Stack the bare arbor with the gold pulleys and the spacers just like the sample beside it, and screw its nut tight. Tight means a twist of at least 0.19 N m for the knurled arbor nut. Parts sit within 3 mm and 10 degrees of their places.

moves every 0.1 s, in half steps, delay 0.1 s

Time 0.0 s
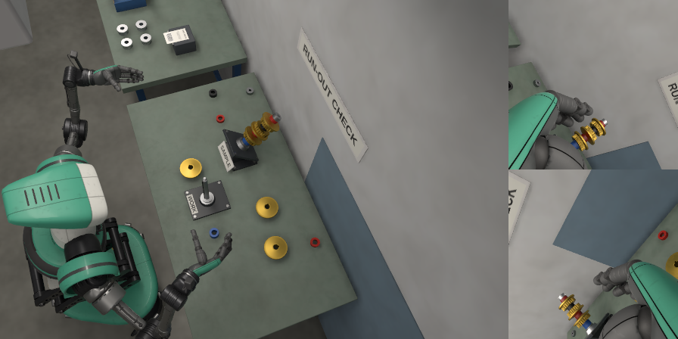C564 R482820349498498600594534503096t515488623i521606624m504606625r487607622l472604602e432890278 L398817495585490448447476419096t515512623i521394624m504394625r487393622l472396602e323897488

hold
R497492499e492488488 L497492499
R494474499e477464469 L494476499e501480497
R492456496501500497500e465436458 L492458496501500497500e501464494
R492442496e464422459 L492444496e499450496
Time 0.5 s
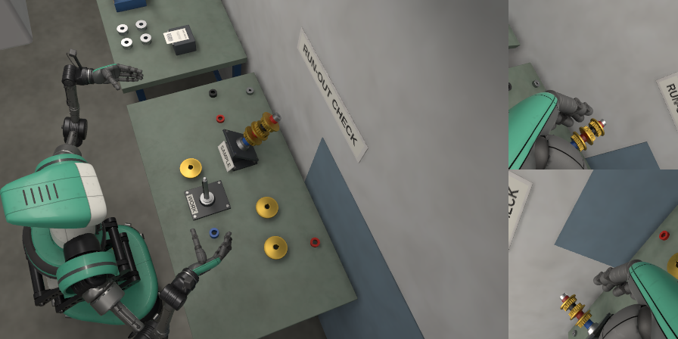C564 R482816349498498600594534503096t515488623i521606624m504606625r487607622l472604602e431887275 L398814495585490448447476419096t515512623i521394624m504394625r487393622l472396602e323896488

R496444498e469422468 L496444498e497446495
R500450500e472428475 L498450501e496448493
R503456501e474434479 L501456502e497452492
R503462501e476440482 L504462502e497458492
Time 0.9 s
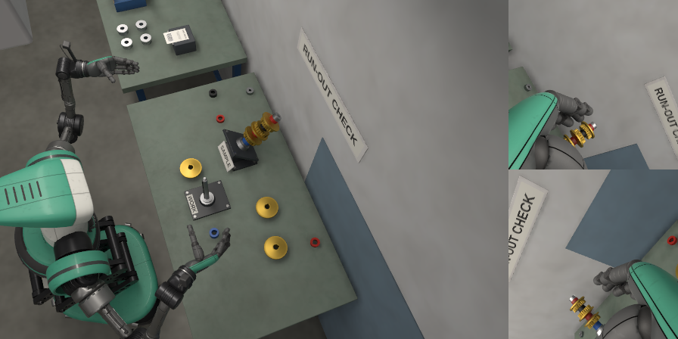C564 R481805348497498600594533503096t515488623i521606624m504606625r487607622l472604602e424871268 L397802495584489448447477419096t515512623i521394624m504394625r487393622l472396602e322885487

R504464499e477442484 L504464502e497460492
R506470501e477444484 L504470502e500464488
R505484504499500503500e476454482 L506482501499500503500e503476486
R505500504e485472488 L506496501
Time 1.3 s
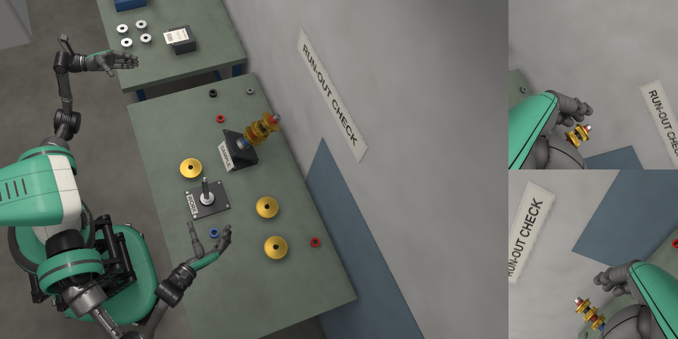C564 R482798349497498600594533503096t515488623i521606624m504606625r487607622l472604602e420859265 L398795495584490448447477419096t515512623i521394624m504394625r487393622l472396602e322877485

hold
hold
hold
hold
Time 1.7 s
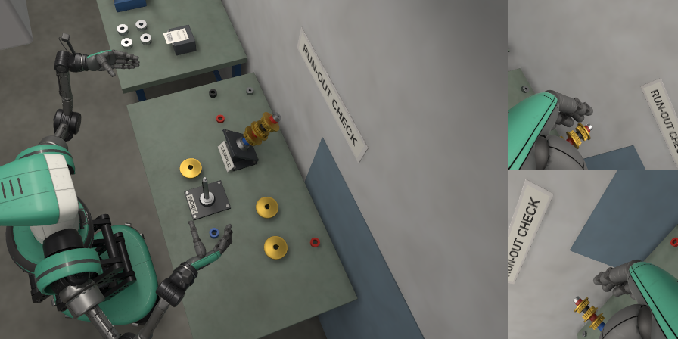C564 R483799349497498600594535503096t515488623i521606624m504606625r487607622l472604602e417856263 L399796495585491448447476419096t515512623i521394624m504394625r487393622l472396602e322876484

R496496498
Ri499500500m500493500r500499500 L497498499
Ri497500500m500467494r500480501l501492504
Ri495500500m501445473r501448487l503463506
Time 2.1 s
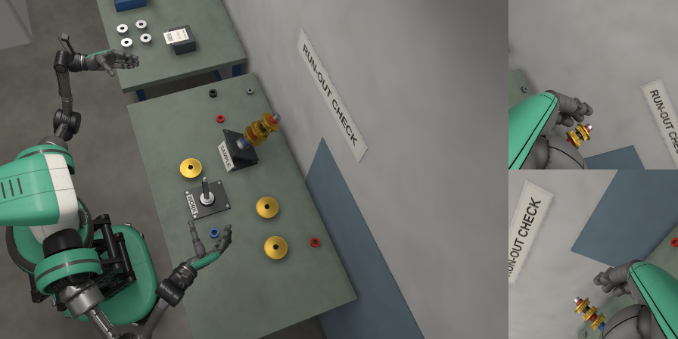C564 R482799349497498600594535503096t515488623i520606624m504601625r487605622l472604602e417856263 L398796495585490448447476419096t515512623i521394624m504394625r487393622l472396602e322876484

Rm502451457r502438457l507439486
Ri497500500m502474462r502461448l506448460
Rm501493480r502488463l504476456
Rm500498493r501499488l500497475
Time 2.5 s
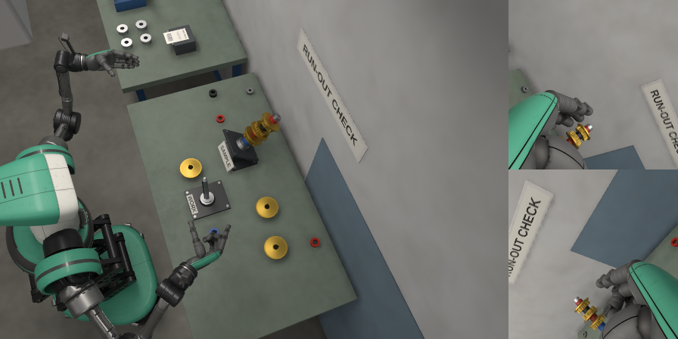C564 R482799349497498600594535503072t515488623i516605624m506544581r490540575l479538578e417856263 L398796495585490448447476419096t515512623i521394624m504394625r487393622l472396602e322876484

Rm500500495r500500498l500500492
R501504502499502498500t500502501i500493502r500500497l500501495
R509526513493510497500t500508501i500488501
R518554527485518495500t500512501i500485501
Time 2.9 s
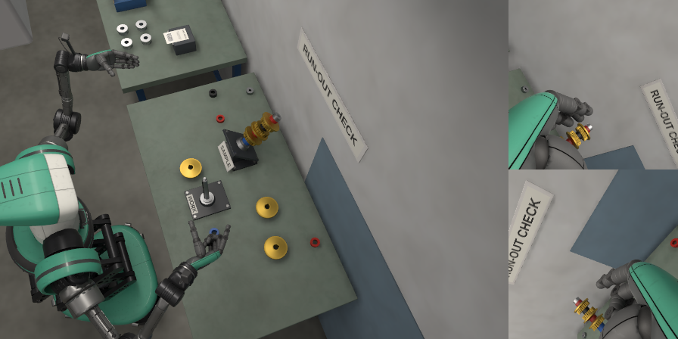C564 R483799349498499600594534502069t515489623i515601625m506544575r490540567l478539561e417856263 L398796495585490448447476419096t515512623i521394624m504394625r487393622l472396602e322876484

R526578540478526493500t500513501i500489500
R530592545476530492500i500495500
R531598547475532495500i500495500
R528600546473532496500t500503498i500496500
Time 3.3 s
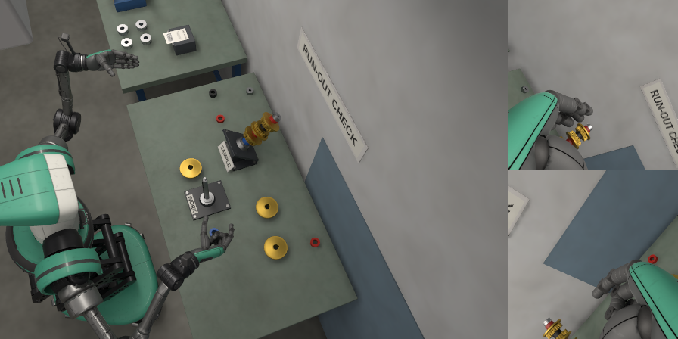C564 R489816357517513598594528480047t515504625i515587626m506544575r490540566l478539559e415855261 L398796495585490448447476419096t515512623i521394624m504394625r487393622l472396602e322876484

R521602546473532499500t500501500i500499500
R513604544473532499500t500510500i501488499m500500498r500500499l501500499
R502606539474534500500t500501500i500499500m500500499r500501500l501500500
R494608535473534503500t500502500
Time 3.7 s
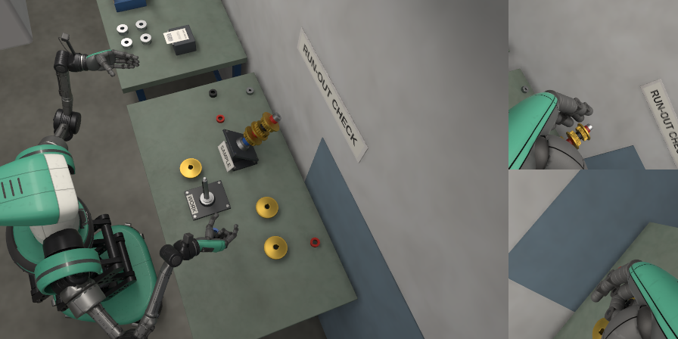C564 R493838365537531588587521456037t515509625i516578625m506544574r490540566l479539559e420859267 L398796495585491448447476419096t515512623i521394624m504394625r487393622l472396602e322876484

R483608533473532506500t499501499
R477608530473532506500t500502500m500500501
R468602524476530507500
R461596521477530508500e530494542
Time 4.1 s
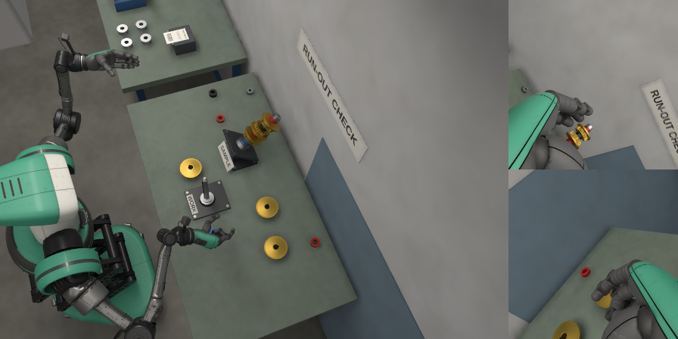C564 R490861371554546570574514434038t515510624i515583626m506544574r490541566l479540559e426868277 L398796495585491448447476419096t515512623i521394624m504394625r487393622l472396602e322876484

R454596518477530513500e540456536
R450596511477532513500e542456546
R442600510477530515500e535484561
R439600509476530518500e533488572
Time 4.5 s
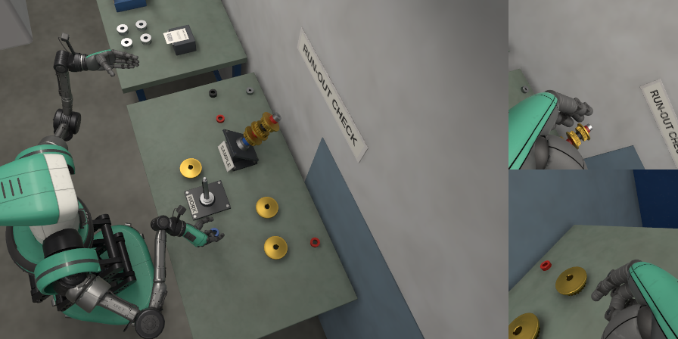C564 R481881373563560550558507419038t515510625i515583626m506544574r490541566l479540559e433864286 L398796495585490448447476419096t515512623i521394624m504394625r487393622l472396602e322876484

R443588511479526516500e538450573
R452572508483522514500e540416572
R467552500488518510500e530422559
R484528498492512510500e513458534
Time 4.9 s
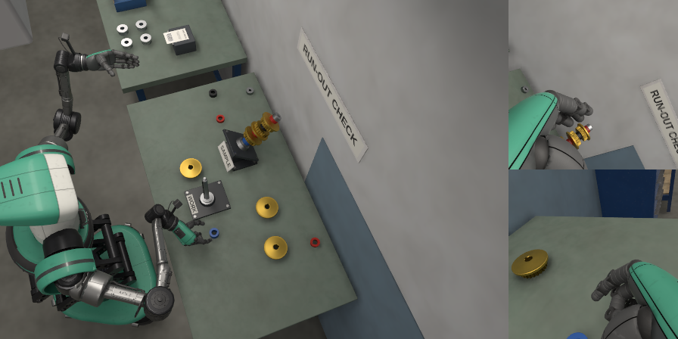C564 R471897374565570530542500409038t515510625i515583626m506544575r490541566l479540559e440856300 L398796495585490448447476419096t515512623i521394624m504394625r487393622l472396602e322876484

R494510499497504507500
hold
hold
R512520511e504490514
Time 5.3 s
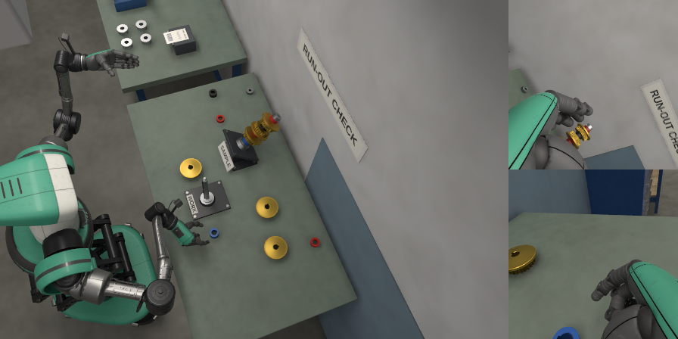C564 R470900373563573527539500408038t515510625i515583626m506544575r490541566l479540559e442850305 L398796495585490448447476419096t515512623i521394624m504394625r487393622l472396602e322876484

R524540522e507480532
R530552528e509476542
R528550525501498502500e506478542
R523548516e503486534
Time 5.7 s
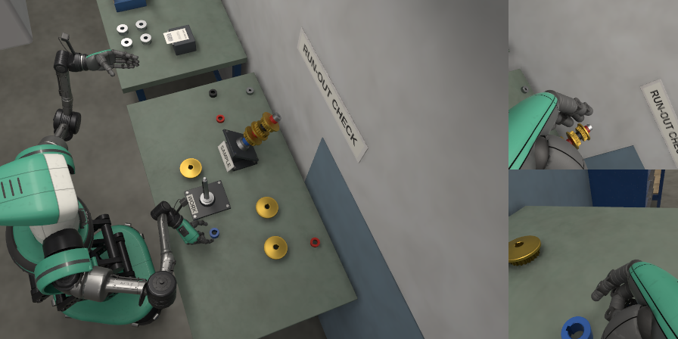C564 R474908378563573527539500408038t515510625i515583626m506544575r490541566l479540559e443847310 L398796496585491448447476419096t515512623i521394624m504394625r487393622l472396602e322876484

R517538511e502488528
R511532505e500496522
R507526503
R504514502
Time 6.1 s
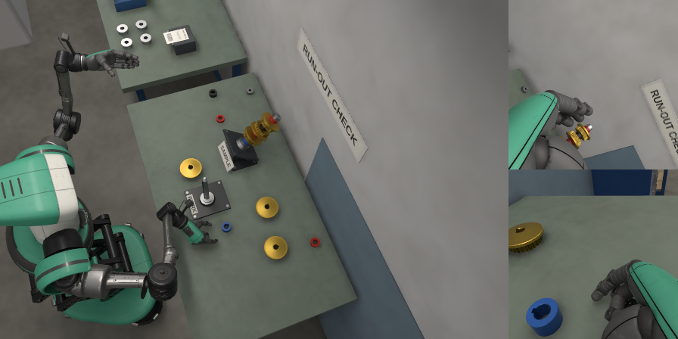C564 R478916380563573527540500408038t515510625i515583626m506544575r490541566l479540559e444845316 L398796495585490448447476419096t515512623i521394624m504394625r487393622l472396602e322876484

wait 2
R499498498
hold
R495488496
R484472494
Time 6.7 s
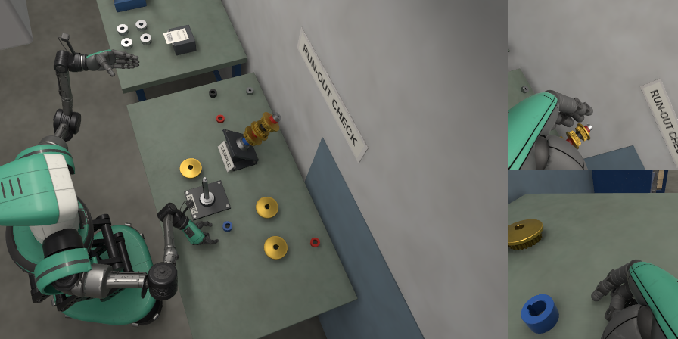C564 R478917380562573527540500408038t515510625i515583626m506544575r490541566l479540559e443846317 L398796495585490448447476419096t515512623i521394624m504394625r487393622l472396602e322876484

R483454497499502498500
R494442506501508497500e500460512
R515446519501512497500e500458529
R533462531502514496500
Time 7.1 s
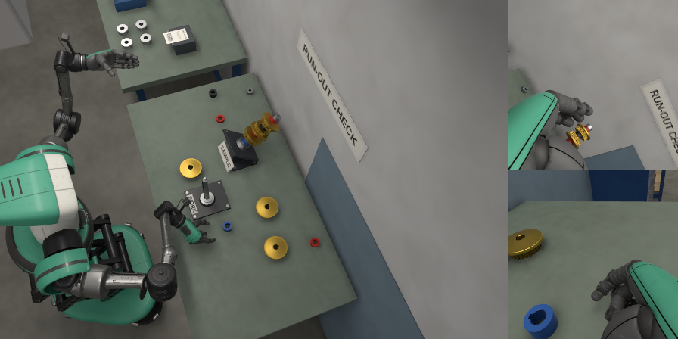C564 R476909379564573526538500407038t515510625i515583626m506544575r490541566l479540559e444842316 L398796495585490448447476419096t515512623i521394624m504394625r487393622l472396602e322876484

R533482528502512496500
R520492516501508497500
hold
hold
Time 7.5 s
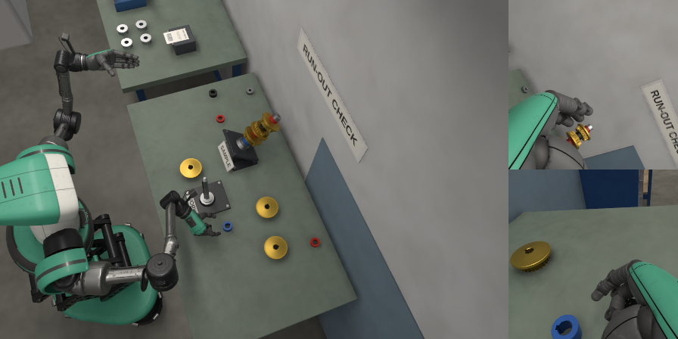C564 R481904384567571522530500405038t515510625i515583626m506544575r490541566l479540559e443839322 L398796496585490448447476419096t515512623i521394624m504394625r487393622l472396602e322876485

hold
R522522507
R543542515
R548552514
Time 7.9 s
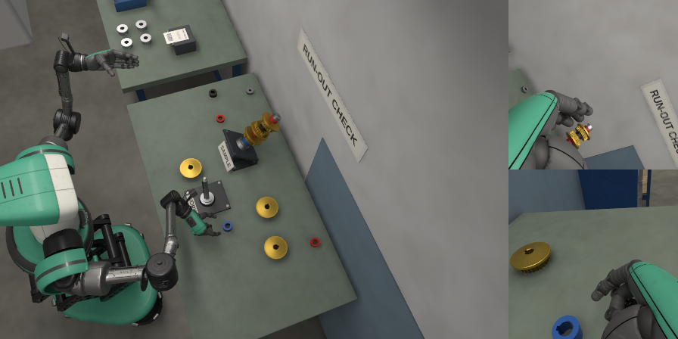C564 R483905385567571521530500405038t515510625i515583626m506544575r490541566l479540559e443840323 L398796495585490448447476419096t515512623i521394624m504394625r487393622l472396602e322876485

R538546511
R524538508
R515530505
R507518503
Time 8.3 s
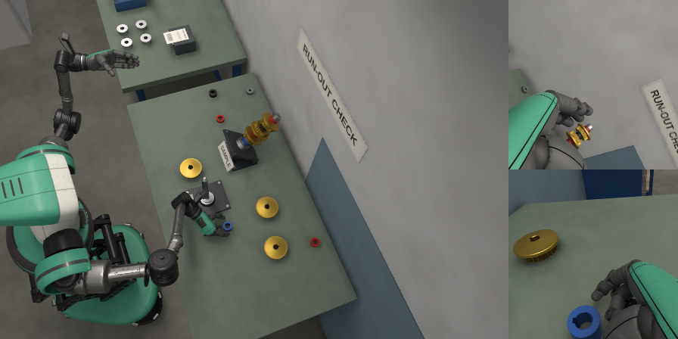C564 R491915387567571521530500405038t515510625i515583626m506544575r490541566l479540559e443845328 L398796495585491448447476419096t515512623i521394624m504394625r487393622l472396602e322876485

hold
R500500500502500499500
hold
R500498500
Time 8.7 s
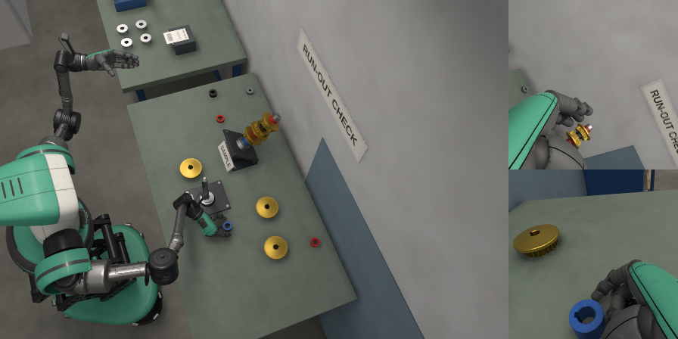C564 R492917387568571521530500405038t515510625i515583626m506544575r490541566l479540559e443847329 L398796495585490448447476419096t515512623i521394624m504394625r487393622l472396602e322876485

Rt500504500i500495500
hold
Ri500495500
Rt500504500i500495500
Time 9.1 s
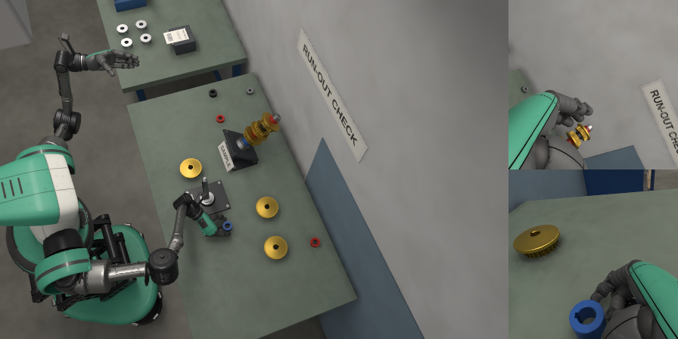C564 R492917387568570522530500405033t515514625i515579626m506544575r490541566l479540559e443847329 L398796495585490448447476419096t515512623i521394624m504394625r487393622l472396602e322876485

Ri500495500
Rt500504500i500495500
Rt500504500i500495500
Rt500505500i500494500
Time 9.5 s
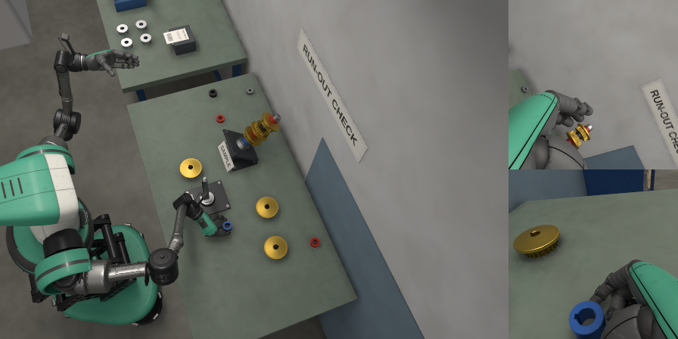C564 R492917387568570522530500405026t515518625i515573626m506544574r490541566l479540559e443847329 L398796495585490448447476419096t515512623i521394624m504394625r487393622l472396602e322876485

Rt500505500i500494500
Rt500507498i500492498
Rt502524493i503476492m500500497r500500497l500500498
Rt504539485i506463483
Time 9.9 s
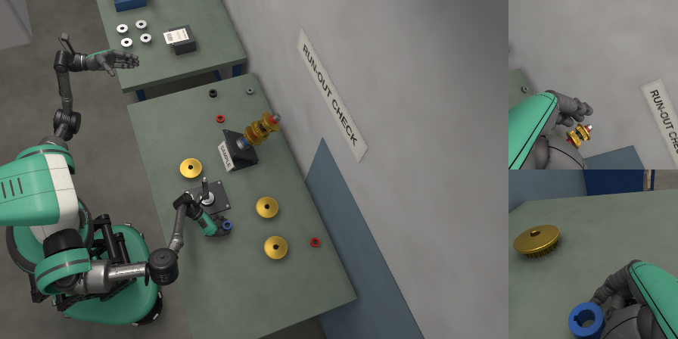C564 R492917387568570522530500405022t515520624i515570626m506544574r490541566l479540559e443847329 L398796495585490448447476419096t515512623i521394624m504394625r487393622l472396602e322876485

Rt505544482i507459480m500500497r500500497l500500497
Ri507459480m500500497r500500497
Rm500500497l501500498
Ri507458479m500500497r500500497l501501498
Rm500500497l500501498
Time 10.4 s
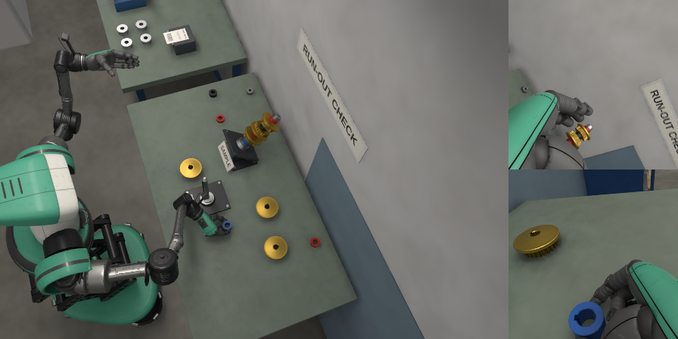C564 R492917387568570522530500405020t515522624i516570625m506544569r490541561l479540555e443847329 L398796495585490448447476419096t515512623i521394624m504394625r487393622l472396602e322876485

R500494500m500500497r500500497l500500498
R499470498500496500500m500500497l500500498
R499440498500492500500m500500497r499501497l500500498
R497412492500480500500
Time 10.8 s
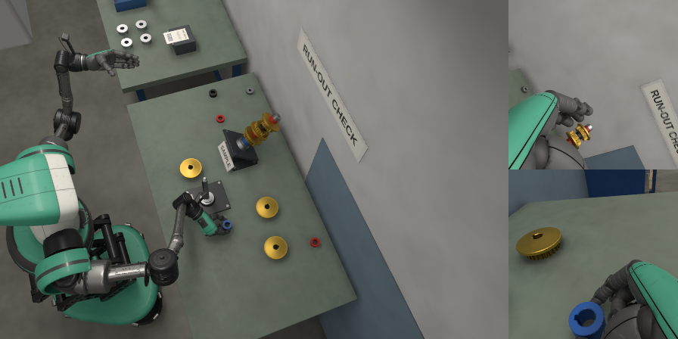C564 R492914387567570523532500405020t515522624i515569625m506544565r491540558l479540553e443845328 L398796496585490448447476419096t515512623i521394624m504394625r487393622l472396602e322876485

R493394483499470498500m500501498l500501499
R488388467499462498500
R482390454500460500500r500502499l500501499
R476394446500458500500
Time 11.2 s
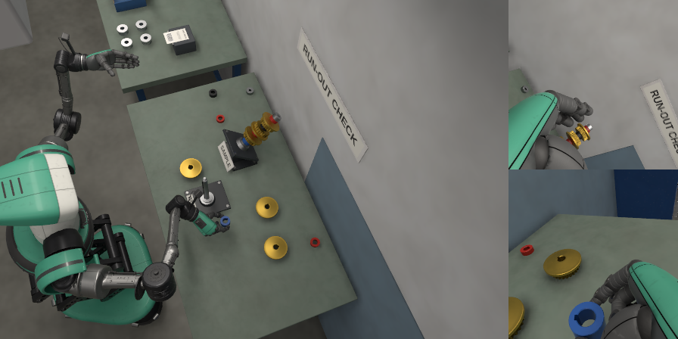C564 R490893384561570536551500414020t515522624i515569625m506545563r490541556l478541551e443833314 L398796496585490447447476419096t515512623i521394624m504394625r487393622l472396602e322876484

R474396443500458500500
R473398441500460500500e440472365
R473396441500460500500
R471396442499460498500
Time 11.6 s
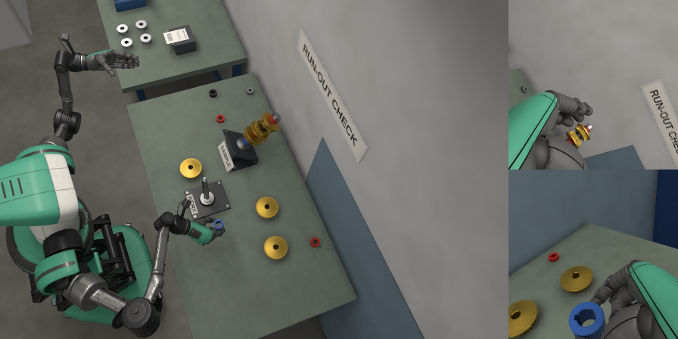C564 R484872373548570553574500432020t515522624i515569625m506545563r490543556l478542551e434824286 L398796495585490447447476419096t515512623i521394624m504394625r487393622l472396602e323876484

R473398441499460498500
R474398443498460501500
R475402444498460501500
R477412451500464500500
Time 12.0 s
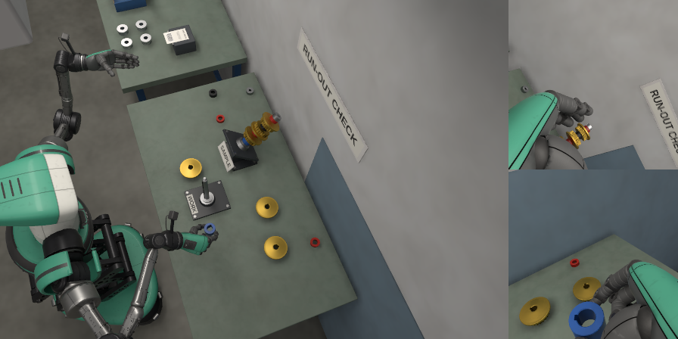C564 R477851362531571563590500456020t515522624i515569625m506545563r490543556l478542551e418829263 L398796495585490447447476419096t515512623i521394624m504394625r487393622l472396602e322876484

R482426459500470500500
R489456476500482500500
R496482491500492500500
hold
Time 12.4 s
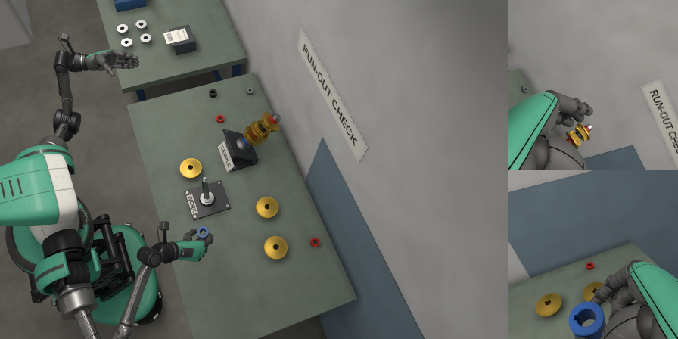C564 R474839355520570568596500472020t515522624i515569625m506545563r490543556l478542551e409835256 L398796495585490448447476419096t515512623i521394624m504394625r487393622l472396602e322876484

hold
hold
B502500501
B507500506
B516500512
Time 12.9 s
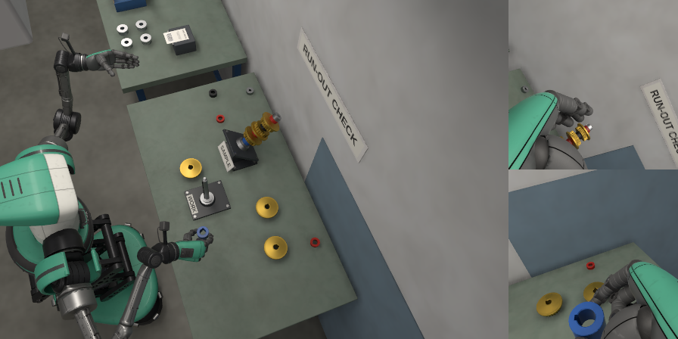C564 R474839355520570568596500472020t515522624i515569625m506545563r490543556l478542551e409835256 L398796495585490448447476419096t515512623i521394624m504394625r487393622l472396602e323876484

B524499519
B531499524
B536500529
B540500531
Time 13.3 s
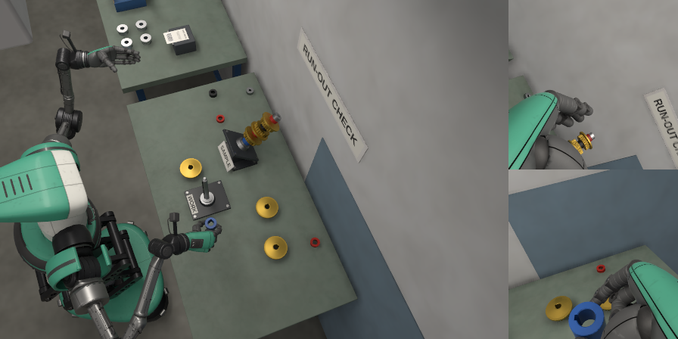C564 R482839365516570569597500477020t515522624i515569625m506545563r490543556l478542551e422835262 L400796502587490452451476416096t515512623i521394624m504394625r487393622l472396602e325876487

B541500532
B540500532
B538500530
B534499527
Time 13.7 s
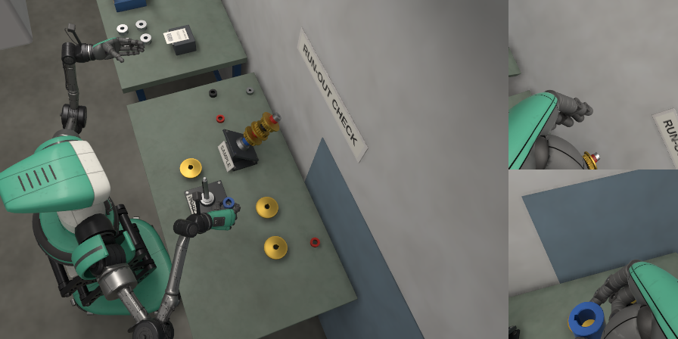C564 R496839385510570570599500486020t515522624i515569625m506545563r490543556l478542551e445835277 L402796514591491460459476412096t515512623i521394624m504394625r487393622l472396602e329876492

B528499522
B520500516
B512500509
hold
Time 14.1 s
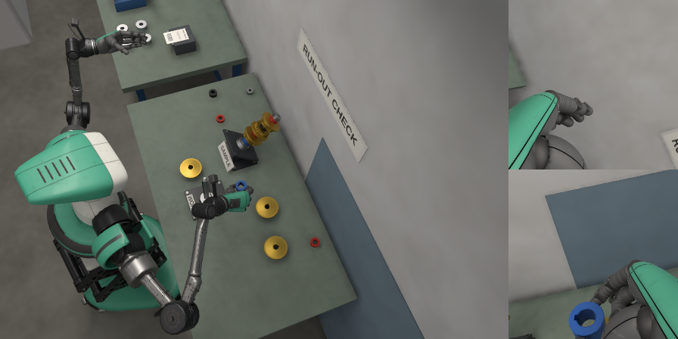C564 R506839400505571571600500492020t515522624i515569625m506545563r490543556l478542551e461835289 L404796522593491466464476410096t515512623i521394624m504394625r487393622l472396602e331876496

hold
hold
hold
hold
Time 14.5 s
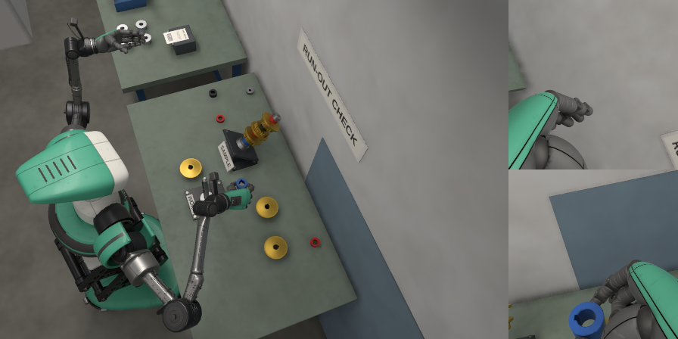C564 R506839401505570571600500493020t515522624i515569625m506545563r490543556l478542551e463835290 L403796523594490466465476409096t515512623i521394624m504394625r487393622l472396602e331876496

hold
hold
hold
B499502496
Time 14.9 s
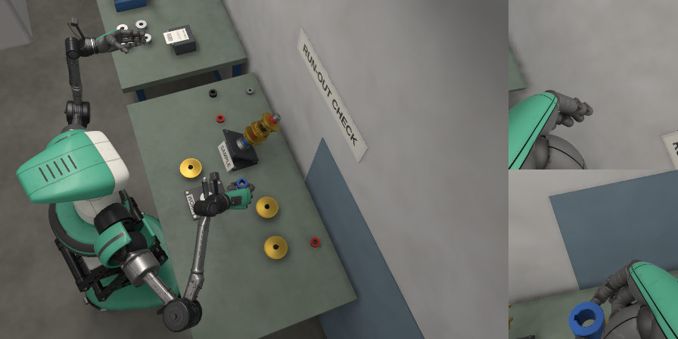C564 R506839401505570571600500493020t515522624i515569625m506545563r490543556l478542551e463835290 L403796523594490466465476410096t515512623i521394624m504394625r487393622l472396602e331876496

B496509484
B492519466
B488528449
Rt504543482 B486534439
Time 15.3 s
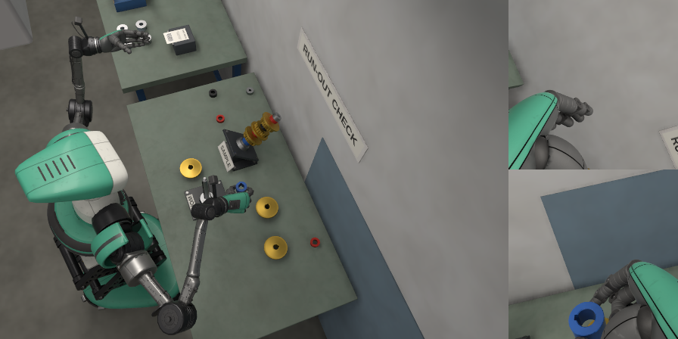C564 R505840396508570571599501488020t515522624i515569625m506545563r490543556l478542551e455835288 L408796523592491462461476411096t515512623i521394624m504394625r487393622l472396602e333876500

B485536437
B487533442
B490525453
B494515470
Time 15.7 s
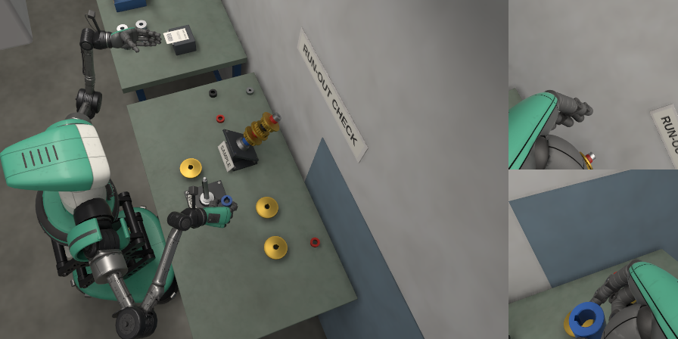C564 R491839383520570568596500472020t514522624i515569625m506545563r490543556l478542551e426835283 L417796524584490447446476419096t515512623i521394624m504394625r487393622l472396602e342876513

hold
hold
hold
hold
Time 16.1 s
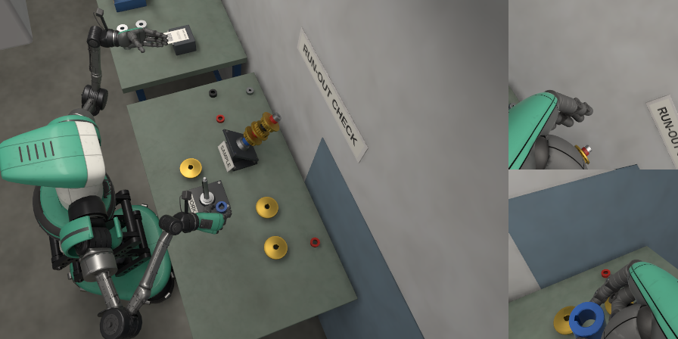C564 R489839378524570567594500467020t514522624i515569625m506545563r490543556l478542551e417835282 L422796523581490443442476422096t515512623i521394624m504394625r487393622l472396602e345876516

hold
hold
hold
hold
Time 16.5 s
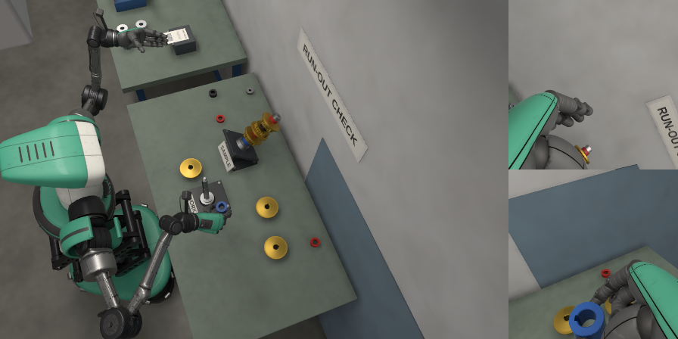C564 R488839378524570567594500467020t514522624i515569625m506545563r490543556l478542551e417835282 L421796523581490443442476422096t515512623i521394624m504394625r487393622l472396602e345876516

B502500500
B509500500
B519501501
B528501502
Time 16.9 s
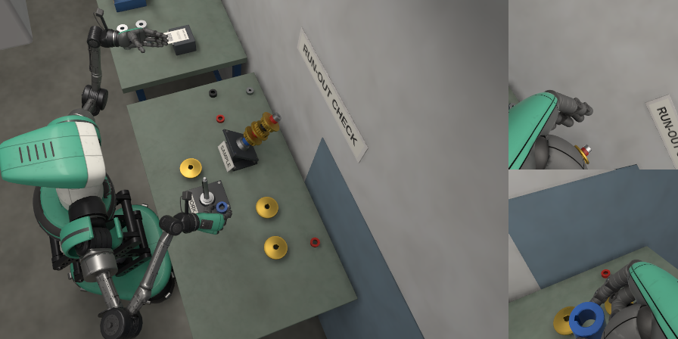C564 R489839378524570567594500467020t514522624i515569625m506545563r490543556l478542551e419835283 L422795523581490443442476422096t515512623i521394624m504394625r487393622l472396602e346876517

B533501502
B534501501
B531501501
B524501501
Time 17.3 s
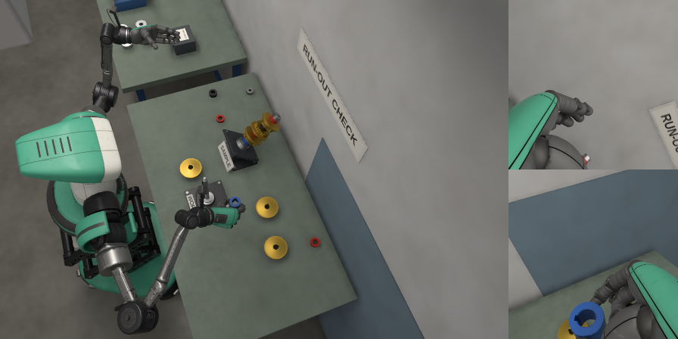C564 R502839384523571567594500467020t514522624i515569625m506545563r490543556l478542551e431835288 L434796528582491443443476422096t515512623i521394624m504394625r487393622l472396602e357876521

B515500501
hold
hold
hold
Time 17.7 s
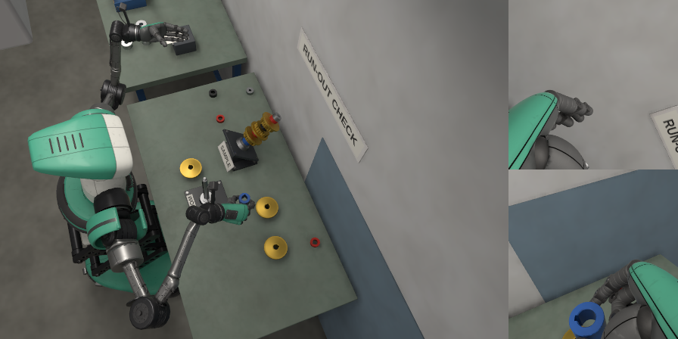C564 R508839387523571567594500467020t514522624i515569625m506545563r490543556l478542551e437835290 L440796531582491443443476422096t515512623i521394624m504394625r487393622l472396602e363876524

hold
hold
B500499500
B500493500
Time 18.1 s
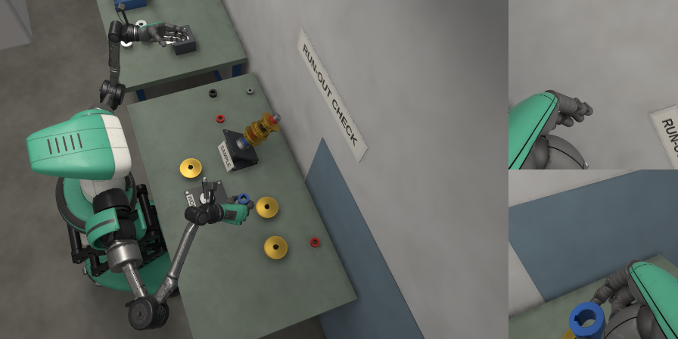C564 R508839387523570567594500467020t514522624i515569625m506545563r490543556l478542551e437835290 L440796531582490443443476422096t515512623i521394624m504394625r487393622l472396602e363876524

B499482500
B499469500
B499458500
B500450501
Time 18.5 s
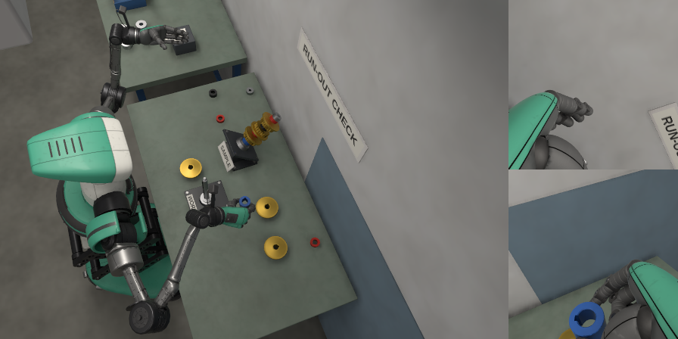C564 R509839382523571567594500467020t514522624i515569625m506545563r490543556l478542551e439835284 L441796526582490443443476422096t515512623i521394624m504394625r487393622l472396602e365876517

B499446501
B499447501
B499453500
B500461500
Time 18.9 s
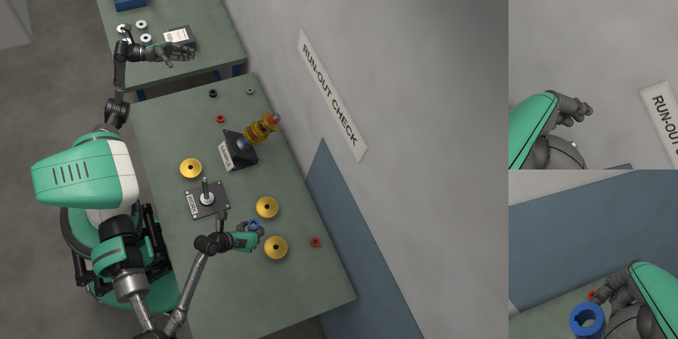C564 R517839361523570567595500467020t514522624i515569625m506545563r490543556l478542551e447835265 L449796505582491443443476421096t515512623i521394624m504394625r487393622l472396602e372876498

B500472500
B500485500
hold
hold
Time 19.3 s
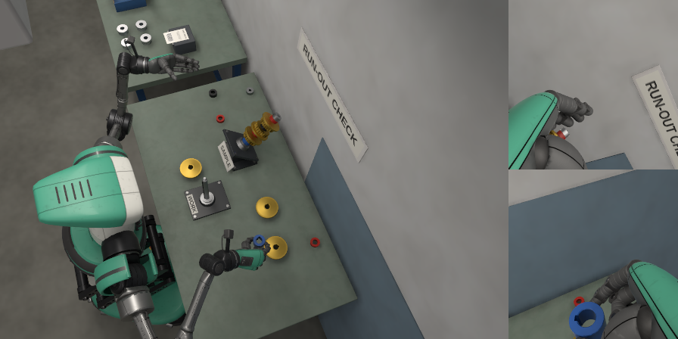C564 R522839349523570567595500467020t514522624i515569625m506545563r490543556l478542551e451835253 L453795492582491443443476421096t515512623i521394624m504394625r487393622l472396602e376876487

hold
Rt506543481
hold
hold
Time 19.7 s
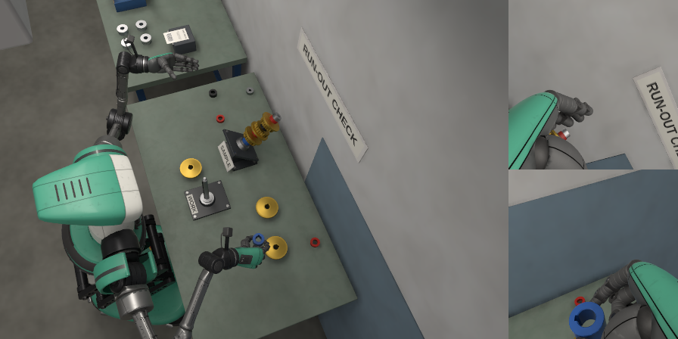C564 R521839350523571567595500467020t514522624i515569625m506545563r490543556l478542551e451835253 L452796494582490443443476422096t515512623i521394624m504394625r487393622l472396602e376876486

hold
hold
hold
hold
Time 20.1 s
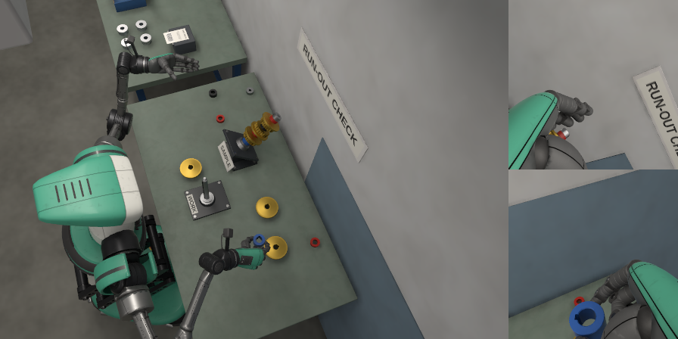C564 R521839350523570567595500467020t515523624i515570625m506545563r490543556l478542551e451835253 L453796494582490443443476422096t515512623i521394624m504394625r487393622l472396602e376876486

B499499503
B495493515
B490485533
B486478550
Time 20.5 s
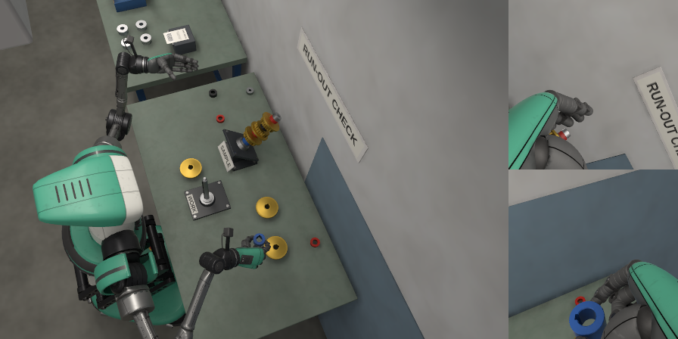C564 R521839351522571567595500469020t515523624i515570625m506545563r490543556l478542551e452835253 L451796494583490445444476421096t515512623i521394624m504394625r487393622l472396602e374876485

B483474559
B482472562
B483474558
B487480546
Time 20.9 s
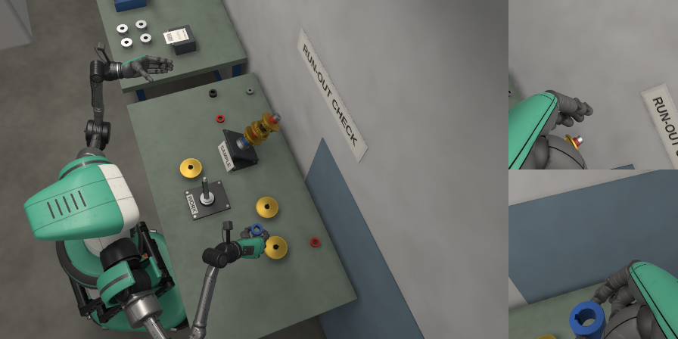C564 R519839360512570570599500484020t515523624i515570625m506545563r490543556l478542551e466835254 L427796490590490458457476413096t515512623i521394624m504394625r487393622l472396602e354876471

B492488528
hold
hold
hold
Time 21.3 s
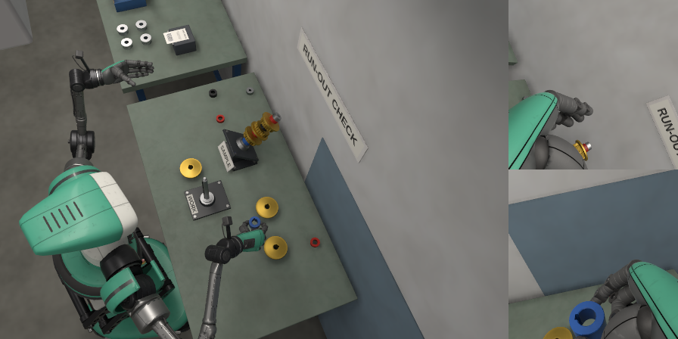C564 R518839365505570571600500493020t515523624i515570625m506545563r490543556l478542551e474835255 L414795487594491466465476409096t515512623i521394624m504394625r487393622l472396602e343876461

hold
hold
Rt506541482
hold
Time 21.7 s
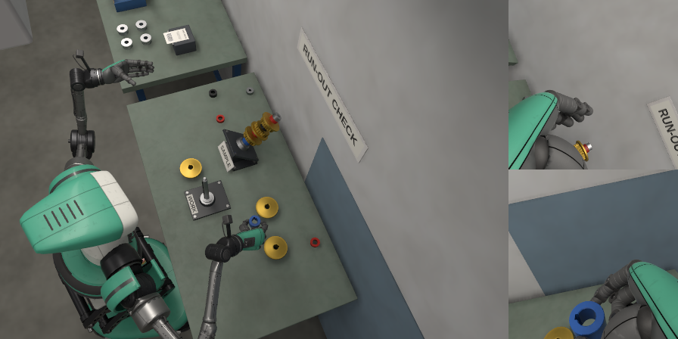C564 R518839366505570571600500493020t515523624i515570625m506545563r490543556l478542551e474835255 L415796488594490466465476409096t515512623i521394624m504394625r487393622l472396602e343876461

hold
hold
hold
R492500510509494513500
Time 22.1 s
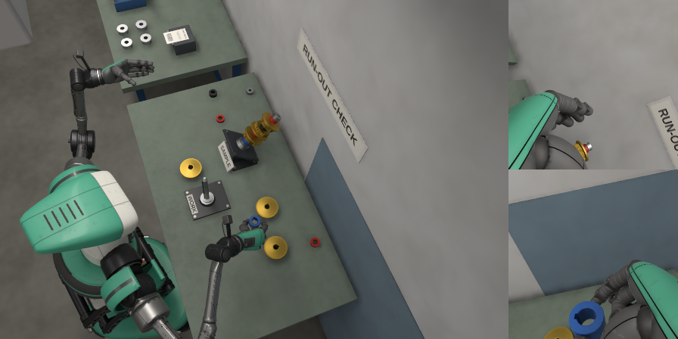C564 R518839366505570571600500493020t516523624i515570625m506545563r490543556l478542551e474835255 L415796488594490466465476410096t515512623i521394624m504394625r487393622l472396602e343876461

R485502522515488526500
R482500527519486533500
R480498528520488534500
R480494525520488534500t504541483
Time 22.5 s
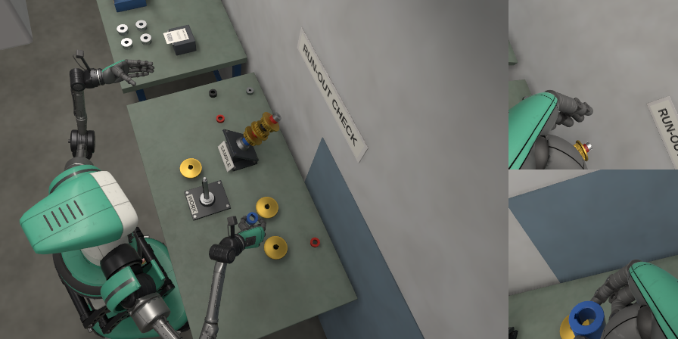C564 R515839370491564576599515499020t516523624i515570625m506545563r490543556l478542551e475835255 L415796488594490466465476410096t515512623i521394624m504394625r487393622l472396602e343876461

R480492525520490534500
R482490524521490536500
R482488524521492536500
R484486523520492534500
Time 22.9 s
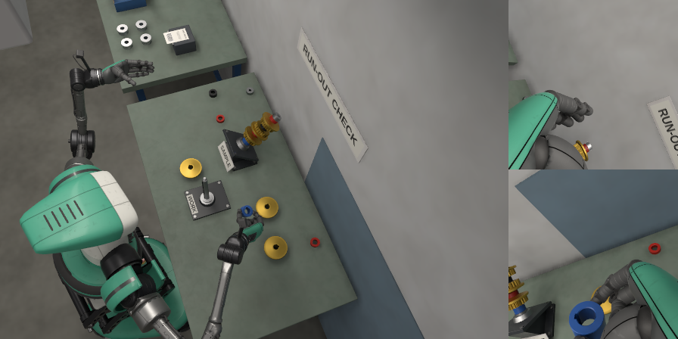C564 R510837375471547583592538510020t516523624i515570625m506545563r490543556l478542551e475835256 L415796488594490466465476410096t515512623i521394624m504394625r487393622l472396602e343876461

R484484523520494534500
R485484522520496537500
R487482520520496537500t503541483
R487482520520496537500
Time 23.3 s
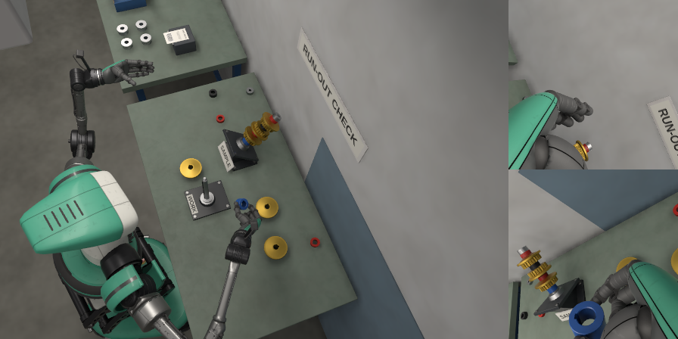C564 R506833380459526587579558520020t516523624i515570625m506545563r490543556l478542551e477834258 L415796488594490466465476410096t515512623i521394624m504394625r487393622l472396602e343876461

R489480519521498536500
R490478518519500536500
R492476517519500536500
R492476517520500537500
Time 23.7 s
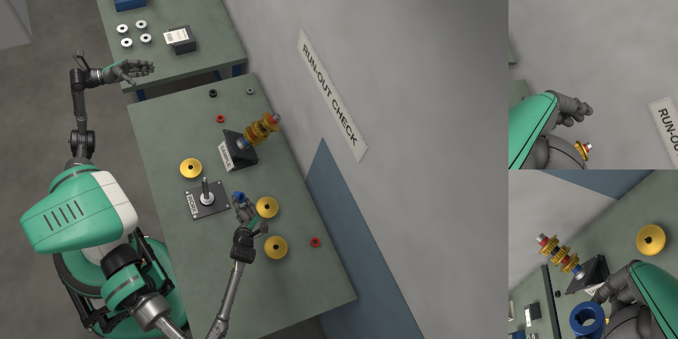C564 R504829384454502589562572531020t515523624i515570625m506545563r490543556l478542551e478834259 L415796488594490466465476410096t515512623i521394624m504394625r487393622l472396602e343876461

R494478516518502538500
R497478517517502537500e502494506
R498476516517502537500
R498474516517504537500
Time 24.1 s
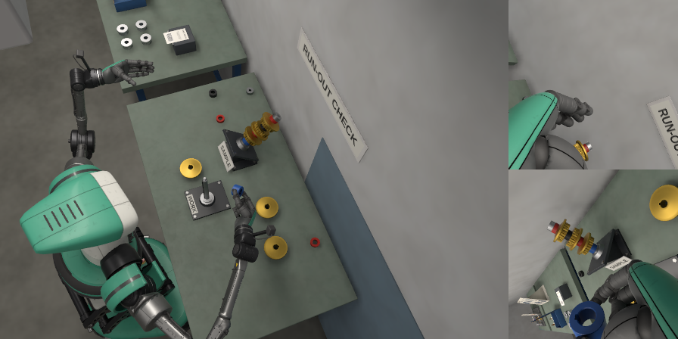C564 R503823388457479588542582540020t515523624i515570625m506545563r490543556l478542551e479834260 L415796488594490466465476410096t515512623i521394624m504394625r487393622l472396602e343876461

R500476514515504538500
R503476515515504538500
R504476514515506538500
R504478514515506538500
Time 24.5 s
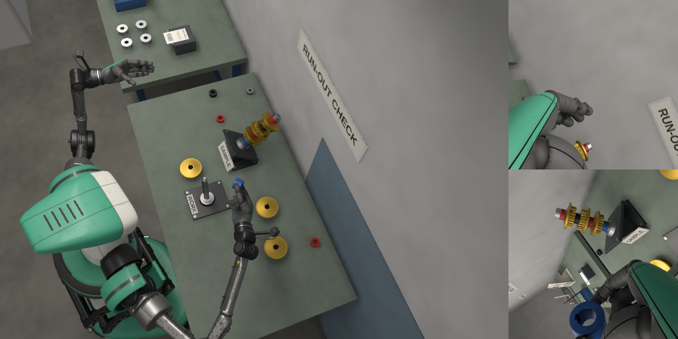C564 R504817391468459586521585548020t515523624i515570625m506545563r490543556l478542551e480833262 L415796488594490466465476410096t515512623i521394624m504394625r487393622l472396602e343876461

R506478513515506538500
R506480513515508538500
R508480512514508539500
R509480513513508537500
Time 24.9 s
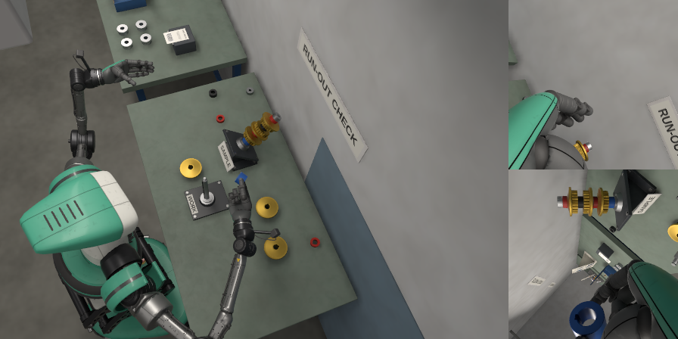C564 R506812394486444581501582557020t515523624i515570625m506545563r490543556l478542551e481834263 L415796488594490466465476410096t515512623i521394624m504394625r487393622l472396602e343876461

R510482512513508537500
R510484512511508538500
R512484511511508538500
R512486511510508537500
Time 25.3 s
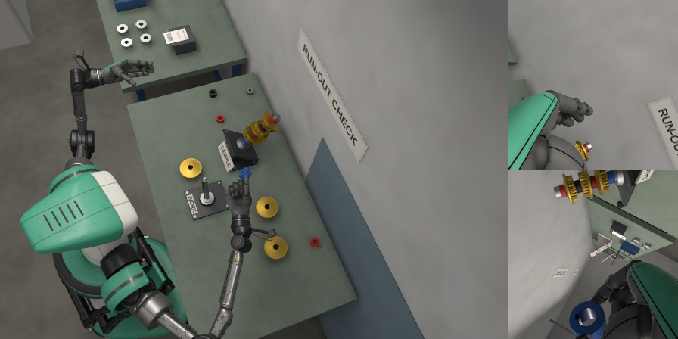C564 R509809396507436576484575564020t515523624i515570625m506545563r490543556l478542551e482834265 L415796488594490466465476410096t515512623i521394624m504394625r487393622l472396602e343876461

R512488511510510537500
R512488511510510537500
R511490509508510538500
R513494508508510538500
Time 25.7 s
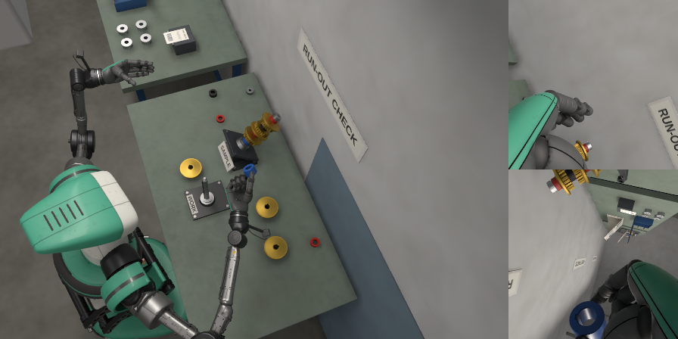C564 R512806398528435571470564571020t515523624i515570625m506545563r490543556l478542551e484833267 L415796488594490466465476410096t515512623i521394624m504394625r487393622l472396602e343876461

R514494510508510538500
R514496510507508536500
R513496508507510536500
R511498509505510537500
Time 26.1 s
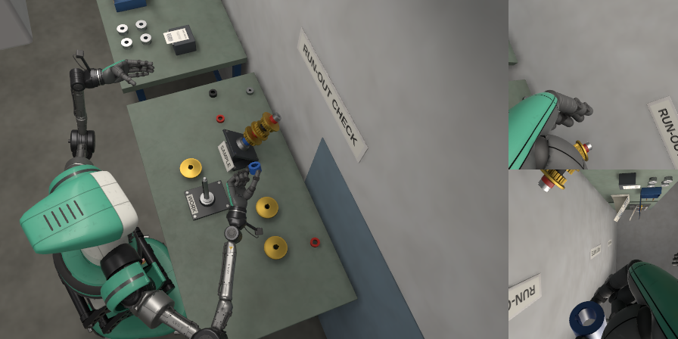C564 R516805400549442565459550576020t515523624i515570625m506545563r490543556l478542551e485832269 L415796488594490466465476410096t515512623i521394624m504394625r487393622l472396602e343876461

R511500509504510536500
R511502509504510536500e508494516
R511504509504510536500
R511506509503510537500
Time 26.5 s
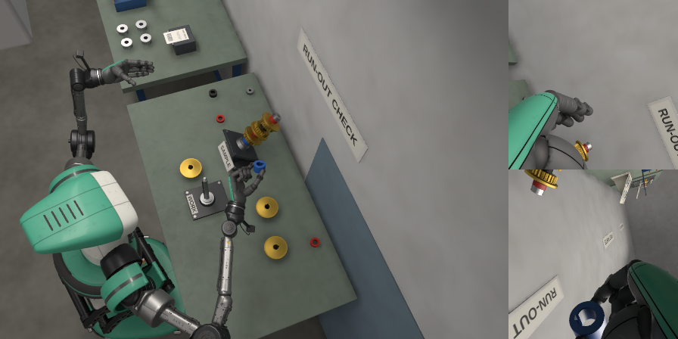C564 R519806402567455559454536581020t515523624i515570625m506545563r490543556l478542551e487829272 L415796488594490466465476410096t515512623i521394624m504394625r487393622l472396602e343876461

R508502509503510534500
R507508507503510534500
R506508508503508534500
R507510507501508535500
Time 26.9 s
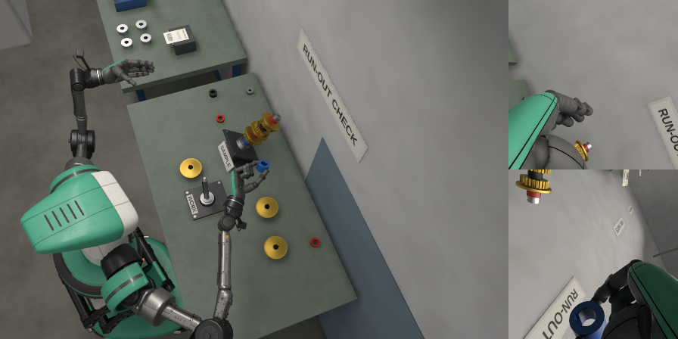C564 R522808404580472552453523585020t515523624i515570625m506545563r490543556l478542551e488828275 L415796488594490466465476410096t515512623i521394624m504394625r487393622l472396602e343876461

R506510508500508533500
R504512507500510533500
R503512508499508532500
R503514508499508532500
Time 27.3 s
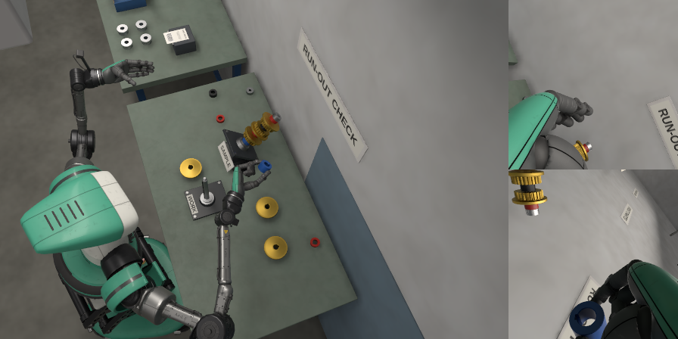C564 R523811405588492547454511588020t515523624i515570625m506545563r490543556l478542551e489825279 L415796488594490466465476410096t515512623i521394624m504394625r487393622l472396602e343876461

R503514508501508531500
R500514507501508531500
R500514507498508530500
R497514507498508530500
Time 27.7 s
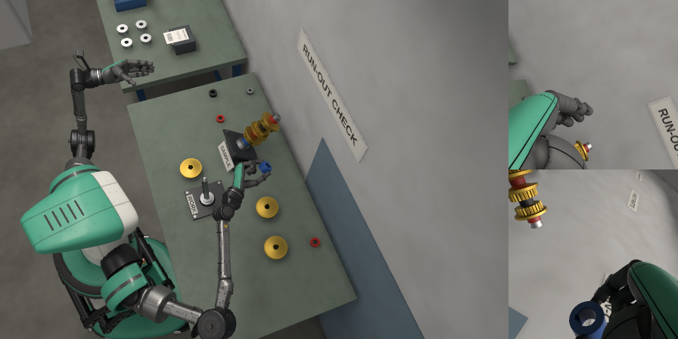C564 R524815406590511542458501591020t515523624i515570625m506545563r490543556l478542551e490823282 L415796488594490466465476410096t515512623i521394624m504394625r487393622l472396602e343876461

R497514507500506529500
R497514507500506529500
R497514507498506526500e500484514
R498508504498504516500
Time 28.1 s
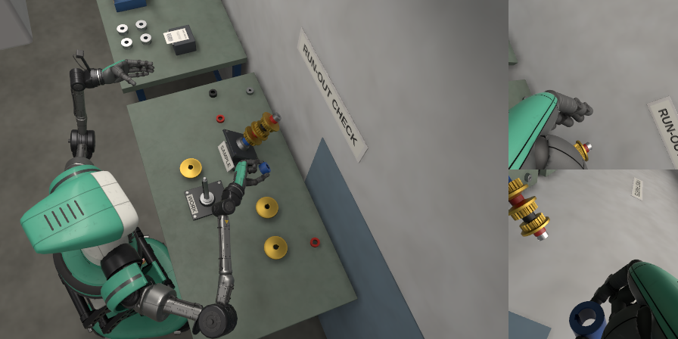C564 R524819408588530537463493593020t515523624i515570625m506545563r490543556l478542551e490821285 L415796488594490466465476410096t515512623i521394624m504394625r487393622l472396602e343876461

R498502501
hold
hold
hold
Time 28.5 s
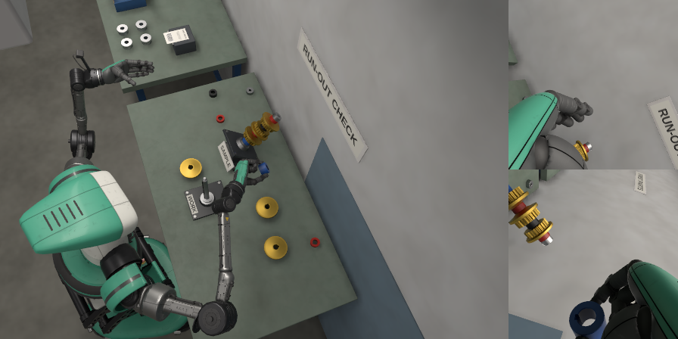C564 R523820408586536536465491593020t515523624i515570625m506545563r490543556l478542551e490820286 L415796488594490466465476410096t515512623i521394624m504394625r487393622l472396602e343876461

R498510504499502517500
R493520507498506533500
R491526511496508541500
R489526509495508539500
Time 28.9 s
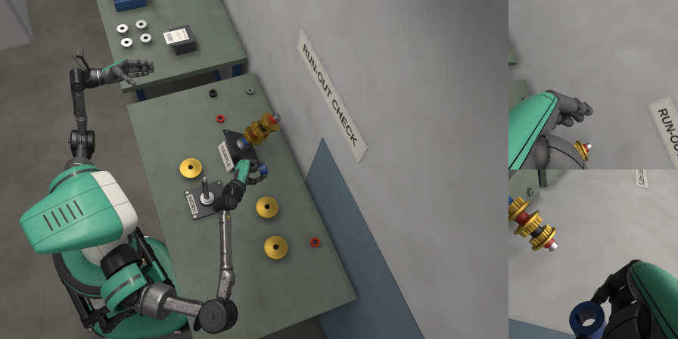C564 R522824409581549533469488594020t515523624i515570625m506545563r490543556l478542551e491819288 L415796488594490466465476410096t515512623i521394624m504394625r487393622l472396602e343876461

R488526510495506539500
R485526510495506539500
R484526508493506540500
R484528508493506540500
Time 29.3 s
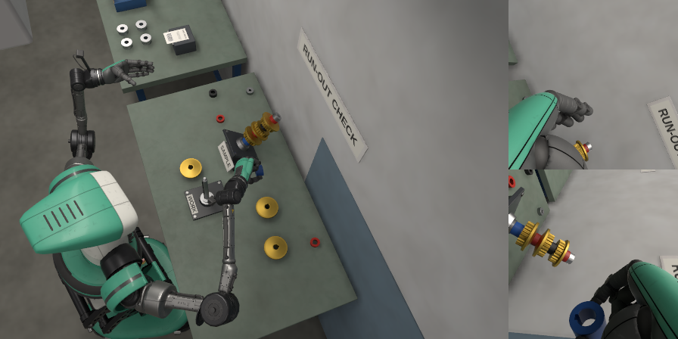C564 R519830411566570527478484596020t515523624i515570625m506545563r490543556l478542551e492818293 L415796488594490466465476410096t515512623i521394624m504394625r487393622l472396602e343876461

R482528509493506540500e502494521
R481526510493504540500
R478524510493504540500
R475526509493504540500
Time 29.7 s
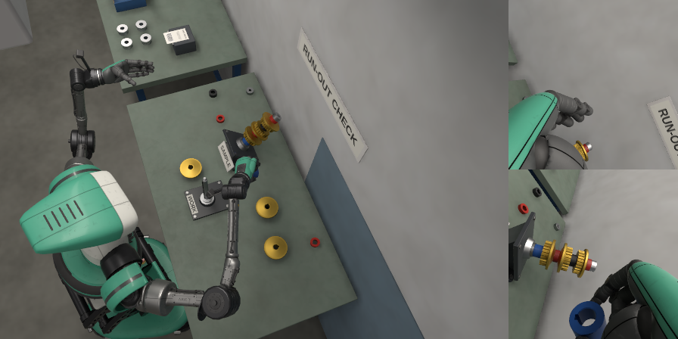C564 R515836413544587521486483598020t515523624i515570625m506545563r490543556l478542551e492818297 L415796488594490466465476410096t515512623i521394624m504394625r487393622l472396602e343876461

R475526509492502539500
R475526509492502539500
R475526509492502539500
R474526508493502540500
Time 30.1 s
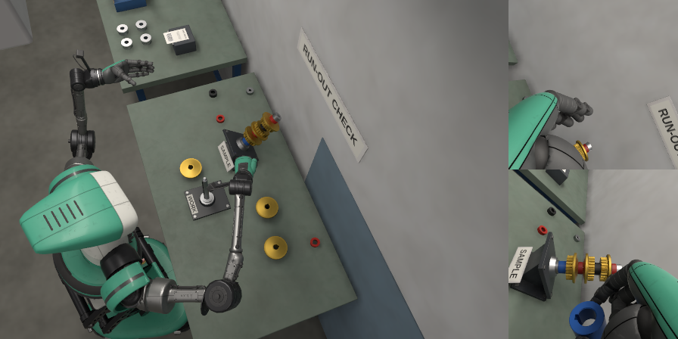C564 R508842414518597516493485599020t515523624i515570625m506545563r490543556l478542551e493820302 L415796488594490466465476410096t515512623i521394624m504394625r487393622l472396602e343876461

R472524509493500540500
R472522509492498539500
R472522509490498540500e504512524
R472522509490498540500
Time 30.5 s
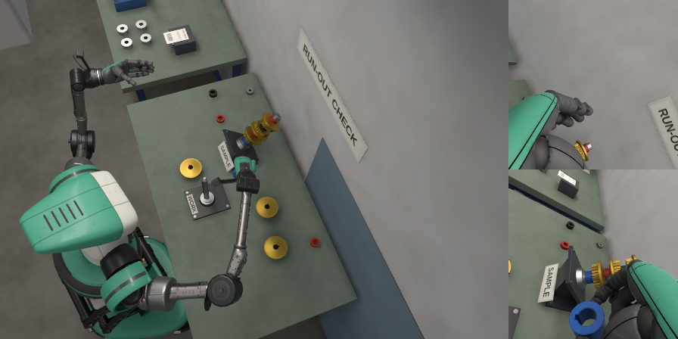C564 R502847416491599511496489599020t515523624i515570625m506545563r490543556l478542551e495824307 L415796488594491466465476410096t515512623i521394624m504394625r487393622l472396602e343876461

R472520509490498540500
R471520510492496539500
R471518507492496539500
R471518507492494539500
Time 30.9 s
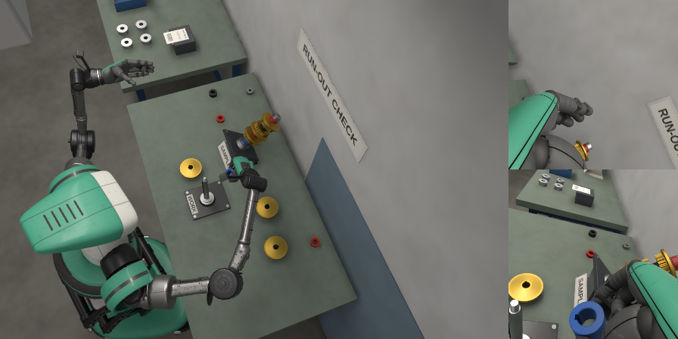C564 R495852418463593504496494600020t515523624i515570625m506545563r490543556l478542551e496827312 L415796488594490466465476410096t515512623i521394624m504394625r487393622l472396602e343876461

R471516507492494539500
R471516507492494539500
R473514506492492539500e499526527
R477512505494492538500e499524527
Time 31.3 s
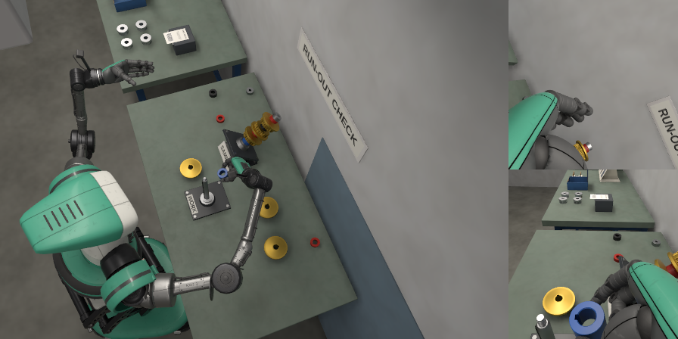C564 R488854419440580497493498600020t515523624i515570625m506545563r490543556l478542551e496833318 L415796488594491466465476410096t515512623i521394624m504394625r487393622l472396602e343876461

R486506504497494524500
hold
hold
R499500498
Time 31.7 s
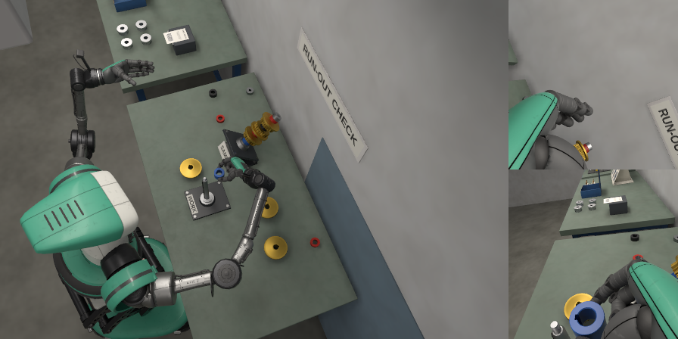C564 R485855420429570493490499599020t515523624i515570625m506545563r490543556l478542551e496837321 L415796488594491466465476410096t515512623i521394624m504394625r487393622l472396602e343876461

hold
R482502498498502501500
R451502494
R431506490498504501500
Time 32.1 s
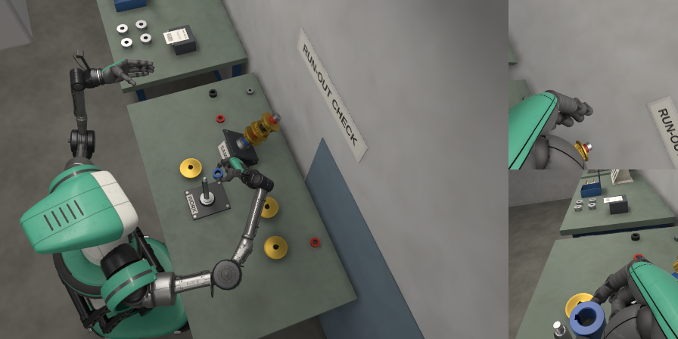C564 R483855419429570493491500600020t515523624i515570625m506545563r490543556l478542551e496837321 L415796488594491466465476410096t515512623i521394624m504394625r487393622l472396602e343876461

R433508489
R454516492
R478524495500502500500
R494530499e501504490
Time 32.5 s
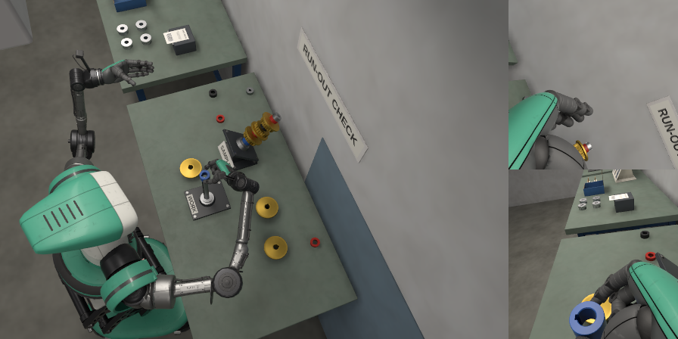C564 R471858418429570494492500600020t515523624i515570625m506545563r490543556l478542551e497838315 L414796488594490466465476410096t515512623i521394624m504394625r487393622l472396602e343876461

R500530500
R500528500
R500528500
R500526500
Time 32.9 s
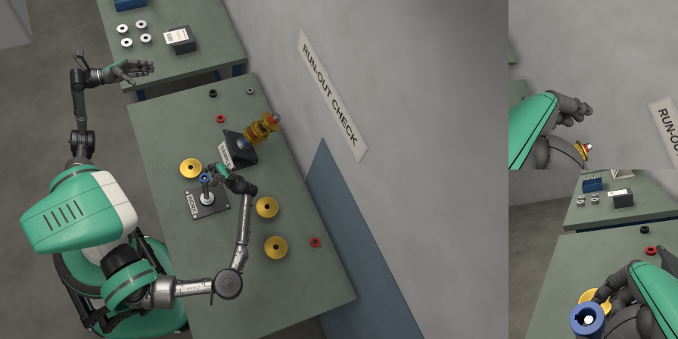C564 R471864418429570495493501600020t515523624i515570625m506545563r490543556l478542551e497840314 L415796488594490466465476410096t515512623i521394624m504394625r487393622l472396602e343876461

R500526500
R501530497
R501534497
R500544500
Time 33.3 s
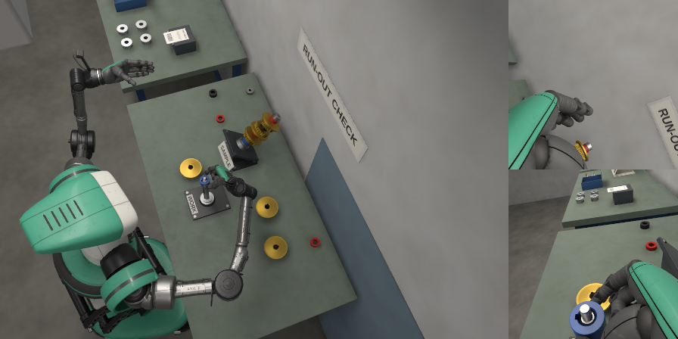C564 R471870418429570495493500600020t515523624i515571625m506545563r490543556l478542551e497843313 L415796488594490466465476410096t515512623i521394624m504394625r487393622l472396602e343876461

R500560500
R502576499e499526503
R502584499
R501588497
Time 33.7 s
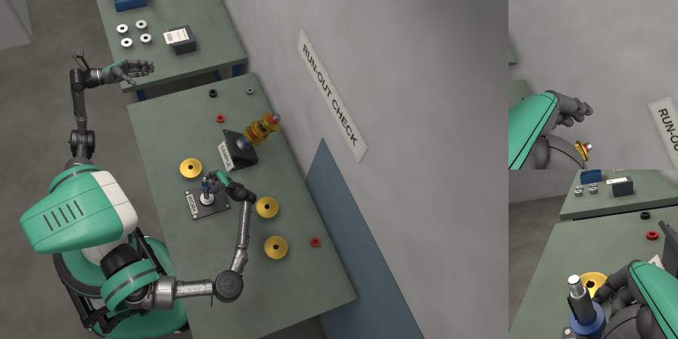C564 R471883418429570494493501600020t515523624i515571625m506545563r490543556l478542551e497848313 L415796488594491466465476410096t515512623i521394624m504394625r487393622l472396602e343876461

R499590498
R499584498
R502572499i508456478e494526506
R502556499
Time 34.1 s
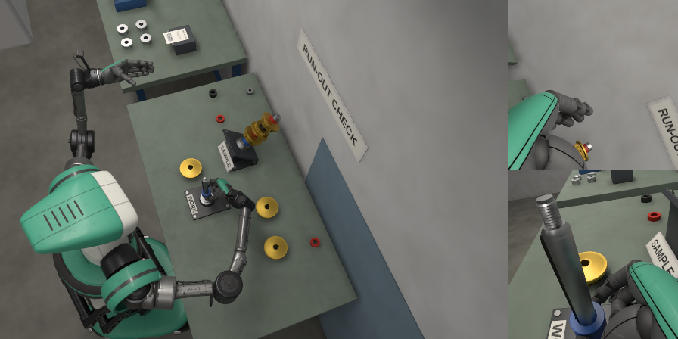C564 R471901418428570494493501600020t515523624i515571625m506545563r490543556l478542551e496856314 L415796488594490466465476410096t515512623i521394624m504394625r487393622l472396602e343876461

R502540499
R499526498t502522494i504476493
Rt500501500i500499500
R501502497t500499500i500501500
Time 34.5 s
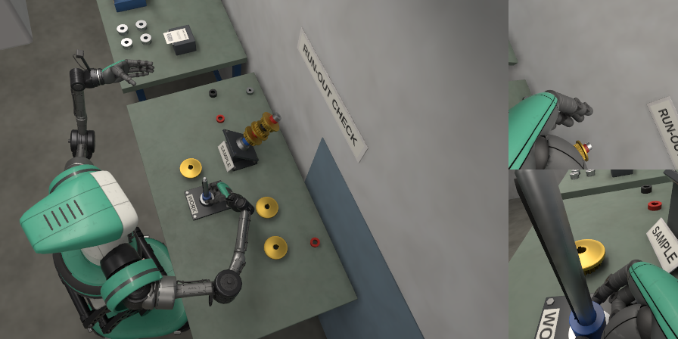C564 R471908418428570495493500600021t515522624i516571625m506545563r490543556l478542551e495859315 L415796488594490466465476410096t515512623i521394624m504394625r487393622l472396602e343876461

Rt500499500i499501500
Rt500499500i500501500
R500500500t500498500i500501500
Rt500492500i500508500m500499504r500499504l500499503
Rt500491500i500511499m500499506
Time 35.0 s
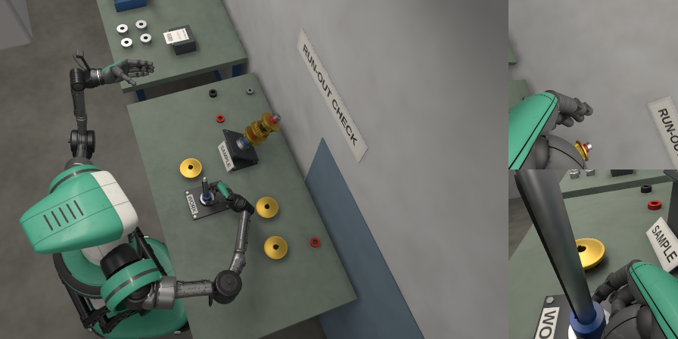C564 R471909417429570495493500600025t515520624i515575626m506545563r490543556l478542551e495860315 L415796488594490466465476410096t515512623i521394624m504394625r487393622l472396602e343876461

Ri500506499m500500506r500498507l501498506
Rt500497500i500500499m500500506r500500504l500499503
Ri500498500m500500505r500501503l500500503
Rm500499504r500500502l500500502
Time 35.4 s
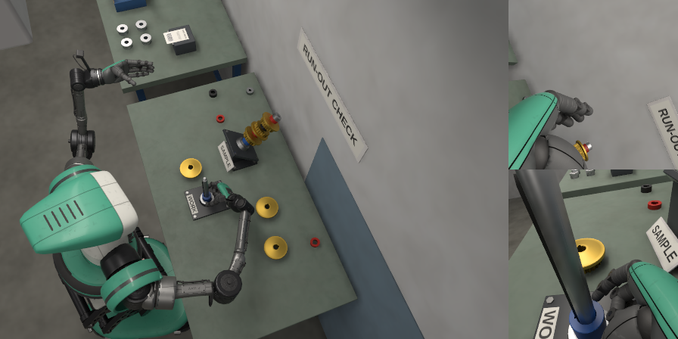C564 R471909417429570495493501600036t515512624i515582625m506544571r490541563l478540556e495860315 L415796488594490466465476410096t515512623i521394624m504394625r487393622l472396602e343876461

Rt500501500
hold
Rr500499501l501500501
R503496501
R520478501r500499501
R540458502t500497500i500503500l500499501
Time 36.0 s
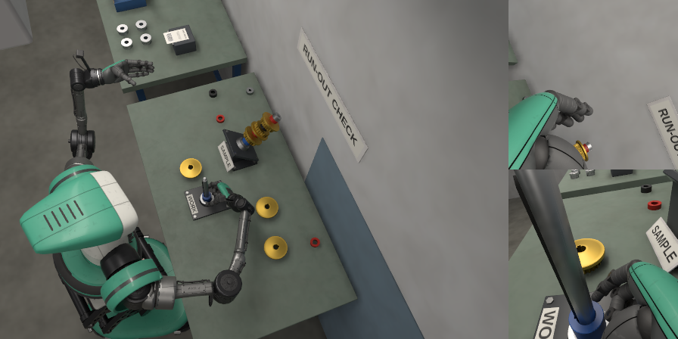C564 R471908417429570494493501600035t515512624i515582625m506543574r490540565l479540559e495860315 L415796488594490466465476410096t515512623i521394624m504394625r487393622l472396602e343876461

R549448501499508498500t500491500i500508500r500500501
R548450500501518497500t500486500i500513500
R537460495502530496500t500484500i500514500
R528470491502538496500t500484499i500515499e507470442
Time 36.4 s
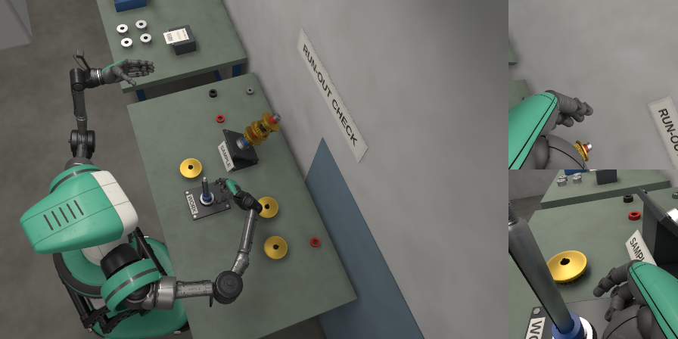C564 R481898418429571500501500600052t515501624i515593625m506543574r490540566l479539560e496856314 L415796488594490466465476410096t515512623i521394624m504394625r487393622l472396602e343876461

R521474488501542497500i500510499
R519474490501542497500
R520480487502540496500
R524486486501540494500i500501500
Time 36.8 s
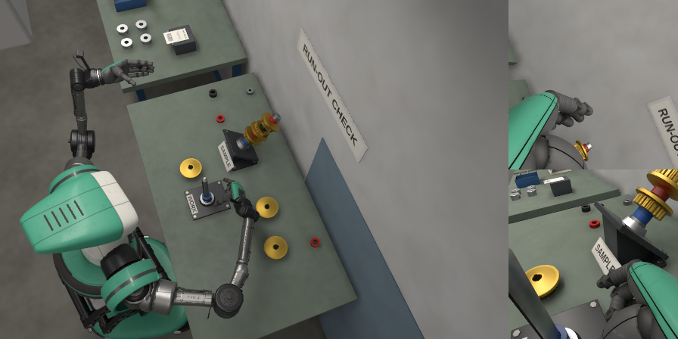C564 R486893417434572521530499595070t515488623i515604624m506543574r490540566l479539560e497849302 L415796488594490466465476410096t515512623i521394624m504394625r487393622l472396602e343876461

R526494485499542496500
R526496485499542496500e495444470
R525500483499542496500e493438476
R525500483498540497500e492446481
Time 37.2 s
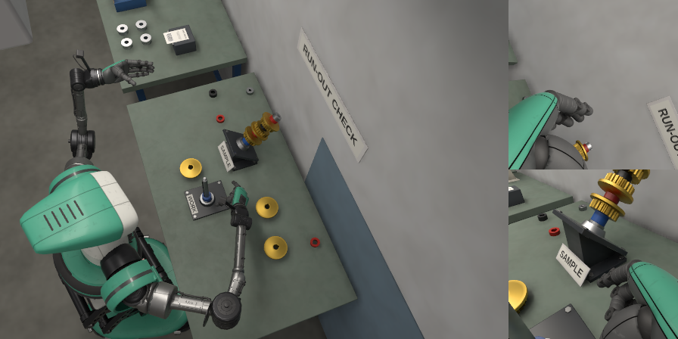C564 R491892414446575539556498583071t515488623i515605624m506543574r490540566l479539560e496841294 L415796488594490466465476410096t515512623i521394624m504394625r487393622l472396602e343876461

R523504485498540497500e494482480
R524500486498542497500
R526506485498542497500
R528500488499542496500
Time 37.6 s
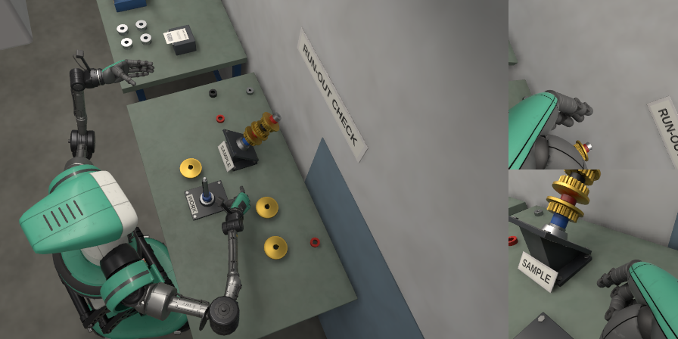C564 R497893412460576551577497564071t515488623i515605624m506543574r490540566l479539560e495836289 L415796488594490466465476410096t515512623i521394624m504394625r487393622l472396602e343876461

R528504488498542497500
R526504488498544497500
R526504488498544497500
R526504488498542497500e504506514
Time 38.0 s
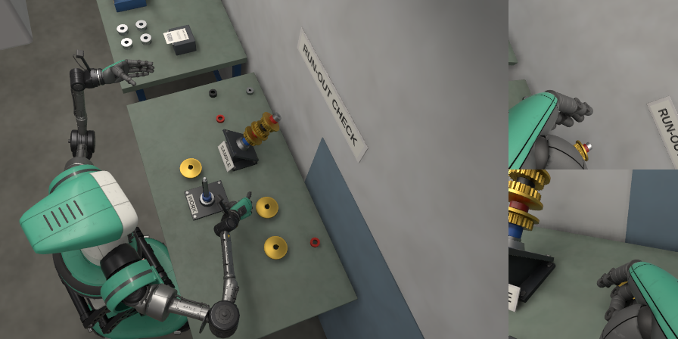C564 R503894409479578559592496539071t515488623i515605624m506543574r490540566l479539560e494841287 L415796488594490466465476410096t515512623i521394624m504394625r487393622l472396602e343876461

R526504488498542497500
R524506489496542498500
R522506490496540498500
R525506491496540498500
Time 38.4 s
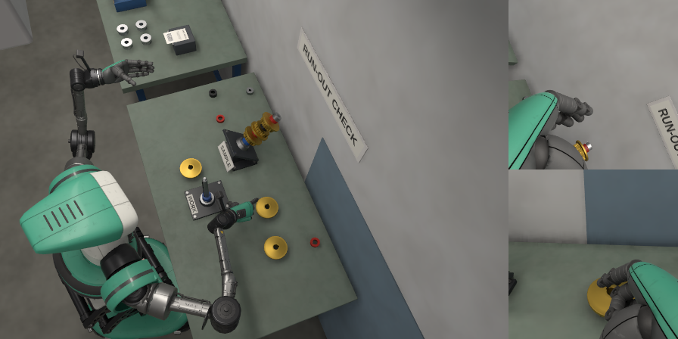C564 R509895407498579561599495510071t515488623i515605624m506543574r490540566l479539560e495843291 L415796488594490466465476410096t515512623i521394624m504394625r487393622l472396602e343876461

R525508491494542499500e507502543
R522508490496542501500e506498546
R523506492496542501500
R525508491494542499500
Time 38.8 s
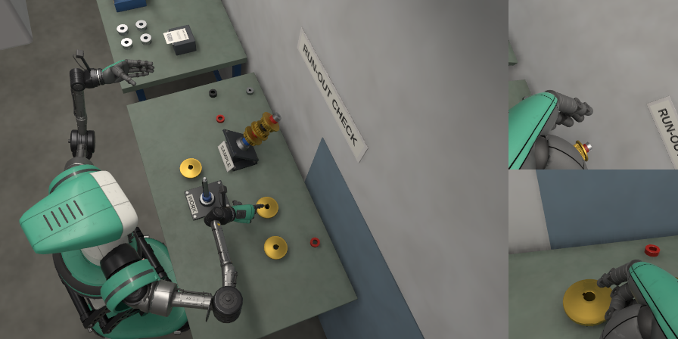C564 R514896405515581557598494482071t515488623i515605624m506543574r490540566l479539560e497844299 L415796488594490466465476410096t515512623i521394624m504394625r487393622l472396602e343876461

R525508491494542499500
R525506491496542501500
R525506491496542501500e499504549
R525508491496540501500e497504550
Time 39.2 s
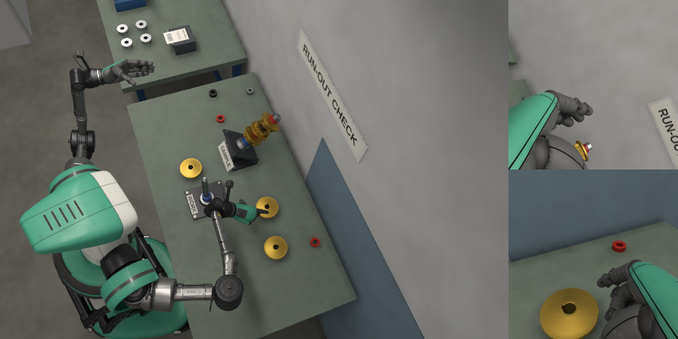C564 R520898402531583547589493454071t515488623i515605624m506543574r490540566l479539560e497845308 L415796488594490466465476410096t515512623i521394624m504394625r487393622l472396602e343876461

R524506493496540501500e495506551
R524506493496538501500e495510547
R516504495498526501500e495506529
hold
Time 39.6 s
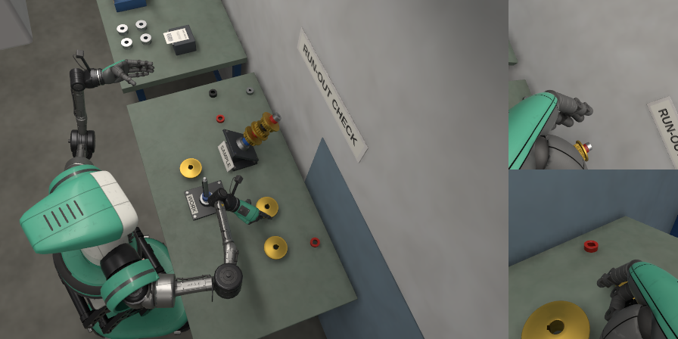C564 R526899400542584535573491432071t515488623i515605624m506543574r490540566l479539560e496847318 L415796488594490466465476410096t515512623i521394624m504394625r487393622l472396602e343876461

R500498500500502500500
hold
hold
R500500500
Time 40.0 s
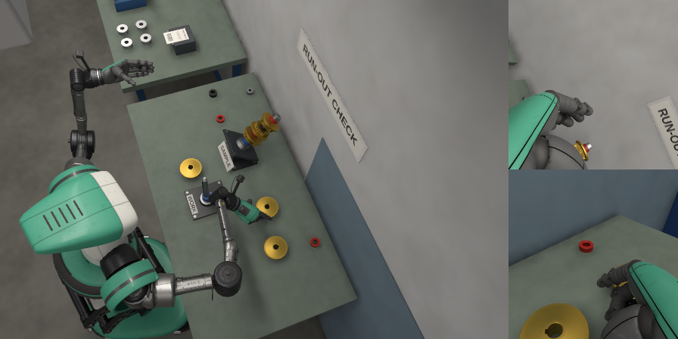C564 R526899400543584534572492431071t515488623i515605624m506543574r490540566l479539560e496847320 L415796488594490466465476410096t515512623i521394624m504394625r487393622l472396602e343876461

Ri501500500m500500502
Ri503501500m499502516
Ri506501500m498515536
Ri507500501m499547546
Rm501558532
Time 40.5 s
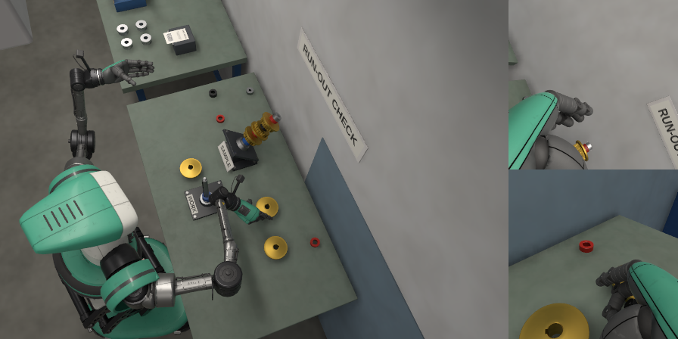C564 R526899400543584534572491431073t515488623i518606624m505546594r490540566l479539560e496847320 L415796488594490466465476410096t515512623i521394624m504394625r487393622l472396602e343876461

Ri503500500m502540512
Rm502521500
hold
hold
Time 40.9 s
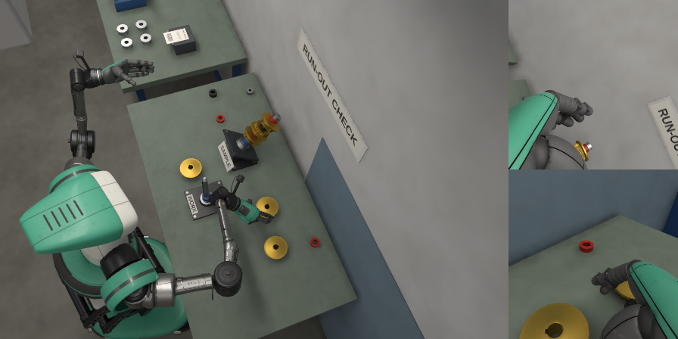C564 R526899400543584534572491431096t515488623i523604625m506602626r490540566l479539560e496847320 L415796488594490466465476410096t515512623i521394624m504394625r487393622l472396602e343876461

hold
hold
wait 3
R506530508
R513562520
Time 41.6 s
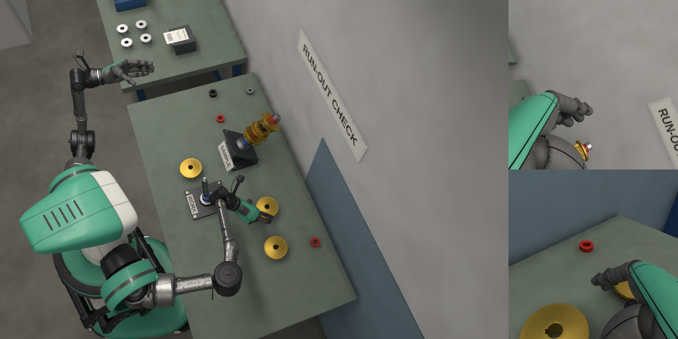C564 R526900400543584534572491431096t515488623i524603625m507606625r490540566l479539560e496847319 L415796488594490466465476410096t515512623i521394624m504394625r487393622l472396602e343876461

R520576527
R525562531
R527540530e490514535
R528522527
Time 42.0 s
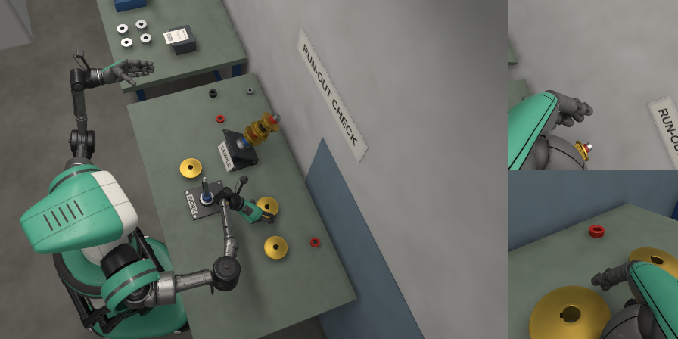C564 R531913406542584533572491431096t515488623i524603625m507606625r490540566l479539560e494853325 L415796488594491466465476410096t515512623i521394624m504394625r487393622l472396602e343876461

R519512518
R508512509
hold
Ri500502499
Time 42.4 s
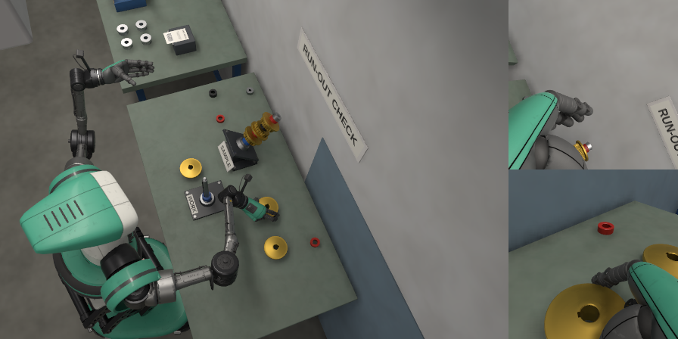C564 R534916409543584533572491431096t515488623i524604625m507606625r490540566l479539560e493855330 L415796488594490466465476410096t515512623i521394624m504394625r487393622l472396602e343876461

hold
Ri500503499
hold
hold
Rt500503501i500499500m500499500
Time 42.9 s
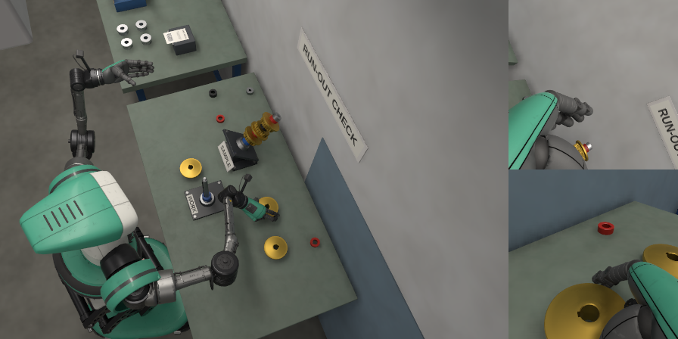C564 R534916409543584533572491431096t515488623i524607624m507606625r490540566l479539560e493855330 L415796488594490466465476410096t515512623i521394624m504394625r487393622l472396602e343876461

Rt500509501i500494501m500494500
Rt500507501i500494501
Rt500501500i500497501m500494500
Rt500503501i500496501m500499500
Rt501523503i499487503m500491501r500500498l500501498
Rt502542500i499478503m499482500r500500497l501500497
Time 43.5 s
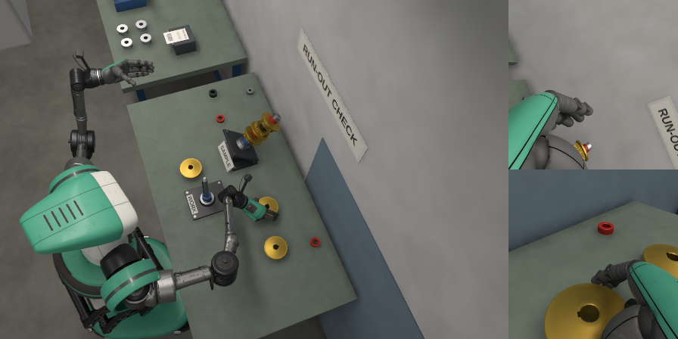C564 R534916409543584533572491431094t515493624i524603625m507601625r490540566l479539560e493855330 L415796488594490466465476410096t515512623i521394624m504394625r487393622l472396602e343876461

Rt502552496i498472503m499476499l501501497
Ri498471503r500500497l501501497
Rr500500497
Rm501476499r500500497l500500498
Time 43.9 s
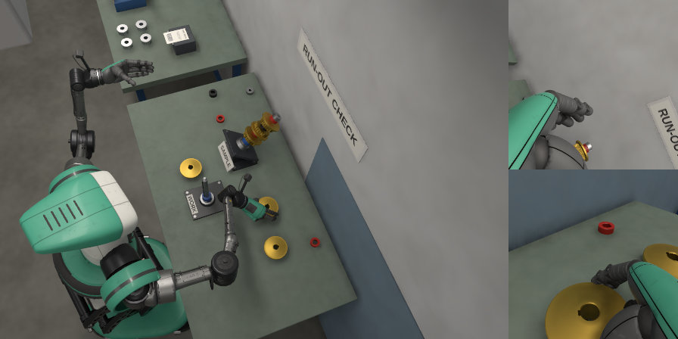C564 R534916409542584533572491431089t515498625i524603625m505599625r490541563l479540556e493855330 L414796488594490466465476410096t515512623i521394624m504394625r487393622l472396602e343876461

Ri498469503r500500497l500500498
hold
R503502501t500548495m502478498r500501497l500501498
R503496501
R503476501500496500500
R502452499500490500500m503478498r500501498l500501498
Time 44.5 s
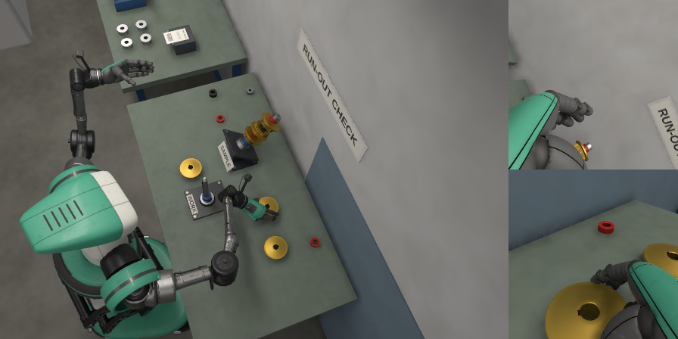C564 R534916409542584534572492431088t515498625i525603625m504598626r490541559l478541553e493855330 L415796488594490466465476410096t515512623i521394624m504394625r487393622l472396602e343876461

R501438497501478497500
R499440496501468497500t505547496i496469503r500501498e516462448
R497446495500460500500e515462440
R493448497500460500500e512466439
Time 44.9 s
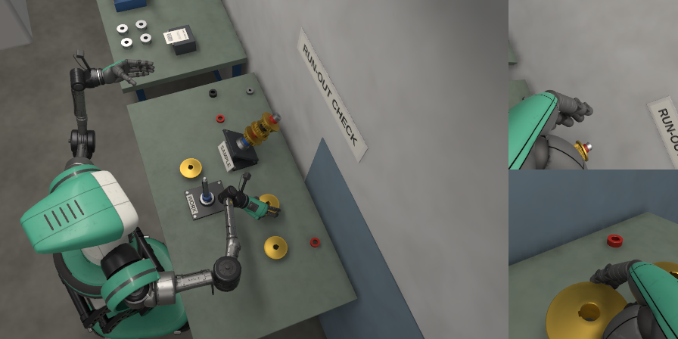C564 R534907409538584539581491441088t512498625i526603625m505598626r490542557l478542551e495850323 L415796488594490466465476410096t515512623i521394624m504394625r487393622l472396602e343876461

R489452498500460500500t506547496i495469502r500501499e509474441
R487452499500460500500e506476443
R483452499500458500500e502478441
R478456500502458499500e500480445
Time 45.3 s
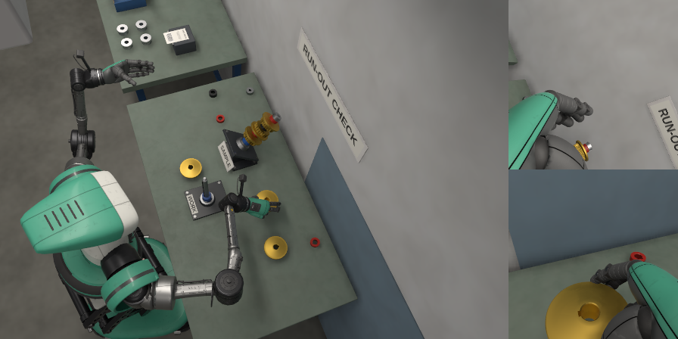C564 R532898409525584548594492466088t513498625i525603625m505598626r490543556l478542551e497844311 L415796488594491466465476410096t515512623i521394624m504394625r487393622l472396602e343876461

R474460500502460499500t506547496i495469503e498482453
R471464500500460500500e497484452
R471462500500460500500e495486453
R471462500500460500500e494486458
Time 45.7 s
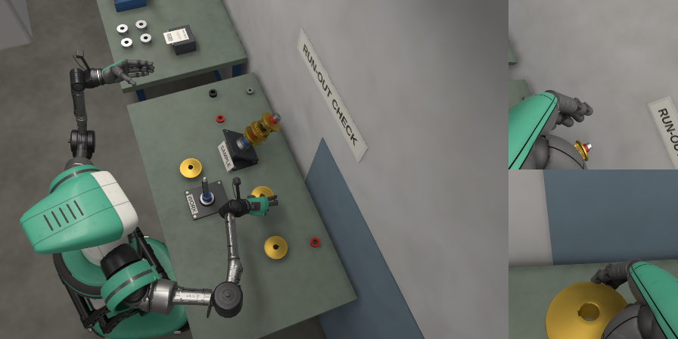C564 R526890410510584553599491495088t514498625i525603625m505598626r490543556l478542551e497840301 L415796488594490466465476410096t515512623i521394624m504394625r487393622l472396602e343876461

R471462503500460500500e494488466
R471462503500460500500e493486468
R471464503500460500500e493484471
R472462502502460499500
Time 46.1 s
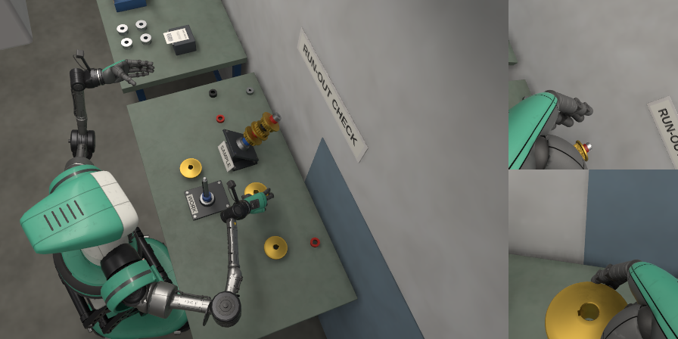C564 R520883410495584553597492523088t514498625i524603625m505598626r490543556l478542551e496838294 L415796488594490466465476410096t515512623i521394624m504394625r487393622l472396602e343876461

R469462501500458500500
R471462503500458500500
R471462503500460500500
R472464504500460500500i495468502m503478498
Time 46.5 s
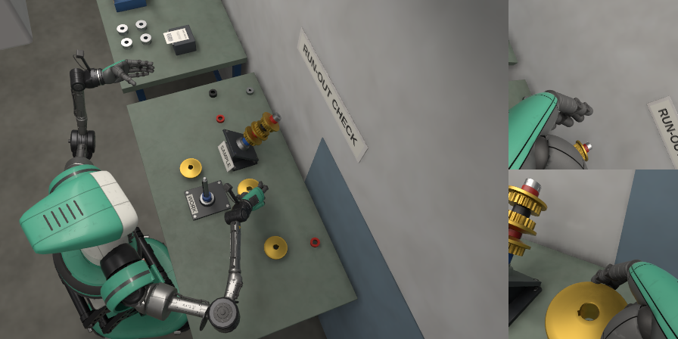C564 R513876411480584550586492550088t514498625i524603625m505598626r490543556l478542551e494835289 L415796488594490466465476410096t515512623i521394624m504394625r487393622l472396602e343876461

R469464504500460500500
R471464503500460500500
R469462504500460500500
R470462505500458500500
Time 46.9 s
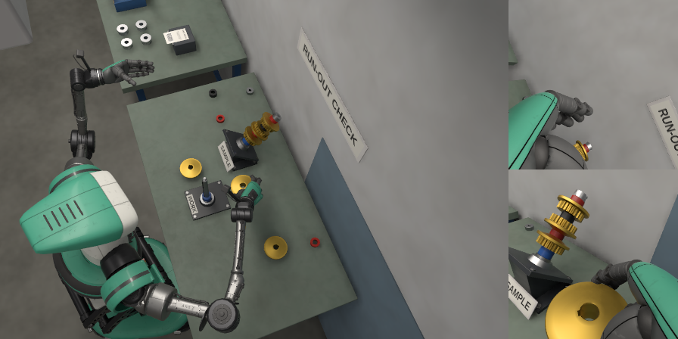C564 R507869412467584542569492571088t514498625i524603624m505598626r490543556l478542551e494834289 L415796488594490466465476410096t515512623i521394624m504394625r487393622l472396602e343876461

R470464505500458500500
R469464504500460500500
R469464504500460500500e505498526
R469464504500460500500
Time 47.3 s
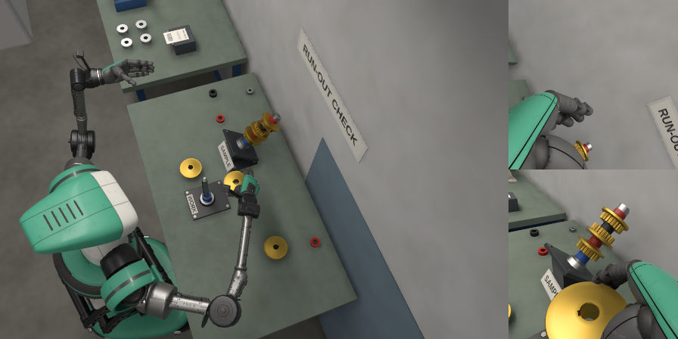C564 R500862412456584531546492588088t514498625i524603624m505598626r490543556l478542551e495835293 L415796488594491466465476410096t515512623i521394624m504394625r487393622l472396602e343876461

R468464507500458500500
R470466505501462502500
R481478503501476502500
R493490500
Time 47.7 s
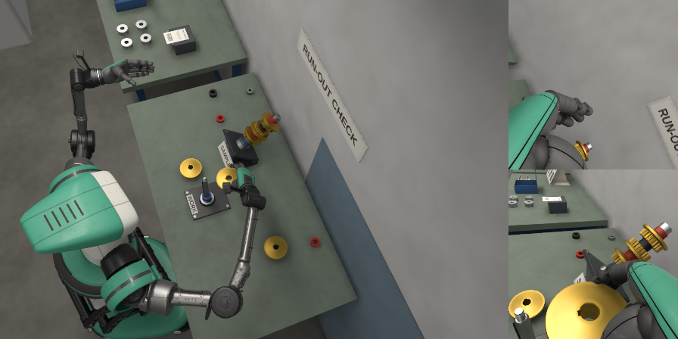C564 R494856413449584517520492598088t514498625i524603624m505598626r490543556l478542551e496835301 L415796488594491466465476410096t515512623i521394624m504394625r487393622l472396602e343876461

hold
hold
R496498501i495468502m504478498
R467498505
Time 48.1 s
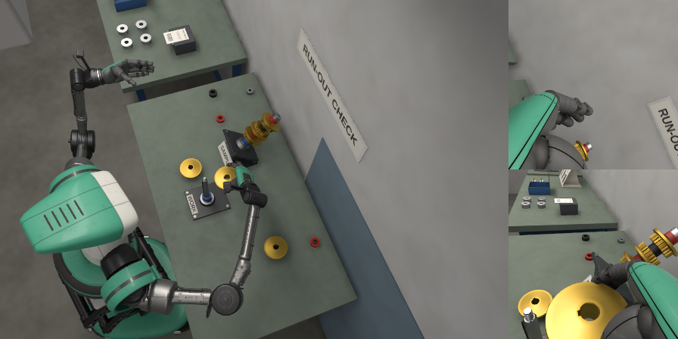C564 R493855413448584516516492598088t514498625i524603624m505598626r490543556l478542551e497835302 L415796488594491466465476410096t515512623i521394624m504394625r487393622l472396602e343876461

R434498510498502501500
R414498511
R414500511498500501500e498480504
R430506510498500501500
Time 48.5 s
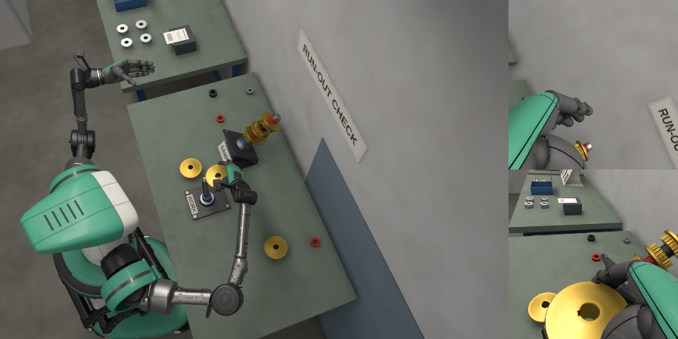C564 R482855415448584515517492598088t514498625i524603624m505598626r490543556l478542551e497834301 L415796488594491466465476410096t515512623i521394624m504394625r487393622l472396602e343876461

R448510508
R473522503
R491526501
R500528500
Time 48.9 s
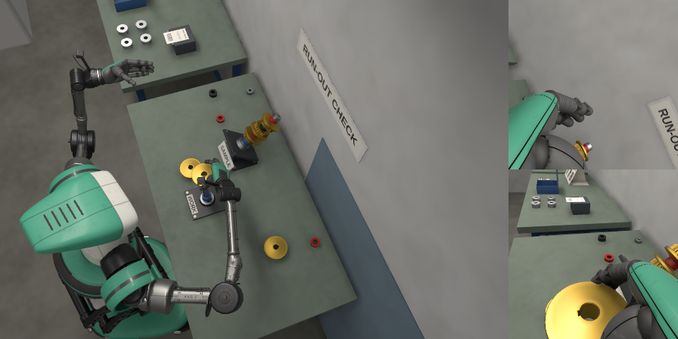C564 R471858417447584515517493598088t514498625i524603624m505598626r490543556l478542551e496832302 L415796488594490466465476410096t515512623i521394624m504394625r487393622l472396602e343876461

R500526500
R499526498
R501526497
R502526499
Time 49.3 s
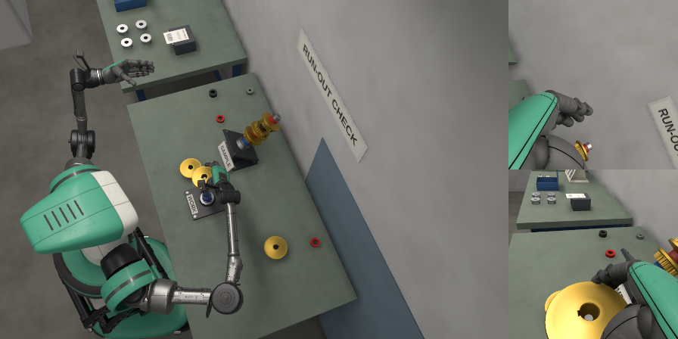C564 R471864417447584515517493598088t514498625i524603624m505598626r490543556l478542551e497835302 L415796488594490466465476410096t515512623i521394624m504394625r487393622l472396602e343876461

R502526499
R500532500t503547496i494467502m504478498
R500542500
R502558499e501518497
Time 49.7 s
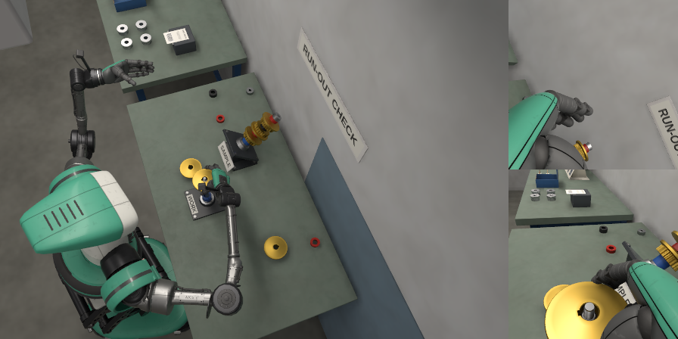C564 R471870417447584515517493598088t515498625i523603624m505598626r490543556l478542551e497838302 L415796488594490466465476410096t515512623i521394624m504394625r487393622l472396602e343876461

R502574499e501522497
R502584499e501530504
R502586499e499536503
R502576499e499532503
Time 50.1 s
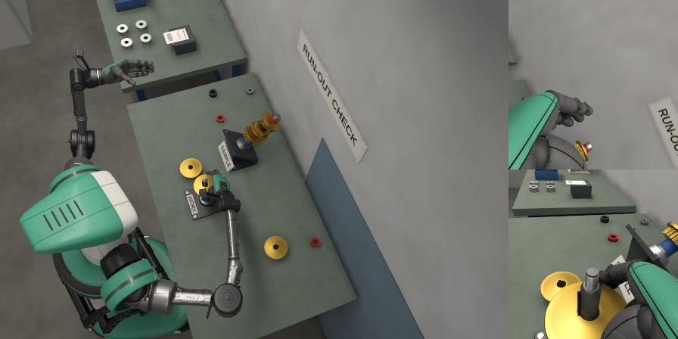C564 R471885417447584514517494598088t515498625i522603624m506598626r490543556l478542551e497843302 L415796488594490466465476410096t515512623i521394624m504394625r487393622l472396602e343876461

R502562499e499526503
R502548499t501547495m504479498e499520503
R500534500t501536499i497476503m501484499
R500518500500500500500t500512501i499492502m501494500
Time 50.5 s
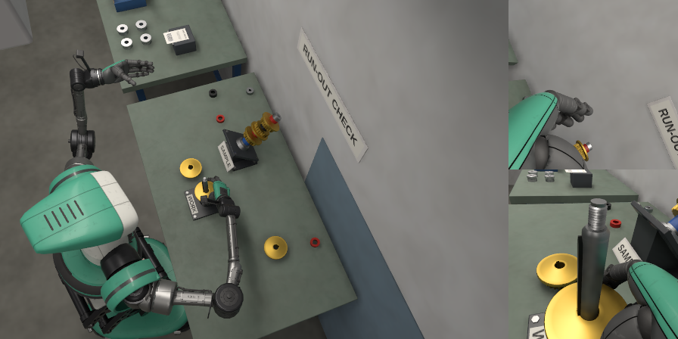C564 R471899417447584515517493598088t515497625i522603624m506598626r490543556l478542551e497849302 L415796488594490466465476410096t515512623i521394624m504394625r487393622l472396602e343876461

Rt501500500i500501500m500501500
R501500497t501499500i500502500
Rt500499501i499502500m500502500
Rt500499501i499501500m500502500
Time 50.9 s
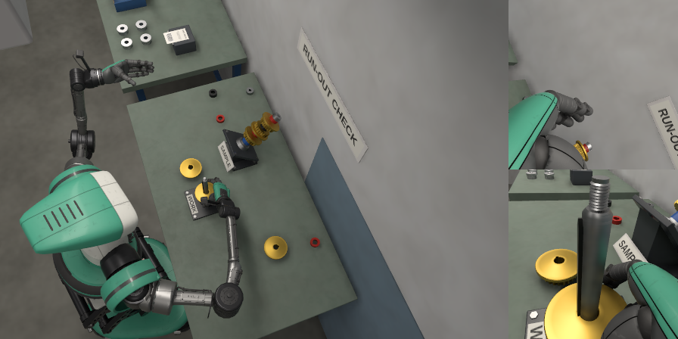C564 R471901417447584515517493598093t515495624i523606624m506600626r490543556l478542551e497850303 L415796488594490466465476410096t515512623i521394624m504394625r487393622l472396602e343876461

Rt500496499i500502499m501505500r500499502l500499501
Rt500495499i501500500m501506500
Rt500495498i501499500r500498508l501498505
Rt500497499i501499500l501499504
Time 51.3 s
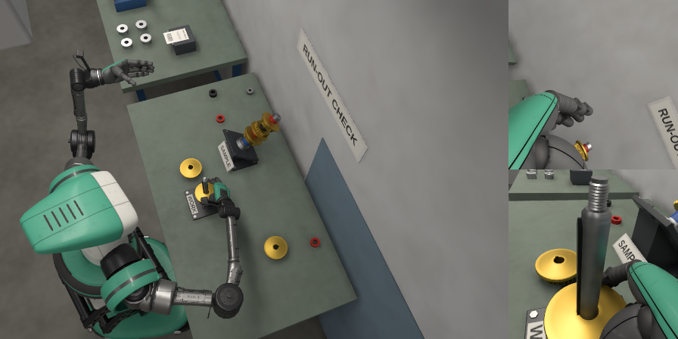C564 R471901417447584515517493598096t515490624i523607624m506605626r490542557l478541551e497850303 L415796488594490466465476410096t515512623i521394624m504394625r487393622l472396602e343876461

Ri501499500m500500499r500497508l501499506
Ri501500500r500500507
Rt500501500m500499500r500500507l500499503
hold
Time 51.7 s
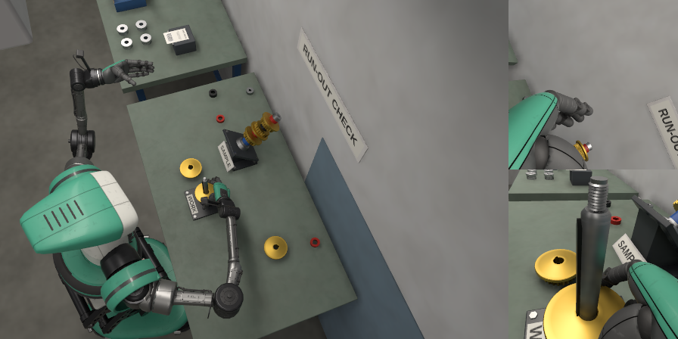C564 R471901417447584515517493598096t515487623i524605624m506607625r490539567l479539558e497850303 L415796488594490466465476410096t515512623i521394624m504394625r487393622l472396602e343876461

Rl500500501
Rr499500502
R509490499
R528472496t501501501
R554454488499504503500t500504502i500498501m500495500r500501496
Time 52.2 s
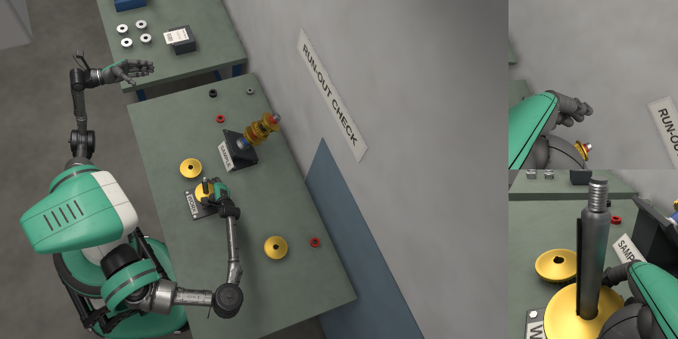C564 R471900417447584514517494598096t515487622i524606624m506606625r490539571l479539560e497849302 L415796488594490466465476410096t515512623i521394624m504394625r487393622l472396602e343876461

R577448478499510503500m500489500r501501494
R592462465501520504500t500501501m500488500
R600486456502528506500m500488500e492492448
R602506447500534507500m500488500
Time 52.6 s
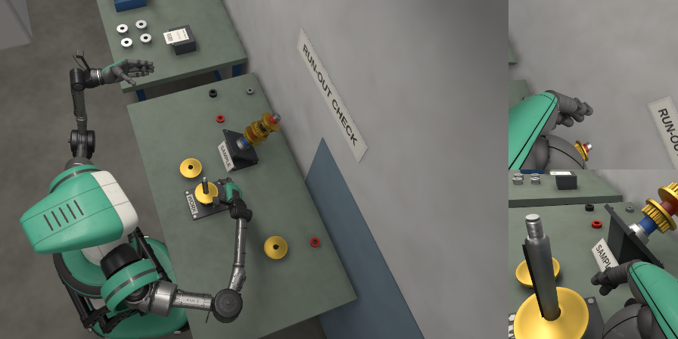C564 R486892413447583518524494597094t515491624i524604625m506596625r490540567l479539560e496848297 L415796488594490466465476410096t515512623i521394624m504394625r487393622l472396602e343876461

R602514444500536507500t500510503i499495502m500498500
R601518443501536509500t500530503i499485503m500492499r500500497l500500498
R601516443503536508500t500504500i500496500m500496500r499500500l501500500
R602518444503536508500t500499498i500498498r500500501e487500463
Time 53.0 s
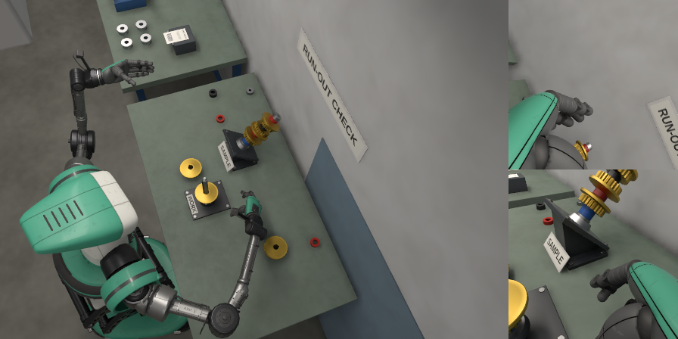C564 R506894402448580531547495588073t515503627i523596627m506587625r490540565l479539559e494848286 L415796488594490466465476410096t515512623i521394624m504394625r487393622l472396602e343876461

R602518444503536508500t500497497i501502497l500500501
R601516446503536508500t500506499i500498498
R600516444503536505500t500502500i500494499
R600516444503536505500t500502500i500499500
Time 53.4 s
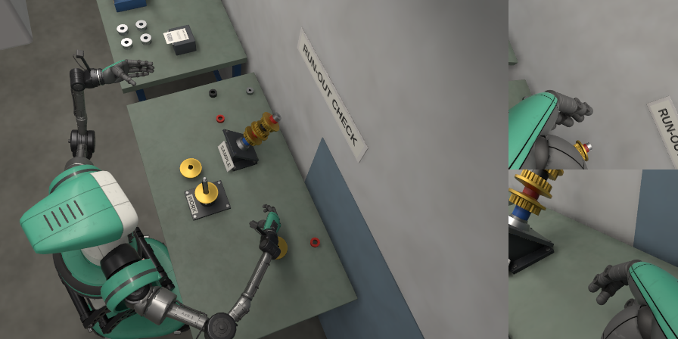C564 R527897391454576546568497573066t515506624i524592626m506583625r490540566l479539560e491849279 L415796488594490466465476410096t515512623i521394624m504394625r487393622l472396602e343876461

R598518442504536507500t501520498i500492500m500491498r500500498l500500498
R600516444506536506500t500501500i500498500m500501500r499500500l501500500
R600518444506536506500t499498500i500496500m500503500e500504500
R601518446505536504500t499493500i500498500r500500501l500500501e502502506
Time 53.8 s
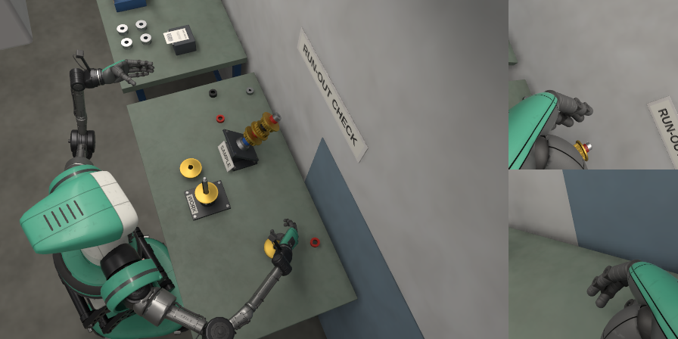C564 R548901380464573558584498554049t516518624i523585626m506578625r490540565l479539559e490851277 L415796488594490466465476410096t515512623i521394624m504394625r487393622l472396602e343876461

R599518447505536504500
R596516446507538503500
R596518446507536503500
R591516449507534503500
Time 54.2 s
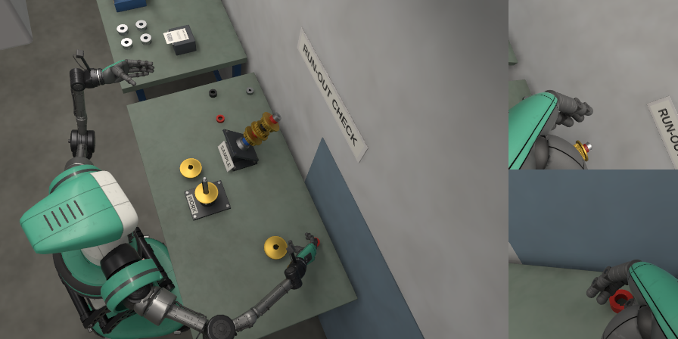C564 R568904369478569569595500531058t515511624i523583626m506583625r490540566l478539560e491853279 L415796488594490466465476410096t515512623i521394624m504394625r487393622l472396602e343876461

R580516457505530504500
R555510471504522502500
R527504487
hold
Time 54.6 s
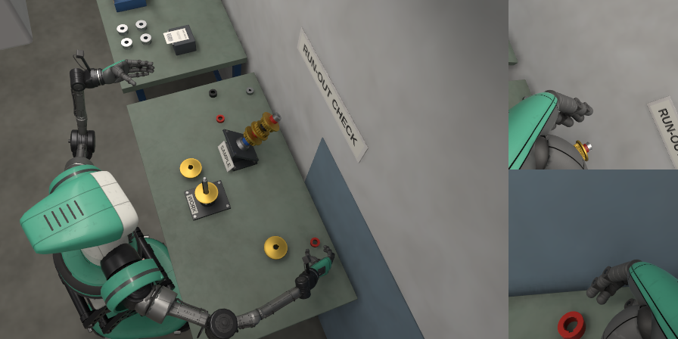C564 R585907360490566575599501512058t515511624i523583626m506584625r490540566l478539560e492856284 L415796488594491466465476410096t515512623i521394624m504394625r487393622l472396602e343876461

R500500500499502498500
hold
hold
hold
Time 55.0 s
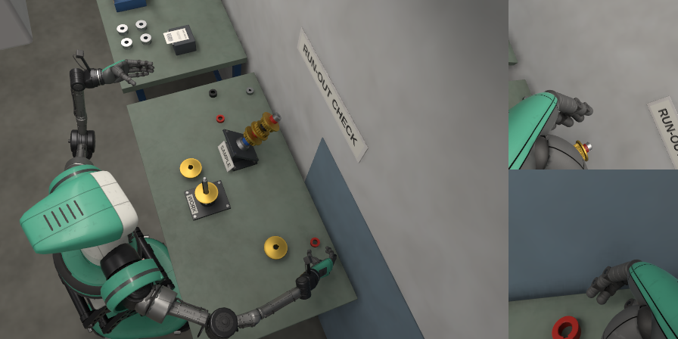C564 R586907360492566575600500510058t515511624i523583626m506584625r490540566l478539560e492856285 L415796488594490466465476410096t515512623i521394624m504394625r487393622l472396602e343876461

Rt500497501i499504501m500495499
Rt500490501i497511501m499479490
Rt500483500i494517499m499467472
Rt501482498i494517497m500469458
Rt500488498i495511497m502485465
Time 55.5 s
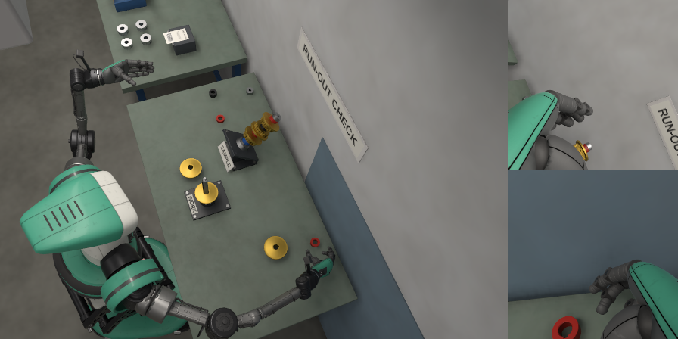C564 R586907360492566575600500510063t515500625i520595626m504560612r490540566l478539560e492856285 L415796488594490466465476410096t515512623i521394624m504394625r487393622l472396602e343876461

Rm501495480
Rm500499492
Rt500499500m500499497
hold
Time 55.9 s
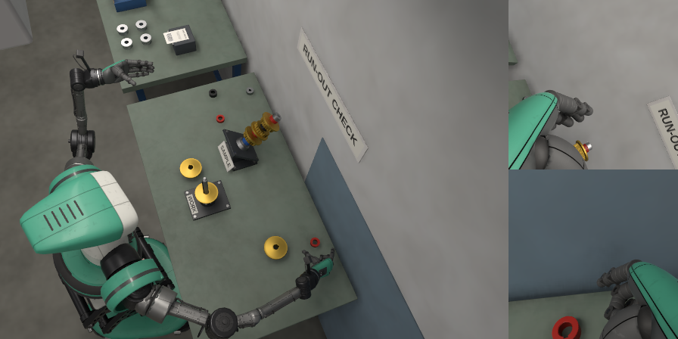C564 R586907360492566575600500510072t515488623i515606624m506544576r490540566l478539560e492856285 L415796488594490466465476410096t515512623i521394624m504394625r487393622l472396602e343876461

hold
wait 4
R498514526t500506502i500490502
R495528551t500511502i500485502
R493540558500498500500t500513501i500484501
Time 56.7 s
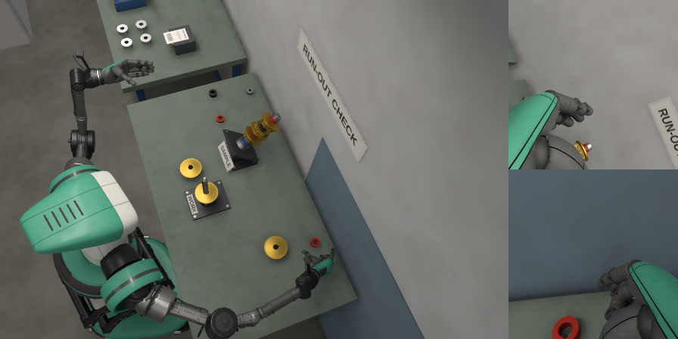C564 R586908361493566575600500510070t515489623i515603624m506544575r490540566l478539560e492857286 L415796488594490466465476410096t515512623i521394624m504394625r487393622l472396602e343876461

R497540543t500511500i500488500
R499538527t500508499i500496500e502518532
R498530516t500503500i500499500e501514523
R499516506t500510500i500487499m500500498r500500499l501500499e500508512
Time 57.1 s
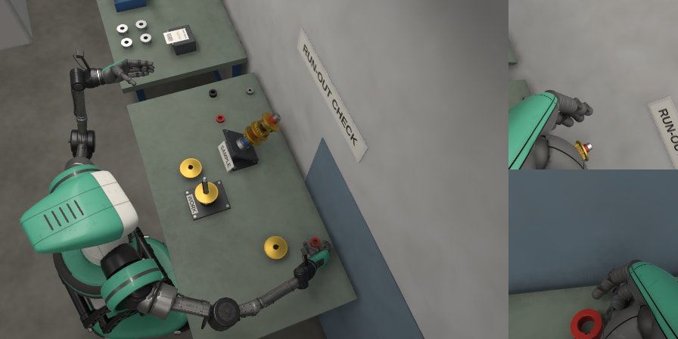C564 R585916371491566575599500511046t515504625i515586625m506544575r490540566l478539560e493861294 L415796488594491466465476410096t515512623i521394624m504394625r487393622l472396602e343876461

Rt500502500i500498500m500500499r500499500l501500500e499504503
Rt500503500i500501500r500500501
R500500500r500500501
Ri500501500
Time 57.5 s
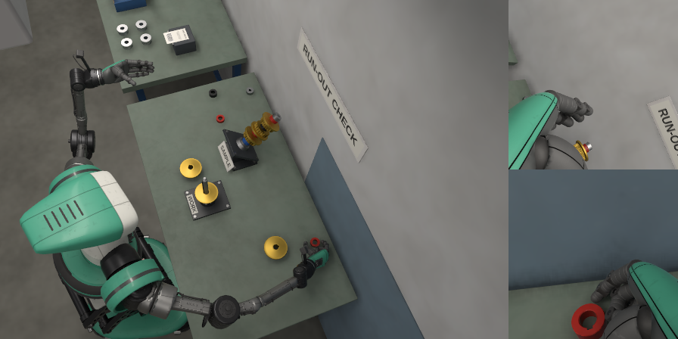C564 R585918372492566575599500511039t515509625i515582625m506544574r490540566l479539560e493863295 L415796488594490466465476410096t515512623i521394624m504394625r487393622l472396602e343876461

Rt500504500i500495500
hold
Rt500504500i500495500
Rt500503500i500495500
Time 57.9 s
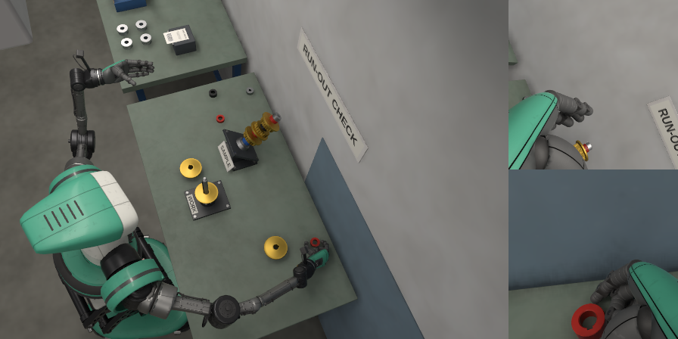C564 R585918372492566575599500511034t515513625i515579625m506544574r490540566l479539560e493863295 L415796488594490466465476410096t515512623i521394624m504394625r487393622l472396602e343876461

Rt500504500i500495500
Rt500504500i500495500
Rt500504500i500495500
Rt500505500i500495500
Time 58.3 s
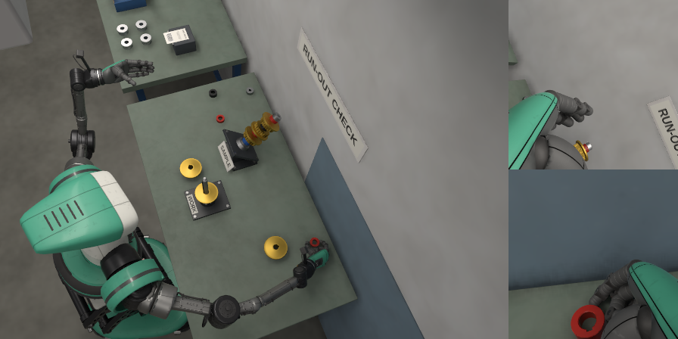C564 R585918372492566575599500511026t515517625i515573626m506544574r490540566l479539560e493863295 L415796488594490466465476410096t515512623i521394624m504394625r487393622l472396602e343876461

Rt500505500i500495500
Rt500501500i500498500
Rt501517496i502483495m500500499r500500498l500500499
Rt503533489i505467487m500500497r500500497l500500497
Rt505544482i507459480r500500497
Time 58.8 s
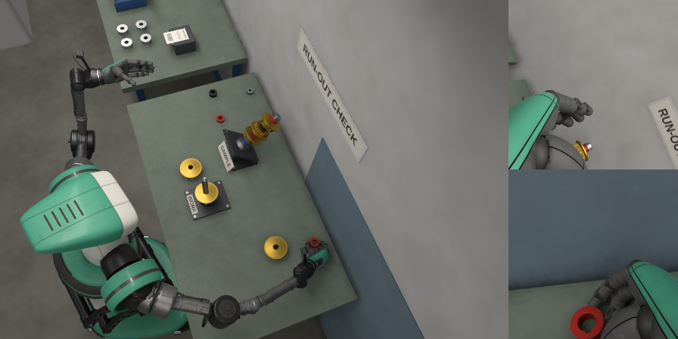C564 R585918372492566575599500511022t515520625i515570626m506544573r490540566l479539560e493863295 L415796488594490466465476410096t515512623i521394624m504394625r487393622l472396602e343876461

Rm500500497r500500497l501500497
Rt504544481i508458479m500500497r500500497
Rm500500497r500500497l501501498
Rm500500497r500500497l500500498
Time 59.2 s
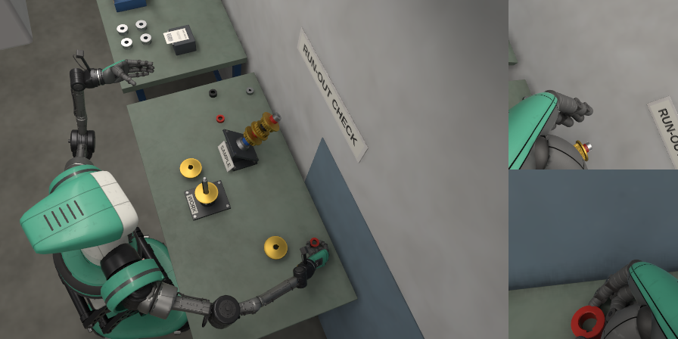C564 R585918372492566575599500511020t515522624i515570625m506544569r490540561l479539556e493863295 L415796488594490466465476410096t515512623i521394624m504394625r487393622l472396602e343876461

hold
Rt505541482m500500497r500501497l500500498
R500494500
R500470500t506541482m500500497l500501498
R497440499m500501498r499501499
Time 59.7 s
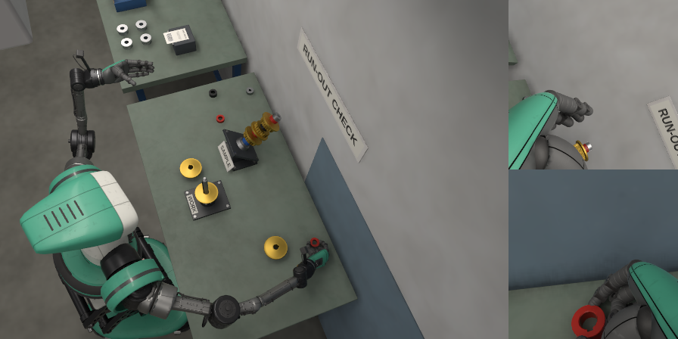C564 R585918372492566575599500511019t514523624i515570625m506544565r491541558l479540553e493862295 L415796488594490466465476410096t515512623i521394624m504394625r487393622l472396602e343876461

R488410500502496499500
R472398502502492499500e500436452
R445404503500492500500r500501499l500501499
R420420505500492500500
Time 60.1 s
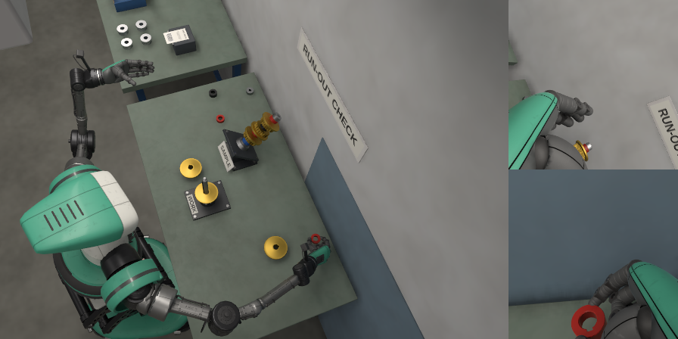C564 R582903372491566575599500513020t515523624i515570625m506545563r490541557l479540552e494853288 L415796488594490466465476410096t515512623i521394624m504394625r487393622l472396602e343876461

R401438506501490502500
R393442506501490502500
R392444507498490501500
R391444509498490501500
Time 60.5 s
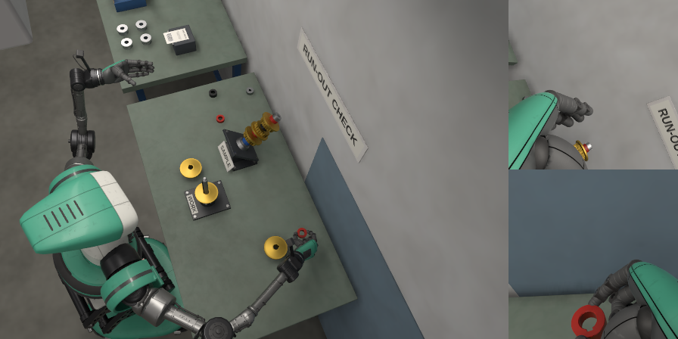C564 R564889373487565575598500518020t515523624i515570625m506545563r490542556l478541551e489842273 L415796488594490466465476410096t515512623i521394624m504394625r487393622l472396602e343876461

R391446509498490501500
R390446508500490500500
R392444507500490500500
R392446507501490502500
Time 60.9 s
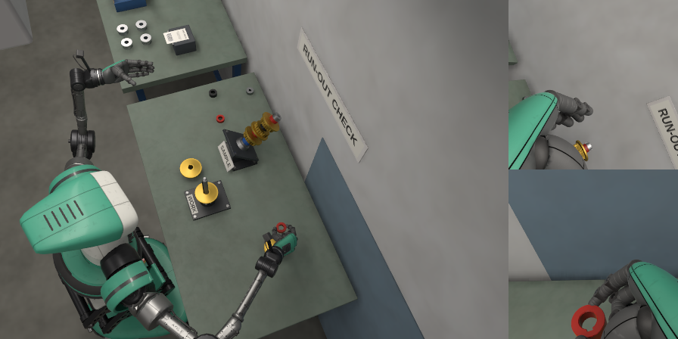C564 R543878375483566573597500523020t515523624i515570625m506545563r490542556l478541551e481840262 L415796488594490466465476410096t515512623i521394624m504394625r487393622l472396602e343876461

R393444508501490502500
R393446508498490501500
R395444507498490501500
R397448508500490500500
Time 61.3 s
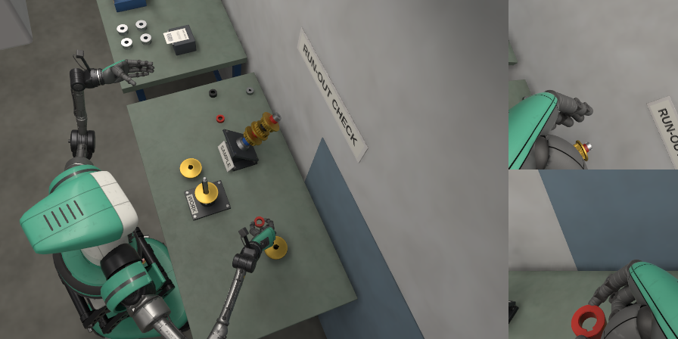C564 R521867376478565573596500529020t515523624i515570625m506545563r490542556l478541551e475841255 L415796488594490466465476410096t515512623i521394624m504394625r487393622l472396602e343876461

R406452507500490500500
R422462506500492500500
R454476504
hold
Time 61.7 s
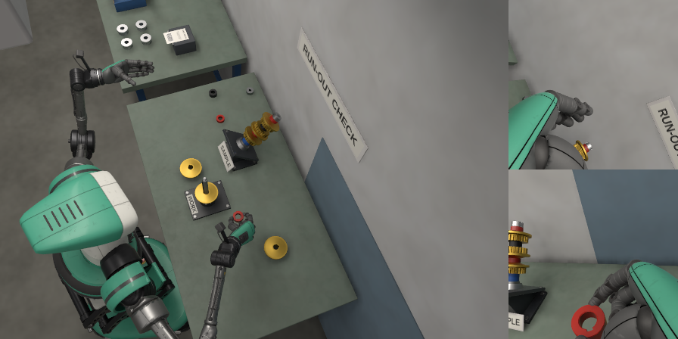C564 R502857378475565571594500534020t515523624i515570625m506545563r490542556l478541551e472841253 L415796488594490466465476410096t515512623i521394624m504394625r487393622l472396602e343876461

R498498501498498501500
hold
R500498500500498500500
hold
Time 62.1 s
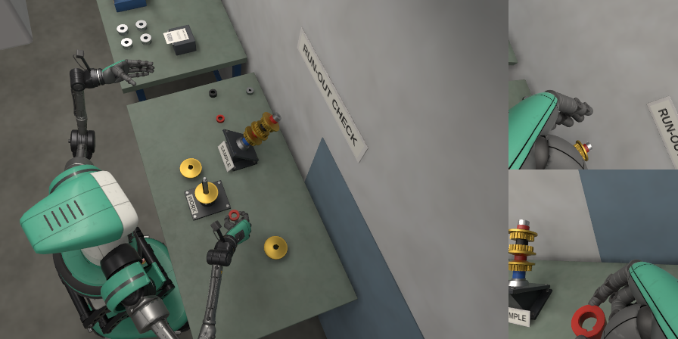C564 R500856378474566571594500535020t515523624i515570625m506545563r490542556l478541551e472841253 L415796488594490466465476410096t515512623i521394624m504394625r487393622l472396602e343876461

hold
B500502499
R500500500 B500507494
B500515488
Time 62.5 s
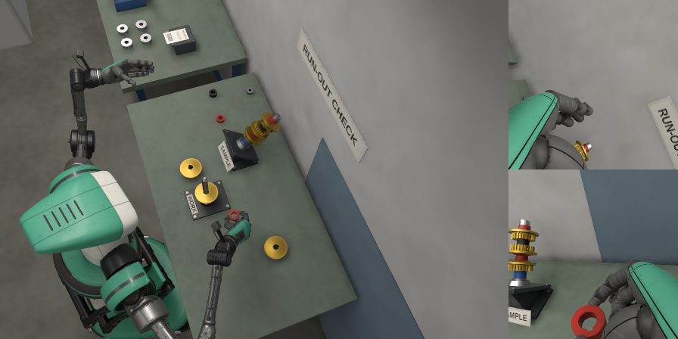C564 R500856378473565571594500535020t515523624i515570625m506545563r490542556l478541551e472841253 L415796488594491466465476410096t515512623i521394624m504394625r487393622l472396602e343876461

B500523481
B500531475
B501538469
B501545464
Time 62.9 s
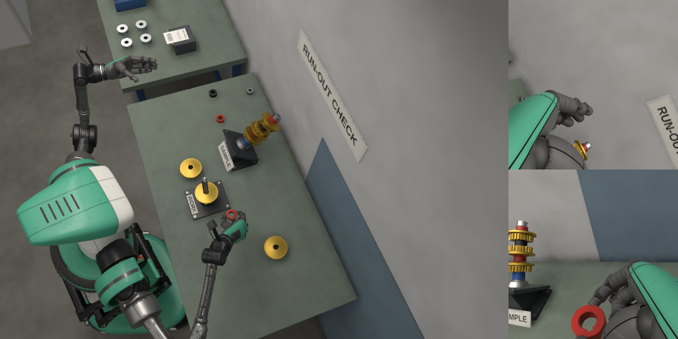C564 R497856379477565572595500530020t515523624i515570625m506545563r490542556l478541551e462841255 L417796492592491462460476411096t515512623i521394624m504394625r487393622l472396602e344876470

B501551460
B502555456
B502559453
B502561450
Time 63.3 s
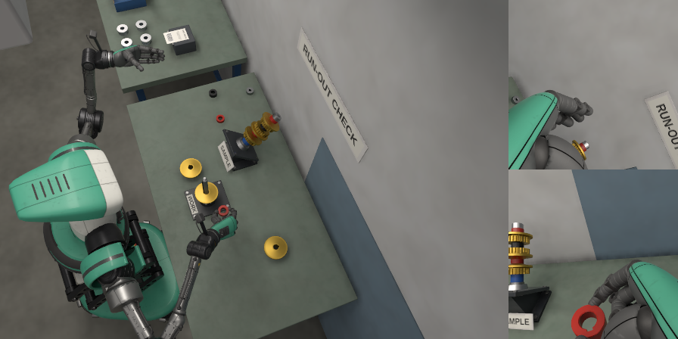C564 R489856383485565574598500520020t515523624i515570625m506545563r490542556l478541551e441841264 L422796504587491452451476416096t515512623i521394624m504394625r487393622l472396602e347876490

B502563449
B503563449
B502562450
B502559452
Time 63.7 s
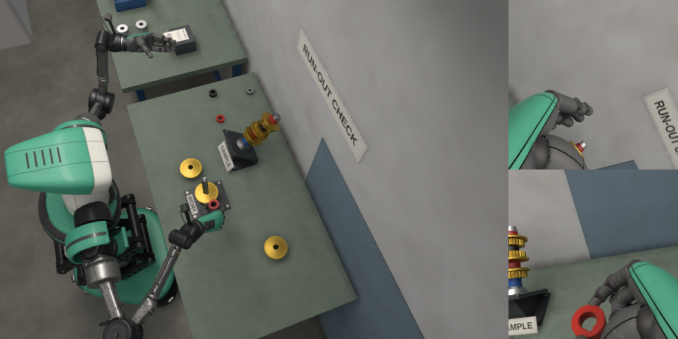C564 R479856388496565576600500506020t515523624i515570625m506545563r490542556l478541551e416841277 L431796519579490440439476424096t515512623i521394624m504394625r487393622l472396602e355876515

B502556455
B502552458
B501547462
B501541467
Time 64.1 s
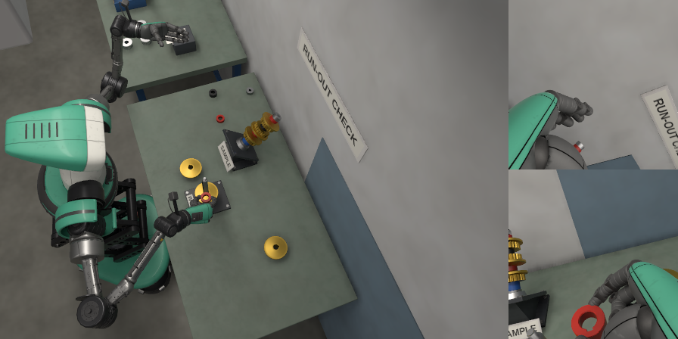C564 R472856395506566575600500493020t515523624i515570625m506545563r490542556l478541551e395841293 L441796531571490430430476433096t515512623i521394624m504394625r487393622l472396602e365876536

B500534473
B500526479
B500518486
B500510493
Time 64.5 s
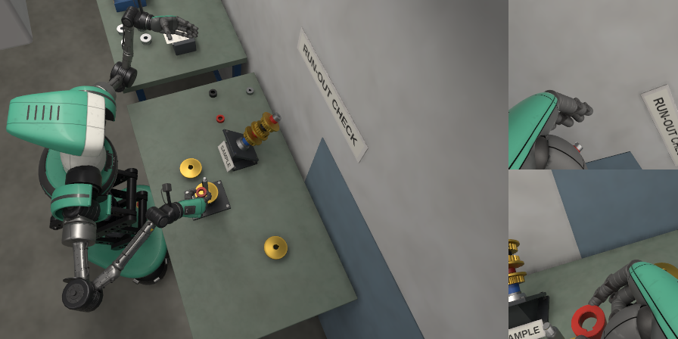C564 R468856400512566575599500485020t515523624i515570625m506545563r490542556l478541551e382841304 L447796538565490425425476438096t515512623i521394624m504394625r487393622l472396602e372876549

hold
hold
hold
hold
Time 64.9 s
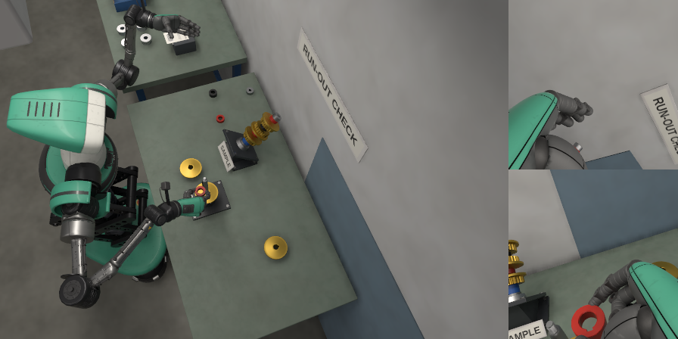C564 R467856400512565575599500483020t515523624i515570625m506545563r490542556l478541551e381841306 L449796538564490424424476439096t515512623i521394624m504394625r487393622l472396602e373876551

hold
R503502534
R509504564
R510506580498500501500
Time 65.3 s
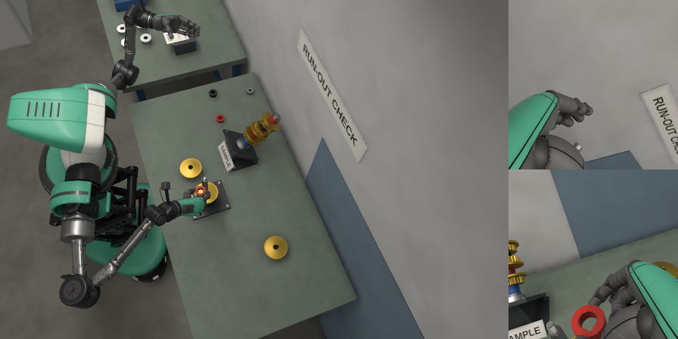C564 R467856402513565575599500483020t515523624i515570625m506545563r490542556l478541551e382840306 L448796538564490424424476439096t515512623i521394624m504394625r487393622l472396602e373876551

R510506573
R507514551
R504524528
R499530510
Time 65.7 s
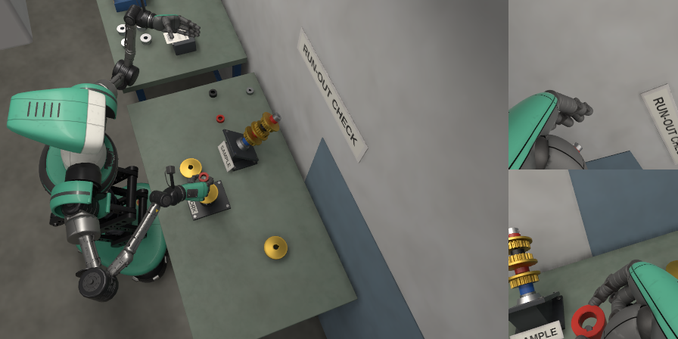C564 R470858417512566574599501484020t515523624i515570625m506545563r490542556l478541551e396835311 L449796538564490424424476439096t515512623i521394624m504394625r487393622l472396602e373876551

R497530502500500500500
R499528498
R500526500
R500526500
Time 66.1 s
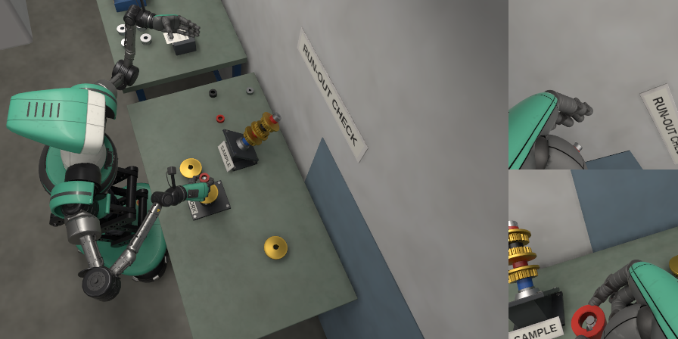C564 R469864418512566574599501483020t515523624i515570625m506545563r490542556l478541551e398837312 L448796538564491424424476439096t515512623i521394624m504394625r487393622l472396602e373876551

R500526500
R500528500
R498530501
R499538503e503504501
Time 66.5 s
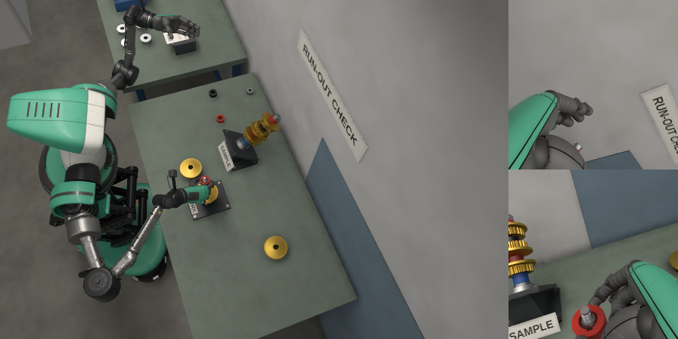C564 R470870417512566574599501483020t515523624i515571625m506545563r490542556l478541551e398838312 L448796538564491424424476439096t515512623i521394624m504394625r487393622l472396602e373876551

R499548503e504506502
R501564502i508455478r500501500e507514503
R499576503e511520505
R501574502e511522505
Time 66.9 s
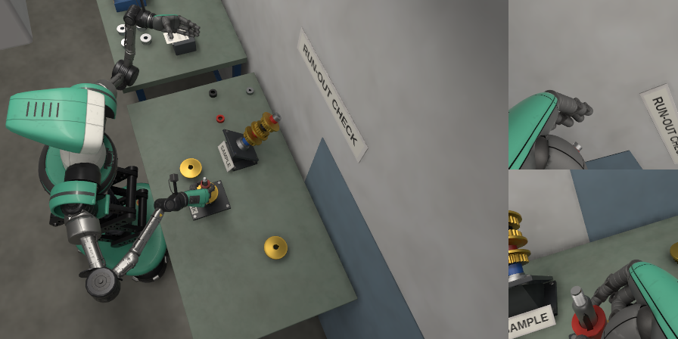C564 R470879417512566574599500484020t515524624i515571625m506545563r490542556l478541551e398840312 L448795538564490424424476439096t515512623i521394624m504394625r487393622l472396602e373875551

R501560502e511516505
R499546503
R499534503t504531489i507464486
R501518502t501511498i502487498
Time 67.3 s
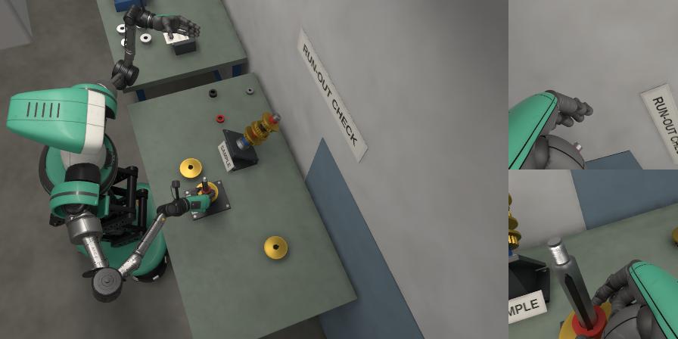C564 R469892417512566574599501484019t515524624i514571625m506545563r490543556l478541551e400844313 L448796538564491424424476439096t515512623i521394624m504394625r487393622l472396602e373876551

Rt500499500i500501500
Rt500499500
R499502503t500499500i500502500
Rt500498500i500501500
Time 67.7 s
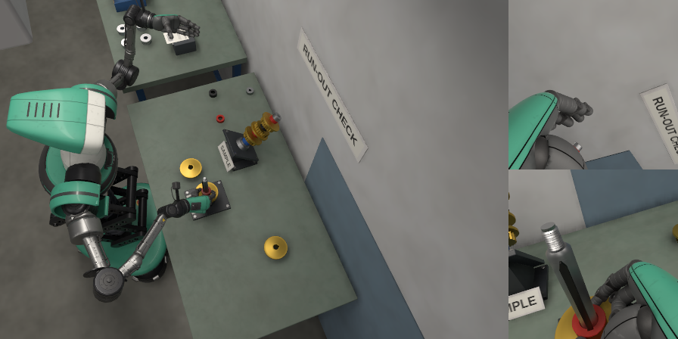C564 R469894418512566574599500484023t515521624i514573625m506545563r490543556l478541551e401845313 L448796538564490424424476439096t515512623i521394624m504394625r487393622l472396602e373876551

Rt500494500i500505500m500499502r500499501l500499501
Rt500490500i500510500m500499505r500498504l501498503
Rt500493500i500507500m500498507r500499503l501499505
Ri501502500m500499507r500499506l500499503
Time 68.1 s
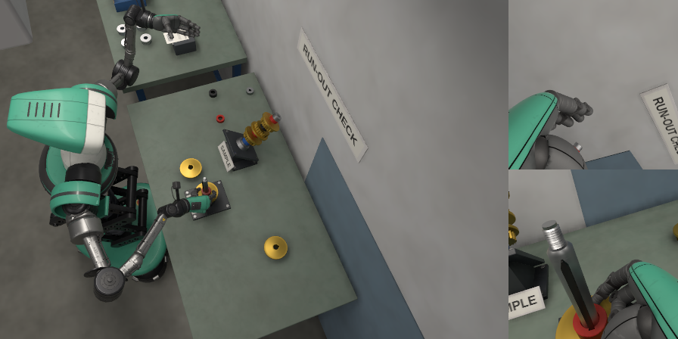C564 R470895418512566574599501483031t515515624i514579625m506544565r490542558l478540552e401845313 L448796538564490424424476439096t515512623i521394624m504394625r487393622l472396602e373876551

Rm500500506r500499505l500500502
Rr500499505l500500502
Rr500500502
Rr500500502l500500502
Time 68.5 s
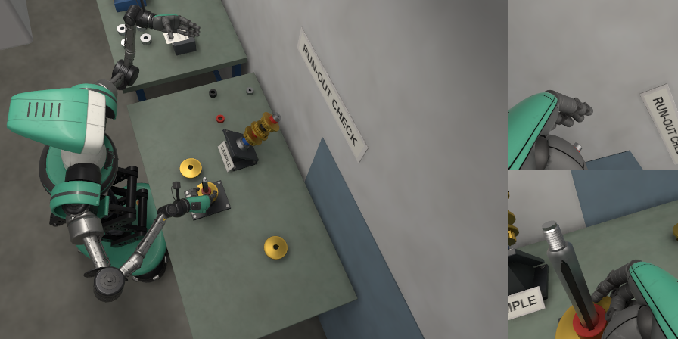C564 R470895418512566574599501483036t515512624i515581625m506543574r490540565l478539556e401845313 L449796538564490424424476439096t515512623i521394624m504394625r487393622l472396602e373876551

Rl500500502
hold
R498488489l501500501
R495468470l501500501
R501454444497502499500t500495500i500506500
R517450424497504499500t500489500i500511500
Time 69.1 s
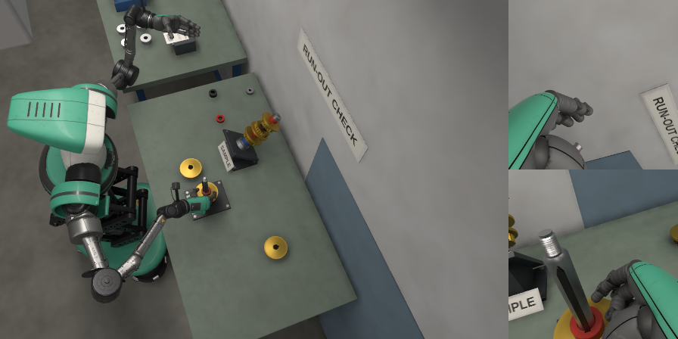C564 R469892415512566574599501483036t515512624i515581625m506543574r490540566l479539559e398844311 L449796538564490424424476439096t515512623i521394624m504394625r487393622l472396602e373876551

R541466418494508499500t500485500i500516500
R570492420490512499500t500483499i500516499
R587514428488514500500t500486499i500513498
R594520431488514500500
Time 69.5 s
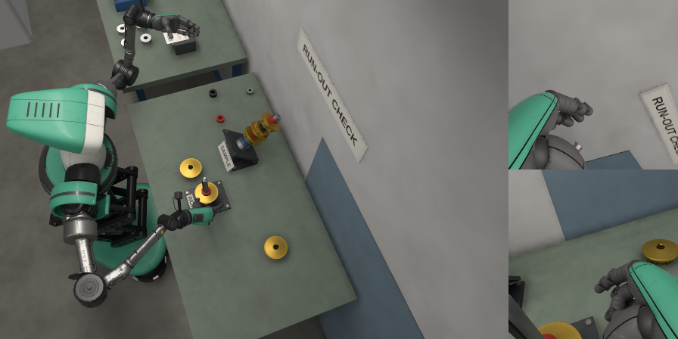C564 R477886399516569570598499478061t514496624i515599625m506543574r490540566l479539559e389843308 L448796538564490424424476439096t515512623i521394624m504394625r487393622l472396602e373876551

R592520429489516498500
R591520428489516498500e536490515
R591522431487516499500
R594520431487516499500
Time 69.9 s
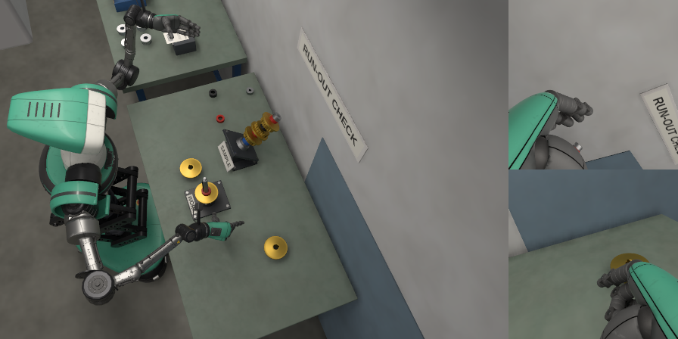C564 R496890385523574563595497469072t515488623i515606624m506543574r490540566l479539559e395842310 L449796538564490424424476439096t515512623i521394624m504394625r487393622l472396602e373876551

R594522431487516502500
R592522429488516500500
R591520431488516500500
R591522431488516500500
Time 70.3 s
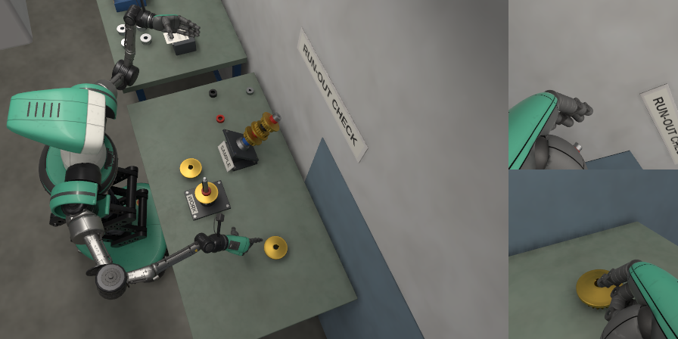C564 R515895370529579554591495460072t515488623i515606624m506543574r490540566l479539559e405841315 L449796538564491424424476439096t515512623i521394624m504394625r487393622l472396602e373876551

R585520437488516500500e559494545
R576518445489514502500e551498545
R556510461493510500500e538502535
R526508481496506501500
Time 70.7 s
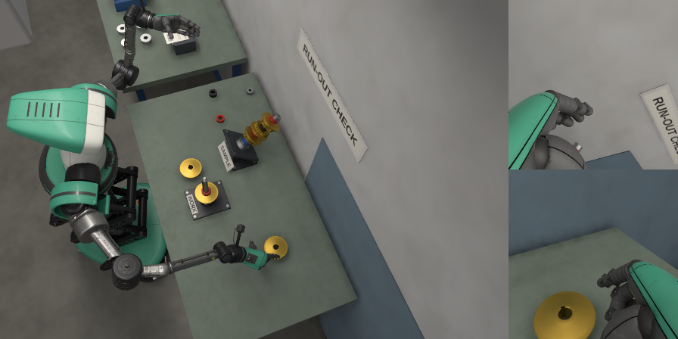C564 R532899357532583545587492451072t515488623i515606624m506543574r490540566l479539559e416840324 L449796538564491424424476439096t515512623i521394624m504394625r487393622l472396602e373876551

R506502494
hold
hold
hold
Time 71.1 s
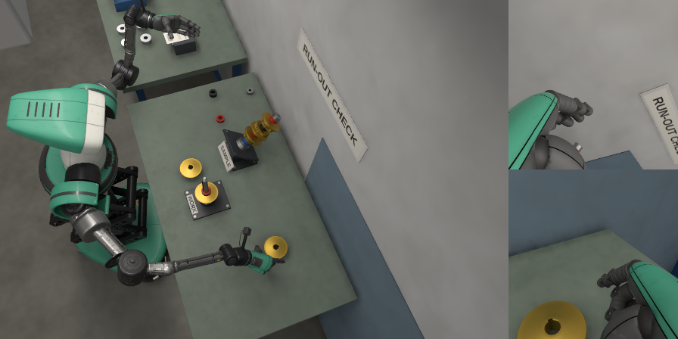C564 R536900354533584543586492449072t515488623i515606624m506543574r490540566l479539559e418841326 L448796538564490424424476439096t515512623i521394624m504394625r487393622l472396602e373876551

Ri502500500m500500504
Ri504500500m499505523
Ri507500500m498528544
Ri507501500m498552543
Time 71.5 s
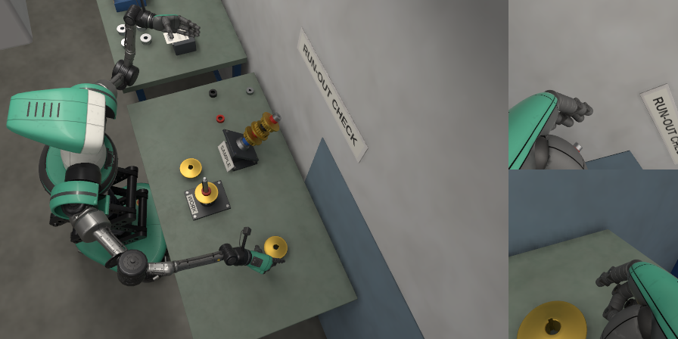C564 R536900354533584542586492449073t515488623i518605624m506545590r490540566l479539559e418841326 L449796538564490424424476439096t515512623i521394624m504394625r487393622l472396602e373876551

Rm499554524
Rm503533505
Rm502515500
hold
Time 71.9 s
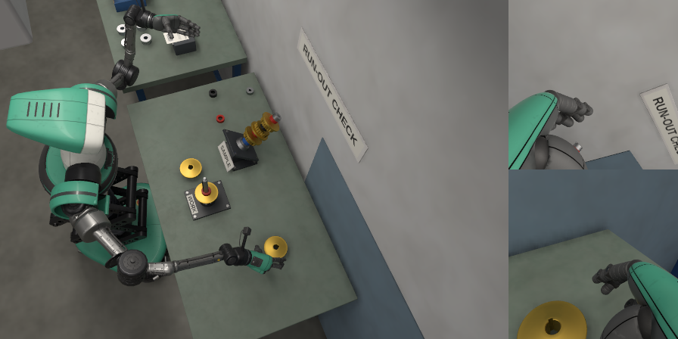C564 R536900354533584542586492449096t515488623i524606624m505602625r490540566l479539559e418841326 L449796538564490424424476439096t515512623i521394624m504394625r487393622l472396602e373876551

hold
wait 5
R508530512
R515560526
R520574537
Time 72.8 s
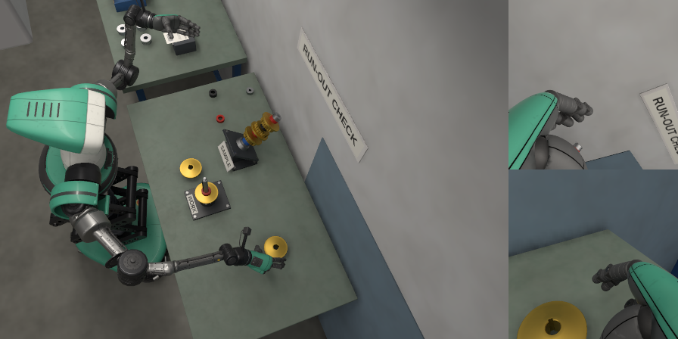C564 R536901355534584542586491449096t515488623i524606624m506606625r490540566l479539559e419841327 L448796538564490424424476439096t515512623i521394624m504394625r487393622l472396602e373876551

R521562536
R521542536
R520522534
R514512524
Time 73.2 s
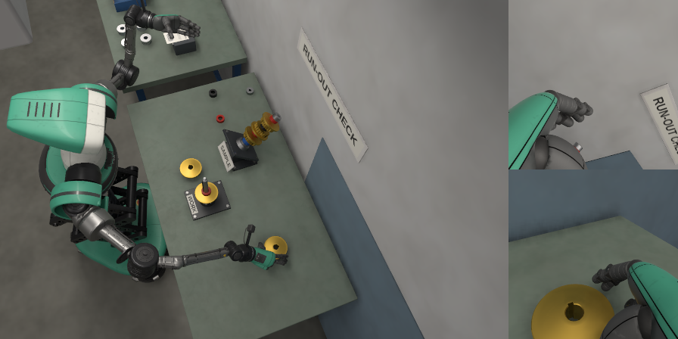C564 R540914362533584543586492450096t515488623i524606624m506606625r490540566l479539559e425848334 L449796538564491424424476439096t515512623i521394624m504394625r487393622l472396602e373876551

R505512511
R501508502
hold
hold
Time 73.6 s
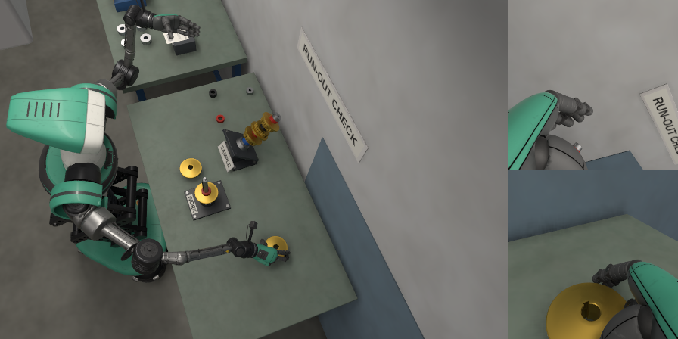C564 R542916365534584542586491449096t515488623i524606624m506606625r490540566l479539559e427850338 L448796538564490424424476439096t515512623i521394624m504394625r487393622l472396602e373876551

hold
R500504500
hold
Rr499500500
Rt500502501i500498501m500499500
Rt500510502i500490502m500495500
Ri500491501
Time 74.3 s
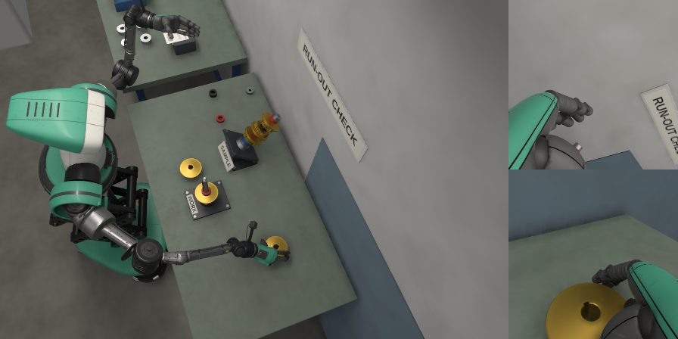C564 R542916365534584542586491449096t515489623i524605624m506605625r490540566l479539559e427850338 L448796538564490424424476439096t515512623i521394624m504394625r487393622l472396602e373876551

Rt500503501i500498501m500495500r501500500
Rt500499500m500495500
Rt501512502i499491502
Rt502532502i499481502m500488500r500500497l500500498
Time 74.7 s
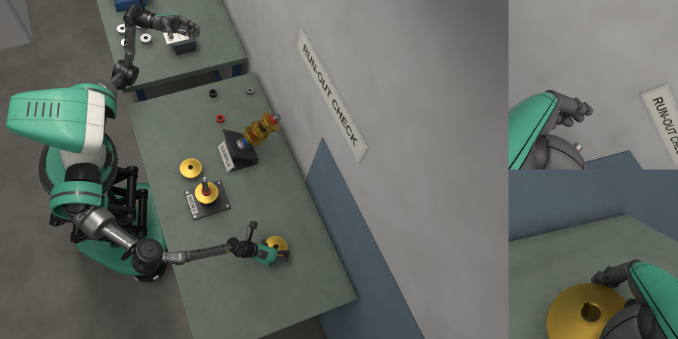C564 R542916365534584542586491449096t514492624i524604625m506601625r490540566l479539559e428850338 L448796538564490424424476439096t515512623i521394624m504394625r487393622l472396602e373876551

Rt502548498i498472502m500478500
Rt502550496i498471502m500476499r500500497l501500497
Ri498470502m501477499r500500497
Rr500500497l501501498
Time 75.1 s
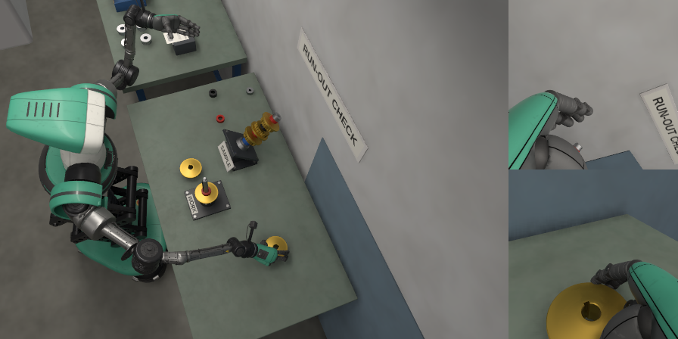C564 R542916366533584542586491450088t515497625i525602625m504599625r490540564l479539557e428850338 L448796538564490424424476439096t515512623i521394624m504394625r487393622l472396602e373876551

Rr500500497l500500498
hold
Rr500500497l500500498
hold
Li499500500m500508500r500503501
Ri497469502r500501498l500501498 Li497500500m500530494r500525500l501510505
Li495500500m501552474r501555484l504540505
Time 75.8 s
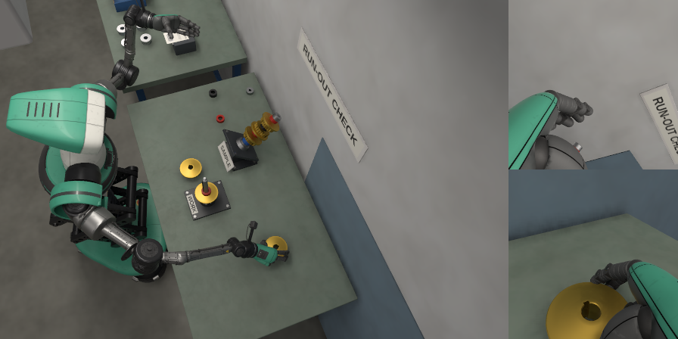C564 R542917365533584542586492449088t515498625i525602625m504598625r490540559l479540553e428850338 L448796538564490424424476439096t515512623i521394624m504396625r487394622l472396602e373876551

Li495500500m502550454r502558458l507562483
Rt501548496m502478499r500501498l500501499 Lm502528458r502535448l506550456
Lm501508477r501511464l503522457
Lm500501493l500501478
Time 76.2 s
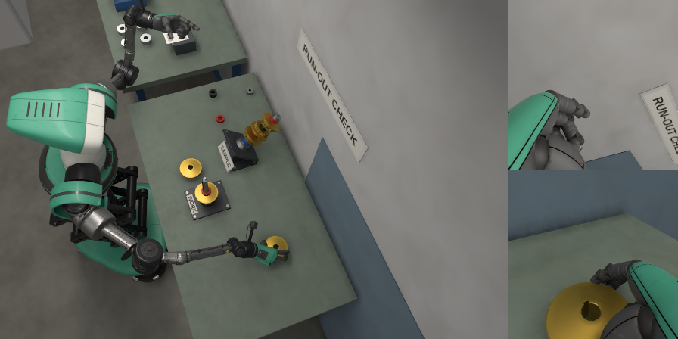C564 R542917365533584542586492449088t515498625i525602625m505598626r490541557l478541551e428850338 L448796538564490424424476439072t515512623i515395624m506455582r489459582l478460585e373876551

Rt500548496i496469502r500502499 Lr501500496l500499494
Ll501500498
Lr500500499l501500498
R502500499 L501500497t500498500i500503501l500499497
R502478499501498497500e498484494 L510506479495508511500t500496501l500500498
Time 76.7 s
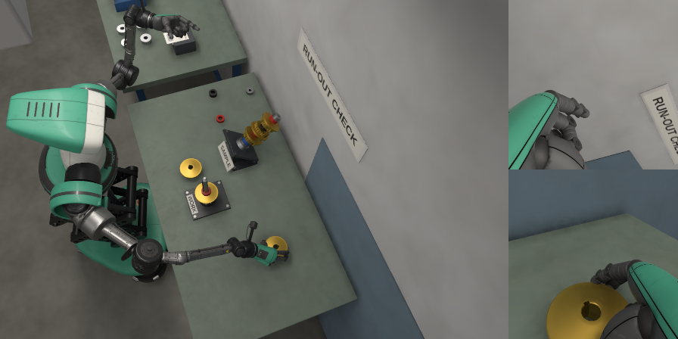C564 R542916366533584543586492449088t515498625i525602624m505598626r490543556l478542551e428850338 L448796538564490424424476439072t515512623i515395624m506456575r490460566l479461561e373876551

R500450500502498496500 L524514456488518522500l500500499
R497416502504494488500 L529518442485522529500
R487396509508490480500t505547496m503478499 L527516439484524530500
R474394522510486475500 L525516440483524528500
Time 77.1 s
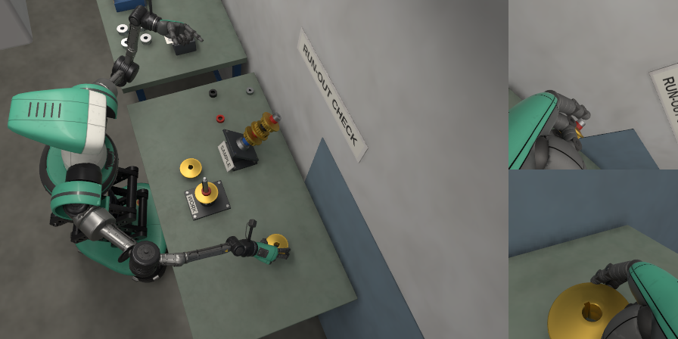C564 R542906366536582545587489451088t511498625i525602625m505599626r490543556l478542551e426846335 L453799529556493417423460451067t515508624i515397625m506456575r490460566l479461560e373872553

R460402538512484475500 L525518440483524528500
R450414552512484475500 L528520441484524530500
R446420560512484475500t507547496 L528520441484524530500
R444424564511484473500 L528520441485524529500
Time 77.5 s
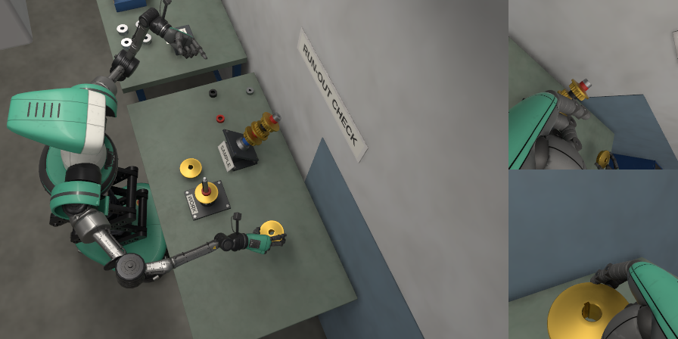C564 R534887374544571555588476459088t511498625i525602625m506599626r490543556l478542551e417844324 L458802516542493410426440470067t515508624i515397625m506456575r490460566l479461560e375865555

R443424562512484475500 L528518441485522529500e542484491
R444426561512484475500 L528518441484522530500e551490483
R444426561512482475500 L529520438483524528500
R445426562512482475500 L530520440483524528500
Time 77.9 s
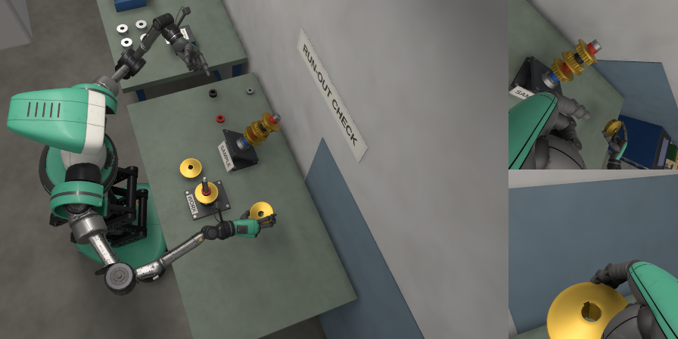C564 R524871388550558565587464466088t513498625i525602625m506599626r490543556l478542551e409847318 L464806503529490405437423489067t515508624i515397625m506456575r490460566l479461560e383861554

R445426562512484475500t507548496i495468502 L530520440484524530500
R445424562514484474500e488516493 L530518440485524529500
R446426560513484472500e493512497 L529520438484524527500
R446426560511484473500e498514501 L529520438483522528500
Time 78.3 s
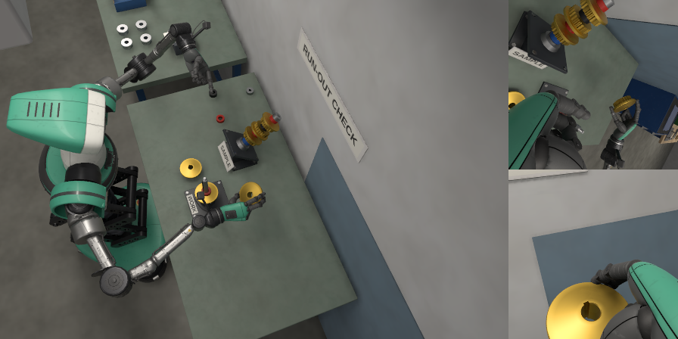C564 R513856401551543575582451472088t515497625i524602625m505598626r490543556l478542551e405850316 L469810490515484402454412508067t515508624i515397625m506456575r490460566l479461560e394860548

R445424562512484475500 L527518439484522530500
R445426562512484475500 L527520439484524530500
R445426562512484475500 L529520438483524528500
R445426562511484473500 L530522437484522527500
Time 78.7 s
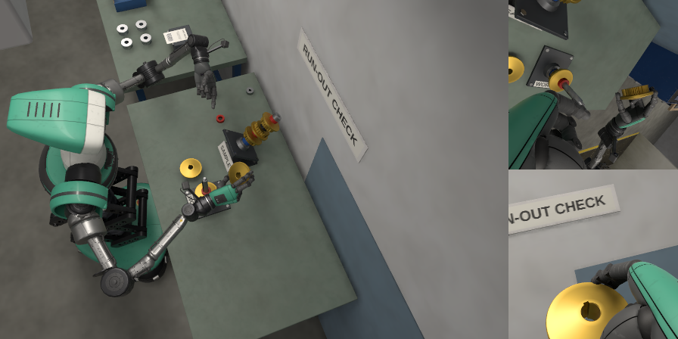C564 R502841413549528583575439476088t515497625i524602625m505598626r490543556l478542551e405854316 L475814478503474403476406525067t515508624i515397625m506456575r490460566l479461560e405861540

R445428565511484473500 L529520438485522529500
R445430565512484475500e527526526 L527520439485524529500
R445430565512484475500t503548496e531524532 L525518440484522527500
R443432566512486475500e534528537 L516512458488514518500
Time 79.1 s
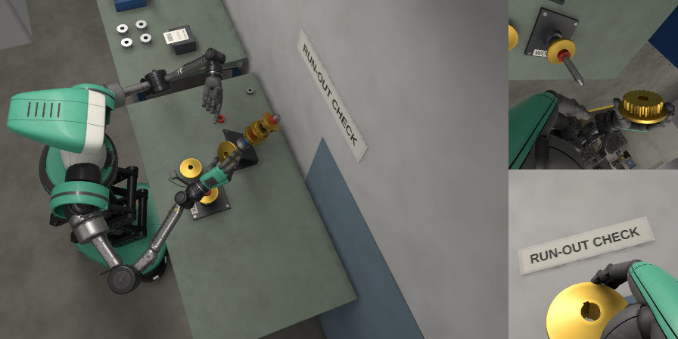C564 R491826427543513589566428479088t515497625i524602625m505598626r490543556l478542551e409859320 L480818465493464407500407537066t515508624i515397625m506456575r490460566l479461560e414862529

R443438566512486475500e536530543 L506504484496506508500
R446448564511486476500e534530545 L500500500
R454456554508488480500
R472476533505494489500
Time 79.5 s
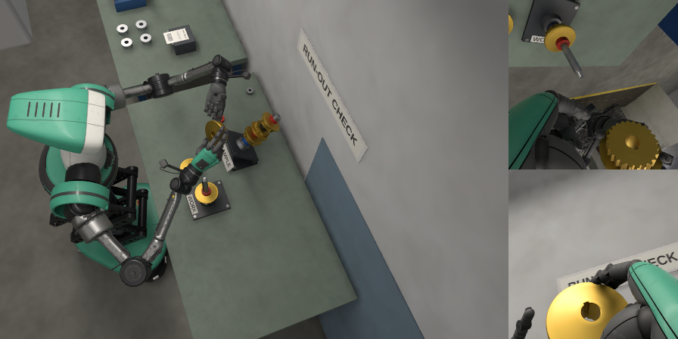C564 R480814440535499594555419479088t515497625i524602625m505598626r490543556l478542551e416864328 L482819461491460409507408540066t515508624i515397625m506456575r490460566l479461560e417861524

R489488512
R497496499502498499500
hold
hold
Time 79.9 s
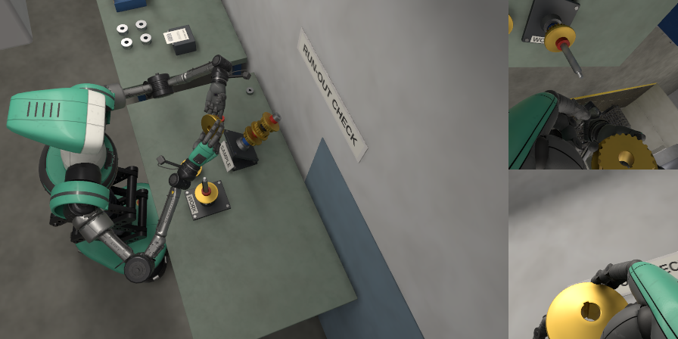C564 R478812443533497594553418479088t515497625i524602625m505598626r490543556l478542551e419866332 L482819461491460409507408539066t515508624i515397625m506456575r490460566l479461560e417861524

hold
R498498501
hold
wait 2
L502486474
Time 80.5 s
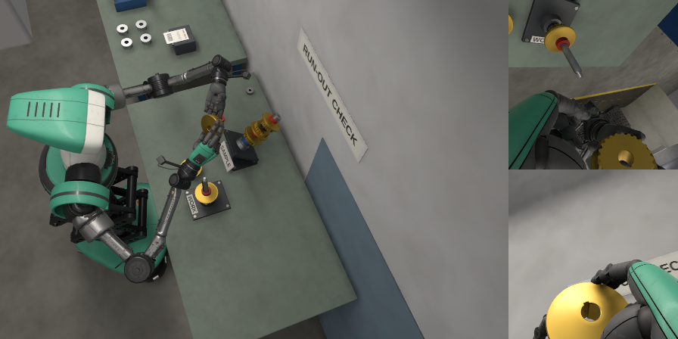C564 R478812443533497594553418479088t515497625i524602625m505598626r490543556l478542551e419866332 L482819461491460409507408539066t515508624i515397625m506456575r490460566l479461560e417861524

L506474448498498501500
L503468436
L497474445
L491480458
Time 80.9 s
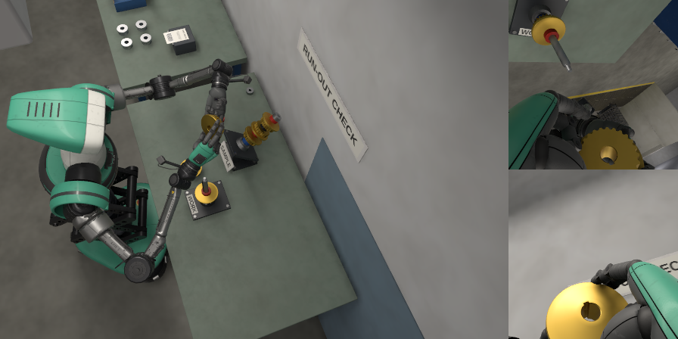C564 R478812443533497594553418479088t515497625i524602625m505598626r490543556l478542551e419866332 L483815452492459409507409540066t515508624i515397625m506456575r490460566l479461560e420860521

L490484471
L492492484
hold
Rt502548496
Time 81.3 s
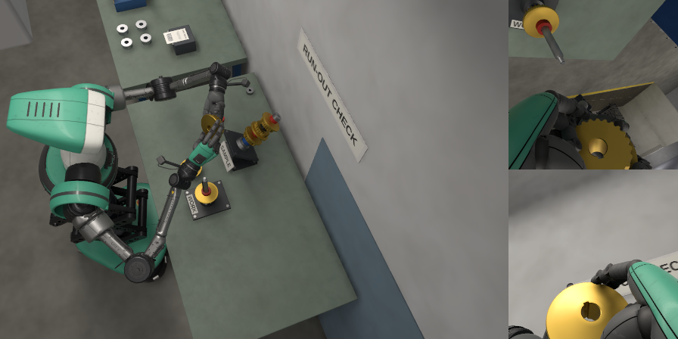C564 R478812443533497594553418479088t515497625i524602625m505598626r490543556l478542551e419866332 L481812446492459409507409540066t515508624i515397625m506456575r490460566l479461560e421859518

L498498501t500496501i500505501
Lt500493501i500508501
Lt500494500
Li500504500
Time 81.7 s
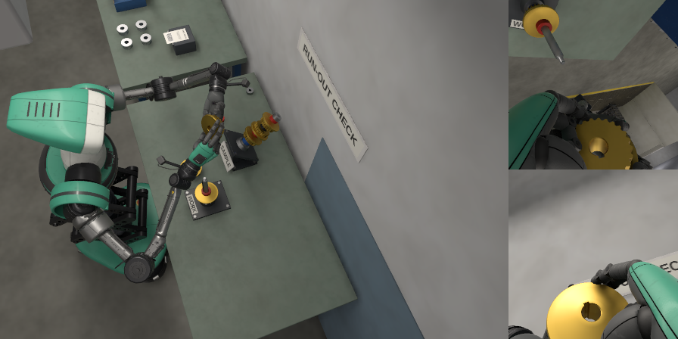C564 R478812443533497594553418479088t513497625i524602625m505598626r490543556l478542551e419866332 L481812446492459409507409540058t515503625i515404626m506456575r490460566l479461560e421859518

Lt500497500i500504500
Lt500495500i500499500
Lt500495500
Lt500496500
Lt500496500
Rt505548496 Lt500496500
Lt500496500
Lt499500500
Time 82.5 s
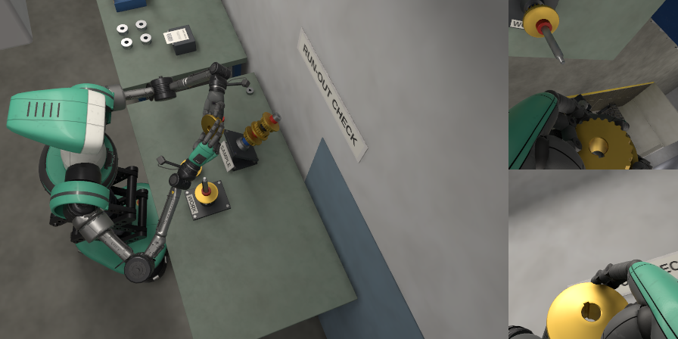C564 R478812443533497594553418479088t514497625i524602625m505598626r490543556l478542551e419866332 L481812446492459409507409540048t515494624i515404626m506456575r490460566l479461560e421859518

Lt501484499i501517501m500500498r500499499l500500499
Lt502467495i502535499m501500497r500500497l501500497
Lt504454488i504548493m501500497
Lm500500497r500500497l501499497
Lt503454487i503548491m500500497r500500497l501500497
Li503549491m500500497r500500497l500500498
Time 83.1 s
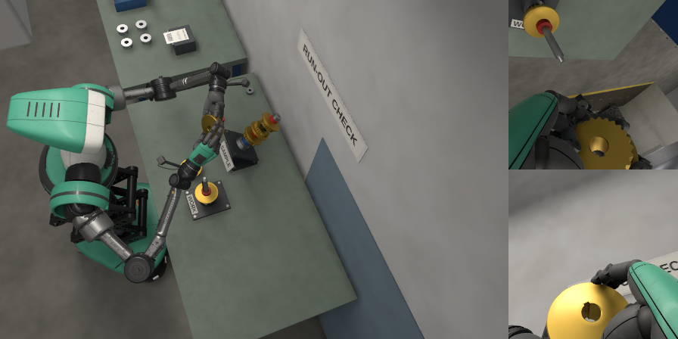C564 R478812443533497594553418479088t513497625i524602625m505598626r490543556l478542551e419866332 L481812446492459409507409540044t516490625i516407626m506456571r490460562l479461556e421859518

Lm500500497r500500497l500500498
hold
Lm500500497r500499497l500499498
Rt504537499i496476502m501484499
R498498501t501512501i498492501m501494500 Lm500500497l500499498
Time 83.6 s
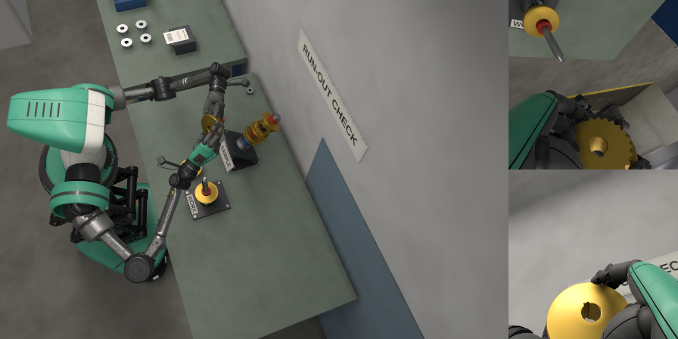C564 R478812443533497594553418479088t514497625i524602625m505598626r490543556l478542551e419866332 L481812447492459409507409540044t515490624i515406626m506456567r490460559l479460553e421859518

Rt500499500i500501500m500501500
Ri501502500m501502500 Lm500499498r500499499l500499499
Rt501501501i500503500m501503500
Rt501501501i500503500m501503500
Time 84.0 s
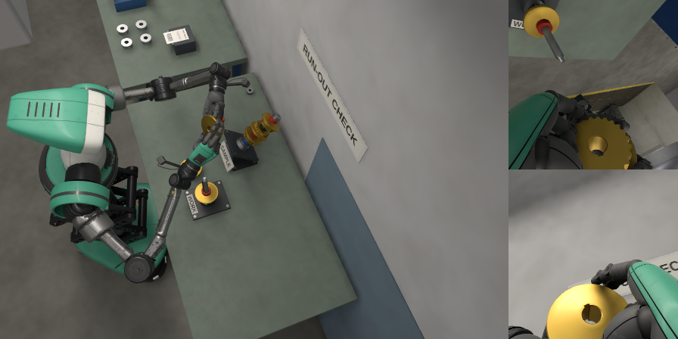C564 R478812443533497594553418479094t512492624i524603625m505599626r490543556l478542551e419866332 L481812447492459409507409540043t515489624i515405625m506456564r490459557l478459552e421859518

Rt502498500i500504499m500506500r500499501l500499501 Lt504457488r499499499
Rt503498500i500502500m500505500r500499502
Rt503499500r500498506l501498505
Rt503500500i500499500r500499504l501499503
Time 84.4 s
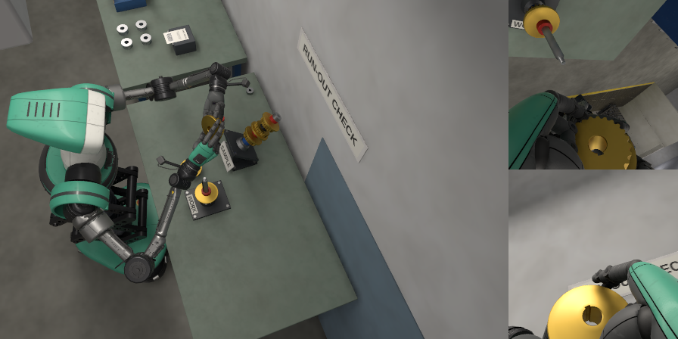C564 R478812443533497594553418479096t514488623i524607624m505605626r490542557l478541552e419866332 L481812447492459409507409540044t515489624i515405625m506455563r490458556l478459551e421859518

R498500497m501501499r500499507l501498504 L501500502
R492498474l500499504e483510485 L513508516502500496500
R485498448t502501500i500503499e462510465 L523518528504500492500
R481494424499502506500t499501500e445492443 L515522523513502484500
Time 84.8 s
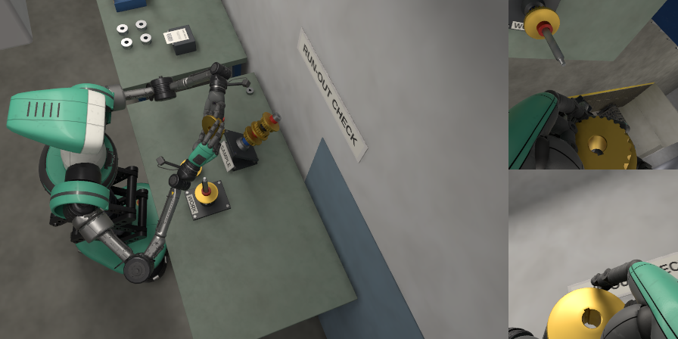C564 R477812441533497594553418479096t516487623i524602625m506606625r490541564l479539557e417867331 L482813448492460409507408539043t515488624i515404625m506455563r490458556l478459551e421859518

R482484414495504511500r500500501l500500501e435462430 L501522509521502474500
R490472413492508520500e433420424 L486520497527502468500
R503466417488510529500 L481520493527502468500
R517476417487512535500 L480522492528504470500
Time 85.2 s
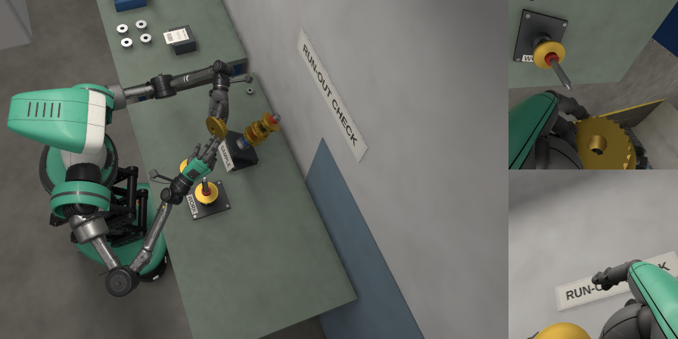C564 R475809425536502593558422479096t515488623i524605625m506607625r490541566l478539559e405860318 L484819450485474405492404527043t514488624i515404625m506455563r490458556l478459551e421856520

R523490415487512535500 L481520493526504471500t504459488i504553491r500499500
R524502417490512533500 L484520494525502472500
R522506421491512530500 L485518491523502473500
R521508424489512531500 L485518491523502473500
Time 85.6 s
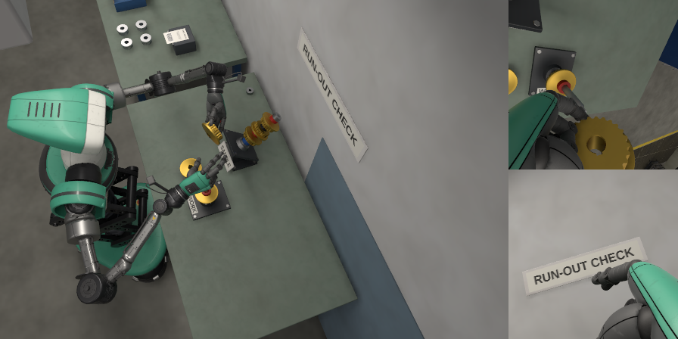C564 R479807408541518589574436479096t515488623i524605625m506607625r490541566l478539559e391842309 L480825449480496402472405510043t514488624i512404624m506455563r490457556l478459551e420856523

R521510424489512531500 L483518492523502473500
R521514424488510532500 L481520493525502472500
R525518421487512535500 L481520493526504471500
R525518419487512535500 L480520492528504470500
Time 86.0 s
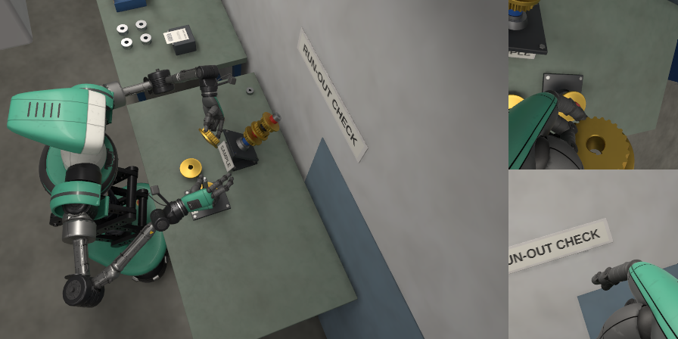C564 R484810392543533584584451476096t515488623i524605625m506607625r490541566l478539559e383840306 L477830447480516403454412495043t514487624i511404624m506455563r490457556l478459551e418855525

R525518419487512535500 L480522492527504468500
R524518417489512534500 L479522490527502468500
R525520419487512535500 L479522490525502469500
R527520417487512535500 L479522490525504469500t503459489e489490517
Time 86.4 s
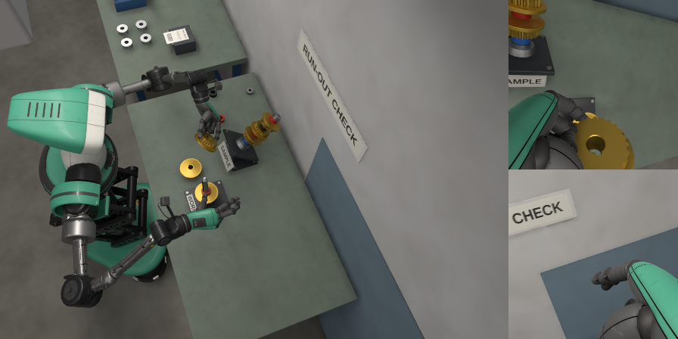C564 R489815375539550577592471472096t515488623i524605625m506607625r490541566l478539559e383839306 L473835446483538409435426481043t514487624i511404624m506455563r490457556l478459551e416855528

R527518417487512535500 L479522490526504471500
R526518420488512532500 L479522490528502470500
R525518426489512531500 L479522490527502468500
R519514442492510524500 L479522490527504468500
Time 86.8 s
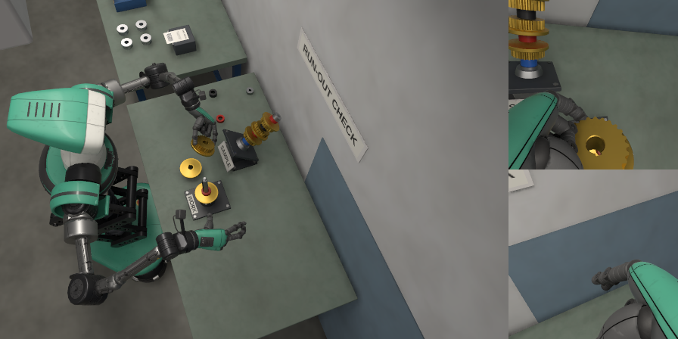C564 R494819358531565570594491467096t515488623i524605625m506607625r490541566l478539559e389838308 L469841444492557418421447471043t513488624i511404624m506455563r490457556l478459551e414853531

R509506470494506513500 L479522490525504469500
L476522489526502471500
R498498501 L476524489528502470500
L477524491527502468500t504458488
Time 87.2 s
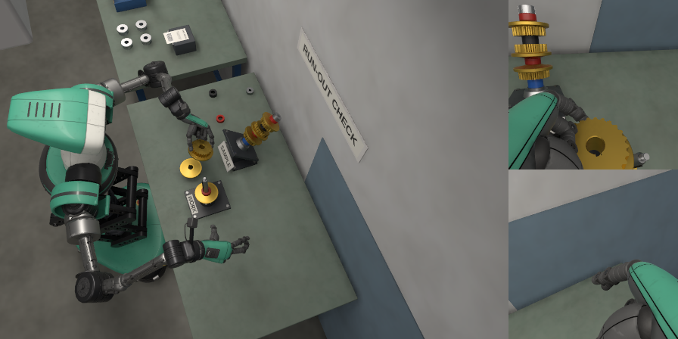C564 R497822350526571566593500463096t515488623i524605625m506607625r490541566l478539559e393837310 L465847442505571430411472465043t512488624i511404624m506455563r490457556l478459551e413853533

L479524490527504468500
L482518490521504474500
L488508493
hold
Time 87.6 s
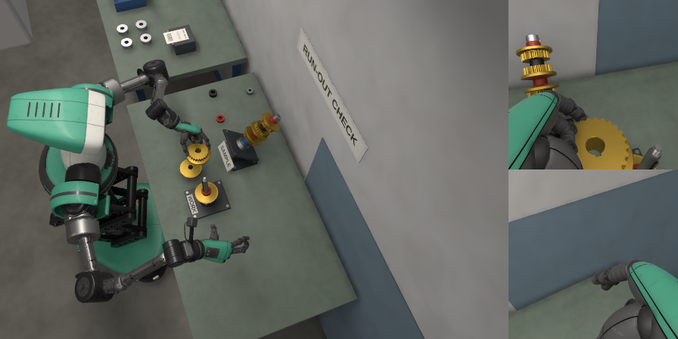C564 R496821350527571566593500463096t515488623i524605625m506607625r490541566l478539559e393837310 L462852440520580444407498464043t512488624i511404624m506455563r490457556l478459551e413853534

hold
hold
L511498469
L521498438496498501500
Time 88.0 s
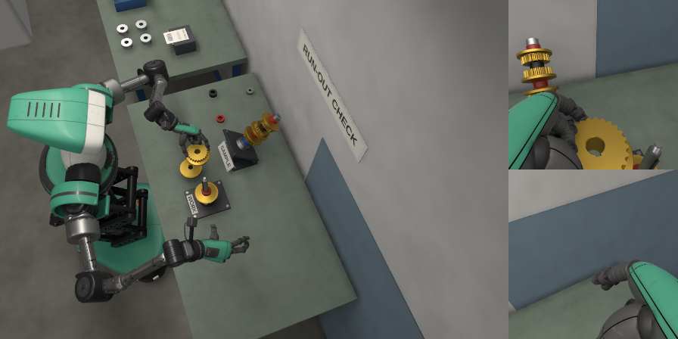C564 R496821350527571566593500463096t515488623i524605625m506607625r490541566l478539559e393837310 L461853440521581444406499465043t512488624i511404624m506455563r490457556l478459551e413853533

L529498416493500500500e546492431
L530500415493500500500e540492433
L525500426493500500500e531494439
L519504442
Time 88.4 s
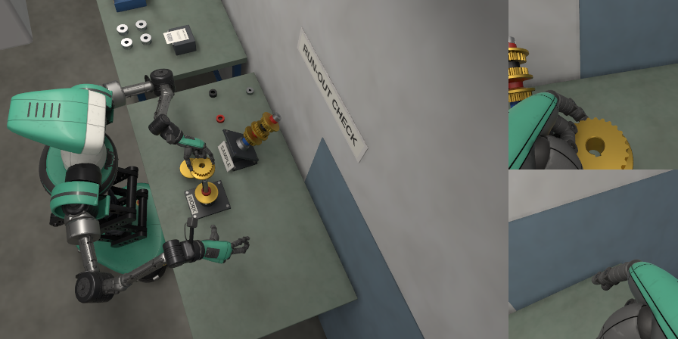C564 R497822350527571566593500462096t515488623i524605625m506607625r490541566l478539559e393837310 L467853423520579441407497465043t511488624i511404624m506455563r490457556l478459551e421852521

L511514466
L505526485
L501530497
L498526501
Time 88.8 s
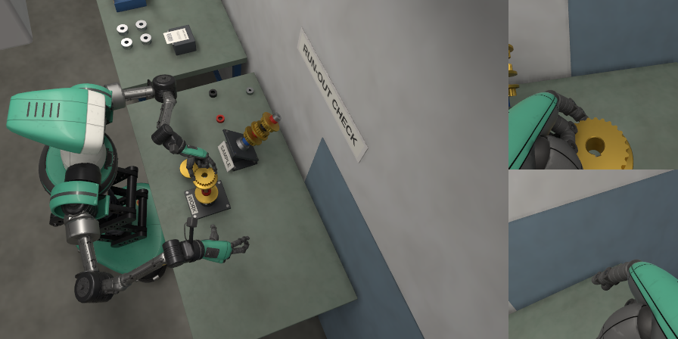C564 R496822350527571566593500463096t515488623i524605625m506607625r490541566l478539559e393837310 L469857417520578440407497465043t511488624i511404624m506455563r490457556l478459551e424853515

L498526501
L498526501
L501526502
L501526502
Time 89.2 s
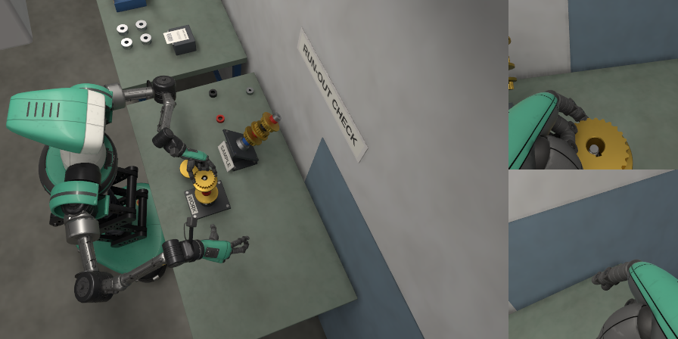C564 R496821350527571566593500463096t515488623i524605625m506607625r490541566l478539559e393837310 L469863417520578440407497465044t511488624i511405624m506455563r490457556l478459551e423856516

L501528502
L501536502e494512509
L503550501e491518511
L503562501e488526510
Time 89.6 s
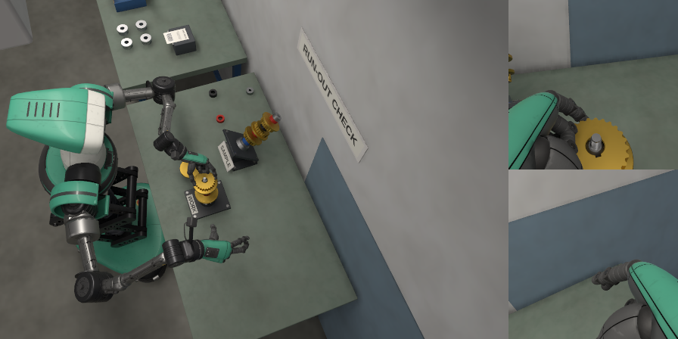C564 R496821350527571566593500463096t515488623i524605625m506607625r490541566l478539559e393837310 L469870417520578440407497465044t511489624i511405624m506455563r490457556l478459551e422859517

L503566501e486530512
L501562502498500501500
L501548502
L503534501t504466493i507540497
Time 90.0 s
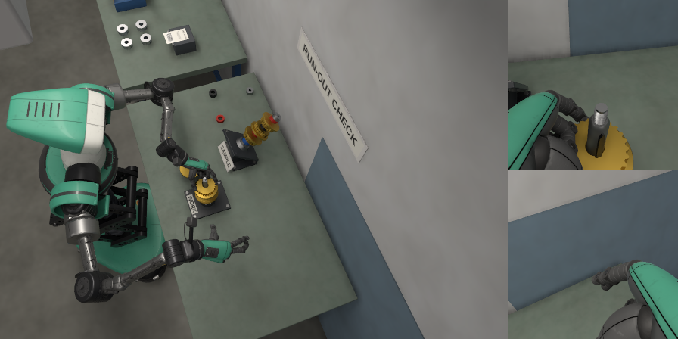C564 R496821350527571566593500463096t515488623i524605625m506607625r490541566l478539559e393837310 L469883417520577440407496465044t510489624i511405624m506455563r490457556l478459551e419865519

L503518501t501488499i502514501
Lt501500500i499499500
Lt500499500i497497499
Lt499500500i498497500
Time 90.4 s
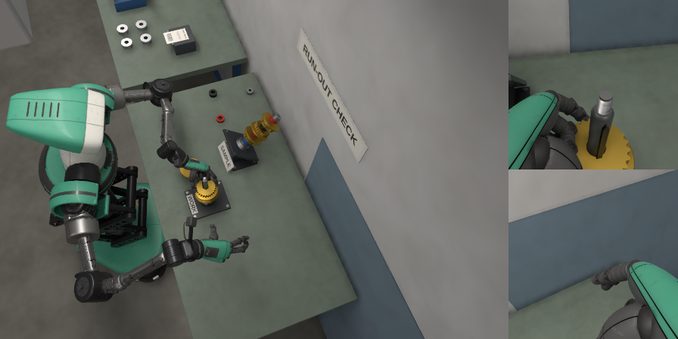C564 R496821350527571566593500463096t515488623i524605625m506607625r490541566l478539559e393837310 L469886417520577439407497465048t511492624i513405624m506455563r490457556l478459551e418867519

L500502500t500501500i499497500
Lt501504500i500495500m500500502r500501501l500501501
Lt503514499i502492499m500501505r500502505l500501504
Lt504517499i503494499m500500506r500501503l500501503
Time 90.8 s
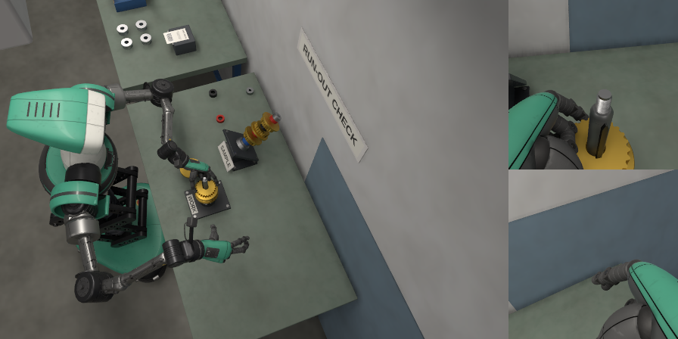C564 R496821350527571566593500463096t515488623i524605625m506607625r490541566l478539559e393837310 L469886417520577440407496465054t511496624i511399624m506455564r490458557l478459552e418867519

Lt503511500m500499505r500501506l501501506
Li502499500m500499505l501501504
Lt501499501i501500500m500500504r500501505l501501504
Li501502501m500500504r500500502
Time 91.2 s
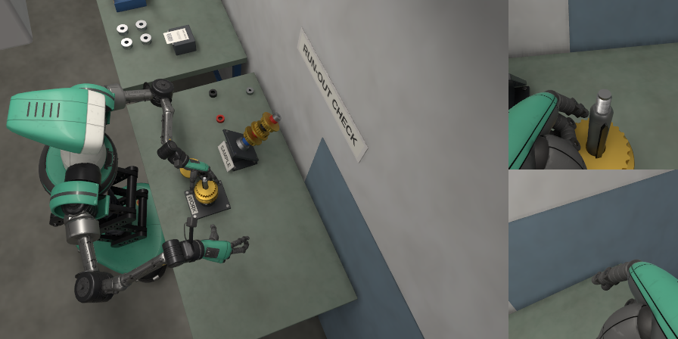C564 R496821350527571566593500463096t515488623i524605625m506607625r490541566l478539559e393837310 L469886417520577440407496465071t514510624i515394623m506455571r490460564l478461558e418867519

Li500503501m500501504r500500502
Li500503501m500501504r500500502
Lm500501503
hold
Lm500501501
L497488509
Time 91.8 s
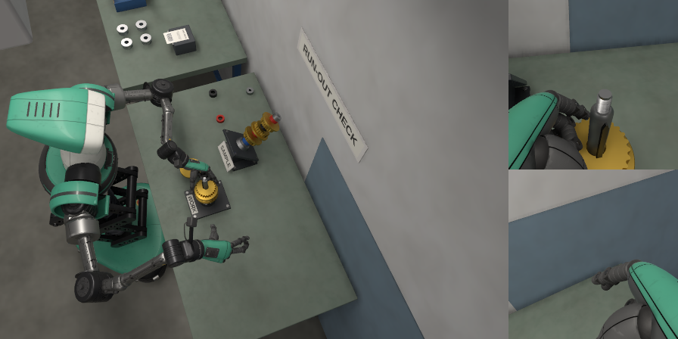C564 R496821350527571566593500463096t515488623i524605625m506607625r490541566l478539559e393837310 L469886417520577440407496465067t515509624i515397625m506457577r490460566l479461560e418867519

L487470528
L481452555t500494501i500508501m500499497
L478448579500502500500t500488501i500514501r500500499e464470572
L482460600499506498500t500488500i500513500e441470592
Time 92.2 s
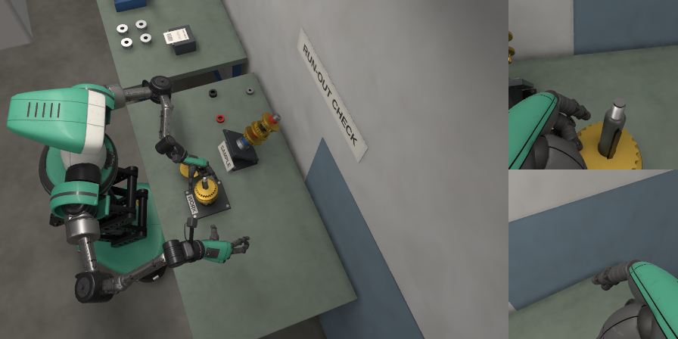C564 R497822350527571566593500463096t515488623i524605625m506607625r490541566l478539559e393837310 L467881423520577440407496464064t515507624i515400625m506457577r490460567l479461560e416865524

L491482614499508498500t500491499i500510499m500500499e419476602
L497502619500508500500t500492499i500504500e402482598
L500506620500508500500t500496500i500503500e390476592
L498508621497510499500t500497500i500505500e381464581
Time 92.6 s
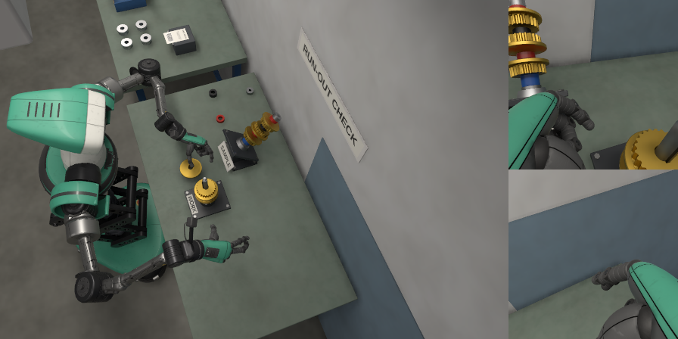C564 R496821350527571566593500463096t515488623i524605625m506607625r490541566l478539559e393837310 L465877444518577438405497468042t515493624i515415625m506456574r490460566l479461560e401860543

L498508621497510499500t500488500i501515499m500500498r500500498l500499498
L498508621497510499500t500497500i500503500m500500499r500500499l501500500
L500508620499508498500t500502500i500495500m500500501r500500501l500500501
L500510620499508498500t500505500m500500501r500500501
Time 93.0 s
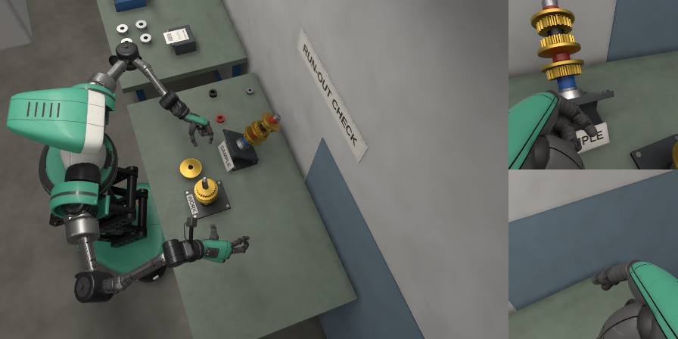C564 R496821350527571566593500463096t515488623i524605625m506607625r490541566l478539559e393837310 L465878469515576436403497475029t515485624i516425625m506456573r490460565l479461558e378853557

L500510620498510501500
L500510620497510499500
L502512619497510499500
L502516619499508498500
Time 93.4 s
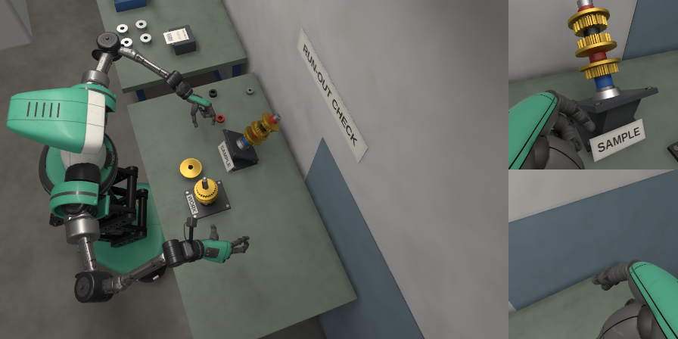C564 R496821350527571566593500463096t515488623i524605625m506607625r490541566l478539559e393837310 L465880494511575435402498481038t515489624i515417625m506456574r490460566l478461560e360845561

L503518618499510498500
L502524616497510499500
L504528615497510499500
L507530615499510498500
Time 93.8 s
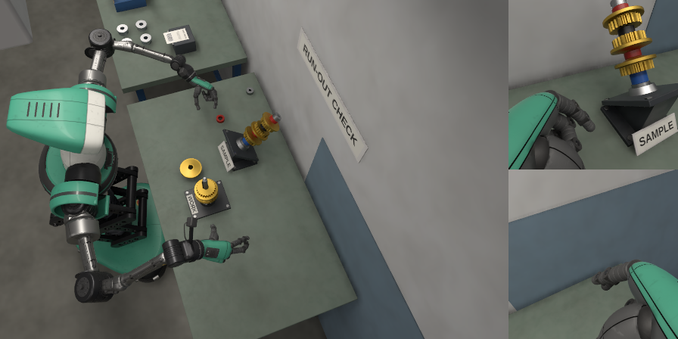C564 R496821350527571566593500463096t515488623i524605625m506607625r490541566l478539559e393837310 L466884518508574433401499486038t515489624i515417625m506456574r490460566l478461560e354841561

L508534614499510498500
L509540612497508499500
L511544610499508498500
L512548609499508498500
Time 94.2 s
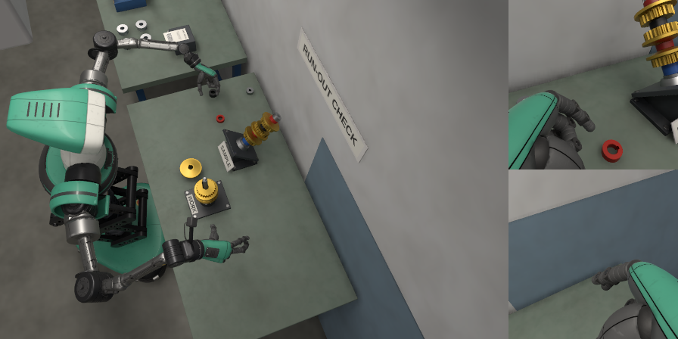C564 R496821350527571566593500463096t515488623i524605625m506607625r490541566l478539559e393837310 L468891541505573432400499492038t515489624i515417625m506456574r490460566l478461560e359845561

L514550608499508498500e575544486
L513548599499508498500e584544478
L511540586499506498500e591536471
L507534562500504500500
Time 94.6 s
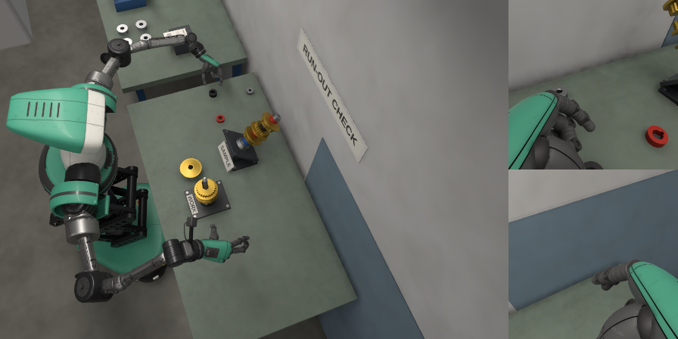C564 R496821350527571566593500463096t515488623i524605625m506607625r490541566l478539559e393837310 L470901563501572430400500498038t515489624i515417625m506456574r490460566l478461560e373854558

L504516531
hold
hold
hold
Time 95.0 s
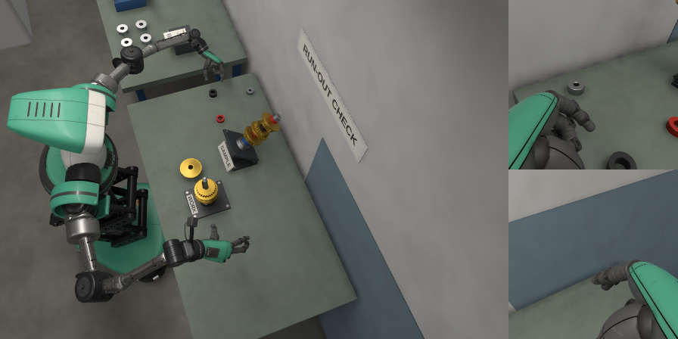C564 R497822350527571566593500463096t515488623i524605625m506607625r490541566l478539559e393837310 L471906571500572430400500500038t515489624i515417625m506456574r490460566l478461560e384857554

hold
L501500502
L500506493
L493522468500502500500
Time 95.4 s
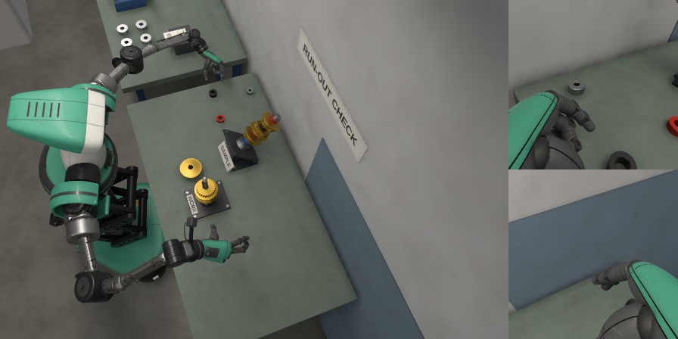C564 R496821350527571566593500463096t515488623i524605625m506607625r490541566l478539559e393837310 L471906571500572430400500500038t515489624i515417625m506456574r490460566l478461560e384857554

L490538452
L489544454
L495542467
L498538479
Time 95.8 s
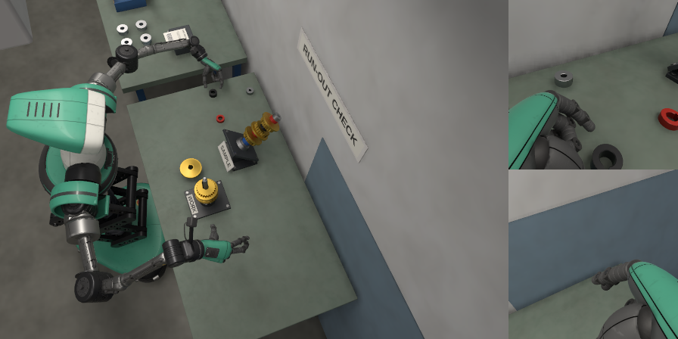C564 R496821350527571566593500463096t515488623i524605625m506607625r490541566l478539559e393837310 L469912563499572431400500501038t515489624i515417625m506456574r490460566l478461560e377858556

L501530487
hold
hold
L498498501
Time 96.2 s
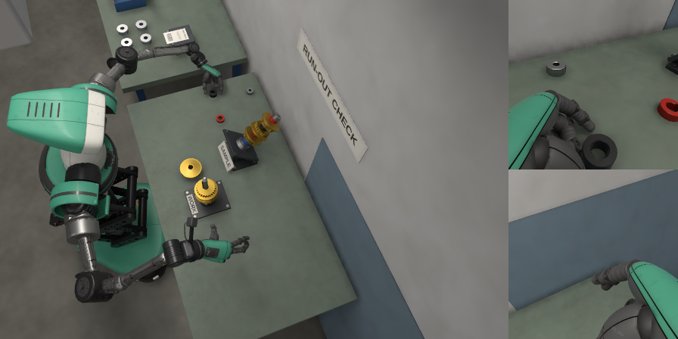C564 R496821350527571566593500463096t515488623i524605625m506607625r490541566l478539559e393837310 L469918560499572430400500501038t515489624i515417625m506456574r490460566l478461560e377860556

hold
Lt500497500i500502500
Lt500493500i500506500
Lt500494500i500505500
Lt500496500i500505500
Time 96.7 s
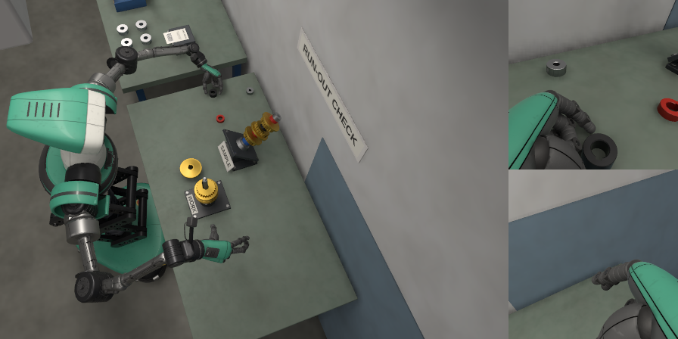C564 R496821350527571566593500463096t515488623i524605625m506607625r490541566l478539559e393837310 L469918561499572430400500501031t515485624i515421625m506456574r490460566l478461560e376860556

Lt500497500i500505500
Lt500497500
Lt500496500i500504500
Lt500496500i500504500
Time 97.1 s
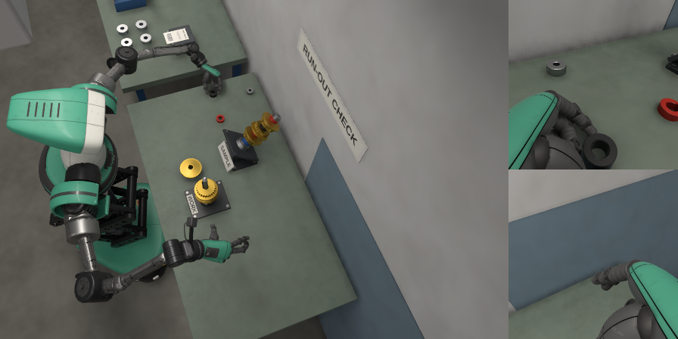C564 R496821350527571566593500463096t515488623i524605625m506607625r490541566l478539559e393837310 L469918561499572430400500501025t515481624i515426625m506456574r490460566l478461560e376860556

Lt500496500i500504500
Lt500495499i500504499
Lt502478494i503521494m500500498r500500498l501500498
Lt503463486i505535486m500500497r500500497
Lt504458482i506541481m500500497r500500497l501500497
Lm500500497r500500497
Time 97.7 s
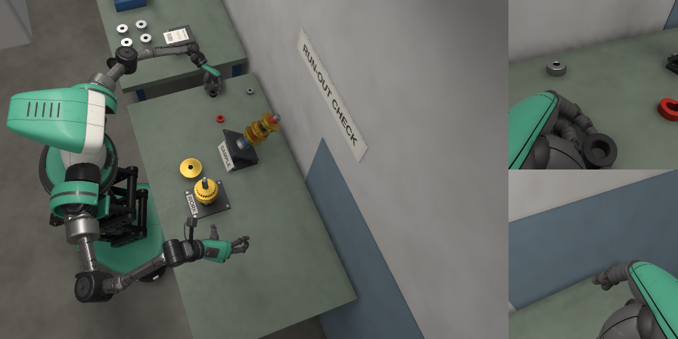C564 R496821350527571566593500463096t515488623i524605625m506607625r490541566l478539559e393837310 L469918561499572430400500501019t515477624i516429625m506456572r490460564l479461558e376860556

Lt506459482i505542480m500500497r500500497l501500497
Lm500500497r500500497
Lm500500497r500500497l500500498
Lm500500497r500499497l500500498
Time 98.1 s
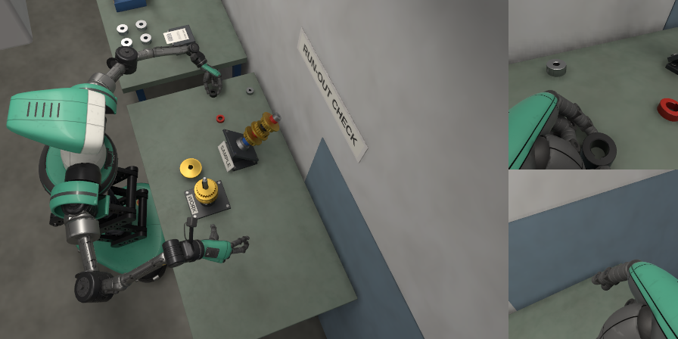C564 R496821350527571566593500463096t515488623i524605625m506607625r490541566l478539559e393837310 L469918561499572430400500501018t514476624i516428625m506456568r490460561l479461555e376860556

hold
L500498500m500500497r500499498l500499498
L499478498
L499450498500498500500
L498420494500492500500t506460482m500499499r499499499l500499499
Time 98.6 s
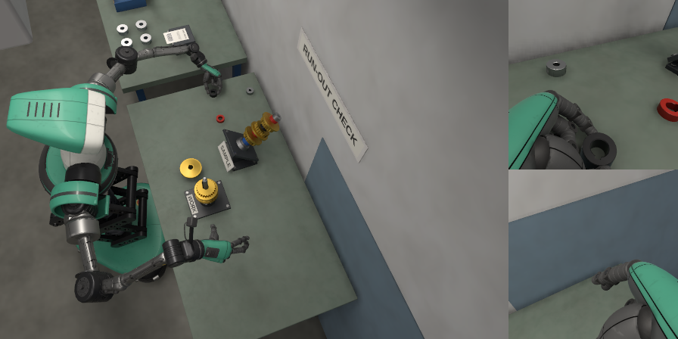C564 R496821350527571566593500463096t515488623i524605625m506607625r490541566l478539559e393837310 L469917560499572430400500501018t515476624i516428625m506456564r490459557l479460552e376860556

L496404486500488500500
L493402464500484500500
L491410439500484500500r500498499l500499499
L490420420500484500500
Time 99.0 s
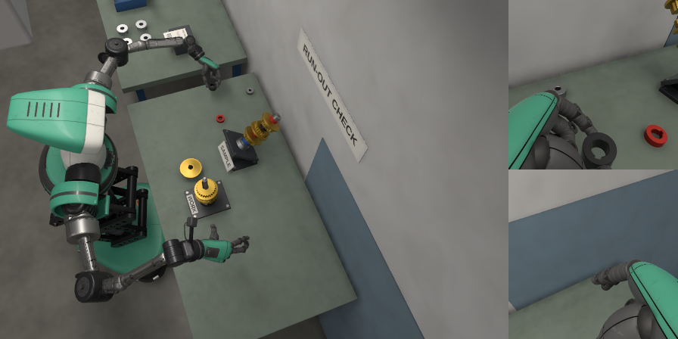C564 R496821350527571566593500463096t515488623i524605625m506607625r490541566l478539559e393837310 L469899557505572431400500493019t515476624i516428625m506455563r490458556l478459551e366851560

L492426412498484501500
L491430410498482501500
L490432408500482500500
L490432408500484500500
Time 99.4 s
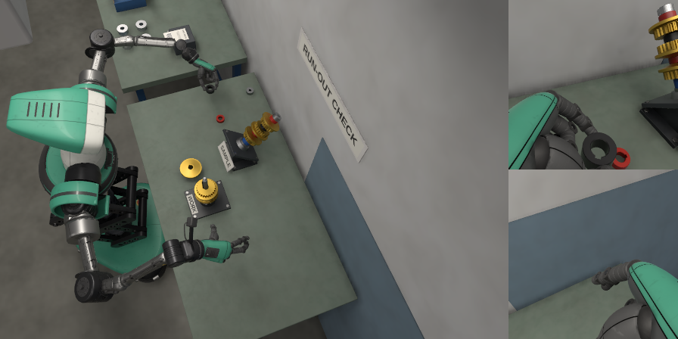C564 R496821350527571566593500463096t515488623i524605625m506607625r490541566l478539559e393837310 L468884541513572432402500481019t515476624i516428625m506455563r490457556l478458550e354841561

L492432407498484501500e474484498
L493434409498482501500
L492434407500482500500
L492442405500482500500
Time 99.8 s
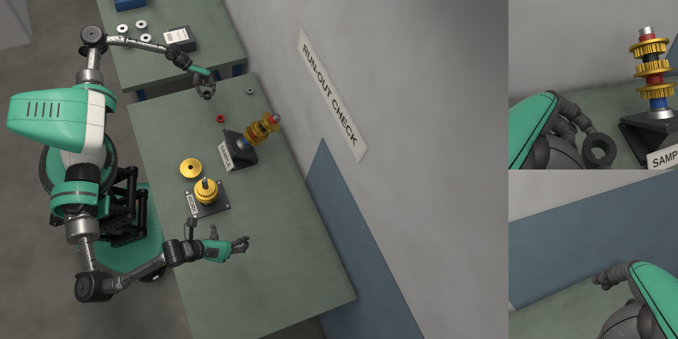C564 R496821350527571566593500463096t515488623i524605625m506607625r490541566l478539559e393837310 L466870522521572434405500470019t515476624i516428625m506455563r490457556l478458550e348836561

L492446400498484501500
L492454397498484501500
L491458396500482500500
L492466393499482498500
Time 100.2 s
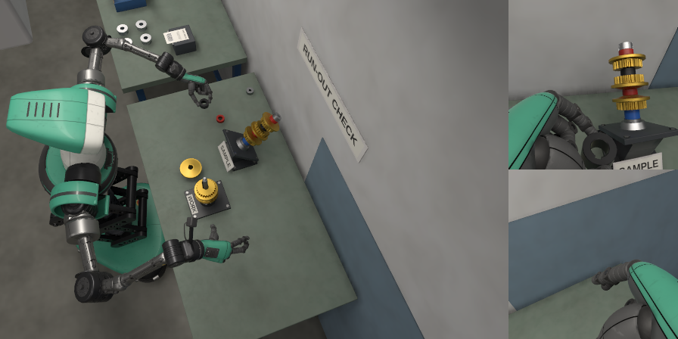C564 R496821350527571566593500463096t515488623i524605625m506607625r490541566l478539559e393837310 L464859502528572436409500459019t515476624i516428625m506455563r490457556l478458550e353838561

L493472392499482498500
L492480390500482500500e634554474
L493486387500482500500e648544455
L492494386500482500500e650534437
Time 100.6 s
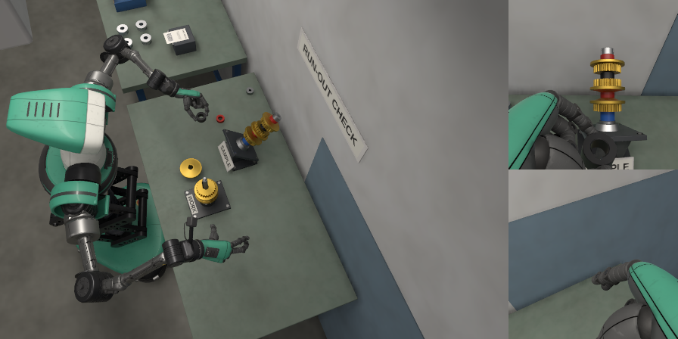C564 R496821350527571565593500462096t515488623i524605625m506607625r490541566l478539559e393837310 L463853480536572440414500448019t515476624i516428625m506455563r490457556l478458550e374849559

L492500386500482500500e647524417
L490504387499482498500e636512401
L489510385500484500500e624502390
L490512387500484500500e609494382
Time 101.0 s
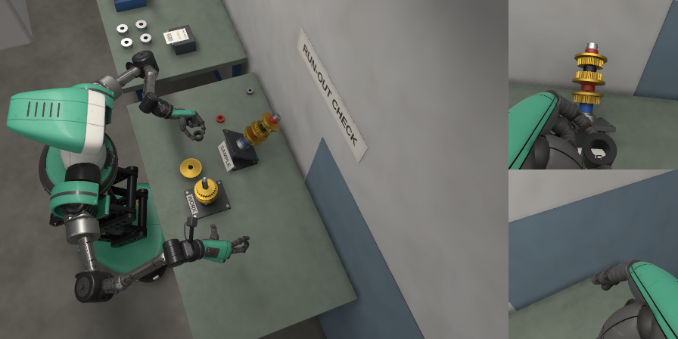C564 R496821350527571565593500462096t515488623i524605625m506607625r490541566l478539559e393837310 L461853457543571445422500438019t515476624i516428625m506455563r490457556l478458550e403854543

L490512387500484500500e592470382
L492510397500484500500e570458392
L493508413500488500500e548450406
L494504447500492500500e527464444
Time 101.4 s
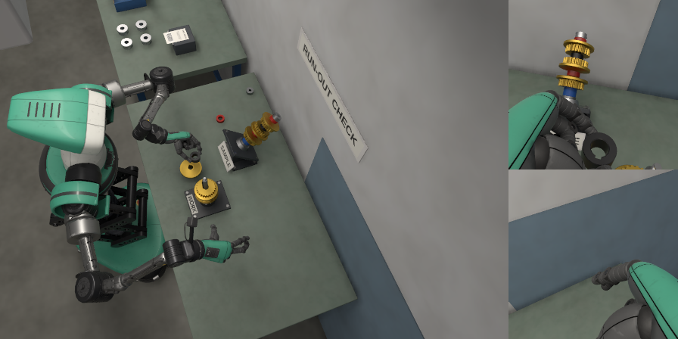C564 R497821350527571566593500462096t515488623i524605625m506607625r490541566l478539559e393837310 L459855434549572451429500429019t515476624i516428625m506455563r490457556l478458550e422849520

Re497498499 Le510482479
hold
L499500503
hold
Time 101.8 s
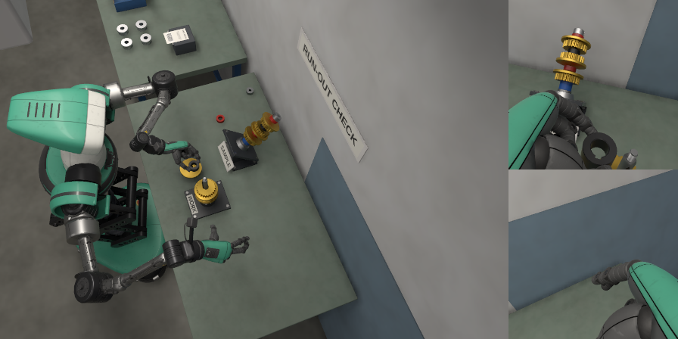C564 R496821350527571566593500463096t515488623i524605625m506607625r490541566l478539559e392836309 L459856428551572453432500426019t515476624i516428625m506455563r490457556l478458550e425844513

L508500490
L530500469
L548504454
L550508453500498500500
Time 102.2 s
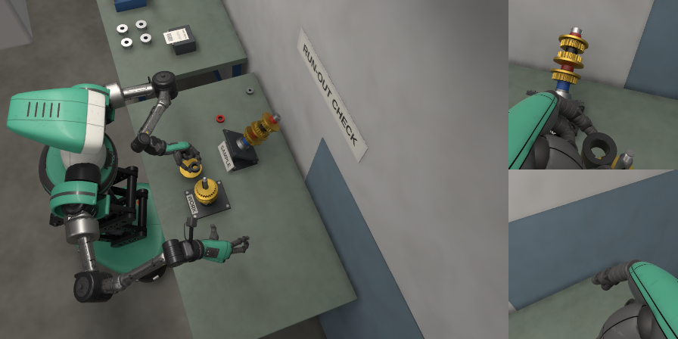C564 R496821350527571566593500463096t515488623i524605625m506607625r490541566l478539559e392836309 L461856425551572452432500427019t515476624i516428625m506455563r490457556l478458550e426844510

L538512463
L518520481
L506528494e500508500
L500530500e499508506
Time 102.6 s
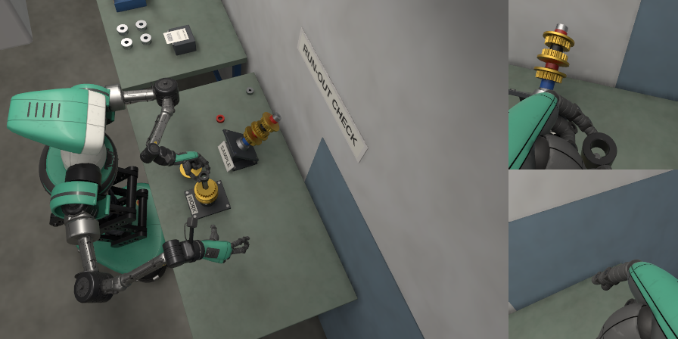C564 R496822350527571566593500463096t515488623i524605625m506607625r490541566l478539559e392836309 L469859417551572453433500426019t515476624i516428625m506455563r490457556l478458550e428845503

L500528500
L498528501
L500526500
L500526500
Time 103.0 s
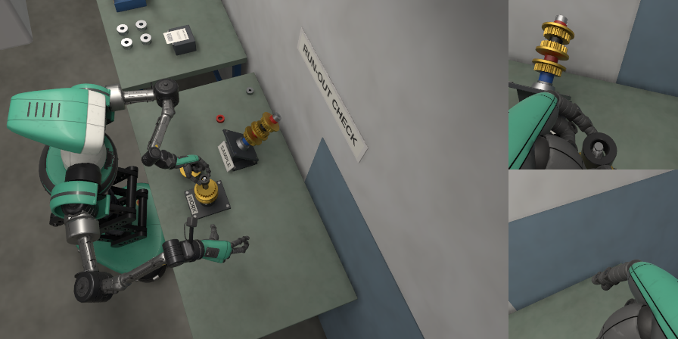C564 R496821350527571566593500463096t515488623i524605625m506607625r490541566l478539559e393836309 L469865417552572453433500426019t516476624i516428625m506455563r490457556l478458550e428847504

L500528500
L500530500
L500536500
L499544498e498514504
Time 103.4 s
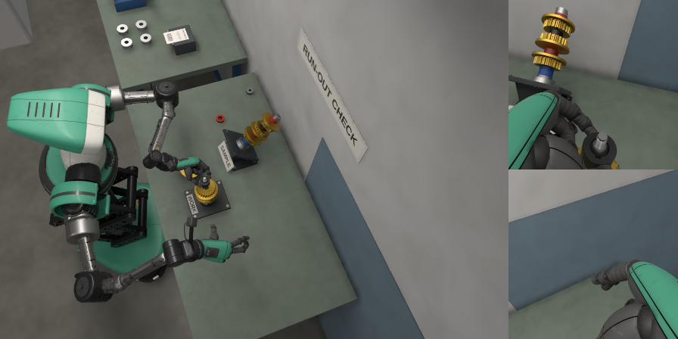C564 R496821350527571566593500463096t515488623i524605625m506607625r490541566l478539559e393836309 L469871418552572453433500426019t515475624i516428625m506455563r490457556l478458550e427850505

L499546498
L499538498
L500528500t503475492i503528491
L500514500t500496499i500505499
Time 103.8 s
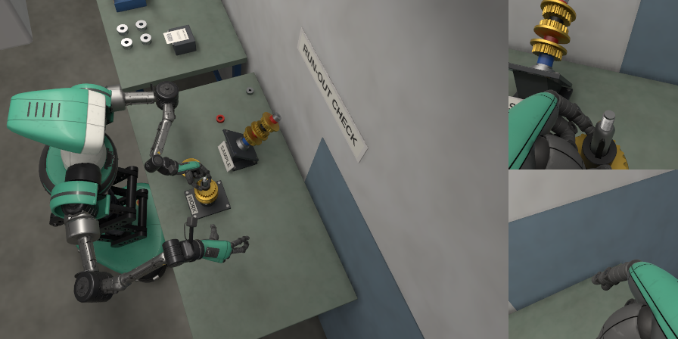C564 R496821350527571566593500463096t515488623i524605625m506607625r490541566l478539559e393837309 L469880418552572453432500426019t515475624i516428625m506455563r490457556l478458550e427854505

Lt500501500i501499500
L499502498i501498500
Lt500501500i501498500
Lt500502500i500498500
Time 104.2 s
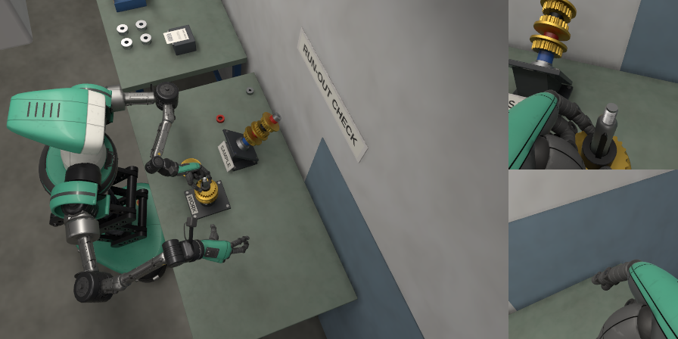C564 R496821350527571566593500463096t515488623i524605625m506607625r490541566l478539559e393836309 L469881418552572453433500426022t516478624i516425625m506455563r490457556l478458550e427855506

Lt500510500i500493500m500501503r500502502l501501502
Lt500510500i500491500m500501507r500501504l500501503
Li500495500m500502507r500502507l501502506
Lt500502500i499500500m500500506l500501503
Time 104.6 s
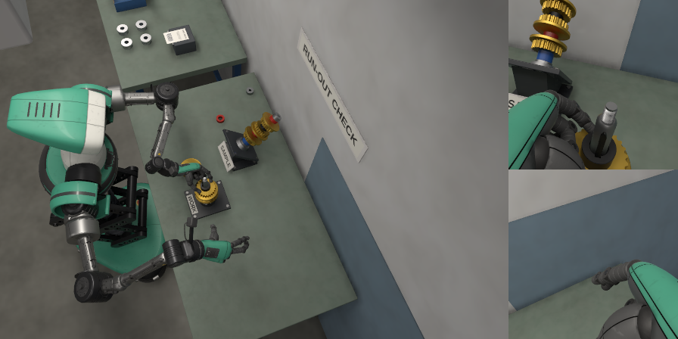C564 R496821350527571566593500463096t515488623i524605625m506607625r490541566l478539559e393837309 L469882417551572453433500426033t515486624i516419625m506456566r490458558l478459552e427855505

Lm500500504r500500504
Lm500499503r500500502l500500502
Lr500500502
hold
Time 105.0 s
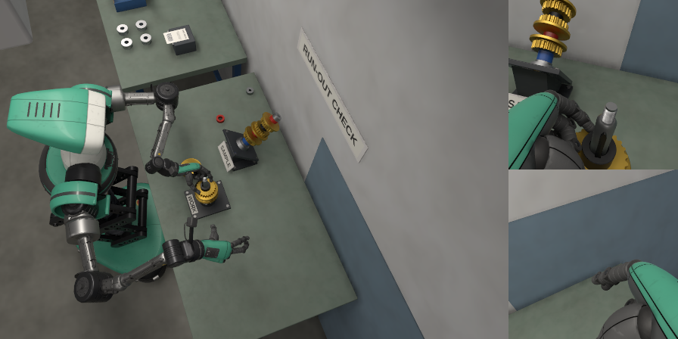C564 R496821350527571566593500463096t515488623i524605625m506607625r490541566l478539559e393837309 L469881417551572453433500426035t515488624i515418625m506457573r490459564l478460557e427855505

Lm500500501r500500501l500500502
L498498501r500501501
L488484510l501500501
L475466524t499502500i500499500
L464458540501506502500t499507500i500493500l501501501e488480544
L463462549501514502500t499513500i500487500e480478564
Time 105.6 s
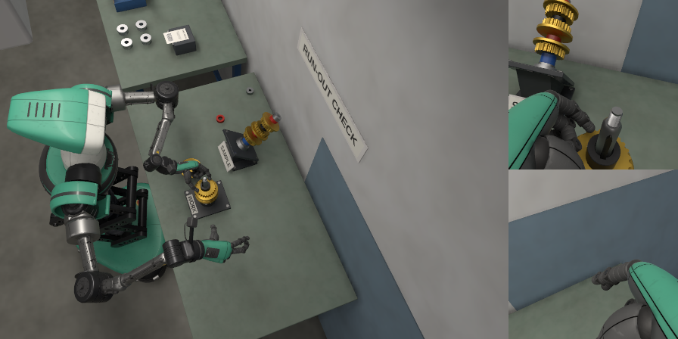C564 R496822350527571566593500463096t515488623i524605625m506607625r490541566l478539559e393837309 L467878420552572453432500426036t515488624i515418625m506456574r490460566l479460559e426854507

L472478552504524502500t500516500i500484500
L483498547506532501500t501517499i501485499
L493514543506538501500t501512499i501489499
L496522541506540501500
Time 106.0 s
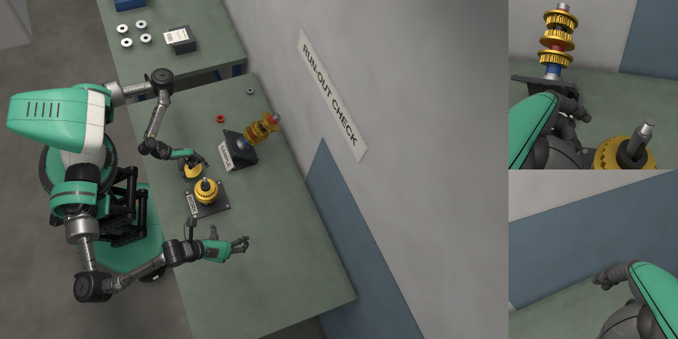C564 R496821350527571566593500463096t515488623i524605625m506607625r490541566l478539559e392836309 L461874429543573447422501437063t515506624i515400625m506456574r490460566l479461560e420851522

L498524540507540503500
L499524539506538501500e433494576
L501524538506538501500
L499526539506540501500
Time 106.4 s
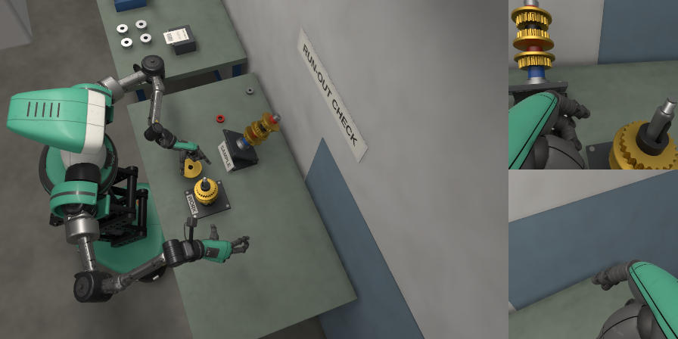C564 R496821350527571566593500463096t515488623i524605625m506607625r490541566l478539559e392836309 L460879437527576441408502461071t515512623i516396624m506456574r490460566l479461560e408851539

L498526537506540501500
L498526537504540499500
L500526536506538498500
L501526538506538498500
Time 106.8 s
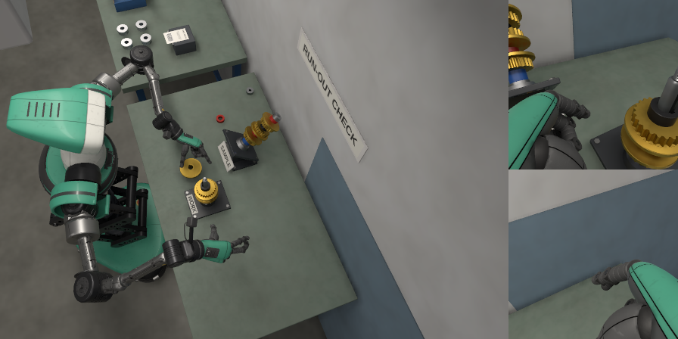C564 R496821350527571566593500463096t515488623i524605625m506607625r490541566l478539559e392836309 L459884444510578439401503488071t515512623i516396624m506456574r490460566l479461560e395850550

L500526536506540498500
L500526536503540498500
L499528534503540498500e479486512
L499528534505540497500
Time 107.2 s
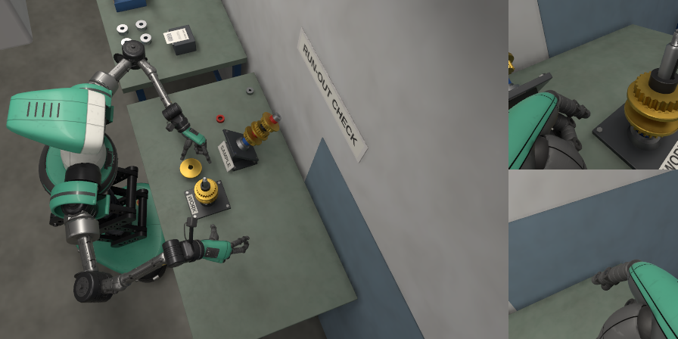C564 R496821350527571566593500463096t515488623i524605625m506607625r490541566l478539559e392836309 L458890452495581441401505515071t515512623i516396624m506456574r490460566l479461560e387849554

L499526532504540495500
L498528530504540495500
L498530530504540495500
L497530528504540495500
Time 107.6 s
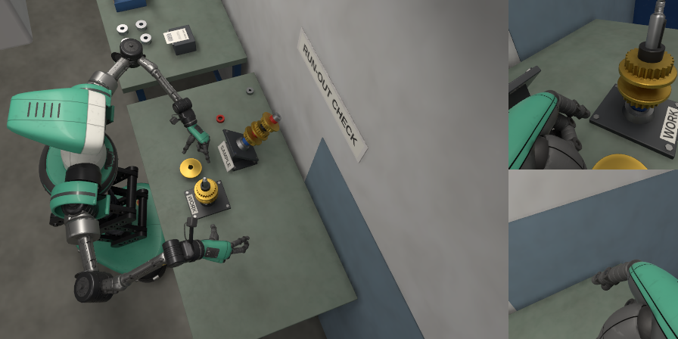C564 R496821350527571566593500463096t515488623i524605625m506607625r490541566l478539559e393837309 L458895459482583446409507541071t515512623i516396624m506456574r490460566l479461560e385848555

L498520518502528496500
hold
hold
hold
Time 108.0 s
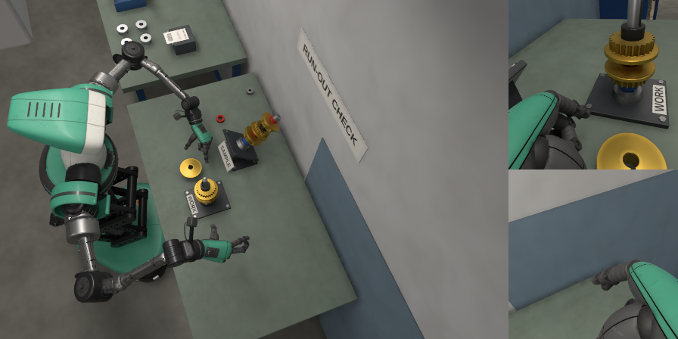C564 R496821350527571566593500463096t515488623i524605625m506607625r490541566l478539559e393837309 L458900463475584452419508557071t515512623i516396624m506456574r490460566l479461560e386851555

L500500500
hold
Li502499500m499499511
Li505499500m498488533
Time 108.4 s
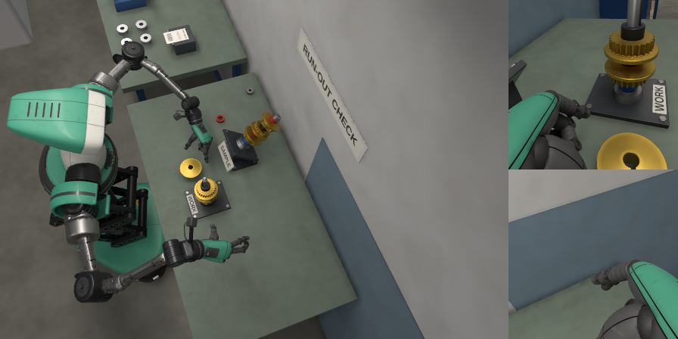C564 R496821350527571566593500463096t515488623i524605625m506607625r490541566l478539559e393837309 L458900463475584452419508557071t515512623i516396624m506456575r490460566l479461560e386851554

Li507499500m499459546
Li506499500m501446536
Lm502453515
Lm501474502
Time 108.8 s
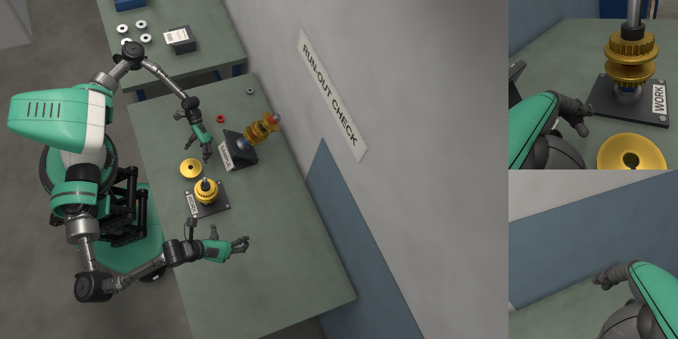C564 R496821350527571566593500463096t515488623i524605625m506607625r490541566l478539559e393837309 L458900463475584452419508557094t516512623i523396625m505411625r490460566l479461560e386851554

hold
hold
L490530492m500499500
L483558485498502501500
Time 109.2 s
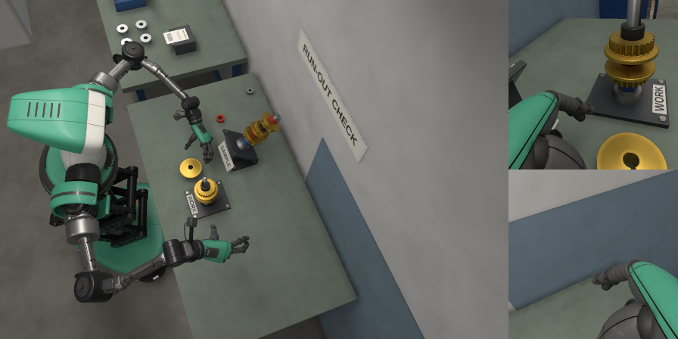C564 R496821350527571566593500463096t515488623i524605625m506607625r490541566l478539559e393837309 L458900463475584452418508557096t515512623i524395624m506394625r490460566l479461560e386851554

L476570475
L476558470e509516492
L475540466e510504493
L477522469
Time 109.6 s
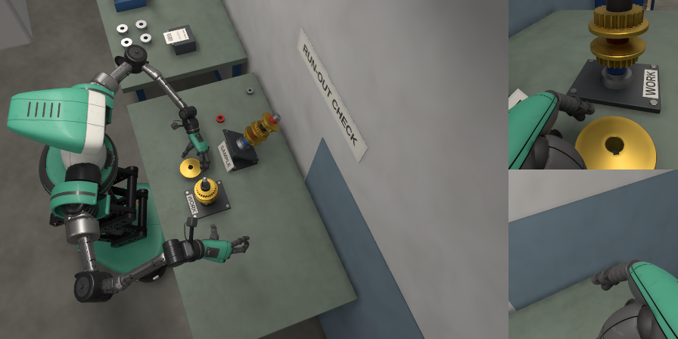C564 R496821350527571566593500463096t515488623i524605625m506607625r490541566l478539559e393836309 L453913458474584452419508558096t515512623i524395624m506394625r490460566l479461560e387855553

L486512478
L491512489
L498508497
hold
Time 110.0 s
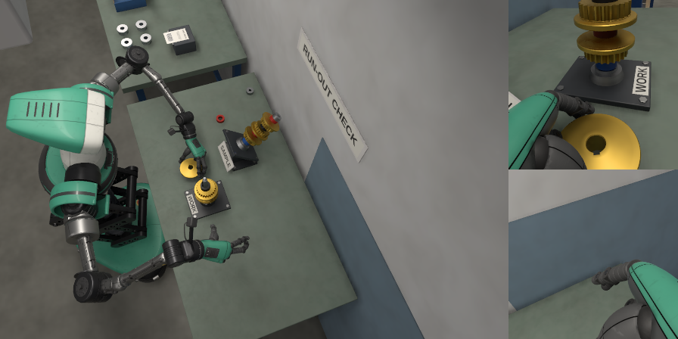C564 R496821350527571566593500463096t515488623i524605625m506607625r490541566l478539559e392836309 L450916454474584452419509558096t515512623i524394624m506394625r490460566l479461560e389855552

hold
hold
Lt500490501i500505501m500505500
hold
Li499500500m500505500
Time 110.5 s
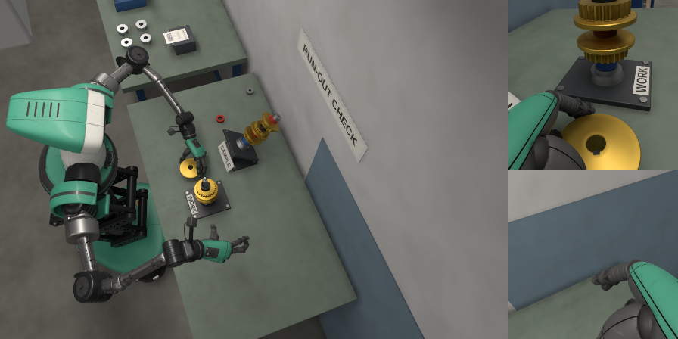C564 R496821350527571566593500463096t515488623i524605625m506607625r490541566l478539559e392836309 L450916454475584452419509558096t516507624i524396625m506396625r490460566l479461560e389855552

Lt499499501i499499500m500505500
Lm500505500
Lt500487502i500505502m500503501l500500499
Lt502467501i499514504m500511501r500499498l500500498
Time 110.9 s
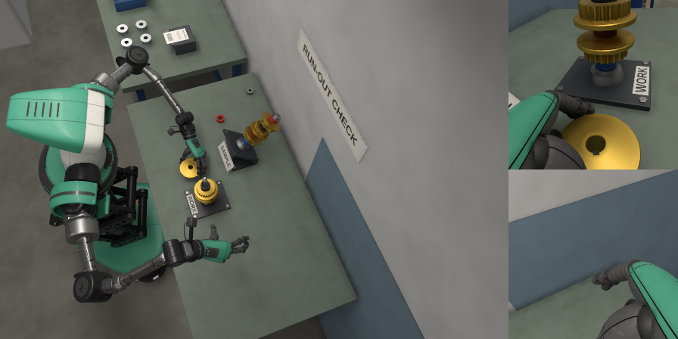C564 R496821350527571566593500463096t515488623i524605625m506607625r490541566l478539559e392836309 L450916454475584452419509558095t515508624i524395625m506400625r490460566l479461560e389855552

Lt503451495i499523504m500521499r500500497l501500497
Lt503448493i498526504m500524498r500500497
Lr500500497l501499497
Lm501524498r500500497
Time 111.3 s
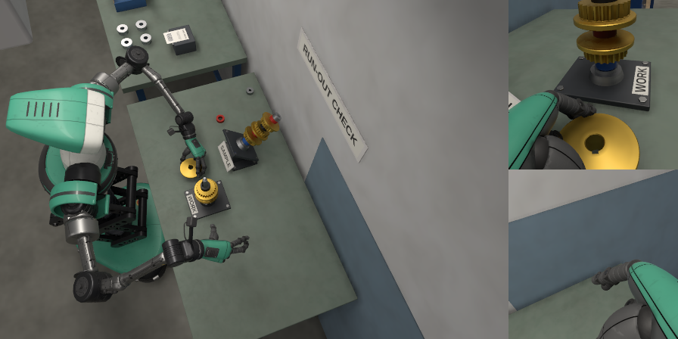C564 R496821350527571566593500463096t515488623i524605625m506607625r490541566l478539559e392836309 L450916454475584451419509558087t515501624i526397625m505401626r490460563l479461557e388855552

Li496525504l500500498
Lr500500497l500500498
L499498503
L499476503503496501500t504451494r500499497l500499498
L501448502503490501500
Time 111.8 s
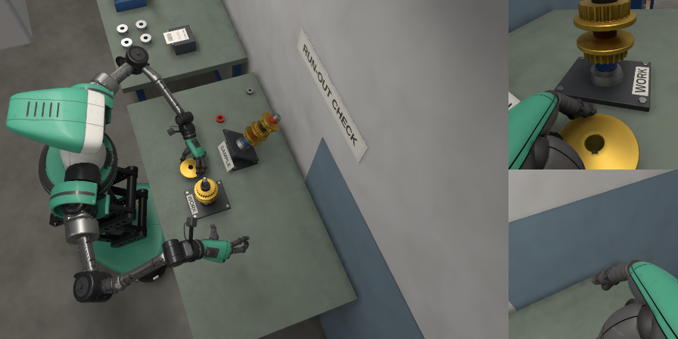C564 R496821350527571566593500463096t515488623i524605625m506607625r490541566l478539559e392836309 L450916454475583451419509558088t515502624i526397625m505401626r490460559l479460554e388855552

L500428500502478499500
L499422498500466500500i496523504m503524498r500499498l500499499
L498422494500460500500
L501424490500458500500
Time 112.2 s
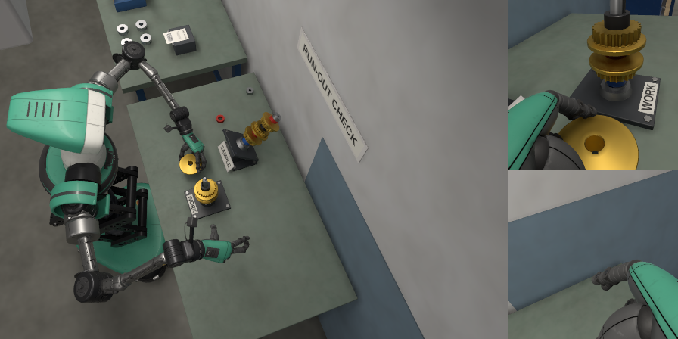C564 R497821350527571566593500463096t515488623i524605625m506607625r490541566l478539559e392836309 L450904454481584449412509546088t515502624i525399626m503401626r490459558l478459552e385850555

L503428483500458500500
L507430478500458500500r500499499l500499499
L507430474500458500500
L507430474500458500500e546484479
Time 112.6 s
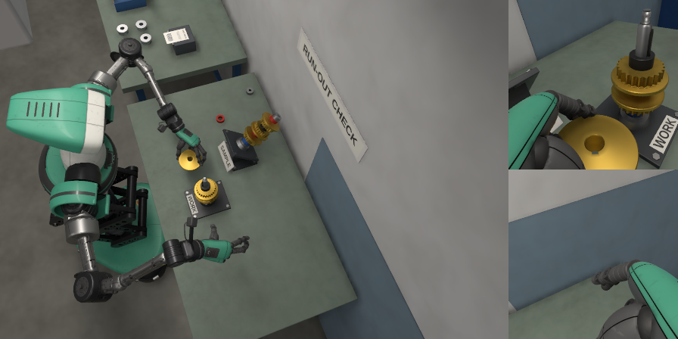C564 R496821350527571566593500463096t515488623i524605625m506607625r490541566l478539559e392836309 L451890451497584446402508519088t515502624i525399626m503400626r490458556l478458551e385847555

L507430471497458499500e556478473
L507432471499458498500
L507432471500458500500i495524504m504525498r500499500
L507432471500458500500
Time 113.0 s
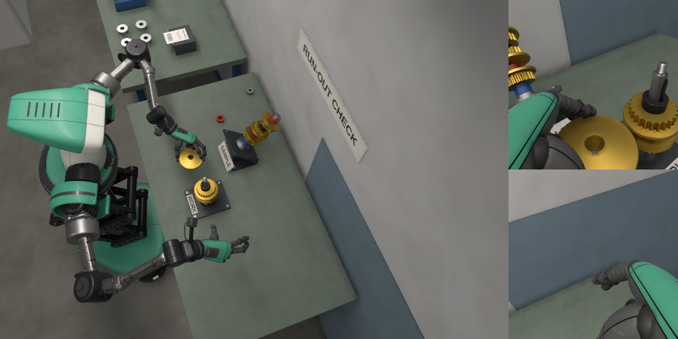C564 R496822350527571566593500463096t515488623i524605625m506607625r490541566l478539559e392836309 L453876445513584447401509490088t515502624i525399626m503400626r490458556l478458551e395844550

L507432471500458500500
L507434471501458502500e573452425
L507434471501460502500e565446417
L507436471501462502500e555450420
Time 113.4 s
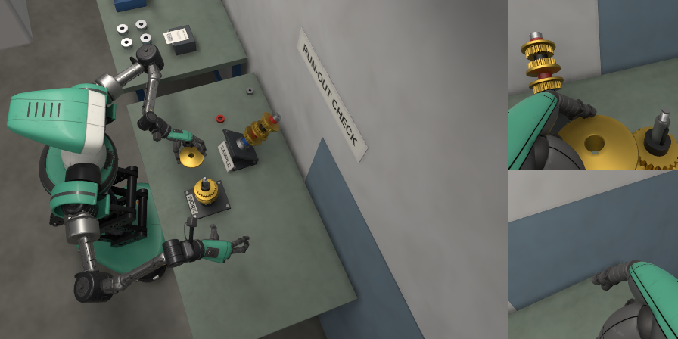C564 R496821350527571566593500463096t515488623i524605625m506607625r490541566l478539559e392836309 L456863440528584453408509461088t515502624i525398626m504400626r490457556l478458551e410836538

L504458481500476500500e532464443
L500484493500490500500
hold
hold
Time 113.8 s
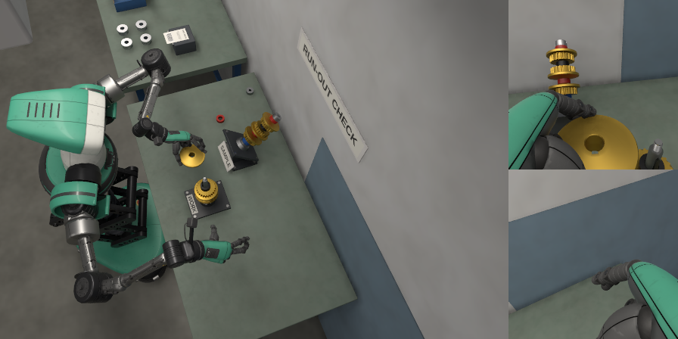C564 R496822350527571566593500463096t515488623i524605625m506607625r490541566l478539559e392836309 L457855436536584459417508445088t515502624i525398626m504400626r490457556l478458551e417829527

hold
L516498470499500498500
L536498442i494524504m505525498
L547500426499500496500
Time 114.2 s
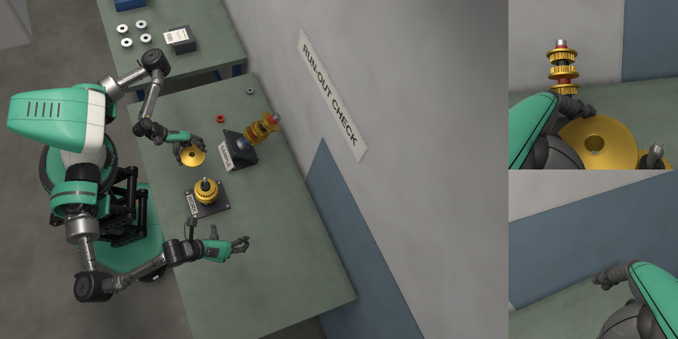C564 R496821350527571566593500463096t515488623i524605625m506607625r490541566l478539559e392836309 L458855435536583458417508445088t515502624i525398626m504400626r490457556l478458551e418829525

L546500429498498494500
L539504439e524498441
L531508453497500495500e515498454
L517516472e509506477
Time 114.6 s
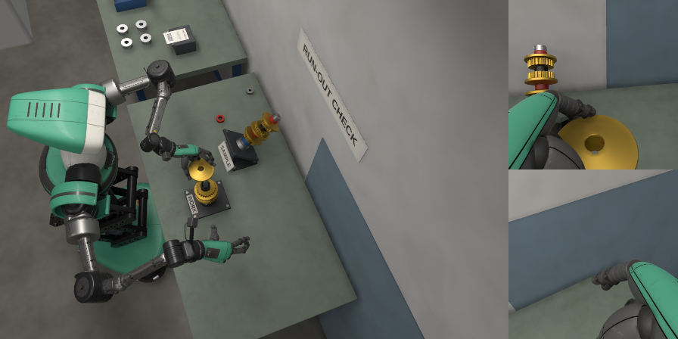C564 R497822350527571566593500462096t515488623i524605625m506607625r490541566l478539559e392836309 L467856420538582458417510445088t515502624i524398625m504400626r490457556l478458551e425829511

L505524489e504512492
L500528500e503516501
L498526501e501510502
L498528501e501510502
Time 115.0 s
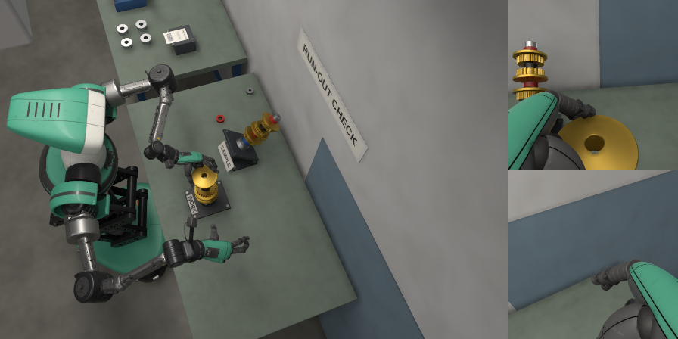C564 R497821350527571566593500463096t515488623i524605625m506607625r490541566l478539559e392836309 L470860416539581457417511445088t515502624i524398625m504400626r490457556l478458551e426831508

L498524501
L498526501
L503528501
L500528500
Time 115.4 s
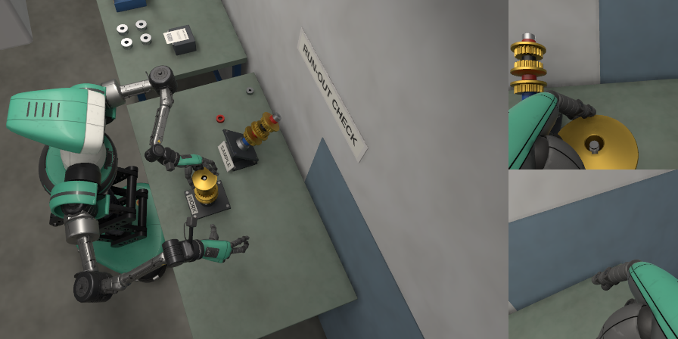C564 R496821350527571566593500463096t515488623i524605625m506607625r490541566l478539559e392836309 L469866417539581457417511445088t515502624i524398625m504400626r490457556l478458551e426833509

L500530500
L500532500
L500528500t503462498i496518503m503520498
L500518500t501487501i498506501m502507500
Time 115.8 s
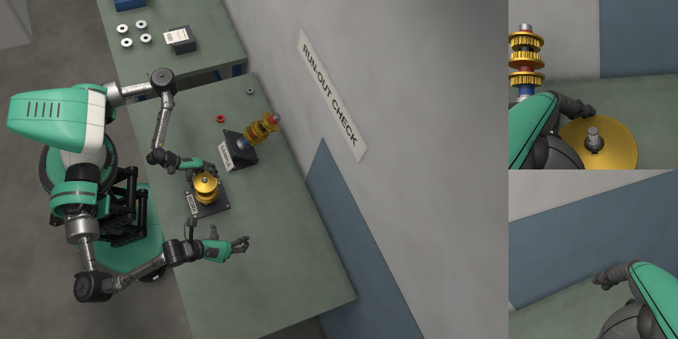C564 R496821350527571566593500463096t515488623i524605625m506607625r490541566l478539559e392836309 L469873417539581457417511445088t514502624i524398625m504400626r490457556l478458551e426837509

Lt500501500i500499500m500499500
Li500499499m500499500
Lt500501500i500499500m500498500
Lt500501500m501498500
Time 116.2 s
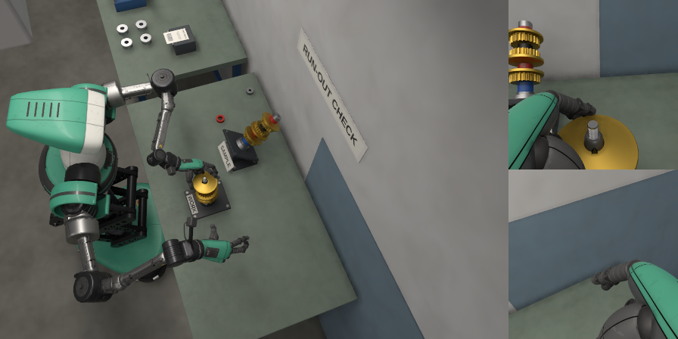C564 R496821350527571566593500463096t515488623i524605625m506607625r490541566l478539559e392836309 L470874417540581457417511445092t515505624i525397625m503398626r490457556l478458551e426838509

Lt500505499m501498500r500501502l500501501
Lt500508499i499498500m502498500l501503503
Lt501506499i498498499r500502507l500501503
Li498498499m501498499l501501505
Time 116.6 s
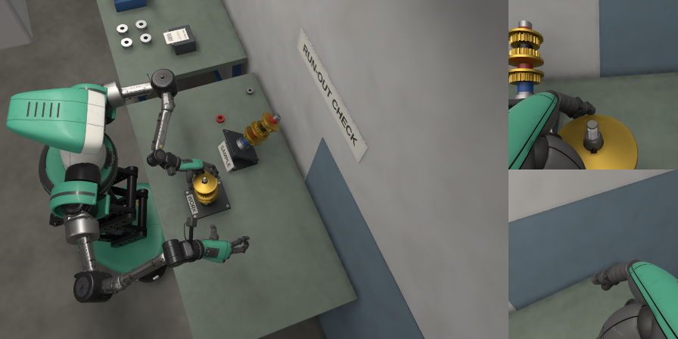C564 R496821350527571566593500463096t515488623i524605625m506607625r490541566l478539559e392836309 L469874417540581457417511445096t514512623i525395625m505395626r490458558l478460553e427838509

Lm501499499r500501506l501501504
Lr500500507l500500502
Li501500500r499500507l500500502
Lr499499507
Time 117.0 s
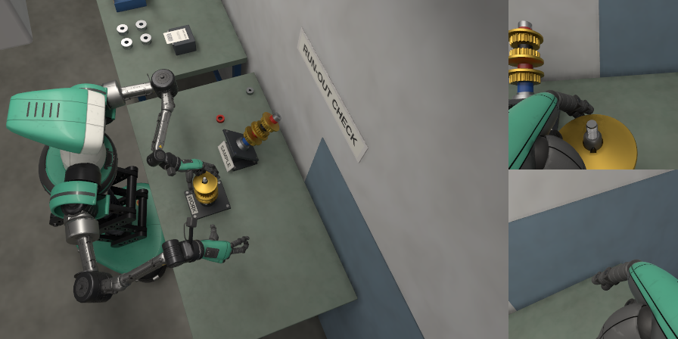C564 R496821350527571566593500463096t515488623i524605625m506607625r490541566l478539559e392836309 L469874416540581457417511445096t515513623i523394624m506394625r490460566l478460557e427838508

Ll501501502
hold
Lr500500503
Ll500500501
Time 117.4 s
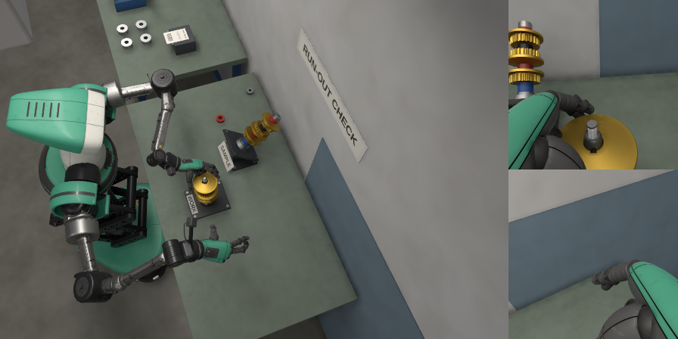C564 R496821350527571566593500463096t515488623i524605625m506607625r490541566l478539559e392836309 L469874416540581457417511445096t515513623i524394624m506394625r489460570l479461559e427838508

Lr501499501
Lr501499500
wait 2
Lr500500499
hold
Lr500500499
Lr500500498
hold
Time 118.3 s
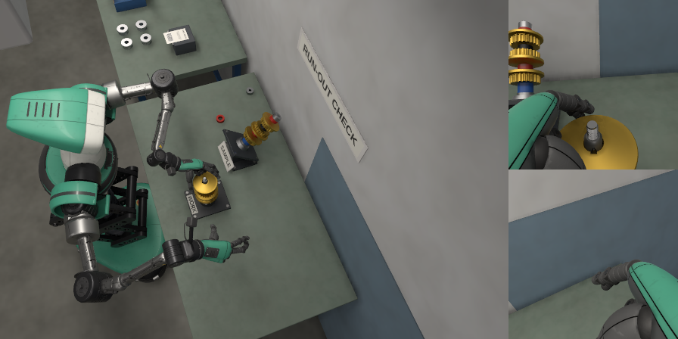C564 R496821350527571566593500463096t515488623i524605625m506607625r490541566l478539559e392836309 L470874417540581457417512445096t515513623i524394624m506394625r490459569l479461560e427838509

Lr500500497
hold
hold
Lr500501498
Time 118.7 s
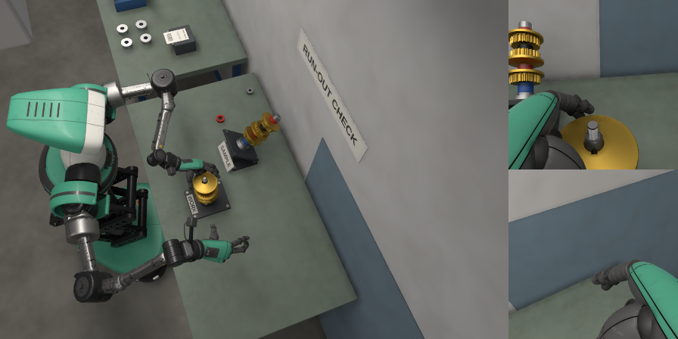C564 R496821350527571566593500463096t515488623i524605625m506607625r490541566l478539559e392836309 L470874417540581457417511445096t515513623i524394624m506394625r490459566l479461560e427838509

hold
hold
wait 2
Lr499500500
hold
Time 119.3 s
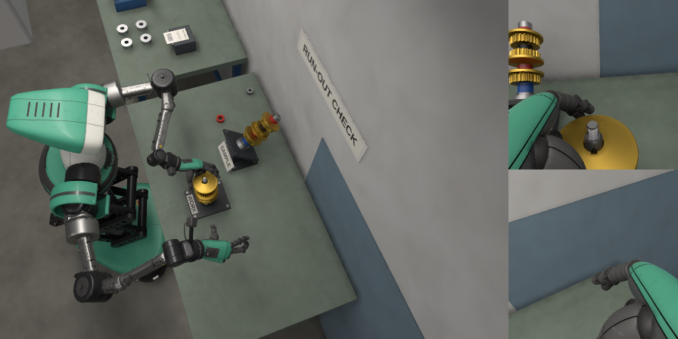C564 R496821350527571566593500463096t515488623i524605625m506607625r490541566l478539559e392836309 L470874417540581457417511445096t515513623i524394624m506394625r490460565l479461560e427838509

Lr500500501
hold
hold
hold
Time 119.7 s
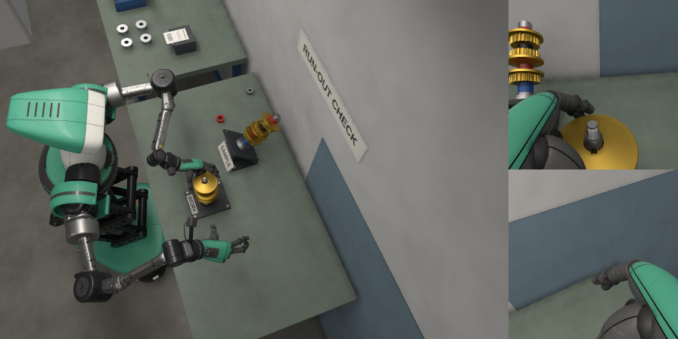C564 R496821350527571566593500463096t515488623i524605625m506607625r490541566l478539559e392836309 L470874417540581457417511445096t515513623i524394624m506394625r490460566l478461560e427838509

hold
hold
hold
hold
hold
Lr501499501
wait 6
Lr499500500
hold
hold
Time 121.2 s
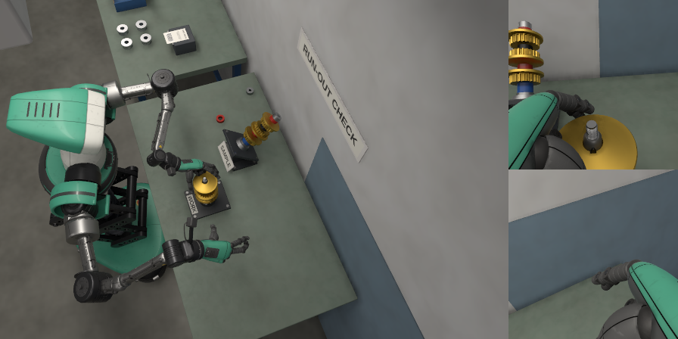C564 R496821350527571566593500463096t515488623i524605625m506607625r490541566l478539559e392836309 L470874416540581457417511445096t515513623i524394624m506394625r490460566l479461560e427838508

hold
hold
hold
Lr500500499
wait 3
Lr501501500
hold
hold
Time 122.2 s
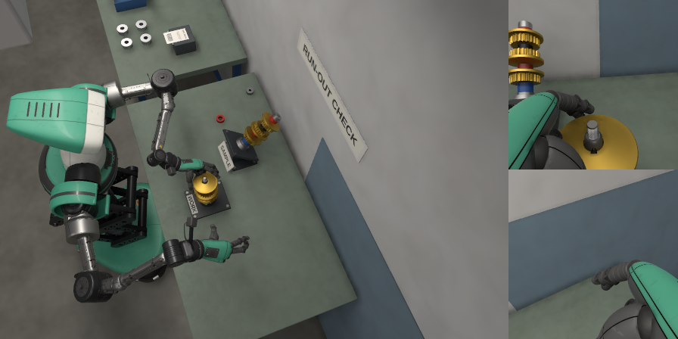C564 R496821350527571566593500463096t515488623i524605625m506607625r490541566l478539559e392836309 L470874417540581457417511445096t515513623i524394624m506394625r490460566l479461560e427838509

hold
hold
L488484515r500499500e494486516
L477466534t500491502i500508502m500503501e486476533
L470452560498498501500t500486502i500513502m500509501
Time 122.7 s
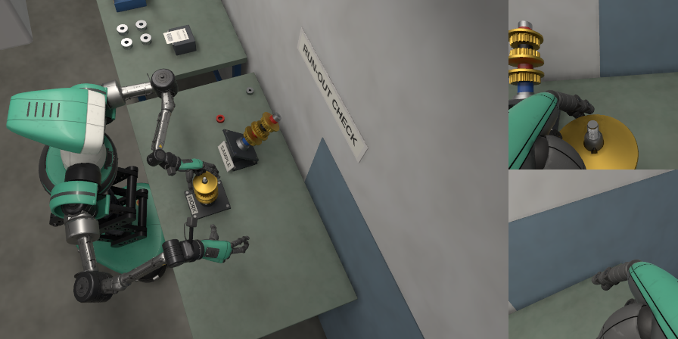C564 R496822350527571566593500463096t515488623i524605625m506607625r490541566l478539559e392836309 L469874417539581457417511445096t515513623i524394624m506394625r491460566l479461560e426837509

L472454581498496501500t499484501i500515501m500512500
L484472599496494501500t499488500i500511500m500511500
L495496609496494501500t500490500i500510500m500511500e439506600
L504514612496494501500t500494500i500504500m500511500e429516602
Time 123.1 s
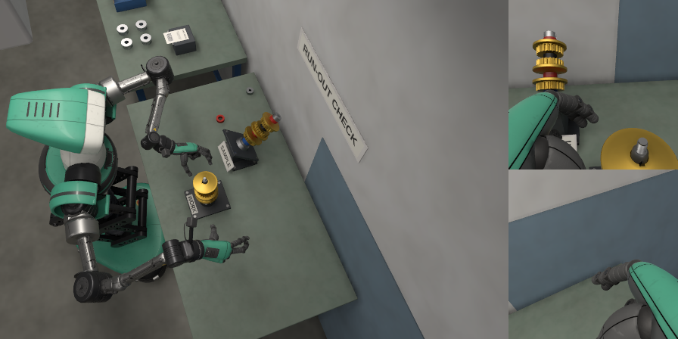C564 R496821350527571566593500463096t515488623i524605625m506607625r490541566l478539559e392836309 L464865432541580456419510443072t515495624i524410626m506406626r491460566l479461560e420834524

L507520613496494501500i500504500m500505500e419518594
L507526613496494501500i500500499m500500499e410524588
L506526611496492501500t500492500i500504500m500502500r500500499l500500499e405520577
L507532608496492501500t501500500i500501500m500502500r499500500e403522567
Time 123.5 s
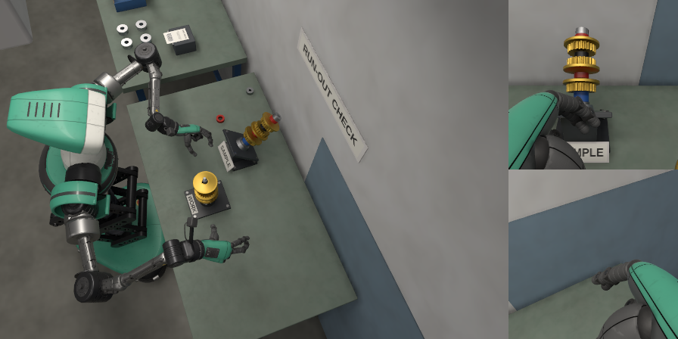C564 R496821350527571566593500463096t515488623i524605625m506607625r490541566l478539559e392836309 L466869455542579455421508439059t515490624i524416625m506414625r491460566l479461560e404838544

L507534605496492501500t500502500e400520559
L507540605496494501500i500499500e398518548
L507544605496494501500
L506546604494492499500
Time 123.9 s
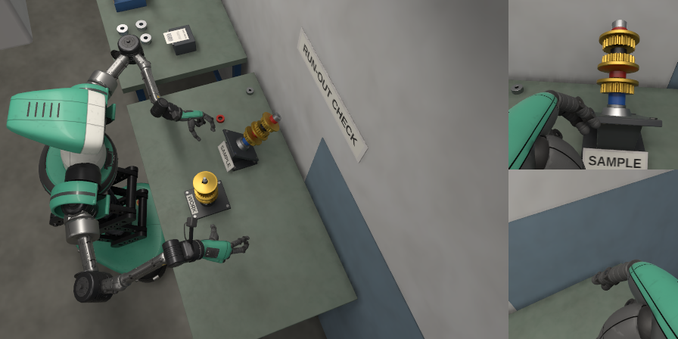C564 R496822350527571566593500463096t515488623i524605625m506607625r490541566l478539559e392836309 L467876477544578455424506435057t515489624i524417625m506416625r490460566l478461559e383842556

L505550602494492499500
L506554599496492501500
L507558598496492501500
L507562594494492499500
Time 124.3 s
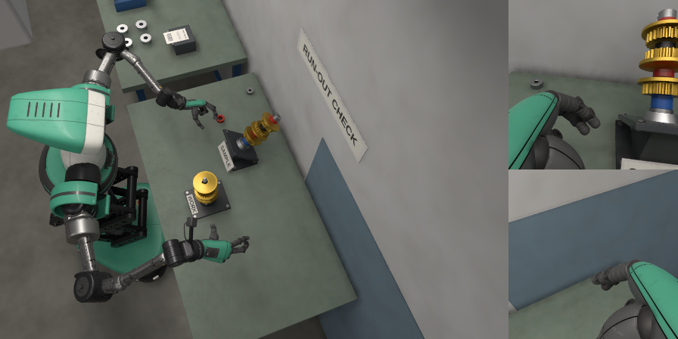C564 R496821350527571566593500463096t515488623i524605625m506607625r490541566l478539559e392836309 L469886498547576454427503431058t515490624i524417625m506416625r490460566l478461559e366844561

L507562594494494499500
L506562592494494499500
L505562590494492499500
L505556580497492499500
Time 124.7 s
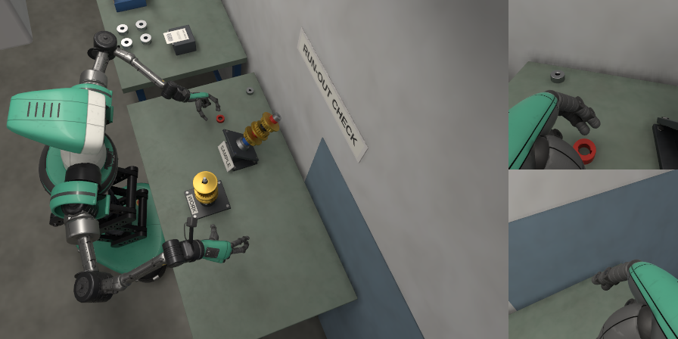C564 R496821350527571566593500463096t515488623i524605625m506607625r490541566l478539559e392836309 L471899517549574453430501428058t515490624i524417625m506416625r490460566l478461559e356845561

L505546566497494499500
L502526539
hold
hold
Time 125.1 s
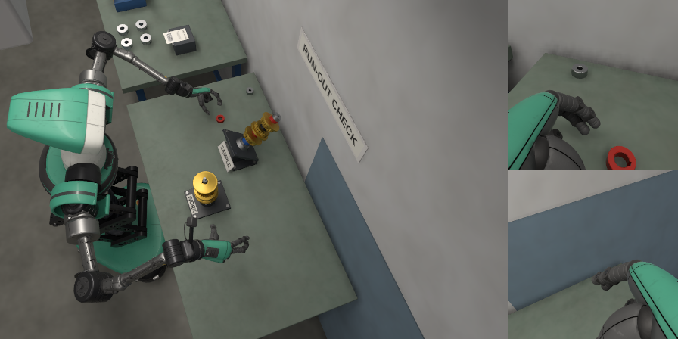C564 R496821350527571566593500463096t515488623i524605625m506607625r490541566l478539559e392836309 L472908530551573453433499426058t515490624i524417625m506416625r490460566l478461559e355845561

hold
hold
hold
hold
L503500501
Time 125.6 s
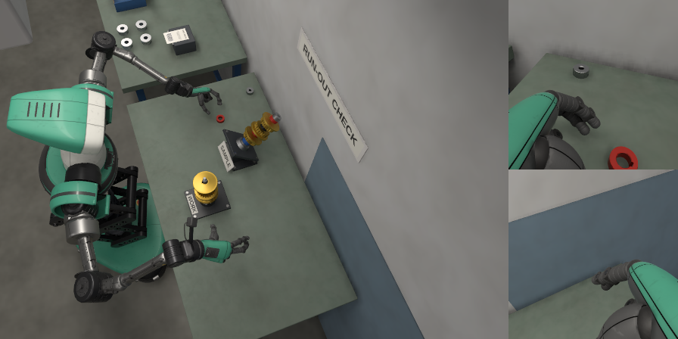C564 R496821350527571566593500463096t515488623i524605625m506607625r490541566l478539559e392836309 L472908530551573454433499426058t515490624i524417625m506416625r490460566l478461559e355845561

hold
hold
hold
Li499498500m500501500
Lt500505501i498493501m499512496
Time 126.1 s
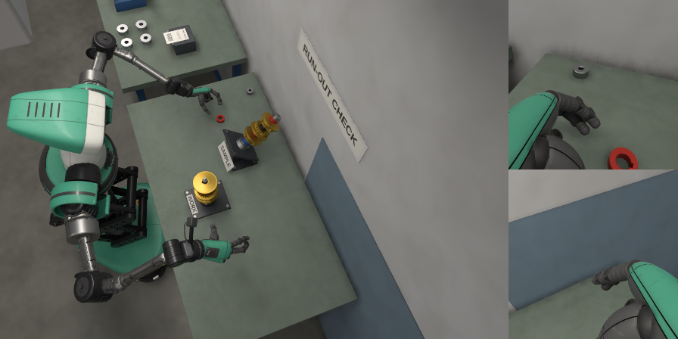C564 R496821350527571566593500463096t515488623i524605625m506607625r490541566l478539559e392836309 L472908531551573454433499426058t515490624i524417625m506416625r490460566l478461559e355845561

Lt500513500i495485500m499530480
Lt500519499i494483499m500535462
Lt500517498i494486498m501524460
hold
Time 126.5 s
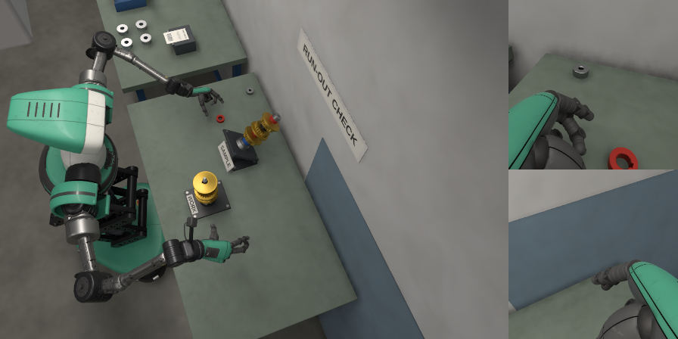C564 R496821350527571566593500463096t515488623i524605625m506607625r490541566l478539559e392836309 L472908531551573454433499426066t515506624i518399625m505452595r490460566l478461559e355845561

Lm501503490
Lm500501494
hold
hold
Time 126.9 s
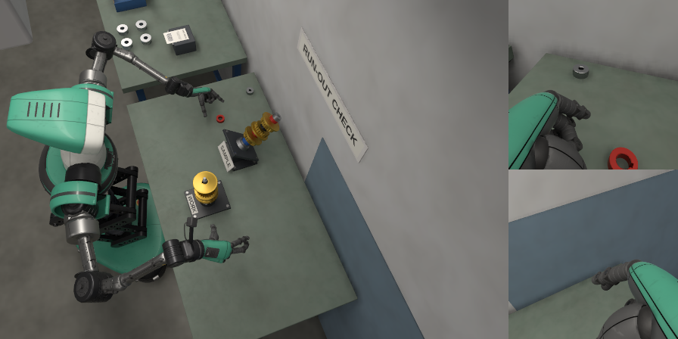C564 R496821350527571566593500463096t515488623i524605625m506607625r490541566l478539559e392836309 L472908531551573454433499426070t515512623i516396624m506457576r490460566l478461559e355845561

hold
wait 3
L517510479t500495501i499501500
L532522462t500489502i499507501
L533534459t500485501i500511501
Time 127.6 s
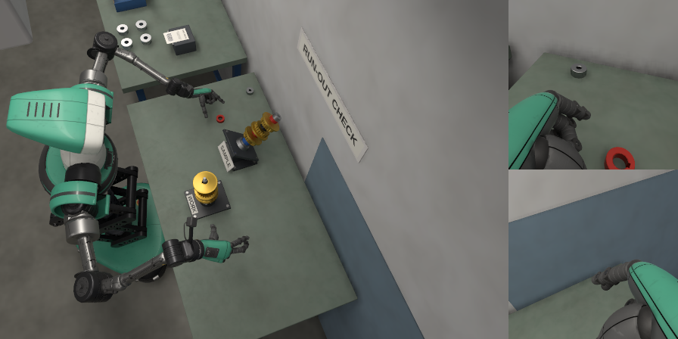C564 R496821350527571566593500463096t515488623i524605625m506607625r490541566l478539559e393836309 L474909528551573454433499426066t515509624i515399625m506457575r490460566l478461559e356846561

L524536475t500487500i500508499
L515534483t500490500i500505499
L509528492t500496500i500507499e522504497
L504516495t500496500i500504500
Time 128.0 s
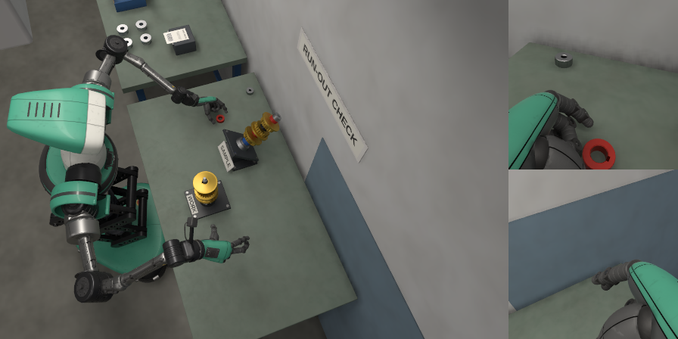C564 R496821350527571566593500463096t515488623i524605625m506607625r490541566l478539559e393836309 L479916523551573454433499426044t515493625i515410626m506457575r490460566l478461559e366849560

L502504499502500499500t500497500i500504500
Lt500496500i500504500
Lt501483498i501518498m500500498r500500498l501500499
Lt500497500i500504500m500499500r501500500l501500500
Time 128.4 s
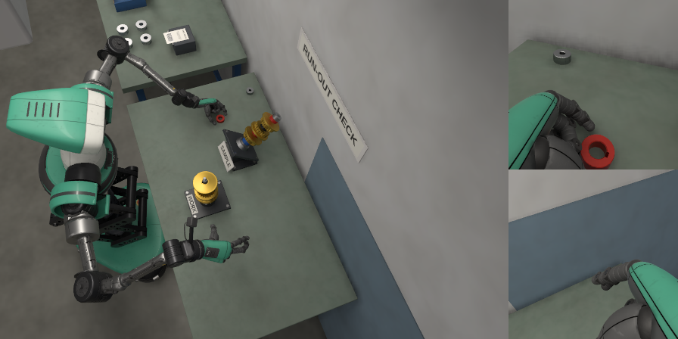C564 R496821350527571566593500463096t515488623i524605625m506607625r490541566l478539559e392836309 L479918522551573454433500426036t515489625i515418625m506457574r490460566l478461559e368849560

Lt501485498i501514498m500500498r500500499l500500499
Lt499501501i499502501m500500501r500500501l500500501
Lt500498500i500503500
Lt501488498i502513498m500499500r500500499l501500500
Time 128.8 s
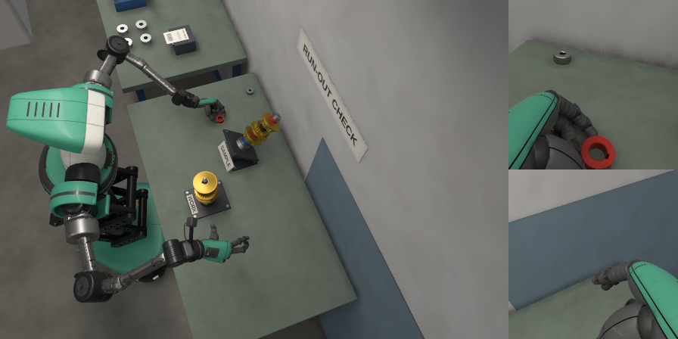C564 R496821350527571566593500463096t515488623i524605625m506607625r490541566l478539559e392836309 L479918522551573454433500426023t515480624i515427625m506457573r490460565l479461559e367849560

Lt503470491i504529490m500500497r500500497l500500497
Lt504459483i506540481l501500497
Li505539482m500500497r500500497l501500497
Lt504458482i506541481m500500497r500500497l501499498
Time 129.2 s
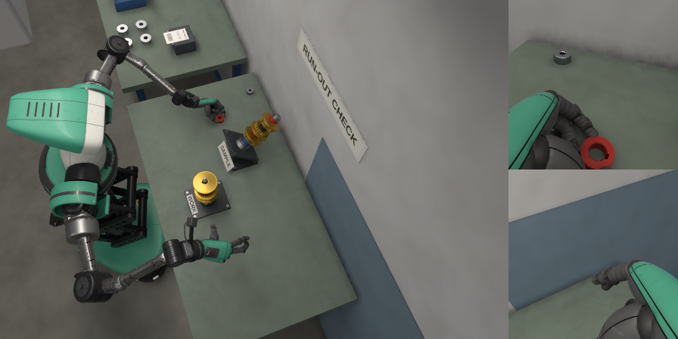C564 R496821350527571566593500463096t515488623i524605625m506607625r490541566l478539559e392836309 L479918522551573454433500426019t515477624i516430625m506457571r490460563l479461557e367849560

Lm500500497l500500498
Lt505459482m500500497r500500497l500500498
hold
L500494500i506542480m500500497r500499497l500499498
L500470500500502500500
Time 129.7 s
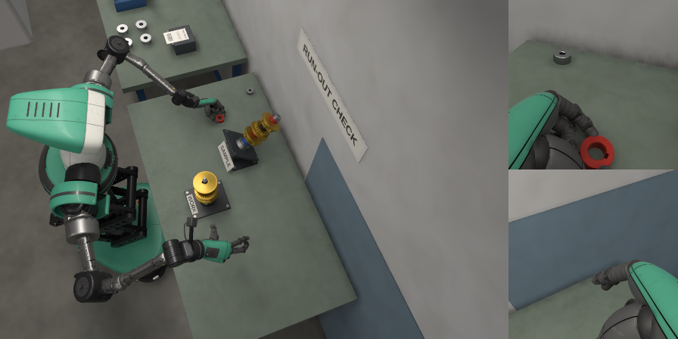C564 R496821350527571566593500463096t515488623i524605625m506607625r490541566l478539559e392836309 L479918522551573454433500426019t515476624i516429625m506456567r490460559l479460554e367849560

L500442500500508500500m500500497l500499498
L498418497500522500500
L496404486500534500500t506459482m500499498r500499499l500499499
L489402469500540500500
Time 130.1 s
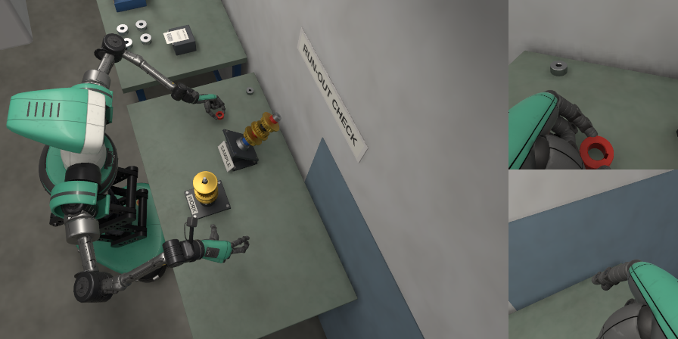C564 R496821350527571566593500463096t515488623i524605625m506607625r490541566l478539559e392836309 L479908522548573451428500430019t515477624i515429625m506456564r490459557l478459551e364847561

L484410451498542501500
L479420435498544501500m500499500r499498499
L475424430500544500500
L473426427500544500500
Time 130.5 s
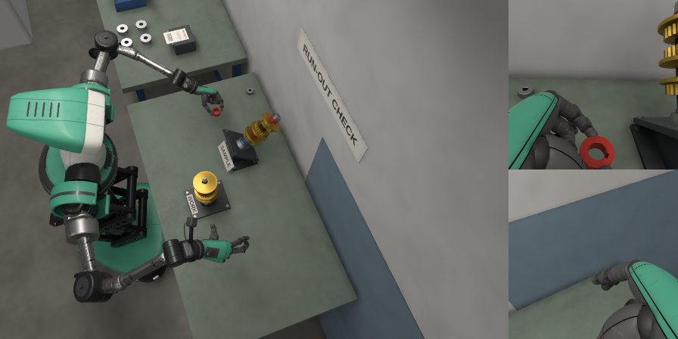C564 R496821350527571566593500463096t515488623i524605625m506607625r490541566l478539559e392836309 L475890513532573440412500452019t516477624i515429625m506455562r490458556l478459551e359844561

L476428427500544500500
L476428427498544501500
L475428426498544501500
L475426426500542500500
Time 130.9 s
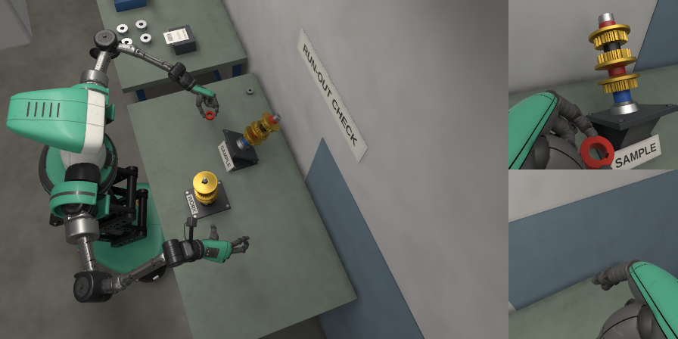C564 R496821350527571566593500463096t515488623i524605625m506607625r490541566l478539559e392836309 L470875499514573433402500480020t516477624i515429625m506455563r490457556l478458551e361842561

L476428427500542500500
L478434433498540501500e547480495
L481444443498534501500e541480492
L489464464500520500500
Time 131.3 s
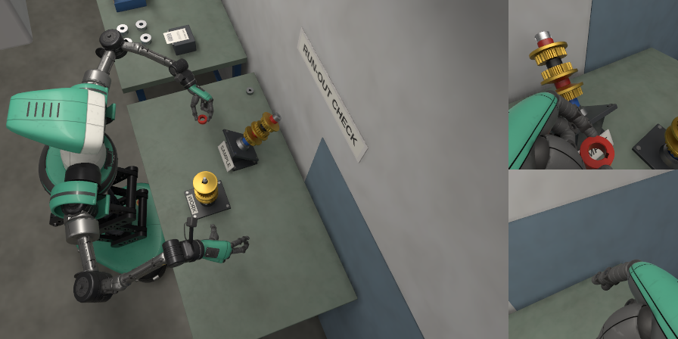C564 R496821350527571566593500463096t515488623i524605625m506607625r490541566l478539559e392836309 L464861484494573431400500509020t516477624i515429625m506455563r490457556l478458551e368840560

hold
hold
Lt503459482
hold
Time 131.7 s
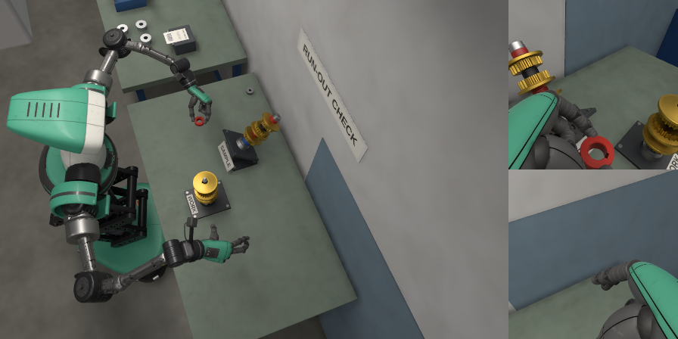C564 R496821350527571566593500463096t515488623i524605625m506607625r490541566l478539559e392836309 L462856479488573432402500517020t516477624i515429625m506455563r490457556l478458551e372838559

hold
B500500498
B502495489
B505487473
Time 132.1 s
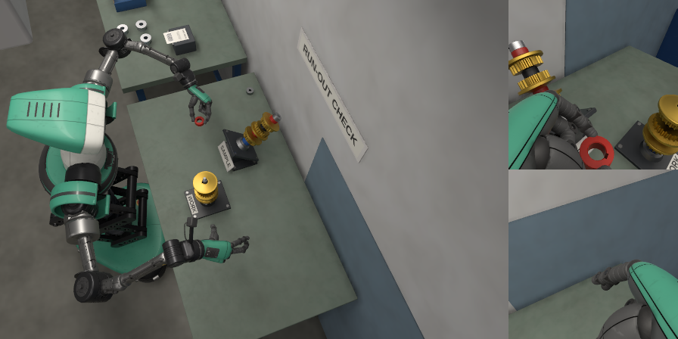C564 R496821350527571566593500462096t515488623i524605625m506607625r490541566l478539559e392836309 L462856479488573432402500517020t515477624i515429625m506455563r490457556l478458551e372838559

B508479455
B510473442
B510470436
B510471439
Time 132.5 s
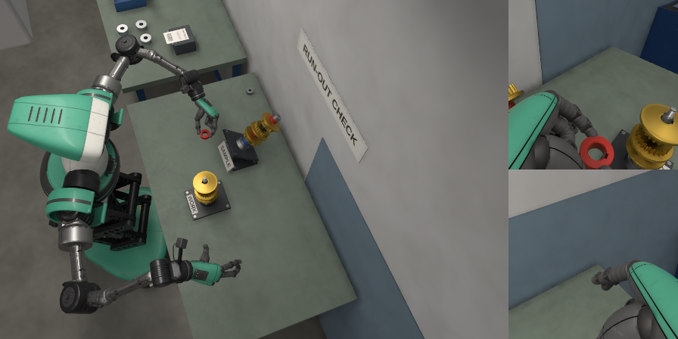C564 R490821327534571562588500452096t515488623i524605625m506607625r490541566l478539559e382836298 L470856460481572434404500528020t515477624i515429625m506455563r490457556l478458551e389838549

B508477450
B506485467
B502493485
hold
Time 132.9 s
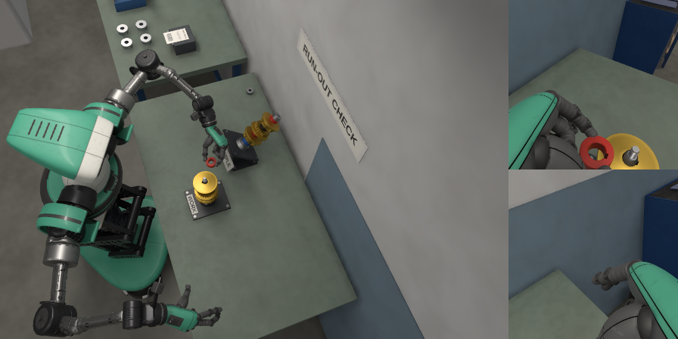C564 R477822297542570557580500440096t515488623i524605625m506607625r490541566l478539559e366836285 L477856431471573438409500541020t515477624i515429625m506455563r490457556l478458551e410838532

hold
hold
hold
hold
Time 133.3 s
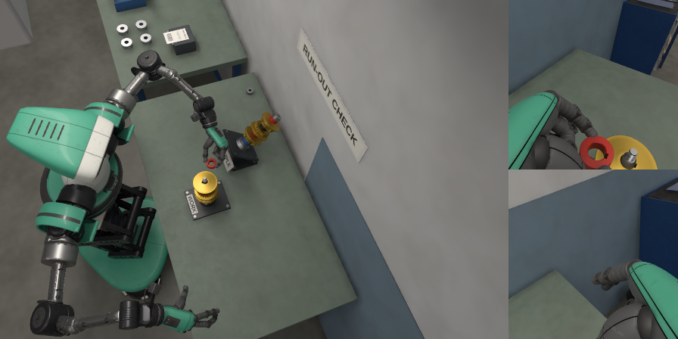C564 R476821298543571556580500440096t515488623i524605625m506607625r490541566l478539559e366836285 L477856431471572437409500542020t515477624i515429625m506455563r490457556l478458551e410838532

hold
hold
hold
hold
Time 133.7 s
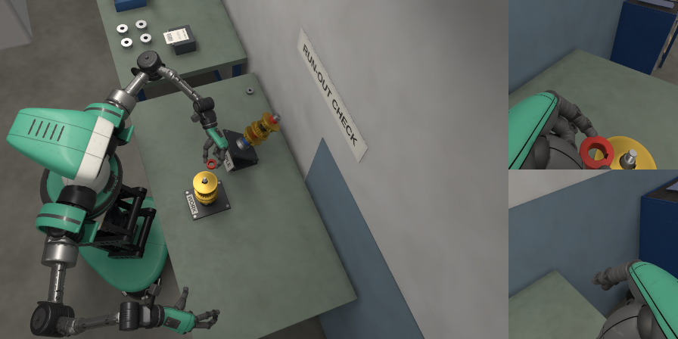C564 R477821297543571556580500440096t515488623i524605625m506607625r490541566l478539559e366836285 L477856431471573438409500542020t515477624i515429625m506455563r490457556l478458551e410838532

L487500473500502500500
L475500447500504500500
L471502438
L476504449500502500500
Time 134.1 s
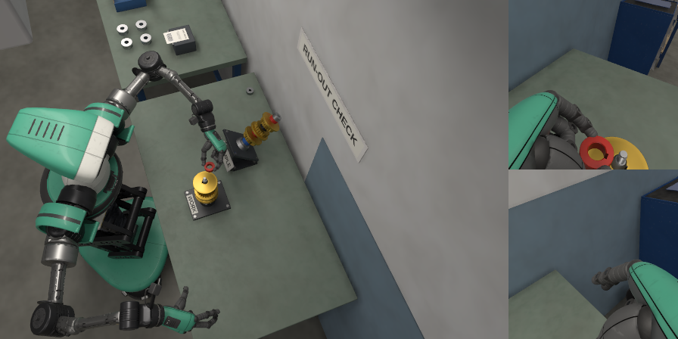C564 R477821297543571556580500440096t515488623i524605625m506607625r490541566l478539559e366836285 L475856426470572438410500543020t515477624i515429625m506455563r490457556l478458551e412838531

L484514465
L491524482498502501500
L497528495
L498526501
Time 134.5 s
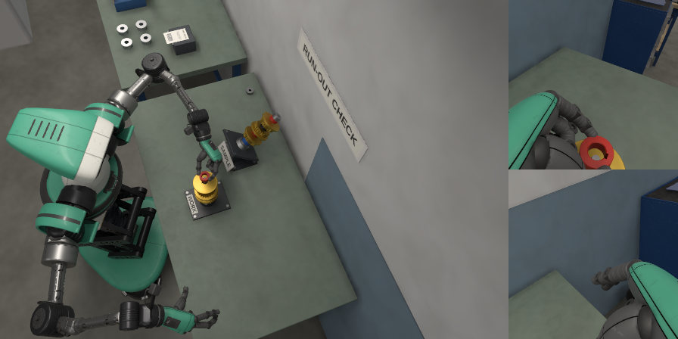C564 R477821297543571557580500440096t515488623i524605625m506607625r490541566l478539559e366836285 L471859418469572438410500545020t515477624i515429625m506455563r490457556l478458551e415838529

L500524500
L500522500
L500522500
L498522501t503468489i505533488
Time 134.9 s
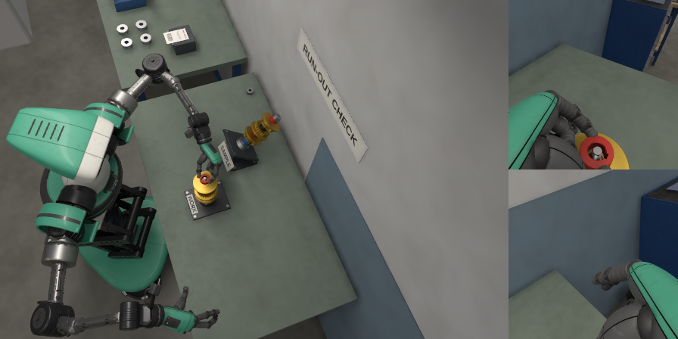C564 R477821297543571556580500440096t515488623i524605625m506607625r490541566l478539559e366836285 L471864418469572438411500545020t515477624i515429625m506455563r490457556l478458551e415840529

L500514500t501489498i502512498
Lt500501500i498499500
L500500500t501501500i498499500
Lt501501500i499498500
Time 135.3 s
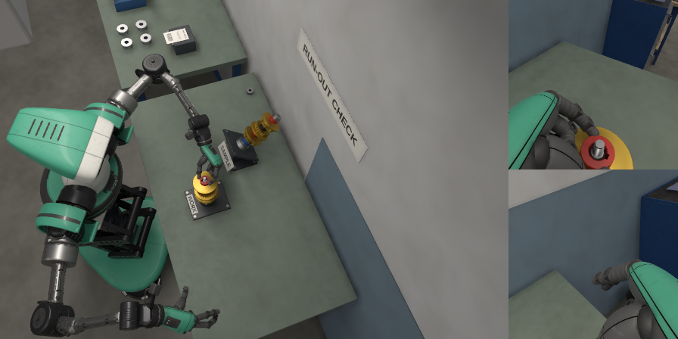C564 R477821297543571556580500440096t515488623i524605625m506607625r490541566l478539559e366836285 L471867418469572438411500545022t514478624i516428626m506455563r490457556l478458551e415840529

Lt500501500i499498500
Lt500506500i499495500m500501502r500501501l500501501
Lt500510500i500491500m500501505r500501502
Lt500508500i500493500m500500506r500502506l501502505
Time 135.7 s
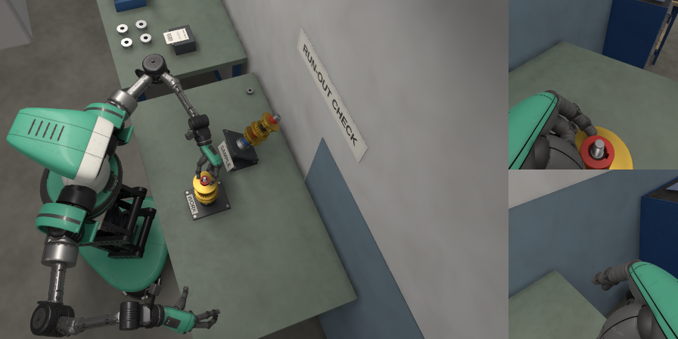C564 R477821297543571556580500440096t515488623i524605625m506607625r490541566l478539559e366836285 L471867418469572438411500545026t515481624i515425626m506455563r490457556l478459551e415840529

Lt500503500i500498500m500500506r500501504l501501504
Lm500500506r500501507l501502504
Lm500501505l500500504
Lr500501503
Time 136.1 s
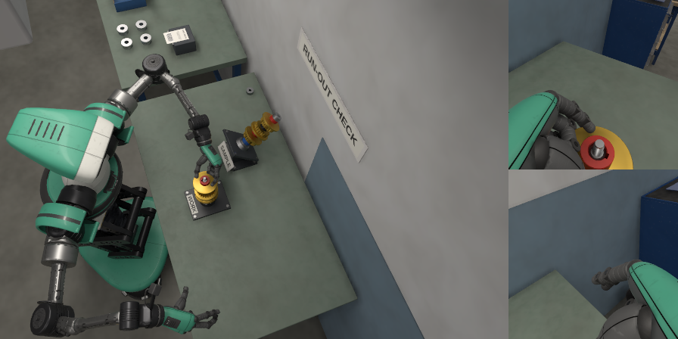C564 R477821297543571557580500440096t515488623i524605625m506607625r490541566l478539559e366836285 L471867418469572438411500545036t515488624i515419626m506456571r490459562l478461556e415840529

Lr500500502l501500502
Lr500500501l501500501
hold
L504488509
L513468527
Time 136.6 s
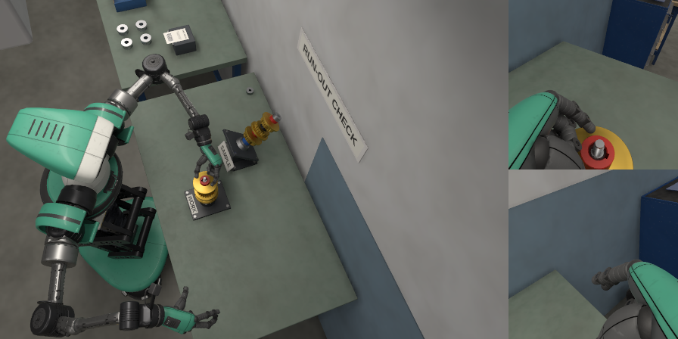C564 R477821297543571557580500440096t515488623i524605625m506607625r490541566l478539559e366836285 L471867418469572438411500545035t515488624i515419626m506457574r490460566l479461559e415840529

L522454552502498499500
L529452577505494497500
L531470594508490494500
L531498604511486495500
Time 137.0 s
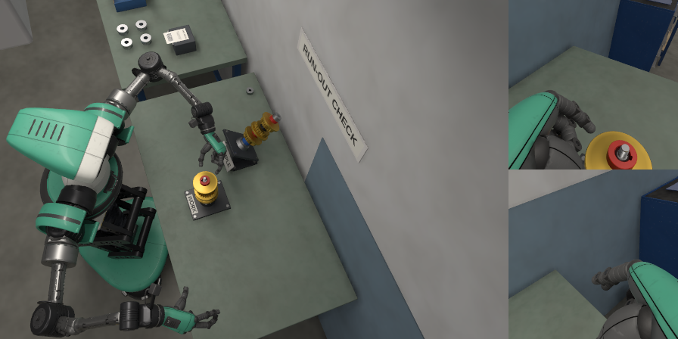C564 R477821297543571557580500440096t515488623i524605625m506607625r490541566l478539559e366836285 L476859430472574439409500542035t515488624i515419626m506457574r490460566l479461559e411840531

L528522608514484496500
L527532609516482495500
L526532608516482495500
L526532608516482495500
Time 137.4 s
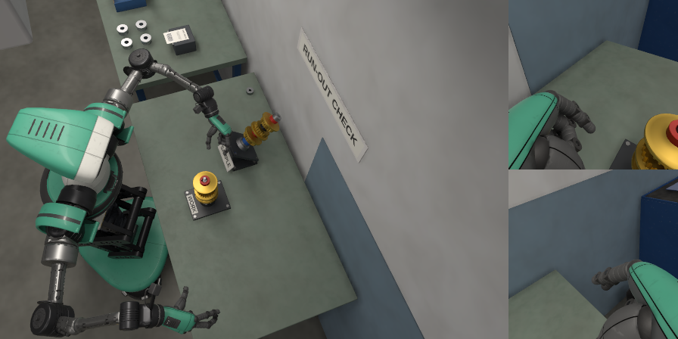C564 R477821297543571557580500440096t515488623i524605625m506607625r490541566l478539559e366836285 L482863452482580443405500531035t515488624i515419626m506457574r490460566l479461559e401841536

L526530608517482496500
L527532609517480496500
L527532607518480498500
L527534607518482498500
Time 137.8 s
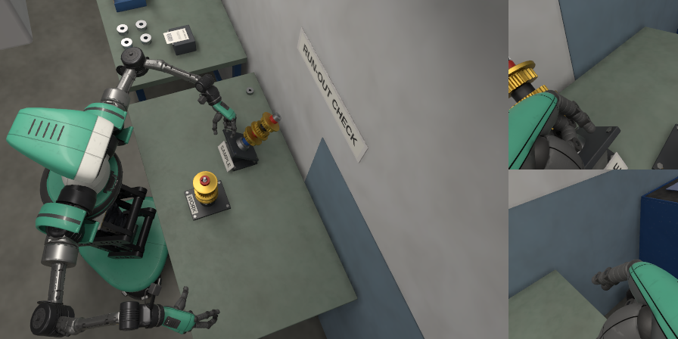C564 R477821297543571557580500440096t515488623i524605625m506607625r490541566l478539559e366836285 L488870475491586450402501518035t515488624i515419626m506457574r490460566l479461559e392841538

L527534607518482498500e486506504
L528534608518482498500e489506505
L527534607518480498500e495506503
L529534606516480499500e498500501
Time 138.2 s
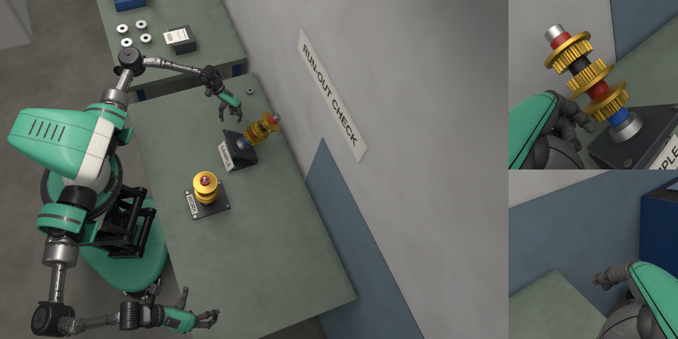C564 R477822297543571557580500440096t515488623i524605625m506607625r490541566l478539559e366837285 L494878497498592461400500506035t515488624i515419626m506457574r490460566l479461559e389842539

L527536607516482499500e504500499
L527536607517482501500e509500499
L529538606517480501500e515500497
L528540604517480501500e521500496
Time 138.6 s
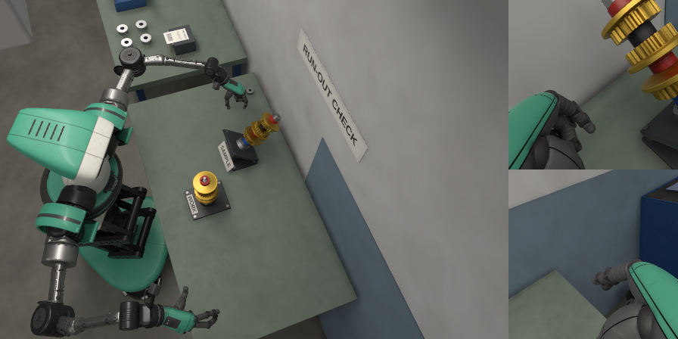C564 R477821297543571556580500440096t515488623i524605625m506607625r490541566l478539559e366837285 L500885519502596471400500493035t515488624i515419626m506457574r490460566l479461559e390842539

L528540604517482501500e526502495
L529540606518482502500
L531540604517480503500
L531540604517480503500
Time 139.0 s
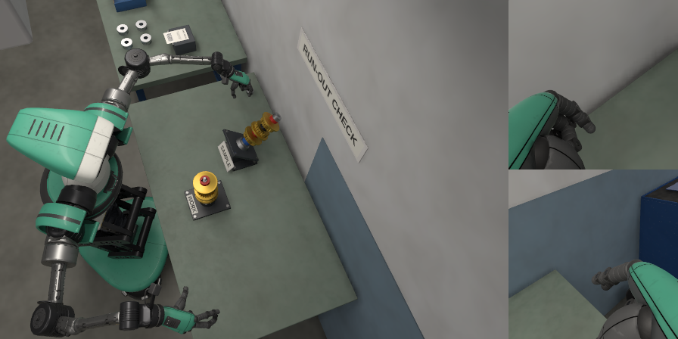C564 R477821297543571556580500440096t515488623i524605625m506607625r490541566l478539559e366837285 L506893541504598483402500480035t515488624i515419626m506457574r490460566l479461559e395843538

L531540604517482503500
L529540603517482503500e564504477
L528536597517482503500e567504470
L527528585516484502500e571506465
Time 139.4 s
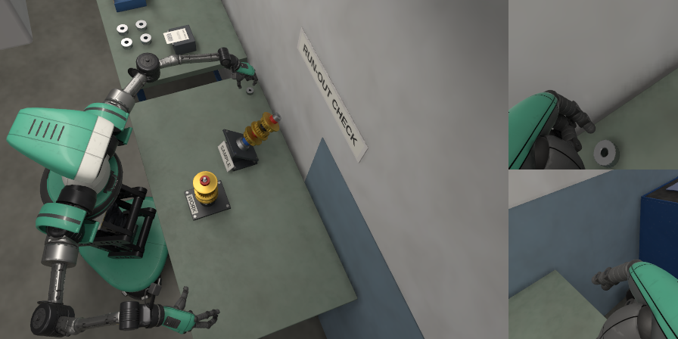C564 R477821297543571556580500440096t515488623i524605625m506607625r490541566l478539559e366836285 L512902563502600494405500468035t515488624i515419626m506457574r490460566l479461559e406844534

L518524560511488502500
L512510528
L504502507
hold
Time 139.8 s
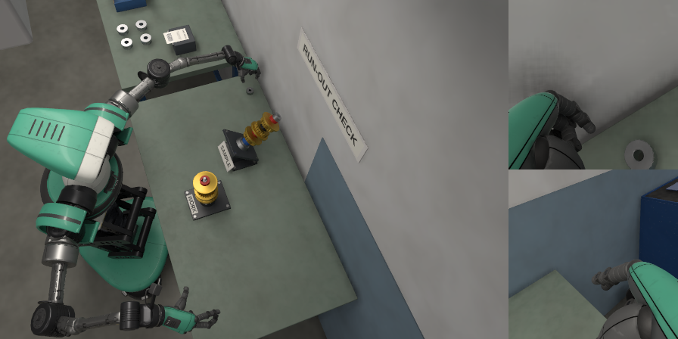C564 R477822297543571556580500440096t515488623i524605625m506607625r490541566l478539559e366836285 L515905573501600499408500461035t515488624i515419626m506457574r490460566l479461559e417846528

hold
Li500499500
Lt500502501i501496501m500500505
Lt500510501i503488501m499495523
Lt500518500i505484500m499472543
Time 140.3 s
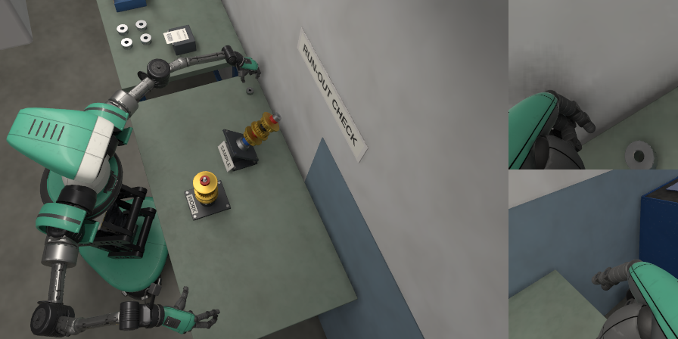C564 R477821297543571556580500440096t515488623i524605625m506607625r490541566l478539559e366836285 L515905573501600500408501461036t515489624i515418626m506457575r490460566l479461559e417846528

Lt500520498i506481498m500448542
Lt500514498i506487498m501446525
Lm501467506
Lm501477499
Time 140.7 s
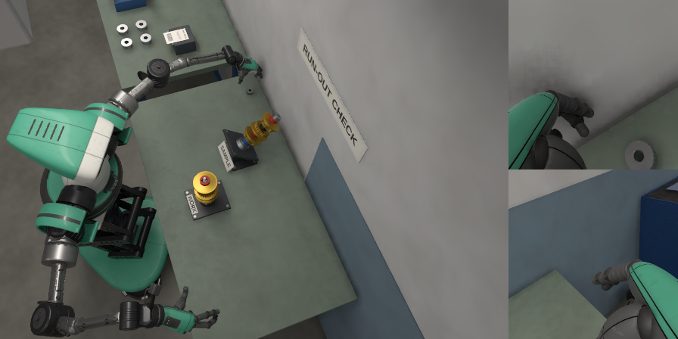C564 R477821297543571557580500440096t515488623i524605625m506607625r490541566l478539559e366836285 L514905573501600500408501461091t515510624i522395625m506413626r490460566l479461559e417846528

Lm501481497
Lm500481496
Lm500483494
Lm500483494
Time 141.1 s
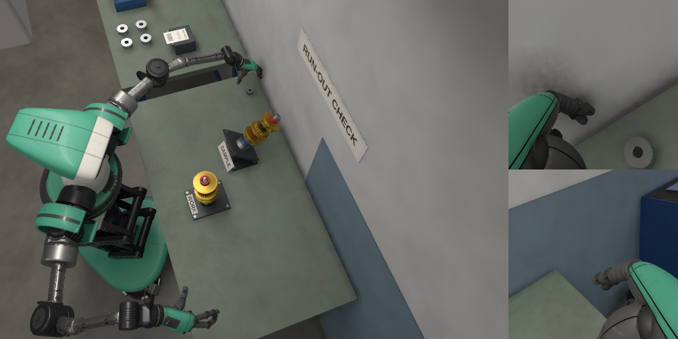C564 R476821297543571557580500440096t515488623i524605625m506607625r490541566l478539559e366836285 L514906573501600500408501461096t515512623i524396625m507398628r490460566l479461559e416846528

Lm500483493
Lm499483493
Lm499482493
Lm499481493
Lm499481492
Lm499480492
Lm499480492
Lm499479492
Lm499479491
hold
L514494496t500492501i500503500m499492496
L518506476500500500500t500487501i500509500m499505499
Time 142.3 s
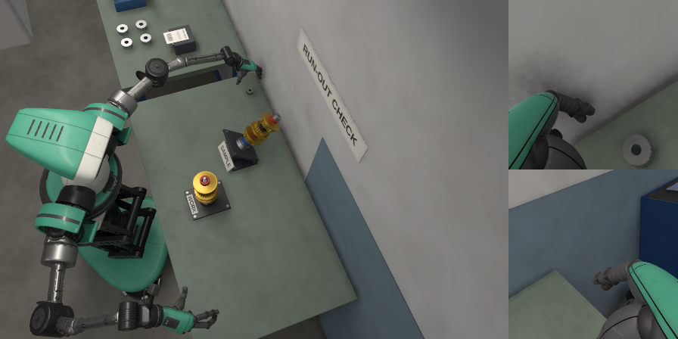C564 R476821297543571557580500440096t515488623i524605625m506607625r490541566l478539559e366836285 L513906573500600500408500461096t515512623i524396625m507396626r490460566l479461559e415846529

L522522457t500485501i500510500m500511500
L520538453t500487500i500508499m502512500
L511544469t500488500i500509500m502512500
L503540486t500493500i500511500m501511500
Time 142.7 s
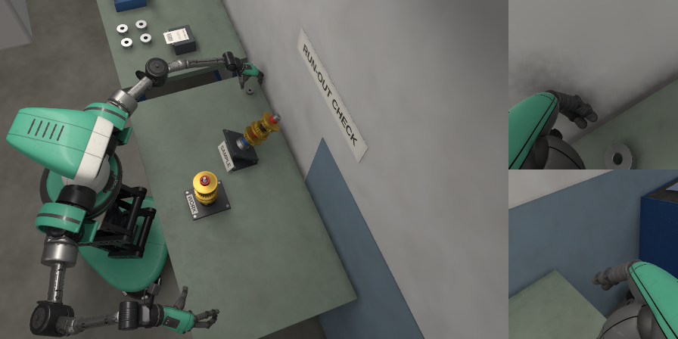C564 R476821297543571556580500440096t515488623i524605625m506607625r490541566l478539559e366836285 L516910567501600500408501461073t515496624i523408625m506408625r490460566l479461559e415846529

L499530496t500496500i500504500m500505500
Li500504500m500503500
L498504501t500496500i500501500m500502500
Lt501486499i500507500m500507499r500500498l500500498
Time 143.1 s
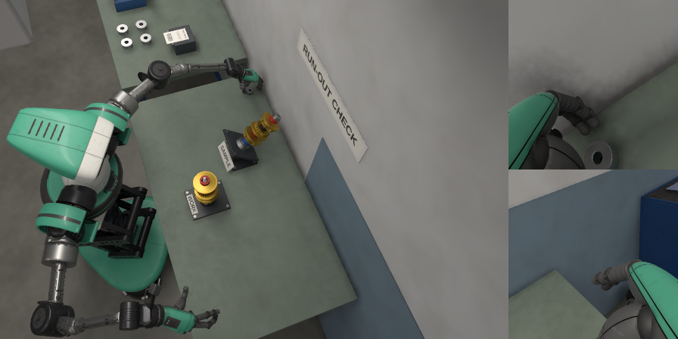C564 R477821297543571556580500440096t515488623i524605625m506607625r490541566l478539559e366836285 L516917565500600500408500461057t515488624i523416626m506417625r490460566l479461559e417848528

Lt500498500i500501500m500502500r501500500l500500501
Lt500504500m500499500r500500501l500500501
Lt500508500r500500501
Lt500499500i500502500m500502500
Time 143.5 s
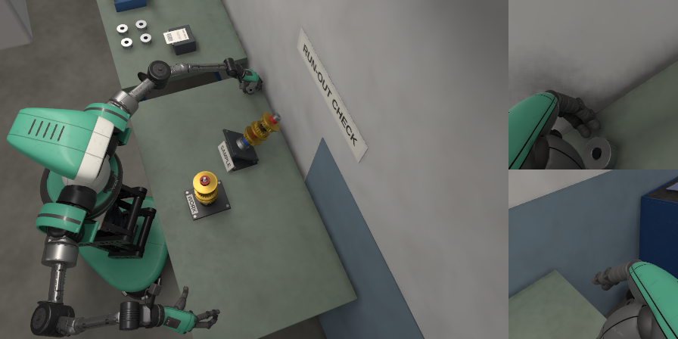C564 R477821297543571556580500440096t515488623i524605625m506607625r490541566l478539559e366836285 L516917565500600500408500461049t515484624i523419626m507420625r490460566l479461560e416848528

Lt500495500i500505500m500505500
hold
Lt500496500i500505500m500505500
Lt500496500i500505500m500505500
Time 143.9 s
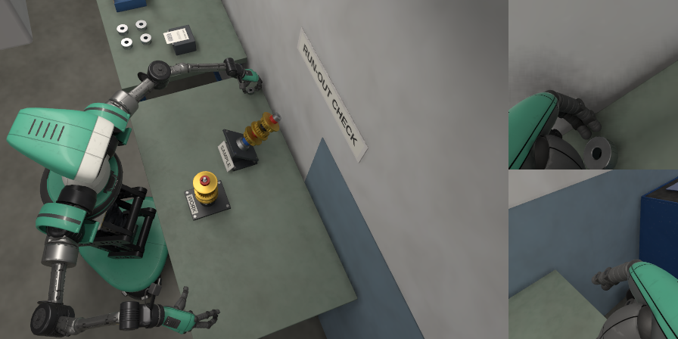C564 R477821297543571556580500440096t515488623i524605625m506607625r490541566l478539559e366836285 L516917565500600500408500461044t515482624i523423626m507424625r490460566l479461560e416848528

Li500506500m500505500
Lt500496500i500506500m500505500
Lt500501500i500506500m500505500
Li500506500m500505500
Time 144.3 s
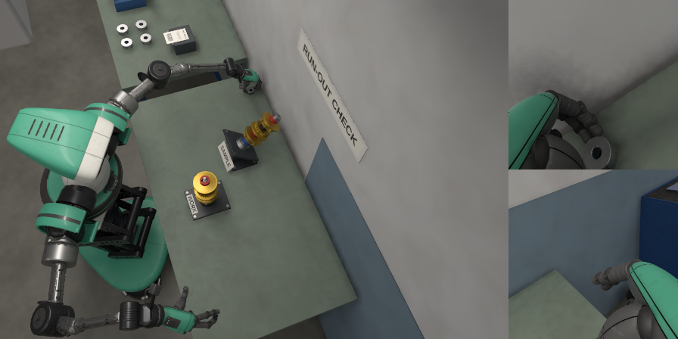C564 R477821297543571557580500440096t515488623i524605625m506607625r490541566l478539559e366836285 L516917565500600500408500461035t515479624i523430626m506430625r490460566l479461560e416848528

Lt500495499i500503499m500502499
Lt502475494i499509497m499508497r500500498l500500498
Lt504460486i498516494m499515493r500500497l501500497
Lt505456481i497521492m499520491r500500497
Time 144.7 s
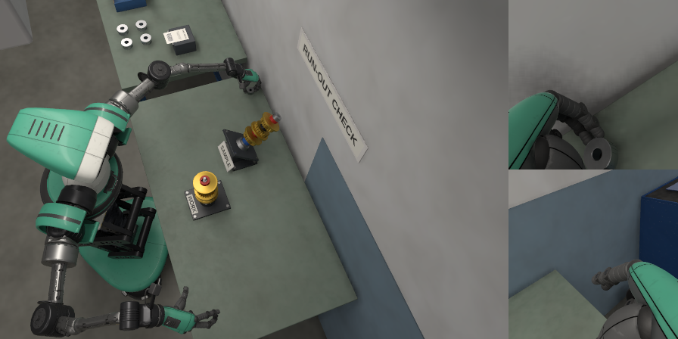C564 R477821297543571556580500440096t515488623i524605625m506607625r490541566l478539559e366836285 L516917565500600500408500461031t515479624i524433625m506432625r490460566l478461559e416848528

Lt504458482r500500497l501499497
Lt504458482i497523492m500521491r500500497
Lt504458481r500500497l500500498
Lr500500497l500500498
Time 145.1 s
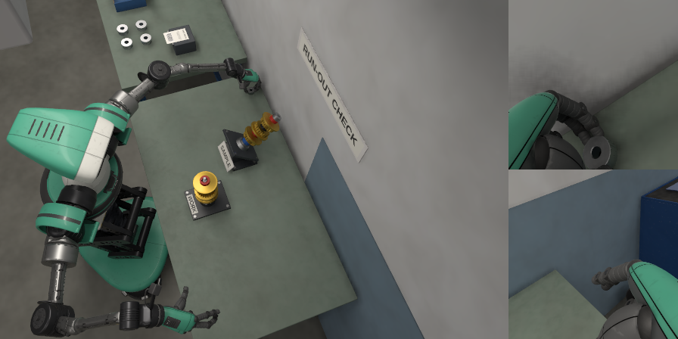C564 R477821297543571556580500440096t515488623i524605625m506607625r490541566l478539559e366836285 L516917565500600500408500461028t515476624i524433625m506432625r490460562l479460556e416848528

hold
L499490498m498522490r500499497l500499498
L501464497
L499436496
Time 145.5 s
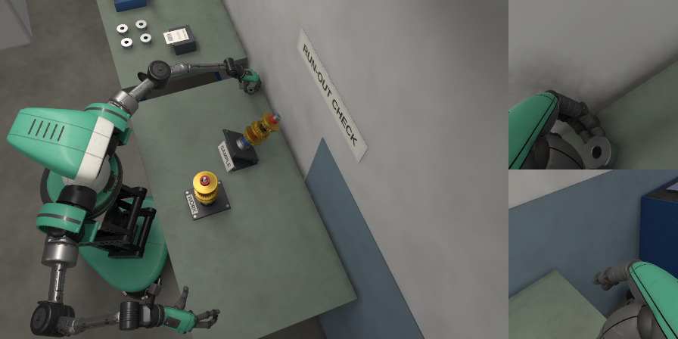C564 R477821297543571556580500440096t515488623i524605625m506607625r490541566l478539559e366836285 L516916565500600500408500461028t515476624i525433625m507432625r490460559l479460553e416848528

L494410487500504500500t506458481r499499499l500499498
L486406468500508500500
L479420439500508500500
L473440415500508500500r500499499
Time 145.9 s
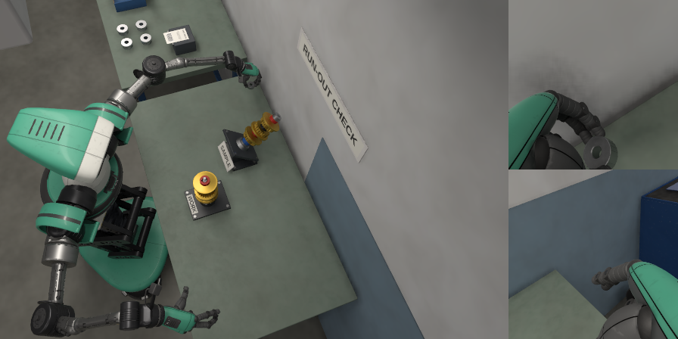C564 R477821297543571557580500440096t515488623i524605625m506607625r490541566l478539559e366836285 L515901562500600500407500463028t515476624i525433625m507432625r490458557l478459551e411844531

L467456399501508502500
L465462396501508502500
L464466394498508501500
L465466396498508501500
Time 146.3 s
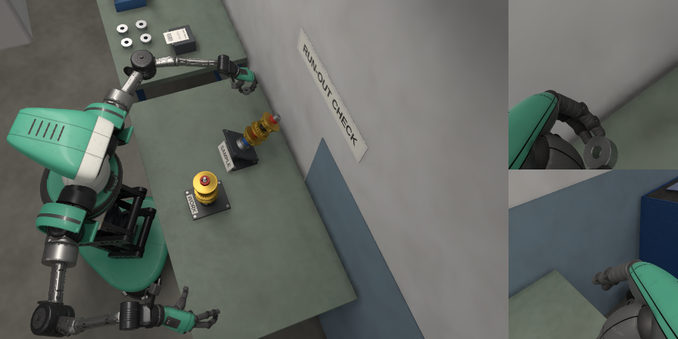C564 R477821297543571557580500440096t515488623i524605625m506607625r490541566l478539559e366836285 L509891544501600501405501468028t515476624i525433625m507432625r490458556l478458551e400842536

L466468393498510501500
L467466395498510501500
L466466393498508501500
L467466395498508501500
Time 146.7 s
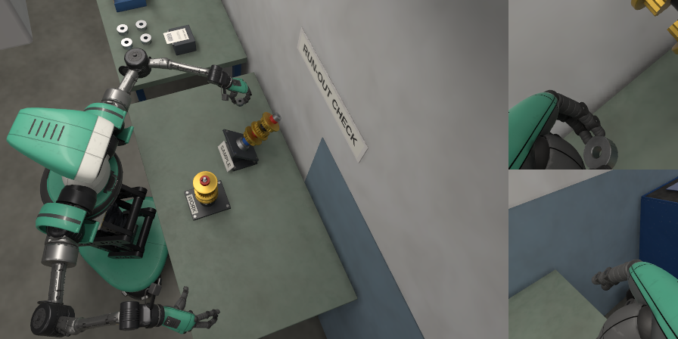C564 R477821297543571557580500440096t515488623i524605625m506607625r490541566l478539559e366836285 L502885523501600501403501474028t515476624i525433625m507432625r490458556l478458551e395842538

L466468393499508503500
L464468394499510503500
L466466393498510501500
L466466393498508501500
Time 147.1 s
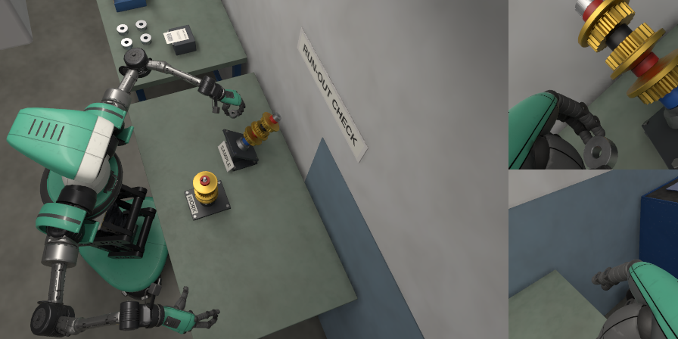C564 R477821297543571556580500440096t515488623i524605625m506607625r490541566l478539559e366836285 L495878502501600501402501479028t515476624i525433625m507432625r490458556l478458551e396841537

L466466393500508500500t507458481r500499500
Re502500499 L467468395501508502500e541482485
L467468395499508503500e548478482
L465464396498508501500e552474478
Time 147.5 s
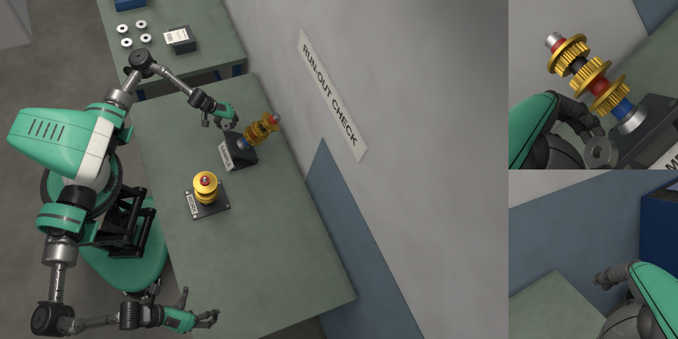C564 R477821297543571556580500440096t515488623i524605625m506607625r490541566l478539559e366837285 L488871481501600501401501485028t517476624i525433625m507433625r490457556l478458551e402840535

Re502502499 L465470396498508501500e554476474
L468466397500510500500e562472466
L468466397501510502500e563472458
L466466398500508500500e563470451
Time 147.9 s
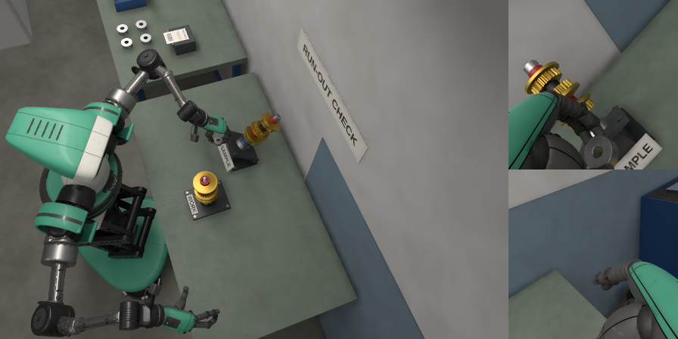C564 R477821297543571556580500440096t515488623i524605625m506607625r490541566l478539559e366837285 L481865459501600500400501491028t518476624i525433625m507433625r490457556l478458551e413834530

Re496494498 L466464398500508500500e560464446
L468468404500508500500t503457481i496523491e558464443
L471470416500506500500e549464444
L477480436498504501500
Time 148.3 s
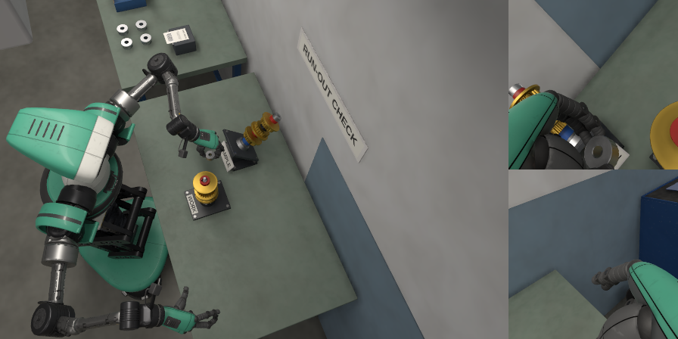C564 R477821297543571556580500440096t515488623i524605625m506607625r490541566l478539559e366837285 L474858439501600500400501496028t518476624i525433625m507433625r490457556l478458551e426827519

L490486466498504501500
hold
hold
hold
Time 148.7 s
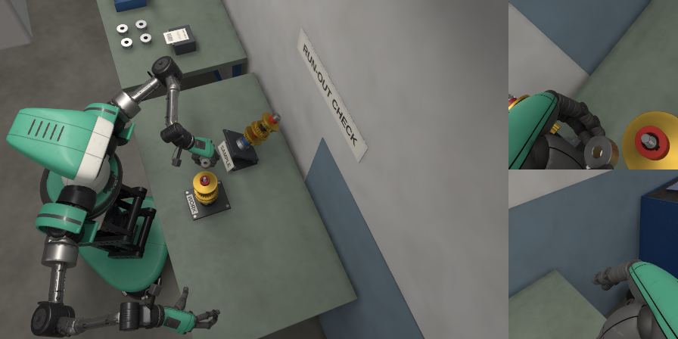C564 R477822297543571557580500440096t515488623i524605625m506607625r490541566l478539559e366837285 L471855430500600500400500499028t517476624i525433625m507433625r490457556l478458551e430824513

L498502472
L498504446
L497506437502500499500t502457481
L499506448
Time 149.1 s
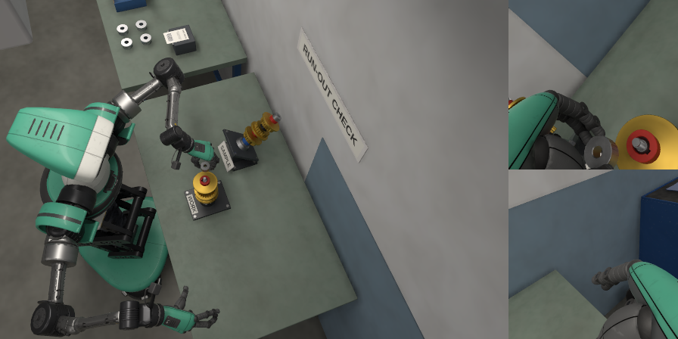C564 R477821297543571556580500440096t515488623i524605625m506607625r490541566l478539559e366837285 L471856425500600500400500499028t517476624i525433625m507433625r490457556l478458551e433823509

L498508468499500498500
L500512486
L499512496
L499512498
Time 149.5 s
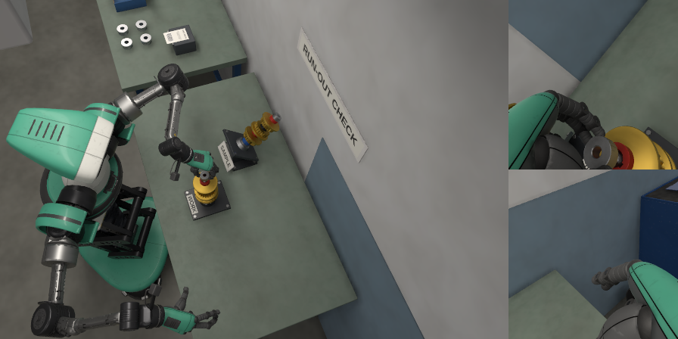C564 R477822297543571557580500440096t515488623i524605625m506607625r490541566l478539559e366837285 L471858418501600500400501499028t515476624i525433625m507432625r490457556l478458551e437823503

L500512500
L498514501
L498516501
hold
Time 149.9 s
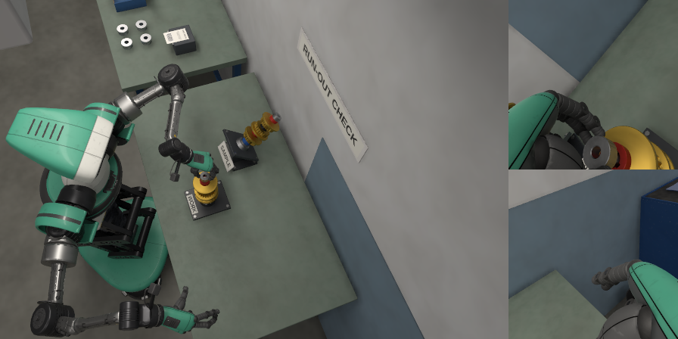C564 R476821297543571557580500440096t515488623i524605625m506607625r490541566l478539559e366837285 L471859418501600500400501499028t515476624i525434625m507432625r490457556l478458551e438823503

Lt506458481
hold
L500514500
L500510500
L500502500
L498492501e496488501
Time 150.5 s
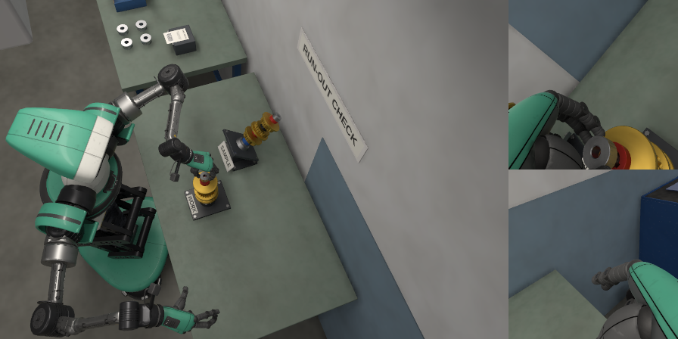C564 R476821297543571556580500440096t515488623i524605625m506607625r490541566l478539559e366837285 L471859418501600500400501499028t514476624i525434625m507432625r490457556l478458551e438823503

L499482503
L499476510
L498482523t507457481
L498490533
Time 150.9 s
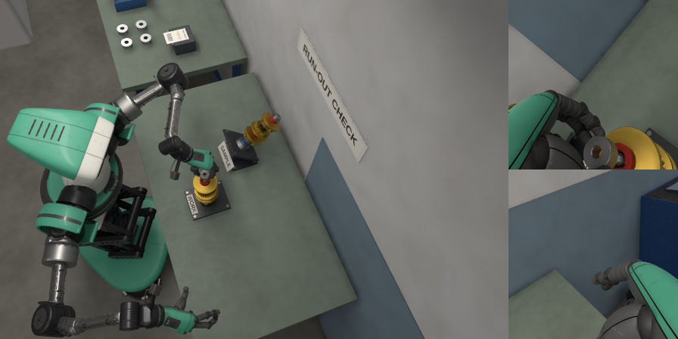C564 R477821297543571557580500440096t515488623i524605625m506607625r490541566l478539559e366837285 L471856419501600500400501499028t515476624i525434625m507432625r490457556l478458551e437821503

L498496540
L499498542
L498498544
L499498534
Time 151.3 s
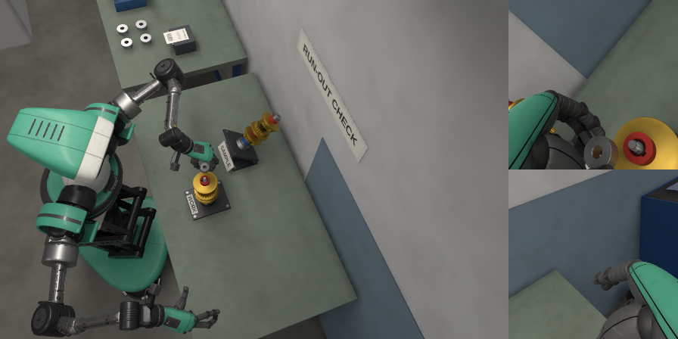C564 R477821297543571557580500440096t515488623i524605625m506607625r490541566l478539559e366837285 L471855427501600500400501499028t517476624i525433625m507433625r490457556l478458551e433823510

L498498518
hold
hold
L502498499
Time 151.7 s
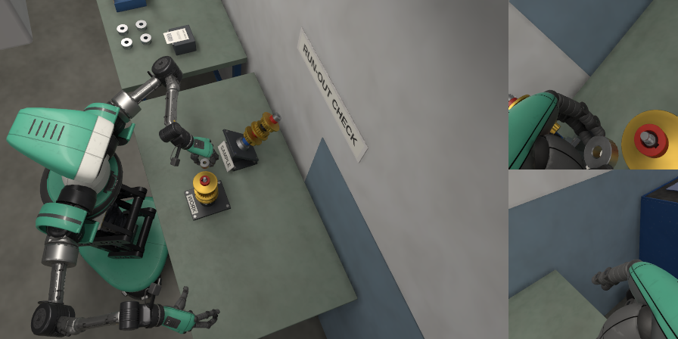C564 R477821297543571556580500440096t515488623i524605625m506607625r490541566l478539559e366837285 L470855430501600500400501499028t517476624i525433625m507433625r490457556l478458551e430825513

L502498496
L502502474
L500504450
L501506440
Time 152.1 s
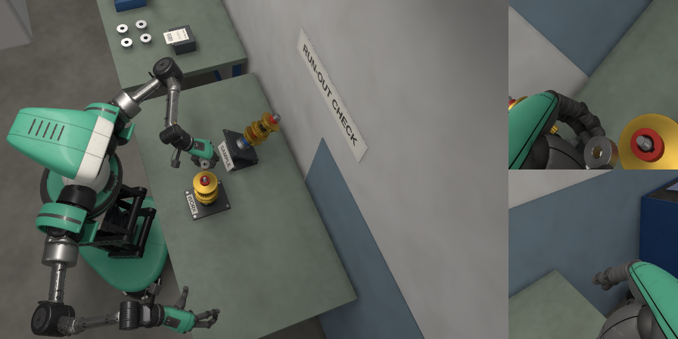C564 R477821297543571556580500440096t515488623i524605625m506607625r490541566l478539559e366837285 L471856427501600500400501499028t517476624i525433625m507433625r490457556l478458551e432824512

L501506447e525484457
L500510467
L500510486
L499512496t504457481i495523491
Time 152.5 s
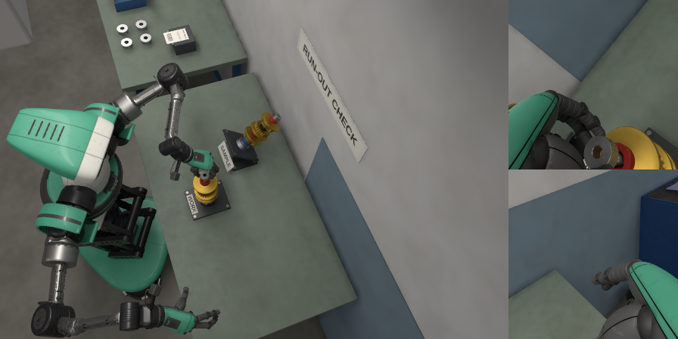C564 R477822297543571557580500440096t515488623i524605625m506607625r490541566l478539559e366837285 L471857418501600500400501499028t517476624i525433625m507433625r490457556l478458551e437822503

L500512500
L500512500
L500514500
hold
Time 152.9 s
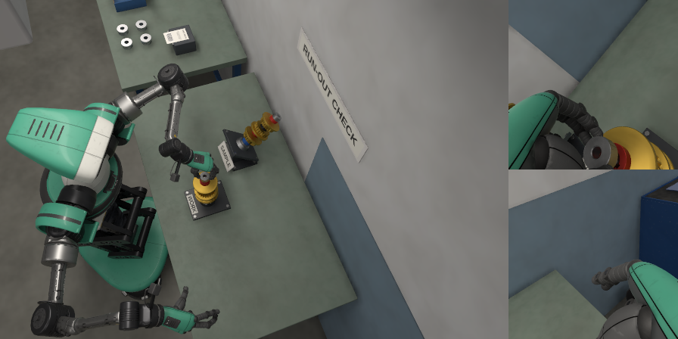C564 R476821297543571556580500440096t515488623i524605625m506607625r490541566l478539559e366837285 L471859417501600500400501499029t517477624i522433625m506433625r490457556l478458551e437822503

hold
hold
L498504501t503457481i498523492
L498496501
L499486503
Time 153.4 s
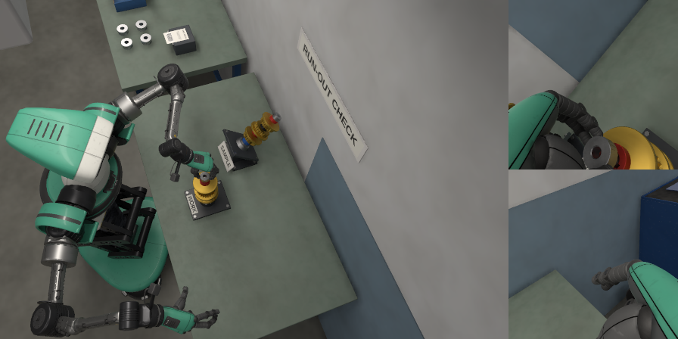C564 R476821297543571556580500440096t515488623i524605625m506607625r490541566l478539559e366837285 L471859417501600500400501499029t517476624i522433625m506433625r490457556l478458551e437823503

L499476506
L498478516
L499486527t502457481
L498494537
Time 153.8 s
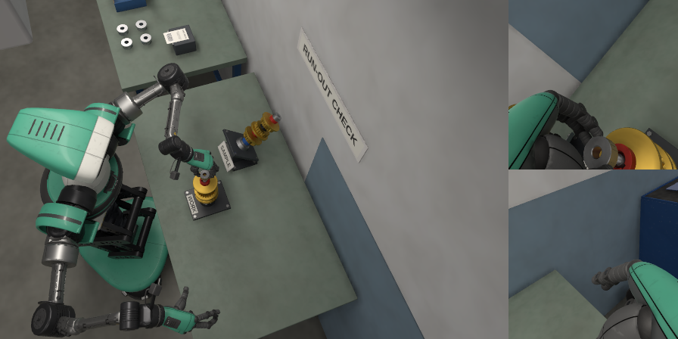C564 R477821297543571557580500440096t515488623i524605625m506607625r490541566l478539559e366837285 L471856419501600500400501499029t517476624i522433625m506433625r490457556l478458551e437822503

L499498542
L499498542
L498498540
L499498527
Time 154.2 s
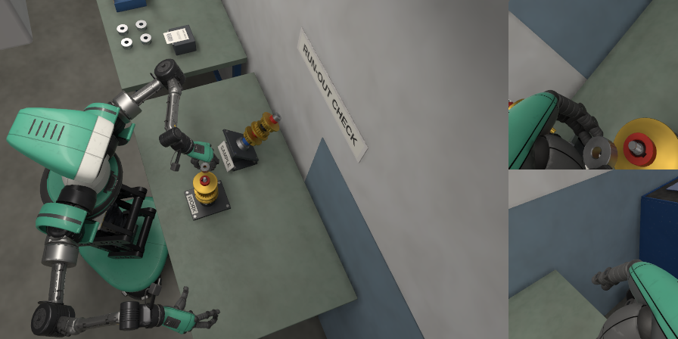C564 R477821297543571557580500440096t515488623i524605625m506607625r490541566l478539559e366837285 L471855427501600500400501499029t516476624i522433625m506433625r490457556l478458551e433824510

hold
hold
Lt502458481
hold
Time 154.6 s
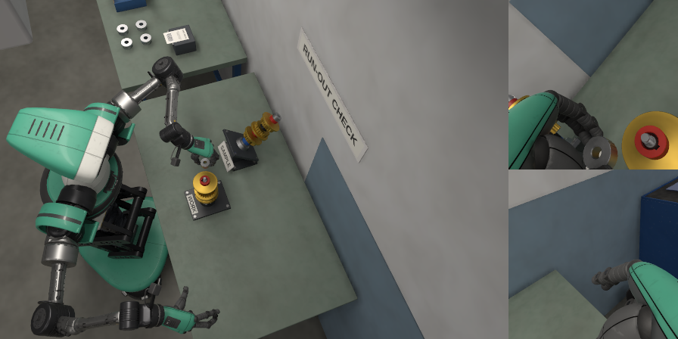C564 R477821297543571556580500440096t515488623i524605625m506607625r490541566l478539559e366837285 L471855430501600500400501499029t516476624i522433625m506433625r490457556l478458551e431825513

L498500487
L500502460e523486466
L500504442e530480454
L499504441
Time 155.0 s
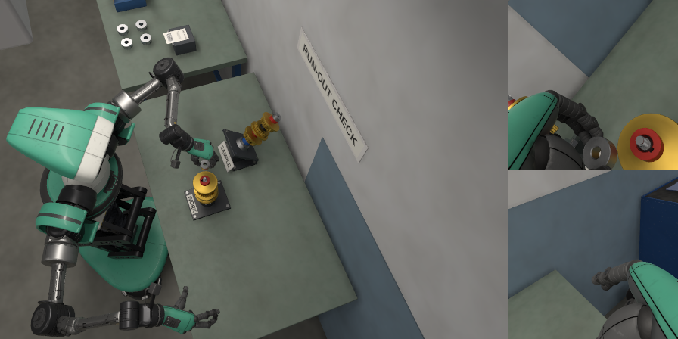C564 R477821297543571556580500440096t515488623i524605625m506607625r490541566l478539559e366837285 L471855427501600500400501499029t514476624i522433625m506433625r490457556l478458551e433824510

L500508457500498500500
L501510476
L499512491
L499512498
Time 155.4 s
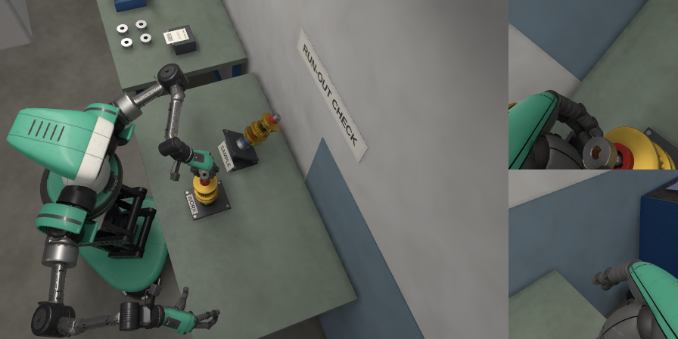C564 R477822297543571557580500440096t515488623i524605625m506607625r490541566l478539559e366837285 L471857417500600500400500498029t514476624i522433625m506433625r490457556l478458551e437822502

L500512500
L500512500
L498512501
hold
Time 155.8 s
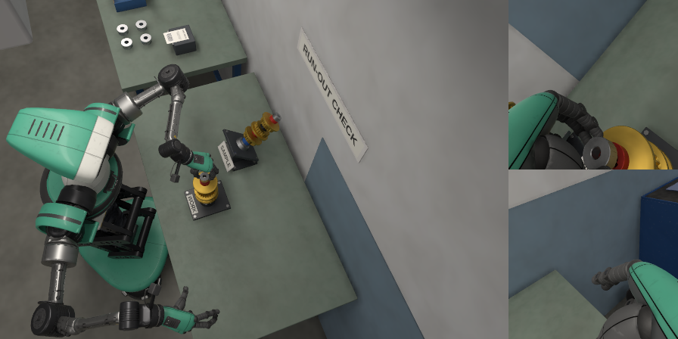C564 R476821297543571557580500440096t515488623i524605625m506607625r490541566l478539559e366837285 L471860417501600500400501498029t514477624i522433625m506433625r490457556l478458551e438823502

L501500502
hold
hold
L501500502500544500500t502467488i499517494m499516493
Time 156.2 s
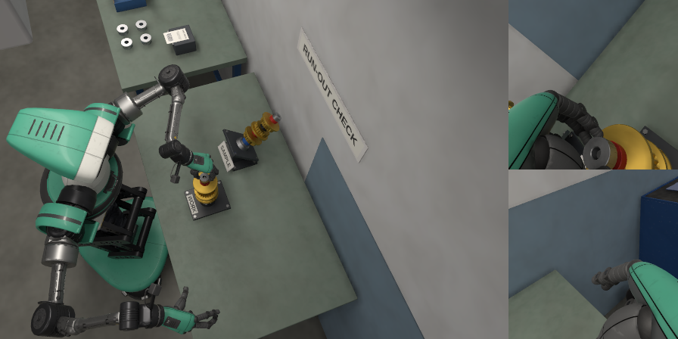C564 R477821297543571557580500440096t515488623i524605625m506607625r490541566l478539559e366837285 L471861417501600500400501498029t514477624i522433625m506433625r490457556l478458551e438823502

L501500502501586502500t500488497i500506498m500506498
L499500503500610500500t500501500i500499500m501500500e458538571
L498502501500612500500t500501500i499498500m501499500
L498500501500614500500t499501500i499498500m500498500
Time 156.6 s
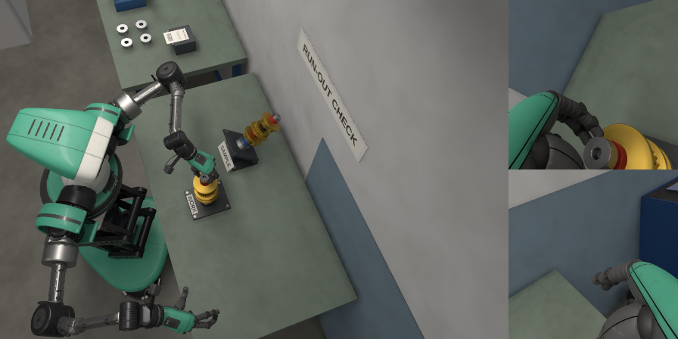C564 R476821297543571557580500440096t515488623i524605625m506607625r490541566l478539559e366837285 L471861417500600501410500544031t515478624i523432625m506432625r490457556l478458551e433828511

L499500498498614501500t499501500i499499500m500498500
L499500498498614501500t500497500i501501500m500501500r500503510l501502508
L500500500498612501500t501491499i501504499m500504499r500503509e526522473
L500498500498612501500t501486498i501507499m500507498r500501504l500501504
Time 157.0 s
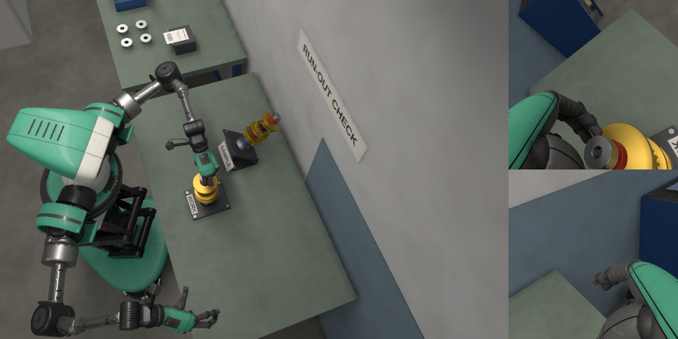C564 R477821297543571556580500440096t515488623i524605625m506607625r490541566l478539559e366837285 L471861417501600501467499594035t515479624i522429626m506430625r490458558l479459553e432835515

L500498500498612501500t500485497i500508499m500508498r500500497l500500498
L499498498499614503500i499508498r500500497e552508423
L500498500501614502500t499490498i499506499m500506498
L500498500501612502500t500497499i500502499m500502499r500500501l500500501
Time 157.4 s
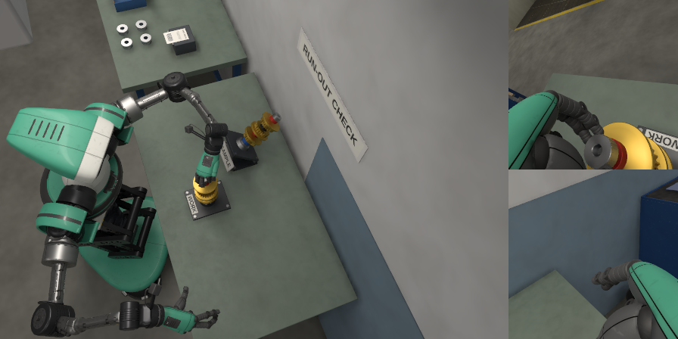C564 R477821297543571556580500440096t515488623i524605625m506607625r490541566l478539559e366837285 L471861417501600500542500591031t516477624i524430626m506431626r490460561l479460555e440838504

L500496500500596500500t500501500i500499500m500499500r500500502
L500498500500522500500t500502500i500499500m500499500e509494477
L498498501502440499500t500502500i500498500m500498500l500500501
L498500504502392499500t500502500i500498500m500497500
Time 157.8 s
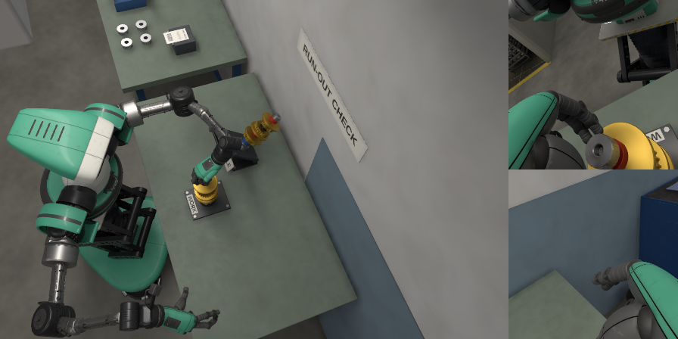C564 R477822297543571557580500440096t515488623i524605625m506607625r490541566l478539559e366837285 L471861417501600499584500555034t516478624i524428626m506430626r490460563l478460556e446838491

L497500502500380500500t500504500i500497500m500496500e449498596
L498500501498378501500t500502500i500497500
L499500498498378501500t499501500r500500502l501500501e446480574
L498500497497380499500l501500502
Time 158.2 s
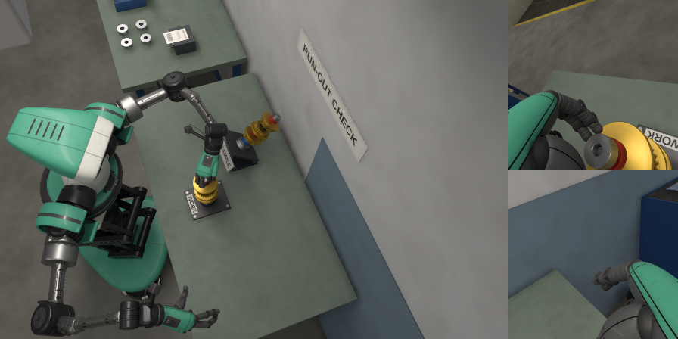C564 R477821297543571556580500440096t515488623i524605625m506607625r490541566l478539559e366837285 L471861418501600501521499598041t516481624i524425626m506425626r490460563l478460557e437837508

L496498498496380498500r500500502
L497498499496380498500
L500498500499378498500t500497500i500504500m500504500r500500501l500500501e502464492
L501498497499378498500t500495500i500506500m500506500
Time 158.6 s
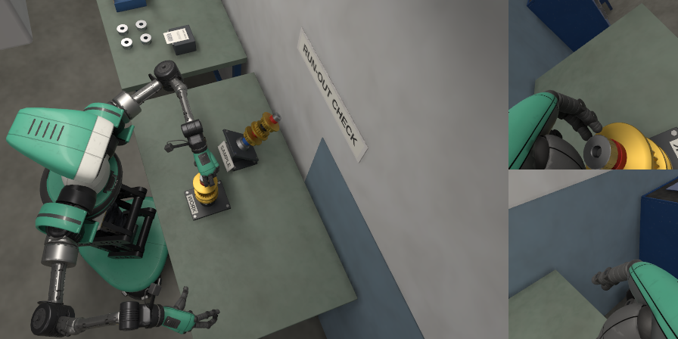C564 R476821297543571557580500440096t515488623i524605625m506607625r490541566l478539559e366837285 L471861418500600500442500582042t515482624i524424626m506425626r490460566l479461559e430833516

L501498497499378498500e535454441
L501498497499380498500t500497499m500502499
L501498497501394497500t501492498i499503499m500503498r500500498l500500498e540456419
L501498497501472497500t501487497i499505498m500505497r500500497
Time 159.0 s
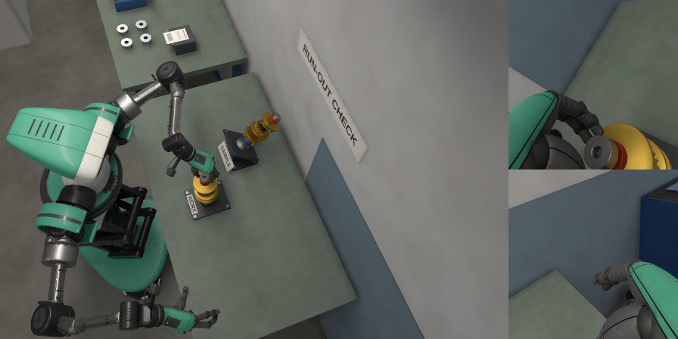C564 R477821297543571556580500440096t515488623i524605625m506607625r490541566l478539559e366837285 L471861417499600499401499512034t515479624i524430626m506430626r490460566l479461559e436824506

L502498499502556499500t502486497i499505498m500505498r500500497l501500497
L501500502500608500500t503485498i500505499m500506499r500500497e459538575
L499500503500618500500t502485497r500500497l501499498
L500500500500618500500t500486497r500500497l500500498
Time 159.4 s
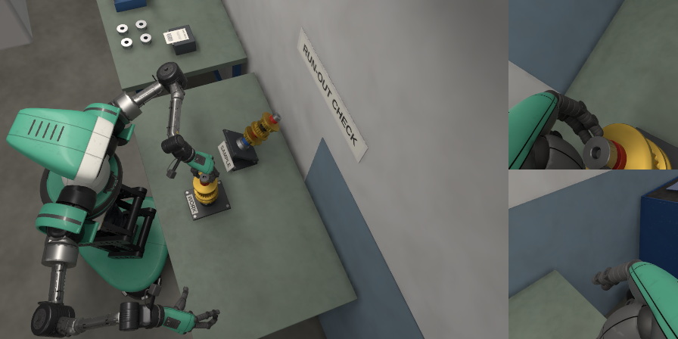C564 R477821297543571557580500440096t515488623i524605625m506607625r490541566l478539559e366837285 L471861417500600500404499529031t516478624i524431625m506432624r490460563l479461556e434826509

L501500497500618500500t498488497i499506499r500500497l500500498
L501500497498618501500t498489498i499505499l500500498
L500500500498620501500t498489498m500505498r500499497l500499498e516526487
L500500500498620501500t499489498m500504499l500499498
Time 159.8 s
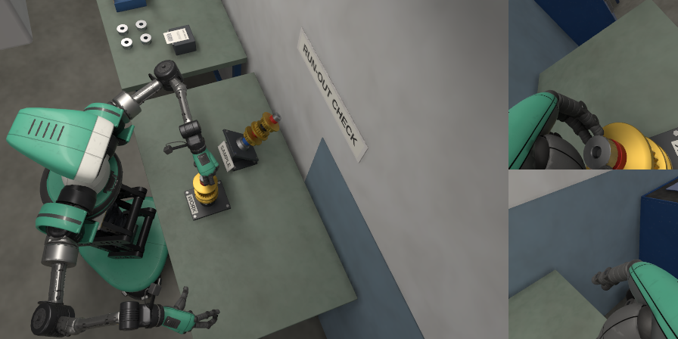C564 R477821297543571556580500440096t515488623i524605625m506607625r490541566l478539559e366837285 L471861417500600501455499589031t516477624i524431625m506431625r490460559l479460554e431833515

L502498499498620501500t498490498i499504499l500499498
L502498499498620501500t498492498i499504499r499499499e552514427
L502498499498622501500t498493499i499503500m500503499
L502498499501622502500t499498500i500501500m500501500r500499500
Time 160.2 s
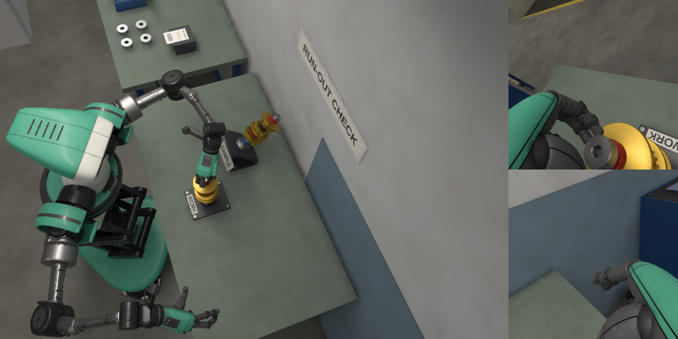C564 R476821297543571556580500440096t515488623i524605625m506607625r490541566l478539559e366837285 L471861417501600500535499594031t516477624i524430625m506431625r490459557l478459551e439837506

L502498499501610502500t500501500i500501500m500500499r501501501l500500501e542494403
L500500500501536502500t500502500i500500499m500499500
L498500501500450500500t500502500i500499500m500498500
L498500504500396500500t500502500i500498500m500497500e460500589
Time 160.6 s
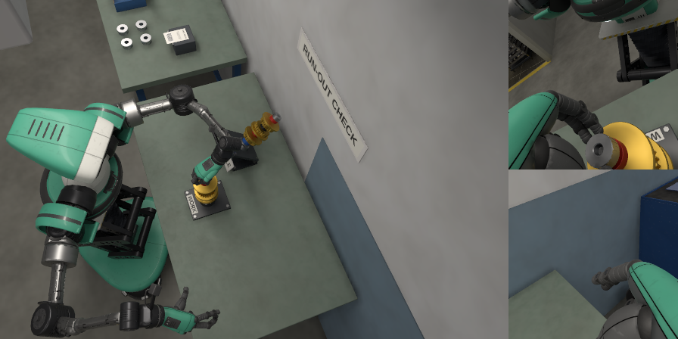C564 R477822297543571557580500440096t515488623i524605625m506607625r490541566l478539559e366836285 L471861417501600500584500554034t516478625i524428625m506430625r491459558l478459552e446837491

L498498504500382500500t500504500i500497500m500496500
L497498499500380500500t500503500r500500501l500501501
L498500497497380499500r500500502
L498500497497382499500t499500500r499500504l500500502e450476559
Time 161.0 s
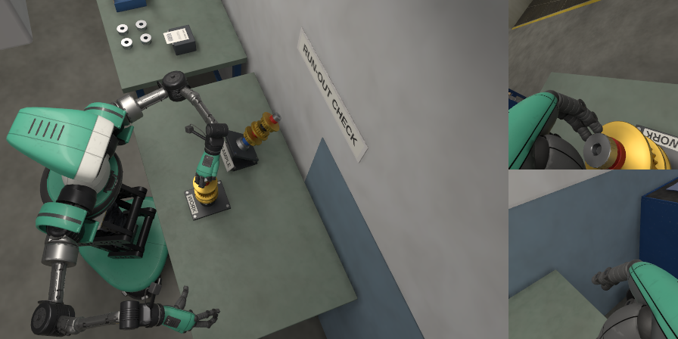C564 R477821297543571556580500440096t515488623i524605625m506607625r490541566l478539559e366837285 L471861418500600501523499597041t516481625i524426625m506426625r491460558l478459552e437837508

L499500498497382499500r499501503l501502503
L499498498499384498500r500502503l501502503
L499498498498386497500t500498500i500501500m500501500r500500505l501501505
L501498497498384497500t500495500i500505500m500505500
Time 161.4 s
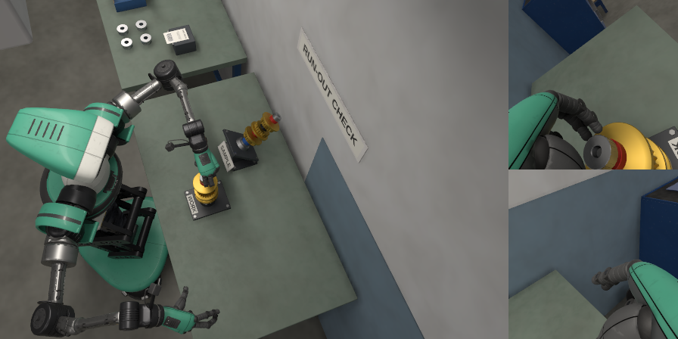C564 R476821297543571557580500440096t515488623i524605625m506607625r490541566l478539559e366837285 L471861417499600501445499584041t515482625i524425625m506425625r490461562l479461556e430832516

L502498499499382498500t500495500e530454447
L502498499499380498500t500498500i499500500m500501500
L500496500501380497500t501494499i499500500m500500499r500500499l500500499
L501496497501412497500t502489498i499503500m500503499r500500497l500500497e534466425
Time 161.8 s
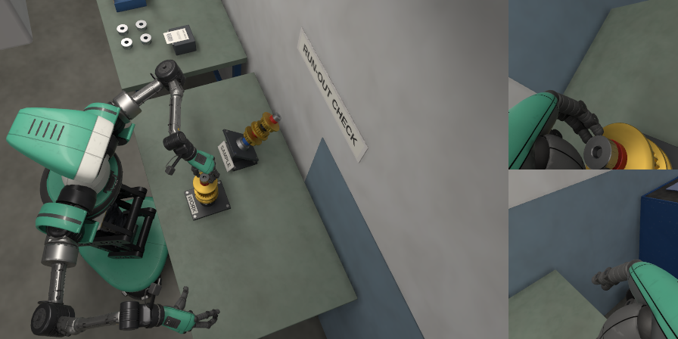C564 R477821297543571556580500440096t515488623i524605625m506607625r490541566l478539559e366837285 L471861418499600499402500518035t514479625i524429625m506429625r490460566l479461559e435824508

L501498497503458498500t502485497i500506499m500505499l501500497
Lm500504499r500500497
Lt503484497i500506499m500506499r500500497l501499497
Li499506499r500500497
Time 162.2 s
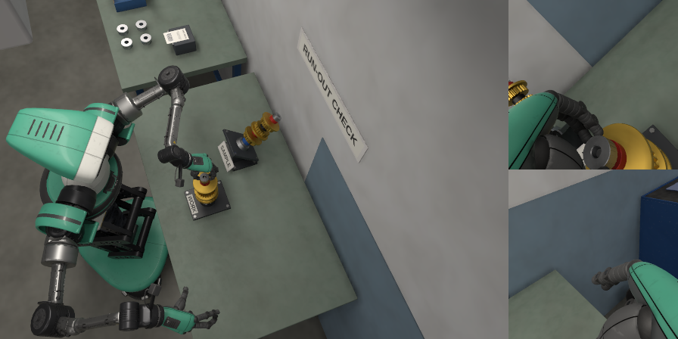C564 R476821297543571557580500440096t515488623i524605625m506607625r490541566l478539559e366837285 L470861417501600500402501480031t513477624i524431625m506430625r490460563l479461557e439820498

L502500499500512500500t503485497r500500497l500500498
L502500499501554502500t503488497i499504499m500504498r500500497l500500498
L502500499501594502500t503491498i500502499m500503499l500500498e466534575
L502500499500616500500t502493499i500501500m500501500r500499498l500499499
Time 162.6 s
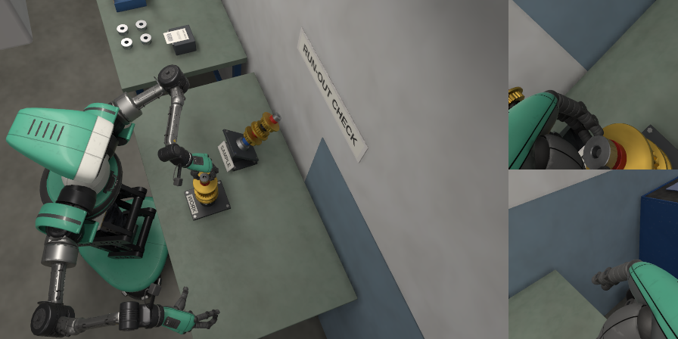C564 R476821297543571557580500440096t515488623i524605625m506607625r490541566l478539559e366837285 L470861417500600500400500493031t514477624i523431625m506431625r490460559l479460553e438821501

L500500500498620501500m500501500
L501502497498618501500t500488497i499504499m500503499r499498499l500499500e470540549
L501502497498616501500t499489498l500499499
L501500497498616501500t499491498
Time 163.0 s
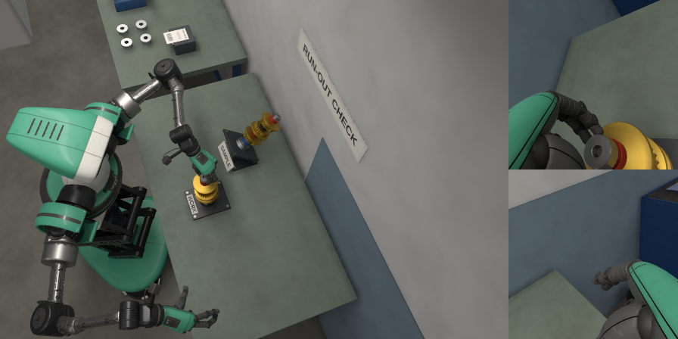C564 R476821297543571556580500440096t515488623i524605625m506607625r490541566l478539559e366837285 L471861418500600501426499567031t516477624i524430625m506431625r490459557l479459552e430829515

L502500499498616501500t500488497m500504499r500499499
L500500500498618501500t500486497i500506499m500505499
L499498498498620501500t499485497r500499499e546516443
L501498497500620500500i499507499m500506498
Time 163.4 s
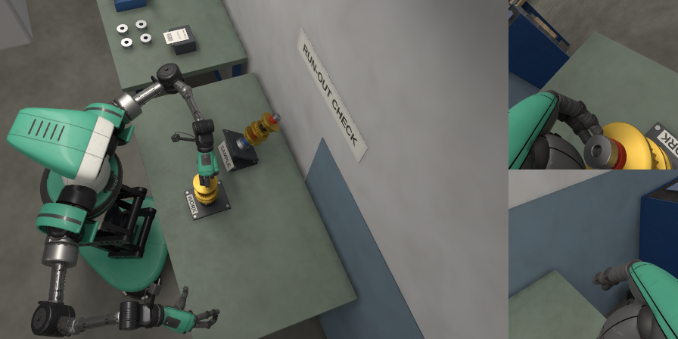C564 R477821297543571556580500440096t515488623i524605625m506607625r490541566l478539559e366837285 L471861418501600501496499600031t516476624i524430625m506431625r490458557l478459551e434836512

L501498497500620500500t499490498i499505499m500505499
L500498500501620502500t500497499i500502499m500502499e549500403
L502498499501606502500t500501500i500499500m500499500
L499498498501528502500t500502500i500499500m500499500
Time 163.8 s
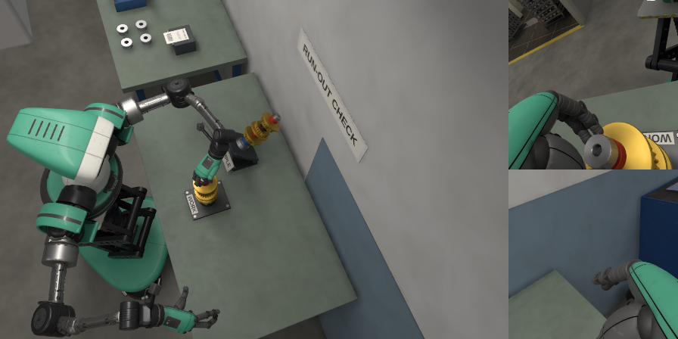C564 R477821297543571556580500440096t515488623i524605625m506607625r490541566l478539559e366837285 L471861417501600499571500570031t516476624i524429625m506430625r490457556l478459551e444837496

L497500499500442500500t500502500i500499500m500498500e482500545
L498500504500392500500t499502500i500498500m500497500
L498500504500382500500t500503500i500497500m500497500
L497498499500380500500i500498500m500498500r500501501e445488584
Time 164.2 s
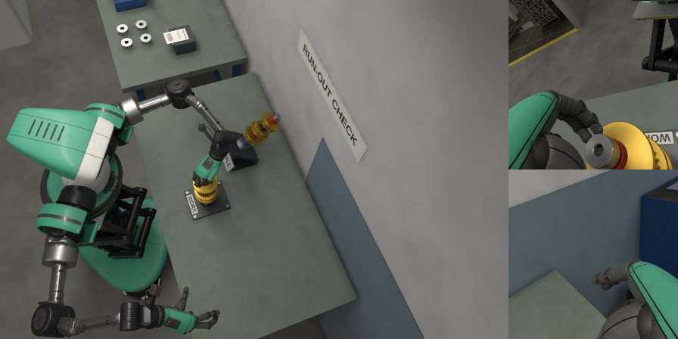C564 R477822297542571557580500440096t515488623i524605625m506607625r490541566l478539559e366837285 L471862417501600500558499582036t516479624i524427625m506428625r490457556l478459551e442837500

L498498497499380498500m500498500r500500503l501502503
L498500497497382499500r500501504l500502505
L499500498497384499500e465472535
L500500500499386498500r500503504
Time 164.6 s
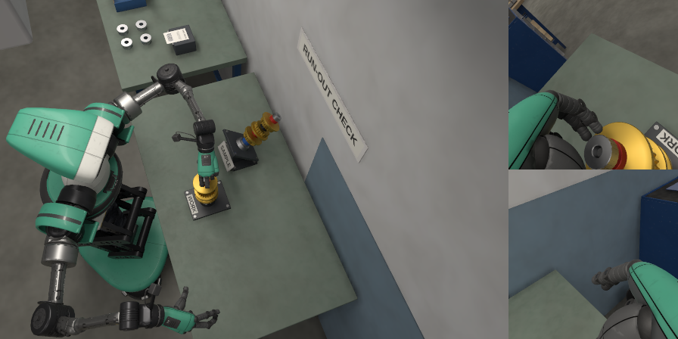C564 R477821297543571557580500440096t515488623i524605625m506607625r490541566l478539559e366837285 L471861417500600501479499598041t516481624i524425625m506425625r490458559l479460554e432834514

L500498500498386497500t499498500i499502500m500501500r500501506l501500504
L499498498498384497500t499495500i499505500m500505500
L500498500499380498500i500505500e530450444
L502498499502380499500t500499500i501500500m501500500
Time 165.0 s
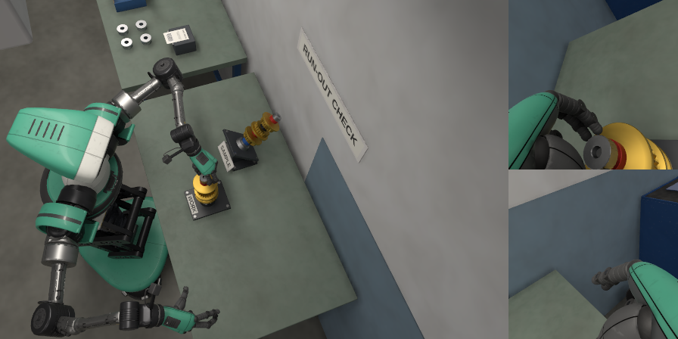C564 R477821297543571556580500440096t515488623i524605625m506607625r490541566l478539559e366837285 L471861417500600499416500554037t515480624i523428625m506426625r490460565l479461559e431828514

L502498499502386499500t501496499i500500499m500500499r500500499
L501498497501454497500t502490498i499503499m500502499r500500497l500500498
L502500499502542499500t502485497i499506499m500505499
L502500503503602501500t502487497r500500497l501500497e463534570
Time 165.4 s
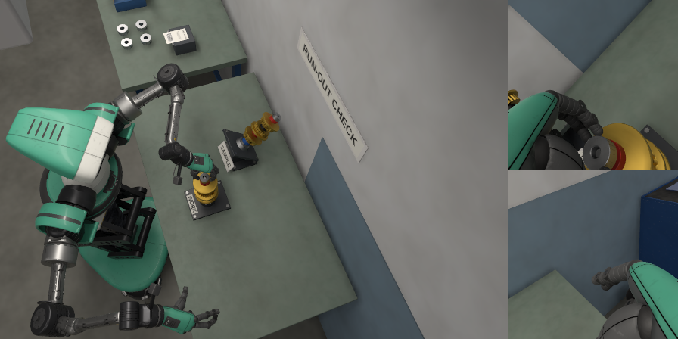C564 R477822297543571557580500440096t515488623i524605625m506607625r490541566l478539559e366837285 L471861417500600499400500491033t514478624i524430625m506429624r490459565l479461559e437820501

L501500504503618501500t501486497i500505500m500505499r500500497
L502500503500620500500t499486497r500500497l501499498
L503500501500618500500t497487497i499506499r500500497l500500498
L503500501500616500500l500500498e494532516
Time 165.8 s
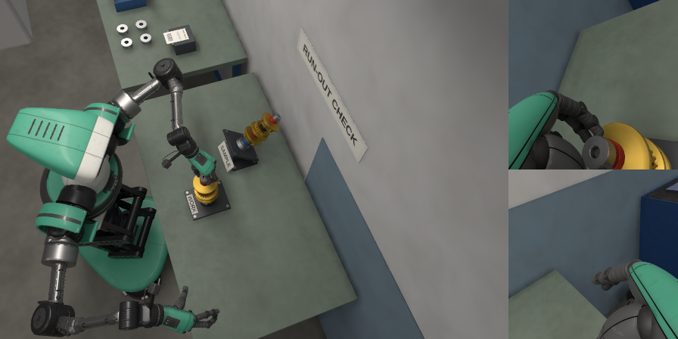C564 R476821297543571556580500440096t515488623i524605625m506607625r490541566l478539559e366837285 L470861417500600501421499561030t517476624i524431625m506430625r490460561l479460556e431828514

L504500502500616500500t497488498i499504499m500504499r500499497l500500498
L506500501498616501500t497489498m500503499l500499498
L506500501498618501500t496490498i500503499r500499498l500499498
L504500499498622501500t496492498i500503499m500503499r500499498e551514433
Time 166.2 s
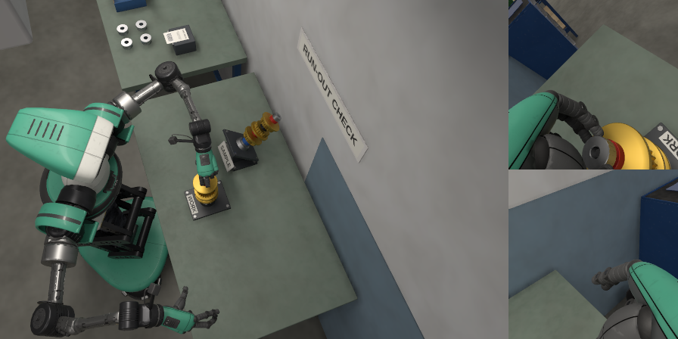C564 R476821297543571556580500440096t515488623i524605625m506607625r490541566l478539559e366837285 L470861417501600501488499599030t517476625i523431625m506430625r490459558l479460553e432834513

L504498499498622501500t495494498i500502499m500502499
L505498497500622500500t498497500i500501500m500501500r499500500
L505498497500620500500t501500500i500501500m500501500r500501501l500500501e549498396
L502498496501564502500t501501500i499500500m499500500
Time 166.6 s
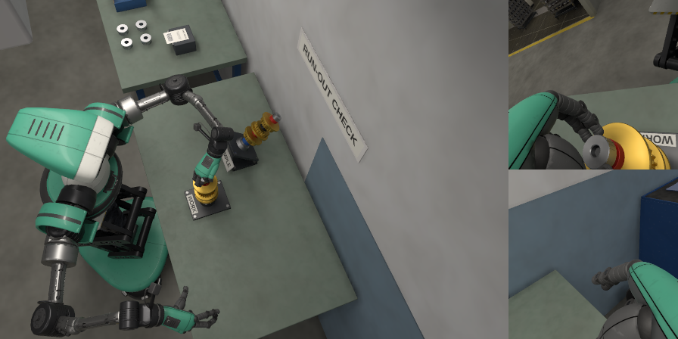C564 R477821297543571556580500440096t515488623i524605625m506607625r490541566l478539559e366837285 L471861418501600500565499576032t516476624i524430625m507428625r490458557l478459552e442837499

L501498497501476502500t500502500i499500500m500499500
L498500501500408500500t499502500i499499500m500497500e467500574
L498500504499384498500t500503500i500497500m500496500
L497500502497380499500t500503500i500497500m500498500
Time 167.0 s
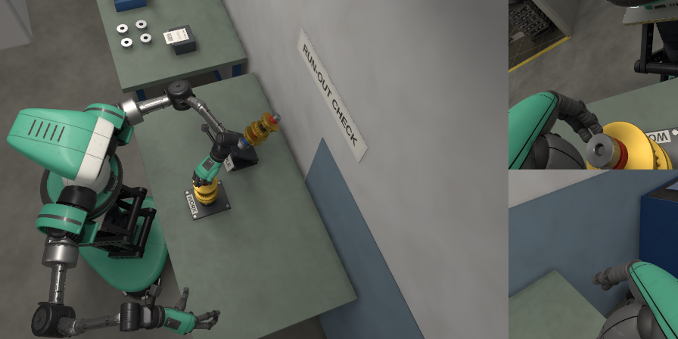C564 R477822297543571557580500440096t515488623i524605625m506607625r490541566l478539559e366837285 L471862417501600501565499576036t517479625i524428625m506427625r490459558l478459553e443836498

L497500499497380499500e444484578
L498500497497382499500t499501500r500500503l500500502
L499498498497384499500r500501504
L499498498499386498500t499500500l501503503
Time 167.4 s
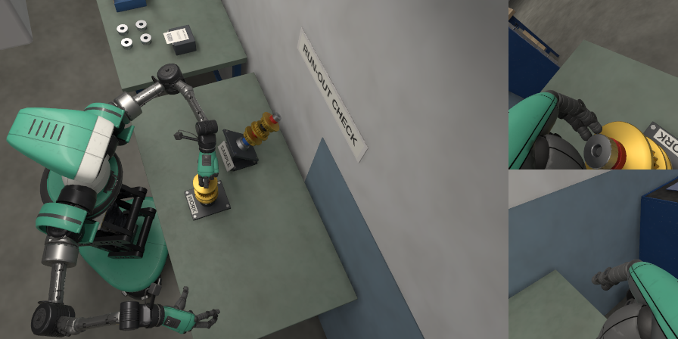C564 R477821297543571557580500440096t515488623i524605625m506607625r490541566l478539559e366837285 L471862417500600501487499599041t517482625i524425625m506425625r490459558l478459553e432834514

L500498500499386498500t499500500r500500502l501502503e494466499
L499500498499384498500t499494500i500505500m500505500r500500505l501501505
L501500497499382498500e525452455
L502498499501382497500t500498500i500501500m499500500
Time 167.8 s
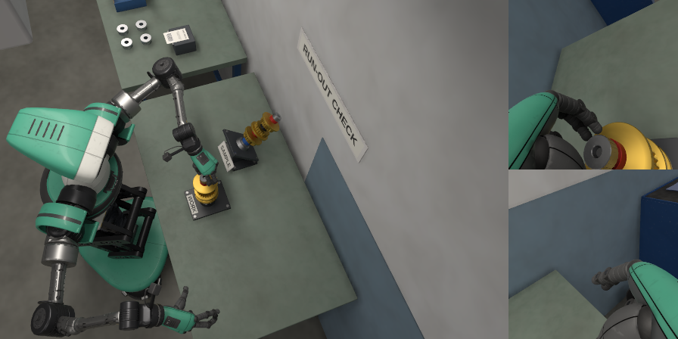C564 R477821297543571556580500440096t515488623i524605625m506607625r490541566l478539559e366837285 L471862417500600500420500560039t516480625i524426625m506426625r491460563l479462557e430828515

L502496499502380499500t501495499i500501500m500501500r499500500l500499500
L502498499502400499500t501489498i500503499m500503499r500500497l500500498e537458418
L502498499503444498500t502485496i499506498m500506498r500500497l501500497
Lr500500497l501500497
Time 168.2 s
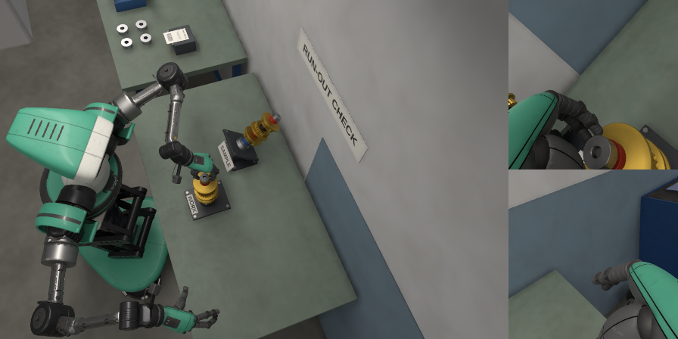C564 R476821297543571556580500440096t515488623i524605625m506607625r490541566l478539559e366837285 L471862417500600499401500486033t513478624i524430625m506430625r490460565l479461559e437819500

Lt503484496i499506499m500506498r500500497l501500497
L503498501t503485497m500505499r500500497
L502498499500506500500r500500497l500500498
L502498499501542502500i500505499r500500497l500500498
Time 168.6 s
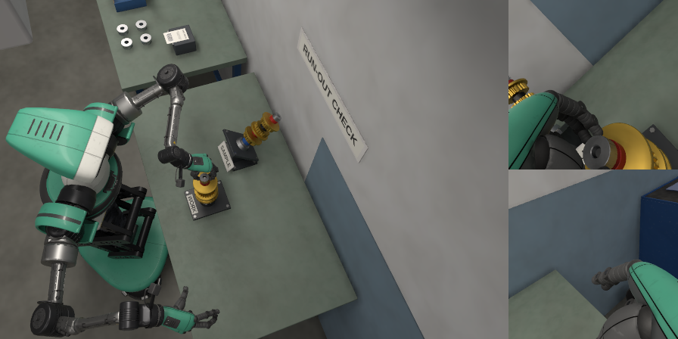C564 R476821297543571556580500440096t515488623i524605625m506607625r490541566l478539559e366837285 L471862417501600500402501478031t514477624i523431625m506431624r490460561l480461555e438817498

L502500499501586502500l500500498
L502500499500614500500e458544585
L500500500500620500500t502486497r500499499l500499499
L500500500500620500500
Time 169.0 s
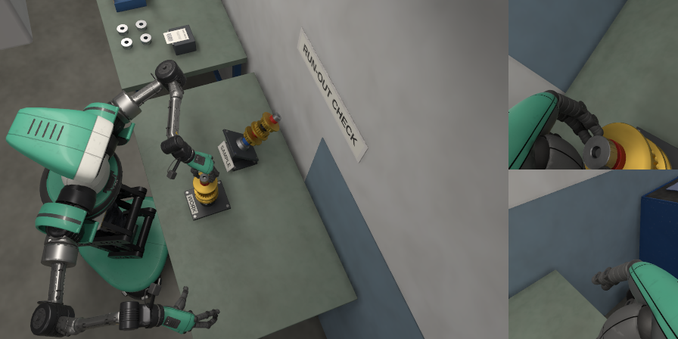C564 R477821297543571557580500440096t515488623i524605625m506607625r490541566l478539559e366837285 L471862417500600500403500526031t514477624i524431625m506431625r491460558l479461553e433823509

L502500499500618500500t500487497m500504499r499499499l500499499
L501500497500616500500r499499499l500499499
L502500499500616500500t500488497i499505499m500503499e517524486
L502498499498618501500r500498499l500499499
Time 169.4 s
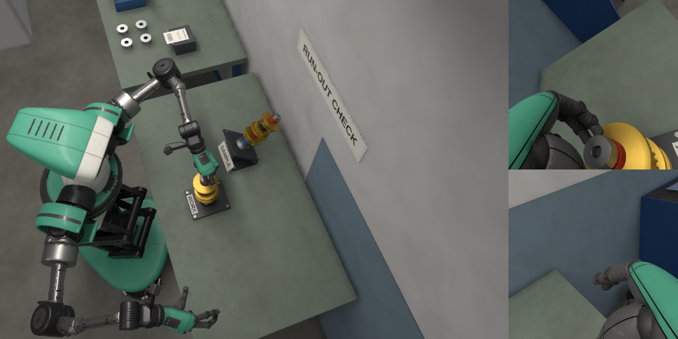C564 R477821297543571556580500440096t515488623i524605625m506607625r490541566l478539559e366837285 L471862418500600501452499588031t515477624i524430625m506431625r490459557l479460552e430831516

L502498499498620501500
L501498497498622501500t499486497i500507499m500505499
L502498499500624500500t499487498i500506499e555508416
L502498499500622500500t500494499i500503499m500502499
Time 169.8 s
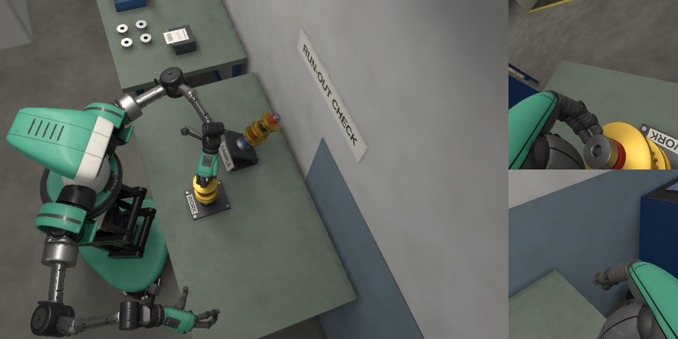C564 R477821297543571556580500440096t515488623i524605625m506607625r490541566l478539559e366837285 L471862417501600500530500595031t515476624i524430625m506431625r490458556l478459551e437836507

L502498499501620502500t500501500i499500500m500500499
L499498498501556502500t500502500i499500500m500499500e520496451
L499498498501466502500t499502500i499499500m500499500
L498498504500404500500t500502500i500498500m500497500
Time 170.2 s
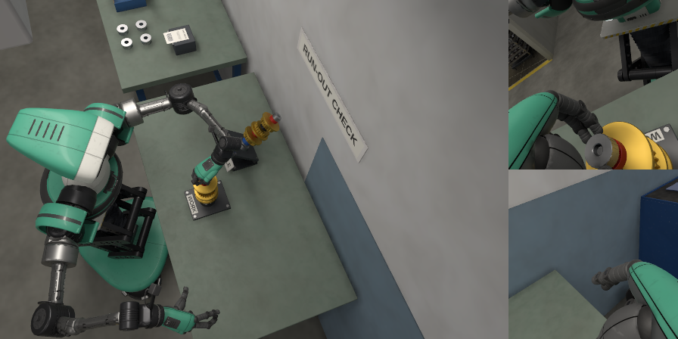C564 R477822297543571556580500440096t515488623i524605625m506607625r490541566l478539559e366837285 L471862417500600500584500554034t516478624i524428625m506430625r490458556l478459551e446836491

L496500505499384498500t500503500i500497500m500497500e449496596
L497500502499380498500
L498498497499380498500t500502500i500499500m500498500r500501502l500501501
L499500496497382499500r500501504l501502505e453480555
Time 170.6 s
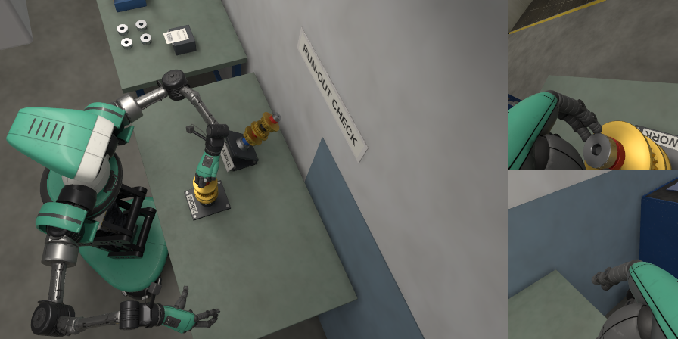C564 R477821298543571556580500440096t515488623i524605625m506607625r490541566l478539559e366837285 L471862418501600501526499597039t515480624i523425625m506427625r490458556l478459551e437835508

L499500498497384499500l500501504
L498500501497386499500r500501506l500501503
L500498500499386498500l500500502e493464497
L501498497499384498500t500495500i500505500m500504500r500501505l501501504
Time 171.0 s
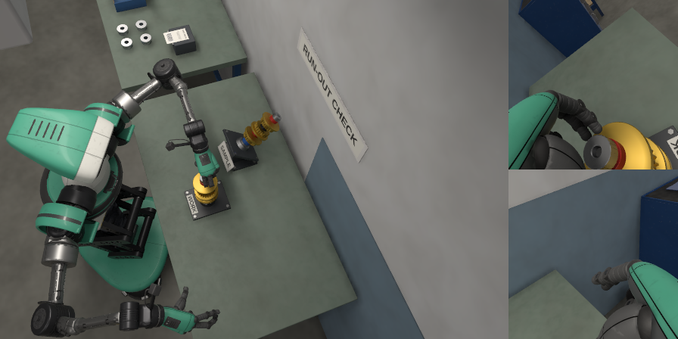C564 R477821297543571557580500440096t515488623i524605625m506607625r490541566l478539559e366837285 L471862418500600500448500586041t515481624i523425625m506425625r490459561l478460555e429830516

L501498497501382497500
L501500497501382497500m500504501e537448430
L502498499502380499500i500500499m500499500
L502496499502430499500t501492498i500502499m500501499r500500498l500499499
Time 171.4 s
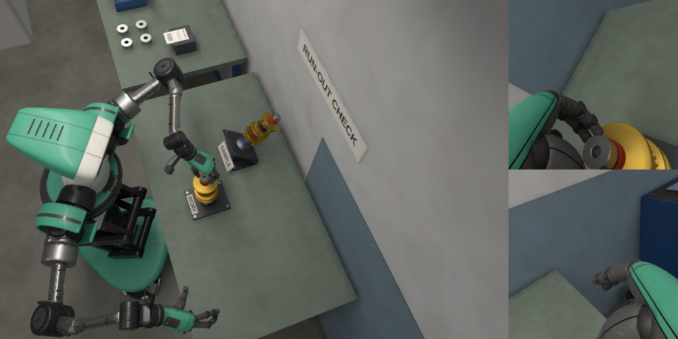C564 R477821297543571556580500440096t515488623i524605625m506607625r490541566l478539559e366837285 L470862417500600499402500522034t514479625i523430625m506429625r490460566l479461559e433822508

L502498499503518498500t502486497i500505499m500504498r500500497l501500497
L501498502502588499500t502486497r500500497l501500497e468532564
L501498504502616499500t502485497i499505500m500506499r500500497l501500497
L502500503502620499500t499485497r500500497
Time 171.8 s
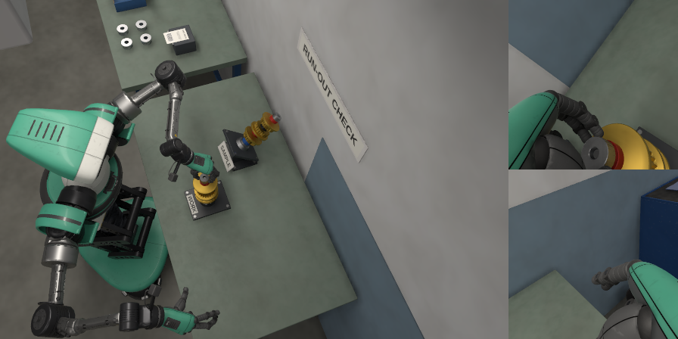C564 R476822297543571557580500440096t515488623i524605625m506607625r490541566l478539559e366837285 L470862417500600500402500518031t516477624i524432625m506430624r490460563l479461557e434821507

L503500501500618500500t497487497i499506499r500500497l500500498
L503500501501616502500r500500497l500500498e492532520
L504500502500616500500t496490498i500504499m500504499l500499498
L504498502500618500500t496493498i500502499m500502499r500499497l500499498
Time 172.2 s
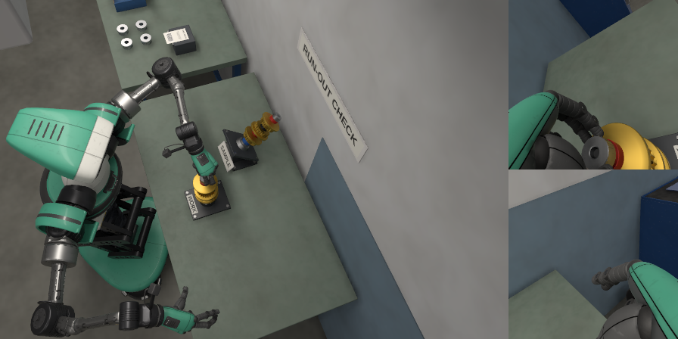C564 R476821297543571556580500440096t515488623i524605625m506607625r490541566l478539559e366837285 L470862417500600501445500584030t517476624i523432625m506430625r490460560l479461554e429830516

L506498501498620501500t496494499i500501500r500499498
L504498499498620501500t496495499m500502500r499498499l500499500e550514438
L504498499498622501500t496492498i500504499m500504499
L503498498500622500500t498495499i500503499m500503499r500499500
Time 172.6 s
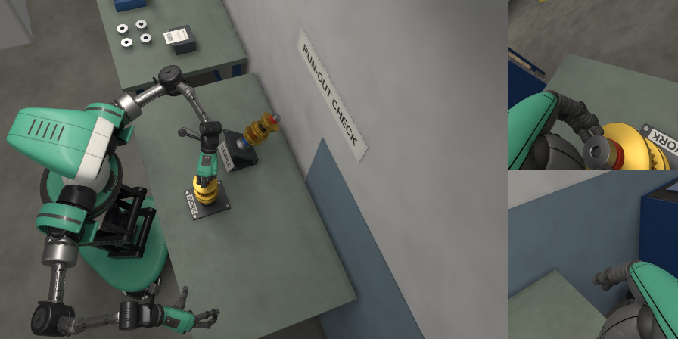C564 R476821297543571556580500440096t515488623i524605625m506607625r490541566l478539559e366837285 L470862418501600500523500597032t516477624i524430626m506429625r490459557l479460552e436834509

L503500498500622500500t500499500i500501500m500501500r501501500l500501500
L502498496500588500500t501501500i499500500m500499500e533496423
L501498497501504502500t500502500i499499500
L500498500501426502500t500502500i500499500m500498500
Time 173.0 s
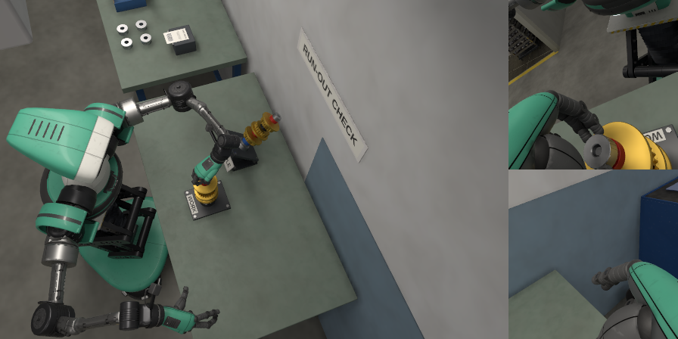C564 R477822297543571556580500440096t515488623i524605625m506607625r490541566l478539559e366837285 L471862417501600499583500555034t516477625i524429626m506429625r491459558l478460552e445835492

L498500504500388500500t500502500i500498500m500497500e454498593
L497500502499380498500t500503500i500497500
L497500499497380499500t500503500i500497500
L498500497497382499500t499502500r499500503l501501502e446480567
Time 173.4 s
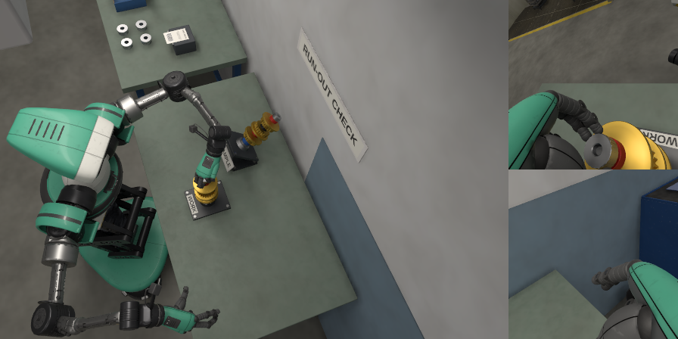C564 R477821297543571556580500440096t515488623i524605625m506607625r490541566l478539559e366837285 L471862418501600501534499594039t516480625i524427626m506426625r491459558l478460552e438834506

L499500498497384499500r499501504l501501505
L499498498499386498500
L500498500499386498500r500499504
L500498500499384498500t500496500i500504500m500503500r500500505l500500503e503460483
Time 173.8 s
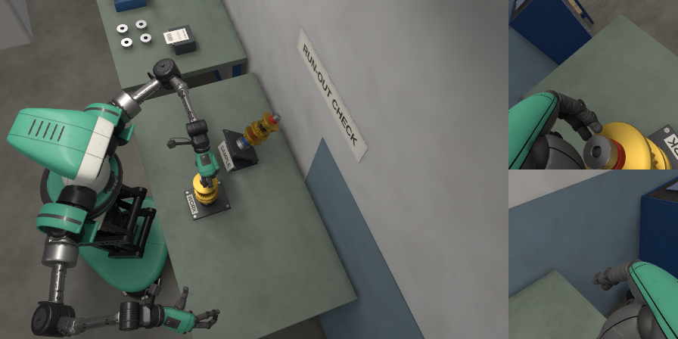C564 R477821297543571557580500440096t515488623i524605625m506607625r490541566l478539559e366837285 L471862417500600500455500590042t515482625i524425626m506425625r490460561l479461556e429830516

L501498497499382498500t500494500i500506500m500505500r500500504
L501498497501382497500
L501500497502382499500t500496499i499502499m500501499e543450419
L502498499502390499500t501491498i499503499m500502499r500500498l500499498
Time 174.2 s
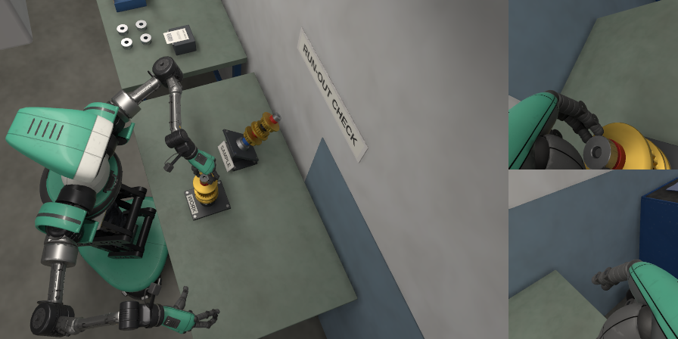C564 R476821297543571556580500440096t515488623i524605625m506607625r490541566l478539559e366836285 L471862417499600499404500530034t515479625i524430626m506429625r490460566l479461559e432822510

L502498499503430498500t502486497i499505499m500505499r500500497l501500497
L502498499503472498500m500505499r500500497l501500497
L501498502t503485497i500507499m500506499r500500497l501499497
Lr500500497l500500498
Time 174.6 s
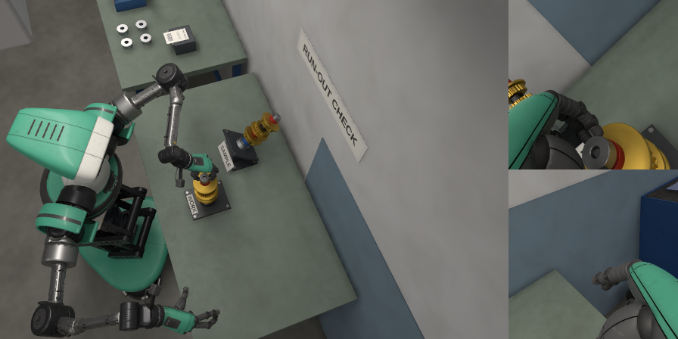C564 R477821297543571557580500440096t515488623i524605625m506607625r490541566l478539559e366837285 L471862417501600499402500479031t513477624i523431625m506431625r490460563l479461557e437816498

Lt503486497r500500497l500500498
L502498499501530502500t502491498i499503499m500502499r500500497l500500498e488504525
L502500499501574502500t502492498i499502499l500499498
L500500500500606500500t502493499m500501499r500499498
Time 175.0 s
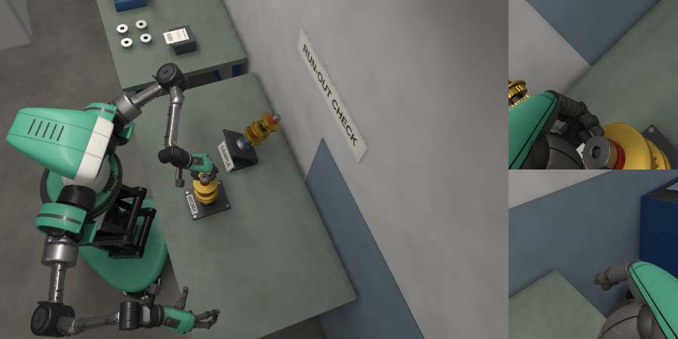C564 R477822297543571557580500440096t515488623i524605625m506607625r490541566l478539559e366837285 L471862417500600500401500485031t514478624i524431625m506431625r490460560l479460554e437816500

L500500500500618500500t502490498i500503499m500502499l500499499e459548580
L500500500500620500500t501485497i499505499m500504499r500499499l500499499
L500500500500618500500t500485497i499507499m500505499r500499499
L500500500498616501500t499485497l500499499
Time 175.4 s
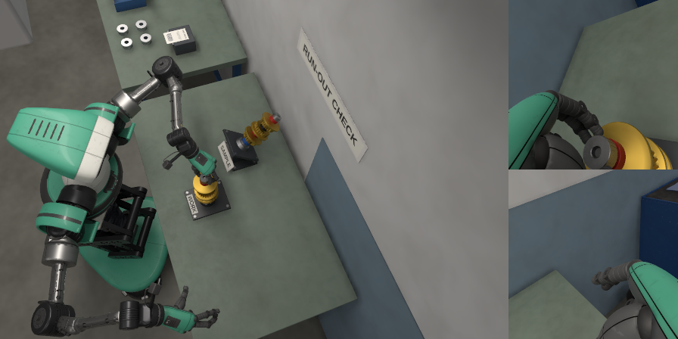C564 R477821297543571556580500440096t515488623i524605625m506607625r490541566l478539559e366837285 L471862417500600501419500558031t516477624i524431625m506431624r490459558l478459552e430825514

L502498499498614501500r499499499
L502498499498616501500t499487497e528524474
L502498499498618501500t498489498i499505499m500504499r500499499
L502498499499620503500t498491498i500504499m500503499r500499499
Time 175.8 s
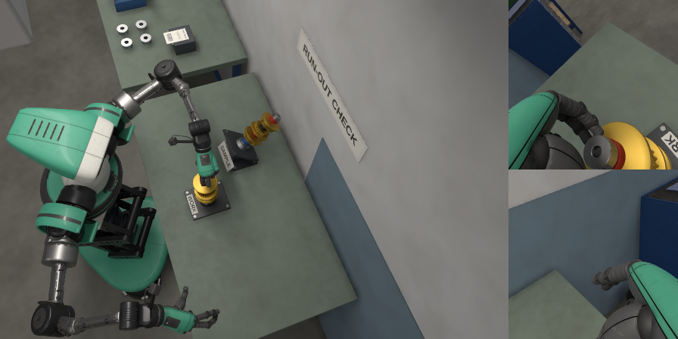C564 R477821297543571556580500440096t515488623i524605625m506607625r490541566l478539559e366837285 L471862418501600501484500599031t516477624i524431625m506431625r490458557l478458551e431832514

L502498499501622502500t497493498i500504499m500502499e555510420
L502498499501622502500t498496499i500502499m500502499
L502498499501622502500t500499500i499501500m500501500
L499498498501580502500t501502500i499500500m500501500r500501500
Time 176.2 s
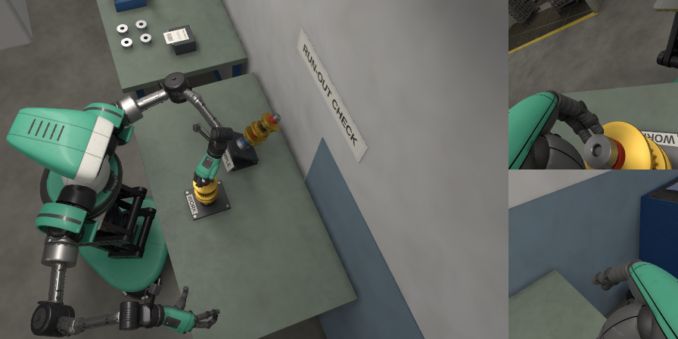C564 R477822297543571556580500440096t515488623i524605625m506607625r490541566l478539559e366837285 L471862417501600500562499578032t516476624i524429625m506430625r490457556l478458551e442834500

L497498499501492502500t501503500i499500500m500499500e496498508
L497500502500418500500t500503500i500499500m500498500e466492573
L496500505500386500500t500503500i500498500m500497500
L497500502498380501500t500503500i500497500m500496500r500500501
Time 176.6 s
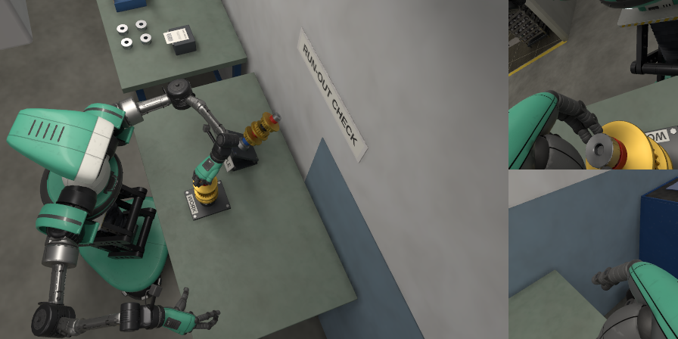C564 R477822297543571557580500440096t515488623i524605625m506607625r490541566l478539559e366837285 L471862417501600500568499573036t517479624i523428626m506429625r490458556l478458551e443834498

L499498498498380501500t499502500r500500503l500501501
L498500497497380499500r500500504e446480564
L498500497499382498500r500501503l501502505
L497498499497384499500r500501505l501501504
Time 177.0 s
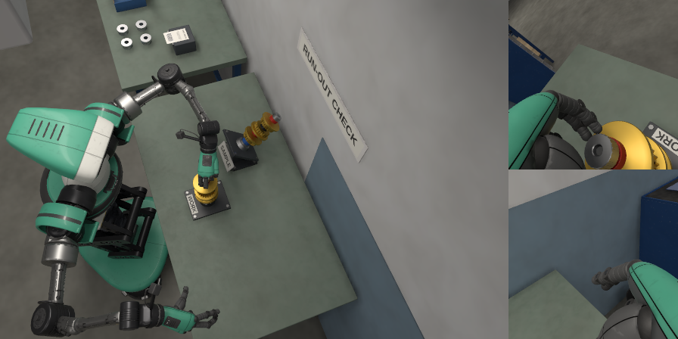C564 R477821297543571557580500440096t515488623i524605625m506607625r490541566l478539559e366837285 L471862417500600501492499600042t516482624i523425626m506425625r490458559l478459552e432832513

L497498499497386499500r500501505e484462505
L499500498499386498500t499496500i500505500m500504500r500500505l500501504
L501500497499382498500t499495500i500506500m500505500r500500503
L502500499499380498500m500505500
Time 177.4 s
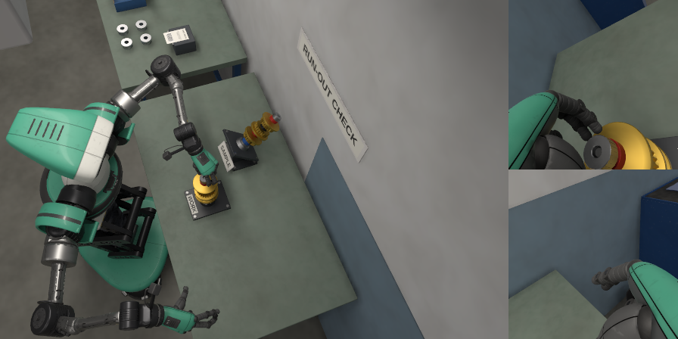C564 R477821297543571556580500440096t515488623i524605625m506607625r490541566l478539559e366836285 L471862417500600500423500564040t515481624i523426626m506426625r490460565l479460557e429825515

L502498499502380499500t500498500i500501500m500500499e542446415
L502496499502406499500t501494499i500502499m500501499r500500498l501499499
L501498497502490499500t502488498i500505499m500503499r500500497l501499497
L500500500502570499500t502486497i499505499m500505499r500500497e476530551
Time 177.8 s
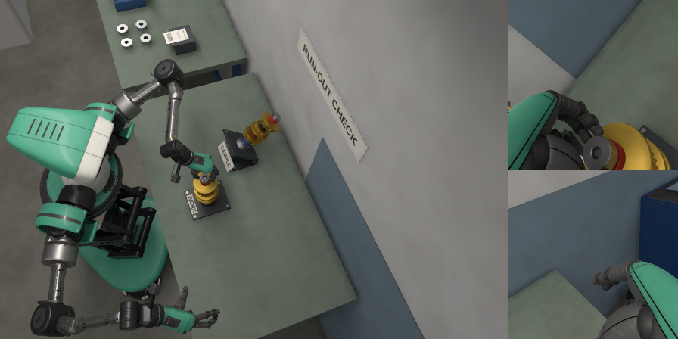C564 R477821297543571556580500440096t515488623i524605625m506607625r490541566l478539559e366837285 L471862417500600499400500493034t514479624i523431625m506429624r490460566l479461559e436816502

L501502504502612499500t502485497i499506499m500507499r500500497l500500498
L501500504502618499500r500500497l500500498e461544569
L501500502501618502500t498486497r500500497l500500498
L501500502501616502500t497488497r500500497l501499498
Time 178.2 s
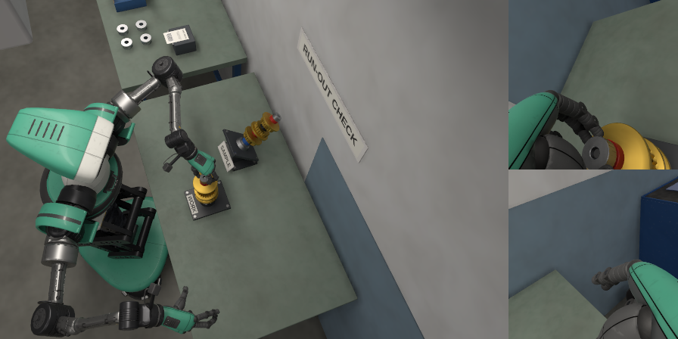C564 R476821297543571556580500440096t515488623i524605625m506607625r490541566l478539559e366837285 L470862417500600500414500551030t517477624i523432625m506431625r490460562l479460555e430824513

L504502502498616501500t496490498i500505499m500504499r500500497l500499498
L504500502498616501500t496493498i500503499m500503499l500499498
L504500502498618501500t496494499i500502500m500502500r500499498
L503500501498620501500t496495499m500502499e547516445
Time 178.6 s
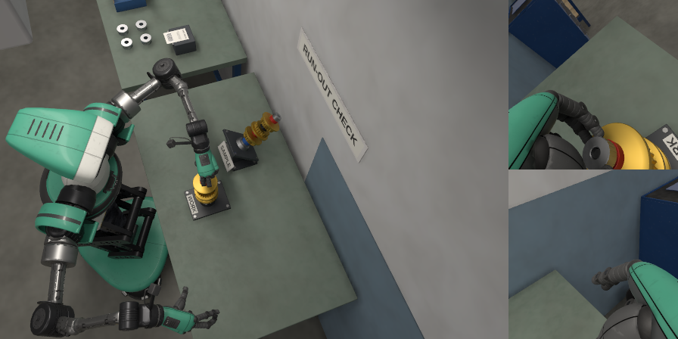C564 R476821297543571556580500440096t515488623i524605625m506607625r490541566l478539559e366837285 L470862417500600501477499597031t517477624i524432625m506431625r490460558l479459553e431831515

L504500499498622501500r499498500l500500501
L504500499500622500500t497497499i500502499m500502499r500499501
L504500499501622502500t499499500i500501500m500501500r500501500l501500500e554504400
L503498498501606502500t500501500i500501500m500500501l500500499
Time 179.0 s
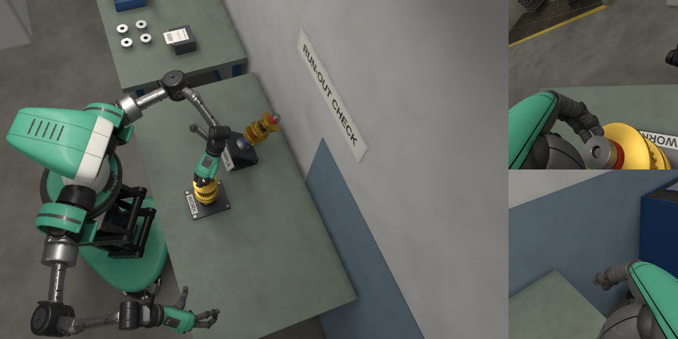C564 R476821297543571556580500440096t515488623i524605625m506607625r490541566l478539559e366837285 L471862418501600500556500583032t516477624i524430626m506430625r490458558l478459553e440834502

L501498497501528502500t501501500i499500500m500499500
L498500501500442500500t501502500i500500499m500498500e479496548
L497500507500392500500t500503500i500498500m500497500
L496500505500382500500t500504500i500496500m500496500
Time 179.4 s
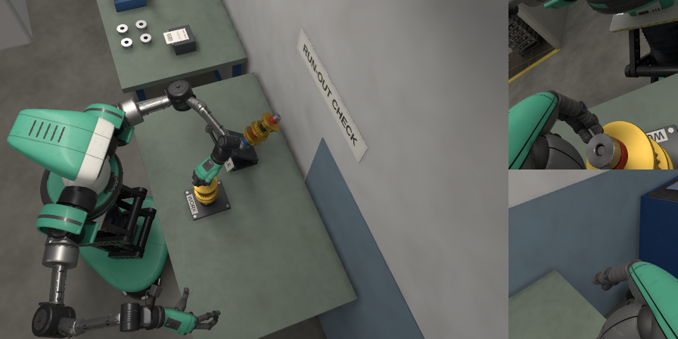C564 R477822296542571557580500440096t515488623i524605625m506607625r490541566l478539559e366837285 L471862417501600500574499568035t516479624i524429626m506429625r490459558l478459552e443834496

L497500499498380501500t500502500e444488582
L499500496497380499500t500501500
L499500496497382499500i500499500r500500503l500500502
L499500498497384499500t499500500r500500504l501503503
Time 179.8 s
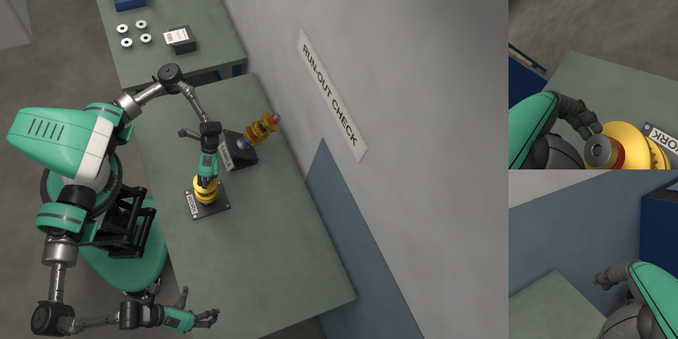C564 R477822297543571557580500440096t515488623i524605625m506607625r490541566l478539559e366837285 L471862418501600501500499600042t516482624i524425626m506425625r490459558l478459552e433831512

L497498499499384498500l501502505e478466514
L497498499499384498500t499498500i500503500m500502500r500500506l501501506
L499500498499384498500t499495500i500506500m500505500
L501498497499382498500m500505500e527446444
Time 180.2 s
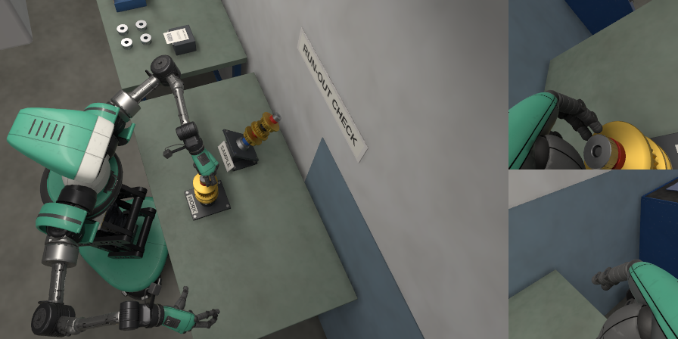C564 R476821297543571556580500440096t515488623i524605625m506607625r490541566l478539559e366837285 L471862418500600500429500570041t515482624i524425626m506425625r490460563l479461557e428826516

L501498497499380498500t500499500i499502500m500501500
L502496499501382497500t501495499i499503499m500502499r500500499l500500499
L500500500502416499500t502489498i499505499m500504499r500500497l500500497
L502498499502460499500t502485497i499506498m500506498l501500497
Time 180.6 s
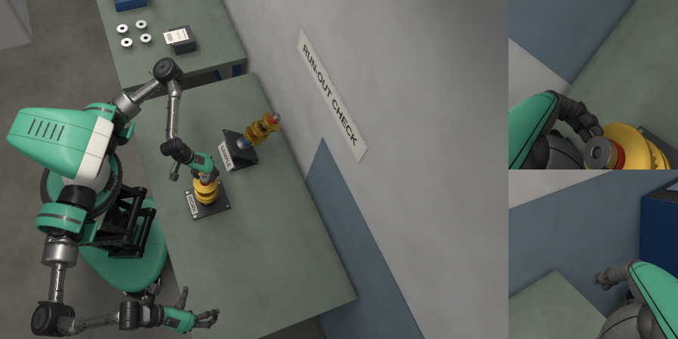C564 R476821297543571556580500440096t515488623i524605625m506607625r490541566l478539559e366837285 L471862417500600499400500496034t514479624i523430626m506429625r490460566l479461560e435816503

L500500500502490499500t503486497r500500497
Lt504485497i500507498m500505498r500500497l501499497
L500498500
L502498499500518500500r500500497l500500498e490496514
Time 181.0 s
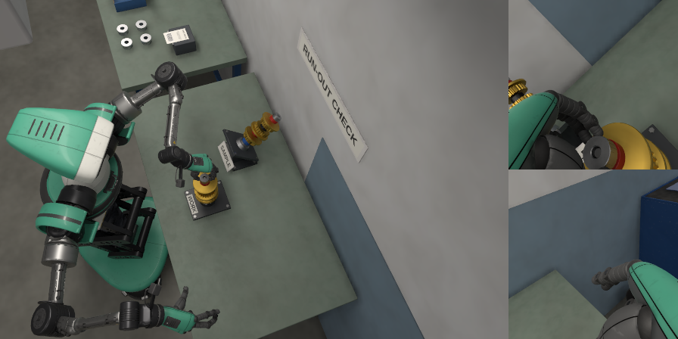C564 R477821297543571556580500440096t515488623i524605625m506607625r490541566l478539559e366837285 L471862417501600500402501479031t514477624i524431625m507431625r490460562l480461556e437814498

L502500499501560502500r500500497l500500498
L500500500501598502500
L500500500500616500500
L500500500500620500500t501485497r499499498l500499499e464552569
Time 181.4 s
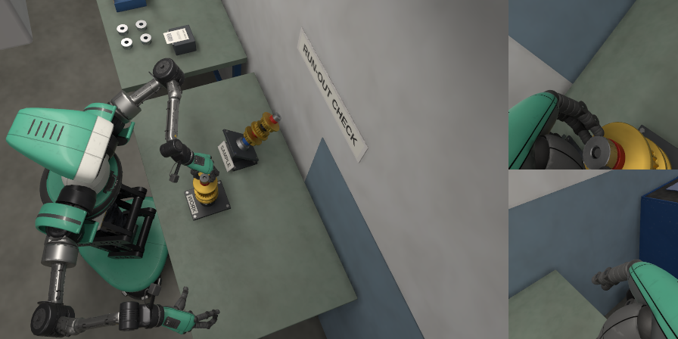C564 R476821297543571557580500440096t515488623i524605625m506607625r490541566l478539559e366837285 L471862417500600501401500515030t515477624i524432625m506431624r491460558l479460553e433818506

L499500498498618501500
L499500498498616501500
L500500500498614501500t500487497r500499499l500499499
L500500500498614501500e522524483
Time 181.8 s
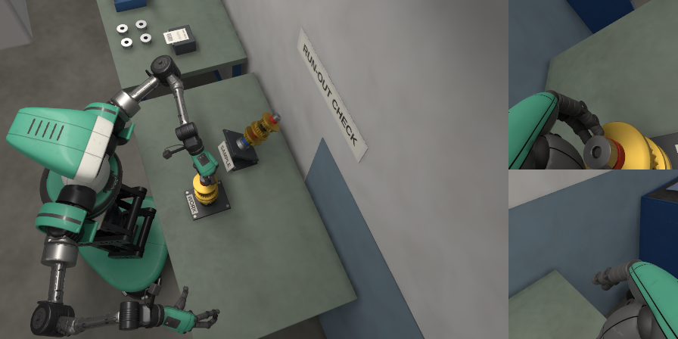C564 R477821297543571556580500440096t515488623i524605625m506607625r490541566l478539559e366836285 L471862417500600501443499582030t516477624i524432625m506431624r490459557l479459552e429827516

L500500500498616501500t500488497i498506499m500504499r500498499
L500500500498620501500
L500498500500622500500
L502498499500622500500t499492498i499505499m500503499e558508409
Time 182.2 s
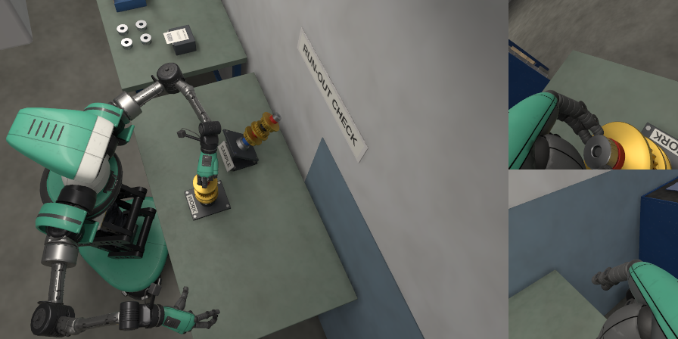C564 R477821297543571556580500440096t515488623i524605625m506607625r490541566l478539559e366837285 L471862417501600500519500598031t516477624i524431625m506431625r490457556l478458551e435832510

L502498499501620502500t500498500i500502500m500501500
L502498499503598501500t499501500i501500500m500499500
L500498500503518501500t499502500i500499500e508496480
L498500501503436501500t499502500m500498500
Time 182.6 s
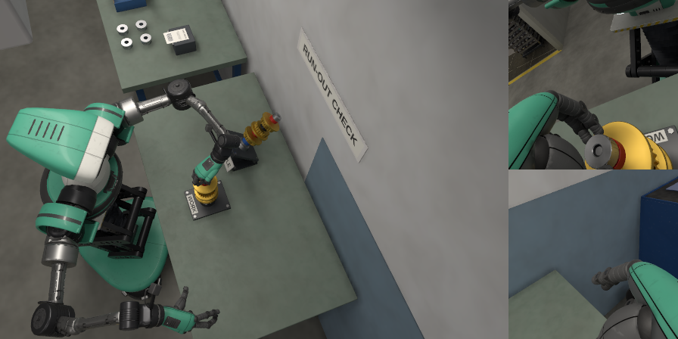C564 R477821297543571556580500440096t515488623i524605625m506607625r490541566l478539559e366837285 L471862417500600499583500555033t517477624i524429626m506430625r490457556l478458551e445834492

L496500505502390499500t500502500i499498500m500497500e456492589
L496500505500380500500t500503500i500498500m500497500
L497500499500380500500r500501501e441482585
L498500497499380498500i500498500m500498500r500502504l500501504
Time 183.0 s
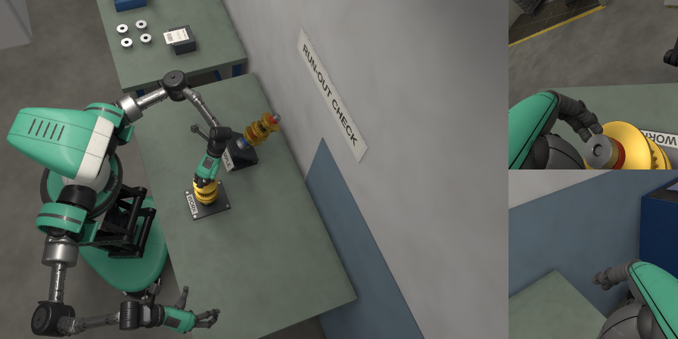C564 R477821297543571557580500440096t515488623i524605625m506607625r490541566l478539559e366837285 L471862418501600501539499592038t516480624i524427626m506427625r490457556l478458551e438833506

L498500497499382498500t499501500l500501503
L497500499497384499500r500501507l501503504
L500500500497386499500l501501504e481468510
L500498500499388498500t500498500i500503500m500501500r500500505l501501505
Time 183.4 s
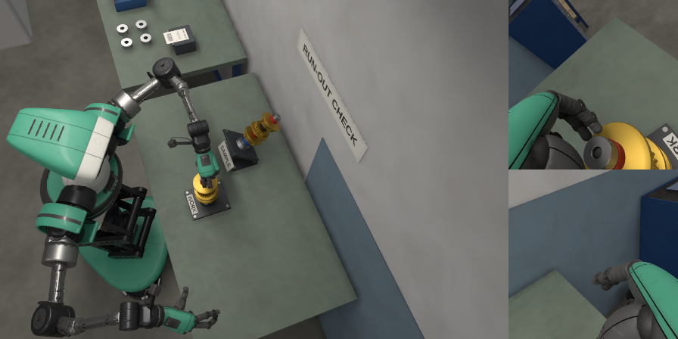C564 R477821297543571557580500440096t515488623i524605625m506607625r490541566l478539559e366837285 L471863417500600501460499591041t515482624i524425626m506425625r490459561l478460555e429829516

L499498498501386497500t500495500i500506500m500504500r500500503
L501498497501382497500e527446446
L502498499501380497500t499500500i500501500m500499500
L503498501501386497500t500495499i500502499m500501500r500500499l500500499
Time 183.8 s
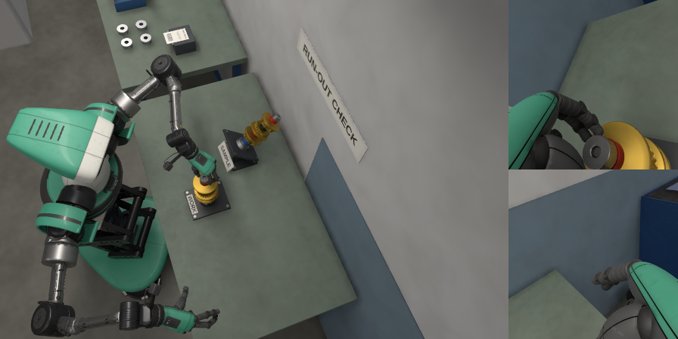C564 R477821297543571556580500440096t515488623i524605625m506607625r490541566l478539559e366837285 L470863417499600500407499536034t515479624i524430626m506428625r490459566l479461560e431820511

L502498499501454497500t501489498i499505499m500504499r500500497l500500498e515476461
L500500500502542499500t502485497i499507498m500506498l501500497
L499500503502600499500i499505499r500500497
L501500504502618499500t501486497i500506499m500505499r500500497l501499497e463550575
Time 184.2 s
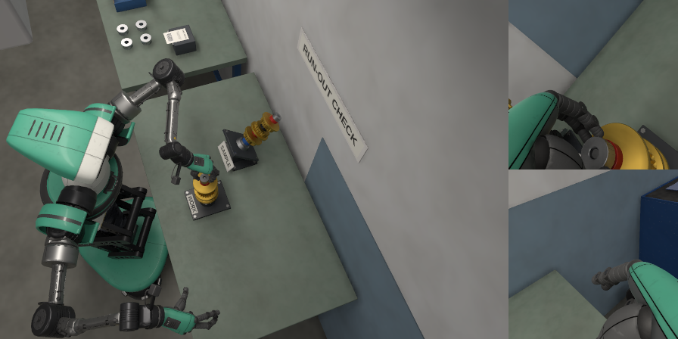C564 R477822297543571557580500440096t515488623i524605625m506607625r490541566l478539559e366837285 L471863417500600500400500505031t515477624i523432625m506430624r490460564l479461558e433816505

L502500503500618500500r500500497
L503498501500612500500t498487497r500500497l500500498
L503500501500610500500r500500497l500500498
L503500501500610500500
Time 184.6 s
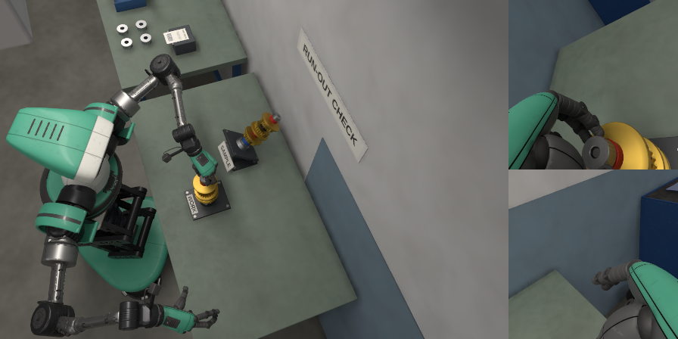C564 R476821297543571556580500440096t515488623i524605625m506607625r490541566l478539559e366837285 L470862417500600501434499575030t517476624i524432625m506430625r490460560l479461554e428825516

L503500501498612501500t497489498i499505499m500503499r500499497l500499498e528524477
L503498501498616501500t497490498i499504499
L504498499498620501500t496491498m500502499l500499499
L504498499498620501500t496492498i499504499r499499499l500499499e556514422
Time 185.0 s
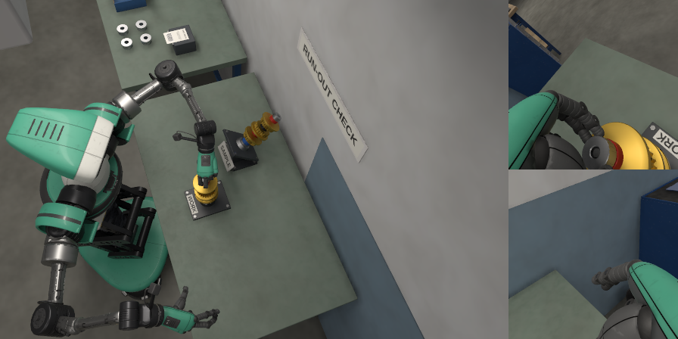C564 R476821297543571556580500440096t515488623i524605625m506607625r490541566l478539559e366837285 L470862418501600501505499600031t516477624i524432625m506430625r491459557l479460552e433831512

L504498499500620500500t498496499i500502499m500501499r500499500
L503498498500622500500t500499500i500501500m500501500r500500501l500501500
L502498496501582502500t500501500i500501500m500501500r500501500l500501501e533496426
L501498497501498502500t500502500i499500500m500499500
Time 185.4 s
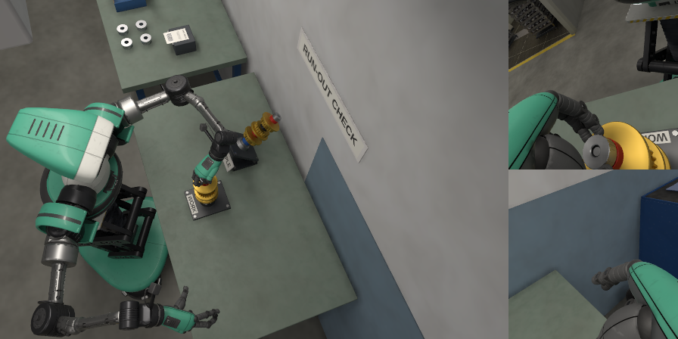C564 R477821297543571556580500440096t515488623i524605625m506607625r490541566l478539559e366837285 L471863418501600499577500564032t517477624i525430625m507429625r490458557l478459551e444833495

L500498500502428499500t499502500i500499500m500498500
L498500504502398499500t499502500i500498500m500497500e459498582
L497500502500394500500t500503500i500497500
L497500499498392501500e449488575
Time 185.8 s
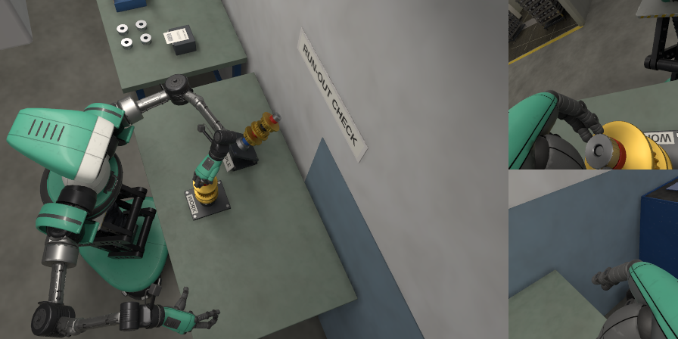C564 R477821297543571557580500440096t515488623i524605625m506607625r490541566l478539559e366837285 L471863417501600500557499582037t517480624i524428626m507427625r490459557l478460552e441833501

L499500498498392501500t499501500i500497500m500499500r500500502l501500502
L499500498499392498500m500499500r500501506
L499500498499392498500r500500504l501501505e459470536
L498500501499392498500t499500500i499500500r500500503l500501503
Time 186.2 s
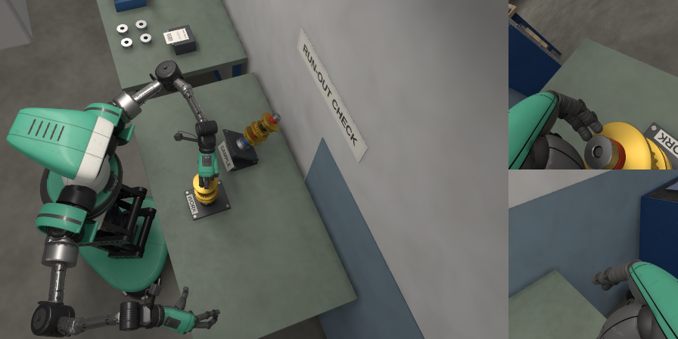C564 R477822297543571557580500440096t515488623i524605625m506607625r490541566l478539559e366837285 L471863417500600501485499599041t516482624i524425626m507426625r490460559l479460553e431830514

L498498501499392498500t499495500i499506500m500504501r500500505l500501505
L499498498499392498500
L501498497501392497500t500495500m500504500e520454461
L502498499502392499500t500496499i500502499r499500500l500499500
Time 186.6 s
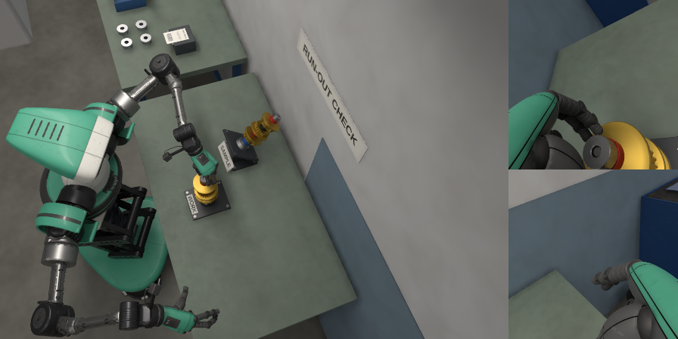C564 R476821297543571556580500440096t515488623i524605625m506607625r490541566l478539559e366837285 L471863417500600499422500563035t515479624i523429626m507428626r490460565l479461559e428823515

L502498499501410497500t502490498i500504498m500503498r500500497l500499498
L502498499501450497500t502485497i499506499m499506498l501500497
Li499505499r500500497l501499497
Lt503486497i499506499m500507498r500500497
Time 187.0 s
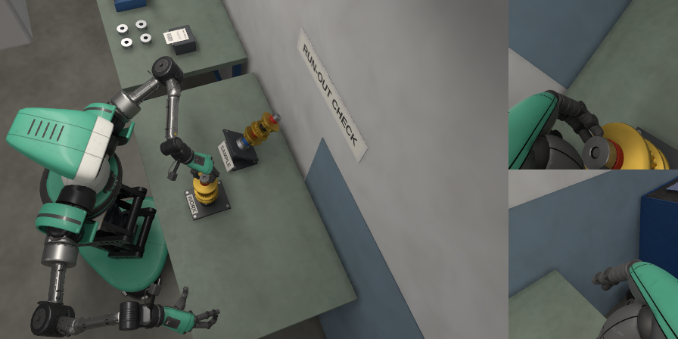C564 R477822297543571557580500440096t515488623i524605625m506607625r490541566l478539559e366837285 L471863417501600499400501509031t513477624i524432625m506430625r490460564l479461558e433816506

Lt503486497m500506498r500500497l500500498
L503500501503504501500i500505499r500500497l500500498
L502500499503536501500t502487497r500500497l500500498e487508523
L500500500501576502500m500505498r500499497l500499498
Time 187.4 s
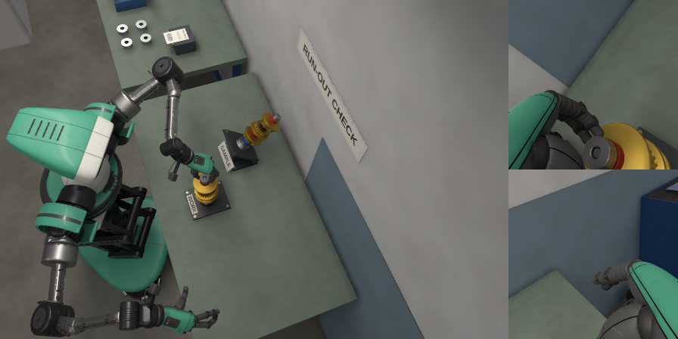C564 R476821297543571556580500440096t515488623i524605625m506607625r490541566l478539559e366837285 L471863417501600500400501510031t514477624i524432625m506431625r490460560l479460555e433816506

L501500502500602500500t501488498i499503500m500504499l500499498
L501500502500608500500i499503499r500499498l500499498
L500500500500608500500t500489498r500499499e487538528
L502500499500608500500t498490498m500503499l500499499
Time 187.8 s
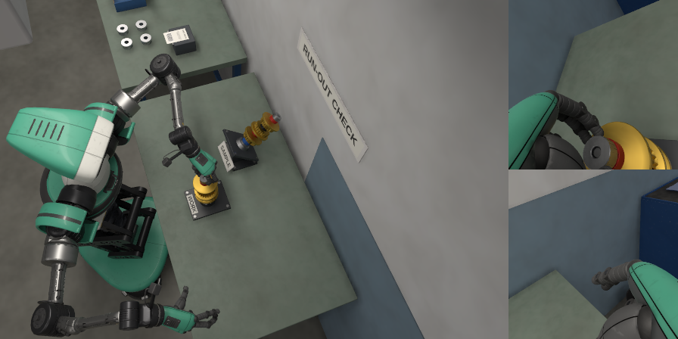C564 R477821297543571556580500440096t515488623i524605625m506607625r490541566l478539559e366837285 L471862417500600500424500565031t516477624i523431625m506431625r490459557l478459552e428823515

L502500499498608501500t498491498r499499499
L502500499498608501500r499499499
L502500499498608501500t498489498r500499499e540520459
L502498499500608500500m501504499
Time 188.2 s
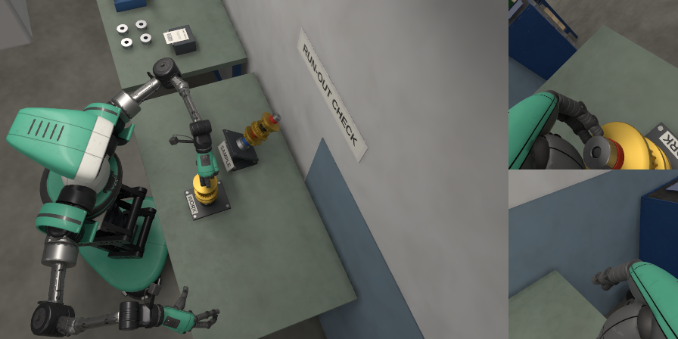C564 R476821297543571556580500440096t515488623i524605625m506607625r490541566l478539559e366837285 L471863417501600500488500599031t516477624i523431625m506430625r490458556l478458551e431830514

L502498499501610502500t497488497i500505499
L502498499501610502500t497491498i500504499m500504499e551508418
L502498499501610502500t498497500i500502500m500501500
L500498500501600502500t497501500i500501500m500499500
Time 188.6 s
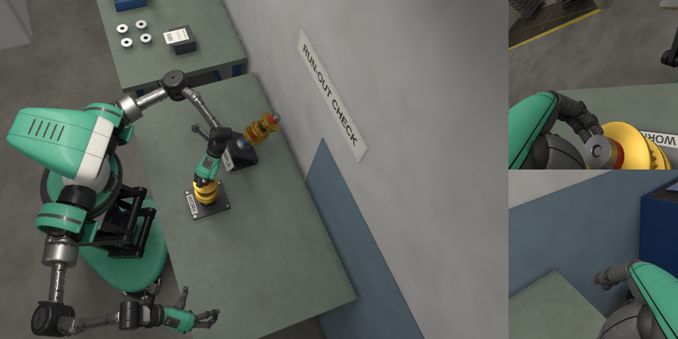C564 R477821297543571556580500440096t515488623i524605625m506607625r490541566l478539559e366837285 L471863417501600500558500581031t519476624i524430625m506430625r490457556l478458551e441832501

L497500499501536502500t499502500i500501500m500498500e514496467
L498500501500460500500t499502500i500500499m500498500
L498500504500412500500t500502500i499498500m500497500
L498500504500400500500t500503500i499497500m500497500e456496582
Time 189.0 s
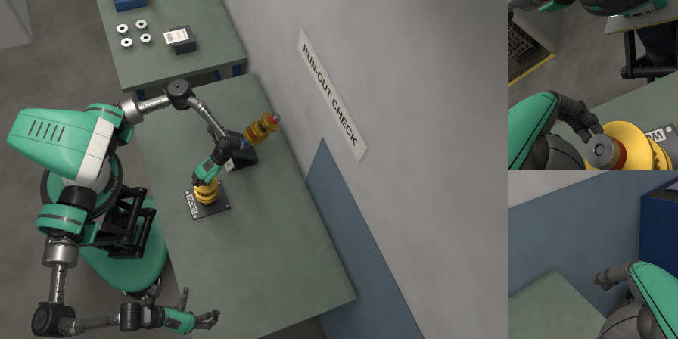C564 R477822297543571557580500440096t515488623i524605625m506607625r490541566l478539559e366837285 L471863417501600500578500563035t515479625i524428625m506429625r490457556l478458551e444832495

L497498499500400500500
L498498497500400500500t499496500i500502500m500502500r500502510l501503509
L498500497498398501500i500501500m500501500l501503508e451486561
L498500501497398499500t500491498i500503499m500503499r500501506l501501505
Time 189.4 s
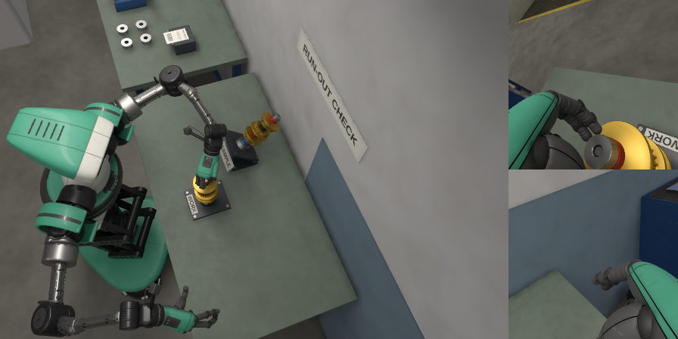C564 R477821297543571557580500440096t515488623i524605625m506607625r490541566l478539559e366837285 L471863417501600501520499598039t515480625i523426625m506426625r490458558l478459553e435831509

L498500501497400499500t502487497i500505499m500505498r500499498l500499498
L498498497499404498500t503485496i500506499m500506498r500500497l501500497e475468517
L498496494499434498500t503487497i500506499m500505499r500500497l500500498
L497496495499470498500i499506499r500500497l500500498
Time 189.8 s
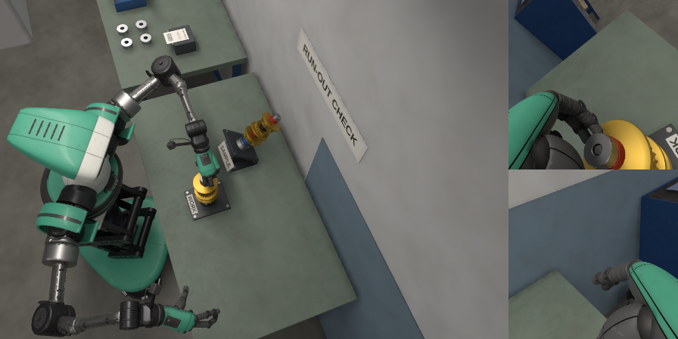C564 R477821298543571556580500440096t515488623i524605625m506607625r490541566l478539559e366837285 L471863418500600500453500588030t512475623i524429625m506430624r490459562l479460556e428827517

Lt508487497l500500498
Lr500500497l501499498
Lt510487497l500499498
Lt511478494i498510498m500507498r499499498
Lt512464486i498517495m499514494l500499499
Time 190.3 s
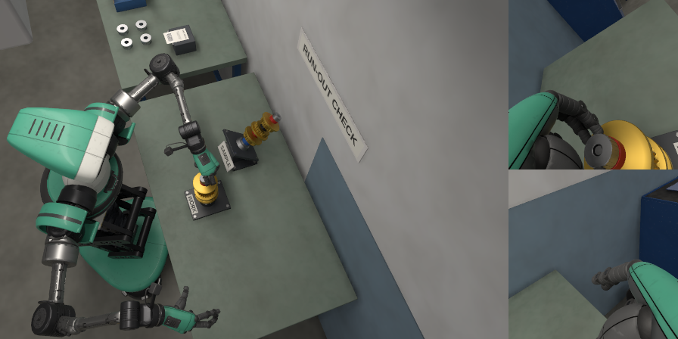C564 R477821297543571556580500440096t515488623i524605625m506607625r490541566l478539559e366837285 L471863418501600500442500581029t510475623i524430625m506431624r490459558l479459553e427825517

L497498495500506500500t513459482i497520494m499517493l500499499
L497498495500518500500t514457481i497522493m499518493r500499499
L496496493500530500500l500500499
L496498493500534500500r500499499
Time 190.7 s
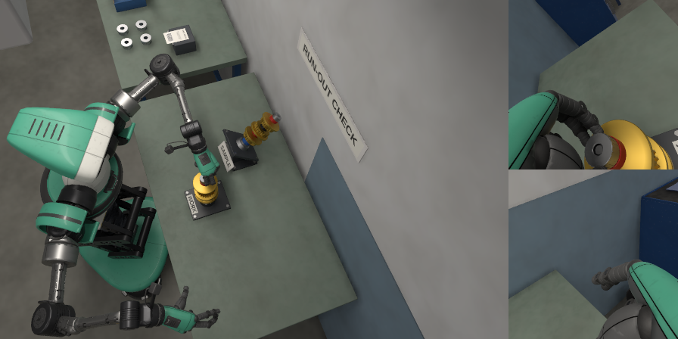C564 R477821297543571556580500440096t515488623i524605625m506607625r490541566l478539559e366837285 L471863418501600500448501586027t511474624i524431625m505434624r490458557l478458552e427826517

L496498493500536500500t511457480i497523492
L493498493500536500500
L493498493500536500500
L490498492501536502500m501514494
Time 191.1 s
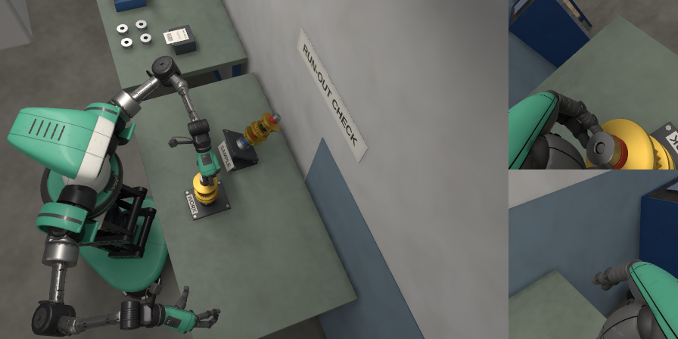C564 R477821297542571556580500440096t515488623i524605625m506607625r490541566l478539559e366837285 L472863418501600500470500595027t518475624i523430625m504436624r490457556l478459551e429828516

L488498493499534503500t503457480m501513494
L488498493498526501500
L486498493500518500500t500457480e506498494
L486498493500514500500e502492496
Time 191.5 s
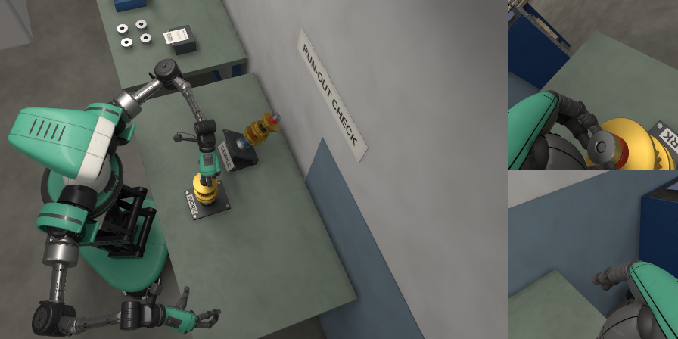C564 R477822297542571556580500440096t515488623i524605625m506607625r490541566l478539559e366837285 L473863418501600500488501599026t520474624i523430625m505437624r490457556l478459551e431830515

L487498494499514503500e504498495
L496498498500500500500t499457480
hold
Lt497457480
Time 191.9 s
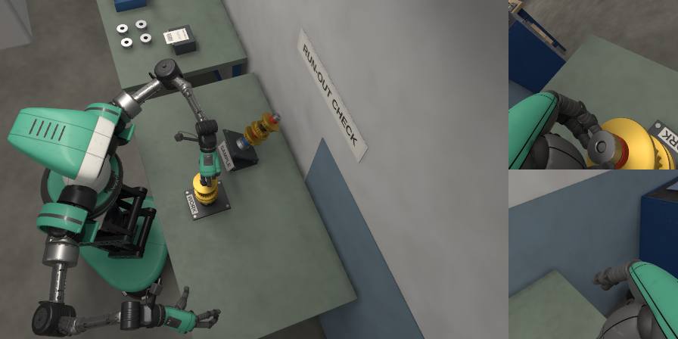C564 R477822297542571556580500440096t515488623i524605625m506607625r490541566l478539559e366837285 L473863418501600500490500599026t520474624i523429625m505436624r490457556l478459551e431829514

L494498499500502500500
hold
Lt498464485i498521494m500511495
Lt498484496i499509498m500505498
L496498498t500501500i500501500m501500500
Lt500501500i500499500m500499500
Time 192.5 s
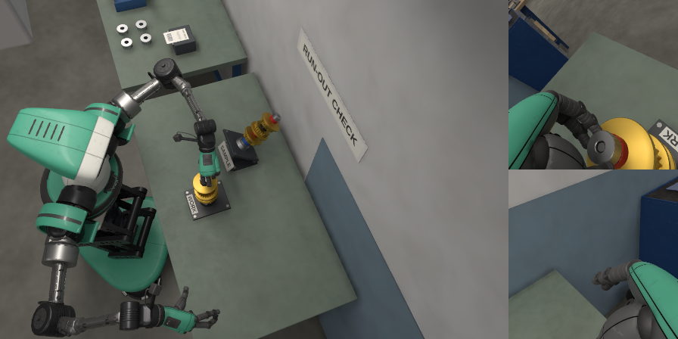C564 R477821297543571556580500440096t515488623i524605625m506607625r490541566l478539559e366837285 L472863418502600500489500599027t519474624i523429625m504436624r490457556l478459551e430829515

Lt500501500i500499500m500499500
Lt500501500i500498500m500498500
Lt500504500i500496500m500495500
Lt498510499i500491500m501488500r500502504l500501504
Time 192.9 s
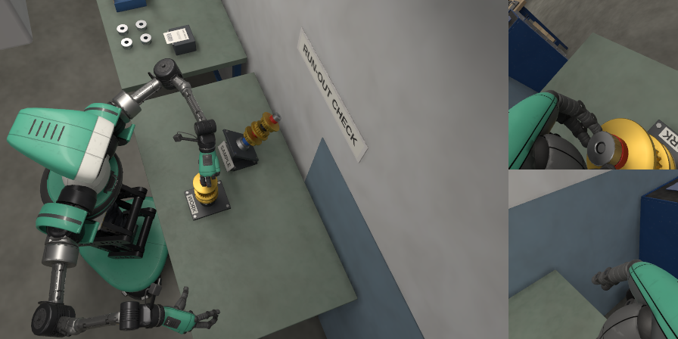C564 R477821297543571556580500440096t515488623i524605625m506607625r490541566l478539559e366837285 L472863418502600500490500599032t519477625i523427626m504433625r490457556l478459551e431829514

Lt497511500i501490500m501486501r500501504l500501503
Lt497507500i501494500m501490501r500501507l501502506
Lt498502500i501499500m501496500r500501505l501501504
Li500502500r500501505l501501504
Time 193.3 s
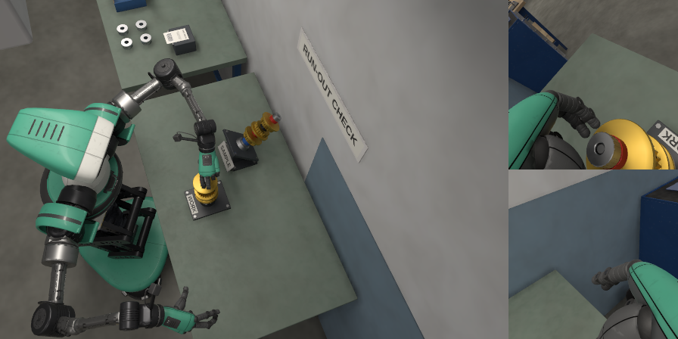C564 R477821297543571556580500440096t515488623i524605625m506607625r490541566l478539559e366837285 L472863418502600500490500599055t517488624i524417626m506419625r490459561l478460555e431829514

L500498500t499500500r500500502
L500476500t499500500r500500501
L498450501t499502500i500499500m500498500
L501440509500490500500t500507500i500493500m500493500
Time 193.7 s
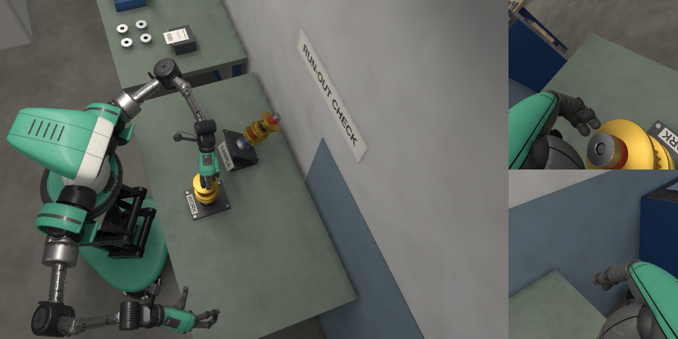C564 R477821297543571556580500440096t515488623i524605625m506607625r490541566l478539559e366837285 L472861418502600500490500599054t515488624i524418626m506419625r490460566l479461559e431828514

L502446518500476500500t500512500i500487500m500488500
L504458528500466500500t500516500i500484500m500484500
L505468533500462500500t500517499i500485499m500483500
L507476536500462500500t500512498i500490498m500488500
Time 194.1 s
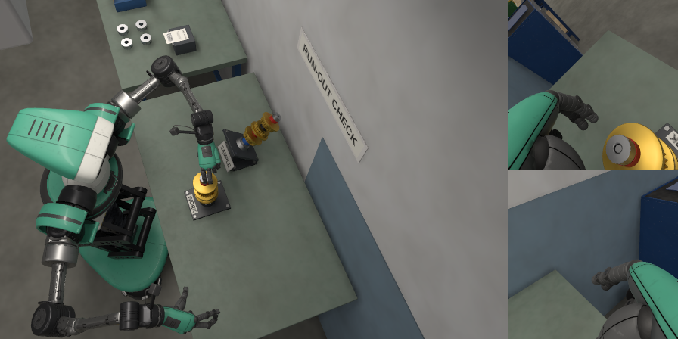C564 R477821297543571557580500440096t515488623i524605625m506607625r490541566l478539559e366837285 L473850421502600500476500597080t515500625i524405626m506406625r490460566l479461559e429825515

L508480538500460500500i500495499e470490524
L506482539500460500500
L506480539500460500500
L506482539501460502500
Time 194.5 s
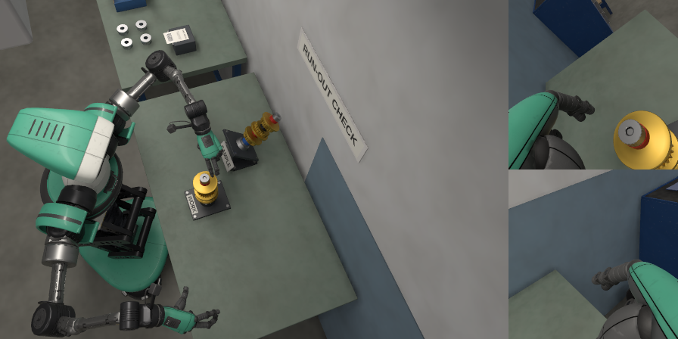C564 R477821297543571557580500440096t515488623i524605625m506607625r490541566l478539559e366837285 L474846429501600500450501587096t515512623i524394624m506394625r490460566l479461559e423824520

L509480539501460502500
L508482538500462500500
L508480538500462500500
L506480539500460500500
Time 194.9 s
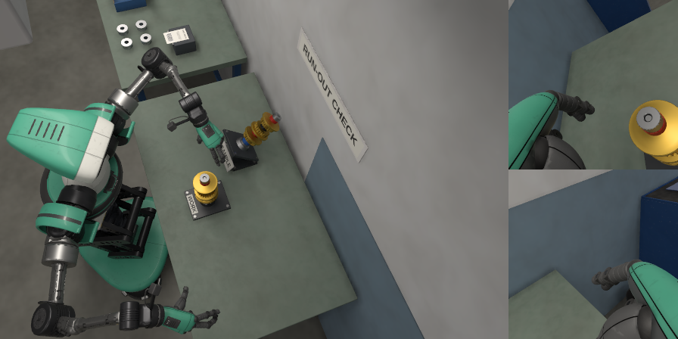C564 R477821297543571557580500440096t515488623i524605625m506607625r490541566l478539559e366837285 L476842436501600500428500570096t515512623i524394624m506394625r490460566l479461559e419823523

L506480539500460500500
L506482539500460500500e486488504
L508482538501462502500
L508480538503462501500
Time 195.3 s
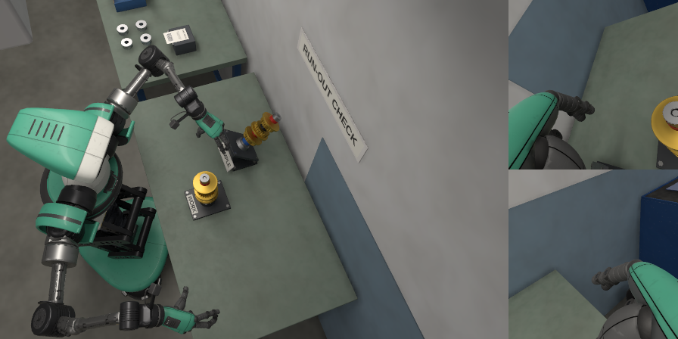C564 R477821297543571557580500440096t515488623i524605625m506607625r490541566l478539559e366837285 L477839444500600500412500547096t515512623i524394624m506394625r490460566l479461559e416822525

L508480538502460499500
L506480539500460500500
L506480539500462500500
L503486527500474500500
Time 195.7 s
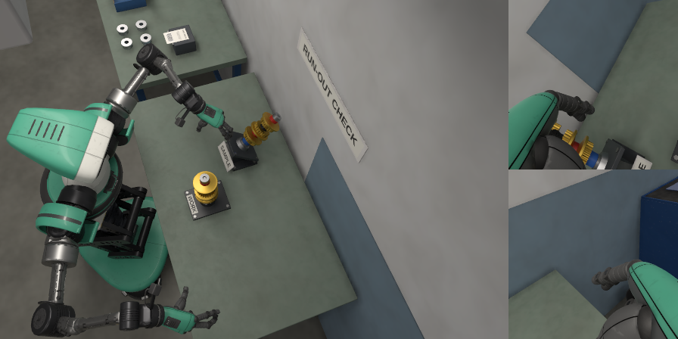C564 R477821297543571557580500440096t515488623i524605625m506607625r490541566l478539559e366837285 L479835452500600500402500521096t515512623i524394624m506394625r490460566l479461559e415821525

L502494511
hold
hold
hold
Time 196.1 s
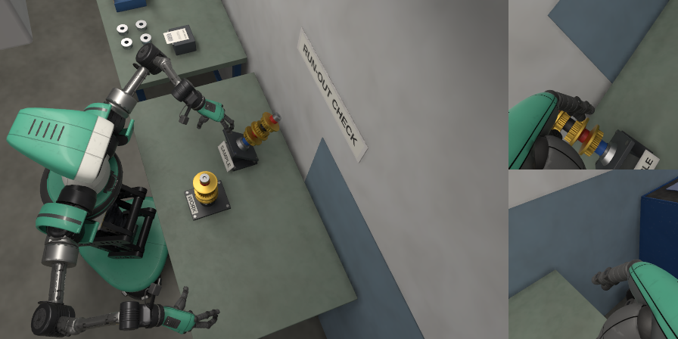C564 R477821297543571556580500440096t515488623i524605625m506607625r490541566l478539559e366837285 L480833456500600499400500510096t515512623i524394624m506394625r490460566l479461559e415820525

hold
hold
hold
L500498500
L500498500500498500500
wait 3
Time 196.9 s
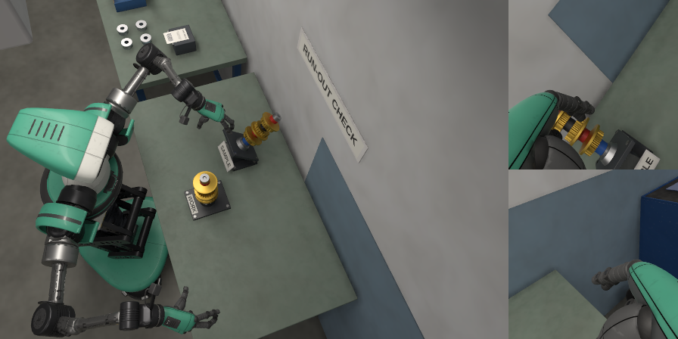C564 R477821297543571556580500440096t515488623i524605625m506607625r490541566l478539559e366837285 L480833456500600500400500509096t515512623i524394624m506394625r490460566l479461559e415820525

hold
hold
hold
hold
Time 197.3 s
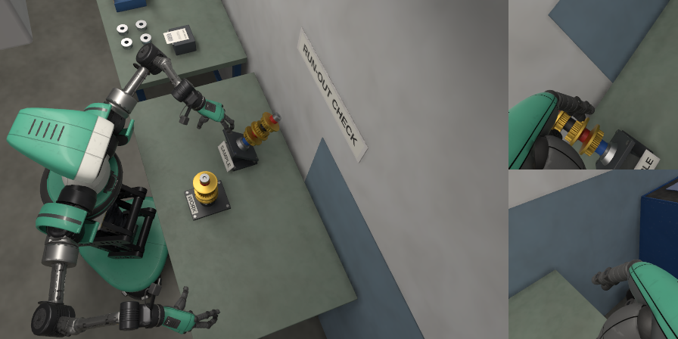C564 R477821297543571556580500440096t515488623i524605625m506607625r490541566l478539559e366837285 L480833456500600500400500509096t515512623i524394624m506394625r490460566l479461559e415820525

hold
hold
hold
hold
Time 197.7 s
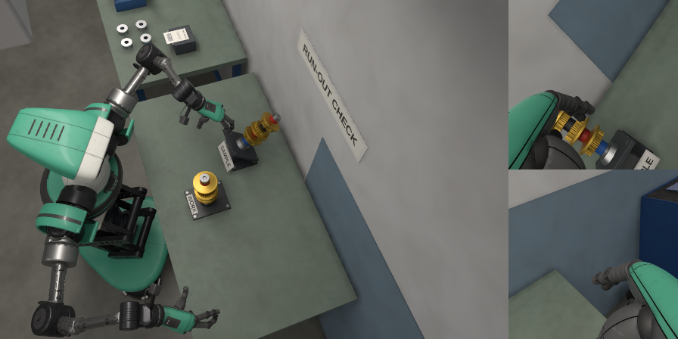C564 R477821297543571556580500440096t515488623i524605625m506607625r490541566l478539559e366837285 L480833456500600500400500509096t515512623i524394624m506394625r490460566l479461559e415820525

done
